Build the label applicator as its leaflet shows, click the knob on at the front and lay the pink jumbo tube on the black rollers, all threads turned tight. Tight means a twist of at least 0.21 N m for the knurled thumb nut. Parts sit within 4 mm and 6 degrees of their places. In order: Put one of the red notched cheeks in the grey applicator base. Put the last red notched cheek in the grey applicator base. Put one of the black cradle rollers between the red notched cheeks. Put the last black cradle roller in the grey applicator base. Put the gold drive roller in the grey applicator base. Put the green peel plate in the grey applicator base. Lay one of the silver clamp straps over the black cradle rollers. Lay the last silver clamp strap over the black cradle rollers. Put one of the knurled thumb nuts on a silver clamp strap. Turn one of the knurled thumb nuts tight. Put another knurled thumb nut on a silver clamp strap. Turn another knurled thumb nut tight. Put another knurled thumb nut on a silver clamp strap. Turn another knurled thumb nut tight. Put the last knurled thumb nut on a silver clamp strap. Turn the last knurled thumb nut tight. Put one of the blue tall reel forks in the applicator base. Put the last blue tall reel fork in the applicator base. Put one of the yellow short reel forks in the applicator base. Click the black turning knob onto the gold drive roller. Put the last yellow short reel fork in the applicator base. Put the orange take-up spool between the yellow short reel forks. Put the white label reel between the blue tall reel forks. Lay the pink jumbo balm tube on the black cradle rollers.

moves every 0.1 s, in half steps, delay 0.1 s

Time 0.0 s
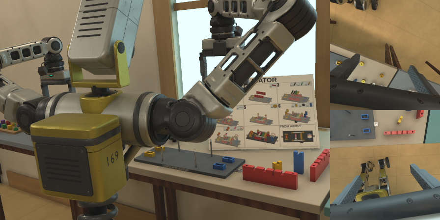C514 R537551511500600500589500455110e560505443 L399570582500600500411500545110e349525530

hold
R500494500 L500494500
R500480500e500482500 L500480500e500482500
R500464500e500464500 L500464500e500464500
R500458500e500456500 L500456500e500456500
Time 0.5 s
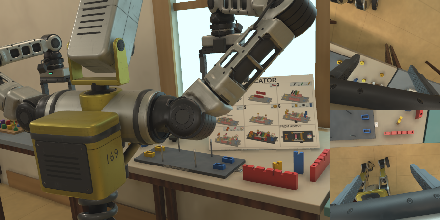C514 R537547511500600500589500455110e560504443 L399566582500600500411500545110e349523530

R500458500e500458500 L500458500e500458500
R500464500e501460498 L500466500e500462500
R500480500e503474500 L500480500e497476500
R500494500
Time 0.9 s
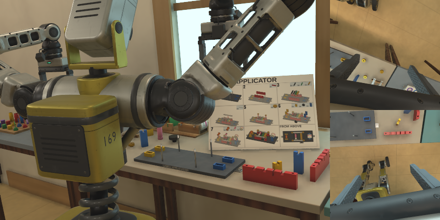C514 R537539511500600500589500455110e560494443 L399558582500600500411500545110e349514530

hold
hold
hold
hold
R500500500500500500460
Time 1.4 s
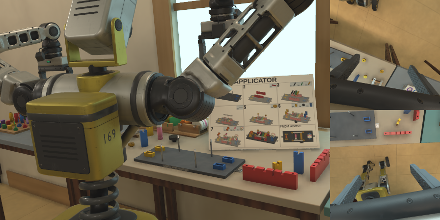C514 R537539511500600500589500455110e560493443 L399558582500600500411500545110e349513530

R500500500500500500460
R500500500500500500460
R500500500500500500480
hold
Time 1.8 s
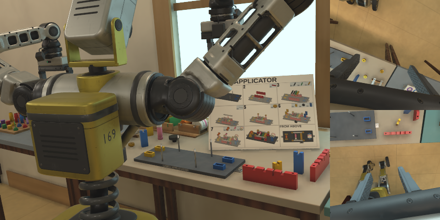C514 R537539511500600500589500455050e560493443 L399558582500600500411500545110e349513530

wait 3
B500500503
B500500512
B500500525
L498500499 B501500538
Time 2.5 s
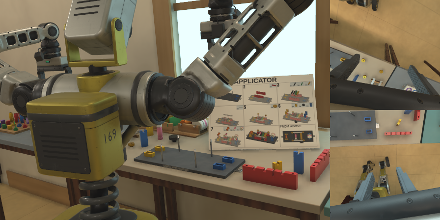C514 R536539512500600500590500456050e560493445 L397558581500600500410500544110e348513529

B501500549
R499500502 L497500500 B501500558
B501500565
L498500499 B501500570
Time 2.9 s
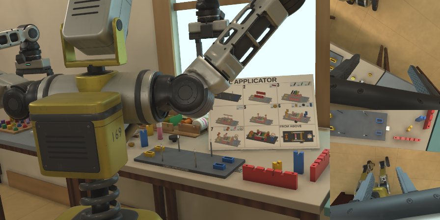C514 R528539524500600500595500469050e561493461 L380558572500600500405500530110e339513513

B501500573
B501500573
B501500571
B501500566
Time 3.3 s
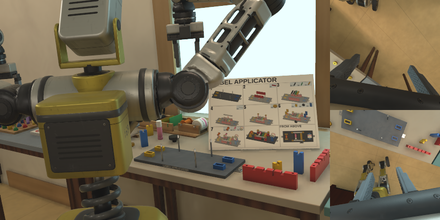C514 R511539540500600500600500491050e558493486 L356558554500600500400500508110e330513487

B501500559
R500500500 B501500550
B501500539
B500500527
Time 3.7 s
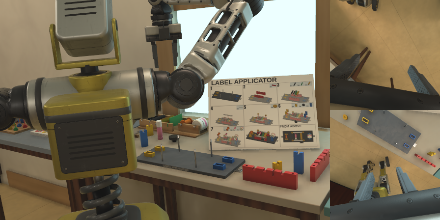C514 R495539551500600500599500510050e551493506 L340558535500600500401500490110e327514465

R503500500 L502500501 B500500514
L503500502 B503500504
B511500502
B523500504
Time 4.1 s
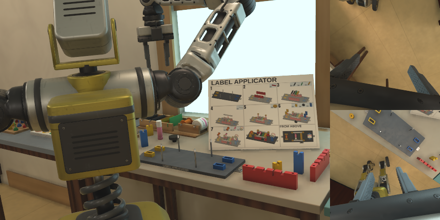C514 R490539553500600500599500515050e549493512 L337558529500600500401500485110e327513459

B535500507
B545501509
B553501510
B559501511
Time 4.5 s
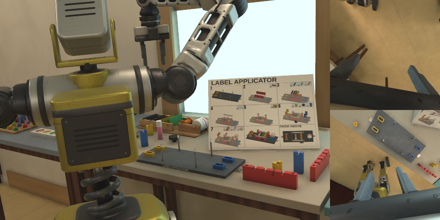C514 R486539568500600500599500517050e545493527 L333558541500600500402500483110e324513471

L499500502 B562500513
B563500513
B561501512
B558501511
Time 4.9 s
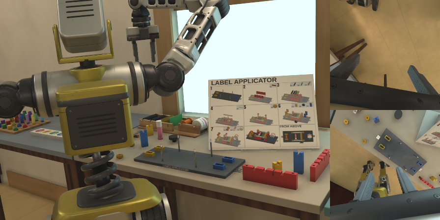C514 R478539596500600500598500521050e538493558 L325558564500600500402500479110e320513493

B552501510
B544500509
B534500507
B523500505
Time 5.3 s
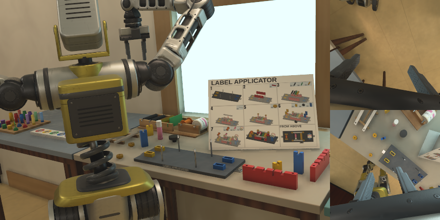C514 R469539621500600500597500524050e531493584 L318558584500600500403500476110e314513512

B512500502
B503500498
B501500490
B503500479
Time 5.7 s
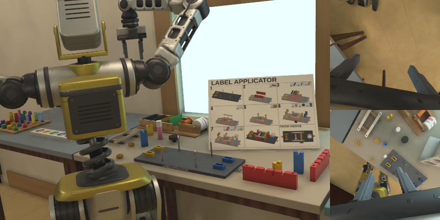C514 R467539627500600500597500525050e529493591 L316558589500600500403500475110e313513517

B506500469
L501502506 B509500460
R503500500 B511500452
B512499444
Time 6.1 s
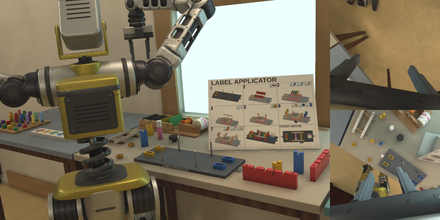C514 R475539626500600500599500516050e533493584 L321558602500600500401500484110e312513531

B512499437
B513499431
R501500498 B514499427
L502500501 B515499424
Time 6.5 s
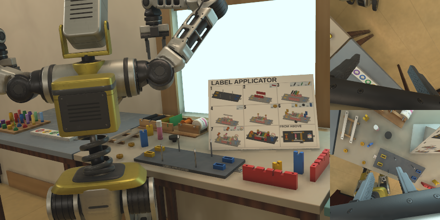C514 R492539622500600500600500497050e541493570 L336558628500600500400500503110e313513560

B515499423
B515499422
B515499423
B514499426
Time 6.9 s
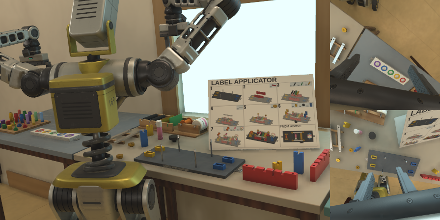C514 R511539613500600500596500473050e547493550 L362558656500600500404500527110e323512596

B514499430
B513499434
B511500440
L498500499 B510500448
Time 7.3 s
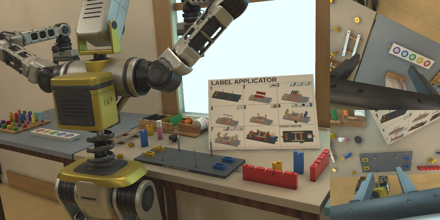C514 R527539600500600500588500452050e548493532 L391558675500600500412500547110e340512625

B509500457
R499500502 B507499466
B505499475
L498500499 B503500484
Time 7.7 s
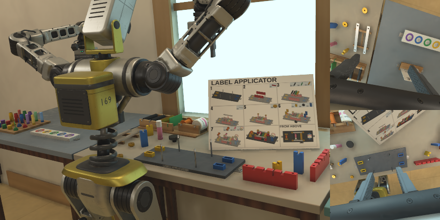C514 R534539592500600500581500441050e546493520 L408558684500600500419500558110e353513641

R499498502 L496500499
hold
hold
hold
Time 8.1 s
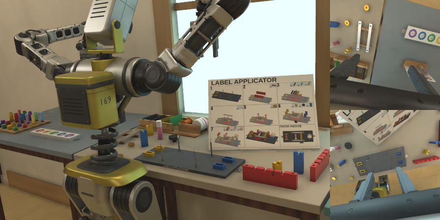C514 R536538589500600500579500438050e546493518 L414558685500600500421500561110e356513644

hold
hold
hold
hold
R507498498
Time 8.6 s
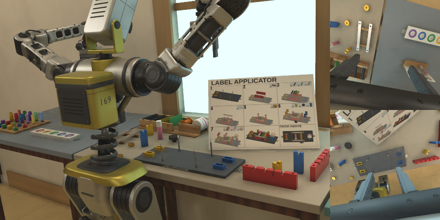C514 R536539589500600500579500438050e546493518 L414558685500600500421500561110e355513644

R515498496503504500500
R526496495504506498500e498500483
R537494490505506496500e494500478
R546492485508508496500e496504472
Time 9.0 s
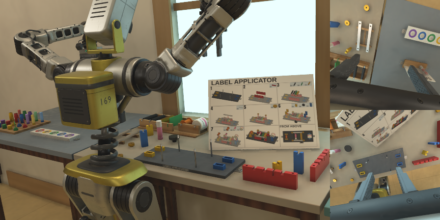C514 R541538588501600502577501436050e546493517 L414558685500600500421500561110e355513644

R554492481508512496500e495506466
R564492475508512496500e494508465
R571494468509512494500e494512461
R577496460509514494500e495516456
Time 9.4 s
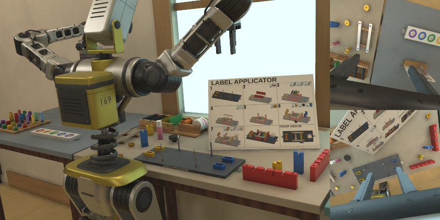C514 R554536583504600508571503430050e545495509 L414558685500600500421500561110e355513644

R582500451509516494500e495520454
R586504445511516496500e494524451
R587510438511514496500e496528452
R586518432508514496500e495532454
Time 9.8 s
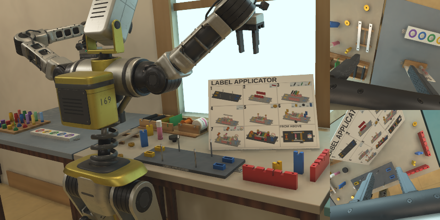C514 R572537572509598516563507423050e544500499 L414558685500600500421500561110e355513644

R582528427507514498500e498538456
R580538423506512499500e500542457
R576550422504510498500e500544460
R568562423503508500500e501548466
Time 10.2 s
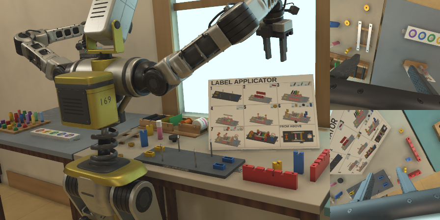C514 R590544555511597521555511417050e543508489 L414558685500600500421500561110e355513644

R558570429500506503500e504552471
R554578435
R548584443498500503500
R537588450496496505500e513554490
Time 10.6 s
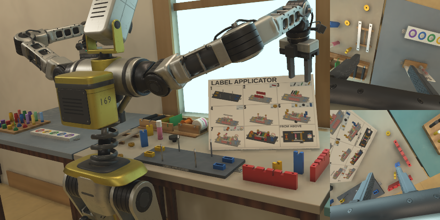C514 R603560540510597521552513416050e544520482 L414558685500600500421500561110e355513644

R530590460495494504500e515558494
R526590469494490505500e514550501
R520588477492488504500e517542508
R515584484490488503500e516538509
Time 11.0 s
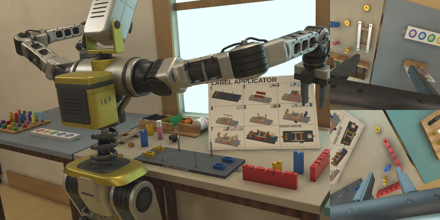C514 R610580532505598518557512419050e547531481 L414558685500600500421500561110e355513644

R511578488490486503500e517540510
R509570494490484503500e516534515
R508562499490484503500e518528516
R506556499489484502500e515524516
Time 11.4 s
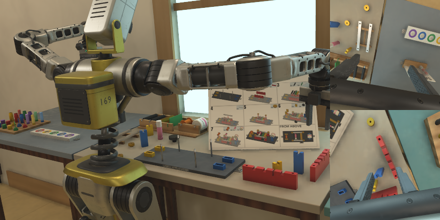C514 R612597530501599512566508425050e551540483 L414558685500600500421500561110e355513644

R508546503490484500500
R506540502491486498500
R506534502493488500500
R504526501493488500500
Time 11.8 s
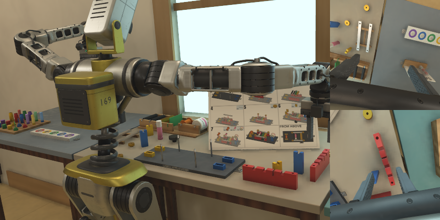C514 R614607530500600505574503433050e554544487 L414558685500600500421500561110e355513644

R503520502493490500500
R503514502496494499500
R502508501497496500500
R500504500
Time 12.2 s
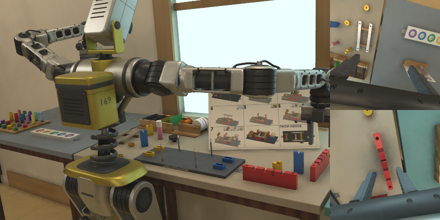C514 R615611531500600501578500438050e556547490 L414558685500600500421500561110e356513644

hold
hold
R500512500
R500526500
R500534500
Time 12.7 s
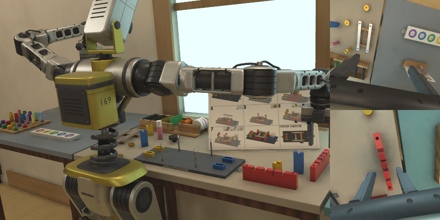C514 R615612531500600500579500438050e556547490 L414558685500600500421500561110e356513644

R502532501
R500522500
hold
hold
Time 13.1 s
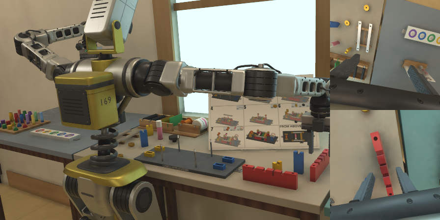C514 R615619531499600500579500438050e556549491 L414558685500600500421500561110e356513644

hold
R500518503
R500538503500498497500
R499544502
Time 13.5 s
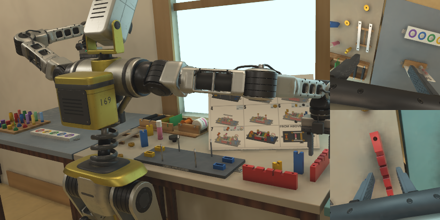C514 R615622531500600500579500438050e557549492 L414558685500600500421500561110e356513644

R500538500
R498524499
hold
hold
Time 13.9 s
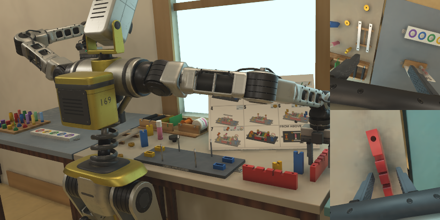C514 R614629531501600500579499439050e557551493 L414558685500600500421500561110e356513644

hold
R502500501500500500460
R502500501500500500460
R500500500500500500462
hold
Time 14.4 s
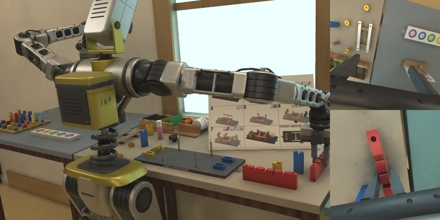C514 R615629531501600500579499439016e557551493 L414558685500600500421500561110e356513644

R500494500
R500470500500502500500
R500438500500504500500
R498410503500506500500
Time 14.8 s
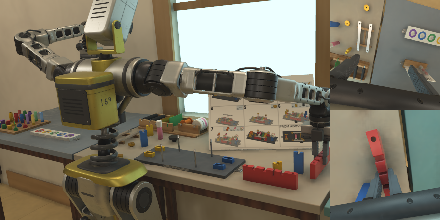C514 R615625531501600500578499438016e557551492 L414558685500600500421500561110e356513644

R492396507500510500500
R477400520500512500500
R460412537502514501500
R444434555502516501500
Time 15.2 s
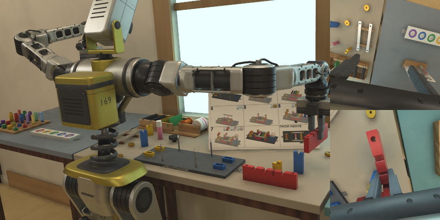C514 R611603534501600500573499432016e555546489 L414558685500600500421500561110e356513644

R431458568500516500500
R423476572500516500500
R422482574502518501500
R421484576502518501500
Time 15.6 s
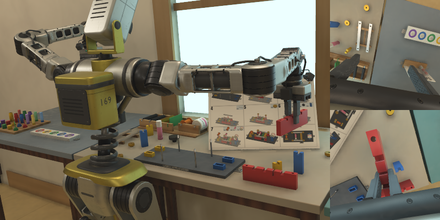C514 R596595549501600500564499423016e555545489 L414558685500600500421500561110e356513644

R421484576502518501500
R421484576500520503500
R422484577500520503500e526524552
R422484577500520500500e526524562
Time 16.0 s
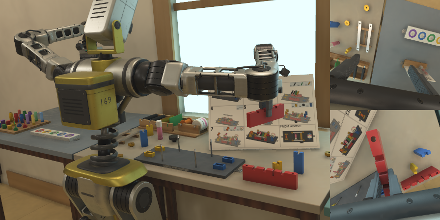C514 R578591566500600500552500414016e559549496 L414558685500600500421500561110e356513644

R421482576500520500500e526522569
R420484573502522501500e522522577
R422484574502522501500e519516584
R421484576502520501500e517496588
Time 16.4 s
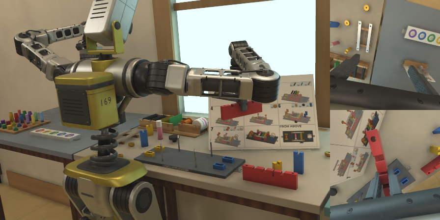C514 R561588582500600500537500407016e564554511 L414558685500600500421500561110e356513644

R421482576500520500500e514476588
R422482574500522500500e508464589
R422482574502522501500e501454588
R422484574502520501500e493458592
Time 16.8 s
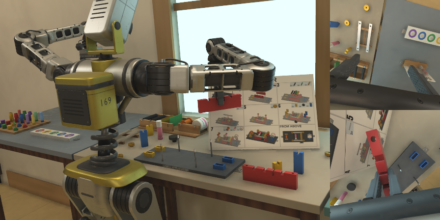C514 R543585599500600500522500402016e567550531 L414558685500600500421500561110e356513644

R422484574502520501500e484470595 Le500498500
R422484574500518500500e476466595
R422482574500518500500e469462592
R423480572502518501500
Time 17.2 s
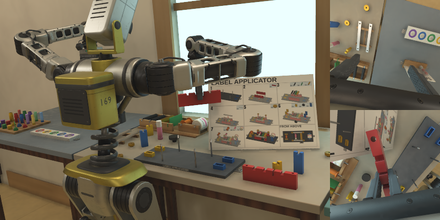C514 R526582616500600499507499400016e564542553 L414558685500600500421500561110e356513644

R422482574502516501500
R422486574502514501500
R423496572500514500500
R429520564500512500500
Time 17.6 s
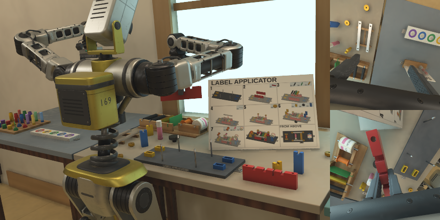C514 R509579632500600500494500400016e553537573 L414558685500600500421500561110e356513644

R442546554503510500500
R465556534503508500500
R488550513502506501500
R498530503
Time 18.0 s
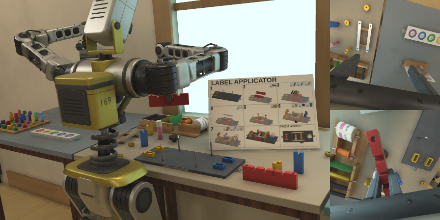C514 R498588642501600500487500401016e542540586 L414558686500600500421500561110e356513644

hold
hold
hold
B499500497
B496500487
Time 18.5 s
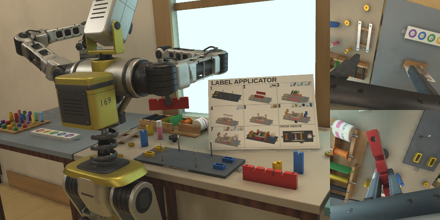C514 R497591642500600500486500401016e542543586 L414558685500600500421500561110e356513644

R501498498 B493500472
R502498497 L501498498 B489500458
B486501447
L501500498 B484501438
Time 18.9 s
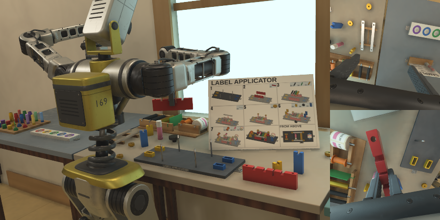C514 R503591635500600500478500402016e543543575 L423558685500600500426500567110e361513648

B482501432
R501496498 L501500498 B481501429
B481501429
L500500500 B483501433
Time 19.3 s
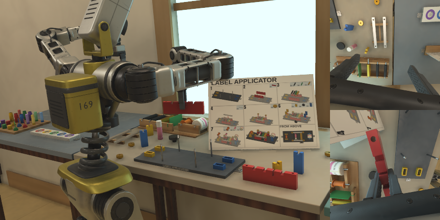C514 R513591615500600500459500409016e540543548 L445558680500600500442500581110e377513657

R499498502 B484501440
B487501449
B490501460
L499500502 B493500474
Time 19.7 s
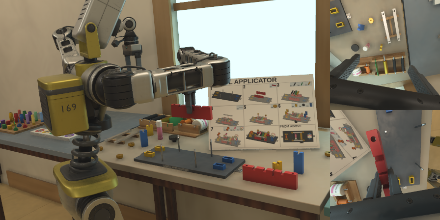C514 R518591595500600501442500418016e532543525 L463558672500600500458500591110e393513662

B497500489
R499498502 L496500502
hold
hold
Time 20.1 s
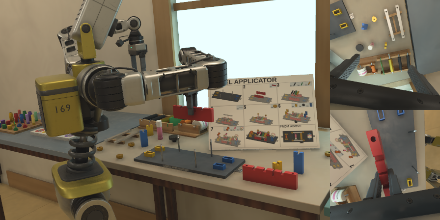C514 R518591590500600500439500421016e529543519 L468558670500600500462500593110e396513663

hold
R498512499
R497528500
R497546500
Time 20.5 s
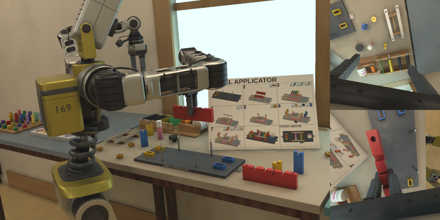C514 R518592591500600500439500421016e529544519 L467558670500600500462500593110e396513663

R496556499
R497554500498498499500
R497542500
R497522500500500500500
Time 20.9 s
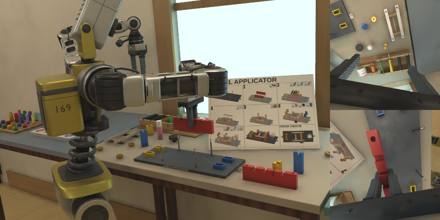C514 R518604591500600500439500421016e529550520 L467558670500600500462500593110e396513663

hold
hold
hold
R499496502
R501496506500500503500
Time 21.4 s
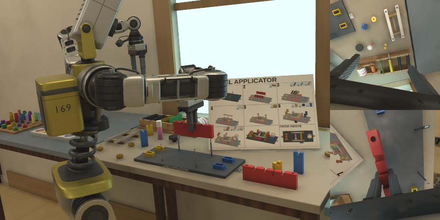C514 R518607591500600500439500421016e529551520 L467558670500600500462500593110e396513663

R501498506
R500502503
R500504500
R500506500
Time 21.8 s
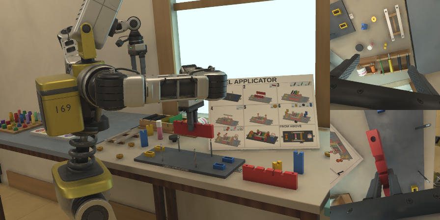C514 R518607592499600500439499421016e529552520 L467558670500600500462500593110e396513663

R500508500
R500508500
R500508500
R500506500
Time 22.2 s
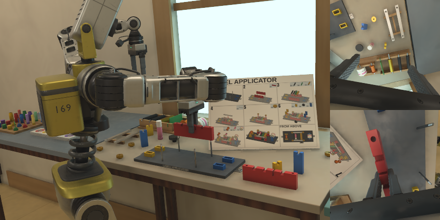C514 R518609591499600500439499421016e529553520 L467558670500600500462500593110e396513663

R500506500
R500508500
R498508499
R498508499
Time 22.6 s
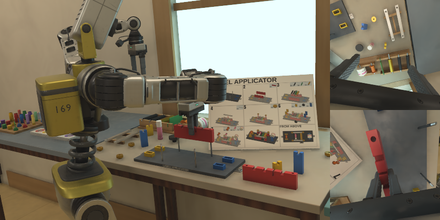C514 R518611592499600500439499421016e528554520 L467558670500600500462500593110e396513663

R500506500
hold
hold
hold
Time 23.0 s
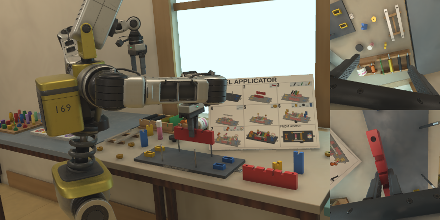C514 R518613591499600500439499421016e528555520 L467558670500600500462500593110e396513663

R500518500
R500540500e497516500
R498550499e496520502
R500546500e496520502
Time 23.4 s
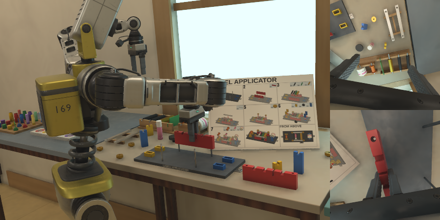C514 R518619591499600500439499421016e528557520 L467558670500600500462500593110e396513663

R500534500
R500520500
R500508500
hold
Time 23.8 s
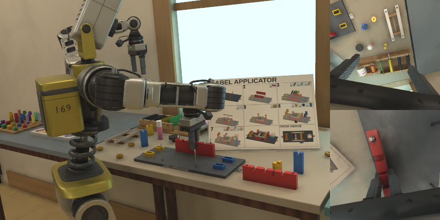C514 R518626591500600499439499421016e527561521 L467558670500600500462500593110e396513663

hold
R500502500500500503514
hold
hold
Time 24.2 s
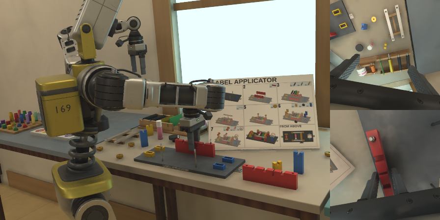C514 R518626591500600499439499421030e527561521 L467558670500600500462500593110e396513663

hold
R500496500
R500478500
R501458498500498500500
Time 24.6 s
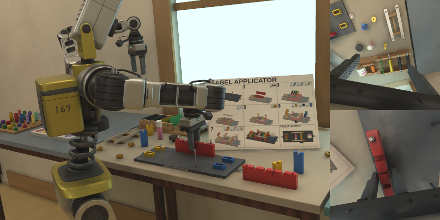C514 R518625591499600500439499421030e527561521 L467558670500600500462500593110e396513663

R506442492502484501500
R512436481503466502503
R526444459502448504500
R536458442502434507503e518474443
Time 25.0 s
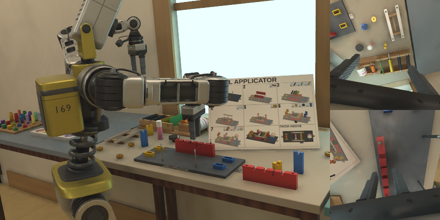C514 R520612588498600501455500411033e529555517 L467558670500600500462500593110e396513663

R540474437501426508500e514482438
R538486439501426508500e509492444
R534494441498426509500e506492452
R535496444497426508505e504494465
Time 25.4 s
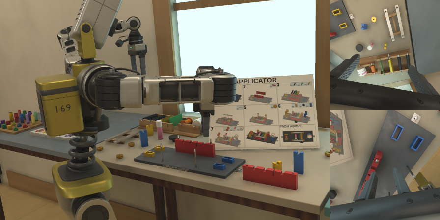C514 R528607574492600499508500400036e532551504 L467558670500600500462500593110e396513663

R535498444497426508500
R534500445497426508500
R534502445495426506500
R534504445494426505505
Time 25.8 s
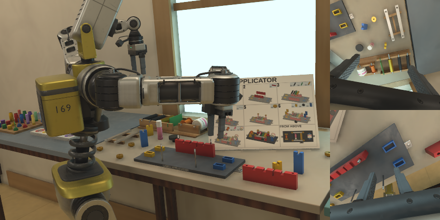C514 R536607562488599491561500421041e533551496 L467558670500600500462500593110e396513663

R535504446492426504500
R537504448492426504500e500486480
R537506448492426504500
R537506448492426501504
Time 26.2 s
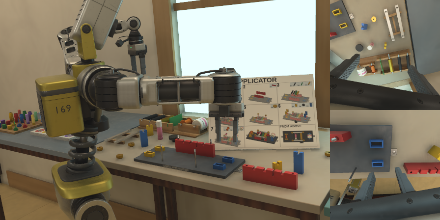C514 R544608550493598480594500466046e533549491 L467558670500600500462500593110e396513663

R538506446492424501500
R540506443490426500500
R543508442491426498500
R544510441492426497500e490488450
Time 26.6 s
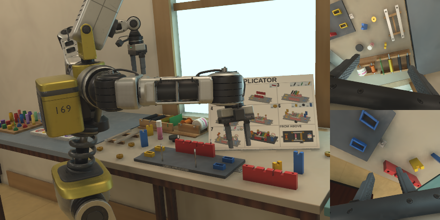C514 R553609538506596473597500522050e532548484 L467558670500600500462500593110e396513663

R548516436494426495500e484486438
R550520433494428495500
R542528444495442496500
R530532460497460498500
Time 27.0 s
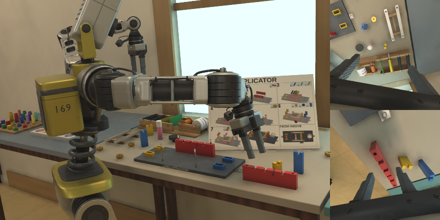C514 R563613523523594477571500570050e529546471 L467558670500600500462500593110e396513663

R517518480497478498500
hold
R500500500
hold
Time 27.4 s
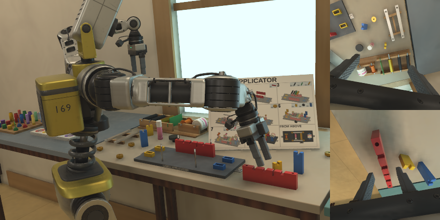C514 R566617520527594479561500579050e527547466 L467558670500600500462500593110e396513663

R500504500 L500500500
R504516495
R509530492
R512536491502502501500
R510536493
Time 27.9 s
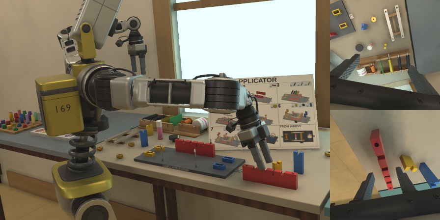C514 R567620519527594479561500579050e527549466 L467558670500600500462500593110e396513663

R510536493
R509532492
R505518496
hold
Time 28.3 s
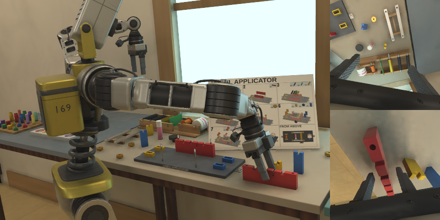C514 R569628517527594479562500579050e527552466 L467558670500600500462500593110e396513663

R500500500
hold
R500500500500500500460
R500500500500500500460
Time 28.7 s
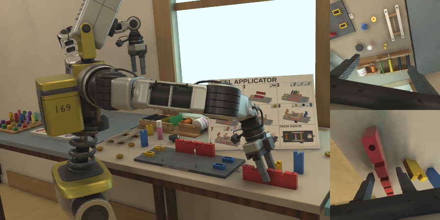C514 R570629517527594479562500579047e527553466 L467558670500600500462500593110e396513663

R500500500500500500468
hold
R497496500
R491476506
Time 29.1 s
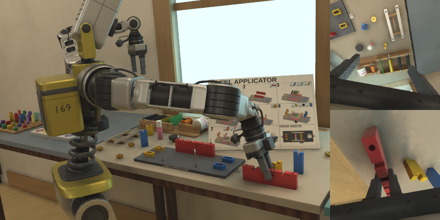C514 R570629517527594479561500579016e527553466 L467558670500600500462500593110e396513663

R481452516
R456442535
R434444551e510474520
R424450558
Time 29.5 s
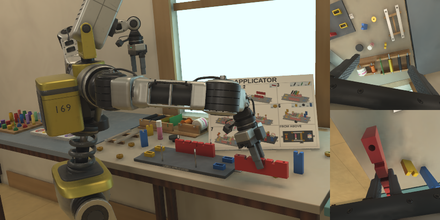C514 R562619522527594479562500579016e527550466 L467558670500600500462500593110e396513663

R420456560
R417460560
R419460562
R418462563
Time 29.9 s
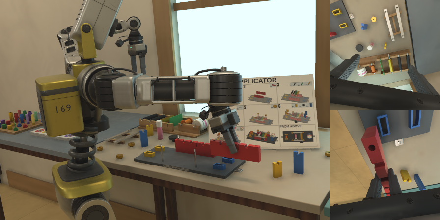C514 R545610535527594479562500579016e530546474 L467558670500600500462500593110e396513663

R418466563500498500500
R416468562e510482580
R415470564e504460591
R415474564e497458598
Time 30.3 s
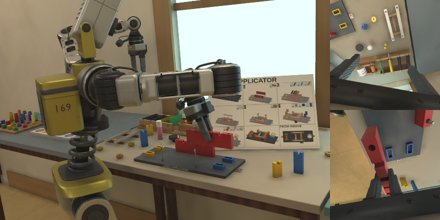C514 R526602549527594479561500579016e533543490 L467558670500600500462500593110e396513663

R415480564499500502500e490460597
R416494565e483474600
R421512558e478502596
R443530542e484518565
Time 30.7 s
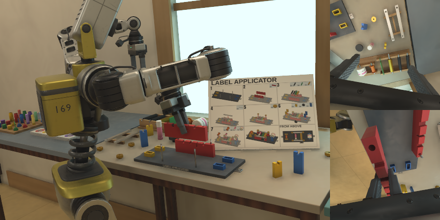C514 R507600563527594479561500579016e531535512 L467558670500600500462500593110e396513663

R468540523e490522537
R488528509
R498508503
hold
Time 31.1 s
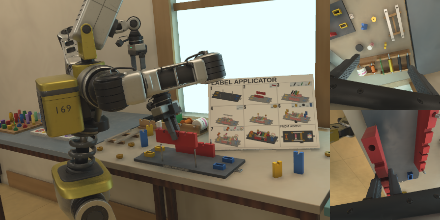C514 R501607568527594479561500579016e528539523 L467558670500600500462500593110e396513663

hold
hold
R503498500502500501500
R503500500
R502502501
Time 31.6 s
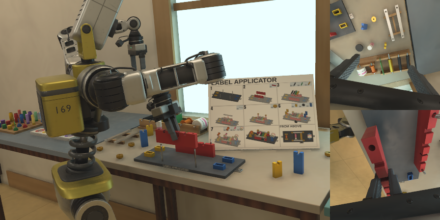C514 R501607568526594480561500579016e528540522 L467558670500600500462500593110e396513663

R500504500
R500506500
R500506500
R500508500
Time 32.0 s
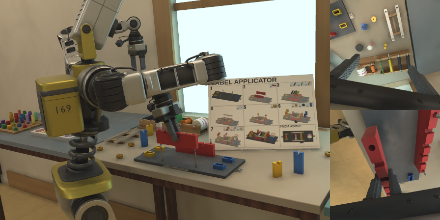C514 R502608568526594480561500579016e528540522 L467558670500600500462500593110e396513663

R500508500
R499508502
R499508502
R500508500
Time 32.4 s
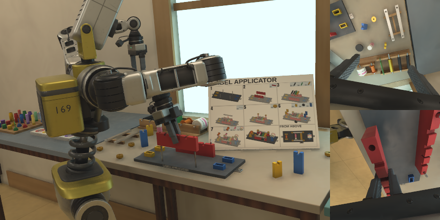C514 R502610568526594480561500579016e528542522 L467558670500600500462500593110e396513663

R500508500
R500508500
R500512500
R500498500502500501500
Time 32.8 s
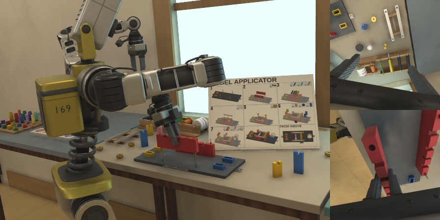C514 R502611568528594479561500579016e528542523 L467558670500600500462500593110e396513663

hold
hold
hold
R500496500502500501500
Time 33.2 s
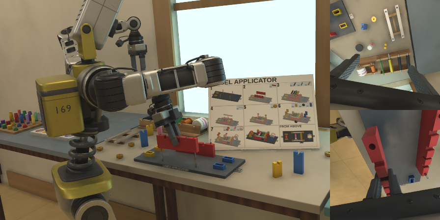C514 R502612568527594479561500579016e528542523 L467558670500600500462500593110e396513663

hold
R499500502502500501500
R498502503
R499502502
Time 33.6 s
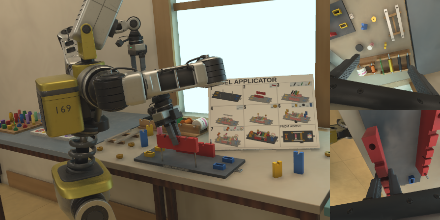C514 R502611568526594480561500579016e528543522 L467558670500600500462500593110e396513663

R498502499
hold
R501500498
R504500498
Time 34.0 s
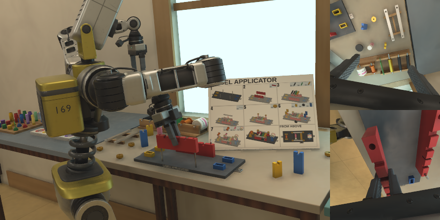C514 R501612568527594480561499580016e528543523 L467558670500600500462500593110e396513663

R503500500
R500498503
R499498504
hold
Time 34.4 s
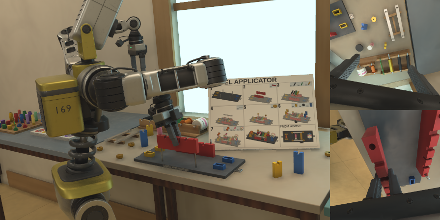C514 R502612568526595480561500579016e528543522 L467558670500600500462500593110e396513663

R498498503
hold
R500502500
R502504501
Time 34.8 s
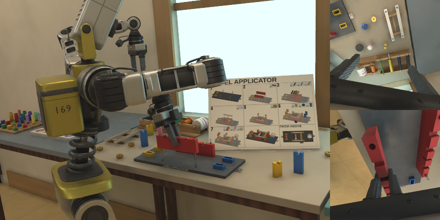C514 R501612568526594480561500579016e528543522 L467558670500600500462500593110e396513663

hold
hold
R500520500
R500542500
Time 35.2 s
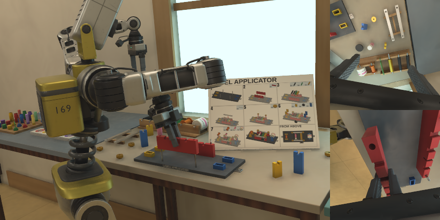C514 R502613568526594480561500579016e528543522 L467558670500600500462500593110e396513663

R502550501
R500544500
R500534500
R499522502
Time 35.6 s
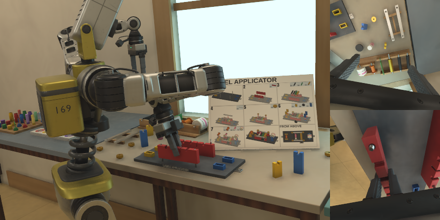C514 R502623568526594480561500579016e528549523 L467558670500600500462500593110e396513663

R499508502
R500502500
R500502500
hold
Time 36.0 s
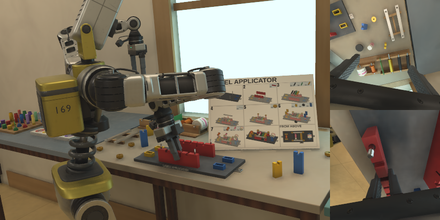C514 R502626568525595481561500579016e528551523 L467558670500600500462500593110e396513663

R500498500500500500500
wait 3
R500500500500500500514
hold
hold
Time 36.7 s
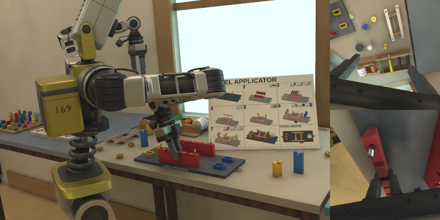C514 R502626568525595481561500579030e528551523 L467558670500600500462500593110e396513663

hold
R500498500
R495484504500500497500
R490466507
R498450499500504500500
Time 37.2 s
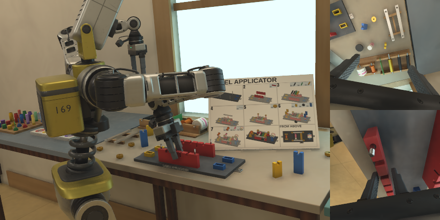C514 R501623569526595481561499579030e528550524 L467558670500600500462500593110e396513663

R510440483503512502503
R525434464508522503500
R538430449511530506504
R546430439514538505500
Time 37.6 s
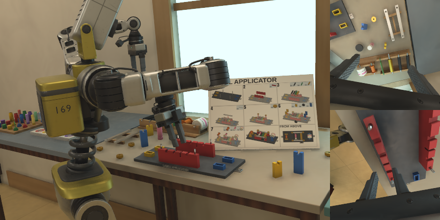C514 R504609563522596482570497571037e530544517 L467558670500600500462500593110e396513663

R548432436515542504504
R548434436518544503500
R550434437519548502504e488468383
R551436436518550499500
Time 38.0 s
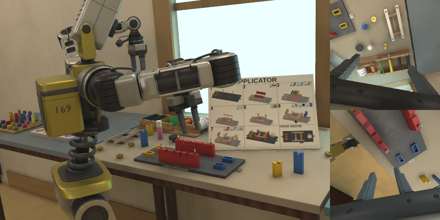C514 R515594549514598489589492544045e532537491 L467558670500600500462500593110e396514663

R552436434520550497505
R554438435518550496500
R556438435518550493500
R556438435516548492500
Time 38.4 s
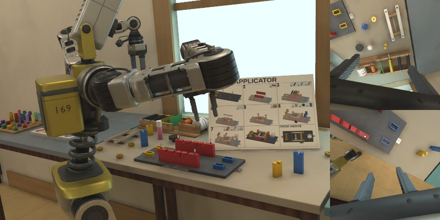C514 R527580535515599499599486505050e526533466 L467558670500600500462500593110e396513663

R556438432514544491500
R557440430512540491500
R558446429509536492500
R551464438508528493500
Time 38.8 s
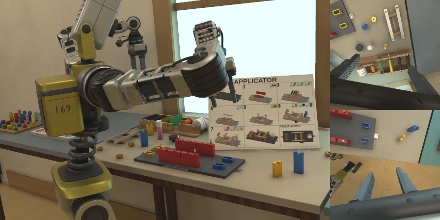C514 R539566519521598504594481470050e516533450 L467558670500600500462500593110e396513663

R539484452505518494500
R522496471
R507500490501502498500
R502500501500502500500
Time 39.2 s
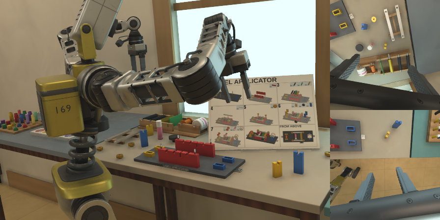C514 R546563510525597504589479459050e511534444 L467558670500600500462500593110e396513663

hold
L500500500500500500460
L500500500500500500460
L500500500500500500460
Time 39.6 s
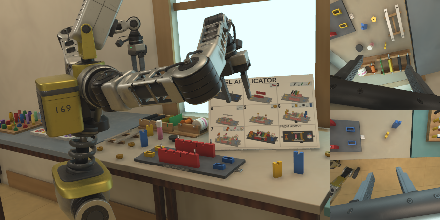C514 R547563510525597504589479459050e511534444 L467558670500600500462500593080e396513663

L500500500500500500474
hold
hold
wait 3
L499502504500498500500
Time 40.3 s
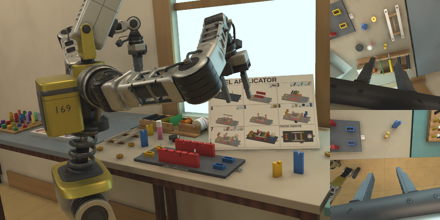C514 R547563511525597504589479459050e511534444 L467558670500600500462500593044e396513663

L498504513500496497500
L496506522499492494500e489510502
L493510532500488493500e484512501
L492516541502484491500e482518501
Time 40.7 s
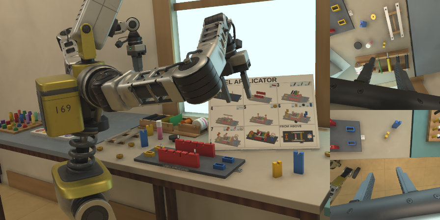C514 R547563511525597504589479459050e511534444 L467559674503600500458501591044e395515663

L491522548500482490500e480524503
L488528556500480490500e479530504
L486536559500480490500e479534504
L486542559500478490500e481538506
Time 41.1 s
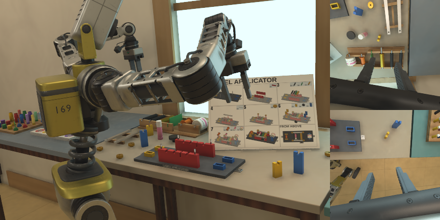C514 R547563511525597504589479459050e511534444 L464564685510599501446505584044e391520664

L487548560500478490500e485542506
Re497494498 L490556560500480490500e490544507
L492562557500482493500e494546508
L496566552502484494500e498546509
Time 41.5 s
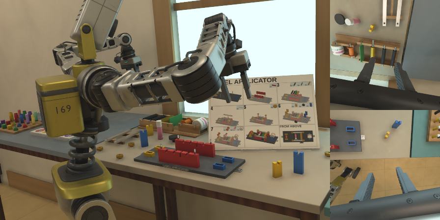C514 R547563511525597504589479459050e511534444 L462576698518598502434510574044e387530666

L501568548504486495500e507544510
L508568543504488498500e514538511
L511566538504490498500e516536512
L515560534506494499500e520532510
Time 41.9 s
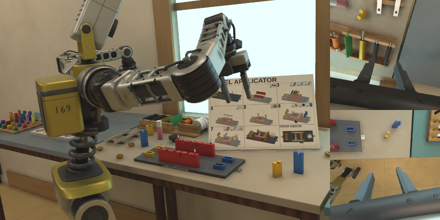C514 R547563511525597504589479459050e511534444 L462591709520598506427511567044e389539668

L518556529507496500500
L519550524509498502500
L520542523509500502500e522524507
L520534520509502502500e524520508
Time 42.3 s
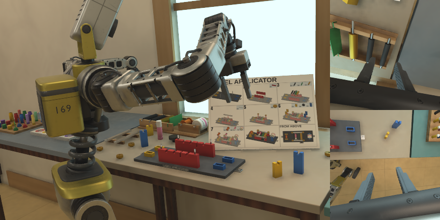C514 R547563511525597504589479459050e511533444 L467603715520597512425507566044e394546670

L520526517509502504500e522514507
L518518513508502503500e520506507
Re499502502 L514512511507502500500e515496504
L508510509506500502500e512498504
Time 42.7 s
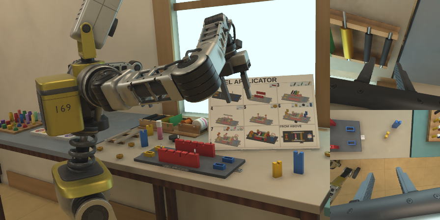C514 R547563511525597504589479459050e510533444 L471609719518597517426502567044e399550671

L504504505e506498502
L502502501
hold
L500502500
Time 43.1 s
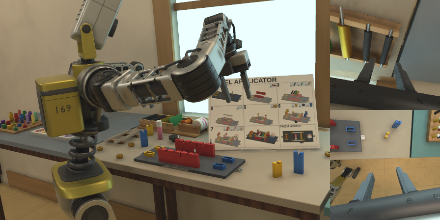C514 R547563511525597504589479459050e510533444 L472609720517597519426500567044e401549672

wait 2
L500510500
L500522500
L500532500
L500536500
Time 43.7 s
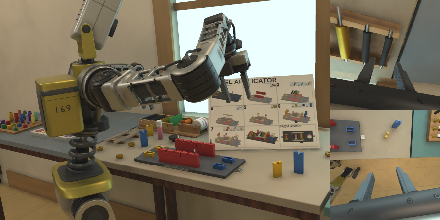C514 R546563510525597504589479459050e510533444 L472611720517597519426500567044e401550672

L500524500
L500508500
hold
hold
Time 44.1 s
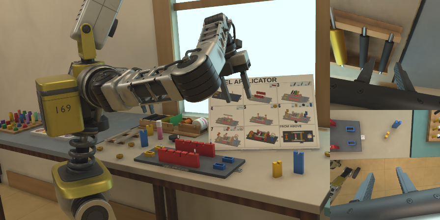C514 R547563511525597504589479459050e510533444 L472617720517597519426500567044e402551672

L500518503501502498500
L503534502
R500500500 L506540505
L506534505
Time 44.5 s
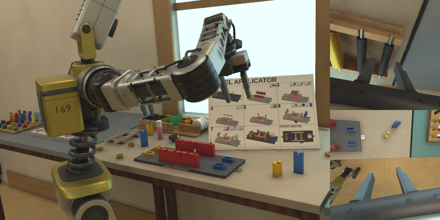C514 R546563511525597504589479459050e510533444 L472622720518596519427500568044e403552672

L505520504
L500506503
hold
hold
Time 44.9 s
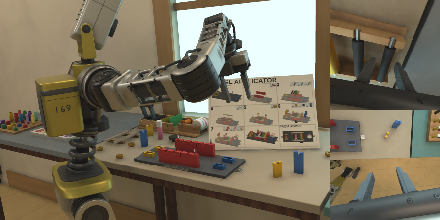C514 R547563510525597504589479459050e510533444 L473626721518596519427500568044e405553672

L501500498500500500460
L500500500500500500460
L500500500500500500468
hold
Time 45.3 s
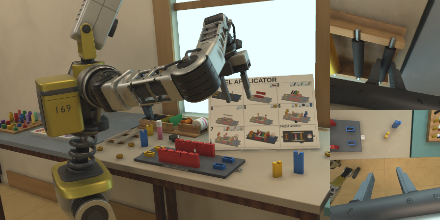C514 R547563510525597504589479459050e510533444 L473626721518596519427500568019e405553672

L500496500
L500478500
L503458492
L509450464
L516454432
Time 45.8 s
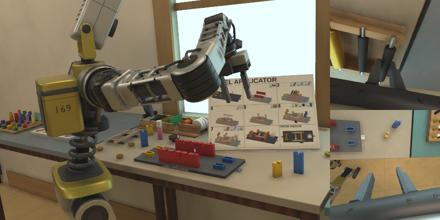C514 R547563511525597504589479459050e510533444 L473620719518596519427500568019e404552672

L520462413
L524468405500498500500
L526474402
L527478400499498502500
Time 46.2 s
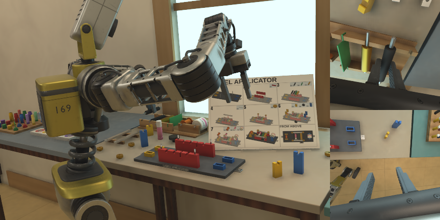C514 R546563510525597504589479459050e510533444 L478612700518596520426500567019e399549671

L526480399
L526480399
L526480399498498499500
L526482399e538510506
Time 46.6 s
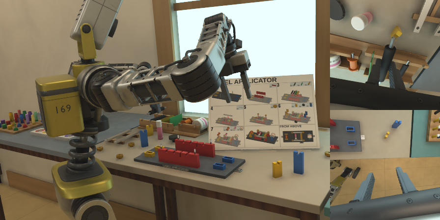C514 R547563510525597504589479459050e510533444 L484607677517596520425500566019e402550672

L526484399500498500500e550506507
L526484399e562514504
L526482399499498502500e568518503
L526484399
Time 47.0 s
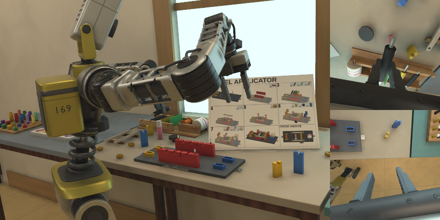C514 R547562511525597504589479459050e510533444 L489603655517596520424500565019e412552673

L527482400500498500500
L526482399
L526482399500498500500
L526484399e603496470
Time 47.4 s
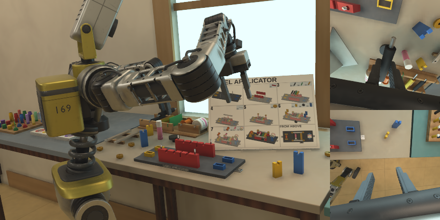C514 R547563510525597504589479459050e510533444 L495599632517596521423499564019e432557671

L526488399498498499500e599472464
L524492398497496500500e598456456
L524500398e598458443
L526508399500498500500e591462438
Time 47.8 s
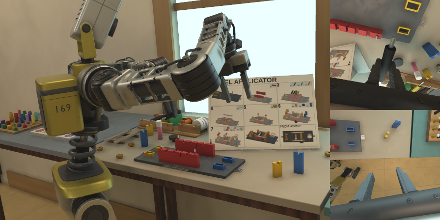C514 R547562510525597504589479459050e510533444 L501597609516596521422500562019e455552663

L525522404e580486433
L523538410e570512427
L519560424e551532438
L515574444498498499500e533542452
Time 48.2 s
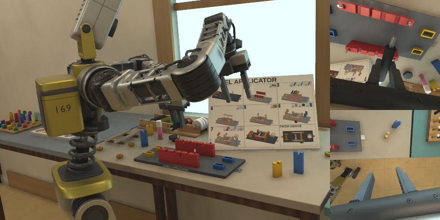C514 R546563510525597504589479459050e510533444 L506604589516596522421499562019e473549647

L508570466e516538472
L502556487
L500530497
L500508500
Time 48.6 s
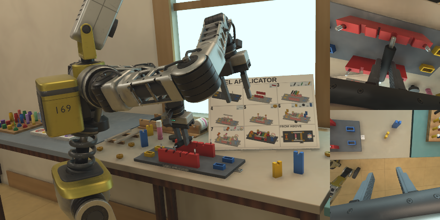C514 R547563510525597504589479459050e510533444 L507617582516596521421500561019e478557640

L500500500
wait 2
L499498502
L496496502
L497500500
L500506500
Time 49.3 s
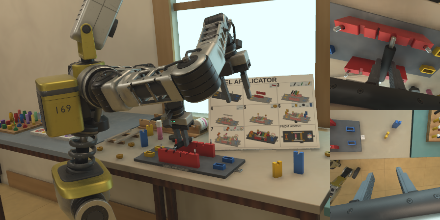C514 R547563510525597504589479459050e510533444 L507617582516596521421500561019e478557640

L500508500
L500508500
L500510500
L500510500
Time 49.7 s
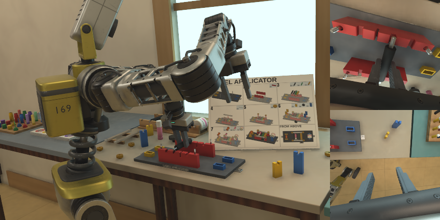C514 R547563510525597504589479459050e510533444 L507619582516597521421500561019e478558640

L500508500
L500508500
L500510500
L500508500
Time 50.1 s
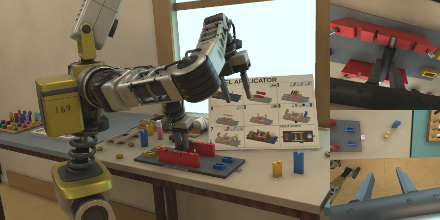C514 R547563510525597504589479459050e510533444 L507621582516596521421500561019e478559640

L500504500
hold
hold
L500500500
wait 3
L500500500500500500510
L500500500500500500506
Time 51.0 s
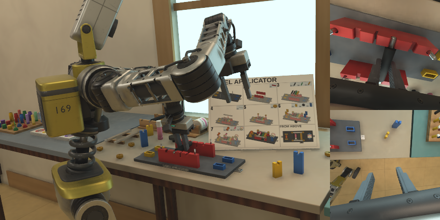C514 R546563510525597504589479459050e510533444 L507622582516596521421500561019e478560639

hold
hold
L498494499
L496476495
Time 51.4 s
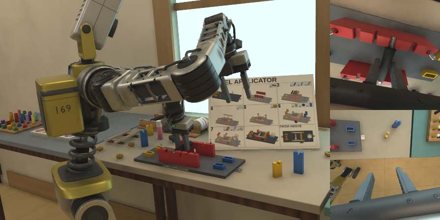C514 R547563510525597504589479459050e510533444 L507622582516596521421500561025e478560639

L493462500
L491456518499502502500
L491458546
L485468576498500503500
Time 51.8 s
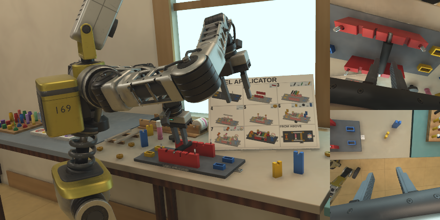C514 R547563510525597504589479459050e510533444 L506615584516597521421500561025e477556642

L482478594496500502504
L482486601496502502500e417478578
L482490601496502505500
L482490601496502505500
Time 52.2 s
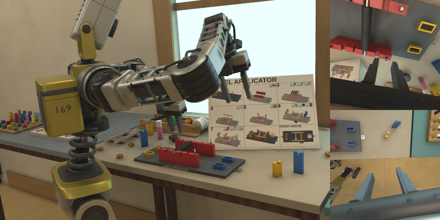C514 R547563511525597504589479459050e510533444 L502609603515597518422501562029e462552658

L482492601496502505505
L482494601496502505500
L482494601495502504503
L482494601495502504500
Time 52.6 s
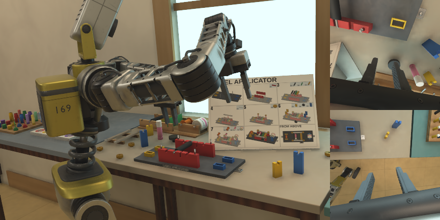C514 R546563510525597504589479459050e510533444 L498607626512598514423500563034e441550669

L482496601496502505500
L482496601495502506500
L483496600495502506505e444486508
L483496600496502505500
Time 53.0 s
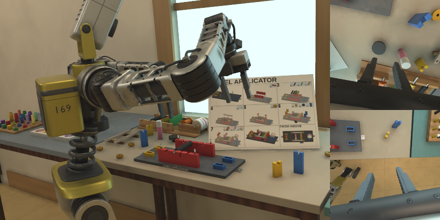C514 R546563510525597504589479459050e510533444 L494606648508599510424500565037e424548673

L482494601495502504500
L479496602495502504500
L482498601496502505500
L482502601496502505500
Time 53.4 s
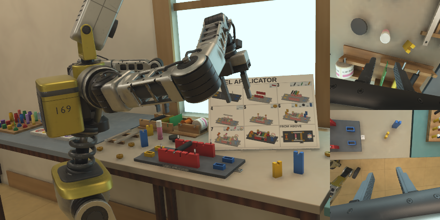C514 R546563511525597504589479459050e510534444 L490605671505600505425500566042e415547673

L482506601498502503503
L482510601498502503500
L484520598498502503500
L485532594498502503500e530504500
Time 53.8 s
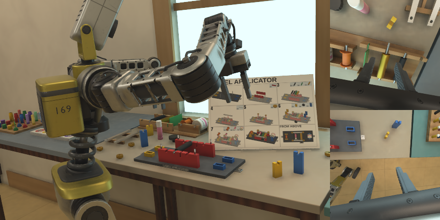C514 R546563510525597504589479459050e510534444 L486606691503600502426500567045e415548673

L487544578499502504500e534506498
L491548548
L498542523
L500522507
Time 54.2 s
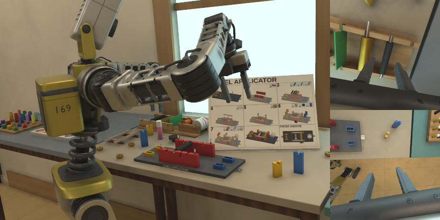C514 R547563511525597504589479459050e510533444 L482615710500600500426500568045e421550673

hold
L500500500500500500500
hold
hold
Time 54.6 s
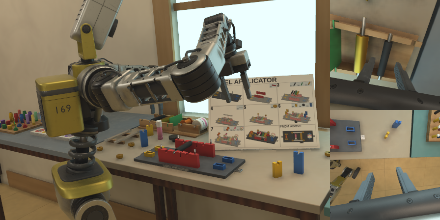C514 R546563510525597504589479459050e510533444 L482618711500600500426500568045e422551673

L503516500
L504532501
L504538501
L501532498
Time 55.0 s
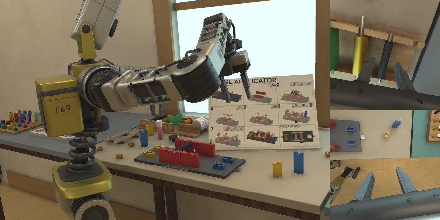C514 R546563510525597504589479459050e510533444 L483621711500600500426500568045e424552673

L500518500
L500506500
hold
hold
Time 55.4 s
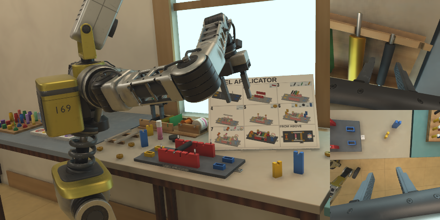C514 R547563510525597504589479459050e510533444 L483626711500600500426500568045e425554673

L500500500500500500460
L500500500500500500460
L500500500500500500464
hold
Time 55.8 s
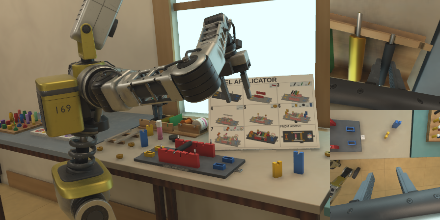C514 R547563510525597504589479459050e510533444 L483626711500600500426500568019e425554673

L500488500
L501466498
L501446486
L505434464
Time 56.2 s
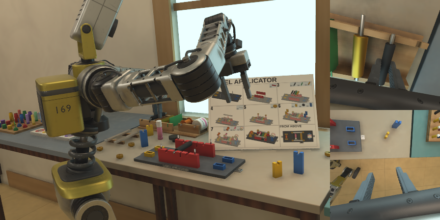C514 R547563511525597504589479459050e510533444 L483621711500600500427500568019e424552673

L508436439
L511450416498498499500
L513464402
L514476398499498502500e484488501
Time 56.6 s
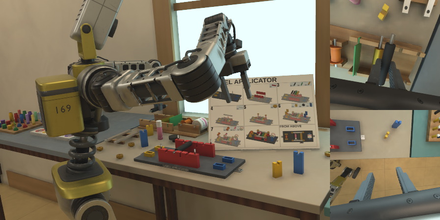C514 R547563510525597504589479459050e510533444 L485609696501600501426500567019e417548673

L514482395499498502500e499486502
L515488394497498500500e506494499
L515492394497498500500
L516494392
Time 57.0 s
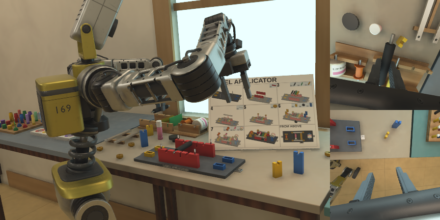C514 R547562510525597504589479459050e510533444 L488605672500600500425500566019e416546674

L516496392500496500500
L515496394
L514496395497498500500
L514498395497498500500e555498494
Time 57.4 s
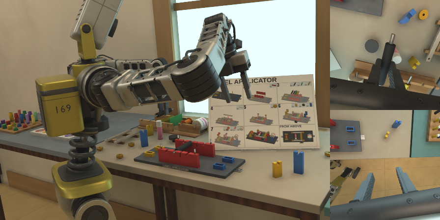C514 R547563510525597504589479459050e510533444 L491604649500600501424500565019e422547673

L516498395e562494491
L516496395500498500500
L515500394
L514504395498498499500
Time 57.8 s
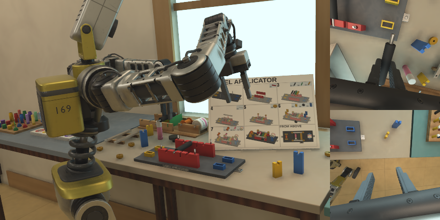C514 R547563510525597504589479459050e510533444 L495603625500600500423500563019e436547671

L514508395498496499500
L515512396
L516522399e583508450
L514536405
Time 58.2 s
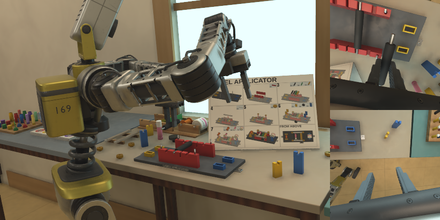C514 R547563510525597504589479459050e510533444 L498606602500600500422500562019e455549663

L511544426498498499500
L505548454
L503538480
L500518493
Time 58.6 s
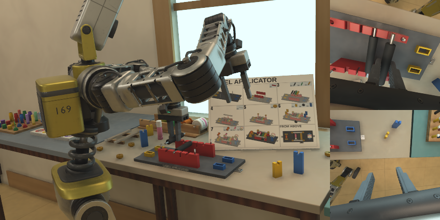C514 R547563510525597504589479459050e510534444 L500615588500600500421500561019e468554653

hold
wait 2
L502500501
L502500501500500503500
L502504501
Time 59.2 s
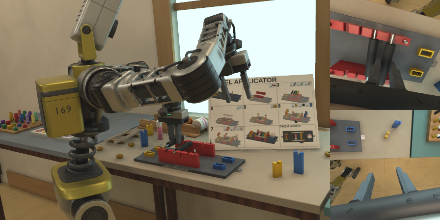C514 R547563510525597504589479459050e510534444 L500617587501600500421501561019e468555652

L502506501
L500508500
L500508500
L500510500
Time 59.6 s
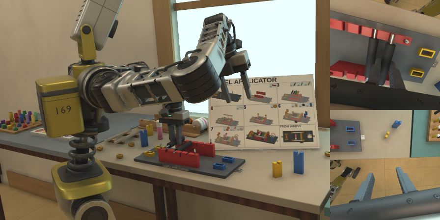C514 R547563510525597504589479459050e510534444 L500618587499600500421500561019e468556652

L498510499
L500510500
L500512500
L500508500
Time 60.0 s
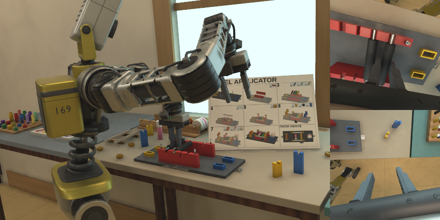C514 R546563510525597504589479459050e510534444 L500620587499600500421500561019e468557652

L500508500
L500506500
hold
L500502500
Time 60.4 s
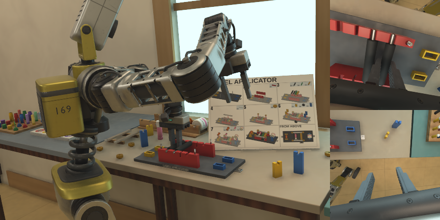C514 R546563510525597504589479459050e510534444 L500622587500600500421500561019e468558651

hold
hold
L500502500499500502510
L500502500499500502506
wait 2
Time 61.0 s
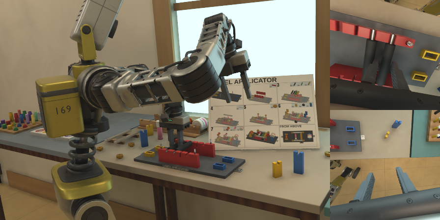C514 R546563510525597504589479459050e510534444 L500622587499600500421499561029e468558651

L500488500
L500468500
L502454511
L499452532
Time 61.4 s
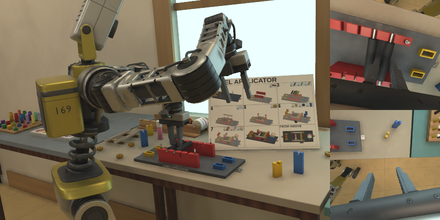C514 R547563510525597504589479459050e510534444 L500617588499600499421500561025e468557652

L496458559500500500503
L495470586e436474552
L494480601500502500504e425478554
L494486605e421484548
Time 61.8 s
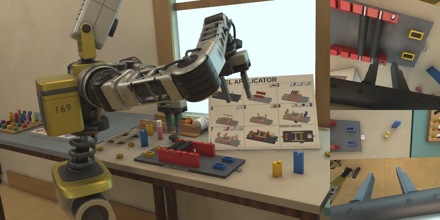C514 R547562510525597504589479459050e510533444 L499609603500600499421500561032e459551660

L494488605502502501505e427490538
L495488606e429486532
L494492605500504500504
L494492605
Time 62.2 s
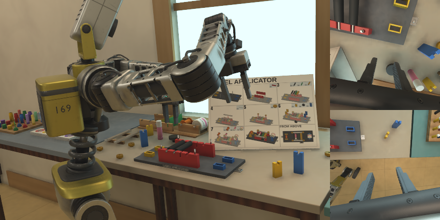C514 R546563510525597504589479459050e510533444 L498607626499600499422500563041e442548669

L494492608503502500505
L492494607503502500500
L494496605500504500504
L495496606
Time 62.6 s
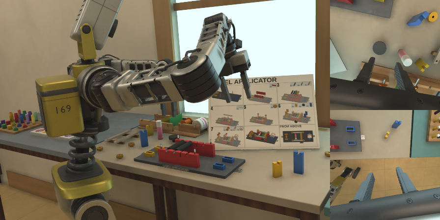C514 R546563510525597504589479459050e510533444 L497605650500600500424500565050e429547672

L495498606502502501500
L494500605503502500500e483494502
L494504605e492494501
L495510606501502498500
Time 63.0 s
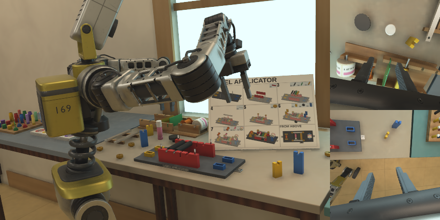C514 R547563510525597504589479459050e510533444 L495605674500600500425500566050e424547673

L495520604500504500503
L494534598
L497544578503502500500
L500550547
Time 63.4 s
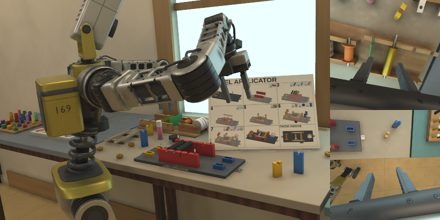C514 R547563510525597504589479459050e510533444 L494610696500600499426500567053e426548673

L499540522
L501520506
hold
hold
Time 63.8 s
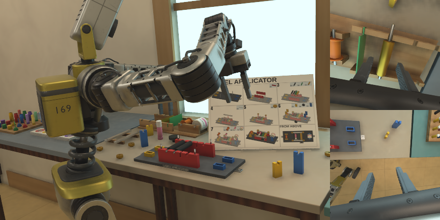C514 R547563510525597504589479459050e510533444 L494617701500600500426500568053e428551672

hold
L500518500
L502536501
L503540500
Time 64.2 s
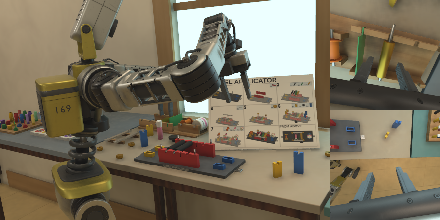C514 R546563510525597504589479459050e510533444 L494620701500600500426500568053e429552672

L501536498
L500522500
hold
hold
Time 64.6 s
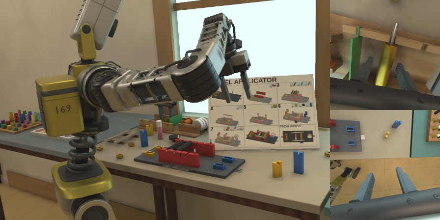C514 R547563510525597504589479459050e510533444 L494626701500600500426500568053e430555672

hold
L500500500500500500460
L500500500500500500460
L500500500500500500460
L500500500500500500473
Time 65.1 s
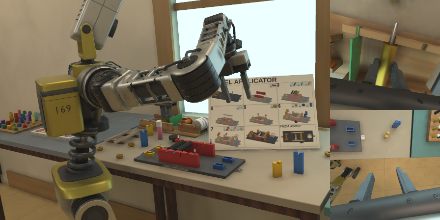C514 R547563510525597504589479459050e510533444 L494626701500600500426500568027e430555672

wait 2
L500488500
L500466500e493480502
L503444490
L507432468
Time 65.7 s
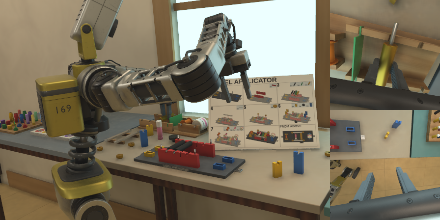C514 R547563511525597504589479459050e510533444 L494621701500600500426500568027e430553672

L510436443
L514450418
L518468403500498500500
L520480397
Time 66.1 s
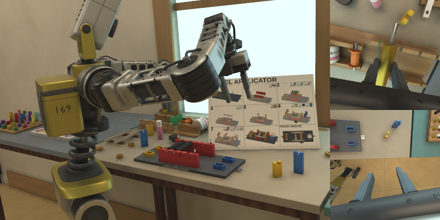C514 R546563511525597504589479459050e510533444 L497609686500600501426499567027e426548673

L520488393497498500500e516490499
L522494391
L520496393498498499500
L519500394500498500500
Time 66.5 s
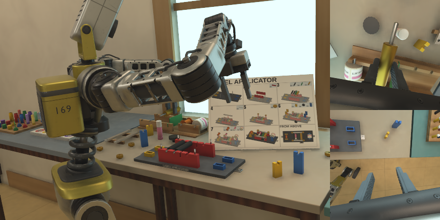C514 R547563510525597504589479459050e510534444 L501607663500600500425500566027e429547673

L520502393499498502500
L520502393
L519502394498498499500
L519504394498496499500e558498479
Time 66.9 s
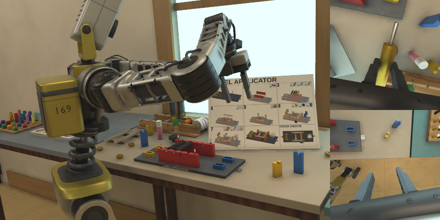C514 R547563511525597504589479459050e510533444 L505607639500600500424500565027e439548670

L520504393
L520502393500498500500
L518504393500498500500
L519504394
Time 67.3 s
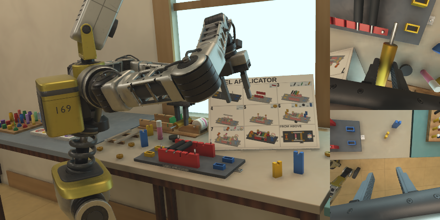C514 R547563510525597504589479459050e510533444 L510608615500600500423500563027e454549664

L519506394498498499500
L519508394
L521510396500498500500e566504432
L520514397500498500500e562504427
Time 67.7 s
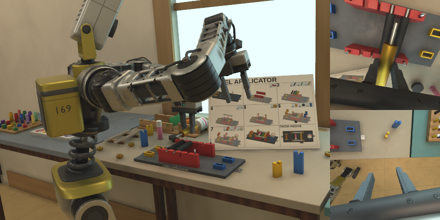C514 R547563511525597504589479459050e510533444 L514610591500600500422500562027e469552651

L514520411
L511526436
L506522462
L504510485
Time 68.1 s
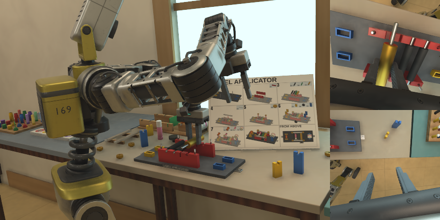C514 R547563510525597504589479459050e511534444 L517615575500600500421500562027e480554637

hold
hold
hold
L500500500500498500500
L503500502499498502500
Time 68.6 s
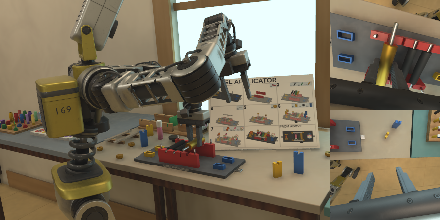C514 R547563511525597504589479459050e511534444 L517616573500600500421500562027e481555635

L505502504499498502500
L502504501
L500506500
L500506500
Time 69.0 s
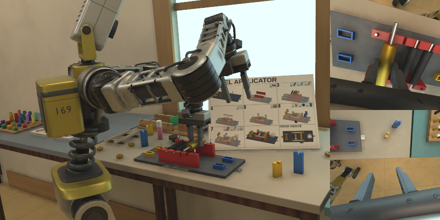C514 R547563511525597504589479459050e511534444 L518617573499600499420500560027e481556635

L500508500
L500508500
L500508500
L500508500
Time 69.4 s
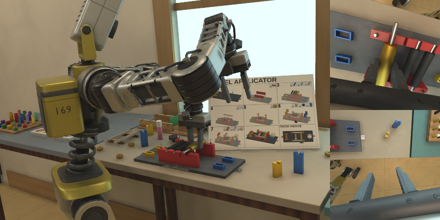C514 R547563510525597504589479459050e510534444 L518619573499600499420500560027e481557635

L500510500
L500510500
L500508500
L500508500
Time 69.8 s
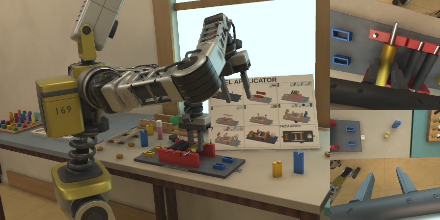C514 R547563510525597504589479459050e510534444 L518621573499600499420500561027e481558635

L500506500
hold
hold
L500498500500500500500
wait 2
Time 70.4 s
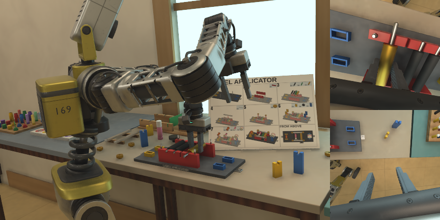C514 R547563510525597504589479459050e510534444 L518622574500600500420500561027e481558635

hold
L500500500500500500510
L500500500500500500507
hold
hold
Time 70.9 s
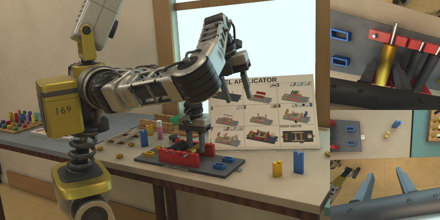C514 R547563510525597504589479459050e511534444 L518622573500600500420500561034e481558635

L500494500
L500476500499500502500
L498458509
L497454528
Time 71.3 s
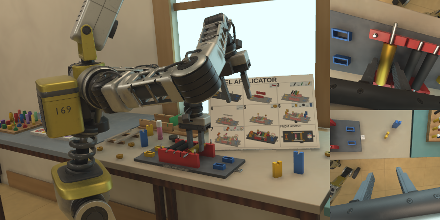C514 R547563510525597504589479459050e511534444 L518620574499600500420500561034e481557635

L494460555
L490472583500502500500
L488482599
L486488605500502500500e438488569
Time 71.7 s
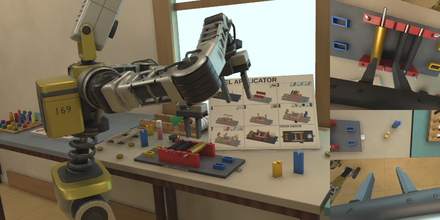C514 R547563510525597504589479459050e510534444 L517611585500600499421500561034e475553645

L488492606500502500500e435488564
L488496606500502500500e438492553
L488498606502502501497e437494548
L488498606502502501500e440492540
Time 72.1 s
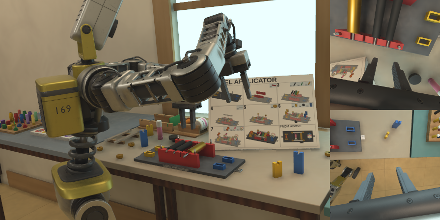C514 R546563510525597504589479459050e510534444 L514609609500600499422501562034e461551659

L488498606500502500500
L488498606500504500500
L488498606
L488500606503502500500
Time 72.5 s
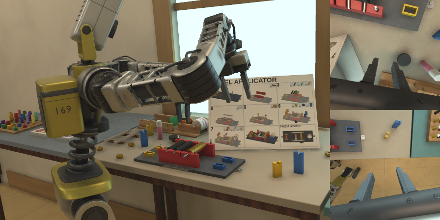C514 R546563510525597504589479459050e510534444 L511608633500600499423501564031e448550667

L488502606503502500500
L488502606500502500500
L487502608500504500500e470490510
L487504608
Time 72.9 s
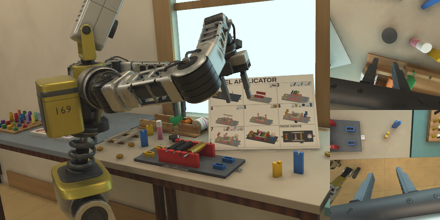C514 R546563510525597504589479459050e510534444 L509609656500600499424501565031e438550670

L489504604
L488510603502502501500
L489516594
L492524571
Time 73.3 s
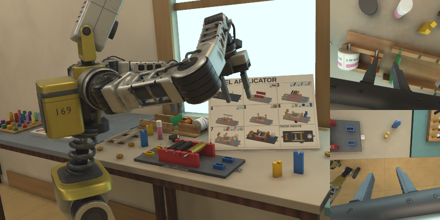C514 R546562510525597504589479459050e511534444 L506610680500600499426500567031e435550671

L496524545
L498514519
L499504504501500498500
L500500500
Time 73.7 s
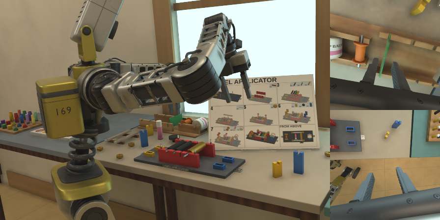C514 R547563511525597504589479459050e511534444 L504614691499600499426500567031e436551671

hold
L503504500
L504516498500502500500
L503526500
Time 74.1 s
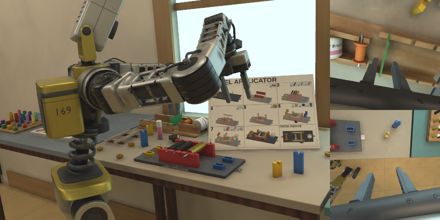C514 R547563510525597504589479459050e511534444 L505615691500600500426500567031e436552671

L503528500
L501522498
hold
L500502500
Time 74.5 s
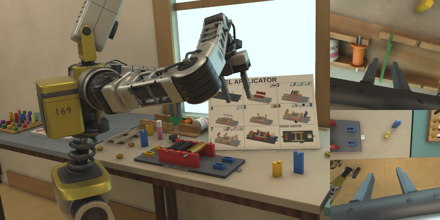C514 R547563510525597504589479459050e511534444 L505620691500600500426500568031e437554670

hold
hold
L500500500502500501469
hold
hold
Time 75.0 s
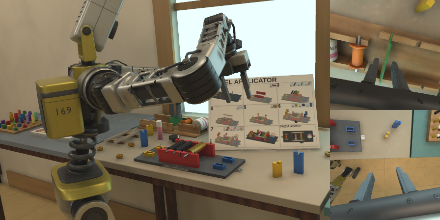C514 R547563510525597504589479459050e511534444 L505620691500600500426500568013e437554670

hold
L500492500
L500472500
L501452496e493478502
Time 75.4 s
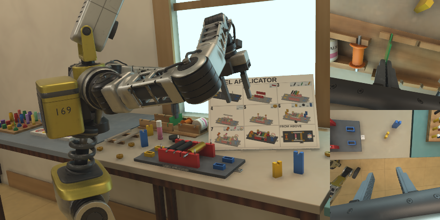C514 R547563511525597504589479459050e511534444 L505619691499600500426499568002e437554670

L501440488e490470503
L502440471
L504446438500498500500
L506456412
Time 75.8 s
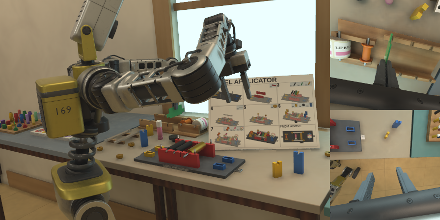C514 R546563511525597504589479459050e511534444 L505606686500600501426499568002e435548671

L506470399
L508482393497498500500
L509490392497496500500
L506496392e526496495
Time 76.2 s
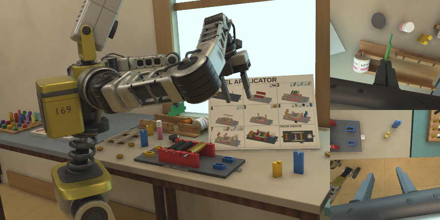C514 R547563510525597504589479459050e511534444 L507600663500600500425500566002e435547671

L506500392500498500500e530494490
L508502393500498500500e538498489
L508506393500496500500e544502485
L508506393e550502480
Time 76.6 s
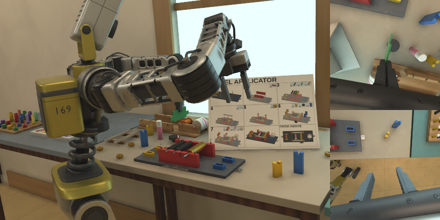C514 R546563510525597504589479459050e511534444 L508600639500600501424499565002e441546669

L508504393497498500500e556502475
L508504393497498500500e560500470
L508506393500498500500
L508508393500498500500
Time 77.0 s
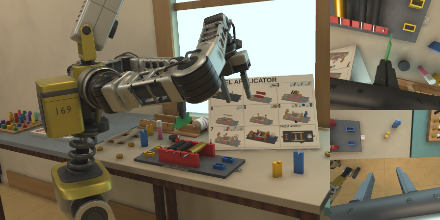C514 R547563511525597504589479459050e511534444 L510601615500600501422499563002e454546664

L508512393
L506512395498498499500
L506516395498496499500
L506522405
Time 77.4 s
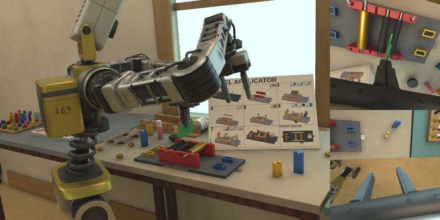C514 R547563510525597504589479459050e511534444 L511604592500600501421500562002e469548652

L506528429e539508452
L502526457e523504470
L500512480e510506483
L501502496500500500500
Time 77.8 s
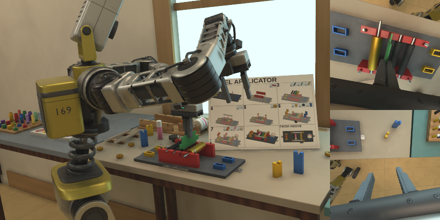C514 R547563510525597504589479459050e511534444 L512610578500600500421500561002e478550641

hold
hold
hold
L500496503
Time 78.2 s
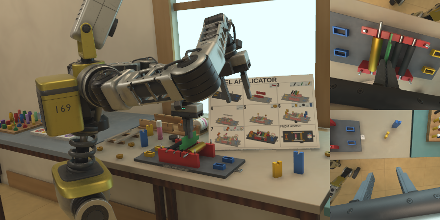C514 R547563510525597504589479459050e510533444 L512610578500600500421500561002e478551641

L499498504497498500500
L499504502
L500508500500500500500
L500510500
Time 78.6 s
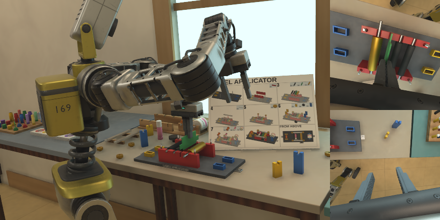C514 R546563511525597504589479459050e510533444 L512610578500600499420500560002e477551642

L500512500
L500510500
L500510500
L500510500
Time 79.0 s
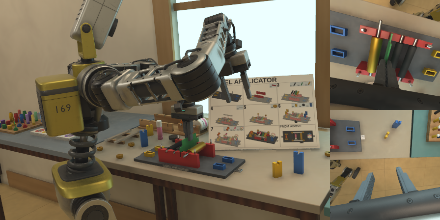C514 R547563510525597504589479459050e510533444 L512612578500600500420500561002e478552641

L500510500
L500510500
L500510500
L500510500
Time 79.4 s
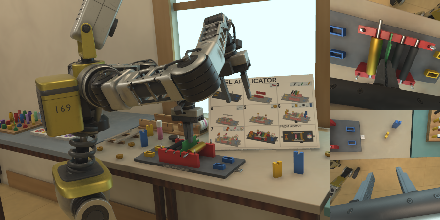C514 R547563510525597504589479459050e510533444 L512614578500600500420500561002e478554641

L500510500
L500510500
L500508500
hold
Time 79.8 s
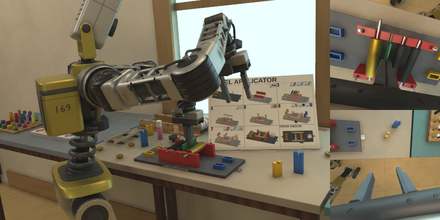C514 R546563510525597504589479459050e510533444 L512616578500600500420500561002e477555641

hold
L500500500
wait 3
L500500500500500500514
hold
hold
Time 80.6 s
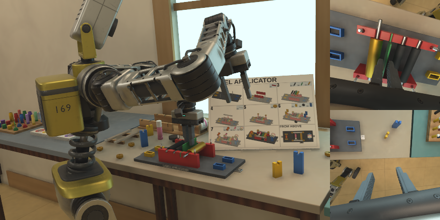C514 R547563510525597504589479459050e510533444 L512616578500600500420500561016e478555641

hold
L500496500
L500480500
L496464505
L485458516
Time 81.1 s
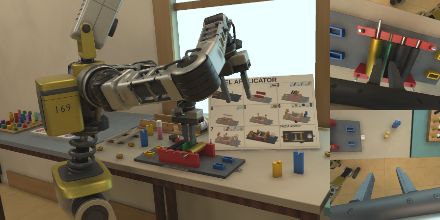C514 R547563510525597504589479459050e510533444 L512614578500600500420500561016e478554641

L473462532500500500503
L455474554
L438486569499500502504
L432494577
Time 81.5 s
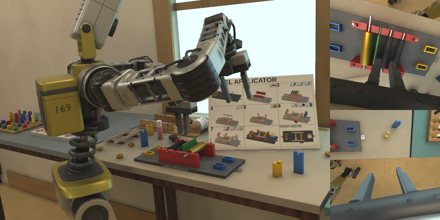C514 R547563510525597504589479459050e510533444 L506607585500600500421500561019e472550649

L432500577502500501505e418494566
L432504577e409492562
L432504577502500501505e400494557
L432506577e394496548
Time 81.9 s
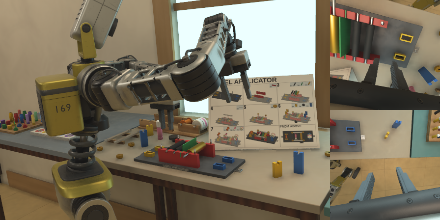C514 R547563510525597504589479459050e510533444 L491606602500600500420500561028e453549664

L434508575500500500504e387496538
L434506575
L432508577500500503505
L432510577
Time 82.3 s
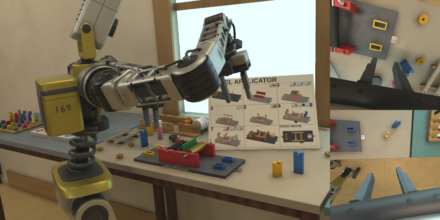C514 R547563511525597504589479459050e510533444 L476607619501600500421501561037e427548673

L432512577
L434514575
L435516576
L435522576
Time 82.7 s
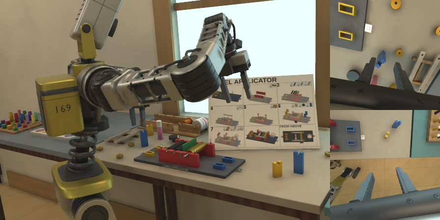C514 R546563510525597504589479459050e510533444 L461610636500600499421500561042e399547671

L436530572501500498503
L440540567
L447548560e454492471
L466552539e482500487
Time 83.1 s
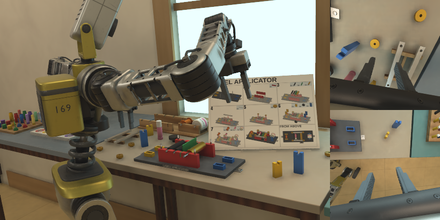C514 R546563510525597504589479459050e510533444 L447617652501600500421501561045e378543663

L484546521
L494526508
hold
hold
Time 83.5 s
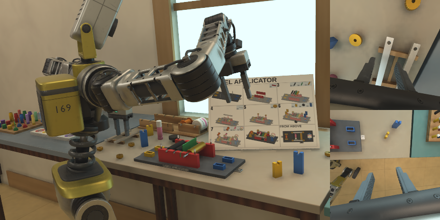C514 R547563511525597504589479459050e510533444 L442626658500600500421501561045e376543661

hold
L500500500
hold
L500500500
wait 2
L503516500
L502530497500500503500
L501522498
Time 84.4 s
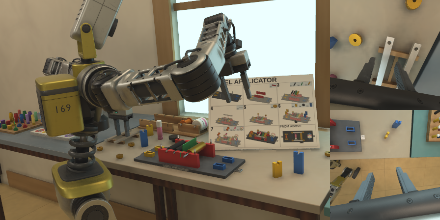C514 R546563510525597504589479459050e510533444 L442627658500600500421500561045e376543662

hold
hold
hold
hold
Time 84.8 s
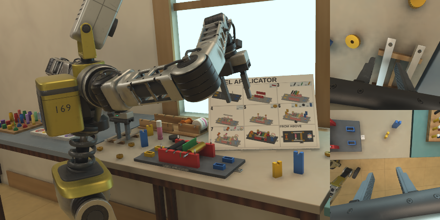C514 R546563510525597504589479459050e510533444 L442630658499600500421499561045e378543663

L500500500500500500460
L500500500500500500460
L500500500500500500473
hold
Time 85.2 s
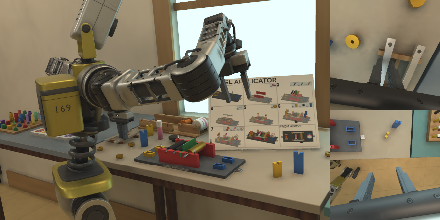C514 R546563510525597504589479459050e510533444 L442630658499600500421499561015e378543663

L501484498500502500500
L501458498500506500500
L510432490500516500500
L524414478500526500500
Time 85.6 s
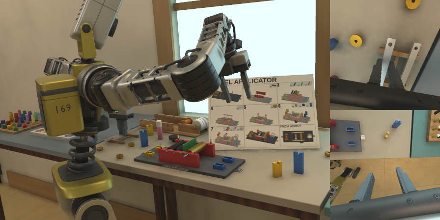C514 R547563511525597504589479459050e510533444 L443624658499600500423499564015e377543662

L541416466500536500500
L557430450500542500500
L570448437500546500500
L576466432500550500500
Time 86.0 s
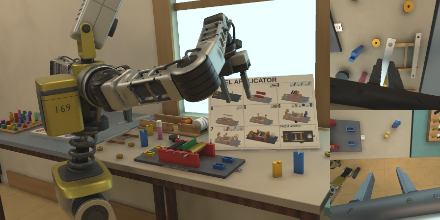C514 R546563510525597504589479459050e510533444 L453607649500600501444499583015e381544665

L580478430500552500500
L581488428498554499500e631506528
L581496428498556499500e632502514
L581500428500556500500e634506501
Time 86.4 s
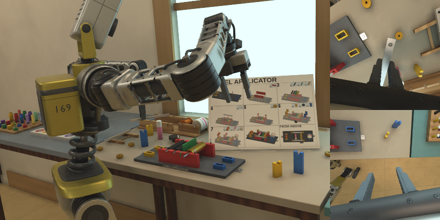C514 R547562511525597504589479459050e510533444 L471602633500600501482499598015e408546673

L581504426500554500500e630504490
L582508427498554499500
L581508428498552499500
L580510427498548499500
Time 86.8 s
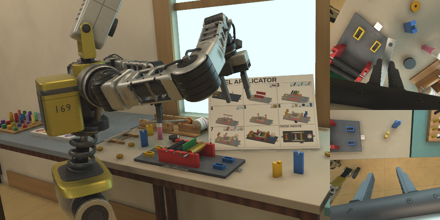C514 R547563510525597504589479459050e510533444 L489604617499600500524500597015e437547671

L581514428500544497500
L581518428500540497500
L568524439498532499500
L551530456500522500500
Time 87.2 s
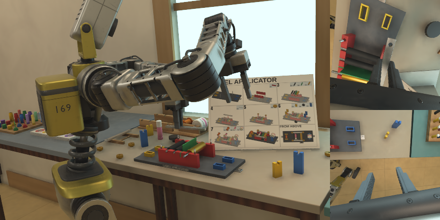C514 R547563510525597504589479459050e510533444 L507607600500600500554500584015e461550659

L531526476501512498500
L512512491500504497500
hold
hold
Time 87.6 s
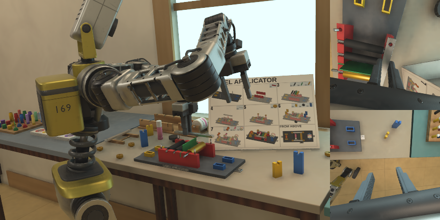C514 R547563510525597504589479459050e510533444 L512611596500600501561499579015e468553652

hold
hold
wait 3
L500504500499500502500
L500506500
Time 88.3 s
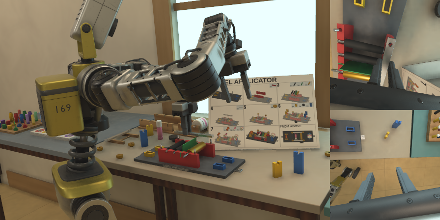C514 R547563510525597504589479459050e510533444 L512611596500600500561500579015e468553653

L500508500
L500510500
L500510500
L499512502
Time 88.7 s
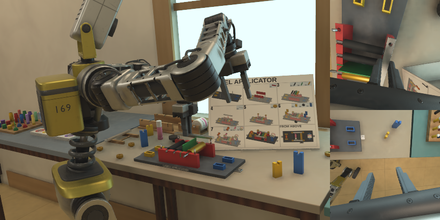C514 R546563510525597504589479459050e510533444 L512613596500600500561500579015e468554653

L500510500e500500500
L500508500e500500500
L500508500
L500510500
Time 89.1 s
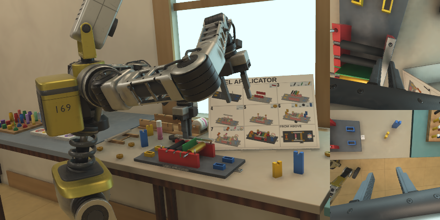C514 R547563510525597504589479459050e510533444 L512615596500600500561500579015e468554652

L500510500
L500512500
L500500500
hold
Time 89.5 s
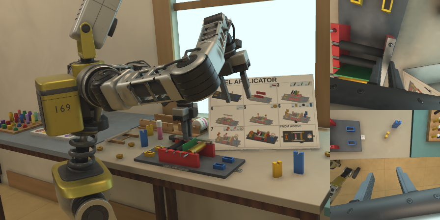C514 R546562510525597504589479459050e510533444 L512616596500600500561500579015e468555652

hold
hold
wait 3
L499502502
L497504500
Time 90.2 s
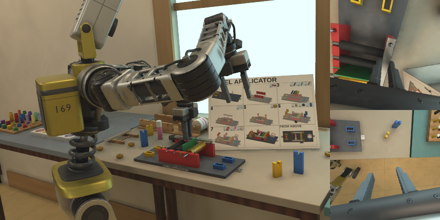C514 R547563510525597504589479459050e510533444 L512616596500600500561500579015e468555652

hold
L498502499
hold
L501500498
hold
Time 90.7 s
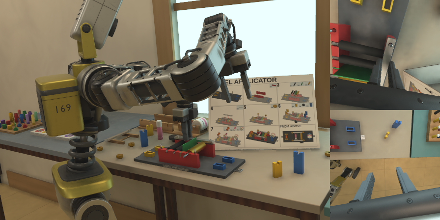C514 R547563510525597504589479459050e510533444 L512617596500600500561500580015e468555652

L502500501
hold
L500500503
L498498503
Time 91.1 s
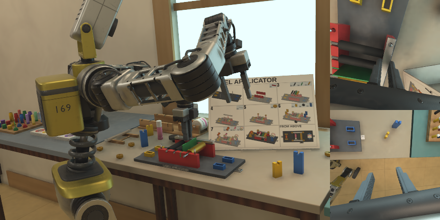C514 R547563510525597504589479459050e510533444 L512617596500600500561500579015e468555652

L497500500
L497502500
L498506499
L498510499
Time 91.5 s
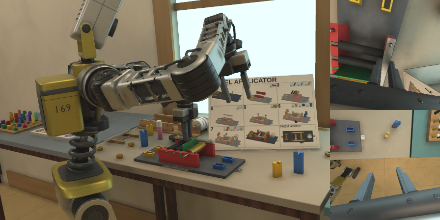C514 R547563510525597504589479459050e510533444 L512617596500600500561500579015e467555652

L500508500
L500504500
hold
hold
L500500500
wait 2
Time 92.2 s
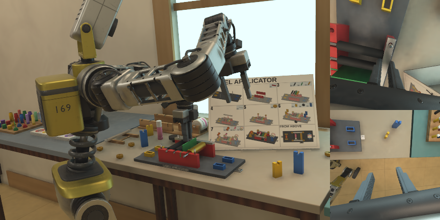C514 R547563510525597504589479459050e510533444 L512618596500600500561500579015e468556652

hold
L500500500500500500510
L500500500500500500509
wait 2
L500494500
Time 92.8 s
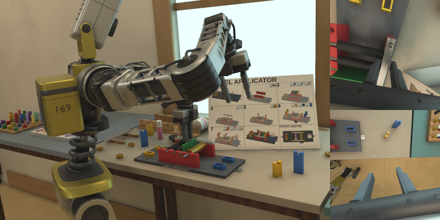C514 R547563510525597504589479459050e510533444 L512618596500600500561500579024e468556652

L500478500
L496462505500498500500
L482456517500494500500
L464462531500486500500
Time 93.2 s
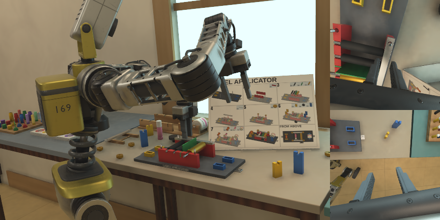C514 R547563510525597504589479459050e510533444 L512613596500600500560500580024e467554653

L443474550500478500500
L428486563500470500505
L422494567499464502500
L421500568499460502503
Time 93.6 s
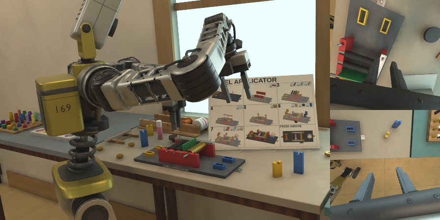C514 R547563510525597504589479459050e510533444 L500607606500600500547500588029e455551663

L421502568502458501500e396490539
L421504568502456501504e390490530
L422504567499454502500e382490521
L422506567499452502503
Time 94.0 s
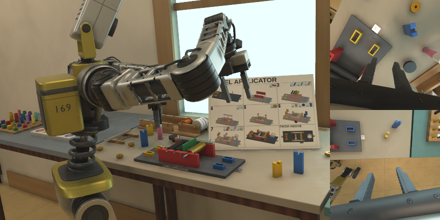C514 R547563510525597504589479459050e510533444 L482607622500600500516500599036e431550672

L422506567502450501500
L422506567502450501503
L421506568500450500500
L421510568500452500500
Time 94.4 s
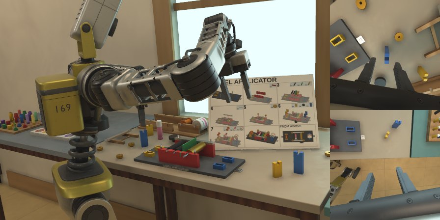C514 R547563510525597504589479459050e510533444 L465609637500600500478500598042e402547672

L422512567500454503500
L424516568500456503500e406482452
L425522566500458500500e412486447
L426528565500460500503e428488449
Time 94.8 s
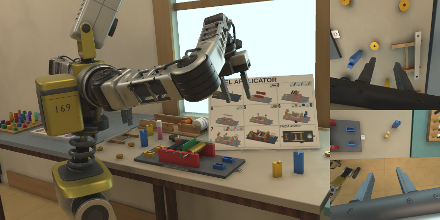C514 R547563510525597504589479459050e510533444 L448611652500600499445500583042e378542663

L430540560502466501500
L439550552502472501500
L461552536502478501500
L481544518500486500500
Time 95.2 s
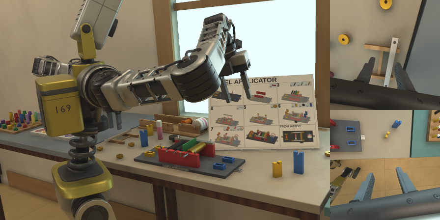C514 R546563510525597504589479459050e510533444 L432620665500600499425500566045e366540653

L494522505
hold
L500500500
hold
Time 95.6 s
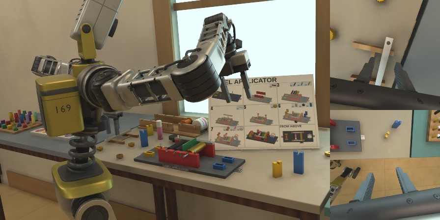C514 R547563510525597504589479459050e510533444 L430626667500600499421501561045e366539654

L501506498
L504520498502500501500
L506528499
L504518501
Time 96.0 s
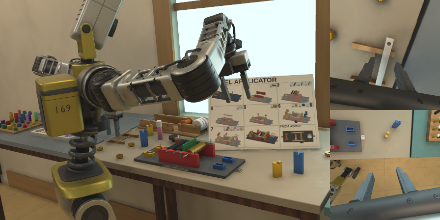C514 R546563510525597504589479459050e510533444 L430628667500600500421500561045e368539655

hold
hold
hold
L500500500500500500460
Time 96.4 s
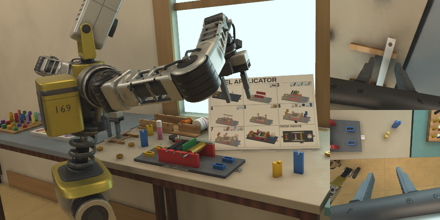C514 R546563510525597504589479459050e510533444 L431630667500600500421500561045e369540656

L500500500500500500460
L500500500500500500464
hold
L504492498
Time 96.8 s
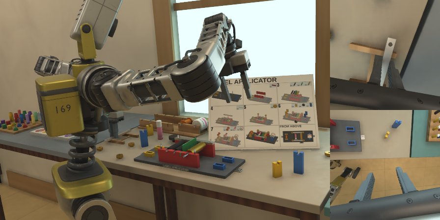C514 R547563510525597504589479459050e510533444 L431630667500600500421500561015e369540656

L509470494500504500500
L523450490500508500500
L547442478500516500500e512512511
L567442468500522500500
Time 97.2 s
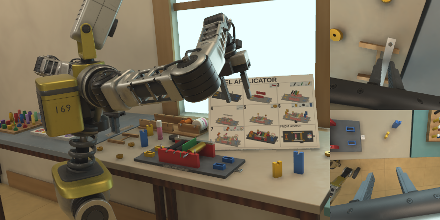C514 R546563510525597504589479459050e510533444 L435622665500600500423500564015e368539656

L579444464500528500500
L582448461500530500500
L583452460500532500500
L584456458500536500500
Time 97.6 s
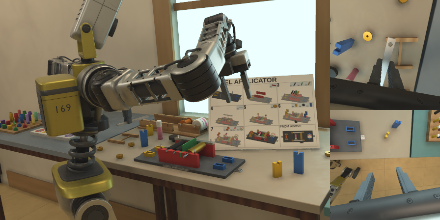C514 R547563510525597504589479459050e510533444 L452610657500600501439499579015e379543663

L585458456500538500500
L582460451500538500500
L578464443500540500500
L574470435498542499500e606498515
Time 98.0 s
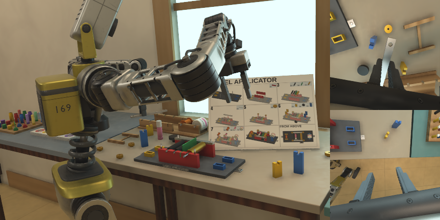C514 R547563511525597504589479459050e510533444 L470601647499600501465499594015e400546672

L568476426498542499500e606496505
L558482419500542500500e607494498
L550492413500542500500
L542500407498540499500
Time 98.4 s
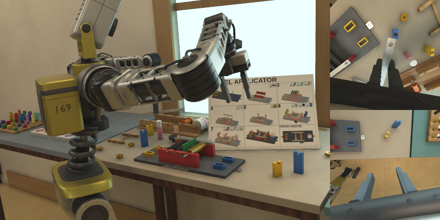C514 R547563510525597504589479459050e510533444 L485596630499600501497499600015e425545673

L532508401498540499500
L523512400498540499500
L517518400500538500500
L513522400500536500500e589506452
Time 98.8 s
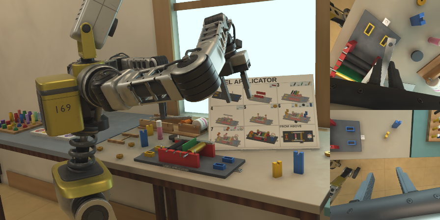C514 R547563510525597504589479459050e510533444 L491598608500600501528499596015e447547667

L510524400498534499500
L509528402498530499500
L510534403498526499500
L510536413500524500500
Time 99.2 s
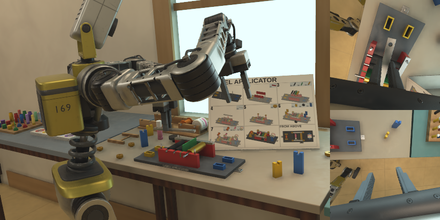C514 R546563510525597504589479459050e510533444 L493604585500600501551499586015e466549654

L505538436500518500500
L503534462498510499500
L501518486
hold
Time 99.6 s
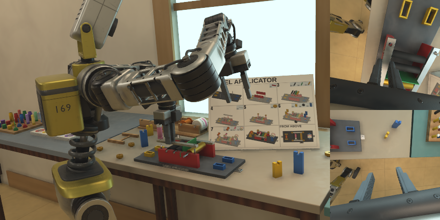C514 R547563510525597504589479459050e510533444 L495612573500600501561500580015e476555643

hold
hold
L500500500
L503502500498502499500
L503506500
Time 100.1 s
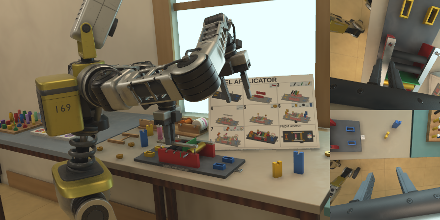C514 R547563510525597504589479459050e510533444 L495612573500600500561500580015e476555643

L500508500
L500510500
L500510500
L500510500
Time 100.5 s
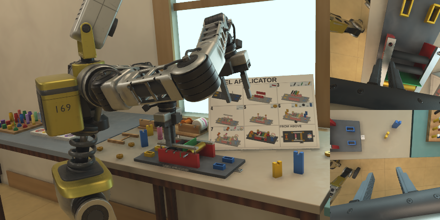C514 R547563510525597504589479459050e510533444 L495614573501600500561500579015e476556643

L500510500
L500508500
L500508500
L500510500
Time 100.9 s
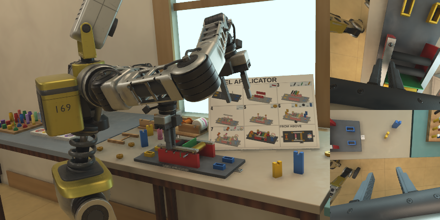C514 R547563510525597504589479459050e510533444 L495616573501600500561500579015e476557643

L500510500
L500510500
L498508499
L500506500
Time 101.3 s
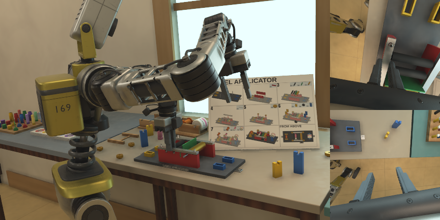C514 R546562510525597504589479459050e510533444 L495618573501600500561500579015e476558643

hold
L501500498
hold
hold
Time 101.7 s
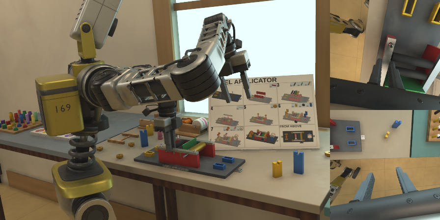C514 R546563510525597504589479459050e510533444 L495618573501600500561500579015e476559642

hold
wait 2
L500502500500500500510
L500502500499500502509
hold
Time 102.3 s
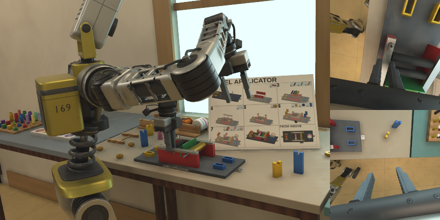C514 R546563510525597504589479459050e510533444 L494618573500600499561500579022e476559642

hold
L503492502
L503472502
L498456509
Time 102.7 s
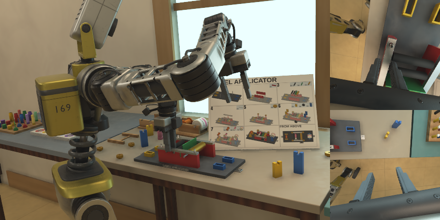C514 R546563510525597504589479459050e510533444 L495617573500600499561501579024e476558643

L495450526
L492458551500500500505
L487478580
L481494598500500500509
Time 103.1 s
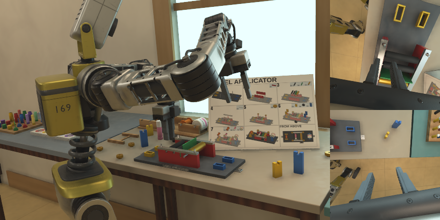C514 R547563510525597504589479459050e510533444 L494607579500600499561500579026e472553648

L479502604
L476508602500500500506
L470510600
L460510597502500501506e392490547
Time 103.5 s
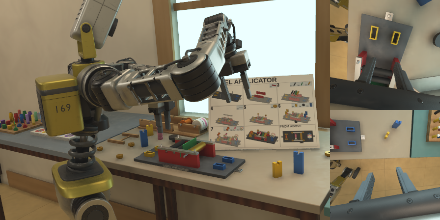C514 R547563510525597504589479459050e510533444 L489607601501600499561501579041e452552664

L449510592e387486538
L438510583502500501506e382488527
L426512575
L421514566
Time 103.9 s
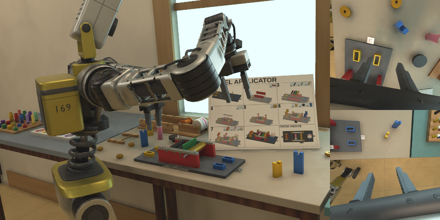C514 R547563510525597504589479459050e510533444 L478610622500600499561501579053e426550673

L416518559
L418532553
L428552546
L445564534
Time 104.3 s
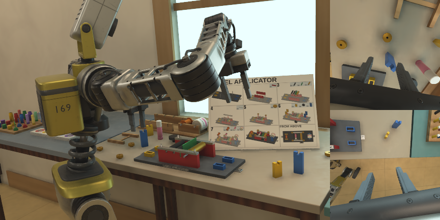C514 R546563510525597504589479459050e510533444 L460615635500600499561501579053e398547671

L468562519
L488548509
L499522502
L500504500
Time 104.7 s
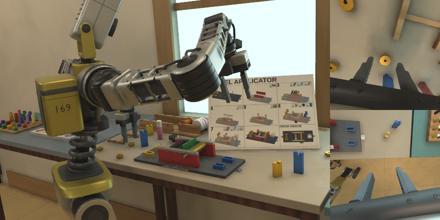C514 R547563510525597504589479459050e510533444 L452627640500600499561501579053e391547669

hold
hold
L503522500
L503540500501498498500
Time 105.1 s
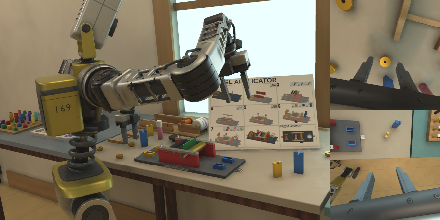C514 R546563510525597504589479459050e510533444 L452628641500600500561500579053e391547669

L500528500
L500508500
hold
hold
L500500500500500500460
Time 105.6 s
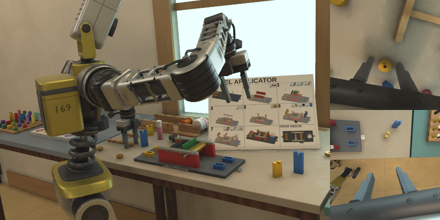C514 R546563510525597504589479459050e510533444 L452634640501600500560500580053e394548670

L500500500500500500460
L500500500500500500460
L500500500500500500490
L500494500500500500490
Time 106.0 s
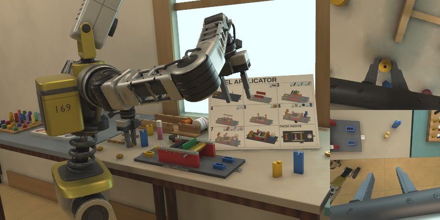C514 R547563510525597504589479459050e510533444 L452634640501600500560500580026e394548670

L500472500500498500490
L504446498500494500500
L512422494500486500500
L524410491500478500500
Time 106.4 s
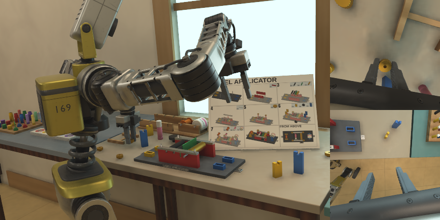C514 R546563511525597504589479459050e510533444 L453627640501600500559499581026e391547669

L542412484500474503500
L558422476499470502500
L576440469500468500500e598502523
L588458466500466500500e618498519
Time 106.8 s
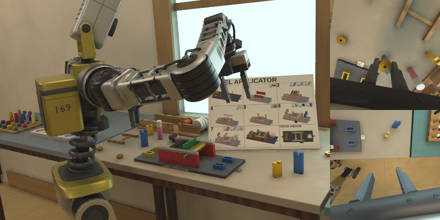C514 R546563510525597504589479459050e510533444 L461608637500600500542500591026e398547671

L593474462500462500500
L594486458500460500500
L593492450500460500500
L588492443500460497500
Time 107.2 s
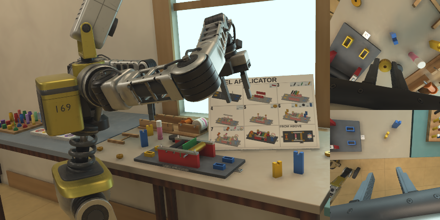C514 R547563510525597504589479459050e510533444 L481602628499600500514500599026e425547673

L579492434500458497500
L572492424498458499500e604494458
L561494416500458500500
L550494410501458498500
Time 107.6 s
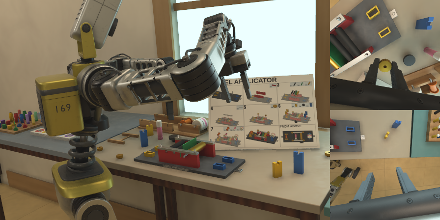C514 R546563511525597504589479459050e510533444 L499600614500600500483500598026e450547666

L539494404500458497500
L532494401498460499500
L526496399498462499500
L520498397498464499500
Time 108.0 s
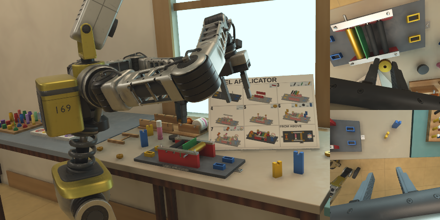C514 R546563511525597504589479459050e510533444 L509599593500600501453499588026e469547652

L517504398498466499500
L516512399500468500500e550500423
L515530406500472500500
L514546418498476499500
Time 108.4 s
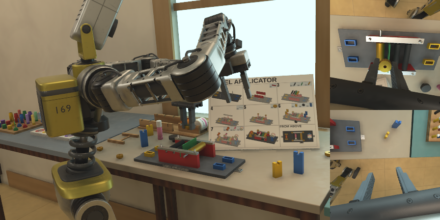C514 R546563511525597504589479459050e510534444 L513600570499600500431499572026e482547635

L510554447498482499500
L505550476500488497500
L500530493498494499500
hold
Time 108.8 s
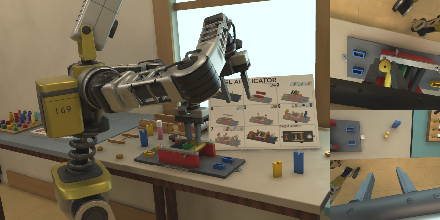C514 R547563510525597504589479459050e511534444 L515611557500600500421500562026e487553623

hold
hold
L502500501
L504500505
hold
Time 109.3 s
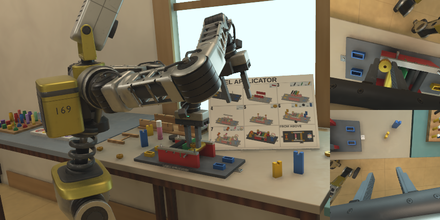C514 R547563510525597504589479459050e511534444 L515612557500600500421500561026e487554624

L500504503
L500506500
L500508500
L500510500
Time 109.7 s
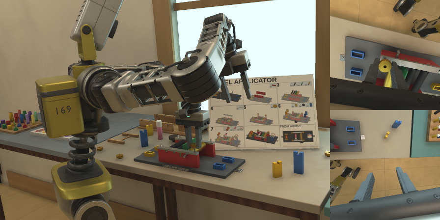C514 R547563510525597504589479459050e511534444 L515613558500600500421500561026e486554624

L500510500
L500510500
L500512500
hold
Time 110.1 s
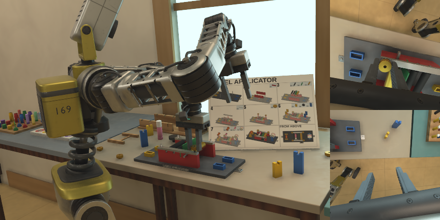C514 R547563510525597504589479459050e510534444 L515615558500600500421500561026e486556624

L500506503
hold
hold
L502506501501544498500
L502506501503592500500
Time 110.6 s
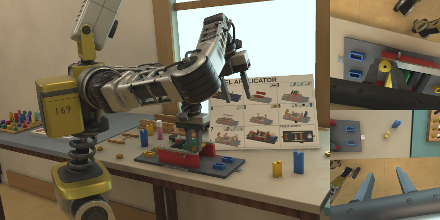C514 R546563510525597504589479459050e510534444 L515615558500600500424500565026e486556624

L502506501502608501500
L502506501500608500500e500488503
L502506501500608500500
L502506501502610501500
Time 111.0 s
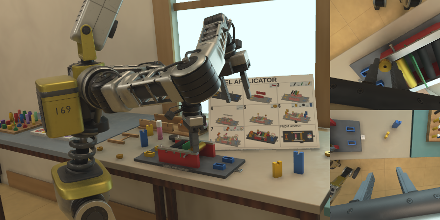C514 R546563510525597504589479459050e510534444 L515615557500600500494500600026e487554624

L502506501500610500500
L502506501500608500500
L502506501501608498500e502488497
L502506501501610498500
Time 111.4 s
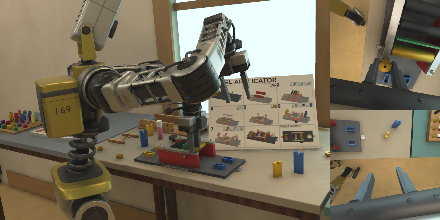C514 R546563510525597504589479459050e510534444 L515615557500600500570500572026e487553623

L502506501500610500500
L502506501501610498500
L502506501501610498500
L502506501500608500500e501492498
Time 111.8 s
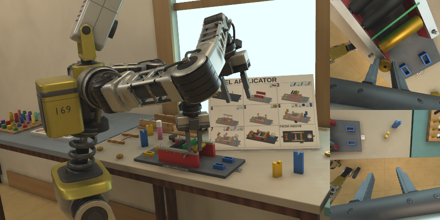C514 R546563510525597504589479459050e511534444 L515615557500600500600500496026e487552623

L502506501501608498500
L502506501501610498500
L502506501500610500500
L502506501500608500500
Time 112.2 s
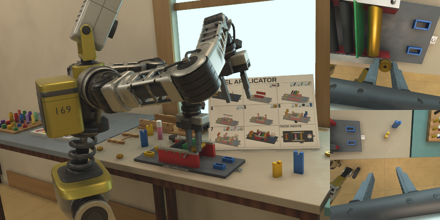C514 R546563510525597504589479459050e510534444 L515615557500600500565500424026e487550623

L502506501501608498500e500496500
L502506501500610500500
L502506501500610500500
L502506501500610500500e501494498
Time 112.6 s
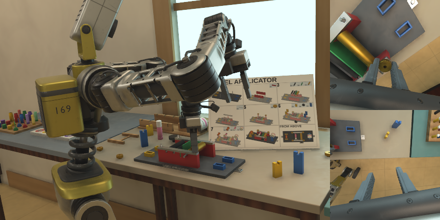C514 R546562510525597504589479459050e510533444 L515615557500600500488500401026e487550623

L502506501500610500500
L502506501501602498510
L500506500500562500509
L500506500500522500500
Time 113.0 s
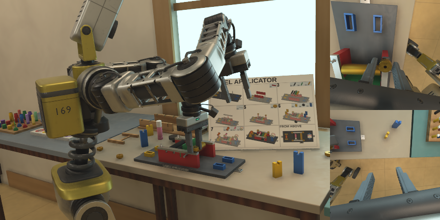C514 R546563510525597504589479459050e511534444 L515616558500600500423500437036e487549623

L500500500
L500498500500494500500
L500498500500456500500
L500500500500416500500e500500500
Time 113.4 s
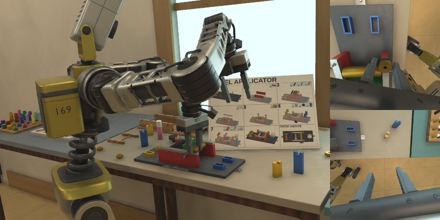C514 R547563510525597504589479459050e511534444 L515616558500600500424500435035e487549623

L500498500500398500500
L500498500500396500500
L500498500500396500500e500500500
L502498501500396500500
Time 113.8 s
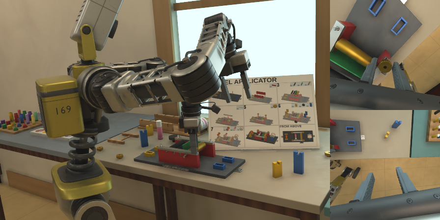C514 R546563510525597504589479459050e511534444 L515616558500600500491500400035e487550623

L500498500500396500500
L500500500500396500500e500500500
L500498500500396500500
L500498500500396500500
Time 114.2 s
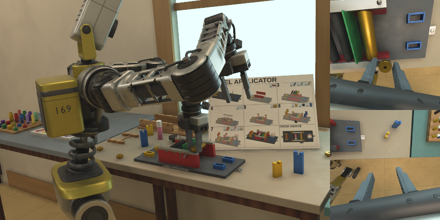C514 R547563510525597504589479459050e510534444 L515615558500600500565500424035e487550623

L500498500500396500500
L500500500500396500500e500502500
L500500500500396500500
L500500500500396500500
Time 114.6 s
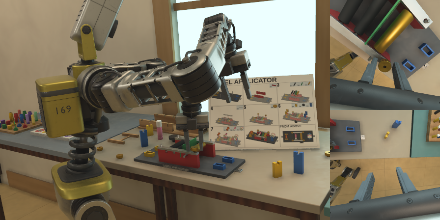C514 R546563510525597504589479459050e510534444 L515615558500600500600500494035e487551623

L500500500500396500500e500500500
L500500500500396500500
L500500500500396500500
L500500500500396500500
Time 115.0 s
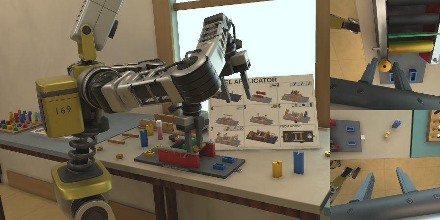C514 R547563510525597504589479459050e510534444 L515615558500600500574500567035e487551623

L502500501500396500500e500500500
L500500500500396500500
L500500500500398500500
L498500499498398499500
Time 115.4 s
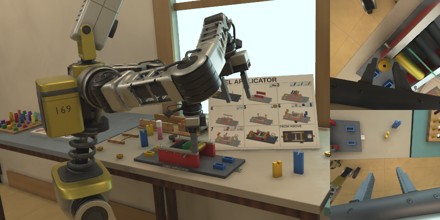C514 R547563510525597504589479459050e510534444 L515615558500600501503499600035e487552623

L500500500500396500500
L500500500500396500500e500502500
L500500500500396500500
L500500500500396500500
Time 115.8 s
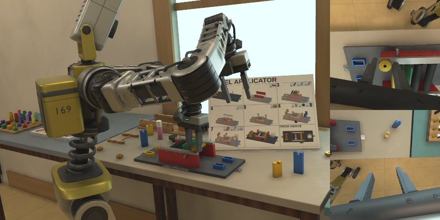C514 R547563510525597504589479459050e510534444 L515615558500600500431500572035e487554623

L500500500500396500500
L500500500500404500500e499504502
L500500500501440498500
hold
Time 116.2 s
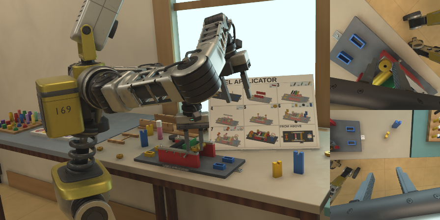C514 R547563510525597504589479459050e510534444 L515615558500600500400500508035e486556623

L500500500500498500500
L500500500500500500465
hold
hold
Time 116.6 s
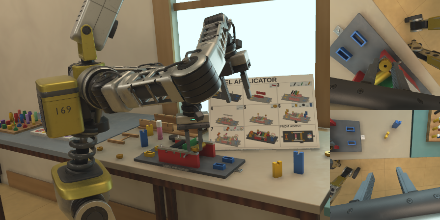C514 R547563510525597504589479459050e511534444 L515615558500600501400500504027e486556623

hold
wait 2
L500500500500544500500
L500500500500588500500
L500500500500604500500
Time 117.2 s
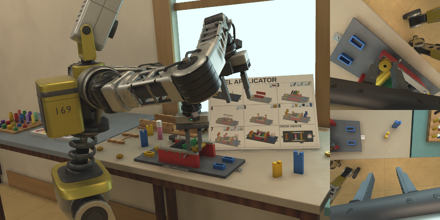C514 R547563510525597504589479459050e511534444 L515615558500600501404500527027e486556623

L500500500500604500500e500488503
L500500500500604500500
L500500500502604501500
L500500500502604501500
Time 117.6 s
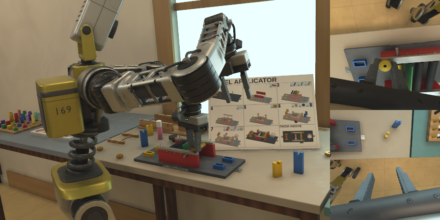C514 R547563510525597504589479459050e511534444 L515615558501600500452500588027e487554624

L500500500500604500500e502488497
L500500500502604501500
L500500500502604501500
L499500502502604501500
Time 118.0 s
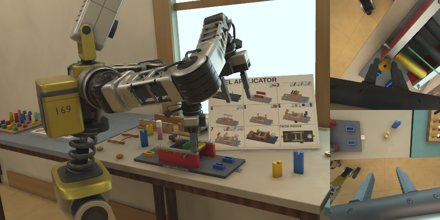C514 R546563510525597504589479459050e511534444 L515615557500600500530500595027e487552623

L500500503502604501500
L500500503502604501500e501492498
L500500503500604500500
L500500503500604500500
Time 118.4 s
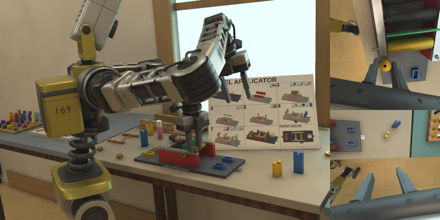C514 R546563510525597504589479459050e510534444 L515615557500600500589500545027e487552623

L500500503503604500500
L500500503501604498500e501492498
L500500503500604500500
L502500501501604498500
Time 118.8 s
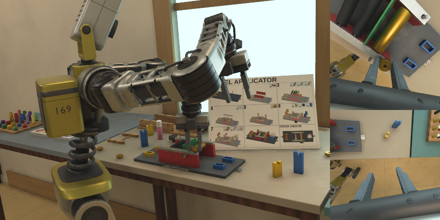C514 R547563510525597504589479459050e510534444 L515615557500600500594500467027e487551623

L502500501501604498500
L502500501500604500500e501490498
L503500502500604500500
L503500502501606498500
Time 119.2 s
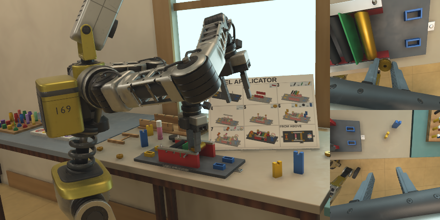C514 R546563510525597504589479459050e510534444 L515615557500600500542500409027e487550623

L503500502501604498500
L502500501500604500500
L502500501500604500500e501490498
L502500501501604498500
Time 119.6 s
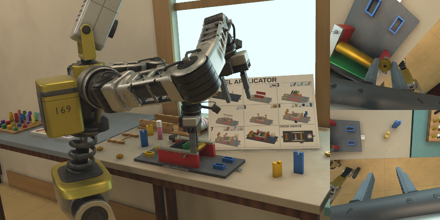C514 R546563510525597504589479459050e510534444 L515615558500600500464500407027e487550623

L503500500500598500510
L503500500500560500508
hold
hold
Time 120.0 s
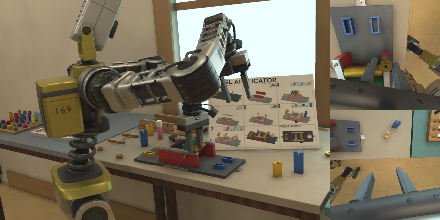C514 R547563511525597504589479459050e511534444 L516615558500600500420500440035e487549623

L500500500500494500500
L500500500500456500500
L500500500500416500500
L500500500500400500500e500500500
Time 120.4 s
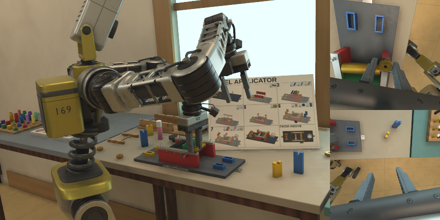C514 R547563510525597504589479459050e511534444 L515615558500600500436500423035e487549623

L500500500501396498500
L500500500501396498500
L498500499500396500500e500502500
L500500500500396500500
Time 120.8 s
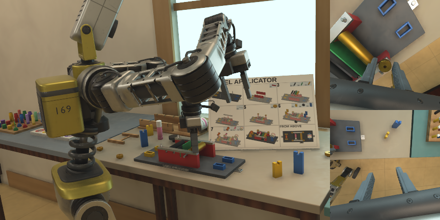C514 R546563510525597504589479459050e510534444 L515615558500600500510500400035e487550623

L500500500500396500500
L500500500498396499500e500502500
L500500500500396500500
L500500500500396500500
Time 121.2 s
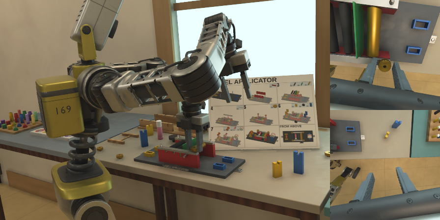C514 R547562511525597504589479459050e511534444 L515615558500600500578500438035e487550623

L500500500500396500500e500504500
L499500502500396500500
L500500500500396500500
L500500500500396500500e500498500
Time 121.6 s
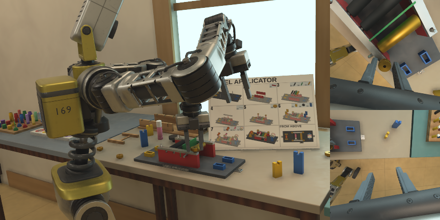C514 R547563510525597504589479459050e511534444 L515615558500600500599500513035e487551623

L500500500500396500500
L500500500500396500500
L500502500500396500500
L502500501500398500500
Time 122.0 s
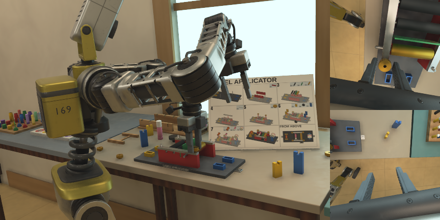C514 R547563510525597504589479459050e511534444 L515615558500600500560500580035e487552623

L500500500498398499500e500502500
L500500500500396500500
L500500500500396500500
L500500500500396500500
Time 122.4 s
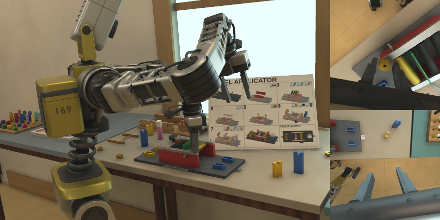C514 R546563510525597504589479459050e511534444 L515615558500600500485500599035e487553623

L500500500500396500500e499504502
L500500500500396500500
L500500500500396500500
L500500500501396498500e499504502
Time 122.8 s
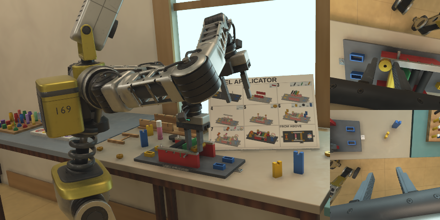C514 R547563510525597504589479459050e511534444 L515615558500600500419500558035e487555623

L500500500501404498500
L500500500498440499500
hold
L500500500500498500500
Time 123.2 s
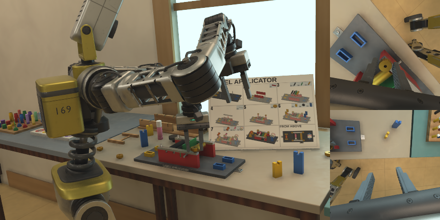C514 R547563510525597504589479459050e510534444 L515615558500600500400500505035e486556624

L500500500500500500465
L500500500
hold
hold
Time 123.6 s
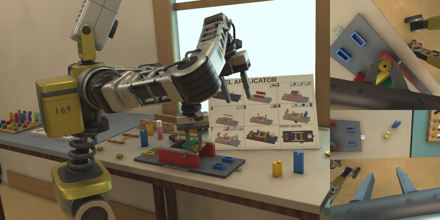C514 R546563510525597504589479459050e510534444 L515615558500600500400500505027e486556624

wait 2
L500500500500546500500
L501500498500590500500
L500500500500602500500e502486501
L500500500500602500500
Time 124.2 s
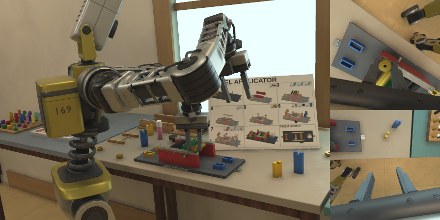C514 R547563510525597504589479459050e511534444 L515615558500600500408500538027e486556624

L500500500502604501500
L500500500500604500500
L500500500500604500500
L500500500500604500500e502486497
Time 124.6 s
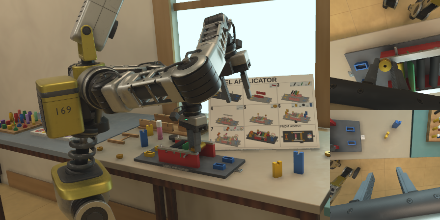C514 R547563510525597504589479459050e511534444 L515615558500600500453500588027e487554624

L500500500500604500500
L500500500501604498500
L499500502501604498500
L499500502500604500500
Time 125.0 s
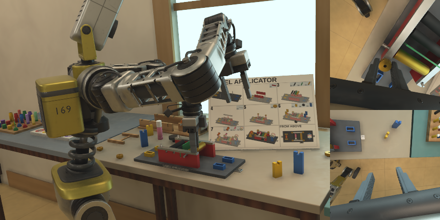C514 R547563510525597504589479459050e510534444 L515615557500600500540500592027e487552623

L500500503502604501500
L500500503503604500500e501490498
L500500503501604498500
L500500503501604498500
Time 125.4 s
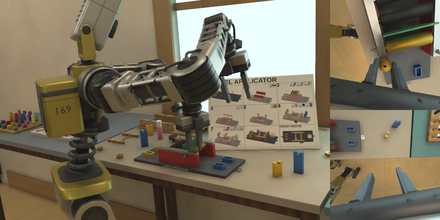C514 R546563510525597504589479459050e510534444 L515615557500600500594500535027e487552623

L500500503501604498500
L500500503501604498500e501492498
L500500503501604498500
L503500502501604498500
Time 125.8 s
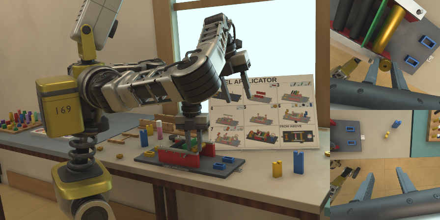C514 R547563510525597504589479459050e510534444 L515615557500600500590500457027e487551623

L503500502501604498500
L503500502501604498500e501490498
L503500502500604500500
L503500502500604500500
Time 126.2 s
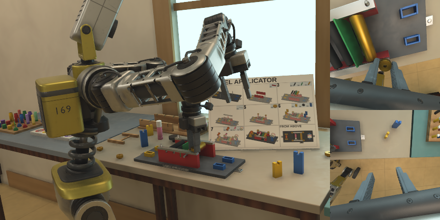C514 R546563510525597504589479459050e510534444 L515615557500600500532500405027e487550623

L503500502501602498500
L502500501501602498500
L503500500500604500500e500494500
L503500500500598500510
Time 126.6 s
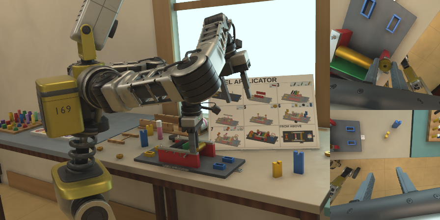C514 R546563510525597504589479459050e510534444 L515615558500600500455500411027e487550623

L503500500500560500508
L500500500500520500500
hold
L500500500500492500500
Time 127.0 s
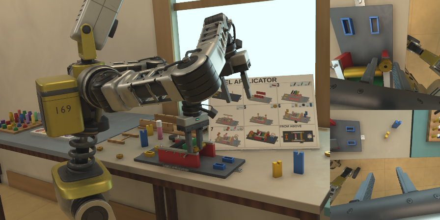C514 R547563510525597504589479459050e510533444 L515615558500600500419500441035e487549623

L500500500500456500500
L500500500500416500500e501496498
L500500500500398500500
L501500498500396500500
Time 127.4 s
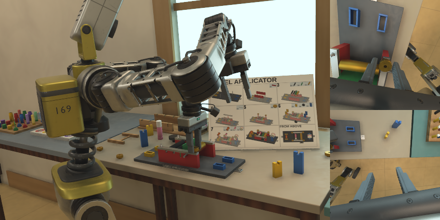C514 R547563510525597504589479459050e510534444 L515615558500600500444500417035e487549623

L500500500500396500500
L500500500500396500500
L500500500500396500500e500498500
L500500500501396498500
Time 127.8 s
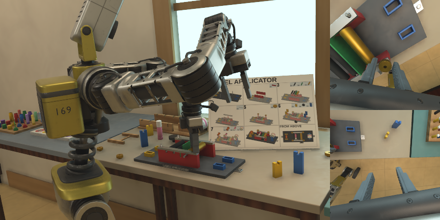C514 R547563510525597504589479459050e511534444 L515615558500600500520500402035e487550623

L500500500501398498500
L498500499500398500500
L500500500500396500500e500500500
L500500500500396500500
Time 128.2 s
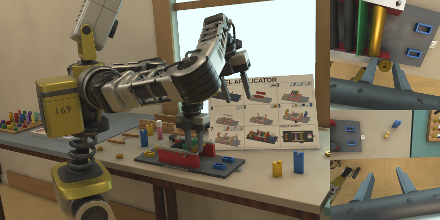C514 R547563510525597504589479459050e510534444 L515615558500600501584500445035e487551623

L500500500498396499500
L500500500498396499500
L500500500500396500500e500500500
L500500500500396500500
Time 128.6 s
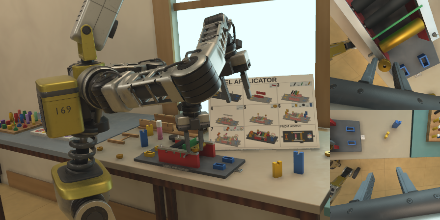C514 R547563510525597504589479459050e510534444 L515615558501600500598500522035e487552623

L500500500500396500500
L500500500500396500500
L502500501500396500500
L500500500500396500500e499502502
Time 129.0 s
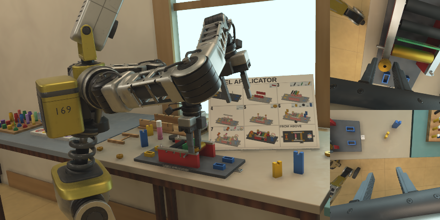C514 R547563510525597504589479459050e511534444 L515615558500600501552499585035e487552623

L500500500500396500500
L500500500498396499500
L500502500498396499500e500504500
L500500500500396500500
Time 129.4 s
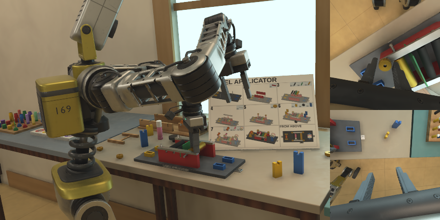C514 R547563510525597504589479459050e510534444 L515615558500600500475500597035e487554623

L500498500500396500500
L500500500500396500500
L500500500500396500500e499504502
L500500500500404500500
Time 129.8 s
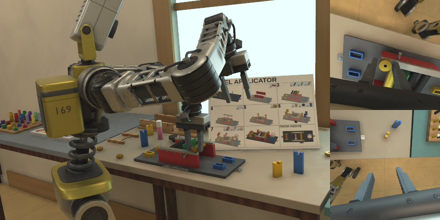C514 R546563510525597504589479459050e510534444 L515615558500600501413500549035e487555623

L500500500500442500500
L500502500500480500500
L500500500
L500500500500500500465
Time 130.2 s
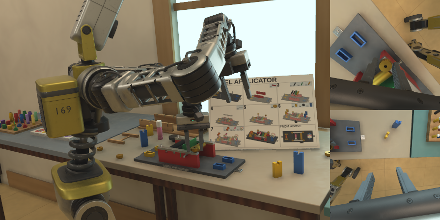C514 R547563510525597504589479459050e511534444 L515615558500600500400500505035e486556623

hold
hold
hold
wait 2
L502500501500546497500
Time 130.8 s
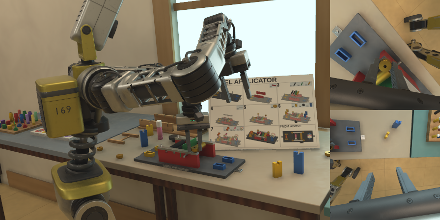C514 R546563510525597504589479459050e510534444 L515615558499600500400499505026e486556623

L502500501498590499500
L502500501500602500500e500488503
L502500501500602500500
L500500500500604500500
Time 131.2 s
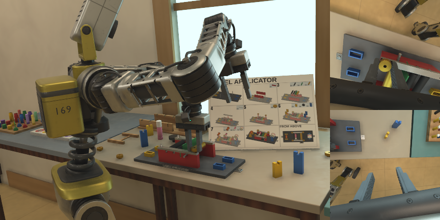C514 R546563510525597504589479459050e511534444 L515615558500600500422500563026e487555624

L500500500501604498500
L500500500501604498500e502488497
L502500501500604500500
L502500501500604500500
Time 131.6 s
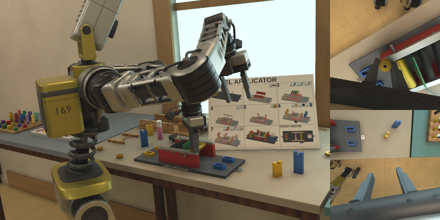C514 R547562510525597504589479459050e511534444 L515615557500600500491500600026e487553623

L502500501500604500500
L502500501500604500500
L502500501500604500500e502488497
L502500501502604501500
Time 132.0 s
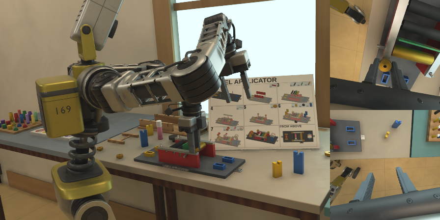C514 R546563510525597504589479459050e510534444 L515616557500600500565500576026e487553623

L502500501502604501500
L502500501500604500500
L502500501500604500500
L502500501500604500500e501492498
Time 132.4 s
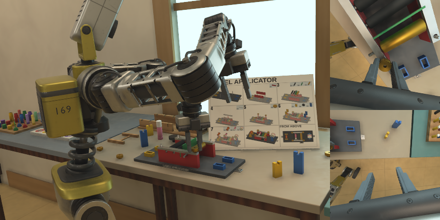C514 R546563510525597504589479459050e510534444 L515616557500600500600500506026e487551623

L502500501500604500500
L502500501500604500500
L502500501500604500500
L502500501500602500500e501490498
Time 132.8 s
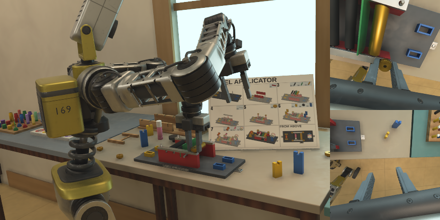C514 R546563510525597504589479459050e510534444 L515616557500600500574500432026e487551623

L502500501500602500500
L502500501500604500500
L502500501500604500500
L502500501500604500500
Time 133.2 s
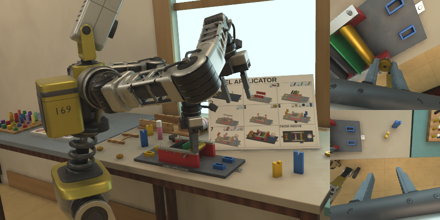C514 R546563510525597504589479459050e511534444 L515616557500600500504500400026e487550623

L502500501500604500500e501490498
L502500501500604500500
L502500501500598500510
L502500501500560500509
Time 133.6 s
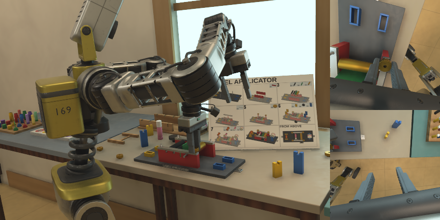C514 R546563510525597504589479459050e511534444 L515616558500600500431500427026e487549623

L502500501500520500500
hold
L498500499500492500500
L498500499500454500500
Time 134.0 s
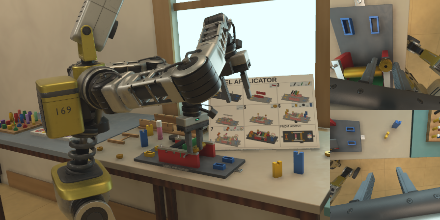C514 R547563510525597504589479459050e511534444 L515616558500600500420500440035e487549623

L500500500500416500500
L500500500500400500500e500498500
L500500500500396500500
L501500498500396500500
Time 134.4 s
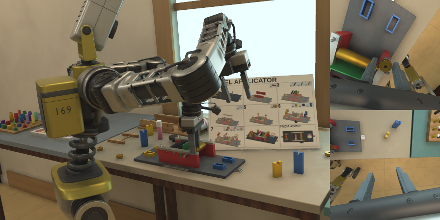C514 R547563511525597504589479459050e511534444 L515616558500600500470500404035e487549623

L500500500500396500500
L500500500501396498500e500498500
L500500500501396498500
L500500500500396500500
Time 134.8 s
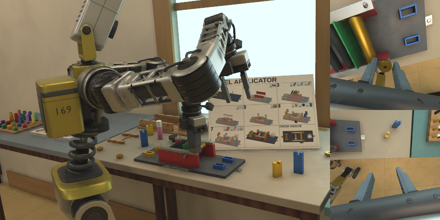C514 R547563511525597504589479459050e511534444 L515616558500600500548500412035e487550623

L500500500500396500500
L500500500500396500500e500498500
L500500500500396500500
L500500500500396500500
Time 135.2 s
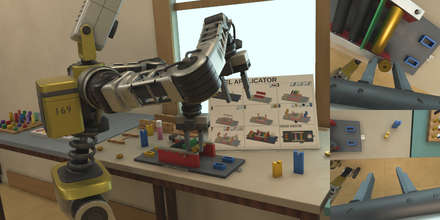C514 R547563510525597504589479459050e511534444 L515616558500600501596500473035e487550623

L500500500498396499500
L500500500498396499500
L500500500500398500500e500500500
L500500500500396500500
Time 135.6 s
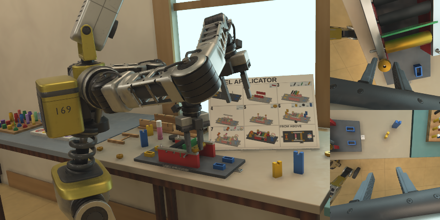C514 R546563511525597504589479459050e511534444 L515616558500600500586500551035e487552623

L500500500500396500500
L500500500500396500500
L500500500500396500500e499504502
L500500500500396500500
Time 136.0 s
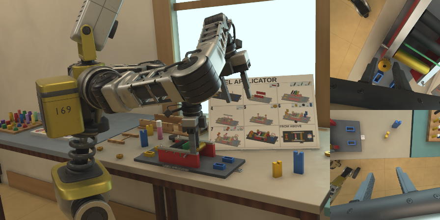C514 R547563510525597504589479459050e511534444 L515616558500600501524499597035e487553623

L500500500500396500500
L500500500498396499500e500502500
L500500500498396499500
L500500500500396500500
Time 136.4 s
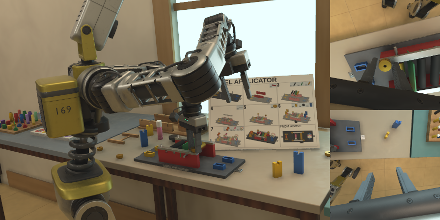C514 R547563510525597504589479459050e511534444 L515616558500600500447500585035e487554623

L500500500500396500500
L500500500500398500500e499504502
L500502500500404500500
L500500500500440500500
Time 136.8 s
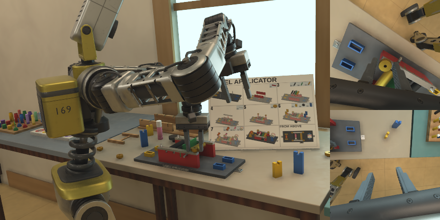C514 R547563510525597504589479459050e511534444 L515616558500600500403500522035e486555623

L498500499500480500500
L500500500
L500500500500500500465
hold
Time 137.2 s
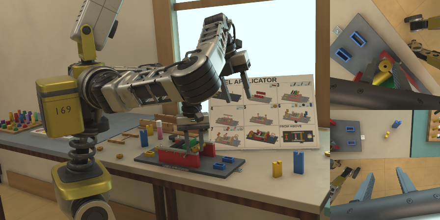C514 R547563510525597504589479459050e510534444 L515616558500600500400500505035e486556623

hold
hold
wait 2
L502500501500544500500
L502500501500588500500
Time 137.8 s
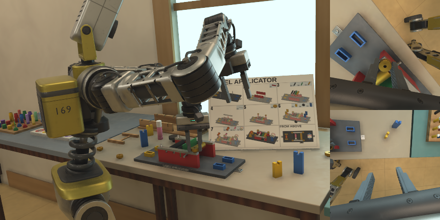C514 R546563510525597504589479459050e510534444 L515616558500600500400500509027e486556623

L502500501500602500500e500488503
L502500501500604500500
L502500501500604500500
L502500501500602500500
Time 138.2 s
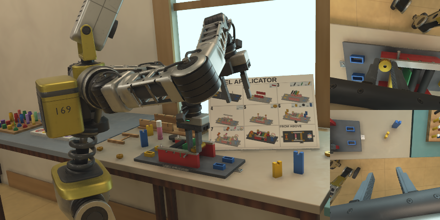C514 R546563510525597504589479459050e511534444 L515616558500600500436500577027e487555623

L502500501500602500500e501492498
L502500501500602500500
L502500501500602500500
L502500501500604500500e502492497
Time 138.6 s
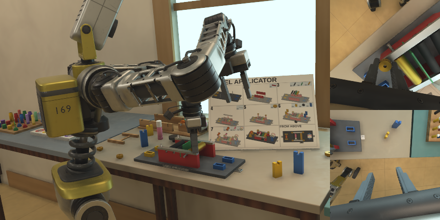C514 R546563510525597504589479459050e510533444 L515616557500600500509500600027e487553623

L502500501500604500500
L502500501500602500500
L502500501502602501500
L502500501502602501500e501490498
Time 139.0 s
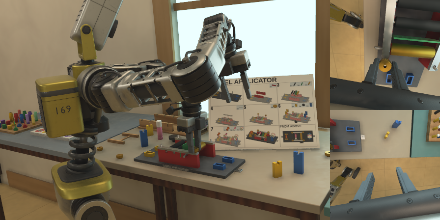C514 R546563510525597504589479459050e510534444 L515616557500600500577500564027e487552623

L502500501500604500500
L502500501500604500500
L502500501500602500500
L502500501500602500500e501494498
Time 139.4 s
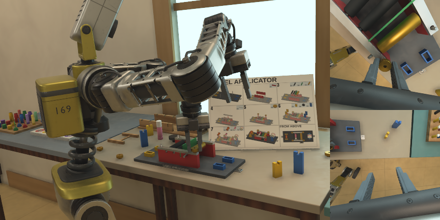C514 R546563510525597504589479459050e510534444 L515616557500600500599500490027e487551623

L502500501500602500500
L502500501500602500500
L502500501500590500500
L502500501500578500500e501492498
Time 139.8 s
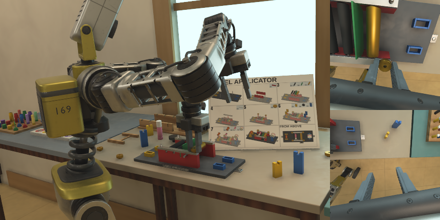C514 R546563510525597504589479459050e510534444 L515616557500600500564500423027e487551623

L502500501500574500500
L502500501501574498500
L502500501501574498500
L500500500500576500500
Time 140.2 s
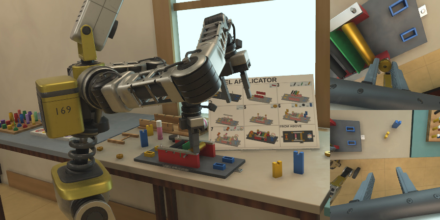C514 R547563510525597504589479459050e511534444 L515616558501600500514500401027e487550623

L497500500502576501500
L499500502502568501500e500494500
L500500503500544500500
L502500501500518500500
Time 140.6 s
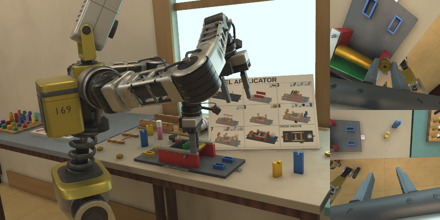C514 R547563510525597504589479459050e511534444 L515616557500600500465500406027e487549623

hold
L499500502
hold
L499500502500506500500
L499500502500518500500
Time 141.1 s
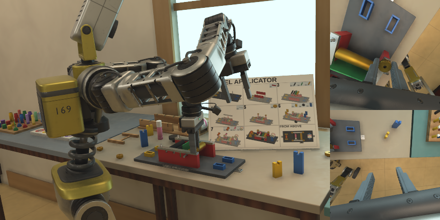C514 R547563510525597504589479459050e511534444 L515616557500600500461500408027e487549623

L500500503500528500500
L500500503500520500500
hold
hold
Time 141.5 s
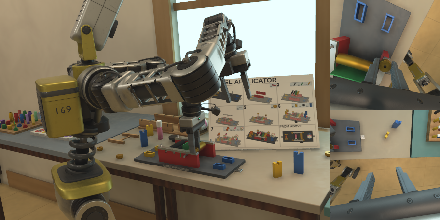C514 R547563510525597504589479459050e510534444 L515616557500600500450500414027e487549623

L502500501503502500511
hold
L500500500500502500500
hold
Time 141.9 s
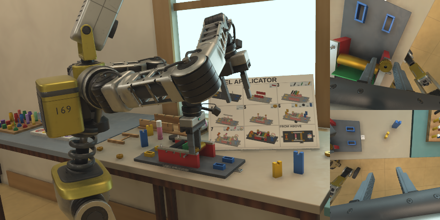C514 R547563511525597504589479459050e510534444 L516616558500600501449501414038e487549623

L498496499
L498478499
L498460503500498500500
L488452516500486500500
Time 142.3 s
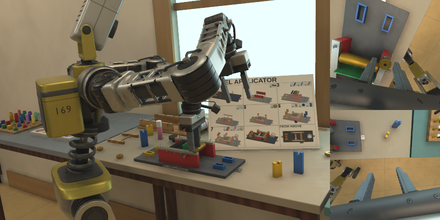C514 R547563510525597504589479459050e510534444 L515612558500600500449500414038e487548623

L476454535500472500503e484466538
L461466558500452500500
L449478574500436500503
L446486575500428500500
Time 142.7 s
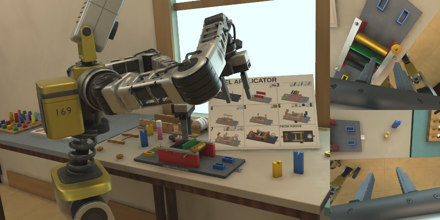C514 R547563510525597504589479459050e511535444 L509604567501600500475500403044e483542632

L451490568500426500500
L455494564500426503500
L456496562500426503505e450490557
L459498562500426500500
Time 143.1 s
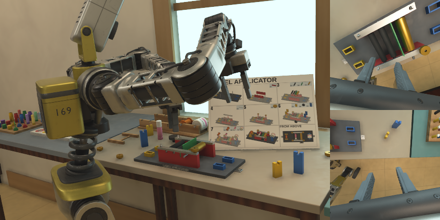C514 R547563510525597504589479459050e511534444 L498602583500600500531500405049e473540648

L460498560500426500500
L458498559502428501500
L458496559502428501505
L458498559500426500500
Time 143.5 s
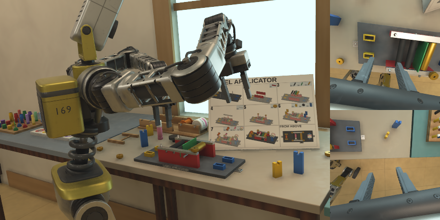C514 R547563510525597504589479459050e510534444 L489601596501600501577500436054e460539660

L457498560499426502500e422498541
L455498564499426502500e412496537
L451498568502428501500
L448496573502428501500
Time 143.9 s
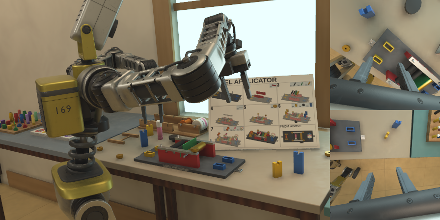C514 R546563510525597504589479459050e510534444 L479601610500600500599500488054e441539669

L447496578500432500500
L451498568500448500500
L463498552502466501500
L481500528502482501500
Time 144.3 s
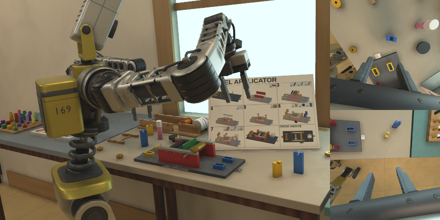C514 R546562511525597504589479459050e510534444 L468600626501600500594499533054e416542673

hold
L500500500
hold
B500500501
B500500508
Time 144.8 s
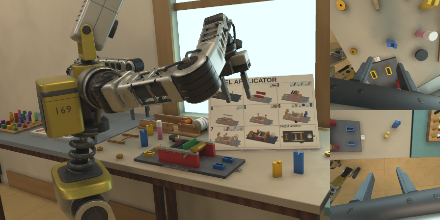C514 R547563510525597504589479459050e510534444 L466600628500600500593500538054e410543673

B500500520
B500500534
R500500503 L499500502 B500500547
B500500558
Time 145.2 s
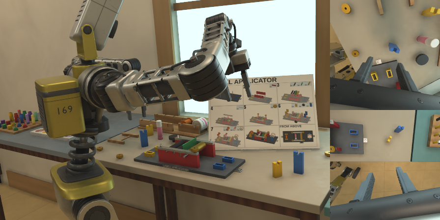C514 R548563518525597506591479464050e516534449 L461600630500600501590500543054e403543672

B500500566
R499500502 B500500570
B500500571
B500500569
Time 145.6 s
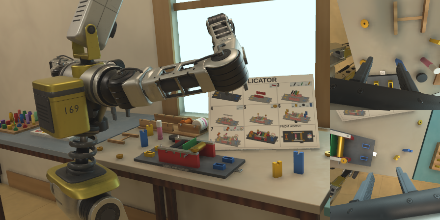C514 R551563542523597510596479482050e533534469 L443600635500600501580500560054e378543665

B500500564
B500500557
B500500547
R501500498 B500500534
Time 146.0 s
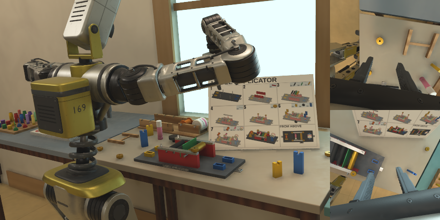C514 R548563568521597515598479502050e546534492 L424600637500600501566500575054e354543653

B500500520
hold
R501500498 L503500500
hold
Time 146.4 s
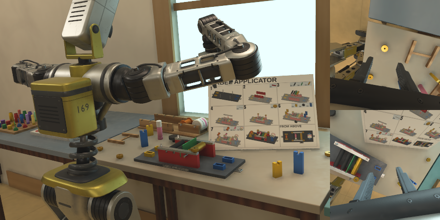C514 R546563576520597516597479509050e549534500 L418600637500600501561500579054e346543647

L500500500
hold
hold
hold
L500516500
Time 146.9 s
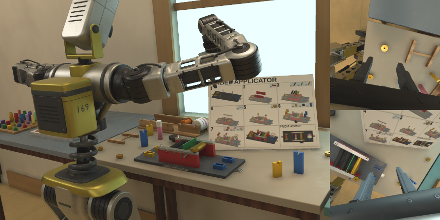C514 R546563576520597516597479509050e549534500 L418600637500600501561500579054e347543648

L500536500
L500556500
L501572498
L500580497
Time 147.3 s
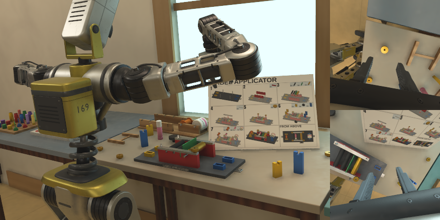C514 R546563576520597516597479509050e549534500 L418607637500600500561500579054e347545648

L500580497498498499500
L500566500
L500548500
L500526500
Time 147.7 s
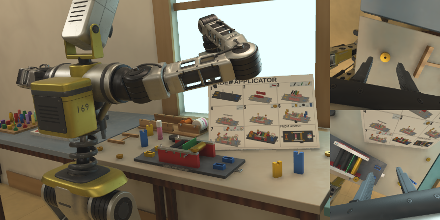C514 R546563576520597516597479509050e549534500 L418624636500600499560500580054e350550650

hold
hold
hold
hold
L500512500
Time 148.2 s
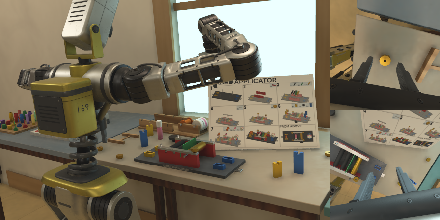C514 R546563576520597516597479509050e549534500 L418627636500600500561500580054e350551650

L500524500
L500526500
L499522502
L498514499
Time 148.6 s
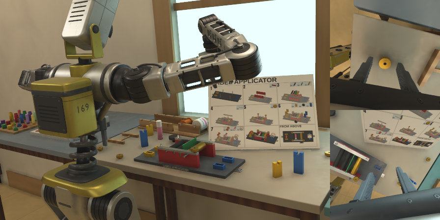C514 R546563576520597516597479509050e549534500 L418631636500600500560500580054e351553650

hold
L500500500
hold
L500500500502502501460
L500500500502502501460
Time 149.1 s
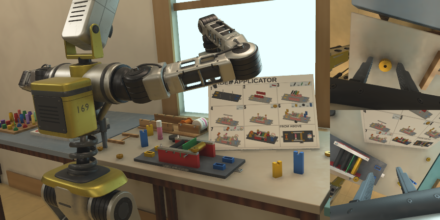C514 R546563576520597516597479509050e549534500 L418633636500600500560500580054e352553650

L500500500500500500460
L500500500498500499473
L500496500500498500500e503492502
L507474498500494500500
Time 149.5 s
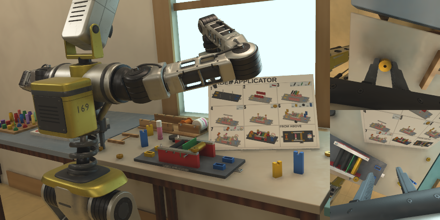C514 R546563576520597516597479509050e549534500 L418633636500600500561500579027e352553650

L519452492500488500500
L543444482500472500500
L569446472500458500500
L585452464500448500500
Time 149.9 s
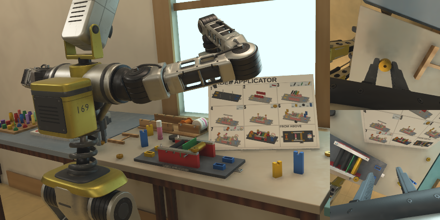C514 R546563576520597516597479509050e549534500 L423625634500600500551500586027e356551653

L590458460500442500500
L588464456500436500500e618490526
L586466449498430499500
L581468446498428499500
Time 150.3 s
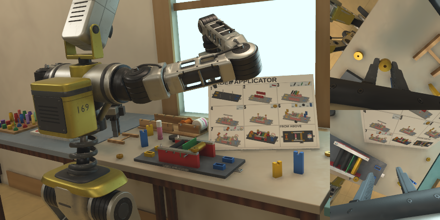C514 R546563576520597516597479509050e549534500 L442615625500600501510499600027e380549661

L576470442500426500500
L572470437501426498500
L569470432501428498500
L567472428498428499500e600486470
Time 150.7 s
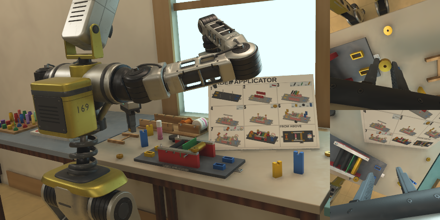C514 R546563576520597516597479509050e549534500 L459608612500600501455499590027e406548659

L565474424498428499500
L564478421501430498500
L563486420501436498500
L560508423498442499500
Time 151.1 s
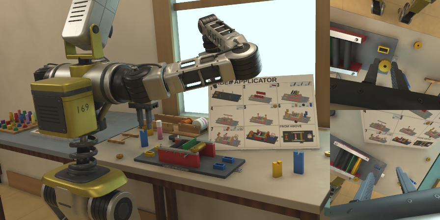C514 R546563576520597516597479509050e549534500 L474602595499600501415499553027e428546650

L556528429498450499500
L538544453500462497500
L517550480500476497500
L505532496498488499500
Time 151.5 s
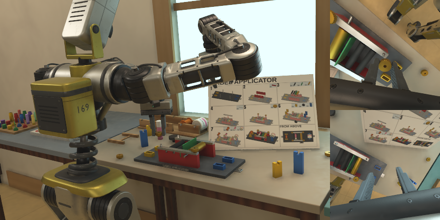C514 R547563575520597516597479509050e549534500 L485607580499600501402499519027e443549638

L500510500
hold
L500500500
hold
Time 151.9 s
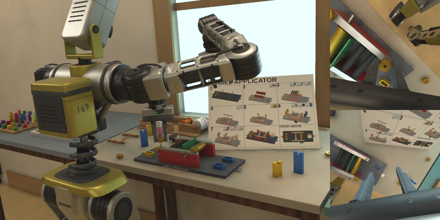C514 R546563576520597516597479509050e549534500 L486611580500600500401500513027e444552638

L499500502
L498502503
L499506502
L500508500500498500500
L500508500
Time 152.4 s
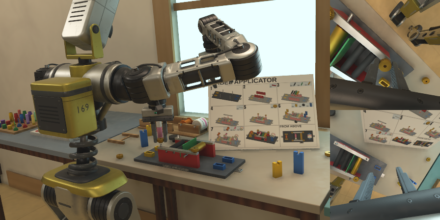C514 R546563576520597516597479509050e549534500 L486612580500600500401500513027e443552638

L500508500
L500510500
L500510500
L500508500
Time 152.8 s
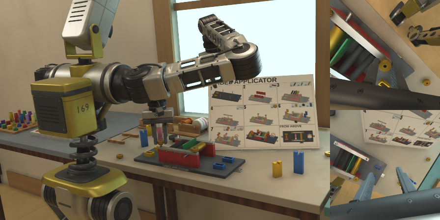C514 R546563576520597516597479509050e549534500 L486614580500600500401500512027e443553638

L500508500
hold
L500500500
hold
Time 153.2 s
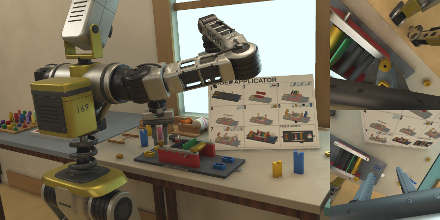C514 R546563576520597516597479509050e549534500 L486615580500600500401500512027e443553638

hold
hold
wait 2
L500500500500546500500
L500500500500592500500
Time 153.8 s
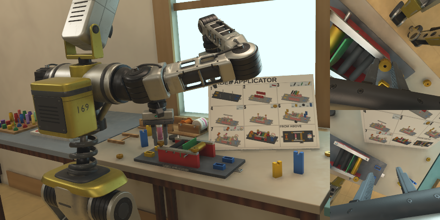C514 R546563576520597516597479509050e549534500 L486615580500600500402500517027e443553638

L500500500500604500500
L500500500500604500500
L500500500500606500500e504484498
L500500500500606500500
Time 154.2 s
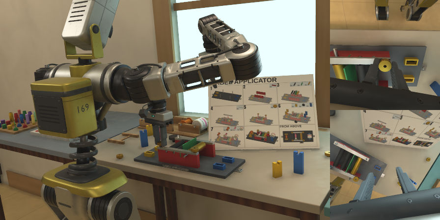C514 R546563576520597516597479509050e549534500 L486615580500600500444500583027e443553638

L500500500500606500500
L500500500500606500500
L500500500502606501500
L500500500502606501500e501490498
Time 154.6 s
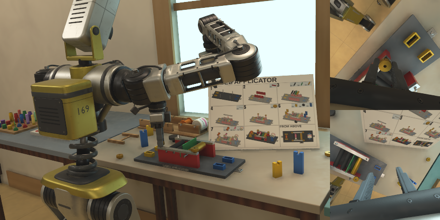C514 R546563576520597516597479509050e549535500 L486615580500600500521500598027e444551638

L500500500500606500500
L500500500502606501500
L500500500502606501500
L501500498500606500500
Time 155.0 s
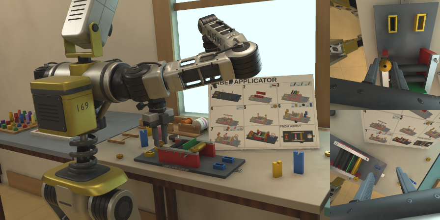C514 R546563576520597516597479509050e549533500 L486615580500600501586500551027e444549637

L501500498500606500500e503488500
L501500498500606500500
L501500498502606501500
L501500498502606501500
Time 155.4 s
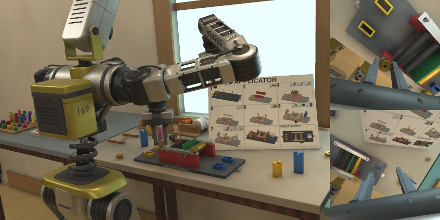C514 R546563576520597516597479509050e549535500 L486615580500600500596500473027e444548637

L501500498500606500500e503492500
L501500498499606502500
L501500498500608503500
L501500498502606501500
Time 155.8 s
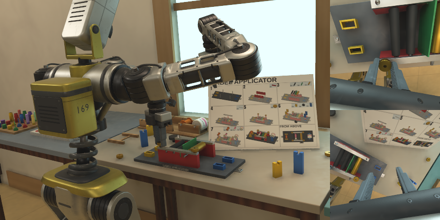C514 R546563576520597516597479509050e549534500 L486615580500600500546500411027e444546637

L501500498500606500500
L501500498500606500500e501494498
L501500498500606500500
L501500498500600500510
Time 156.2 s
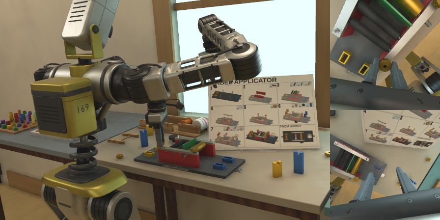C514 R546563576520597516597479509050e549534500 L486615580500600500467501406027e444546637

L501500498500562500508
hold
hold
L499500502500492500500
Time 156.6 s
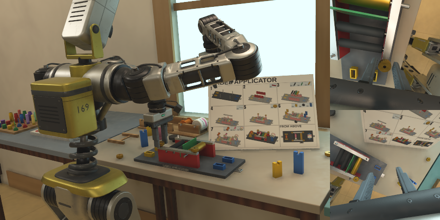C514 R546563576520597516597479509050e549534500 L486615580500600500435501424035e445546637

L499500502500456500500
L500500500500418500500e501500498
L500500500500402500500
L500500500500398500500
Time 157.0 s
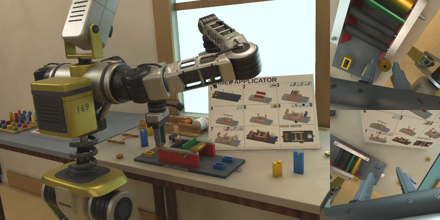C514 R546563576520597516597479509050e549534500 L486615580500600500472501404035e444546637

L500500500500396500500e502500501
L500500500500398500500
L500500500500398500500
L500500500500398500500
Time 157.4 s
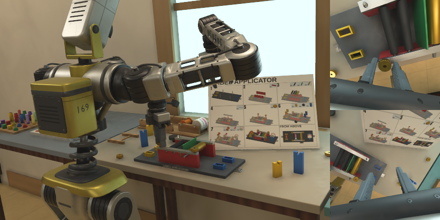C514 R546563576520597516597479509050e549534500 L486615580500600500548500412035e444546637

L500500500501398498500
L500500500501398498500e499500502
L500500500500398500500
L500500500500396500500
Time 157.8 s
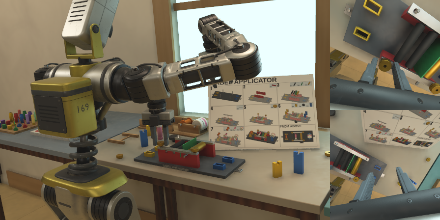C514 R546563576520597516597479509050e549534500 L486615580500600501596500472035e444548637

L500500500498396499500e500498500
L500500500498398499500
L500500500500398500500
L500498500500398500500
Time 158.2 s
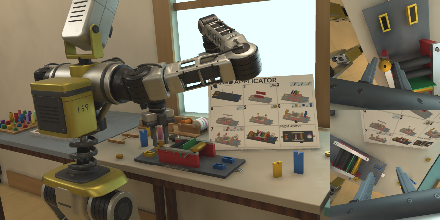C514 R546563576520597516597479509050e549534500 L486615580500600500587500549035e444548638

L501500498500398500500
L500500500500398500500
L500500500500398500500
L500500500500398500500e499500502
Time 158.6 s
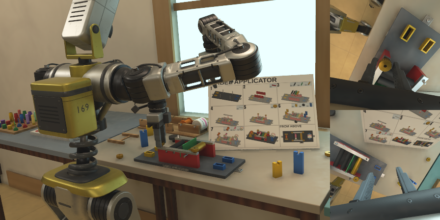C514 R546563576520597516597479509050e549534500 L486615580500600501527499596035e444550638

L500500500500398500500
L500500500500398500500
L500500500500398497500
L500500500500396497500
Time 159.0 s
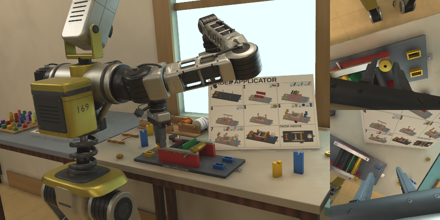C514 R546563576520597516597479509050e549534500 L486615580500600501451499587035e444551638

L500500500500396500500e501504498
L500500500500398500500
L500500500500398500500
L500500500498406499500
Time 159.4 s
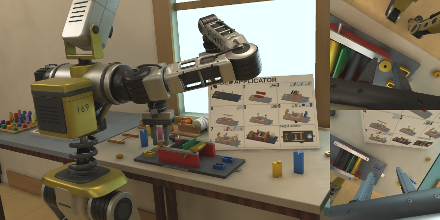C514 R546563576520597516597479509050e549534500 L486615580500600501404500527035e444553638

L500500500500442500500
L500500500500480500500
hold
L500500500500500500465
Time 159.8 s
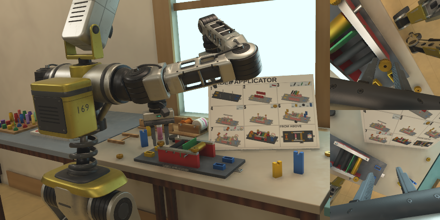C514 R546563576520597516597479509050e549534500 L486615580500600500400500491035e443554638

hold
hold
hold
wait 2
L500500500500544500500
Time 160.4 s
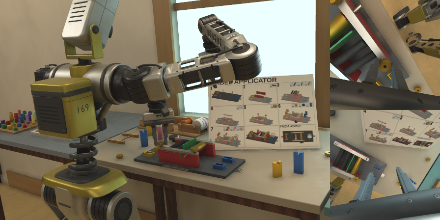C514 R546563576520597516597479509050e549534500 L486615580500600501400500491026e443554638

L500500500500588500500e504484498
L500500500500602500500
L500500500500602500500
L500500500500602500500
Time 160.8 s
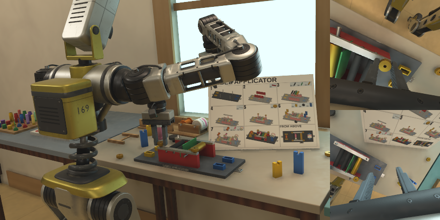C514 R546563576520597516597479509050e549534500 L486615580500600500414500551026e444552638

L500500500502602501500
L500500500502602501500e502490497
L500500500500604500500
L500500500502604501500
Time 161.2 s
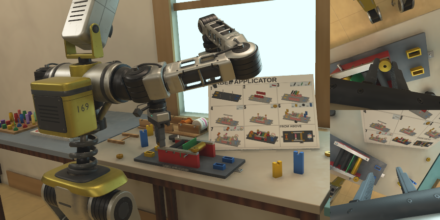C514 R546562576520597516597479509050e549533500 L486615580500600500475500597026e444551638

L501500498502602501500
L501500498500602500500
L501500498500602500500e505486496
L501500498500602500500
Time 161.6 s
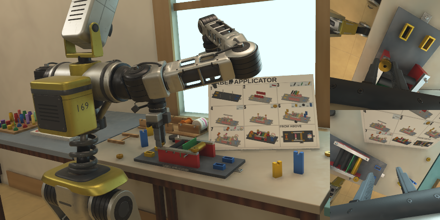C514 R546563576520597516597479509050e549533500 L486615580500600500551500586026e444550638

L501500498500604500500
L501500498500604500500
L501500498500602500500
L501500498500602500500e502492497
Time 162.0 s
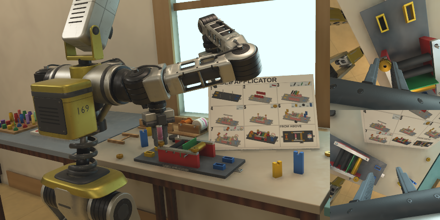C514 R546562576520597516597479509050e549534500 L486615580500600500597500524026e444548638

L501500498500604500500
L501500498500604500500
L501500498502602501500
L500500500502602501500
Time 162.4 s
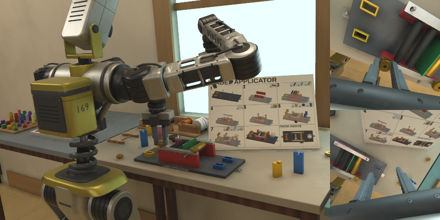C514 R546563576520597516597479509050e549534500 L486615580500600500585500448026e444547638

L500500500500602500500e503492500
L500500500500602500500
L500500500502602501500
L500500500502604501500
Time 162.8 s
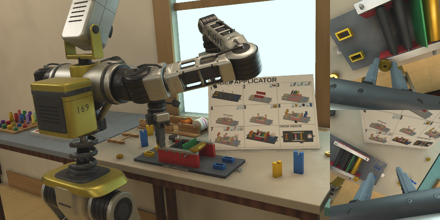C514 R546563576520597516597479509050e549534500 L486615580500600500524500403026e444546637

L500500500502604501500
L500500500500602500500e502492497
L500500500500594500510
L500500500500558500509
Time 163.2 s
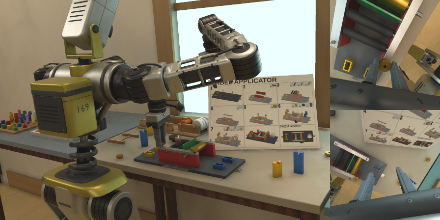C514 R546563576520597516597479509050e549534500 L486615580500600500449500414027e444546637

L500500500500520500500
hold
L500500500500492500500
L500500500500456500500
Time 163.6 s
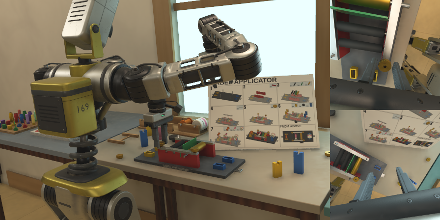C514 R546563576520597516597479509050e549534500 L486615580500600500435500424035e444545637

L500500500500418500500
L500500500500400500500
L500500500500398500500e503500500
L500500500501398498500
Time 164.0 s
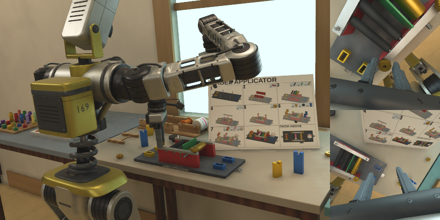C514 R546563576520597516597479509050e549534500 L486615580500600500491500400035e444547637

L500500500501398498500
L500500500500398500500
L500500500500398500500e502498501
L500500500500396500500
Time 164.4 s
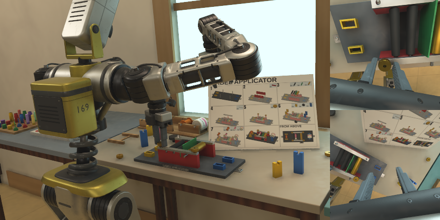C514 R546563576520597516597479509050e549534500 L486615580500600501564500423035e444547637

L500500500500398500500
L500500500500398500500
L500500500500398500500
L500500500498398499500e500498500
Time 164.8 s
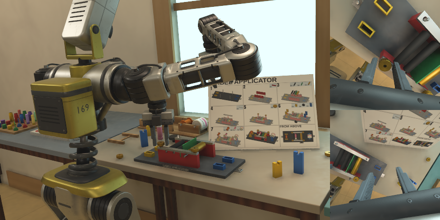C514 R546563576520597516597479509050e549534500 L486615580500600501600500491035e444548637

L500500500500396497500
L500500500500396500500
L500500500500398500500
L500500500500398500500
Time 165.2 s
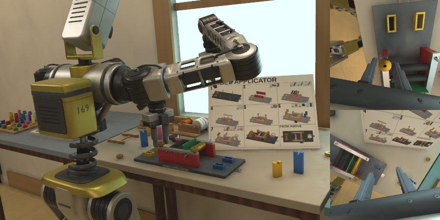C514 R546563576520597516597479509050e549534500 L486615580500600500576500565035e444548637

L500500500500398500500
L500500500500398500500
L500500500500398500500
L500500500498398499500e500500500
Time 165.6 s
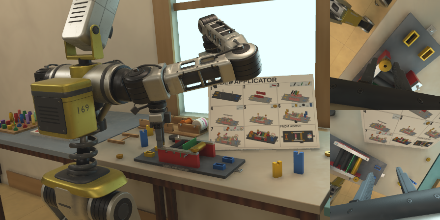C514 R546563576520597516597479509050e549534500 L486615580500600501508499600035e444550637

L500500500498398499500
L500500500500398500500
L500500500500398500500
L500500500501398498500
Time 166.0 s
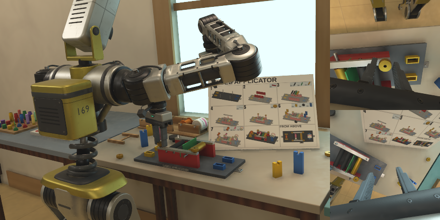C514 R546563576520597516597479509050e549535500 L486615580500600500435500576035e444551638

L500500500500398500500
L498502499500398500500
L500500500500404500500
L500500500500440500500
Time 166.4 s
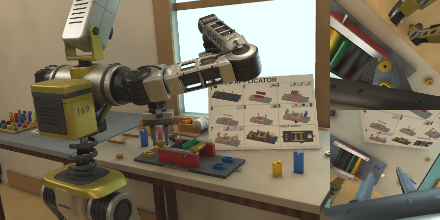C514 R546563576520597516597479509050e549535500 L486615580500600501400500508035e444554638

hold
hold
L500500500500500500465
hold
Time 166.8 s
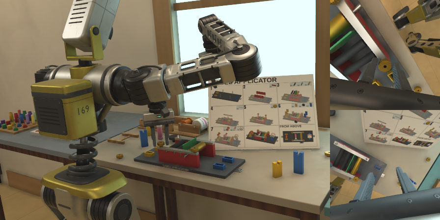C514 R546563576520597516597479509050e549535500 L486615580500600501400500491035e444555638

hold
hold
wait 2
L500500500500544500500
L500500500500588500500
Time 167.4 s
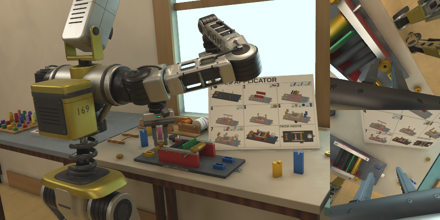C514 R546563576520597516597479509050e549535500 L486615580500600501400500495026e444555638

L500500500500602500500
L500500500500602500500
L500500500500602500500e504484498
Re500500500 L500500500500602500500
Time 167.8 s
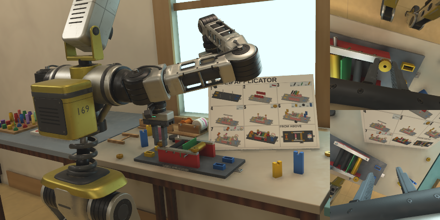C514 R546563576520597516597479509050e549535500 L486615580500600501425500567026e444554638

L500500500500602500500
L500500500500604500500
L501500498502604501500
L501500498502602501500
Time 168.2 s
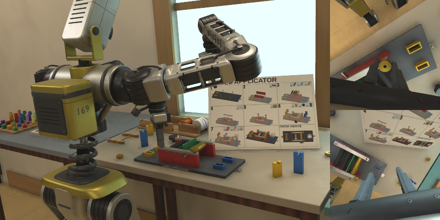C514 R546563576520597516597479509050e549535500 L486615580501600500495500600026e444551638

L501500498500602500500
L501500498500602500500
L501500498502602501500
L501500498502604501500
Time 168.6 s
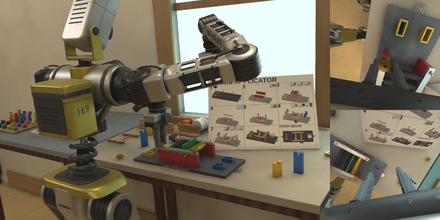C514 R546563576520597516597479509050e549535500 L486615580500600500567500574026e444550638

L501500498500604500500e500492500
L501500498500602500500
L501500498500602500500
L501500498500602500500
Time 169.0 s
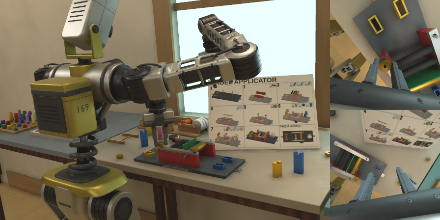C514 R546563576520597516597479509050e549534500 L486615580500600501600500505026e444549637

L501500498500602500500
L501500498500602500500
L501500498502604501500
L500500500502604501500
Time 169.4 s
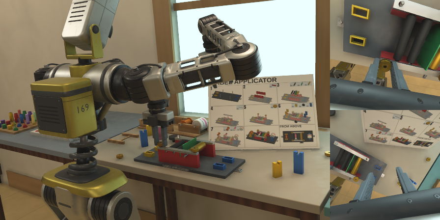C514 R546563576520597516597479509050e549534500 L486615580501600500574500433026e444549638

L500500500500602503500e503490500
L500500500500602503500
L500500500500602500500
L500500500500602500500
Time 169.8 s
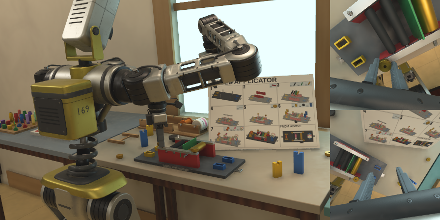C514 R546563576520597516597479509050e549535500 L486615580500600500504500400026e444548637

L500500500500602500500
L500500500500596500510e502492497
L500500500500560500509
L500500500500520500500
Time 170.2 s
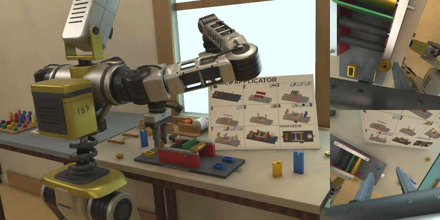C514 R546563576520597516597479509050e549534500 L486615580500600500437500422036e444547637

L500500500
L500500500500492500500
L500500500500456500500
L500500500500418500500
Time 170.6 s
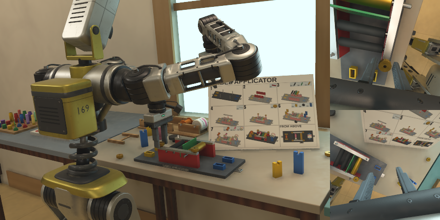C514 R546563576520597516597479509050e549534500 L486615580500600500440500420035e444547637

L500500500500400500500
L500500500500398500500
L500500500500398500500e503498500
L500500500500396500500
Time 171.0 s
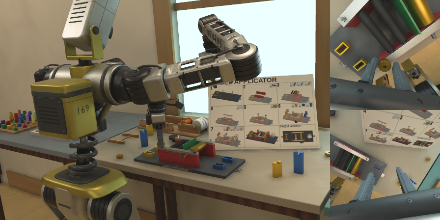C514 R546563576520597516597479509050e549534500 L486615580500600500510500401035e444548637

L500500500500398500500
L500500500500398500500
L500500500501398498500
L500500500501398498500e500500500
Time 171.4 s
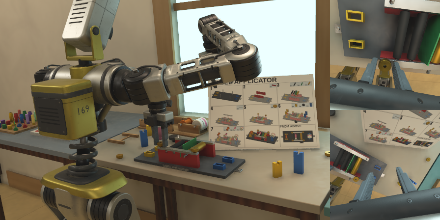C514 R546563576520597516597479509050e549535500 L486615580500600500578500437035e444549638

L500500500500398500500
L500500500500398500500
L500500500500398500500e499502502
L500500500500396500500
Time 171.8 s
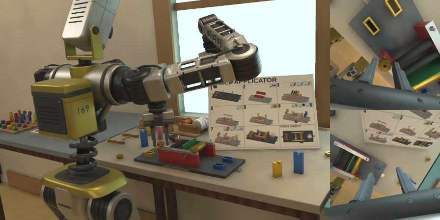C514 R546563576520597516597479509050e549534500 L486615580500600501599500511035e444549637

L500500500500396500500
L500500500498398499500e500500500
L500500500498398499500
L500500500500398500500
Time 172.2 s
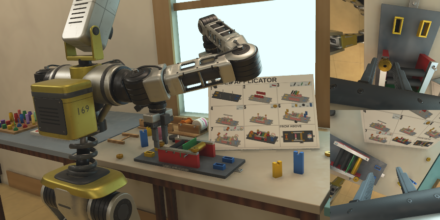C514 R546563576520597516597479509050e549535500 L486615580500600500562499578035e444550638

L500500500500398500500
L500500500500398500500
L500500500500398500500
L500500500500398500500
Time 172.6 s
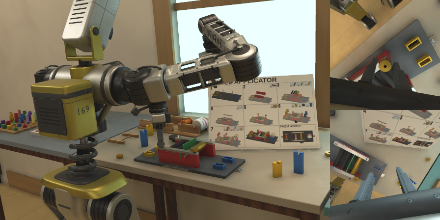C514 R546563576520597516597479509050e549535500 L486615580500600500488500599035e444552638

L500500500500398500500e500502500
L500500500500398500500
L500500500501398498500
L500500500500396497500
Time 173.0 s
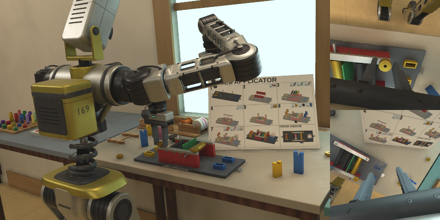C514 R546563576520597516597479509050e549535500 L486615580500600501422499562035e444553638

L500500500498396499500
L500500500500406500500e501502498
L500500500500442500500
L500500500500480500500
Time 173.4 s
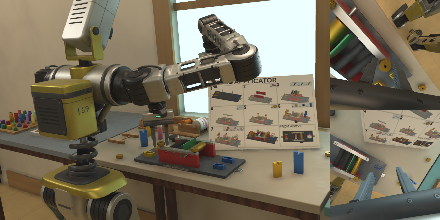C514 R546563576520597516597479509050e549535500 L486615580500600501400500495035e443555638

hold
L500500500500500500465
hold
hold
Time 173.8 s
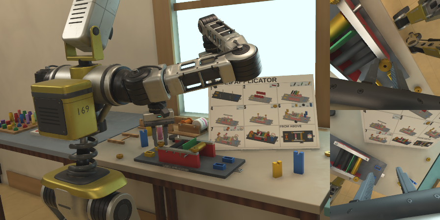C514 R546563576520597516597479509050e549535500 L486615580500600501400500491027e443555638

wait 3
L501500498500544500500
L501500498500588500500
L501500498500602500500
L501500498500604500500
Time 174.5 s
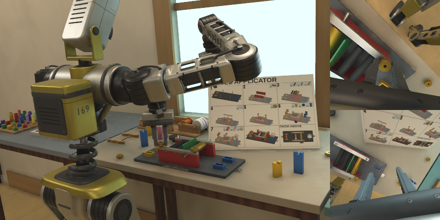C514 R546563576520597516597479509050e549535500 L486615580500600501403500523027e444554638

L500500500500604500500e501490498
L500500500500602500500
L500500500500602500500
L500500500502602501500
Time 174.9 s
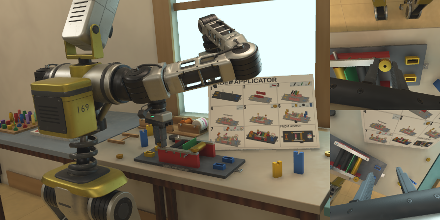C514 R546563576520597516597479509050e549534500 L486615580500600500448500585027e443552638

L500500500502602501500
L500500500502604501500
L500500500502604501500e505486496
L500500500502602501500
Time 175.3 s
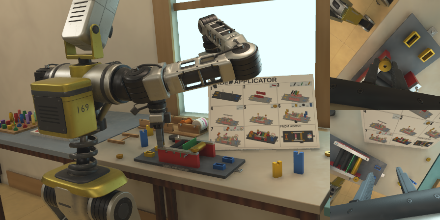C514 R546563576520597516597479509050e549534500 L486615580500600500524500597027e444552638

L500500500502602501500
L500500500502602501500
L500500500502602501500
L500500500500604500500e500492500
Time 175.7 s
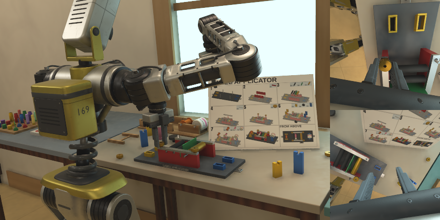C514 R546562576520597516597479509050e549535500 L486615580500600500586500552027e444550638

L500500500500604500500
L500500500500602500500
L500500500500602500500
L500500500500602500500
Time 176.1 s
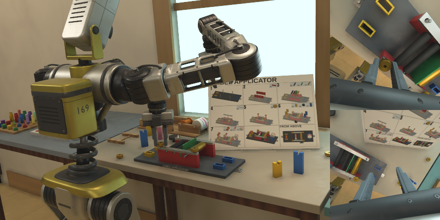C514 R546563576520597516597479509050e549534500 L486615580500600500597500475027e444549638

L500500500500602500500e504488498
L500500500500602500500
L500500500502604501500
L500500500502604501500
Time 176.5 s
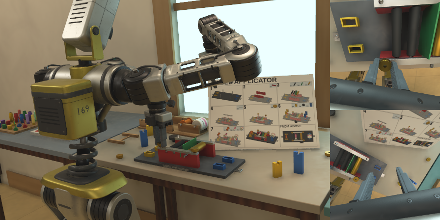C514 R546563576520597516597479509050e549535500 L486615580500600500551500414027e444547638

L500500500502602501500
L500500500502602501500
L501500498502602501500
L501500498500596500510e502492497
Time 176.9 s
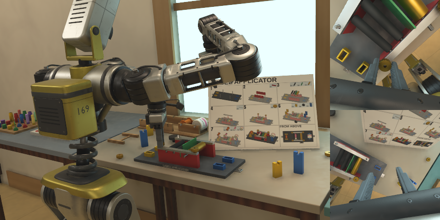C514 R546563576520597516597479509050e549535500 L486615580500600500475500403027e444548638

L501500498500560500508
hold
hold
L499500502500492500500
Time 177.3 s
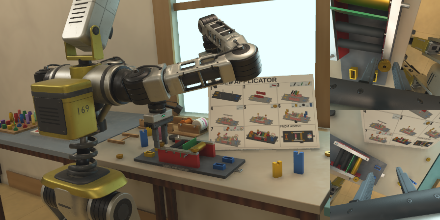C514 R546563576520597516597479509050e549534500 L486616580500600500434500425035e445547637

L499500502500456500500
L500500500500418500500
L500500500501400498500
L500500500501398498500e502502501
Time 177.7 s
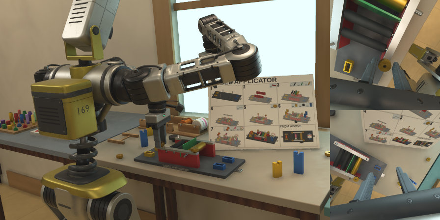C514 R546563576520597516597479509050e549534500 L486615580500600500462500407035e444547637

L500500500500398500500
L500500500500398500500
L500500500500398500500e502496501
L500500500498398499500
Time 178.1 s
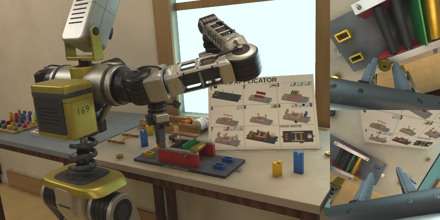C514 R546563576520597516597479509050e549535500 L486616580500600501539501408035e444548637

L500500500500398500500
L500500500500398500500
L501500498501398498500
L500500500500396500500
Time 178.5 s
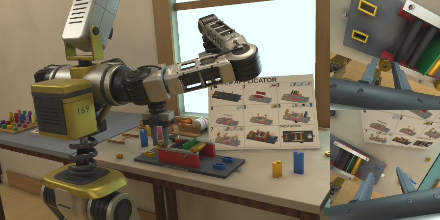C514 R546563576520597516597479509050e549535500 L486615580500600500593500462035e444549637

L500500500500396500500e499502502
L500500500500398500500
L500500500500398500500
L500500500500398500500e499502502
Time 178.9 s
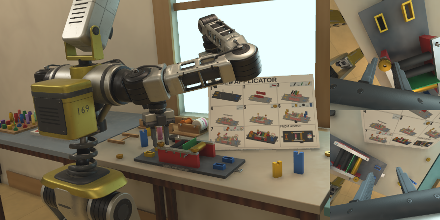C514 R546563576520597516597479509050e549534500 L486615580500600501592500539035e444550637

L500500500500398500500
L500500500500398500500
L500500500500398500500
L500500500501398498500
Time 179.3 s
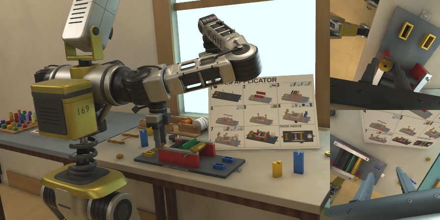C514 R546563576520597516597479509050e549535500 L486615580500600501537500593035e444551638

L500500500501398498500e499502502
L500500500498398499500
L500500500498398499500
L500500500500398500500
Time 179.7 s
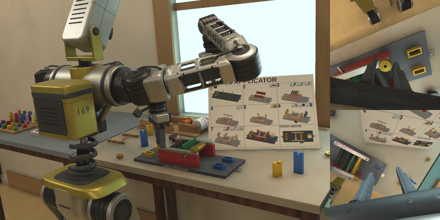C514 R546563576520597516597479509050e549535500 L486615580500600501460500592035e444552638

L500500500500398500500e501500498
L500500500500396500500
L500500500500396500500
L500500500501406498500
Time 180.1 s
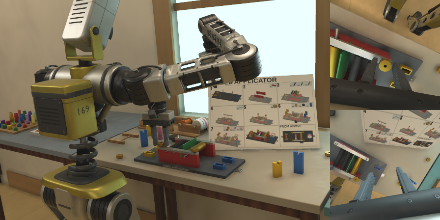C514 R546563576520597516597479509050e549535500 L486615580500600501407500536035e444553638

L500500500501442498500
L500500500498480499500
L500500500
L500500500500500500465
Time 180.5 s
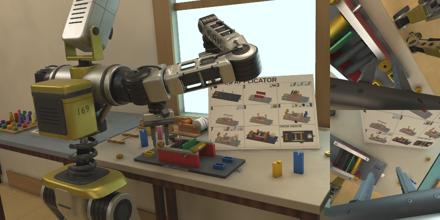C514 R546563576520597516597479509050e549535500 L486615580500600501400500491035e443555638

hold
hold
hold
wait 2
L500502500500544500500
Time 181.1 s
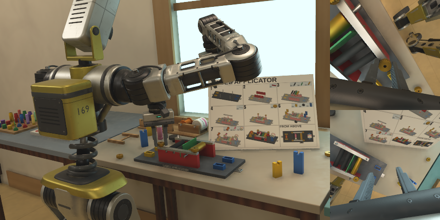C514 R546563576520597516597479509050e549535500 L486615580500600500400500491027e443555638

L500502500500586500500
L500502500500600500500e504484498
L500502500502600501500
L500502500502600501500
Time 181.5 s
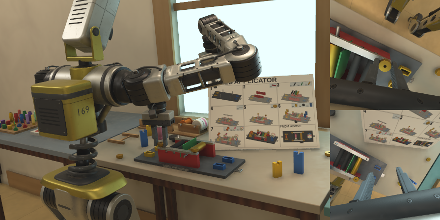C514 R546563576520597516597479509050e549535500 L486615580500600500414500550027e443553638

L500502500502602501500
L500502500502602501500
L500500500502600501500
L500500500502600501500e502490497
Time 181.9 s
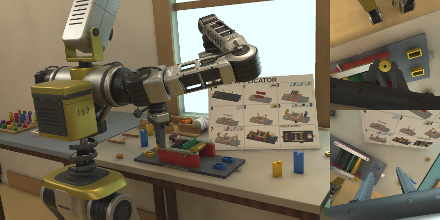C514 R546563576520597516597479509050e549535501 L486615580501600500473500596027e444552638

L500502500502602501500
L501502498502602501500
L501502498502600501500
L501502498502600501500
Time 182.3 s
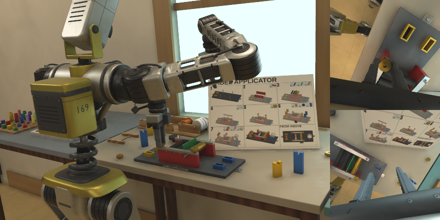C514 R546563576520597516597479509050e549534500 L486615580500600500548500587027e444551638

L501500498500602500500
L501502498500602500500e504486498
L501502498500600500500
L501502498500600500500
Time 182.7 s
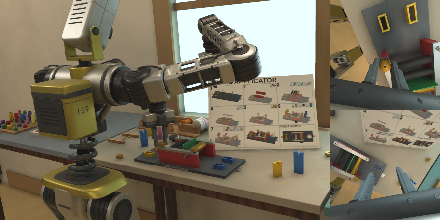C514 R546563576520597516597479509050e549535500 L486616580500600500596500529027e444549637

L501502498500602500500
L501502498500602500500
L501502498500598500500
L500502500500588500500e503490500
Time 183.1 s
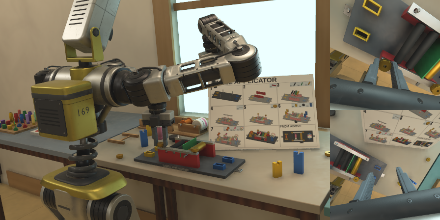C514 R546563576520597516597479509050e549535501 L486616580500600500589500454027e444549638

L500502500500578500500
L500502500500574500500
L500502500502574501500
L500500500502574501500
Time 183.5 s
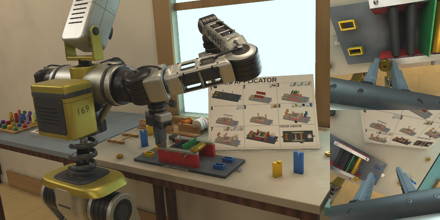C514 R546563576520597516597479509050e549535500 L486616580500600500547500412027e444547637

L500500500500576500500
L500500500500576500500
L500500500500568500500
L500500500500544500500
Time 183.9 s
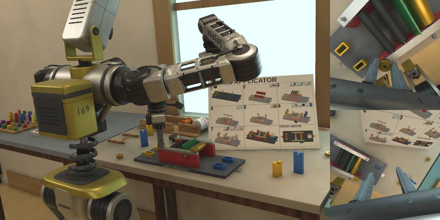C514 R546563576520597516597479509050e549535500 L486616580500600500494501400027e444548637

hold
hold
hold
L500500500500518500500
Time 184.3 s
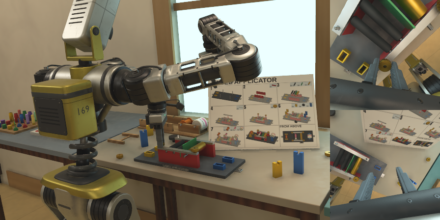C514 R546563576520597516597479509050e549535500 L486616580500600500483500402027e444548637

L500500500500530500500
L500500500500522500500
hold
L500500500502504501500
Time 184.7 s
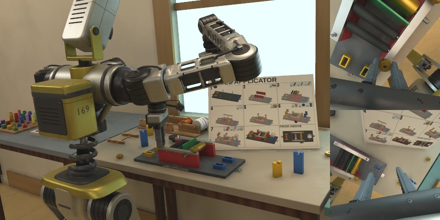C514 R546563576520597516597479509050e549535500 L486616580500600500470500405027e444548637

hold
hold
L500500500500502500511
hold
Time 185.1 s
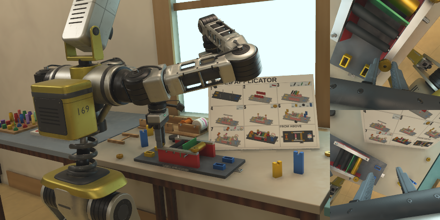C514 R546563576520597516597479509050e549535500 L486616580500600500469500405027e444548637

hold
hold
L500498500
Re500500500 L500480500e500482500
L499460502
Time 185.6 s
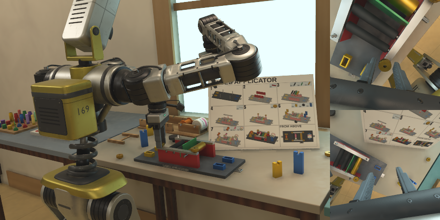C514 R546563576520597516597479509050e549535500 L486615580500600500468500405038e444548637

L492448511501494498500
L481446526500488497500
L467446548498482496500
L456446565498474496503
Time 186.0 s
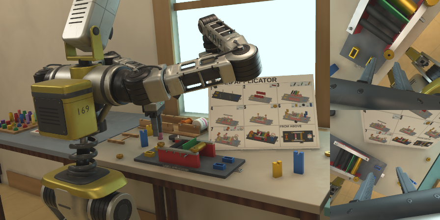C514 R546563576520597516597479509050e549535500 L484605583501600501472501404038e441541640

L450450573498468496500
L448454576499464494500e408470549
L450456577499460494500
L450456577500458493504
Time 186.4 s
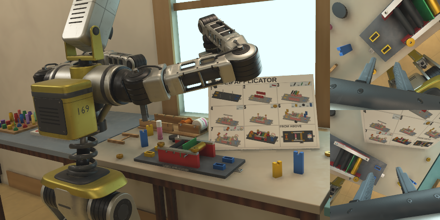C514 R546563576519597516597479509050e549535500 L472592600506600500500500400041e423535652

L448458579502456494500
L447460580502454494500
L447460580502454494500
L447460580505454494504e399486502
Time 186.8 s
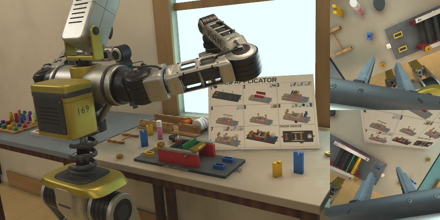C514 R546563576519597516597479509050e549535500 L460583618512599504534500406045e399532659

L447460580505454494500e402488494
L447462580505454494500e411496488
L447462580505454494500
L446462582505456496500
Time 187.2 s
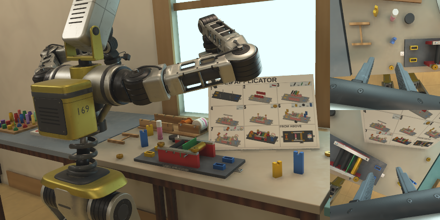C514 R546563576519597516597479509050e549535500 L448574636514598512564500424049e377530658

L445464584505460496500
L445466584505464496500
L443468582507468498500
L446474579506472499500
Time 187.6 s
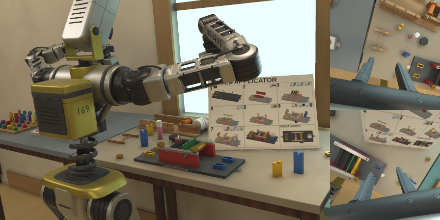C514 R546563576520597516597479509050e549535500 L436566655513597519584499446049e361532654

L456490565504478498500e465508484
L468504546503486500500e472506487
L483506522502492501500
hold
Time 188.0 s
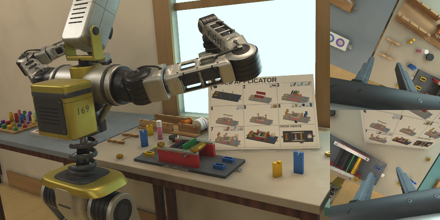C514 R546563576520597516597479509050e549535500 L427564667511597523591499459049e353535650

L502502501
hold
L500500500
hold
hold
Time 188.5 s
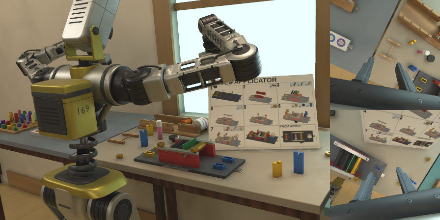C514 R546563576520597516597479509050e549535500 L427565668510597523591500460049e353535650

L501498498
hold
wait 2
R477500508500492500500
R451502516499482502500
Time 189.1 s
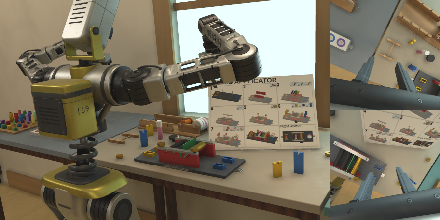C514 R546563576520597516597479509050e549535500 L427564667510597523591500460049e353535650

R429516522498470503500
R415534526498462503500
R410546527496454502500
R410548527495448504500
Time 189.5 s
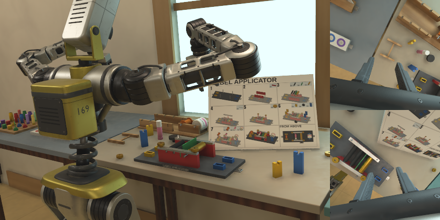C514 R532566580514597518594481529050e550534506 L427564667510597523591500460049e353535650

R410550527495444504500e505500554
R411552526495440504500e502502561
R412550524493436502500e500506570
R412552524493434502503e496510579
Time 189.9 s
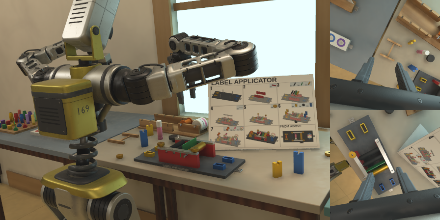C514 R512578586505598518573484567050e551534518 L427564667510597523591500460049e353535650

R414552525494434501500
R415552524493432500500
R415552524494432498500
R415552524494432498500
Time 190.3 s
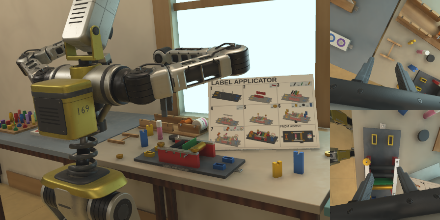C514 R492589592496599512530489595053e549537538 L427564667510597523591500460049e353534650

R415554524494434498500
R415554524495436496500
R418554523496436495500e440520590
R419554524496440495500
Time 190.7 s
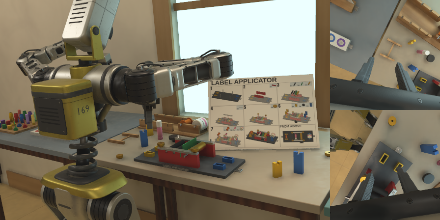C514 R473602597494600505479494598053e540544560 L427564667510597523591500460049e353535650

R419554524498444496500
R420556523499448494500
R423560522501454496500
R429560522500460497500
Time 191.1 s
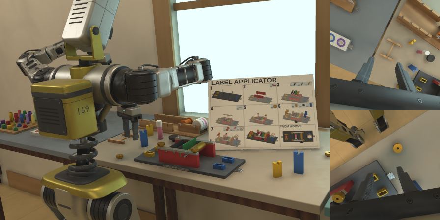C514 R455614602498600500438499579053e523549578 L427564667510597523591500460049e353535650

R447554518500470497500
R467544510501480498500
R484524505
R496508502502498501500
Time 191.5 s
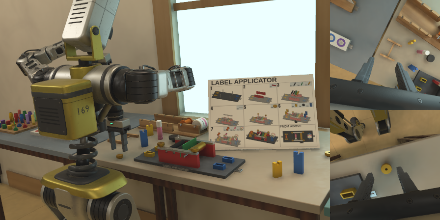C514 R443626606500600500421501561053e510556585 L427564667510597523591500460049e353535650

hold
hold
R504510501
R506522502
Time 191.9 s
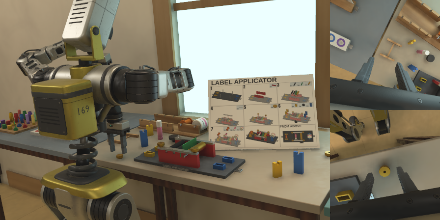C514 R442627606500600500420500560053e510557585 L427564667510597523591500460049e353535650

R506528502497502500500
R502524501
R500514500500500500500
hold
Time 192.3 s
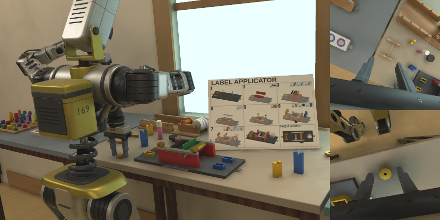C514 R443632607500600499421500561053e510560585 L427564667510597523591500460049e353535650

R500500500
hold
R500500500500500500460
R500500500500500500460
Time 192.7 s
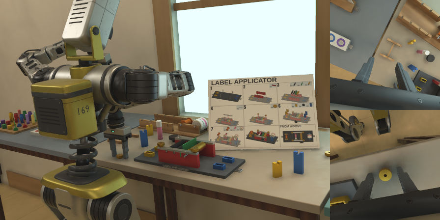C514 R443633606500600499421500561052e510560585 L427564667510597523591500460049e353535650

R500500500500500500462
hold
R502496501
R507478500500498500500
R518456499500496500500
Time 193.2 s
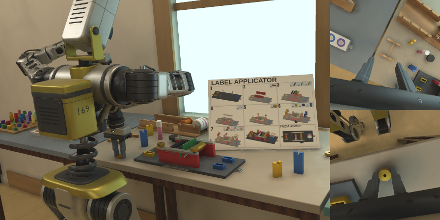C514 R443633607500600499421500561026e510560585 L427564667510597523591500460049e353535650

R546448495500490500500
R574450495500482500500e562456467
R589454494500478500500
R592460494500474500500
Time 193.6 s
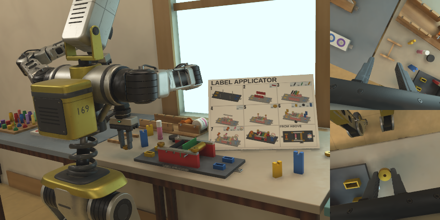C514 R453622606500600500416500554026e519553580 L427564667511597523591500460049e353534650

R595466494498472499500
R595468494498472499500
R595470494500472500500 L500500500
R598472493500474500500
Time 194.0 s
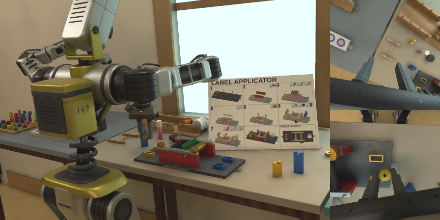C514 R474614604500600499407500536026e534546567 L427565667511597523591500460049e353534650

R598476493498476499500
R595484494500478497500
R576500495500484500500
R552514497500490500500
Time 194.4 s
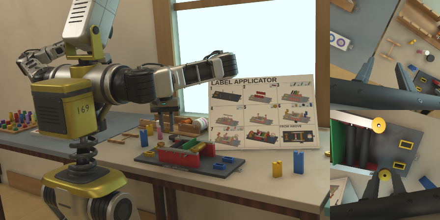C514 R496609603500600499402500518026e545543551 L427565667511597523591500460049e353534650

R527512498
hold
hold
hold
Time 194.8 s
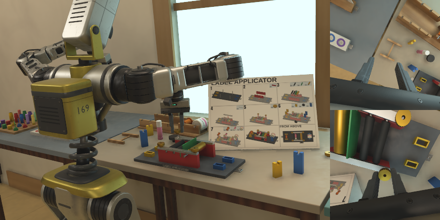C514 R503611602500600499401500513026e547544546 L427565667510597523591500460049e353534650

hold
R500502503
R501504506e496494505
R501506506 Le500504500
R500504503499498502500
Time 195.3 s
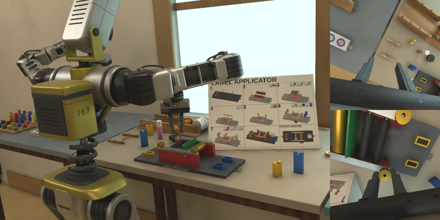C514 R503612603500600499401500513026e546544547 L427565667510597523591500460049e353535650

R500508500
R500512497
R500510500
R500512500
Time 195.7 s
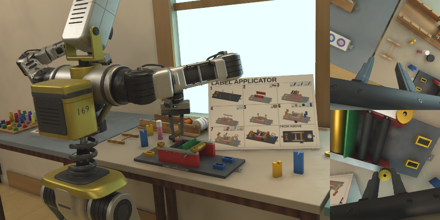C514 R503613603500600499401500512026e546543547 L427565667510597523591500460049e353535650

R500512500
R497508500
R497510500500500500500
R500500500
hold
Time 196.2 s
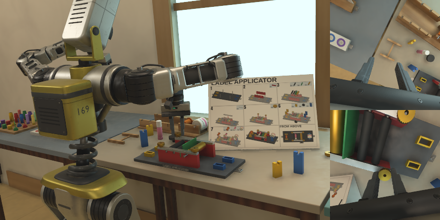C514 R503615603500600499401500513026e546544548 L427564667511597523591500460049e353535650

hold
R499500502
hold
hold
R499500502500544500500
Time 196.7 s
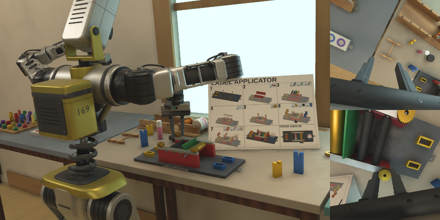C514 R503615603500600499401500513026e546544548 L427565667510597523591500460049e353535650

R500500500500588500500
R500500500501602498500
R500500500500604497500e500496500
R500500500498604499500
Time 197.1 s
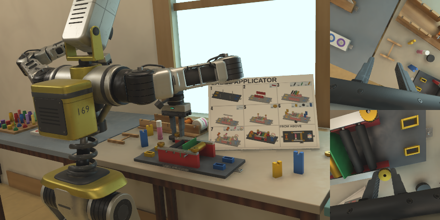C514 R503615603500600499427500568026e547545547 L427565667510597523591500460049e353535650

R500500500498604499500
R498500499498602499500
R498500499498602499500e500496503
R498500499498602499500 Le498492499
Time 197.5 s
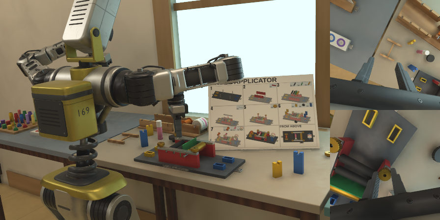C514 R504615603500600499497501600026e547546547 L427564667510597523591500460049e353535650

R498500499498602499500e500498500
R498500499498604499500
R498500499498604499500
R498500499500602500500
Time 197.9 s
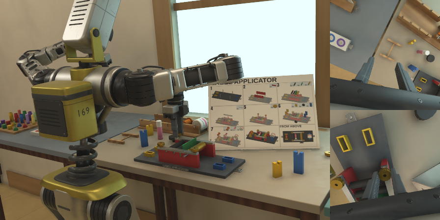C514 R503615602500600499569501572026e547545547 L427565667511597523591500460049e353535650

R497500498500602500500e501498498
R497500498500604500500
R497500498500604500500
R497500498498602499500
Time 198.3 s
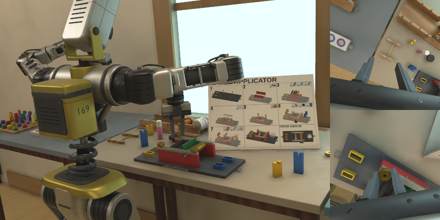C514 R503615602500600499600500501026e547546547 L427565667510597523591500460049e353534650

R496500499498602499500e499500504
R496500499498602499500 Le502502501
R496500499498602499500e499500504
R497500500498602499500
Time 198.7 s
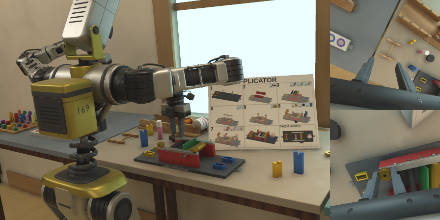C514 R503615602500600499572500430026e547547547 L427565667510597523591500460049e353534650

R497500500498602499500
R497500500498604499500e499500504
R497500500498604499500
R497500500498602499500
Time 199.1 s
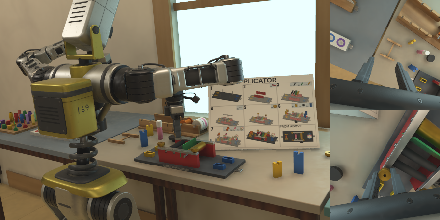C514 R503615603500600499500499400026e547547547 L427565667510597523592500460049e353534650

R497500500498594499510e499500504
R497500500500558500509
R497500500500520500500
hold
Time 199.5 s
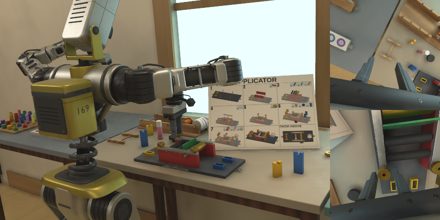C514 R502615603500600499448500415035e546547547 L427565667510597523591500460049e353534650

R501500498500494500500
R503500500499456502500
R503500500499416502500
R503500500500400500500e500494500 Le498500499
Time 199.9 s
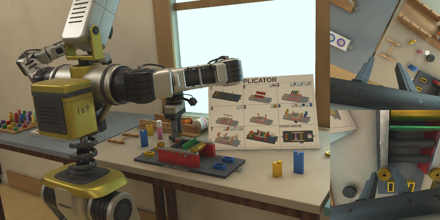C514 R503615603500600499469499405035e547547547 L427564667511597523591500460049e353534650

R501500498500398500500
R500500500500396500500
R500500500500396503500e500498500
R500500500499396502500
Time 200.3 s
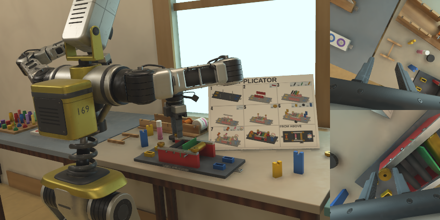C514 R503615603500600499546499411035e546547547 L427564667511597523591500460049e353534650

R503500500500398500500
R500500500502398501500e500496500 Le501500498
R500500500502396501500
R500500500500396500500
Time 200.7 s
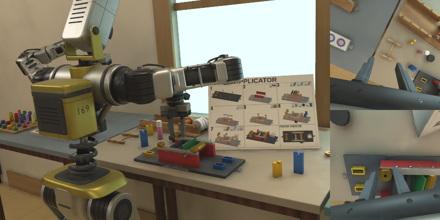C514 R503615602500600499595500470035e547546547 L427565667511597523591500460049e353534650

R500500500499398502500
R500500500499398502500e500496500
R500500500500396500500
R499500502500396500500
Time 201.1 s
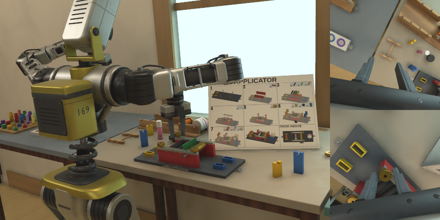C514 R503615602500600499588501547035e547546547 L427565667510597523591500460049e353534650

R500500500500396500500e499494502
R500500500500398503500
R500498500500398503500
R500500500500396500500e502496501
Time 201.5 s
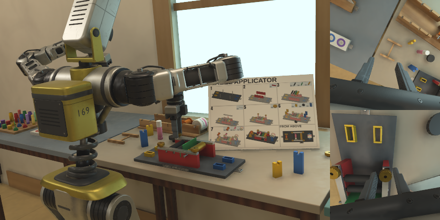C514 R503615603499600499529501596035e546546547 L427565667510597523591500460049e353534650

R500500500500396500500 Le500502503
R500502500500398500500e499498502
R501502498500398500500
R500498500500396503500
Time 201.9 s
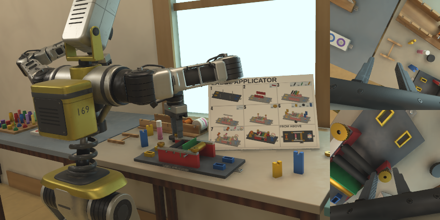C514 R503615603500600499452501588035e546545548 L427565667510597523591500460049e353535650

R500500500500396503500e499494502
R500500500500398500500
R500500500500398500500
R500500500499396502500
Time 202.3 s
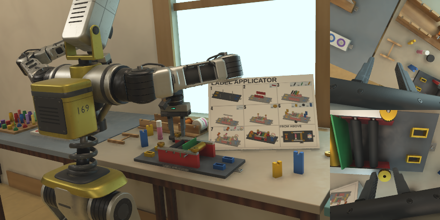C514 R503615602500600499404501527035e546544548 L427565667510597523591500460049e353534650

R502498501502404501500
R500500500502440501500
hold
hold
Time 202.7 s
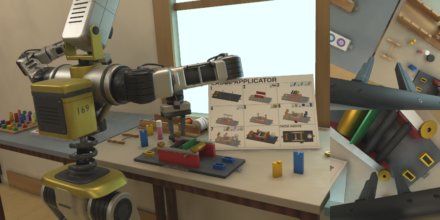C514 R503615602500600499404500471035e546545547 L427565667510597523591500460049e353534650

R500500500500500500465
hold
hold
hold
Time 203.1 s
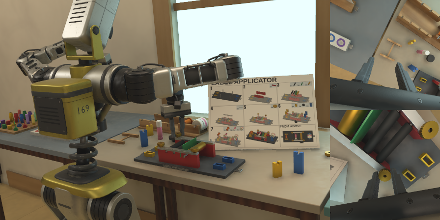C514 R503615603500600499404500471027e547545547 L427565667510597523591500460049e353534650

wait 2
R498500499500544500500e498494503
R498500499500588500500
R498500499500602500500
R498500499498604499500e500500500
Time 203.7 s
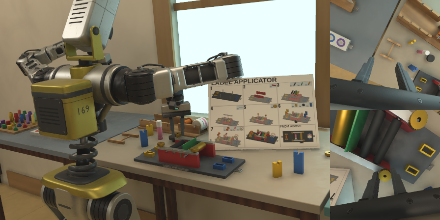C514 R503615603500600499400500503027e546545547 L427565667510597523591500460049e353535650

R498500499498604499500
R498500499498604499500
R498500499498604499500
R498500499498602499500e499496504
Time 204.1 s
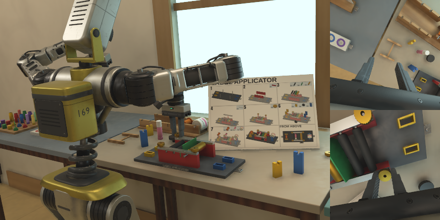C514 R503615603499600499433500574027e547545547 L427564667511597523591500460049e354536651

R498500499498602499500
R498500499498604499500
R497500500498604499500
R497500500498602499500e498498506 Le501500498
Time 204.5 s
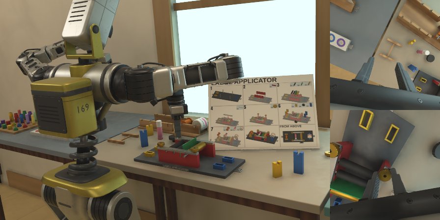C514 R503615603499600500505500600027e547546547 L427565667510597523591500460049e353534650

R497500500498602499500
R497500500498604499500
R497500500498604499500
R497500500500602500500e500500500
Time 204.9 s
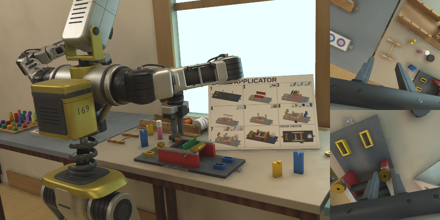C514 R503615603500600499575500566027e547546547 L427565667510597523591500460049e353534650

R497500500500602500500
R497500500500604500500
R497500500500604500500e501498498
R497500500500602500500
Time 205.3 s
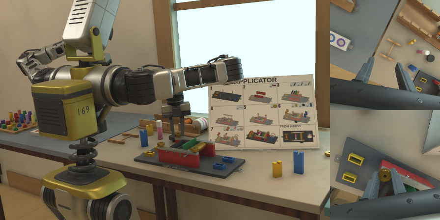C514 R503615602500600499600500493027e547547547 L427565667510597523591500460049e353534650

R497500500501602498500
R497500500500604497500
R498500499498604499500e500502500
R498500499498602499500
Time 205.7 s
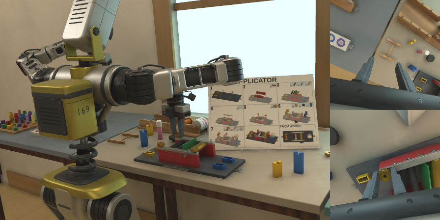C514 R503615603500600499565499424027e547547547 L427565667510597523591500460049e353534650

R498500499498602499500
R498500499498604499500e500500503
R498500499498604499500 Le499502502
R498500499498596499510
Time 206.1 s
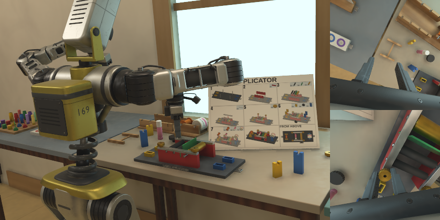C514 R503615603500600499492499400026e547547547 L427564667510597523591500460049e353534650

R498500499498558499508
R500500500500512500500
R500500500500460500500e500496503
R502500501500416500500
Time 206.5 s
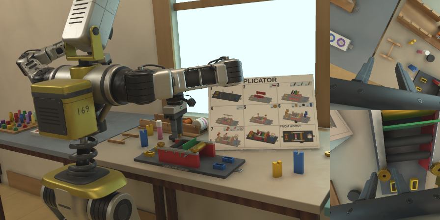C514 R503615602500600499450499413034e547548547 L427565667510597523591500460049e353535650

R500500503500398500500
R500500500500398500500e498492503
R500500500499398502500
R500500500499396502500
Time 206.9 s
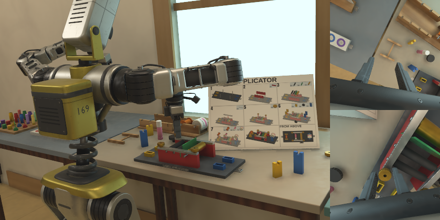C514 R503615603500600499518499402034e546547547 L427565667510597523591500460049e353534650

R500500500500396503500
R500500500502398501500e501496498
R500500500500398500500
R500500500500396500500
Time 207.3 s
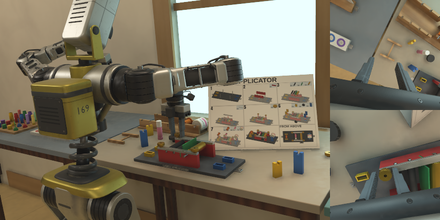C514 R503615602500600499583500444034e547547547 L427564667510597523591500460049e353534650

R500500500499396502500
R500500500499396502500e500494500 Le501500498
R500500500502398501500
R500498500502398501500
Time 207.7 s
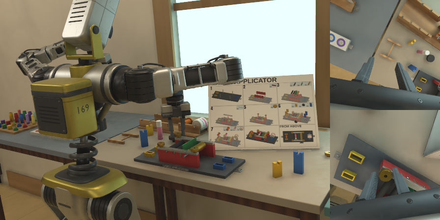C514 R503615602500600498598500520034e546546547 L427565667510597523591500460049e353534650

R500500500500396500500
R500502500500396500500e500494500
R500500500499396502500
R500498500499398502500
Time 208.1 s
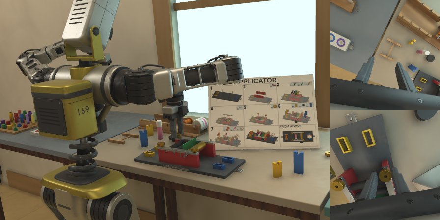C514 R503615603500600499554501584034e546546547 L427565667510597523591500460049e353534650

R500500500500398500500e501496498
R500502500502396501500
R500500500500396500500
R500498500500398500500e502494501
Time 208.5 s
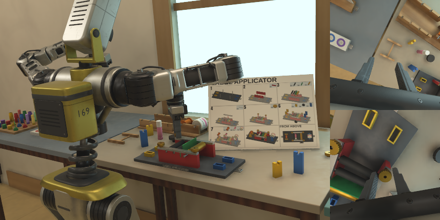C514 R503615603500600499478501598034e546545547 L427565667510597523591500460049e353535650

R500500500499396502500 Le499498502
R500502500499396502500
R500502500500398503500e500498500
R500498500502398501500 Le498496499
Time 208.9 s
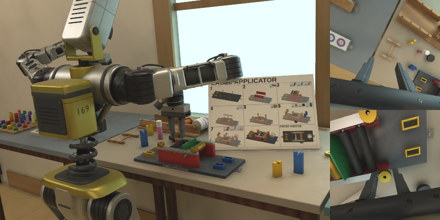C514 R503615602500600498415501553034e546545548 L427565667510597523591500460049e353535650

R501500498502396501500e500496497
R500500500500404500500
R502496501500442500500
R500500500500480500500
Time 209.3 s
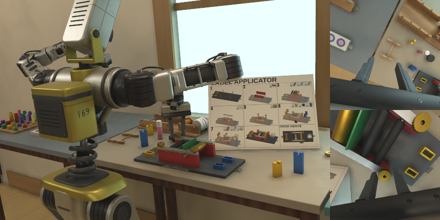C514 R503615603500600499402500479034e546545547 L427565667511597523591500460049e354536650

hold
R500502500500500500466
R500500500
hold
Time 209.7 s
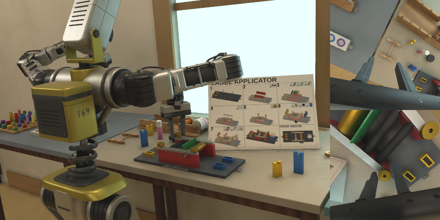C514 R503615603500600499405500470027e546545547 L427565667511597523591500460049e354535650

hold
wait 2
R498500499500544500500
R498500499500588500500
R498500499500604500500e499500502
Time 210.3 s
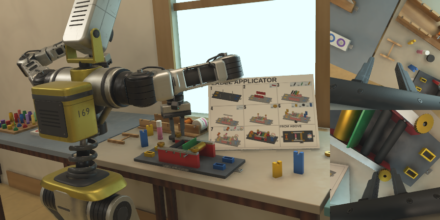C514 R503615603500600499400500493027e546545547 L427565667510597523591500460049e354536650

R498500499500604500500
R498500499500604500500
R498500499498604499500e500496500
R498500499498604499500
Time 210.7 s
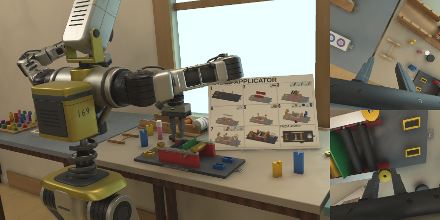C514 R503615603500600499425500566027e546545547 L427565667510597523591500460049e354535650

R498500499498604499500
R498500499498604499500
R497500500498604499500e498496506
R497500500498604499500
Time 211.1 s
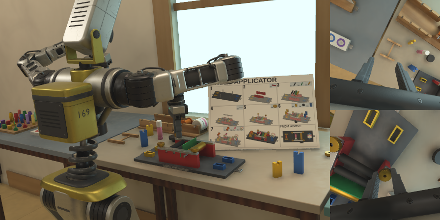C514 R503615603499600500495500600027e547545547 L427564667510597523591500460049e354536650

R497500500498604499500
R497500500498604499500e498500503
R497500500498602499500
R497500500498602499500
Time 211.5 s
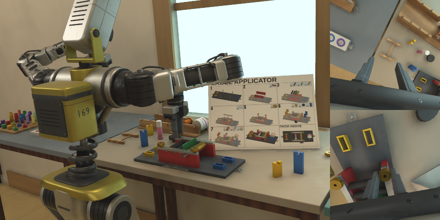C514 R503615602500600499567500574027e546545547 L427565667510597523591500460049e353535650

R497500500500604500500e499498502
R497500500500604500500
R497500500500604500500
R497500500500604500500
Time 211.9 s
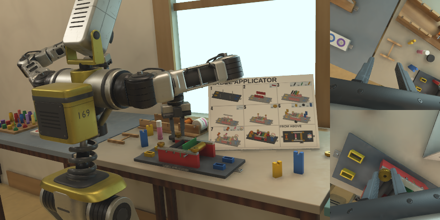C514 R503615602500600499600500504027e546545547 L427565667510597523591500460049e354536650

R497500500498604499500e500496503
R497500500498602499500
R497500500500602497500
R497500500500604497500e498500503
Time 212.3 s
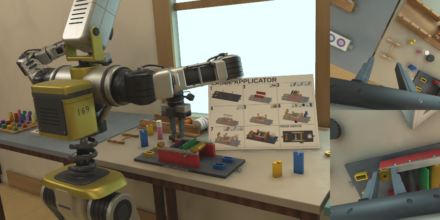C514 R503615602499600499573500432027e546545547 L427565667510597523591500460049e353534650

R498500499498604499500
R498500499498604499500
R498500499498604499500e498496503
R498500499498604499500
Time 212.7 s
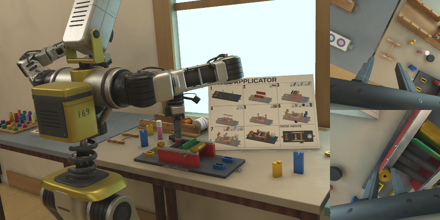C514 R503615603500600499502499400027e547546547 L427564667510597523591500460049e354536650

R498500499498596499510
R498500499498558499508
R498500499498520499500
hold
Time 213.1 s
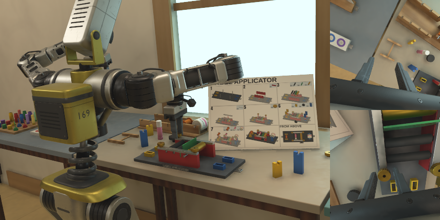C514 R503615602500600499449499414037e546545547 L427564667510597523591500460049e354536650

R502500501500492500500
R502500501500456500500
R500500500499416502500e500496500
R500500500499400502500 Le497494500
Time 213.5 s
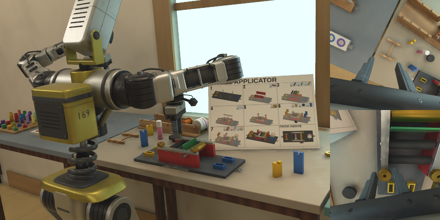C514 R503615602500600499469499405035e546545547 L427565667510597523591500460049e354536650

R500500500502398501500
R500500500502396501500
R500502500499396502500
R502500501500396500500
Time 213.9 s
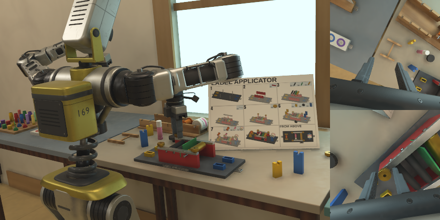C514 R503615602500600499546499411035e546544547 L427565667510597523591500460049e354536651

R500500500500396500500
R500498500499398502500
R500500500499398502500e500496500
R500500500502396501500
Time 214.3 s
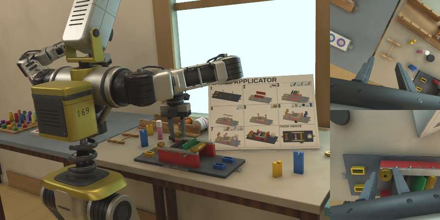C514 R503615603500600499596500471035e546546547 L427565667510597523591500460049e354536651

R500498500502396501500
R500500500500398500500e499496502
R500500500500398500500
R500500500499396502500
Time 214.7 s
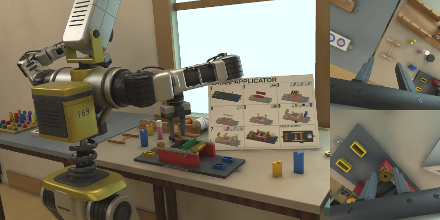C514 R503615603500600499588500548035e546545547 L427565667510597523591500460049e354536651

R500500500499396502500
R500500500500398500500e499496502
R500500500500398500500
R500500500499396502500
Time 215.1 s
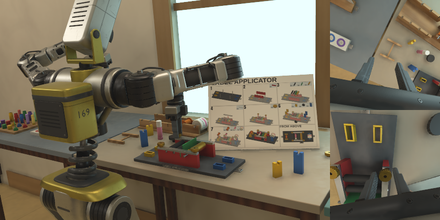C514 R503615603500600499528501596035e546545547 L427565667510597523591500460049e354536651

R500500500500396503500e500498500
R500500500502396501500
R500500500502396501500
R500502500500398500500
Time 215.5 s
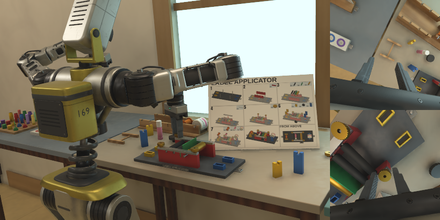C514 R503615602500600499450501587035e546545547 L427565667511597523591500460049e354536651

R500500500500398500500e499496502
R500500500499396502500
R500498500500396503500
R500500500502398501500e501498498
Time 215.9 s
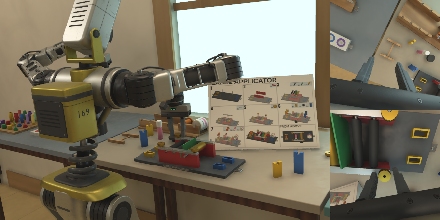C514 R503615603500600498403500525035e546545548 L427565667510597523591500460049e354536651

R500500500500404500500
R500500500500440500500
hold
R500500500500498500500
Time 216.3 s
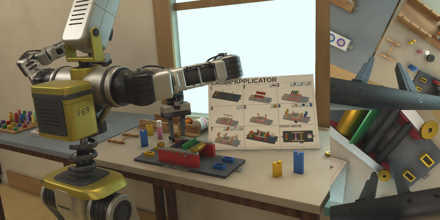C514 R503615603500600499405500470035e546545548 L427565667510597523591500460049e354535650

R500500500500500500465
hold
hold
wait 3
R498500499500544500500
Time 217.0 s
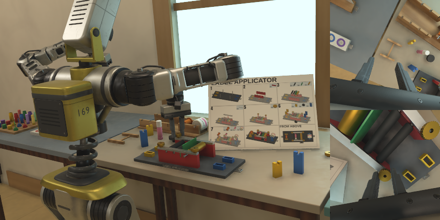C514 R503615603500600499405500470026e546545548 L427565667510597523591500460049e354535650

R498500499500588500500e499498502
R498500499500602500500
R498500499500604500500
R498500499500606500500e497498500
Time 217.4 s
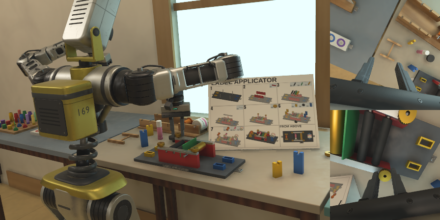C514 R503615603500600499402500521026e546545547 L427564667510597523591500460049e353535651

R498500499500606497500 Le501504498
R498500499500604497500
R498500499498602499500
R498500499498604499500
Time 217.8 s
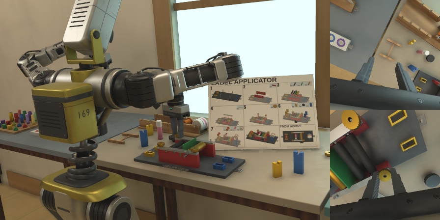C514 R503615603500600499447501585026e546544547 L427564667511597523591500460049e354536650

R498500499498604499500
R498500499498604499500
R497500500498604499500e499496504
R497500500498604499500 Le497500500
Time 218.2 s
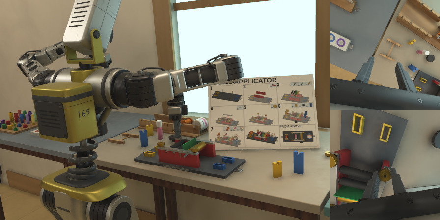C514 R503615603500600499524501597026e546545547 L427565667510597523591500460049e354536650

R497500500498602499500
R498500499498602499500e499498502
R498500499500604500500
R497500500500604500500
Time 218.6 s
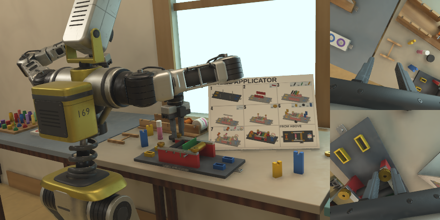C514 R503615603500600499586501551026e546545547 L427565667510597523591500460049e354536650

R497500500498604499500e500496500
R497500500498604499500
R498500499500602497500
R498500499500602497500
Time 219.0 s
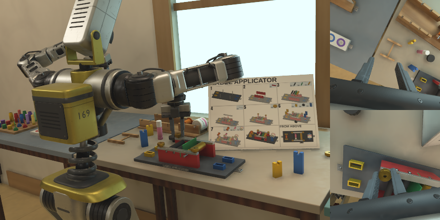C514 R503615603500600499597500474026e546545547 L427565667510597523591500460049e354537650

R498500499500604497500
R497500500498604499500e500496503
R498500499498604499500
R498500499498602499500
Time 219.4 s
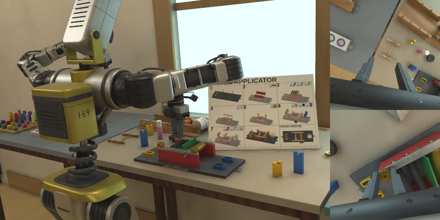C514 R503615603500600499549499413026e546545547 L427564667510597523591500460049e354535650

R498500499498602499500e499502502
R498500499498604499500
R498500499498596499510
R498500499498560499509
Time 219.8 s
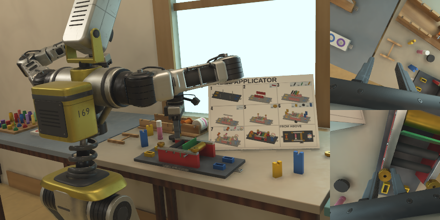C514 R503615603500600499473499404026e547546547 L427565667510597523591500460049e354536650

hold
hold
R500500500500492500500e499492502
R500500500500456500500e499494502
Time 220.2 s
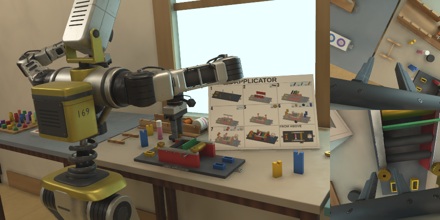C514 R503615602500600499448499414035e546546547 L427565667511597523591500460049e354536650

R500500500500416500500
R502500501499400502500
R502500501500398503500e501498498
R500500500502398501500
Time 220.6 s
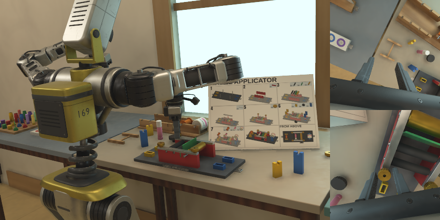C514 R503615602500600499499499400035e546546547 L427565667510597523591500460049e354536650

R500500500500396500500
R500500500500396500500
R500500500499398502500e499498502
R500500500499398502500
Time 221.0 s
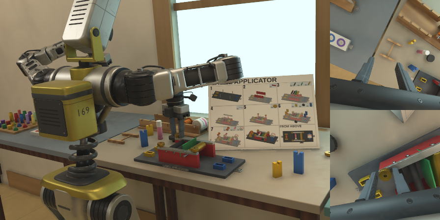C514 R503615603500600499570499429035e546546547 L427565667510597523591500460049e353535650

R500500500502396501500e499496502
R500500500502396501500 Le500500500
R500500500500396500500e498498503
R500500500500396500500
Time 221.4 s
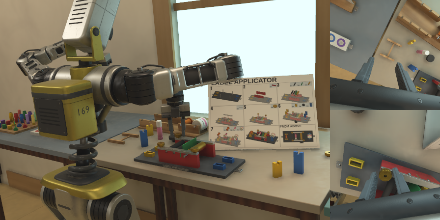C514 R503615603500600499600500500035e546545547 L427565667511597523591500460049e353535650

R500498500500398500500
R500500497499398502500
R500500500499396502500e499496502
R502500501500396500500
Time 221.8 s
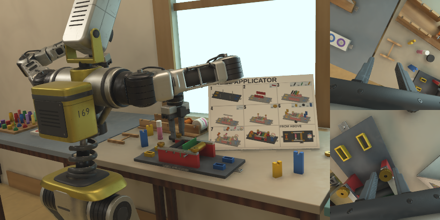C514 R503615602500600499570501572035e546546547 L427564667511597523591500460049e354535650

R499500502502398501500
R498500499500398503500e500498500
R500500500500396500500
R502500501500396500500
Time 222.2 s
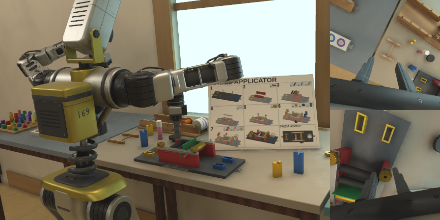C514 R503615602499600499498501600035e546545547 L427564667511597523591500460049e354535650

R500502500500396500500
R500500500502398501500e500496497
R500500500500398503500 Le502502501
R500498500499396502500
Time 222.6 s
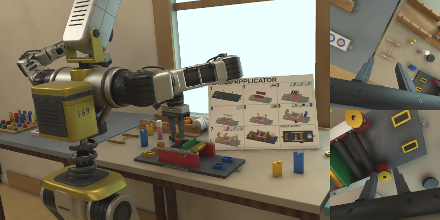C514 R503616603500600499427501569035e546545547 L427565667511597523592500460049e354536650

R500500500500396500500
R498502499500398500500
R500498500502404501500
R500500500502440501500
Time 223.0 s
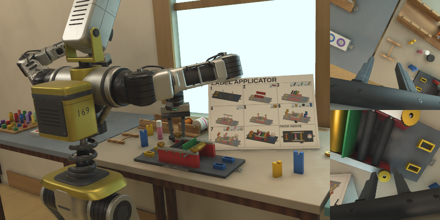C514 R503615602500600499400500496035e546544548 L427565667510597523591500460049e354535650

R500500500500480500500
hold
R502500501500500500465
hold
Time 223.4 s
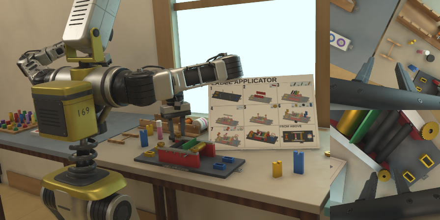C514 R503615602500600499405500470035e546545548 L427565667510597523591500460049e354535650

hold
hold
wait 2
R498500499500544500500
R498500499500588500500
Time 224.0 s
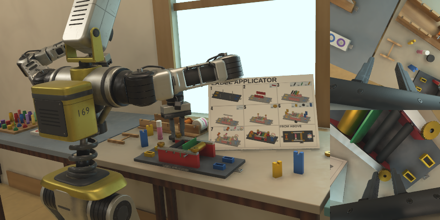C514 R503615603500600499403500474027e546545547 L427565667510597523591500460049e354535650

R498500499500602500500e498498503
R498500499500602500500
R498500499498604499500
R498500499498604499500e500496500
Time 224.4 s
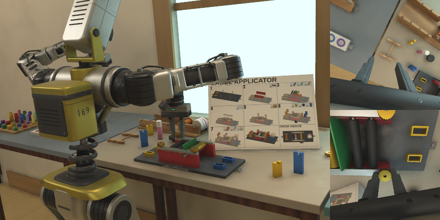C514 R503615603500600499412500548027e546545547 L427565667510597523591500460049e354535650

R498500499498602499500
R498500499498602499500
R498500499498602499500
R497500500498602499500e499498504
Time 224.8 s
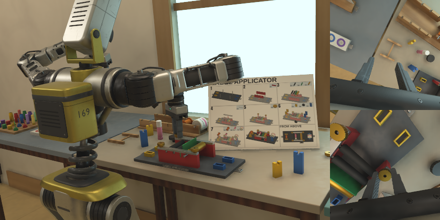C514 R503615603499600499473500596027e546545547 L427564667510597523591500460049e354536651

R497500500498602499500 Le498496499
R497500500498602499500e498500503
R497500500498602499500
R497500500498602499500
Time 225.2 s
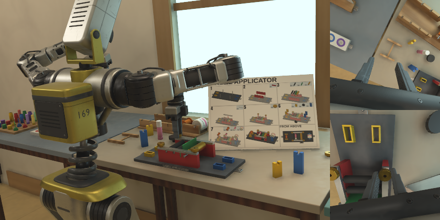C514 R503615603500600500549500587027e546545547 L427565667510597523591500460049e354536650

R497500500498602499500e499496504
R497500500500602500500
R497500500500602500500
R497500500500602500500e499500502
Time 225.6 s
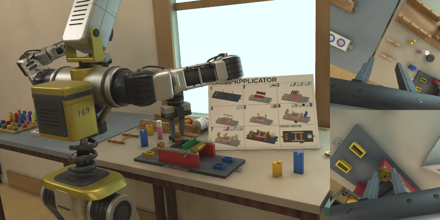C514 R503616602500600499596500527027e546545547 L427564667510597523591500460049e353535650

R497500500500602500500
R497500500500600500500
R497500500498590499500
R497500500500578497500e496494505
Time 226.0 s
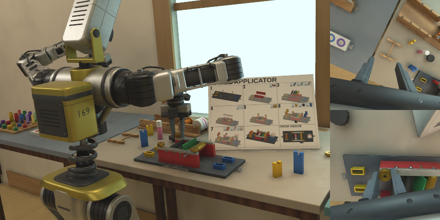C514 R503616602499600499588500453027e546546547 L427565667510597523591500460049e354535650

R497500500500574497500 Le500500500
R497500500500574500500
R499500502500574500500
R499500502500574500500
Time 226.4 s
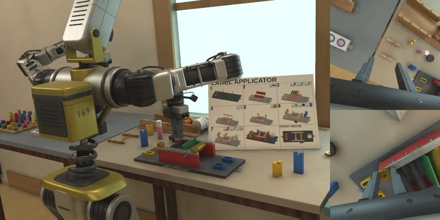C514 R503616602500600499550499414026e546544548 L427564667511597523591500460049e354535650

R500500500500576500500
R500500500500572500500
R502500501501546498500
hold
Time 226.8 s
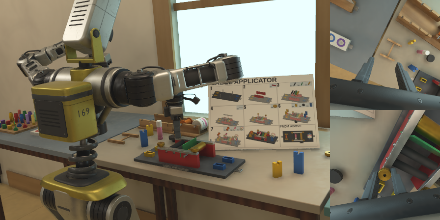C514 R503616603500600499502499400027e546545547 L427565667510597523591500460049e353535650

R501500498500504500500
hold
R500500500500504500500
R500500500498516499500
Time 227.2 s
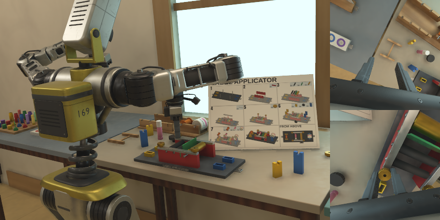C514 R503616603500600499498499400027e546545547 L427565667511597523591500460049e354535650

R500500500498526499500
R501500498500520500500
hold
hold
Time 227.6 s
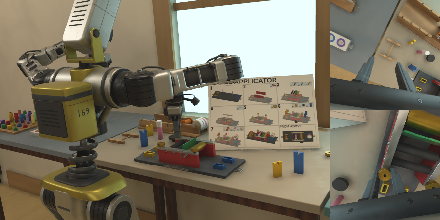C514 R503616603500600499485499401026e546546547 L427565667511597523591500460049e354535650

R501500498498500499512
hold
R500500500500500500500
hold
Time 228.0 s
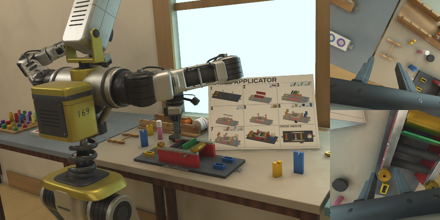C514 R503616602500600499485499401038e546546547 L427565667510597523591500460049e354535650

R500496500
R500478500
R504460498
R524456491500498497500
R550464483499496494500
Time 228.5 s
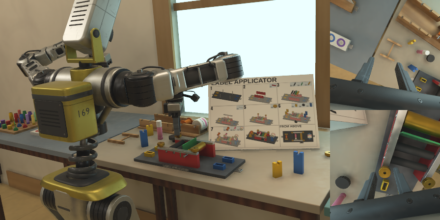C514 R503611602500600499485499401038e547543546 L427565667510597523591500460049e354535650

R579480474499494492500e514484448
R600498467497492488503e516490439
R606506465498490483500
R606510465499488482500
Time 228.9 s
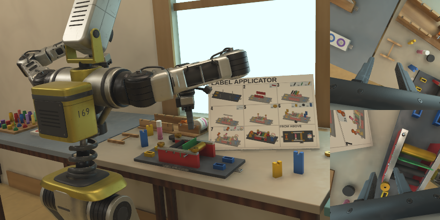C514 R520606597507600498490499401041e550540535 L427564667511597523591500460049e354535650

R606512465499486482500
R606514465500486480505
R606514465501486478500e502506444
R606514465500486477500e500504443
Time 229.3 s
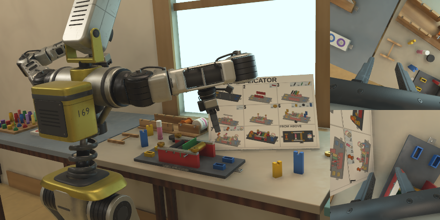C514 R543609589521598499500499400046e552542521 L427565667511597523591500460049e353535650

R608514466502484477500e497508450
R608514466502484477505
R605514466502484477500
R605514466504484478500
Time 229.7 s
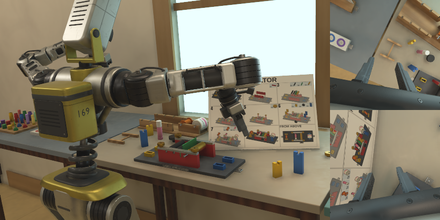C514 R568612581537593504512500401051e551544509 L427564667511597523591500460049e353535650

R607514468504486478500
R605514466504486478503
R604516468506486479500e492508471
R604516468507486480500e494506478
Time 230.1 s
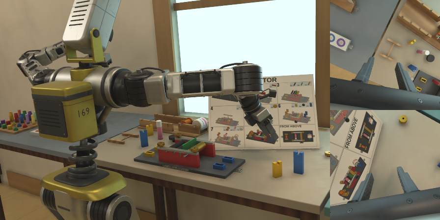C514 R591615574551585511523499403054e550547500 L427565667511597523591500460049e353535650

R603516470507486480500e496510485
R603520470506488482500e501510496
R600524470506490485500
R593528472507490488500
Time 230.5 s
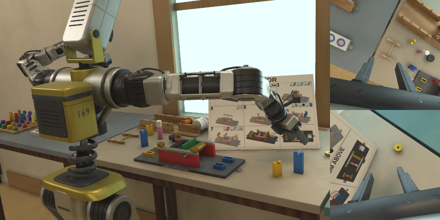C514 R615619566561577520533499406054e549549497 L427565667511597523591500460049e354536650

R574532478506492492500
R550532487505496494500
R524520495
R506506502501500498500
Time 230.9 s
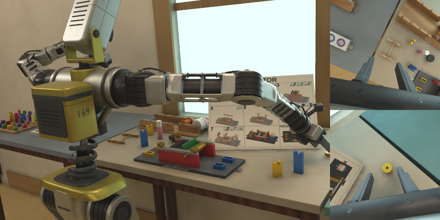C514 R630625561565572526538500408054e550553501 L427564667511597523591500460049e354536650

hold
hold
hold
hold
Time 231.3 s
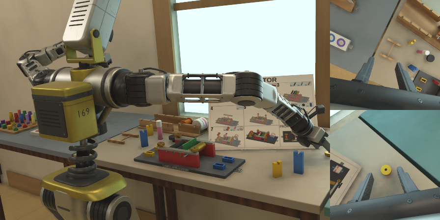C514 R632627561566571527539500408054e550553502 L427565667510597523591500460049e354536650

R509510502
R518522503
R521526506
R518520506
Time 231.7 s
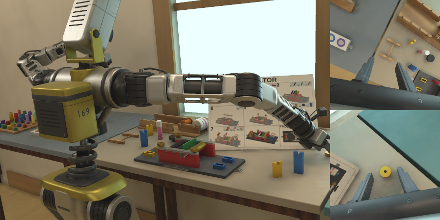C514 R634630561565571527539500408054e551555505 L427565667510597523591500460049e354536650

R509510504
hold
hold
R500500500
R500500500502500501460
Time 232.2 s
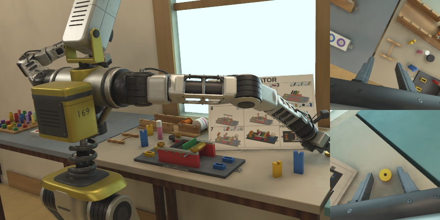C514 R636632562565571527539500408054e551557509 L427565667511597523591500460049e354536650

R500500500502500501460
R501500498500500500460
R500500500500500500474
R499496502
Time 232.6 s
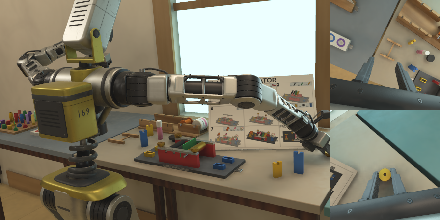C514 R636632562565571527539500408026e551557509 L427565667510597523591500460049e354536650

R496476502500492500500
R489452504500482500500
R466442512500466500500
R443442520500452500500
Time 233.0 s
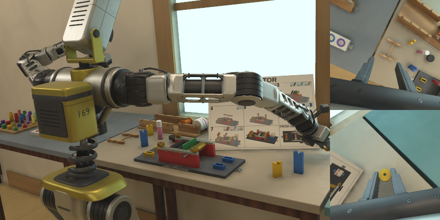C514 R634625563562571534548500412026e551554505 L427565667510597523591500460049e354536650

R432454521500446500500
R429468524500444500500
R429474524500442500500
R426478522500436500500
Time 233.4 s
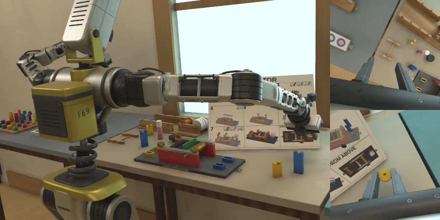C514 R619616568544571555579500438026e547551492 L427565667510597523591500460049e354536650

R420482520502432501500
R419484522502430501500
R420484520500428500500
R420488517500428500500
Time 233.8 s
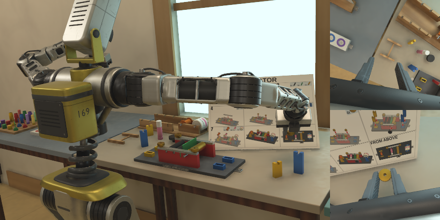C514 R602611572511571570599500485026e545552487 L427565667510597523591500460049e354536650

R421490516502428501500
R422492514499428502500
R422494511499428502500
R424494508500428500500
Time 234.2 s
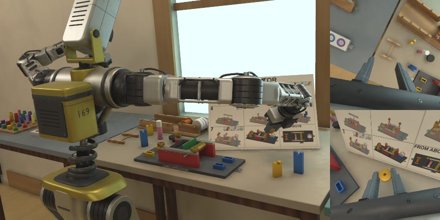C514 R585609576472571565592500539026e547553492 L427565667510597523591500460049e354536650

R425494506500430500500
R425494506500430500500
R425494506500430500500e514498555
R424494505500430500500e512494557
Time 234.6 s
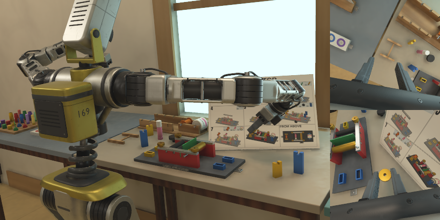C514 R568607577442570542558499581026e550555502 L427565667510597523591500460049e354536650

R424494505500430500500
R421496506500430500500
R418496506500430500500e505494556
R411498508500432500500e502492554
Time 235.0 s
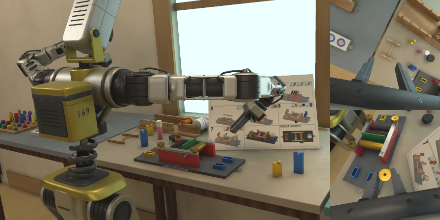C514 R550606578429570506507499600026e552554513 L427565667510597523591500460049e354535650

R413504510500438500500e501498556
R432514507500452500500
R455518506500468500500
R478512503
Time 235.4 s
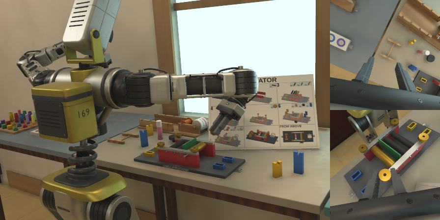C514 R534608580433571476465499594026e552554525 L427565667510597523592500460049e354536650

hold
R500500500500500500500
R500500500
hold
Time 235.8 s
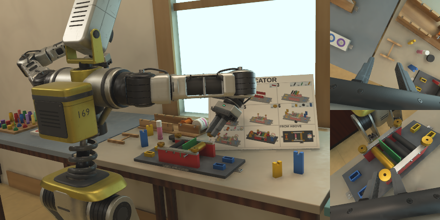C514 R532609580434571473462499592026e552554527 L427564667510597523591500460049e354536650

R498502499
R497506498498500499500
R497506498
R498506499
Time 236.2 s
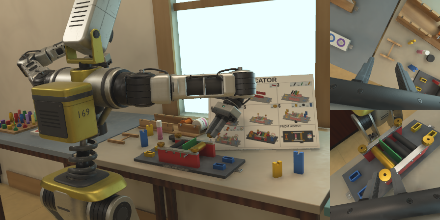C514 R532610580435571473462500592026e552555527 L427565667510597523591500460049e354536650

R500508500
R500510500
R500510500
R500510500
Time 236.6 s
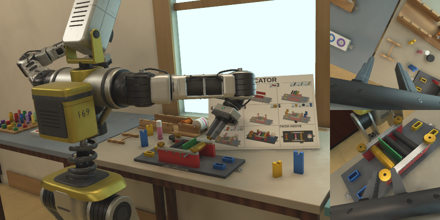C514 R532612580435571473462500592026e552555527 L427565667510597523591500460049e354536650

R500510500
R502510501
hold
R500500500500500500500
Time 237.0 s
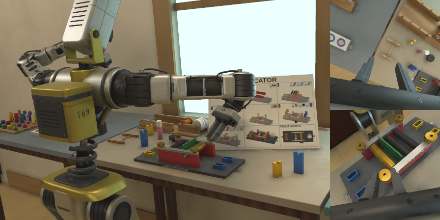C514 R532613580435570473461500592026e551556527 L427564667511597523591500460049e354536650

R502500501
hold
hold
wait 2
R500500503500500500512
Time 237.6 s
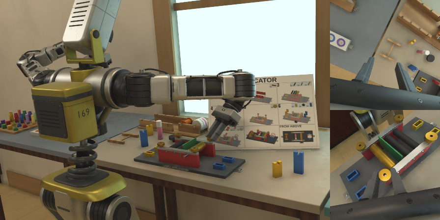C514 R532613580435570472461500592026e551556527 L427565667511597523591500460049e354536650

hold
R500500500500500497500
R501500498504500488500
R500502500510500477500
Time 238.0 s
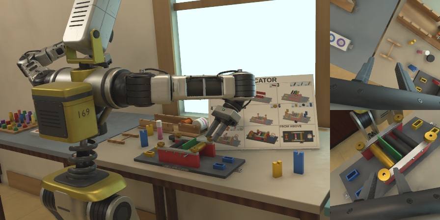C514 R532614580435571472461500592038e551556527 L427565667510597523591500460049e354536650

R498502499514500471500
R498502499514500468500
R500502500513500470500
R502502501513500470500
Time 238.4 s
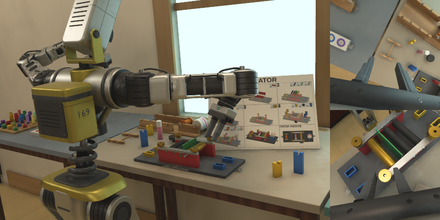C514 R531614580452585479461500592038e552553521 L427565667510597523591500460049e354536650

R502502501513500470500
R501502498513500470500
R501502498513500470500
R501502498513500470500e499486484
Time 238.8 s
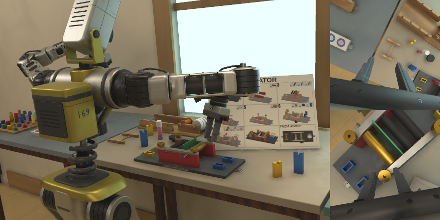C514 R532614580473596489461500592038e552550515 L427565667510597523591500460049e354536650

R502502501513500470500
R502502501513500470500
R500502500507500480500
R500500500503500492500
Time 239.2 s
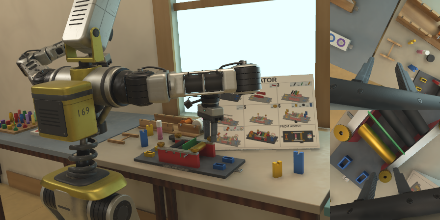C514 R532615580497600498461500592038e552548512 L427565667510597523591500460049e353535650

hold
R500500500500500500462
hold
hold
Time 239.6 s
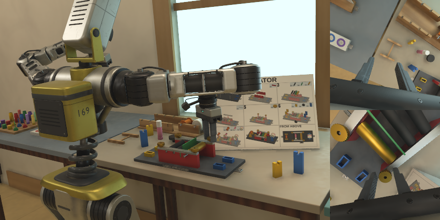C514 R532615580500600500461500592027e552548512 L427565667510597523591500460049e353535650

hold
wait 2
R500500500500544500500
R501500498500590500500
R500500497500604500500e500498497 Le501500498
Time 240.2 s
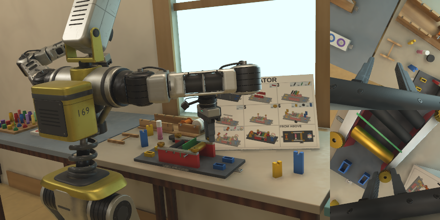C514 R532615580500600500484500599026e552548512 L427565667510597523591500460049e353535650

R501500496500606500500
R499500494500606500500
R499500494500606500500
R498500493500606500500e500496497
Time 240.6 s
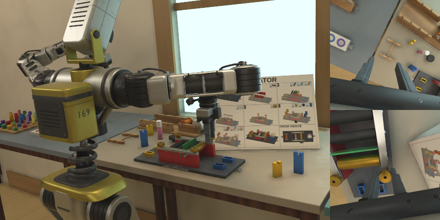C514 R532615580500600500560500580026e552549512 L427565668510597523591500460049e353535650

R497500490500606500500 Le503504502
R494500491497606500500
R494500491497606500500e500500500
R493500490497604500500e499494502
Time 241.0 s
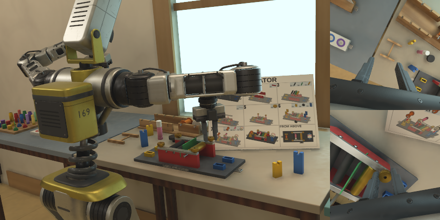C514 R532615581500600501599500511026e552549511 L427565668510597523592500460049e354536650

R492500491497604500500
R490500490498606503500
R489500492498606503500
R489500492498604503500
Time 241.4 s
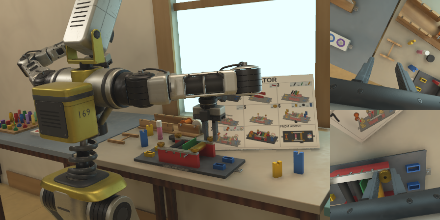C514 R533615580501600501582500443026e552549511 L428565668510597523591500460049e354536650

R488500493498604503500e500498500
R486500495498604503500e500498503
R485500496500604503500
R485500496500606503500
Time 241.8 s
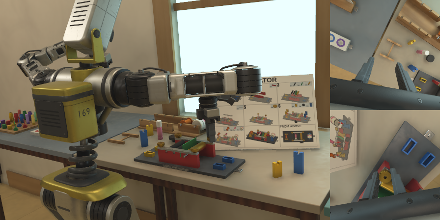C514 R533615580501600500506500400026e552549512 L428565667510597523591500460049e354535650

R486500499500604503500e500498503
R487500500500604503500e502498504
R487500500500596503510
R489500502500560503509
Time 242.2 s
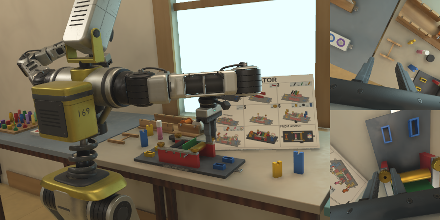C514 R533615580501600499432500427026e552549512 L427565667510597523591500460049e354535650

R493500502502520501500
hold
R500500500502492501500
R501500498500458500500
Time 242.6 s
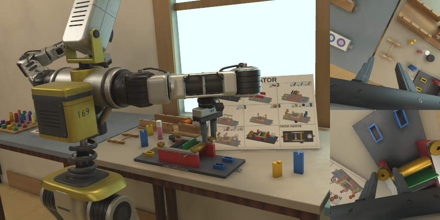C514 R531615580500600500421500439035e552550512 L427565667510597523591500460049e354536650

R501500498500420500500e500494500
R501500498500402500500
R501500498500400500500
R501502498500400500500
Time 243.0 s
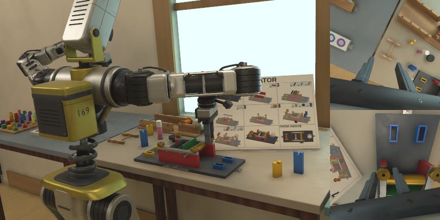C514 R531615580500600500469500405035e552549512 L427565667510597523591500460049e353535650

R501500498500400500500
R500500500500400500500e500494500 Le501500498
R500500500500400500500
R500498500500400500500
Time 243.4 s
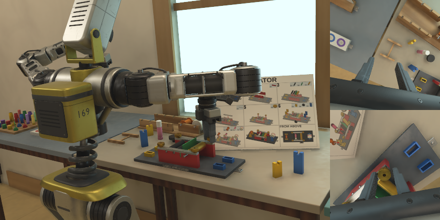C514 R532615580500600500544500410035e552549511 L427565667510597523592500460049e353535650

R500498500499400502500
R500500500499400502500e500496503
R500502500500400500500 Le503504502
R500502500500400500500
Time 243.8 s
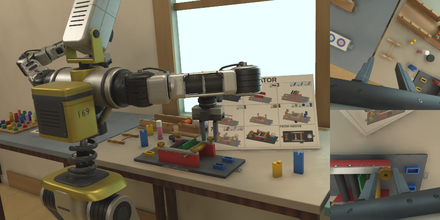C514 R532615580499600499591500458035e552549511 L427564667510597523591500460049e353535650

R500500500500400500500e500496500
R500498500500400500500
R500500500500400500500
R500500500500400500500
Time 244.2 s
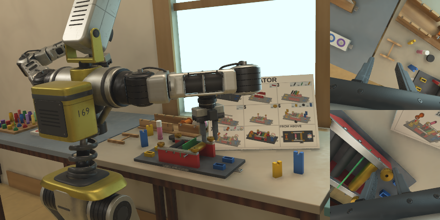C514 R532615579500600499591500542035e552549512 L427564667511597523591500460049e354535650

R500500500500400500500
R500500500500400500500e500494500 Le498500499
R500500500500400500500
R499500502500400500500
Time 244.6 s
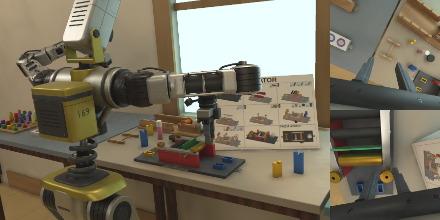C514 R532615580500600499536500593035e552549512 L427565667510597523591500460049e353535650

R500500500499400502500
R500500500499400502500e500496500
R500500500502406501500
R500500500502442501500
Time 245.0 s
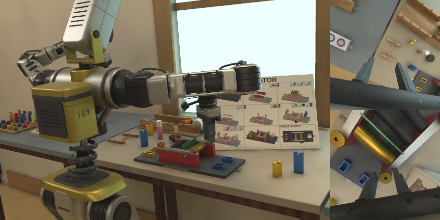C514 R532615580500600499462501592035e552548512 L427565667510597523591500460049e354535650

R500500500500480500500
hold
R500500500500502500465
hold
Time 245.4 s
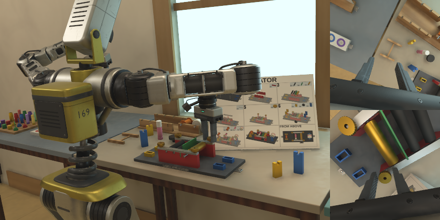C514 R532615580500600499446500584035e552548512 L427565667511597523591500460049e354535650

R500500500500500500500
hold
hold
hold
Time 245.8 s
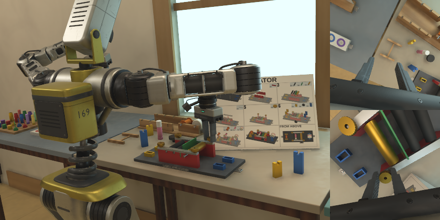C514 R532615579500600499447500585026e552548512 L427564667510597523591500460049e354535650

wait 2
R499500502500542500500
R499500502500586500500
R500500500500600500500e500496500
R501500498500600500500 Le502502501
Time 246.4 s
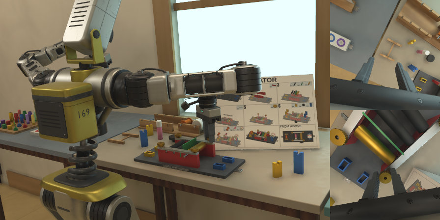C514 R532615580500600499476500597026e552549512 L427565667510597523591500460049e354535650

R501500498498600499500
R501500496498600499500e500498500
R501500496498600499500
R499500494498602499500
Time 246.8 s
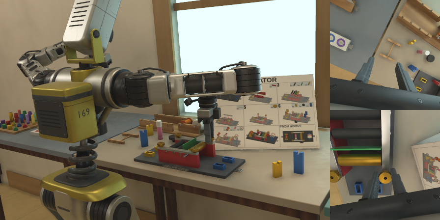C514 R532615581500600500550500587026e552549512 L427564668511597523591500460049e354535650

R499500492498602499500
R497500490497600500500
R497500490497600500500e500496497 Le501500498
R496500489497600500500e500496500
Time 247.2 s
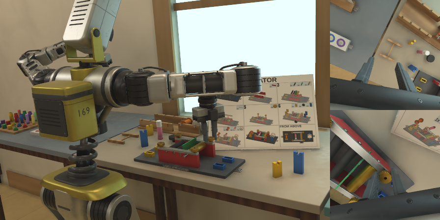C514 R532615581500600500596500527026e552549512 L427565668510597523591500460049e353535650

R493500490497600500500e500500497
R493500490499600502500e500500497
R490500490498600503500e500500497
R490500490498600503500
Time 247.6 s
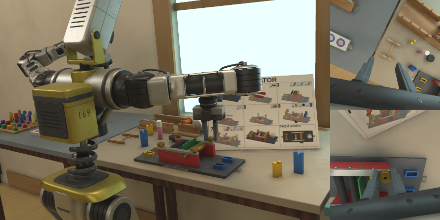C514 R533615581501600501588500452026e552549512 L428565668510597523591500460049e354535650

R489500492498600503500
R486500492498600503500
R486500492499598504500
R486500495499598504500e500498500
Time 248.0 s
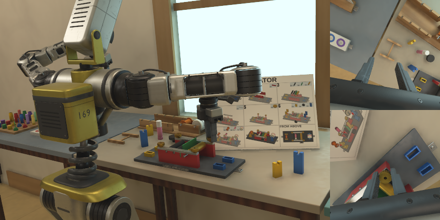C514 R533615580502600500529500404026e552550511 L428565667510597523591500460049e354535650

R485500496499600504500e500496503
R485500496500600503500
R486500499500598503500
R487500500500592503510
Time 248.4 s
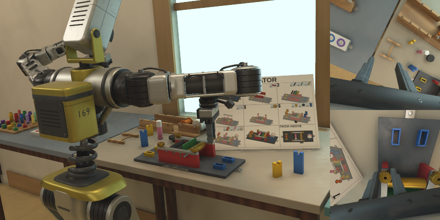C514 R533615580501600499454500411026e552549511 L428564667510597523591500460049e353535650

R487500500500556503509
R494500501502518501500
hold
R500500500500494500500
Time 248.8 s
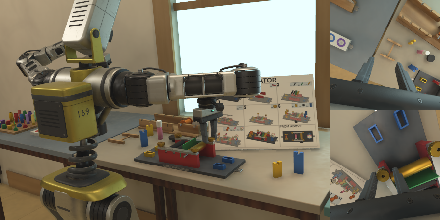C514 R532615580500600500420500439035e552550511 L427565667510597523591500460049e353535650

R500500500500458500500e500494503
R500500500500418500500 Le503506502
R501500498499402502500
R500500500499400502500
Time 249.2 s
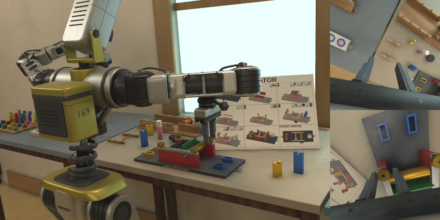C514 R532615580500600500436500423035e552550511 L427564667511597523591500460049e353535650

R500500500500400500500e500494500
R500500500500400500500
R500500500500400500500
R500500500500400500500
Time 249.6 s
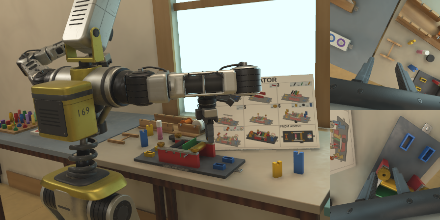C514 R532615580500600499517499401035e552549512 L427564667511597523591500460049e353535650

R500500500500400500500
R500500500500400500500e500494500 Le501500498
R500500500500400500500
R500498500499400502500
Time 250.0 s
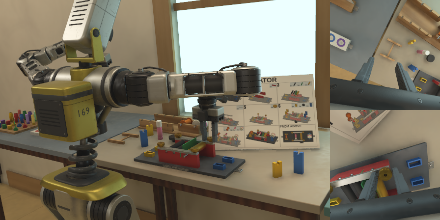C514 R532615580500600500581500441035e552549511 L427565667510597523592500460049e353535650

R500500500499400502500
R500502500500400500500e500494500
R500500500500400500500 Le500508503
R500500500500400500500
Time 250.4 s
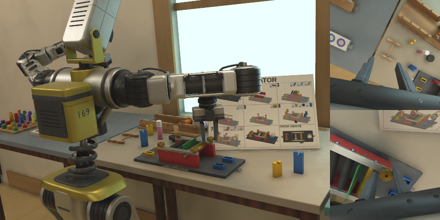C514 R532615580500600499599500514035e552549512 L427564667510597523591500460049e353535650

R500500500500400500500
R500498500500400500500e500494500
R500500500500400500500
R500500500502400501500
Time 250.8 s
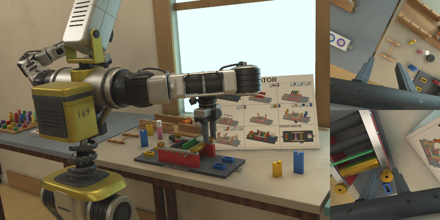C514 R532615580500600499569500573035e552549512 L427565667510597523591500460049e354536650

R500500500500400500500
R500500500500400500500
R500500500500400500500e500494503 Le498500499
R500500500500408500500
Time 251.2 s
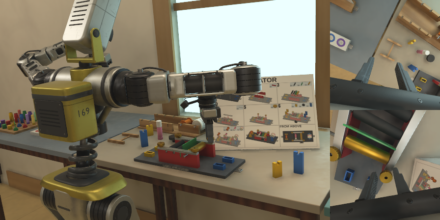C514 R532615580500600500489500599035e552549511 L427565667510597523591500460049e354536650

R500500500500442500500
hold
R500500500500498500500
R500500500500500500465
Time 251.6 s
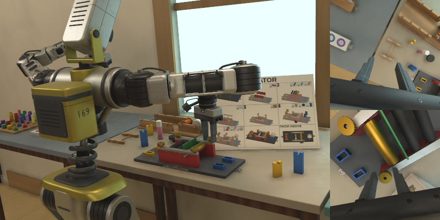C514 R532615580500600500447500585035e552548512 L427564667511597523591500460049e354535650

hold
hold
hold
hold
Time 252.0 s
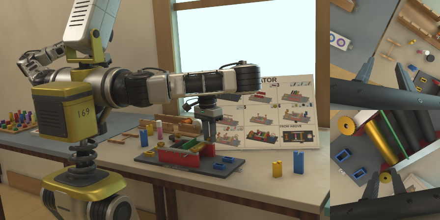C514 R532615580500600500447501585027e552548512 L427565667510597523591500460049e354535650

hold
R499500502500544500500
R499500502500586500500
R500500500500598500500e500498500
R500500500500600500500
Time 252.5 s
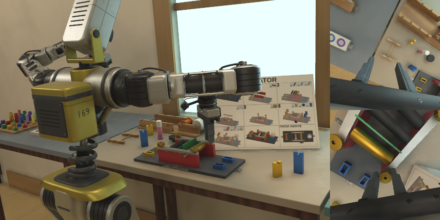C514 R532615580500600500486500599027e552549512 L427565667510597523591500460049e354535650

R500500497500600500500
R500500497500600500500
R499500494500600500500e500498497 Le501500498
R499500494500600500500
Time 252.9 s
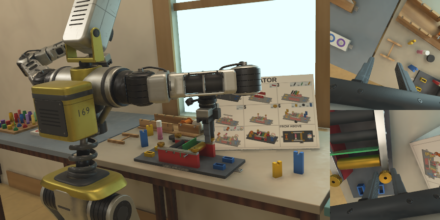C514 R532615581500600500558500581027e552549512 L427565668510597523592500460049e353535650

R498500493498600499500
R497500490498600499500
R497500490497600500500e500498497
R494500491497602500500e500496497
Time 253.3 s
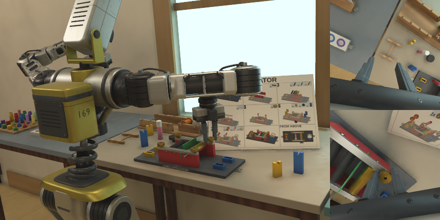C514 R532615581500600501598500518027e552549512 L427565668510597523591500460049e353535650

R493500490497600500500e500498497
R493500490497600500500e500502497
R490500490498600503500e501502498 Le499494502
R490500490498600503500e501500498
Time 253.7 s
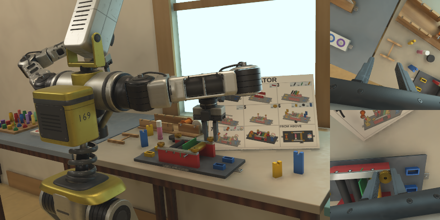C514 R533615581501600501583500444027e552549512 L428565668510597523591500460049e354537650

R489500492498600503500
R488500493498598503500
R488500493499598504500
R486500495500600503500e500500500
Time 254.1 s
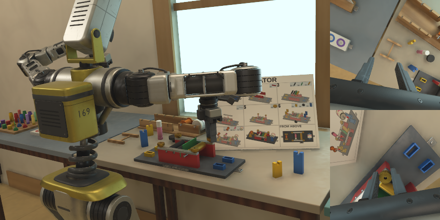C514 R533615580501600500520500402027e552549512 L428565667510597523591500460049e354535650

R485500496500600503500e502500501
R485500496500598503500
R486500499500598503500
R487500500500592503510e500498500
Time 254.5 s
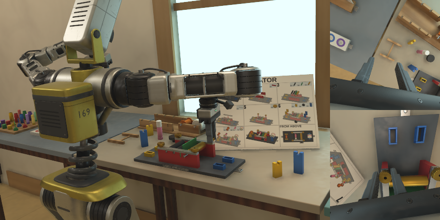C514 R533615580501600499446500416027e552550511 L428565667510597523591500460049e354536650

R487500500500556503508 Le502502501
R489500502502518501500
hold
R500500500502492501500
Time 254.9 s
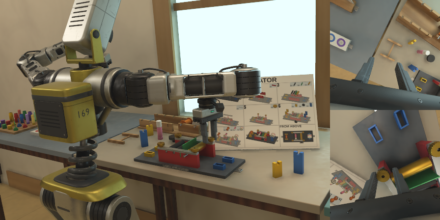C514 R532616580500600499420500440035e552551512 L427565668510597523592500460049e353536650

R500500500502456501500e500492500
R500500500499418502500
R500500500499404502500
R500500500500400500500
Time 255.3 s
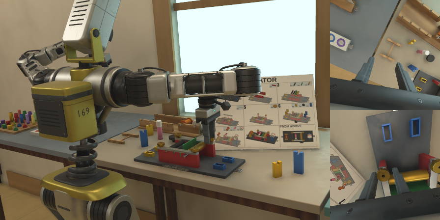C514 R532616580500600499452499412035e552550512 L427565667511597523591500460049e354535650

R500500500500400500500
R500500500500400500500e502496501
R500500500500400500500
R498500499500400500500
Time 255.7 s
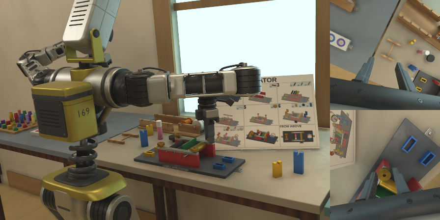C514 R532616580500600499517499401035e552550512 L427565667510597523591500460049e354535650

R500498500500400500500
R500500500500400500500e500494500 Le500502500
R500500500499400502500
R500498500500400500500
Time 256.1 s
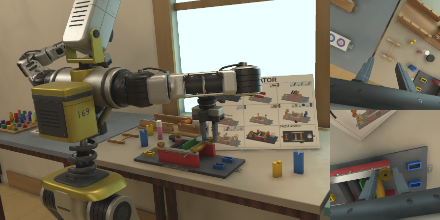C514 R532616580500600500586500449035e552549512 L427565667511597523591500460049e354536650

R500500500500400500500
R500502500500400500500e500496500
R500500500499400502500
R500500500500400500500
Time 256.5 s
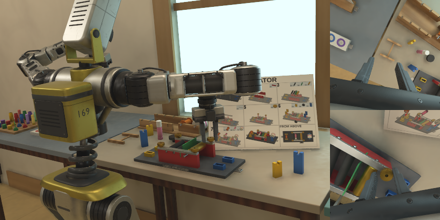C514 R532615580500600499597500524035e552549512 L427564667511597523591500460049e354535650

R499500502502400501500
R499500502500400500500e500496500 Le498500499
R500500500500400500500
R500500500500400500500
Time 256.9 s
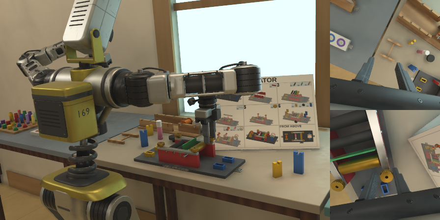C514 R532616580500600500553500585035e552549512 L427565667510597523591500460049e353535650

R500500500500400500500
R500500500500400500500e500494500
R500500500500400500500
R500500500500406500500
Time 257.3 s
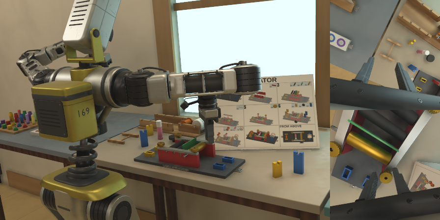C514 R532615580500600500479500598035e552548512 L427564667510597523591500460049e353535650

R500500500500442500500
R500500500500480500500
hold
R500500500500502500465
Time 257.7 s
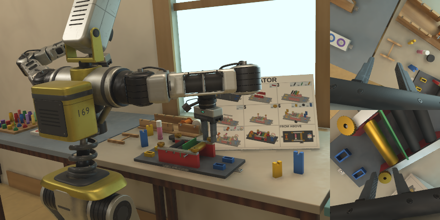C514 R532615580500600500446500584035e552548512 L427565667510597523591500460049e353535650

hold
R500500500500500500500
hold
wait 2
R499500502500542500500
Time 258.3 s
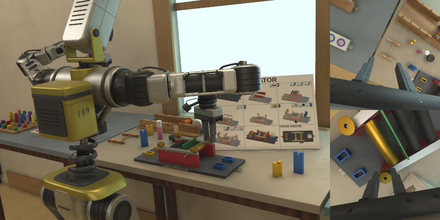C514 R532616579500600499447501585026e552548512 L427565667510597523591500460049e353535650

R499500502500586500500e500496500 Le501500498
R500500500500600500500
R500500500500600500500
R501500498500600500500
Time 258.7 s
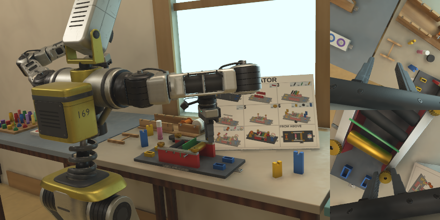C514 R532616580500600499495501600026e552548512 L427565667510597523592500460049e353535650

R501500496500600500500
R501500496500600500500e500496497
R499500494498600499500 Le505506504
R499500492498600499500
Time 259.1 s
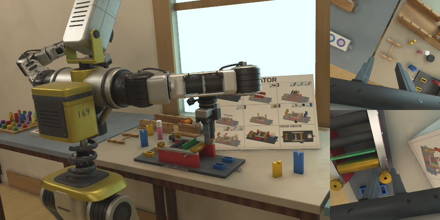C514 R532616581500600500566500575026e552549512 L427565668510597523591500460049e353534650

R497500490498600499500
R497500490497602500500e500496497
R496500489499602502500e498496499
R493500490499600502500e498498499
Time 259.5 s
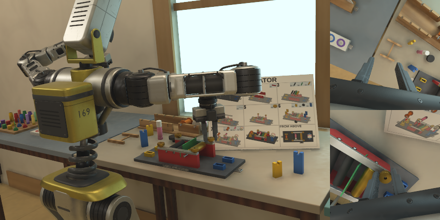C514 R532616581500600500600500508026e552549512 L427565668510597523591500460049e354535650

R493500490496600502500
R490500490498600503500
R490500490498598503500
R489500492498598503500
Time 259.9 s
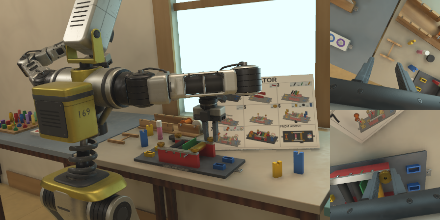C514 R533616581501600501583500444026e552549512 L428565668510597523591500460049e354536650

R486500492498600503500e500498500
R486500492499600504500e501498498
R486500495499598504500
R485500496499598504500
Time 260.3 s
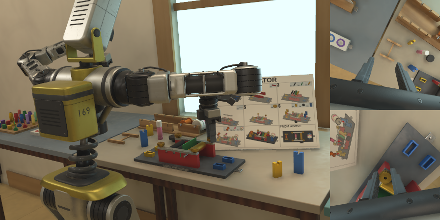C514 R533616580501600500511500401026e552549511 L428565667510597523591500460049e354535650

R485500496500600503500
R486500499500600503500e502500501
R487500500500592503510e500496500
R487500500500556503509
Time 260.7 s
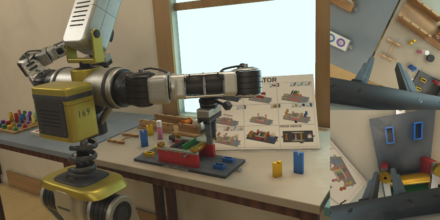C514 R533616579501600499438500421026e552550511 L428565667510597523591500460049e354536650

R497500500502512501500
R500502500502460501500
R500500500500418500500
R500500500500402500500
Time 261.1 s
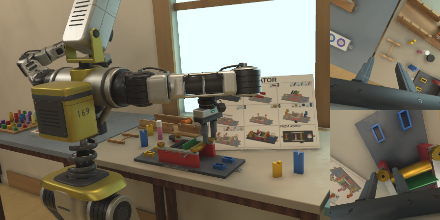C514 R532616580500600500430500429035e552550511 L427565667510597523591500460049e353535650

R500500500499400502500e502496501
R501500498500400500500
R500500500500400500500
R500500500500400500500
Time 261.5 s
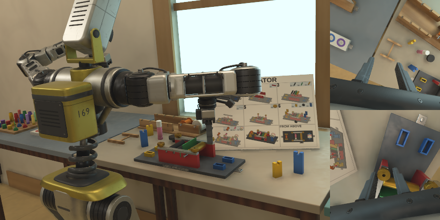C514 R532616580500600500499500400035e552550511 L427565667510597523591500460049e354535650

R500500500500400500500e502494501
R500500500500400500500
R500500500500400500500
R500500500500400500500
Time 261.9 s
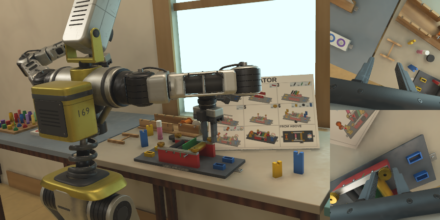C514 R532616580500600500569500427035e552549511 L427564667511597523591500460049e354535650

R500500500500400500500
R500500500499400502500e500494503 Le498500499
R500500500499400502500
R502498501500400500500
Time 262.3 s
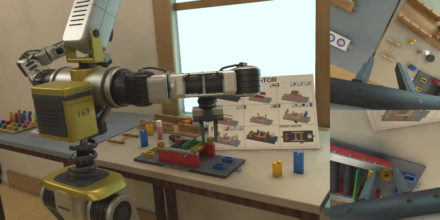C514 R532616579500600499600500496035e552549512 L427565667510597523591500460049e353535650

R500500500500400500500
R498500499500400500500e500494500
R500500500500400500500 Le502504501
R499500502502400501500
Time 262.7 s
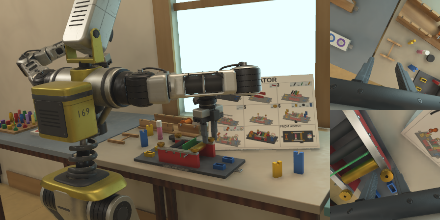C514 R532616579500600499575501566035e552549512 L427564667510597523591500460049e353535650

R500500500500400500500e500496500
R500500500500400500500
R500500500500400500500
R500500500500400500500
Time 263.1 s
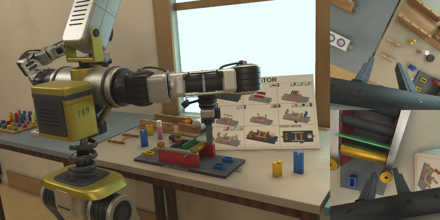C514 R532615580500600500517500599035e552548512 L427564667511597523591500460049e353535650

R500500500500406500500
R500500500500442500500
R500500500500480500500
hold
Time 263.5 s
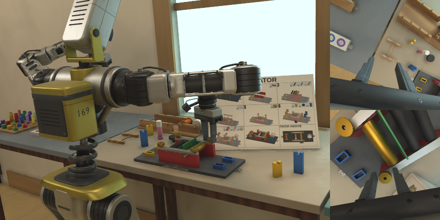C514 R532616580500600499447501585035e552549512 L427565667510597523591500460049e353535650

R500500500500500500465
hold
hold
hold
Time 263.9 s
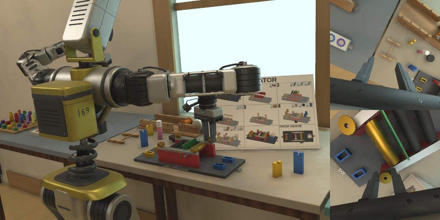C514 R532616579500600499446501584027e552549512 L427565667510597523591500460049e353535650

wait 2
R499500502502544501500e500494500 Le501500498
R499500502500586500500
R500500500500600500500
R500500500500600500500
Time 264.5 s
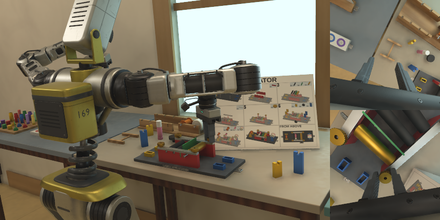C514 R532616580500600499475501597027e552548512 L427565667510597523592500460049e353535650

R501500498500600500500e500498497
R501500496501600498500
R501500496500602500500
R499500494498602499500
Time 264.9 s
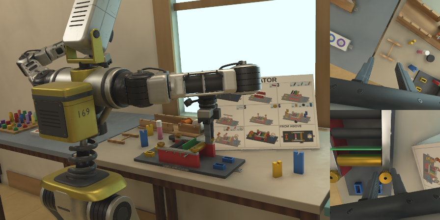C514 R532616581500600500550500587027e552549512 L427565668510597523591500460049e353535650

R499500492498600499500e500498497
R497500490497600500500 Le499506502
R497500490497600500500
R496500489497600500500
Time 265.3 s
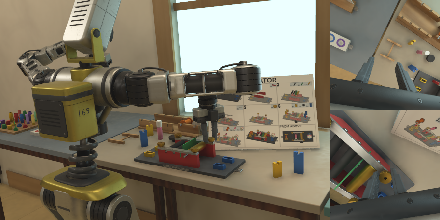C514 R532616581500600501596500527027e552549512 L427565668510597523591500460049e353535650

R493500490497602500500e500496497
R493500490499602502500e501498496
R490500490499600502500e500502497
R490500490498600503500
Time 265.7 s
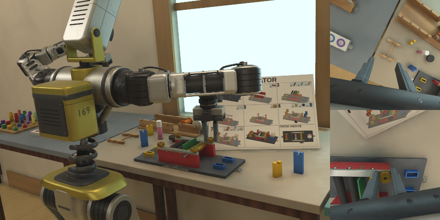C514 R533616581501600501588500452027e552549512 L428565668510597523591500460049e354535650

R487500490498600503500
R486500492498598503500e502500501
R486500492499598504500e501498498
R485500494499600504500
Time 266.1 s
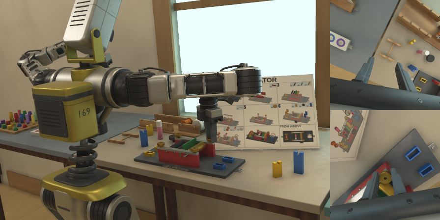C514 R534616580502600500529500404027e552550512 L428565667510597523591500460049e354535650

R485500496499600504500
R485500496499598504500e500500500
R486500499502598504500e502498501
R486500499502592504510
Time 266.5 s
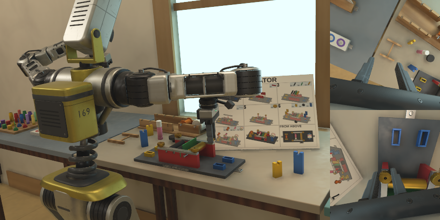C514 R533616580502600499454500411027e552550511 L428564667510597523591500460049e354535650

R486500502502558504508
hold
hold
R501500498500492500500
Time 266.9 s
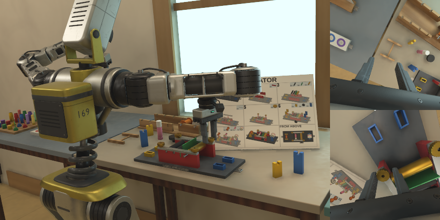C514 R531616580500600500420500440035e552550512 L427565667511597523591500460049e354536650

R501500498500458500500
R500500500500420500500
R500500500500402500500e500496500
R500500500499400502500
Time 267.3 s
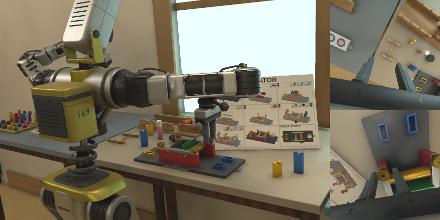C514 R532616580500600500436500423035e552550511 L427565667511597523591500460049e354536650

R500500500499400502500
R500502500500400500500
R500500500500400500500e500494500 Le501500498
R500500500500400500500
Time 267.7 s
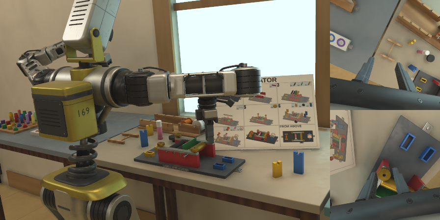C514 R532616580500600499517499401035e552550512 L427565667510597523591500460049e353535650

R500498500500400500500
R500500500500400500500
R500500500500400500500e500496500
R500500500499400502500 Le499504502
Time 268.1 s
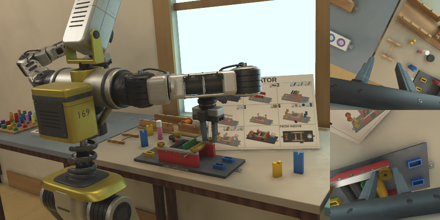C514 R532616580500600500581500441035e552550512 L427564667511597523591500460049e353535650

R500500500500400500500
R500500500500400500500
R500500500500400500500e500494500
R500500500500400500500
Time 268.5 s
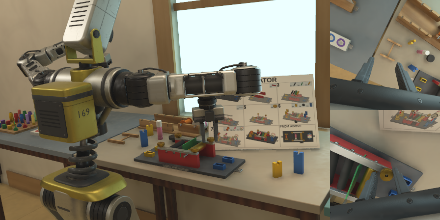C514 R532616580500600500599500514035e552550512 L427565667511597523591500460049e354536650

R499500502500400500500
R500500500499400502500
R500500500499400502500
R500500500500400500500e500494500 Le501500498
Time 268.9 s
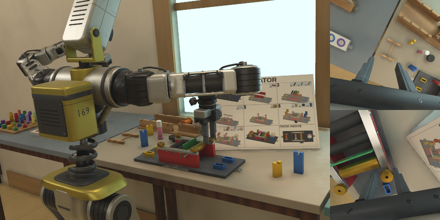C514 R532616580500600499561501579035e552549512 L427565667510597523591500460049e353535650

R500500500502400501500
R500498500502400501500
R500500500500400500500
R500502500500406500500e500494503
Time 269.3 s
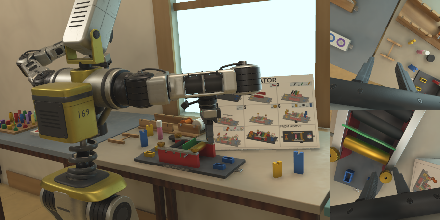C514 R532616580499600500489500599035e552549512 L427565667510597523591500460049e353535650

R500500500500442500500 Le505506504
hold
R500500500500498500500
R500498500500500500465
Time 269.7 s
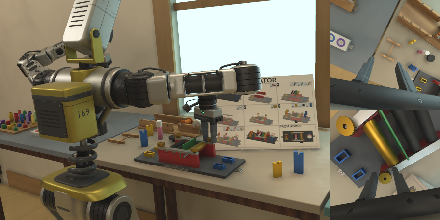C514 R532616580500600499447500585035e552549512 L427565667510597523592500460049e354536650

hold
hold
hold
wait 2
R499500502500542500500
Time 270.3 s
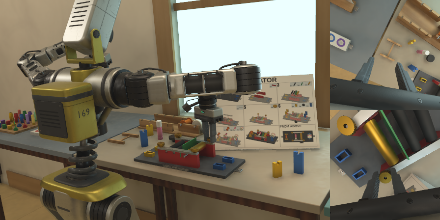C514 R532616580500600499447501585026e552548512 L427565667510597523591500460049e354536650

R499500502500584500500
R500500500501596498500e500496500
R500500500501596498500
R500500497500596500500
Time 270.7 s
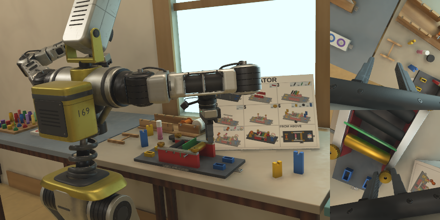C514 R532616580500600500503500600026e552548512 L427564667511597523591500460049e354535650

R500500497500598500500
R499500494500598500500
R499500494500596500500e500496497 Le501500498
R498500493499596502500
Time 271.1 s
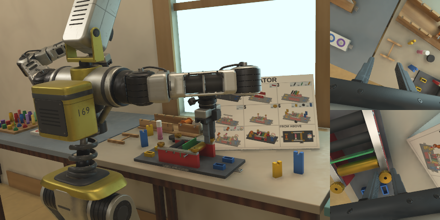C514 R532616581500600500570500571026e552549512 L427565668510597523592500460049e353535650

R499500492497598500500
R497500490497598500500
R494500491497596500500
R494500491497596500500e500496500
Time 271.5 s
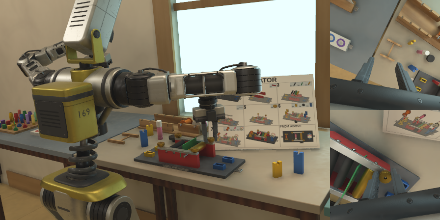C514 R532616581500600501600499505026e552549512 L427565668510597523591500460049e353535650

R493500490499598502500e501496498 Le502502501
R492500491499598502500e500500497
R490500490498594503500e500502500
R489500492498586503500
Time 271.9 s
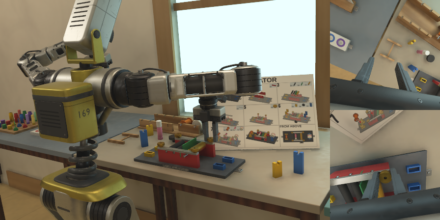C514 R533616581501600501577499436026e552549512 L428565668510597523591500460049e354536650

R489500492498576503500
R488500493498572503500
R488500493499572504500
R486500495499572504500
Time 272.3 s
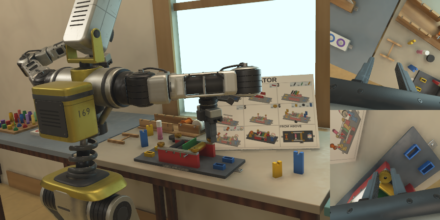C514 R533616580502600500527500404026e552550512 L428565667510597523591500460049e354535650

R486500495499572504500e502498501
R485500496499570504500e500496500
R487500498499566504500
R487500498500540503500
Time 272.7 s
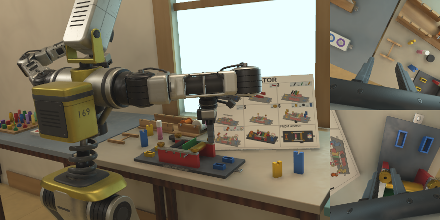C514 R533616580501600500472500404026e552550511 L428565667510597523591500460049e354536650

R487500498500512503500
hold
hold
R487500500500512503500
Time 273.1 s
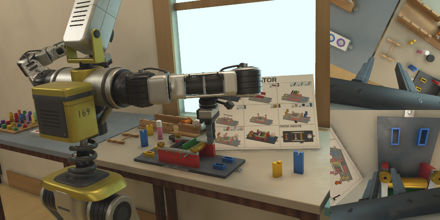C514 R533616580501600500461500408026e552550511 L428565667510597523591500460049e354536650

R487500500500524503500
R487500500500518503500
hold
hold
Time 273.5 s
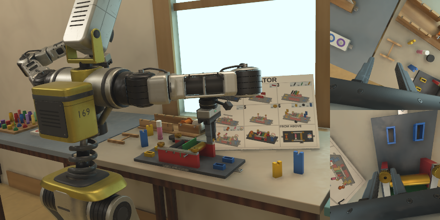C514 R533616580501600499449500414026e552550511 L428565667510597523591500460049e354536650

R487500500500520503500
R487500500500542503500
R487500500500548503500
R489500502500546503500e500496500
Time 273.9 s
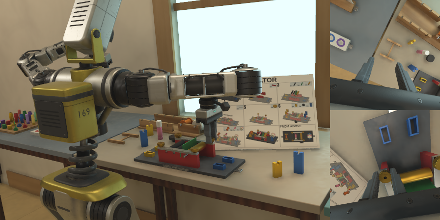C514 R533616579501600499432500427026e552550511 L427565667510597523591500460049e354536650

R489500502500528503500 Le500502500
Re500498500
Le502506501
R489500502502500504500e500494500
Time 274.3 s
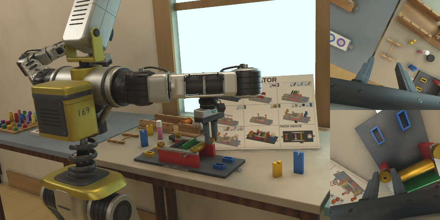C514 R533616579501600499420500439026e552551511 L428564667510597523591500460049e353535650

hold
hold
R498498499500500500500
hold
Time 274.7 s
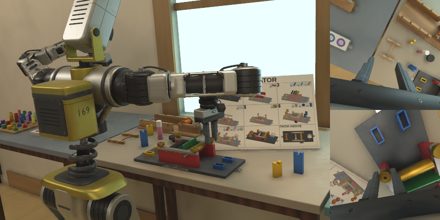C514 R533616579501600499420500440026e552550511 L427565667510597523591500460049e353535650

hold
hold
R500500500
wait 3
R500500500500500500510
R500500500500500500509
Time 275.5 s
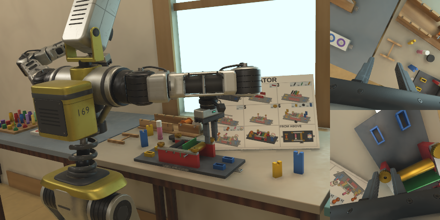C514 R533616579501600499420500440026e552550511 L427565667510597523591500460049e353535650

hold
R497500500500472503500
R492500501500430503500
R493500500500404500500
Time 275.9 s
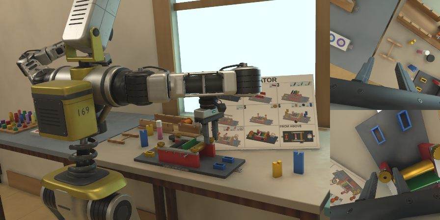C514 R533616580500600499426500433035e552550511 L427565667510597523591500460049e353535650

R497500500500398500500
R500500500499398502500e502492501
R500500500500398500500
R500500500502398501500
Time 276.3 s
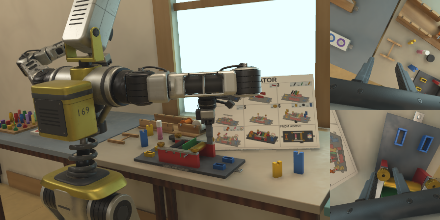C514 R532616579500600499492499400035e552550512 L427565667510597523591500460049e353535650

R500502500500398500500
R500500500500398500500
R499500502500398500500e502494501
R500500500500398500500
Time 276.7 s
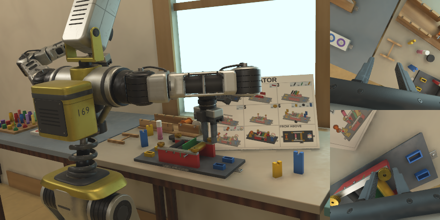C514 R532616580500600500565500424035e552550511 L427565667510597523591500460049e353535650

R500500500500398500500
R501500498499398502500
R500500500500398500500e502494504
R500500500500398500500
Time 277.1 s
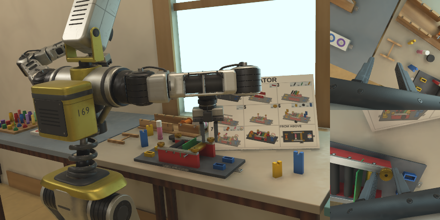C514 R532616579500600500600500492035e552549511 L427565667510597523591500460049e353535650

R500500500500398500500
R500500500500426500500
R500500500500468500500
hold
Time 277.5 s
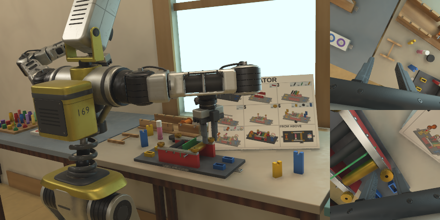C514 R532616579500600500582500558035e552549512 L427565667510597523591500460049e353535650

R500500500500500500465
hold
hold
hold
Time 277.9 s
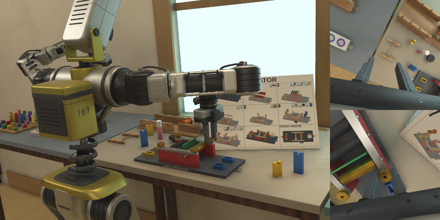C514 R532616580500600500580500560026e552549512 L427565668510597523591500460049e353535650

hold
hold
R494500495499514502500
R494500495499526502500
R494500495499520502500
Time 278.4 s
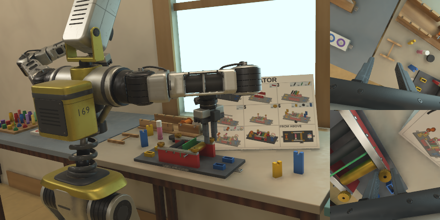C514 R532616580500600500583500555026e552549512 L427565667510597523591500460049e353535650

R494500495499510502500
hold
hold
R494500495499524502500
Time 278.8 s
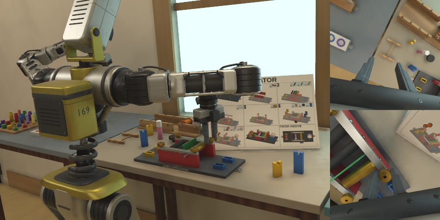C514 R532616580500600500586500550026e552549512 L427565667510597523591500460049e353535650

R494500495499546502500
R494500495499554502500e502496501
R494500495499550502500e500494500
R494500495499534502500
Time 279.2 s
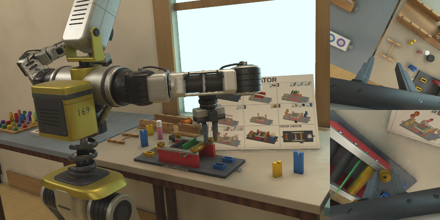C514 R533616580500600500597500523026e552549512 L427565667510597523591500460049e353535650

hold
hold
R498500499500500500500
hold
hold
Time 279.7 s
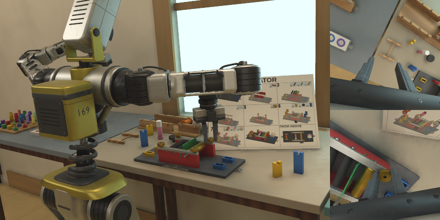C514 R533616580500600500599500514026e552549512 L427565667510597523591500460049e353535650

hold
R500500500
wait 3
R500500500500500500512
hold
hold
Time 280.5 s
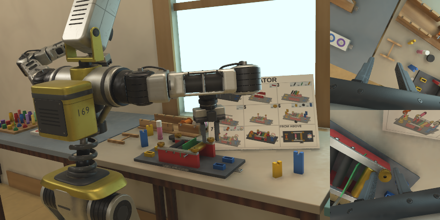C514 R533616580500600500599500515038e552549512 L427565667510597523591500460049e353535650

R498488499499504502500
R494468498
R486456505500506500500
R478456516498510499500
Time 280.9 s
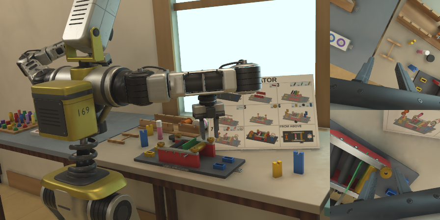C514 R532612580500600500599500512038e552548511 L427565667510597523591500460049e353535650

R462466534500518500500
R440480553500526500503
R428490563500534500500e495490594
R424496565500542500500e488486596
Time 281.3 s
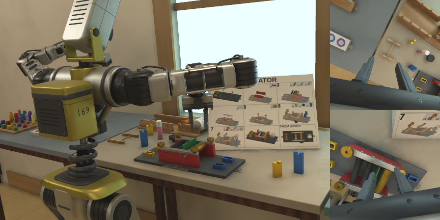C514 R521605589500600500600500496041e552545521 L427564667510597523591500460049e353535650

R424500565500546500500
R425504564499548502503
R426504565502552501500
R424506565502552501500
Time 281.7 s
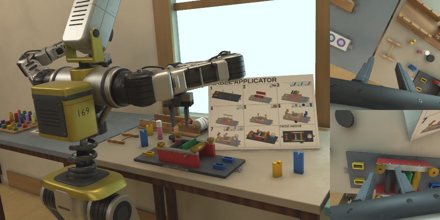C514 R504605603500600499592499461044e548543544 L427564667510597523591500460049e354535650

R424508565502552501500
R425508566500552500500
R426508565500550500500e441500578
R425512564503546500500e435498574
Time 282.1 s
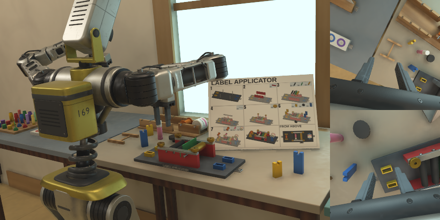C514 R487607618500600499570499428044e537545563 L427564667510597523591500460049e354535650

R426516562503542500500
R429520562500538500500
R440524553500530500500
R457530538502520501500
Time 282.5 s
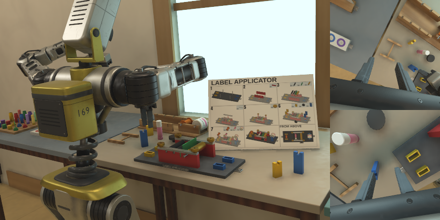C514 R471611632500600499544499410044e522546579 L427565667510597523591500460049e353535650

R477524520503510500500
R494510508
R499502502
hold
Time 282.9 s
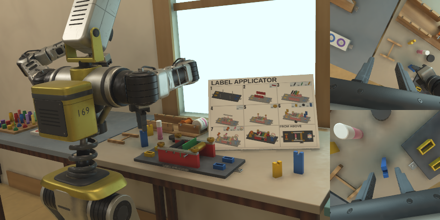C514 R467615636500600500538500408044e515550583 L427565667510597523591500460049e353535650

hold
R502510501500502500500
R504524501502504501500
R504532501502504501500
R502534501
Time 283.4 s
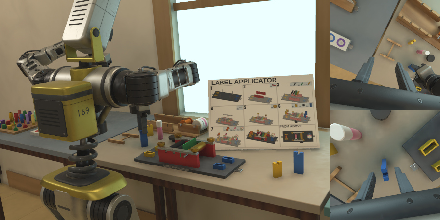C514 R467618636500600500536500407044e515551583 L427565667511597523591500460049e353535650

R500524500
R500510500
hold
hold
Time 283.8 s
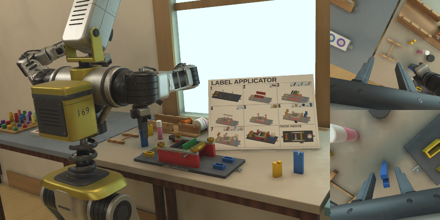C514 R467622636500600500536500407044e515554583 L427565667510597523591500460049e353535650

R500500500500500500460
R500500500500500500460
R500500500500500500467
hold
hold
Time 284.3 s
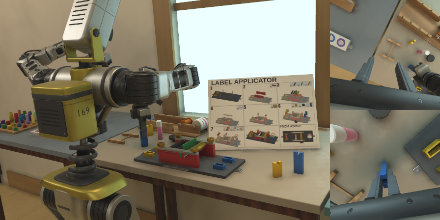C514 R467622636500600500536500407012e515554583 L427565667510597523591500460049e353535650

R501484498
R505458496500504500500e507474498
R520440483498508499500e525460486
R542432464497514498500e544454471
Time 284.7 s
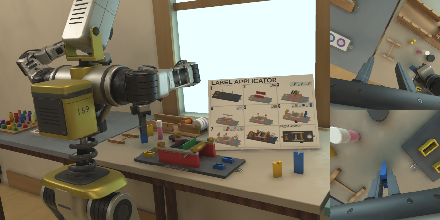C514 R468616635500600500534500406012e516552583 L427564667510597523591500460049e353535650

R558438449496518499500
R567448440497520498500
R572458434497524498500
R575466434497526498500
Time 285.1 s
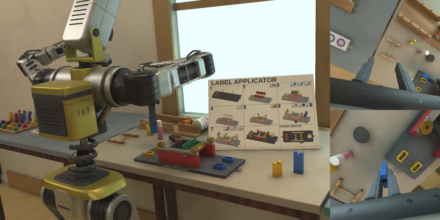C514 R481604624501600499521498402012e528543574 L427564667511597523591500460049e353535650

R576472432494526498500e558480426
R577474430494528498500e550476423
R577476430494530498500
R577480430494530498500
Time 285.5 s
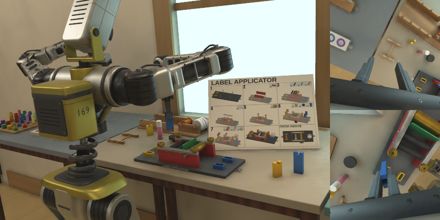C514 R498597608502600495499495400012e541538557 L427565667511597523591500460049e353535650

R577482430494530498500
R577482430494530498500
R577486430494530498500
R577490430494530498500
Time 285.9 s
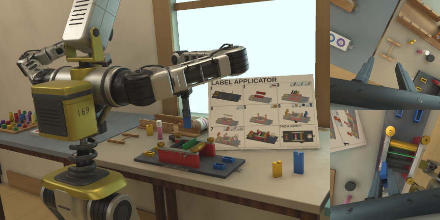C514 R515593593502600491476492403012e549537537 L427565667511597523591500460049e353535650

R577496430494528498500
R576504429496526499500e504506411
R574516431496526499500
R572528434496524499500
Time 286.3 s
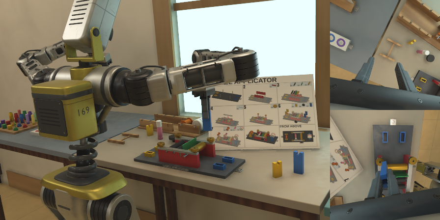C514 R532593577500599488456489411012e552539517 L427564667511597523591500460049e353535650

R563550442496522499500
R551570456496520499500
R532572471497516500500
R515562486498510499500
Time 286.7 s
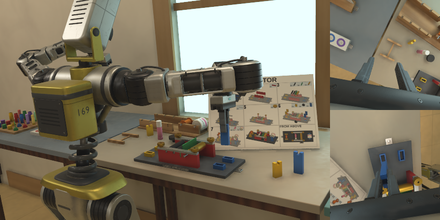C514 R545606565497599485442486420012e550545503 L427565667511597523591500460049e353535650

R506540495498506499500
R501516498
hold
hold
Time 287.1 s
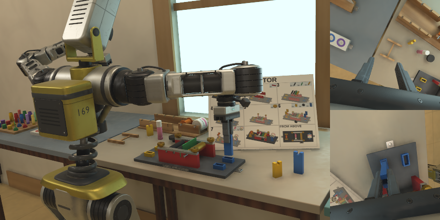C514 R546613564497599484439486422012e550547502 L427565667510597523591500460049e353535650

hold
R498500499
R496504499503500500500
R496508499
R498510499
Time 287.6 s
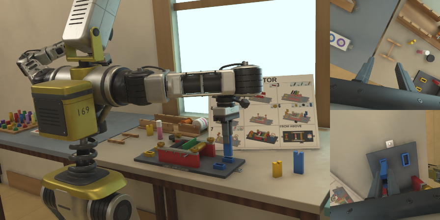C514 R546614564497599485439487422012e550548501 L427565667510597523591500460049e353535650

R499510502
R500506507
R498502509
R499500504506500499500
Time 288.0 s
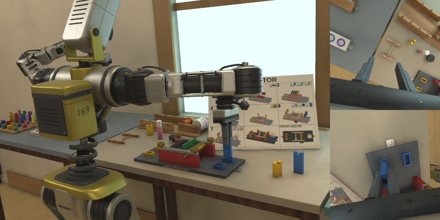C514 R546615565497599485439487422012e550548502 L427565667510597523591500460049e353535650

R498502499514500498500
R498502496517500498500
R498502496517498498500
R498504496517498498500
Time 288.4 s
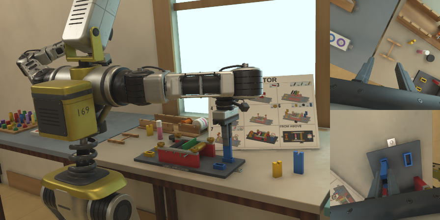C514 R545616564499600494439494421012e549548498 L427564667511597523591500460049e353535650

R498506496511500498500
R500508497506500499500
R498512499
R500512500
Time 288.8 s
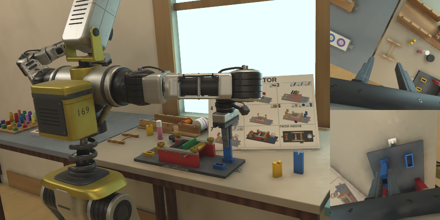C514 R545617563501600500439501421012e547549492 L427565667510597523591500460049e353535650

R500510500
R499510502
hold
R500502500
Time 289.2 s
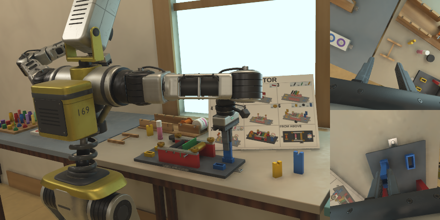C514 R545619563501600500439501421012e547549492 L427565667510597523591500460049e353535650

hold
hold
R498500499500500500514
hold
R500500500
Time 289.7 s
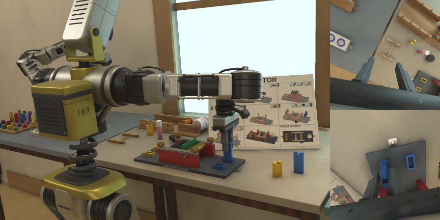C514 R545619563501600501439501421026e547550492 L427565667510597523591500460049e353535650

R500486500
R500468500
R508456496
R518454489499500502505
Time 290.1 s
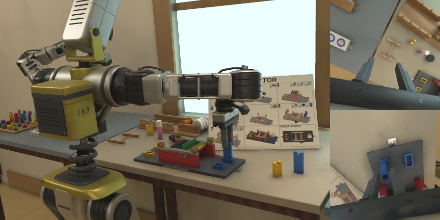C514 R545615563501600501439501421026e547549492 L427565667510597523591500460049e353535650

R541462476499502502500
R566476462500504500505
R579486454500504500500
R583494450500506500506
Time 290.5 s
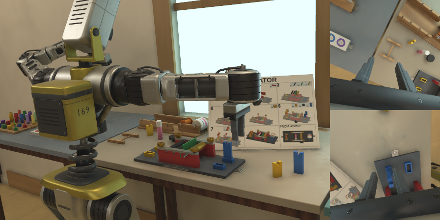C514 R556607557500600501438500422036e545548486 L427565667511597523591500460049e353535650

R584500451500506500500
R584502451498506499504
R583504450498506499500
R582506451500504500500
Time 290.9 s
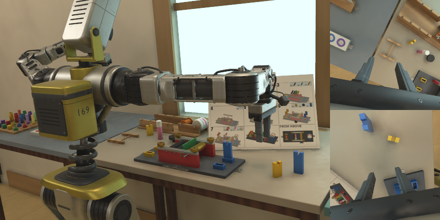C514 R575607545500600500434500425046e542548481 L427565667511597523591500460049e353535650

R582512454501504498500
R582516454500504497500
R564524461498504499500
R545530474
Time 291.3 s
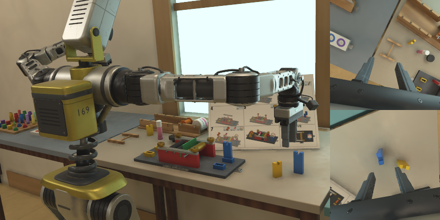C514 R593610535500600500432500427046e543549482 L427565667511597523591500460049e353535650

R525524486
hold
hold
hold
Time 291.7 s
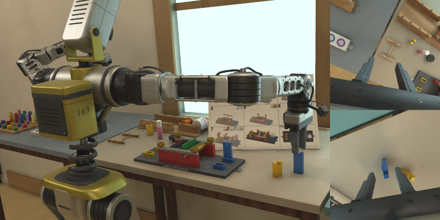C514 R597614532500600500431500427046e544549485 L427565667511597523591500460049e353535650

hold
R500518500
R500534500
R500538500
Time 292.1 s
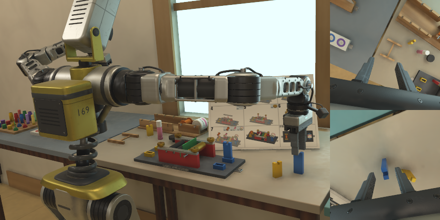C514 R597617532500600500431500427046e544550485 L427565667511597523591500460049e353535650

R499532502
R497520500
hold
hold
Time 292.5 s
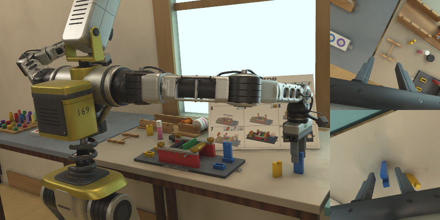C514 R597622532500600500431500427046e544551486 L427565667510597523591500460049e353535650

hold
R502500501498500499460
R500500500498500499460
R500500500500500500469
hold
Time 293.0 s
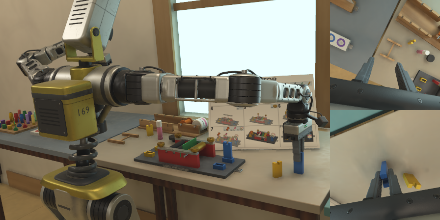C514 R597622532500600499431500427012e544551486 L427565667510597523591500460049e353535650

R500496500
R497476500
R490454503500498500500
R470440510497498500500
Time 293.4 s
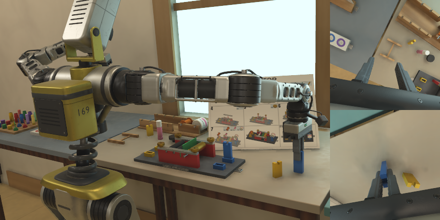C514 R597620532500600500431500427012e544550485 L427565667510597523591500460049e353535650

R448438516496498502500
R427454520495496504500
R414472525493496502500
R410484527493496502500
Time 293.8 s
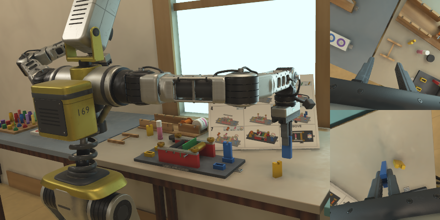C514 R586608535500600497433498426012e542549480 L427565667510597523591500460049e353535650

R407494528493496502500
R407500528493496502500
R407504528492496504500
R406508529494496505500
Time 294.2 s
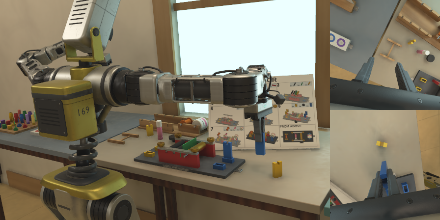C514 R566606541500600492435493424012e540549479 L427565667510597523591500460049e353535650

R407510528495496504500
R410514527493496502500
R414520525
R433526520496498502500e517502530
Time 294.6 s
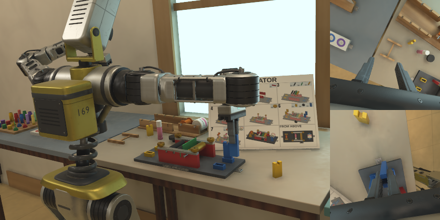C514 R548608547498599487438489423012e543549483 L427565667510597523591500460049e353535650

R458528513e514500525
R480518507
hold
hold
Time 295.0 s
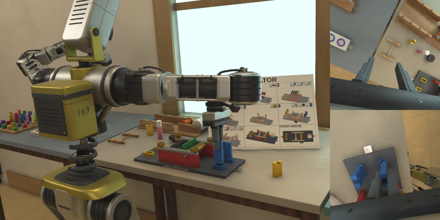C514 R535613551498599484439486422012e546550488 L427565667510597523591500460049e353535650

hold
hold
R503504500
R504508501
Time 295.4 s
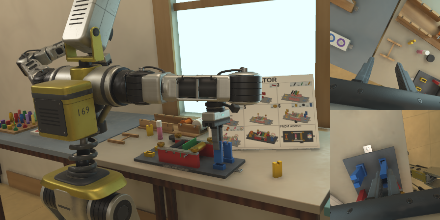C514 R535614551497599485439486422012e546550488 L427565667510597523591500460049e353535650

R503508500
R500508500
R499508504
R500504510
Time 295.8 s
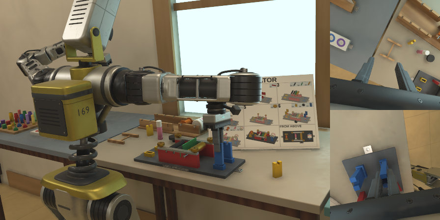C514 R535616551497599484439486422012e546550488 L427565667510597523591500460049e353535650

R498504509503500500500
R499502502508500499500
R498500499515500496500
R498500496518500496500
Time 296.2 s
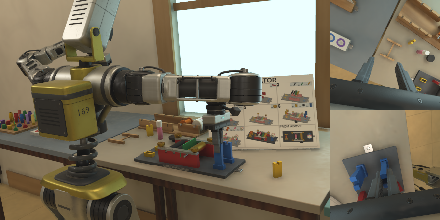C514 R535616551498599488439489422012e546550488 L427565667510597523591500460049e353535650

R498500496517500498500
R500502497514500498500
R500504497508500499500
R500508497
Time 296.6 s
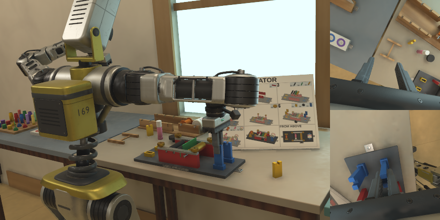C514 R535617550500600498439499421012e542550481 L427564667511597523591500460049e353535650

R501510498
R501510498
R500510500
R500510500
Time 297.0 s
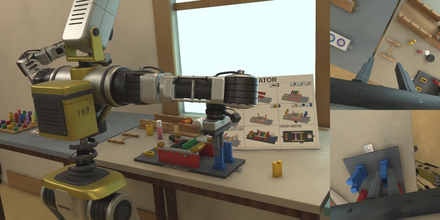C514 R535619550500600499439500421012e541550480 L427565667510597523591500460049e353535650

hold
hold
R500500500
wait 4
R500500500500500500514
hold
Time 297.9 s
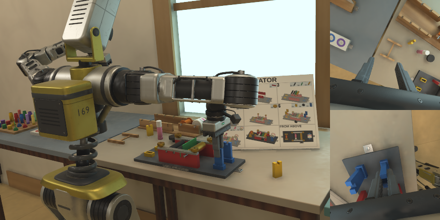C514 R535619550500600499439499421012e541550480 L427565667510597523591500460049e353535650

hold
hold
R500490500
R500474500
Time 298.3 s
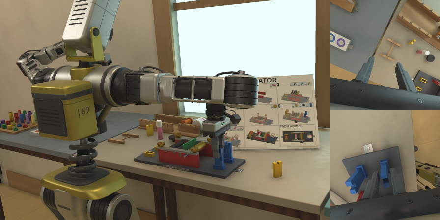C514 R535619550500600499439499421026e541550480 L427565667510597523591500460049e353535650

R505460496
R513456492500504500500
R536462485500510500511
R564478471500518500500
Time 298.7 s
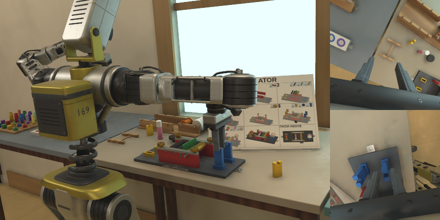C514 R536612549500600499438500422026e540549478 L427565667510597523591500460049e353535650

R582492461500524500511
R587502458500528500500
R588508459500530500511
R587512460500532500500
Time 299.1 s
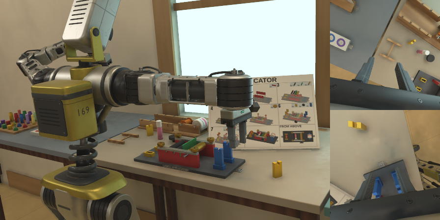C514 R553609541500600500425500434048e536548472 L427565667511597523591500460049e353535650

R584516461500530500500
R584522461501526498500
R571530466500522497500
R550536477498516499500
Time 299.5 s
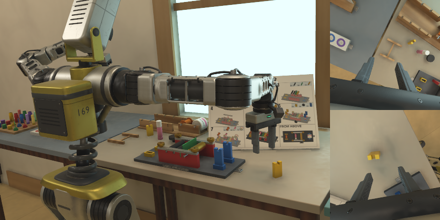C514 R572612532499600500412499452059e535548471 L427565667511597523591500460049e353535650

R527530488498508499500
hold
hold
R500500500
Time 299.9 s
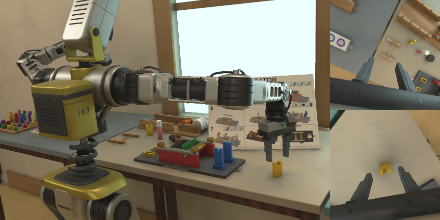C514 R579618529500600499409499459059e536548473 L427565667510597523591500460049e353535650

hold
R499510502
R498530503501502498500
R499542502503504500500
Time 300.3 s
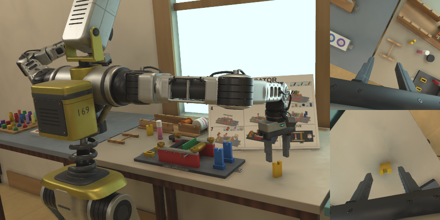C514 R579619529500600499409500459059e537548473 L427565667510597523591500460049e353535650

R500544500
R500532500
R499514502
hold
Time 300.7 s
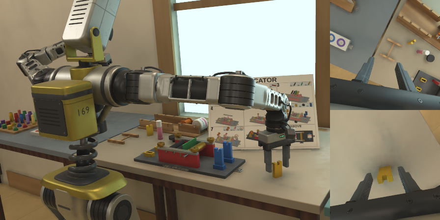C514 R579628529500600500408500460059e538549474 L427565667510597523591500460049e353535650

R500500500
hold
R500500500500500500460
R500500500500500500460
R500500500500500500460
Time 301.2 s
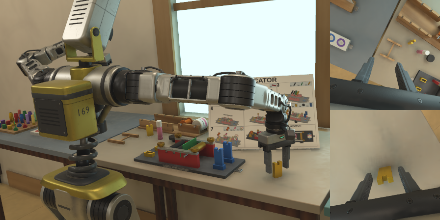C514 R579628529500600500408500460050e538549475 L427565667510597523591500460049e353535650

R500500500500500500490
R499484502500498500490
R495456504498494499490
R482434517498486499500
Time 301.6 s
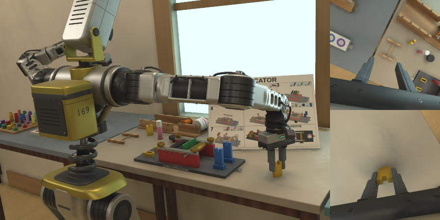C514 R579627529500600500408500460029e537549474 L427565667510597523591500460049e353535650

R467424538498476499500
R452426554498468499500
R442438564498462499500
R434450571498458499500
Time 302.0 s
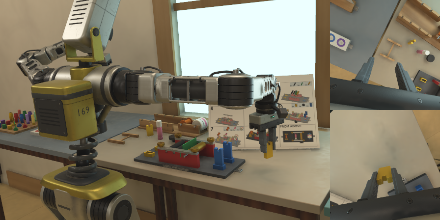C514 R572611537502600500417501445029e537548474 L427565667510597523591500460049e353535650

R432458574498456499500
R431462576500452497500
R430466577500450497500e531492558 Le500502500
R425474576500448497500
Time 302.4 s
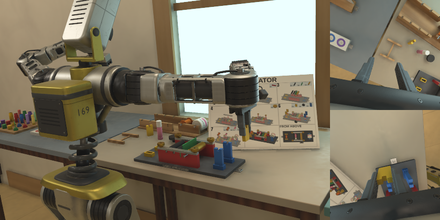C514 R557601553504600500440502420029e543549482 L427565667510597523591500460049e353535650

R424478575500446497500
R419484572500446497500
R414490568502446497500
R410496563502444497500
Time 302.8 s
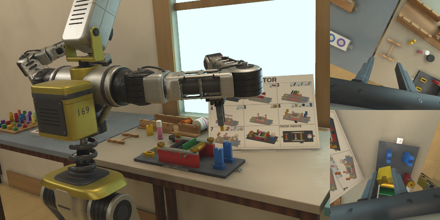C514 R540596570507600501478503403029e549547499 L427565667510597523591500460049e353535650

R407504558501444498500e511492588
R406512552501446498500e507494588
R402518547504448498500e499502592
R400526540504450498500e496508589
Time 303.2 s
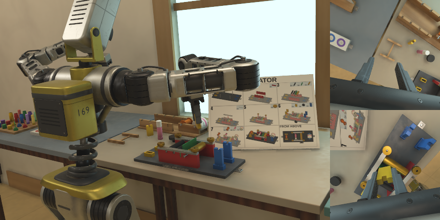C514 R519597583508600505521503402029e552546518 L427565667510597523591500460049e353535651

R400534533503452500500
R401540528503454500500
R401542526503456500500
R403546522503460500500
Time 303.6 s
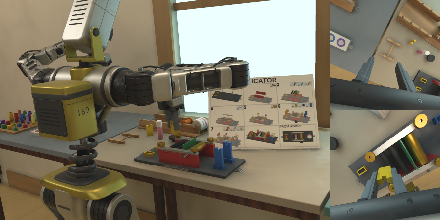C514 R497604591507599510555505417029e549549540 L427565667510597523591500460049e353535651

R406550522503464500500
R421552518503472500500
R446548515502480501500e469526544
R471534508502488501500
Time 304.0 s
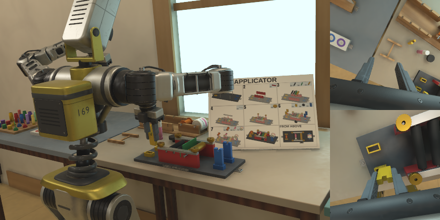C514 R477615596504599513576505435029e540557559 L427565667510597523591500460049e353535651

R489516502
hold
hold
hold
R502500501502502501500
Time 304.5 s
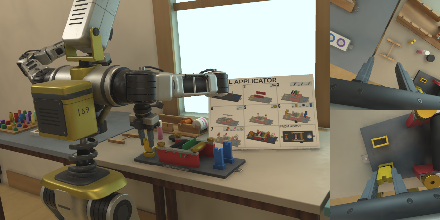C514 R473620597503599514579506439029e538559562 L427565667510597523591500460049e353535650

R503502502
R504506501
R503510500
R501508496
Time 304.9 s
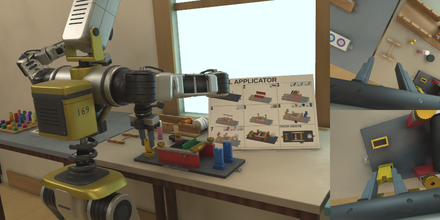C514 R473620597503599515579507439029e538559561 L427565667510597523591500460049e353535650

R500504493
R502504491497500500500
R501504496488500503500
R500506500480500503500
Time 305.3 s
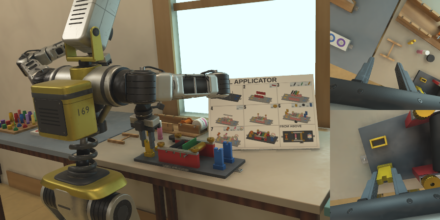C514 R473621596503599515579507439029e538560560 L427565667511597523591500460049e353535650

R500506503478500503500
R502506504483500502500
R500506503
R502508501
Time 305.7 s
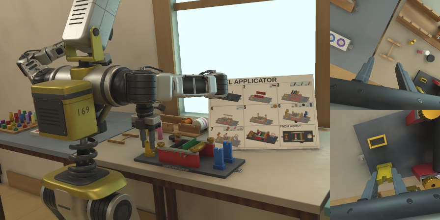C514 R473622597500600501579501438029e537560562 L427565667510597523591500460049e353535650

R502510501500500500500
R502510501
R502510501
R502508501
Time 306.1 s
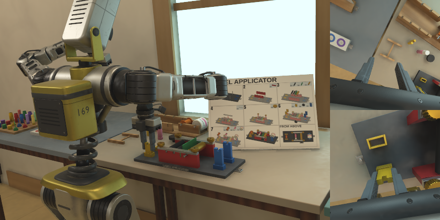C514 R473624597500600500579500438029e537562562 L427565667511597523591500460049e353535650

hold
R502502501
hold
hold
R500500500500500500500
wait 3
R500500500500500500513
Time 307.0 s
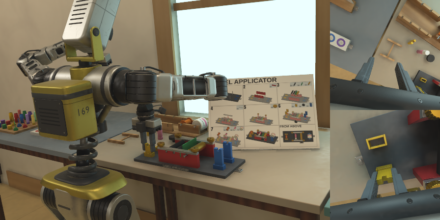C514 R473625597499600500579500438029e537562562 L427565667510597523591500460049e353535650

hold
hold
hold
R500494500
R500476500
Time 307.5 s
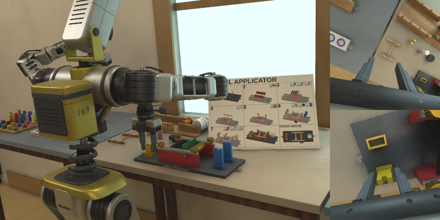C514 R473625597499600500579500438042e537562562 L427565667510597523591500460049e353535650

R505458506501498498503
R516452525506492495500
R530458547512486491512
R548476573520476487500
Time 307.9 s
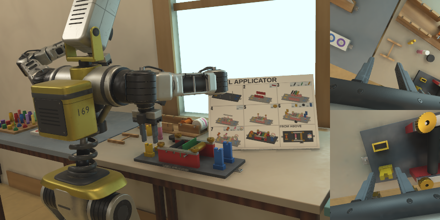C514 R476616601502600503581500442057e537557563 L427565667511597523591500460049e353535650

R559494594528468483512
R562506601535464484500e507490490
R562510601536462485505e512492484
R560516600537464488500
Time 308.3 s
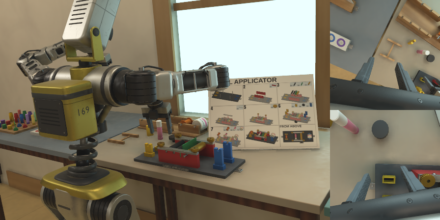C514 R489615621510596527593501464074e538553562 L427565667510597523591500460049e353535650

R554524591532468491500
R540536567524476495500
R525536544517484498500
R510522520
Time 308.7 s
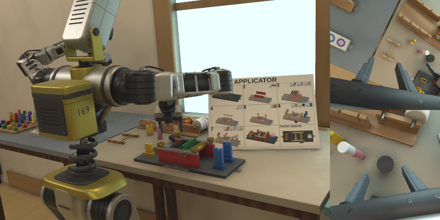C514 R499621638507588547599500484074e540557558 L427565667510597523591500460049e353535650

R502508504
hold
hold
R501518508501500498500
R500534517
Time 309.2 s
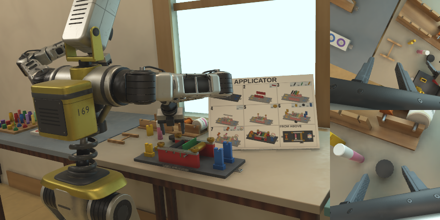C514 R500623640507587549599500486074e540559558 L427565667510597523591500460049e353535650

R500538520
R503532520
R502520511e493502510
Re499498502
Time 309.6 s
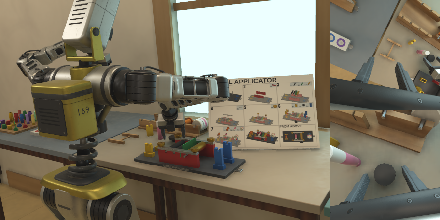C514 R500630644507586550599500486074e537564561 L427565667510597523591500460049e353535650

hold
hold
R500500500500500500460
R500500500500500500460
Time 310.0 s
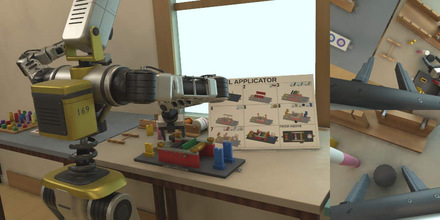C514 R500631644507586550599500486074e537563561 L427565667510597523591500460049e353535650

R500500500500500500460
R500500500500500500490
R500496500500500500490
R501478498500500500490
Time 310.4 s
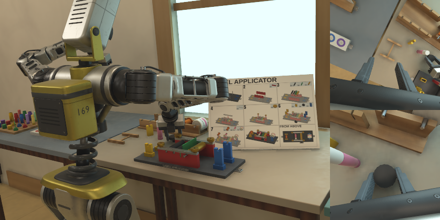C514 R500631644507586550599500486046e537563561 L427565667510597523591500460049e353535650

R503456500
R506434499
R508418496e514452491
R508412496e514446488
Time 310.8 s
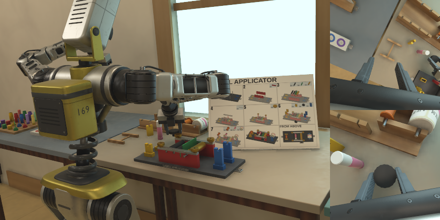C514 R501622644507586550599500486046e539559560 L427565667510597523591500460049e353535650

R508414496e510450490 Le500500500
R507426498e509460492
R507446498e506472492 Le500504500
R506468499
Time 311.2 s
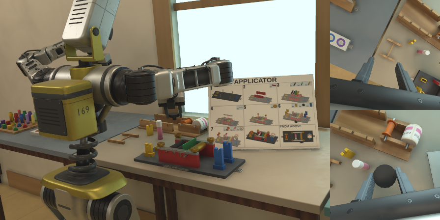C514 R502604643507586550599500486046e541548558 L427565667510597523591500460049e353535650

hold
hold
hold
hold
B500500499
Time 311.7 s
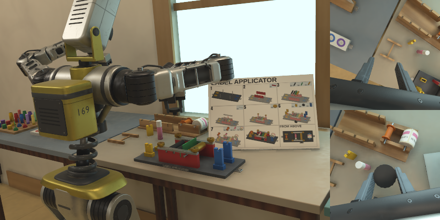C514 R503600643507586550599500486046e541546557 L427565667510597523591500460049e353535650

B500500492
B500500480
B500500465
L503500500 B500500452
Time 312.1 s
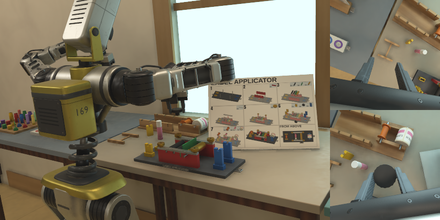C514 R507600640509586549598500482046e542546554 L432565667512597523590500456049e356535652

R501500498 B500500442
R501500498 L503500500 B500500435
R501500498 B500500431
B500500429
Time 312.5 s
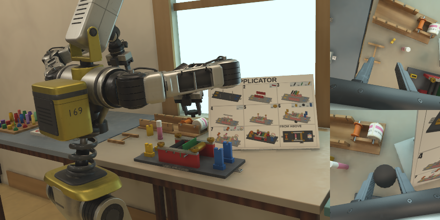C514 R522600625517586547594500467046e542546534 L452565665515597521582500442049e377535663

B500500431
B500500437
B500500445
B500500456
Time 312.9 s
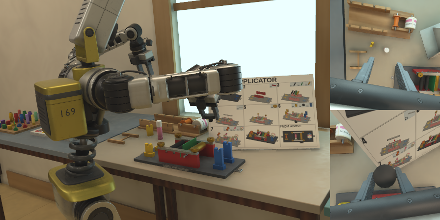C514 R538600601527586542584500446046e538546509 L480565655519597517566500425049e403535671

B500500468
R499500502 L497500500 B500500483
hold
R498500503 L498500503
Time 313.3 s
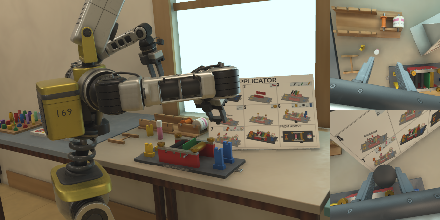C514 R543600591531586540579500439046e533546498 L489565650520597515559500420049e417535672

hold
hold
hold
R508486479497494498500
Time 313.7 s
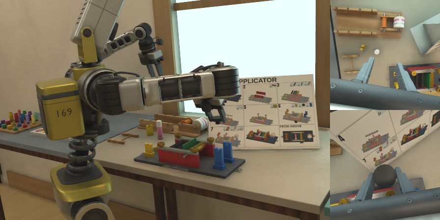C514 R542600592531586540579500439046e534546499 L489565651521597515560500420049e416535672

R519472454491486496500
R531474428485478494500
R542482411480470490500
R547490400476464485500
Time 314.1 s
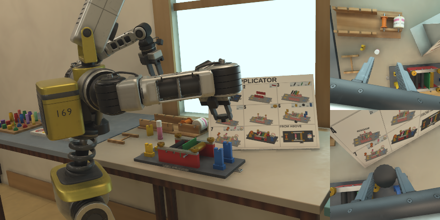C514 R548595580530588536586491451046e533543490 L489565651521597515560500420049e416535672

R547492398474460481500e482482421
R547496398474458478500e478488423
R548498399476456475500e472494421
R550500400478454473500
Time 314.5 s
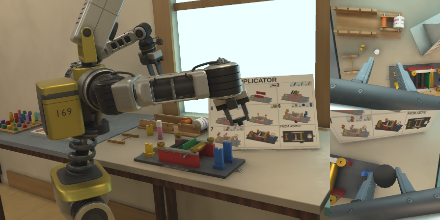C514 R558594557533590529594471483046e529541472 L489565651521597515560500420049e416535672

R549498402480454470500
R549500402483456470500
R550504403486458472500
R549508404490462473500
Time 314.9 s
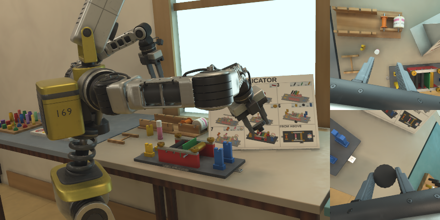C514 R569594535542585530585451520046e520542454 L489565651521597515560500420049e416535672

R547512408494466475500
R537520428494474481500
R526526449497484488500
R512518474
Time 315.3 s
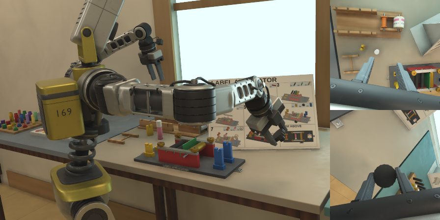C514 R578597517548580537569440540046e509546441 L489565650521597515560500420049e416535672

R503506492500498497500
hold
hold
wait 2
R500500503
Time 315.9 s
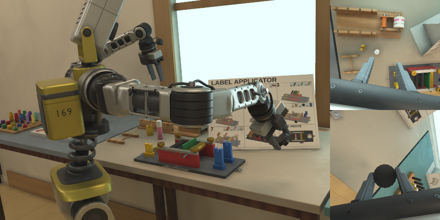C514 R579599515549579537567438541046e507547439 L489565651521597515560500420049e416535672

hold
hold
hold
R480486507500496497500
R456478515499492494500
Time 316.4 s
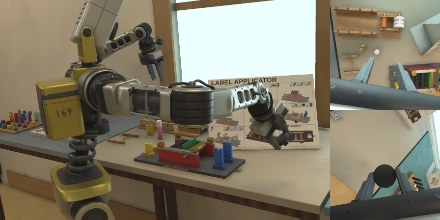C514 R579599515549579537567438541046e507547439 L489565651521597515560500420049e416535672

R431494526498484489500
R412518534500474483500
R405532536501468476500
R404534538502464474500
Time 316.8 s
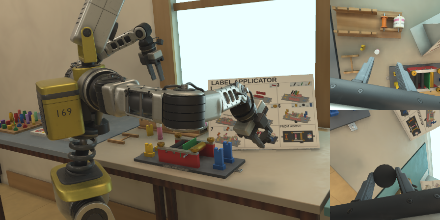C514 R565598521551574543556433549046e501548435 L489565651521597515560500420049e416535672

R403534540505462474500
R403532540507460470500
R412528537509462472500
R424524531508466476500
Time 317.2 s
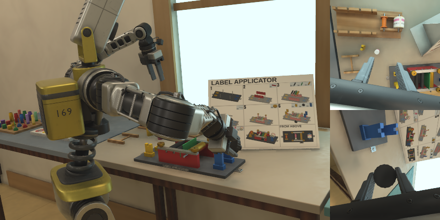C514 R543606529551562560524423559046e494550431 L489565651521597515560500420049e416535672

R431524528508468479500
R432522527510470480500
R435520526510472483500
R432520527510472483500
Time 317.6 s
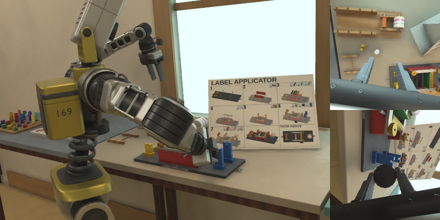C514 R527611536544549576496417556046e493552430 L489565651521597515560500420049e416535672

R430522527513472482500
R424524528513472482500
R418526533515472484500
R410528537516472485500
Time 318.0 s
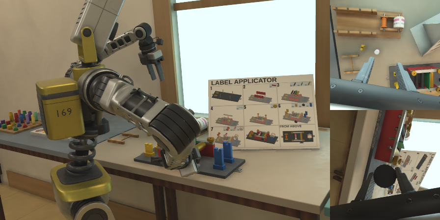C514 R511616542532536588475414545046e497558433 L489565651521597515560500420049e416535672

R434522541513476490500
R488510546508486493500
R520502537504494495500
R516498519
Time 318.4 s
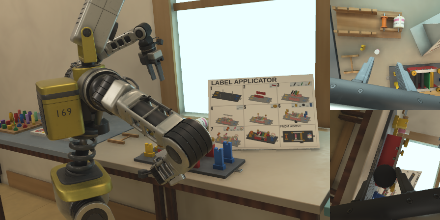C514 R498621550520526594462413532046e504568440 L489565651521597515560500420049e416535672

hold
hold
hold
hold
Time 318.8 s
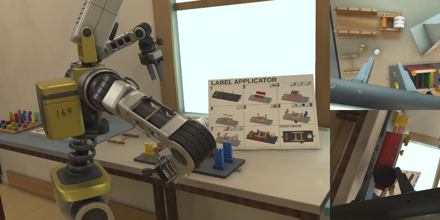C514 R501621553519525595460413530046e505569442 L489565651521597515560500420049e416535672

hold
R500500497
hold
hold
R500500500500498500500
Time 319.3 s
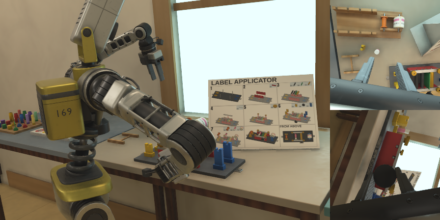C514 R501621553519525595461413531046e505569442 L489565651521597515560500420049e416535672

hold
hold
hold
R502498501499498502500
R505498504
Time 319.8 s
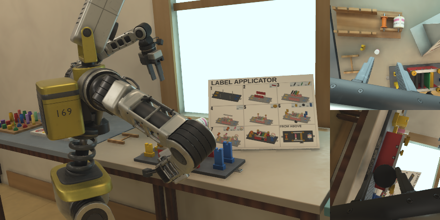C514 R501621553518525595460413530046e505569442 L489565651521597515560500420049e416535672

R505498506
R504500508
R506500509
R507500508
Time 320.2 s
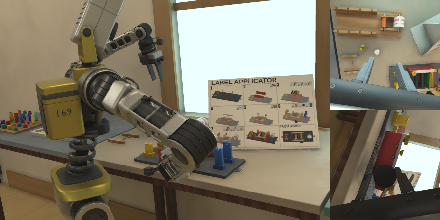C514 R502621554517525595461413530046e506569442 L489565651521597515560500420049e416535672

R507500508
R507500508
R507500510
R509500512
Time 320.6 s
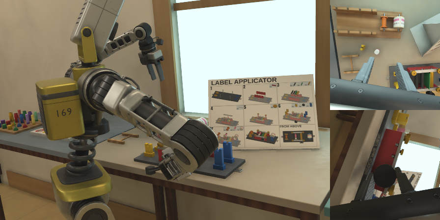C514 R503620556517525595461413530046e507569443 L489564650521597515560500420049e416535672

R512502517
R508502513
R505500506
R507502510
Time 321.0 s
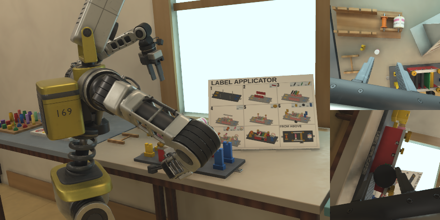C514 R504620558517525595461413530046e508570445 L489565651521597515560500420049e416535672

R509502514
R512502517
R514502521
R500502503
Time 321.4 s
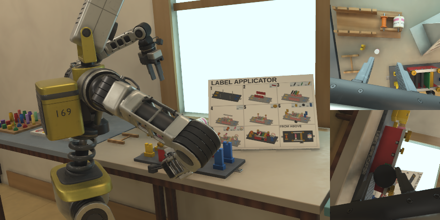C514 R505620558517525595461413530046e508570445 L488564650521597515560500420049e416535672

hold
hold
hold
hold
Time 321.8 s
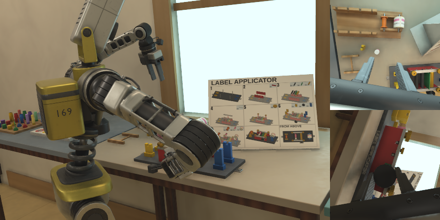C514 R505620558517526595461413530046e508570445 L488565651521597515560500420049e416535672

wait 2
R499502502
R497502500
R495502496
R494502495
R494502495
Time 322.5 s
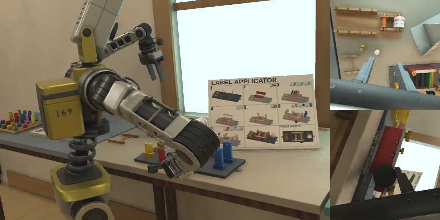C514 R504620558517525595461413530046e508570445 L489565651521597515560500420049e416535672

R494502495
hold
hold
R500500500500500500500
hold
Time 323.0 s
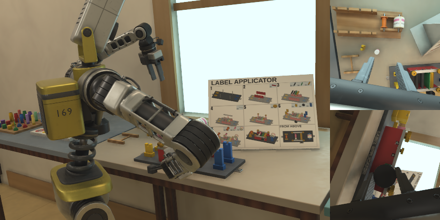C514 R504620558518525595461413530046e508570444 L489565651521597515560500420049e416535672

hold
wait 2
R498500499500500500514
hold
hold
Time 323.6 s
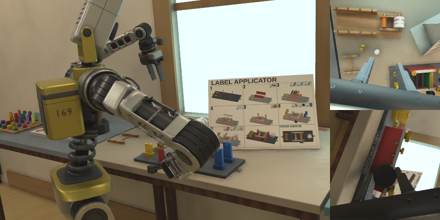C514 R504620558517526595461413530058e508570444 L489565651521597515560500420049e416535672

hold
R497498488
R491494466498498499500
R496482455498502499500
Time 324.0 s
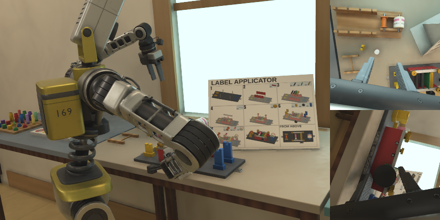C514 R504620556517525595461413530060e507569443 L489565651521597515560500420049e416535672

R516466459497508500500
R542460461493514502500
R569462454490520503500
R587468448490526503497
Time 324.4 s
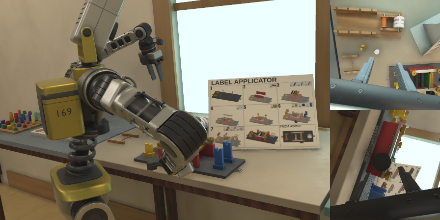C514 R507614547523529593463414536060e499560435 L489565651521597515560500420049e416535672

R593474442489530504500
R593480440486534505500
R590482437486536505500
R583484432487538508500
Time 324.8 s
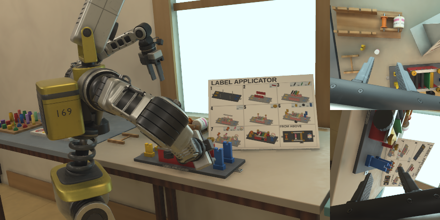C514 R527608534541538583475417550057e490550428 L489565651521597515560500420049e416535672

R579484424487542510500
R574486415486544512497
R568486409485544514500
R559486404486544515500
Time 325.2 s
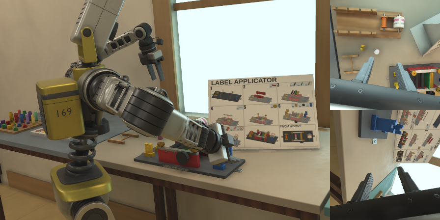C514 R545604517561549562499422563054e483544426 L489565651521597515560500420049e416535672

R550486400490544517500
R542486397491544516497
R536486395492544517500
R532486394494542518500
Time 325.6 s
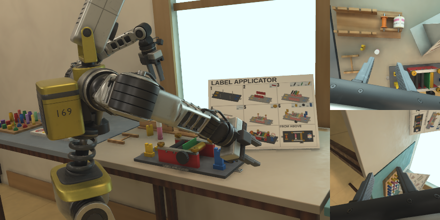C514 R557601495571561535529430565051e477536425 L489565651521597515560500420049e416535672

R529488392495540516500
R524490391496538515500
R522490391496536515500
R520492393498532513500e491478506
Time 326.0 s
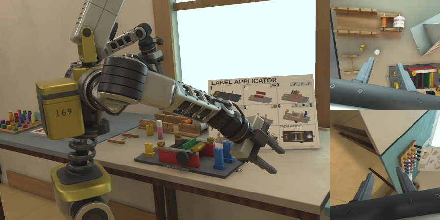C514 R563598471569571511556437554051e473527426 L489565651521597515560500420049e416535672

R521498396500530513500e495484504
R520506407500524510500e505494504
R514516431500516507500
R508520459499510504500
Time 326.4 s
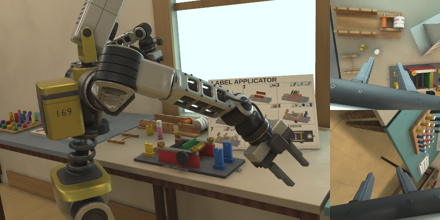C514 R568598448563578495573444540051e473523427 L489565651521597515560500420049e416535672

R502512484
R500502497500502500500
hold
hold
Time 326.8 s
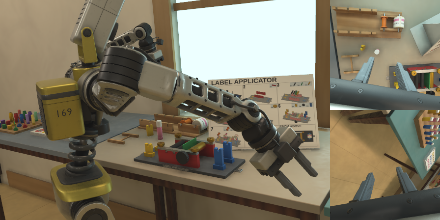C514 R569600443561579493575445536051e474524427 L489565651521597515560500420049e416535672

R492480504500508503500
R482458511501518508500
R466440522502532514500
R451432528506546519500
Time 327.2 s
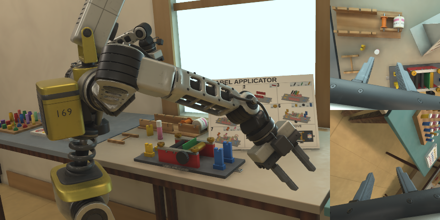C514 R567595444558581489579447531051e472522428 L489565651521597515560500420049e416535672

R442432534510556523500
R438436536512560524500
R440440537516562522500
R441442538519564522500
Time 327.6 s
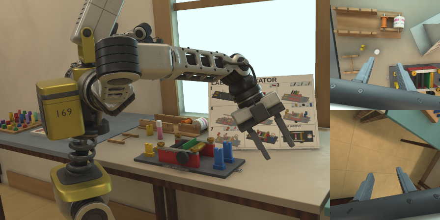C514 R555580451537589475591460493051e473519429 L489565651521597515560500420049e416535672

R442442541523564520500
R442444544522564517500
R441442546525562514500
R438440549527562510500
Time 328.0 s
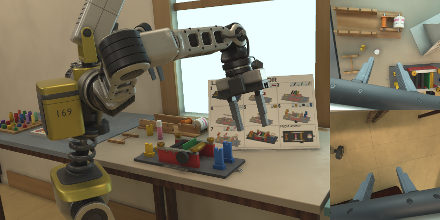C514 R542567460512597478580477445051e476516431 L489565651521597515560500420049e416535672

R437438550525558506500
R439444552524552505500
R449464544518540503500e465478506
R462486531512526501500e470486503
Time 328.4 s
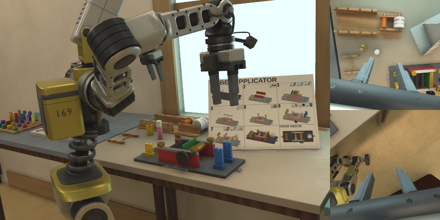C514 R528554471501600494550494413051e470511433 L489565651521597515560500420049e416535672

R480498517507512500500
hold
hold
hold
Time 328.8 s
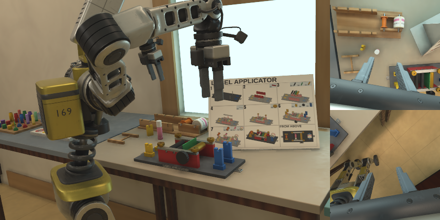C514 R523552476500600499539499408051e466509433 L489565651521597515560500420049e416535672

L491500516499492502500
L479504532498480503504
L470530547496464505500
L464558555492450507500
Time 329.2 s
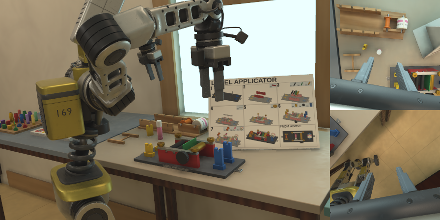C514 R523552476500600499539499408051e466509433 L486565654518597516565500424053e414536672

L462572557490440507500
L466576552490434507505
L469580544489432504500
L474582535489430502500
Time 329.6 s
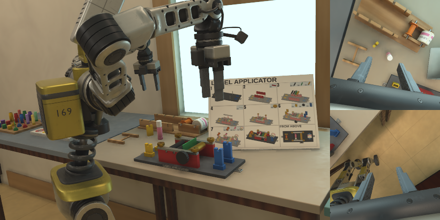C514 R523552476500600499539499408051e466509433 L478580666506599514592500460058e406542673

L478586529488430503500
L484590521489434502500
L489596514488438499500
L493594510490444497503
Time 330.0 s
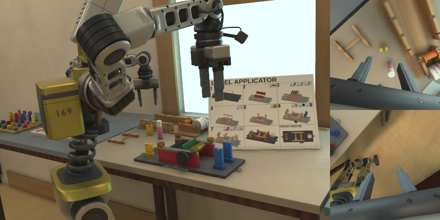C514 R523552476500600499539499408051e466509433 L474599673499600506599500512058e402546672

L495580506492458497500
L499560502497474498500
R500500500 L500532500498488499500
L500508500500496500500
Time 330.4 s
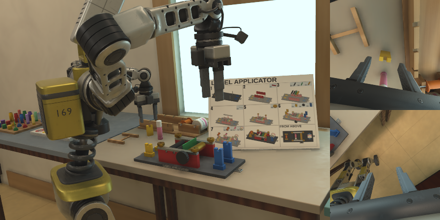C514 R523552476500600499539499408051e466509433 L473617674500600500590500544061e402549672

hold
L501498498
hold
hold
L500500500
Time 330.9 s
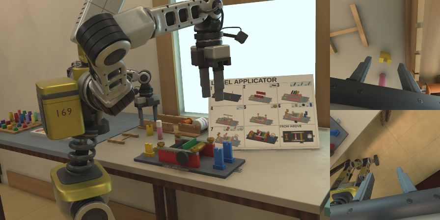C514 R523552476500600499539499408051e466509433 L473618674500600500589500545061e402549672

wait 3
L500520500
L499538502500498497500
L499544502
L499540502500498500500e510500503
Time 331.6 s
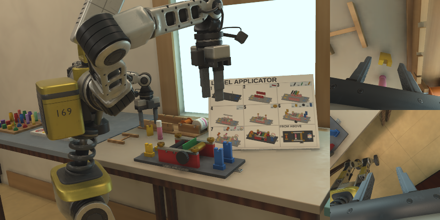C514 R523552476500600499539499408051e466509433 L473622674500600500589500546061e402550672

L500524500
hold
L498502499
hold
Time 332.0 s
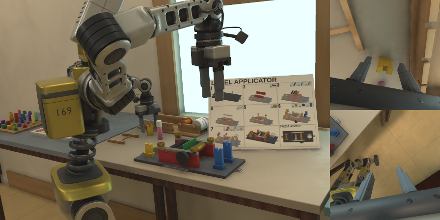C514 R523552476500600499539499408051e466509433 L473628674500600500589500547061e404550672

hold
hold
L500498500500500500460
L500498500500500500460
L500500500500500500460
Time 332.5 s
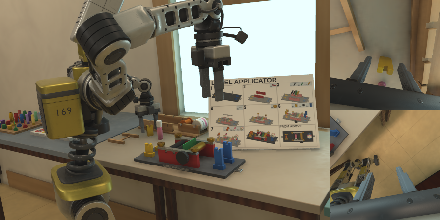C514 R523552476500600499539499408051e466509433 L472628674500600500588500547052e404550672

L500500500500500500471
L500500500
hold
L500488500500502500500
L500464500500506500500
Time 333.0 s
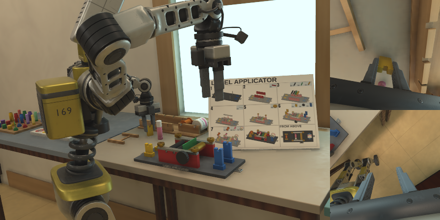C514 R523552476500600499539499408051e466509433 L472628674500600500589500546029e404550672

L501436498498512499500
L502414497497520498500
L504410485497530498500
L508416463497536498500
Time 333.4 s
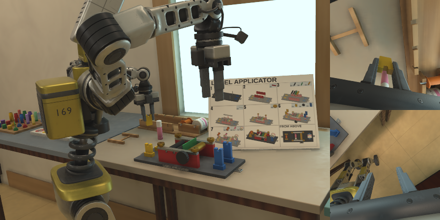C514 R523552476500600499539499408051e466509433 L473612674502600498594499535029e401548672

L514440438497538498500
L518474416495542496500
L519500404495544496500
Re499500502 L518514403494546498500e536494505
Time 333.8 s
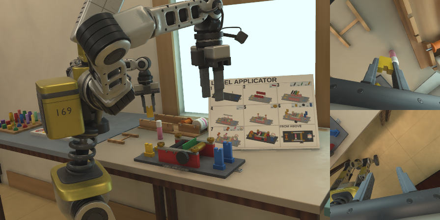C514 R523552476500600499539499408051e466509433 L476602658503600495600497505029e402547672

L519520402492546497500e546494505
L519522402492544497500e555496504
L516524402493544500500
L516522405493542500500
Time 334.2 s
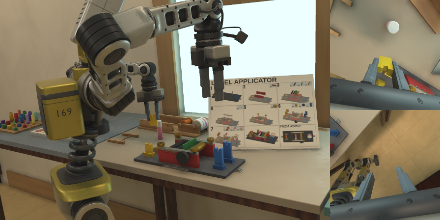C514 R523552476500600499539499408051e466509433 L480607636502599489595495470029e412546673

L518526406493538500500
L517532408496534499500
L512538424497526500500
L507542450497518500500
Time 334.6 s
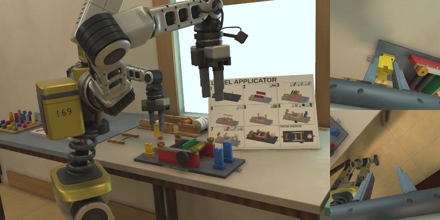C514 R523552476500600499539499408051e466509433 L483613616498599486583494445029e430547672

L505532476497510500500
L503514492498504499500
hold
hold
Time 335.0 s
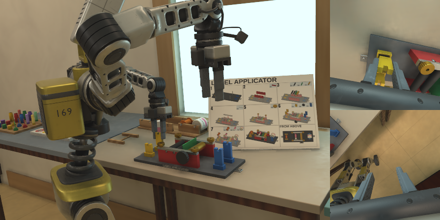C514 R523552476500600499539499408051e466509433 L484619611497599484579493439029e437551670

hold
hold
hold
L502500501
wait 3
L498502499
L498506496499500502500
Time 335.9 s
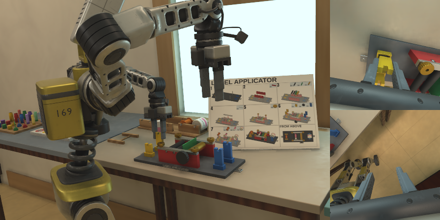C514 R523552476500600499539499408051e466509433 L484619611497599485579493439029e437551670

L496508495e503500500
L497510498499500502500e504500498
L500510500
L501506506
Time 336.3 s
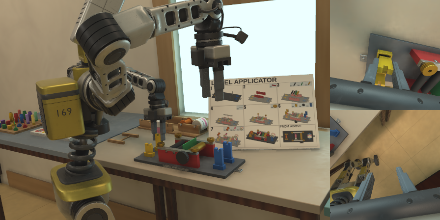C514 R523552476500600499539499408051e466509433 L484620610496599484579493439029e437551670

L500502510
L500504507507500498500
L498504499514500495500
L498502499520500497500
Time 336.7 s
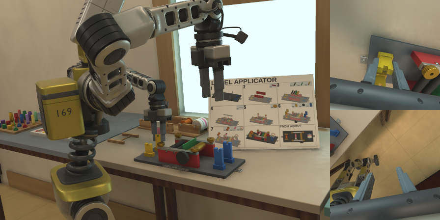C514 R523552476500600499539499408051e466509433 L484621611496599485579494439029e437551670

L500502497520500497500
L500504497514500498500
L500508497
L500510497
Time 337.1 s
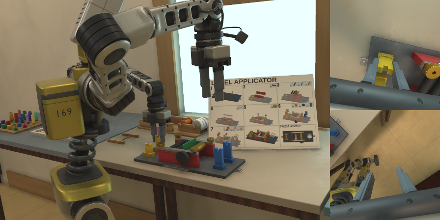C514 R523552476500600499539499408051e466509433 L484622611499600498579500439029e443551668

L501510498
L500510500
L500510500
L500508500
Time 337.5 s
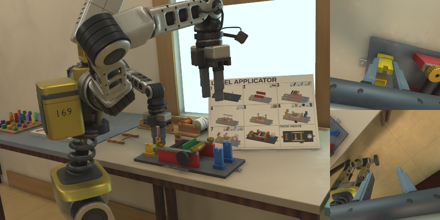C514 R523552476500600499539499408051e466509433 L484624610499600498579500439029e443552668

hold
hold
L500500500
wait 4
L500500500500500500513
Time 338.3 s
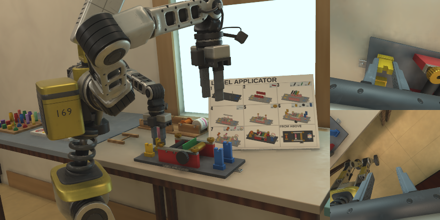C514 R523552476500600499539499408051e466509433 L484625610499600498579500439029e443552668

hold
hold
hold
L500490500
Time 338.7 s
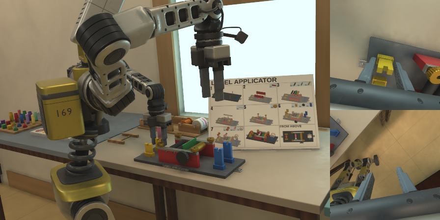C514 R523552476500600499539499408051e466509433 L484625610499600498579500439042e443552668

L500472500
L504458508
L510454523
L521460546
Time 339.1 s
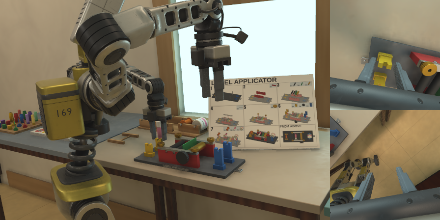C514 R523552476500600499539499408051e466509433 L484618612499600498579500439042e442550669

L534470571500502500500
L541482586500504500503
L543488592500504500500
L545492594503504500500
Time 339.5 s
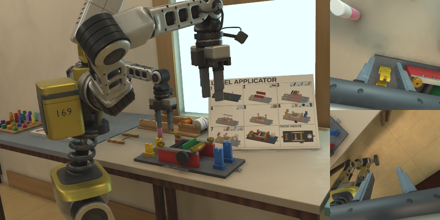C514 R523552476500600499539499408051e466509433 L492612628499600498578500437045e436547671

L543494592e494490501
L543498592501504498504
L544498591
L544500591501504498500
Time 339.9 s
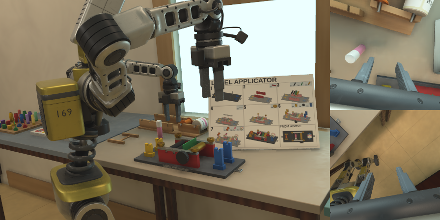C514 R523552476500600499539499408051e466509433 L502611649499600499576500435049e434546671

L543502592
L543506592503504500500
L544512591503504500500
L540520577
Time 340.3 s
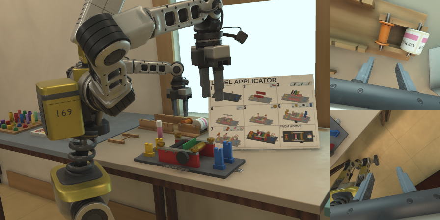C514 R523552476500600499539499408051e466509433 L511612669499600499574500433049e439547670

L528528556501502498500
L516524532
L508512513
hold
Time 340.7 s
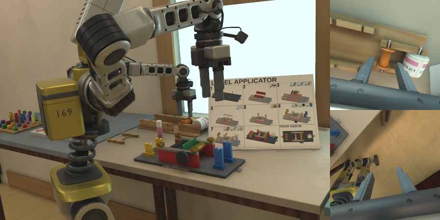C514 R523552476500600499539499408051e466509433 L517616680500600499574499432049e447550667

hold
hold
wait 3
L500502497
hold
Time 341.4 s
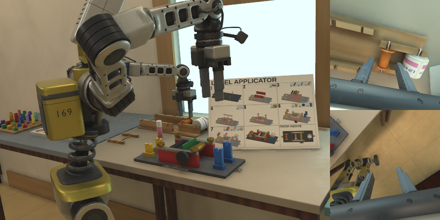C514 R523552476500600499539499408051e466509433 L517617680500600500574500432049e447550667

L500500500
hold
L500502500
L502518501e507500498
L502536501
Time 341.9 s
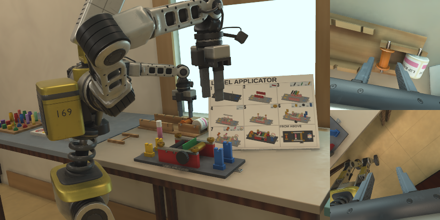C514 R523552476500600499539499408051e466509433 L517617680500600500574500432049e447550667

L502542501
L499538502
L500522500500502500500
hold
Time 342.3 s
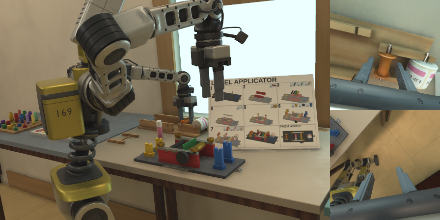C514 R523552476500600499539499408051e466509433 L517625680500600499574500432049e448553666

hold
hold
L499500502500500500460
L500500500500500500460
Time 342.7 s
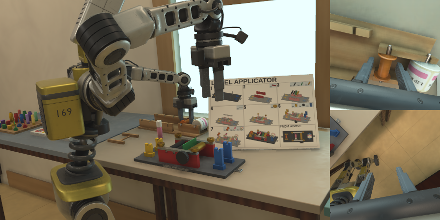C514 R523552476500600499539499408051e466509433 L517626680500600499573500432049e449554666

L500500500500500500472
hold
L500490500
L500470500
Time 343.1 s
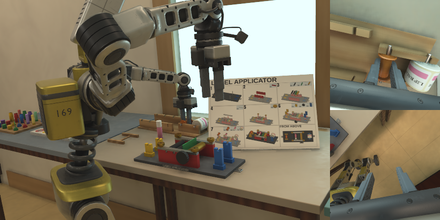C514 R523552476500600499539499408051e466509433 L517626680500600499573500432023e449554666

L498456493
L490452480500498500500
L478458459
L468466433500498500500
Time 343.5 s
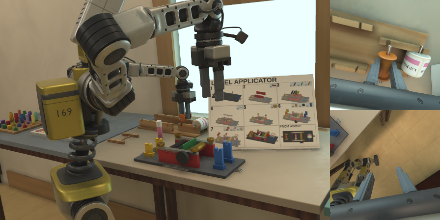C514 R523552476500600499539499408051e466509433 L516617677500600500574500432023e446550667

Re498500499 L460476417e459480514
L456484412499496502500e464482511
L454488411
L454492411499496502500
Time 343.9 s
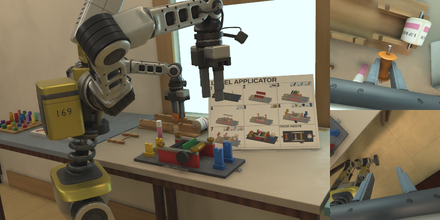C514 R523552476500600499539499408051e466509433 L506612659500600500575500434023e437546670

L457492410499496502500
L457494410499496502500
L456496409499496502500
L454496411499496502500
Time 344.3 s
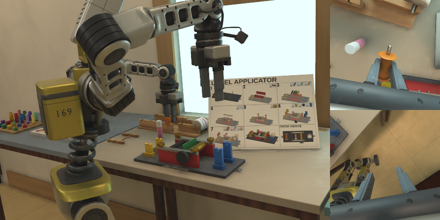C514 R523552476500600499539499408051e466509433 L497610639500600500577500436023e433546671

L456498409e515494496
L456500409499498502500e525492494
L456504412500496500500
L456508412
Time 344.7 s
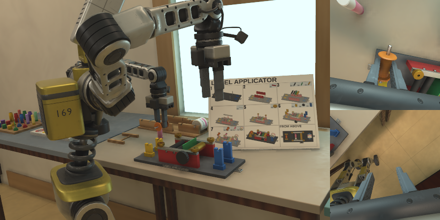C514 R523552476500600499539499408051e466509433 L487610619500600500578501438023e436545671

L462514424497498500500
L474520445
L485520466
L494510485
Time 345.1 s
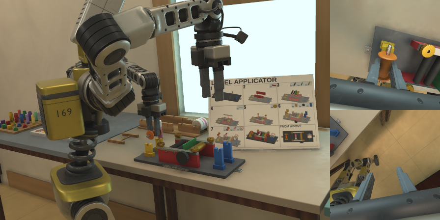C514 R523552476500600499539499408051e466509433 L479613605500600500579500439023e445547668

hold
hold
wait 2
L499502502501500498500
L499506502
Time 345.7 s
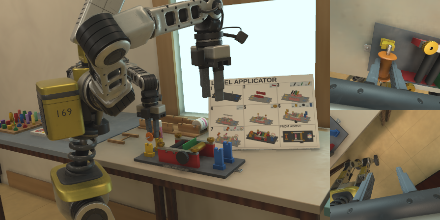C514 R523552476500600499539499408051e466509433 L479614604500600499579500439023e446548667

L499508502
L502510501
L500510500
L500510500
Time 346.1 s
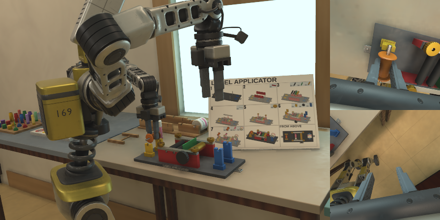C514 R523552476500600499539499408051e466509433 L479615604500600500579500439023e446548667

L500512500
L500512500
L500510500
L500510500
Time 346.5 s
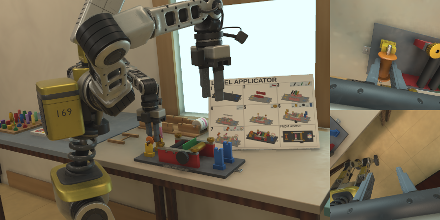C514 R523552476500600499539499408051e466509433 L479618604500600500579500439023e446550667

L500510500
L500510500
L500510500
L500508500
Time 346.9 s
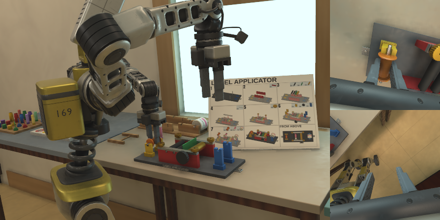C514 R523552476500600499539499408051e466509433 L479621604500600500579500439023e446551667

L500504500
hold
hold
L500500500500500500500
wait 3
L500500500500500500513
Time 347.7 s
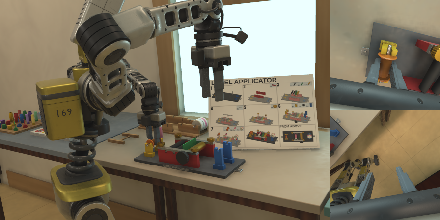C514 R523552476500600499539499408051e466509433 L479621604500600499579500439023e446552667

hold
hold
hold
L500492500
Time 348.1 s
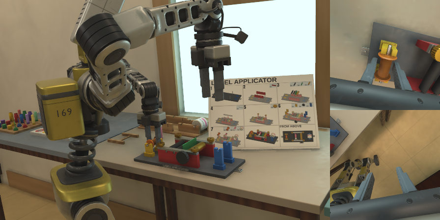C514 R523552476500600499539499408051e466509433 L479621604500600499579500439036e446552667

L500474500
L505458506503500500500
L517454520
L534458541500502500508
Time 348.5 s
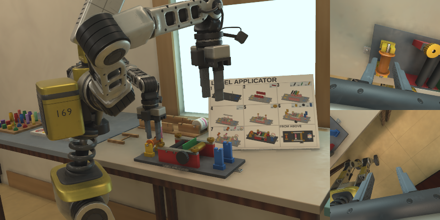C514 R523552476500600499539499408051e466509433 L480615605500600501579500439036e446549667

L550470563
L562482577499502502510
L569490582500504500500
L569494582500504500509e497490500
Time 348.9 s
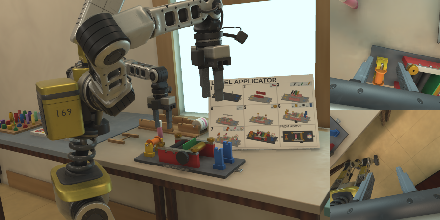C514 R523552476500600499539499408051e466509433 L492609619500600500578500438053e441546669

L569496582500504500500
L569498582501504498510
L569500582
L569500582501504498504
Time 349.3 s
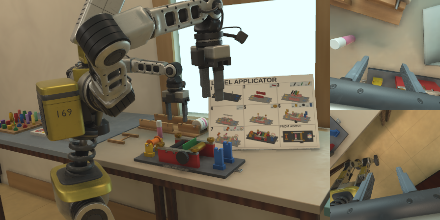C514 R523552476500600499539499408051e466509433 L507608638500600500576500435072e442545669

L569504582
L569508582502504501500
L569512582e553508472
L563518572501502498500e553510470
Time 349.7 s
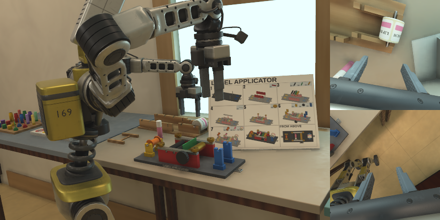C514 R523552476500600499539499408051e466509433 L522609656499600499574500433076e450547665

L548526556e544516471
L531526536e534514478
L515516514
hold
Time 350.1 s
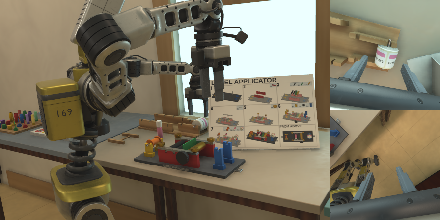C514 R523553476500600499539499408051e466509433 L531614667499600499574500433076e460549659

L500500500
hold
L501508498
L501524498500502500500
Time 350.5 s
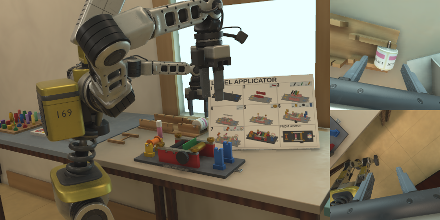C514 R523552476500600499539499408051e466509433 L531614667500600500574500433076e460549659

L501536498
L503540500
L503540500501500498500
L500538500
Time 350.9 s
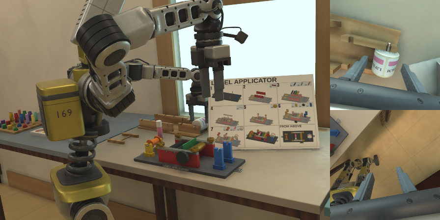C514 R523552476500600499539499408051e466509433 L532622667500600500573500432076e461553658

L498530499
L500514500
hold
hold
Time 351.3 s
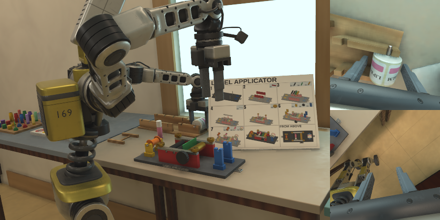C514 R523552476500600499539499408051e466509433 L532627667500600500573500432076e462556657

L500500500500500500460
L500500500500500500460
L500500500500500500460
L500500500500500500490
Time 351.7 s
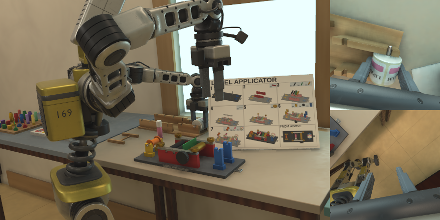C514 R523552476500600499539499408051e466509433 L532627667500600500573500432055e462556657

L500500500500500500490
L500484500500500500490
L500462500
L500444500
L500438500
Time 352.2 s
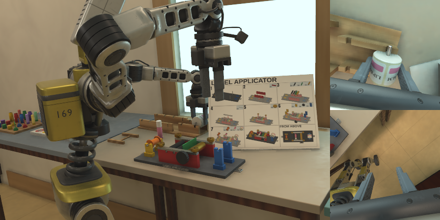C514 R523552476500600499539499408051e466509433 L532621667501600500573500432055e461554658

L500422500e498458506
L500404500
L501394498
L501392498499498502500
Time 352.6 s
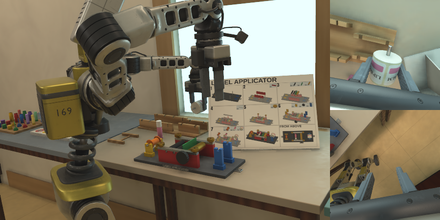C514 R523552476500600499539499408051e466508433 L532603667501600500573500432055e460546659

L500390493
L502394484e506450485
L502398471500498500500e509446482
L503400460
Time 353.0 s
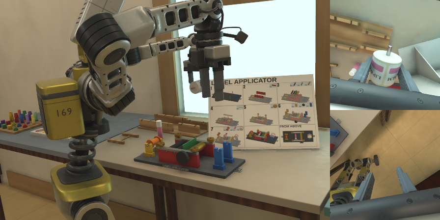C514 R523552476500600499539499408051e466509433 L532579664500600500574500433055e461536657

L504412441
L506428425500498500500
L507450410
L508470399500498500500
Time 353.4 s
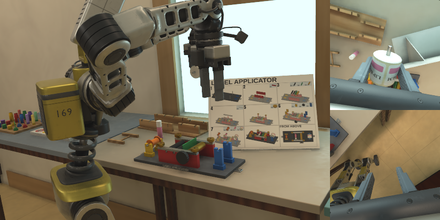C514 R523552476500600499539499408051e466509433 L533561650501600500575500434055e463526652

L508490393e518484476
L508504393499498502500e519488474
L506516395e525498474
L508524396500498500500e527504470
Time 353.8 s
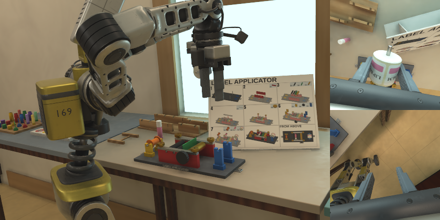C514 R523552476500600499539499408051e466509433 L535559626500600500576500435055e467523647

L508528396500498500500e531506466
L508528396e532508461
L508530396498498499500e532508457
L507534398e533508452
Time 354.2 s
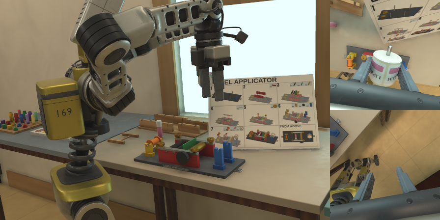C514 R523552476500600499539499408051e466509433 L537566603500600500577500436055e474524639

L507538400500498500500e534512448
L506542402e535516444
L506548405e530520443
L507554408498498499500e529524442
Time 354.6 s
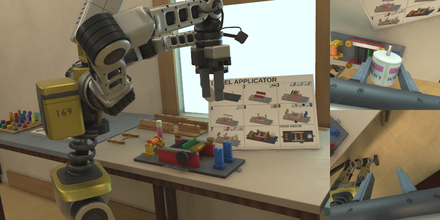C514 R523552476500600499539499408051e466509433 L538575581500600501578500437055e482527627

L506562415e528532443
L505572424500498500500e524538445
L505584436e517538450
L504590451
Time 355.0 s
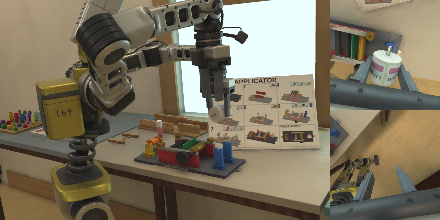C514 R523552476500600499539499408051e466509433 L539590562500600500579500438055e488534614

L502578471
L501560488
L501534496
L498512499
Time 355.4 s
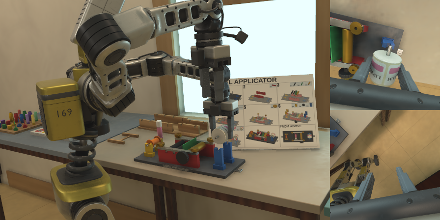C514 R523552476500600499539499408051e466509433 L540606557500600500579500439055e490543608

hold
hold
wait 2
L502498501500498500500
L503500502
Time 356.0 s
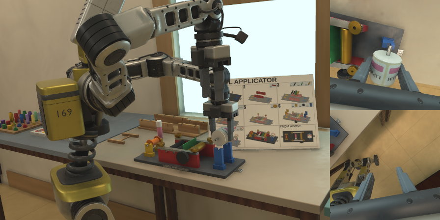C514 R523552476500600499539499408051e466509433 L540607557500600500579500439055e490544608

L502502501
L500506500
L500510500
L500510500
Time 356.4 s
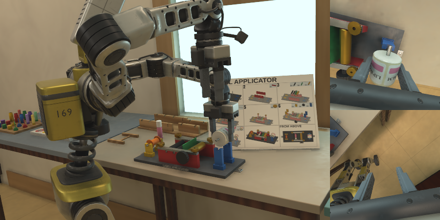C514 R523552476500600499539499408051e466509433 L540608557500600500579500439055e490544608

L500510500
L500510500
L500510500
L500510500
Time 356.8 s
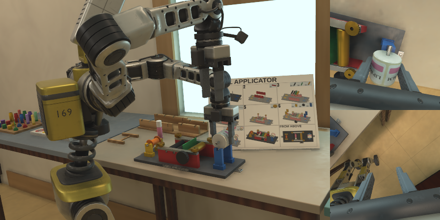C514 R523552476500600499539499408051e466509433 L540610557500600500579500439055e490546608

L500510500
L500510500
L500510500
L501510498
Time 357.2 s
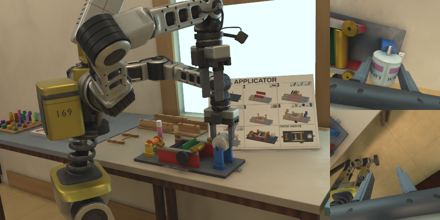C514 R523552476500600499539499408051e466509433 L540613557500600500579500439055e490547608

L501508498
L500508500
L499510502
L500510500
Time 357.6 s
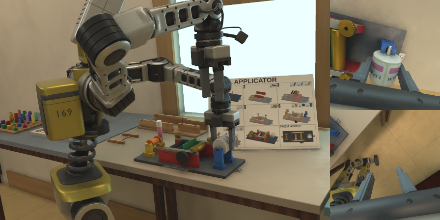C514 R523552476500600499539499408051e466509433 L540615557500600500579500439055e490548607

L498508499
L498504499
hold
hold
L500502500500500500513
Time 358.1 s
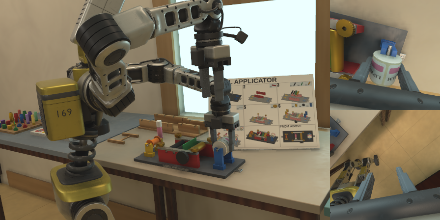C514 R523552476500600499539499408051e466509433 L540616557500600500579500439055e490549607

hold
hold
hold
L500492500
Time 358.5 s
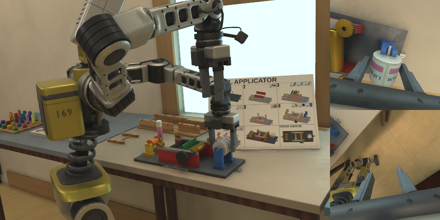C514 R523552476500600499539499408051e466509433 L540617557500600501579500439068e490550607

L500472500e499478502
L496450505499498502500e497464510
L491438516496496502500
L482436534494496505500
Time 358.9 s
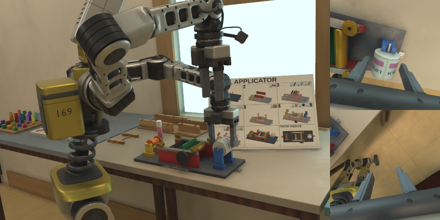C514 R523552476500600499539499408051e466509433 L540611557500600500580500440068e490545608

L469446562492494507500
L458462583488490509497
L450478593486490509500e454490611
L449488594484490511500
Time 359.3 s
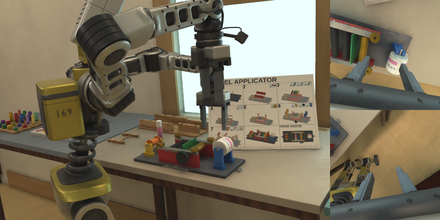C514 R523552476500600499539499408051e466509433 L533599569496600493583500444065e485540625

L450494593483488512500
L449500594483486512496
L449502594482486511500e429518584
L450504593480486510500e422518577
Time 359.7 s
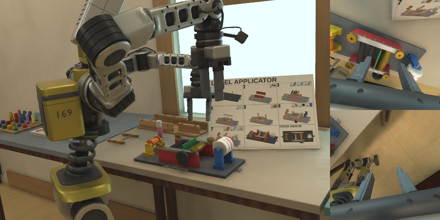C514 R523552476500600499539499408051e466509433 L522597590490597480588500452061e472542647

L450506593480486510500e420520567
L450506593479486512496e421520556
L453504592480486510500e420516547
L453506592480484510500e420518540
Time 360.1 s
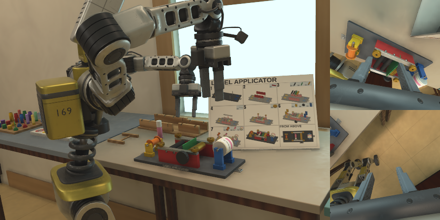C514 R523552476500600499539499408051e466509433 L511598611486592464593499462057e454546663

L453506592480484507500e423514532
L452508594480486507500
L453510592481488506500
L454514591481488506497
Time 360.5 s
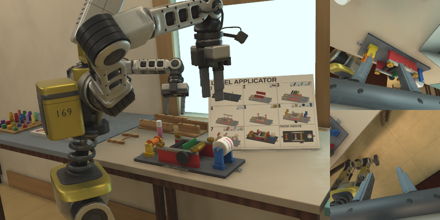C514 R523552476500600499539499408051e466509433 L501599632486584448596500473057e437550670

L454520591482488504500
L456528589485490504500
L458540586486490505500e486512502
L464550571488492503500
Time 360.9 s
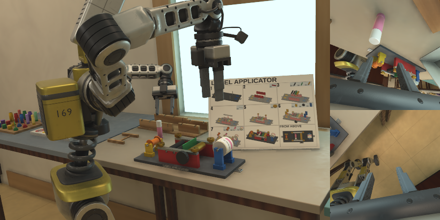C514 R523552476500600499539499408051e466509433 L490604653489575435598499482054e427553672

L478554543492494501500
L489546522496496502500
L497524508
hold
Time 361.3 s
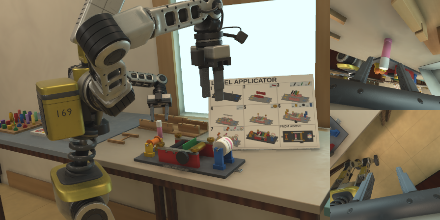C514 R523552476500600499539499408051e466509433 L485615664491570429599500487054e427557672

hold
L502510487501502498500
L501522476
L499526472
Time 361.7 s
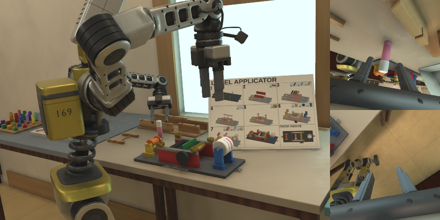C514 R523552476500600499539499408051e466509433 L485616663491570430599500487054e427558672

L498524476
L498516486
hold
hold
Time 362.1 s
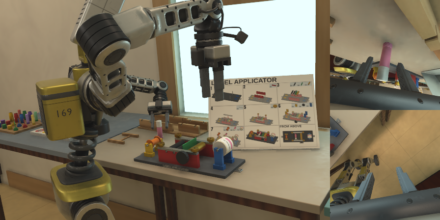C514 R523552476500600499539499408051e466509433 L485621658491570430599500487054e426560672

hold
L500498500500500500460
L500498500500500500460
L500500500500500500467
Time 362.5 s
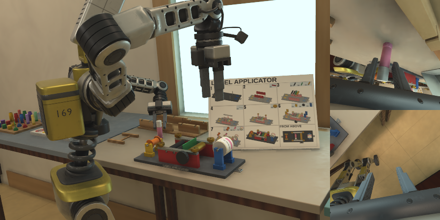C514 R523552476500600499539499408051e466509433 L485621658491571430599500487023e426560672

hold
L501486498503500500500
L502460494508502499500
L505442476518506496500
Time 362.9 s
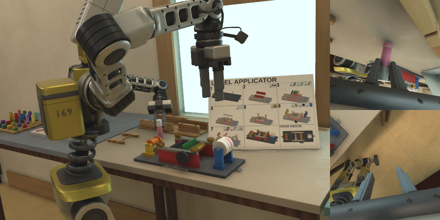C514 R523552476500600499539499408051e466509433 L485619657491572431599500487023e425559672

L508438449529510494500e478462506
L512448427539514494500e492462504
L516462415546516492500
L518474409550518487500
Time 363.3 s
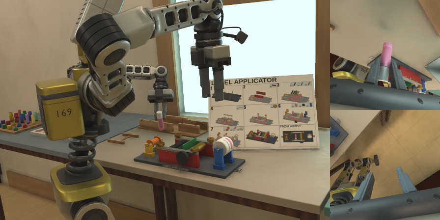C514 R523553476500600499539499408051e466509433 L487607645489587453598500478023e421551673

L521480408555520484500
L522486407557520480500
L522490407557520478500
L524492408555520476500e622468457
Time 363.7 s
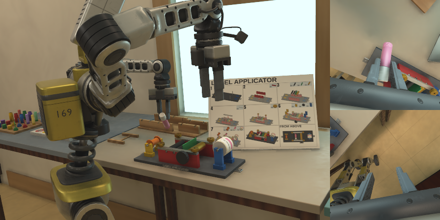C514 R523552476500600499539499408051e466509433 L492603624498600495593500463023e432547672

L525492406555520474500
L526496405553518472500
L528500403549518472500
L526510402543516472500e628476353
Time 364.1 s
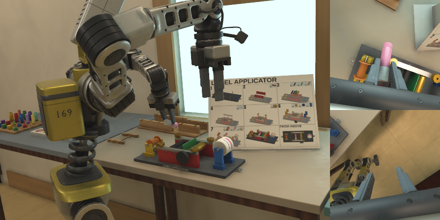C514 R523552476500600499539499408051e466509433 L497602603521592535586500449023e463540657

L524524405538514473500e604464331
L518538423531514478500e571466338
L513546452521510486500e539482382
L506538479510506493500e518502433
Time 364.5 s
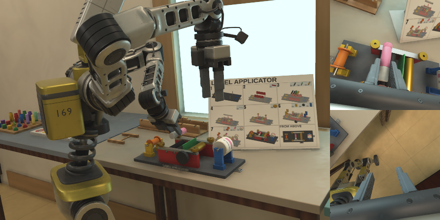C514 R523553475500600499539499408051e466509433 L502608585541573554580500440023e486534622

L500518493502502497500
hold
L500500500
hold
L500502500
L500504497500500503500
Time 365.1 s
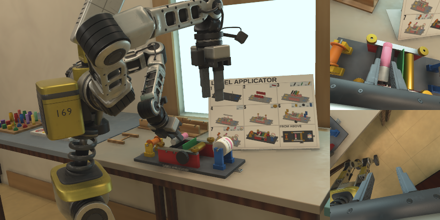C514 R523552476500600499539499408051e466509433 L503612584543571556579499439023e488534613

L500506497
L498506499
L500508500
L500510500
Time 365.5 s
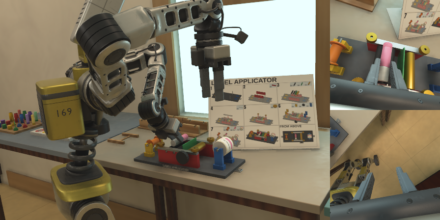C514 R523552476500600499539499408051e466509433 L503613583543571556579500439023e488535613

L500510500
L500510500
L500508500
L498508499
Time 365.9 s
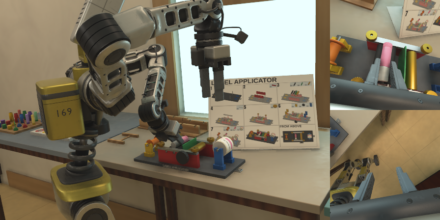C514 R523552476500600499539499408051e466509433 L503615583542571556579500439023e488536612

L498508499
hold
L500500500500500500500
hold
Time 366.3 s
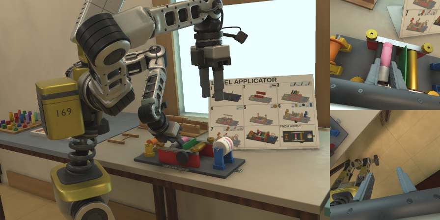C514 R523552476500600499539499408051e466509433 L503616583543571556579500439023e489537612

hold
hold
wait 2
L500500500499500502510
hold
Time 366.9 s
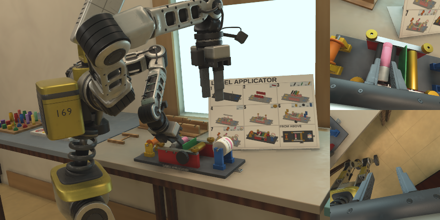C514 R523552476500600499539499408051e466509433 L503616583543571556579500439023e489537612

hold
hold
hold
L493492492
L484476481
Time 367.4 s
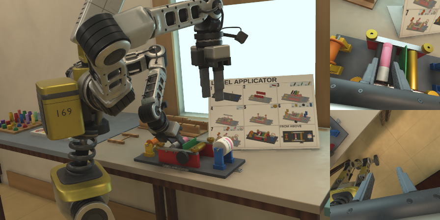C514 R523552476500600499539499408051e466509433 L503615583543571556579500439033e489537612

L484454478
L491436486e490444490
L496418495e479418494
L498402499e466402502
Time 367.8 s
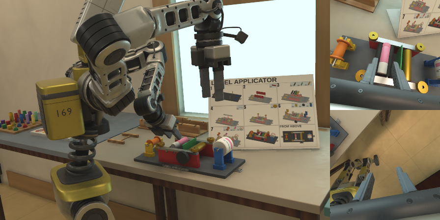C514 R523552476500600499539499408051e466509433 L500606580543571556579500439033e488530610

L500404500e456402505
L500418500e458418503
L500448500e472454504
L502480501
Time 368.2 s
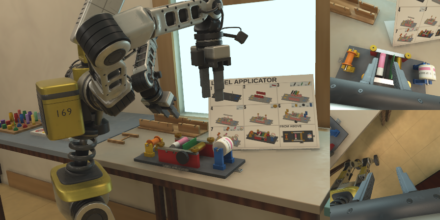C514 R523552476500600499539499408051e466509433 L499586579543571556579500439033e479510611

hold
hold
L500500500
hold
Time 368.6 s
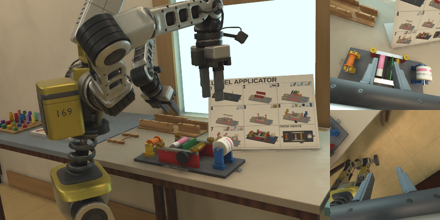C514 R523552476500600499539499408051e466509433 L500583579543571556579500439033e478508611

hold
hold
hold
hold
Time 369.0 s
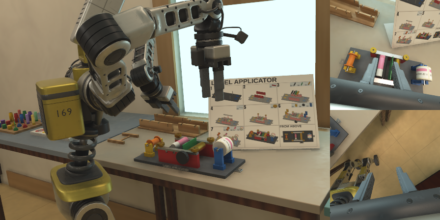C514 R523552476500600499539499408051e466509433 L500583579543571556579500439033e478508611

hold
hold
hold
hold
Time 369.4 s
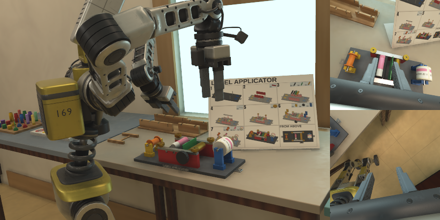C514 R523552476500600499539499408051e466509433 L500583579543571556579500439033e478508611

done
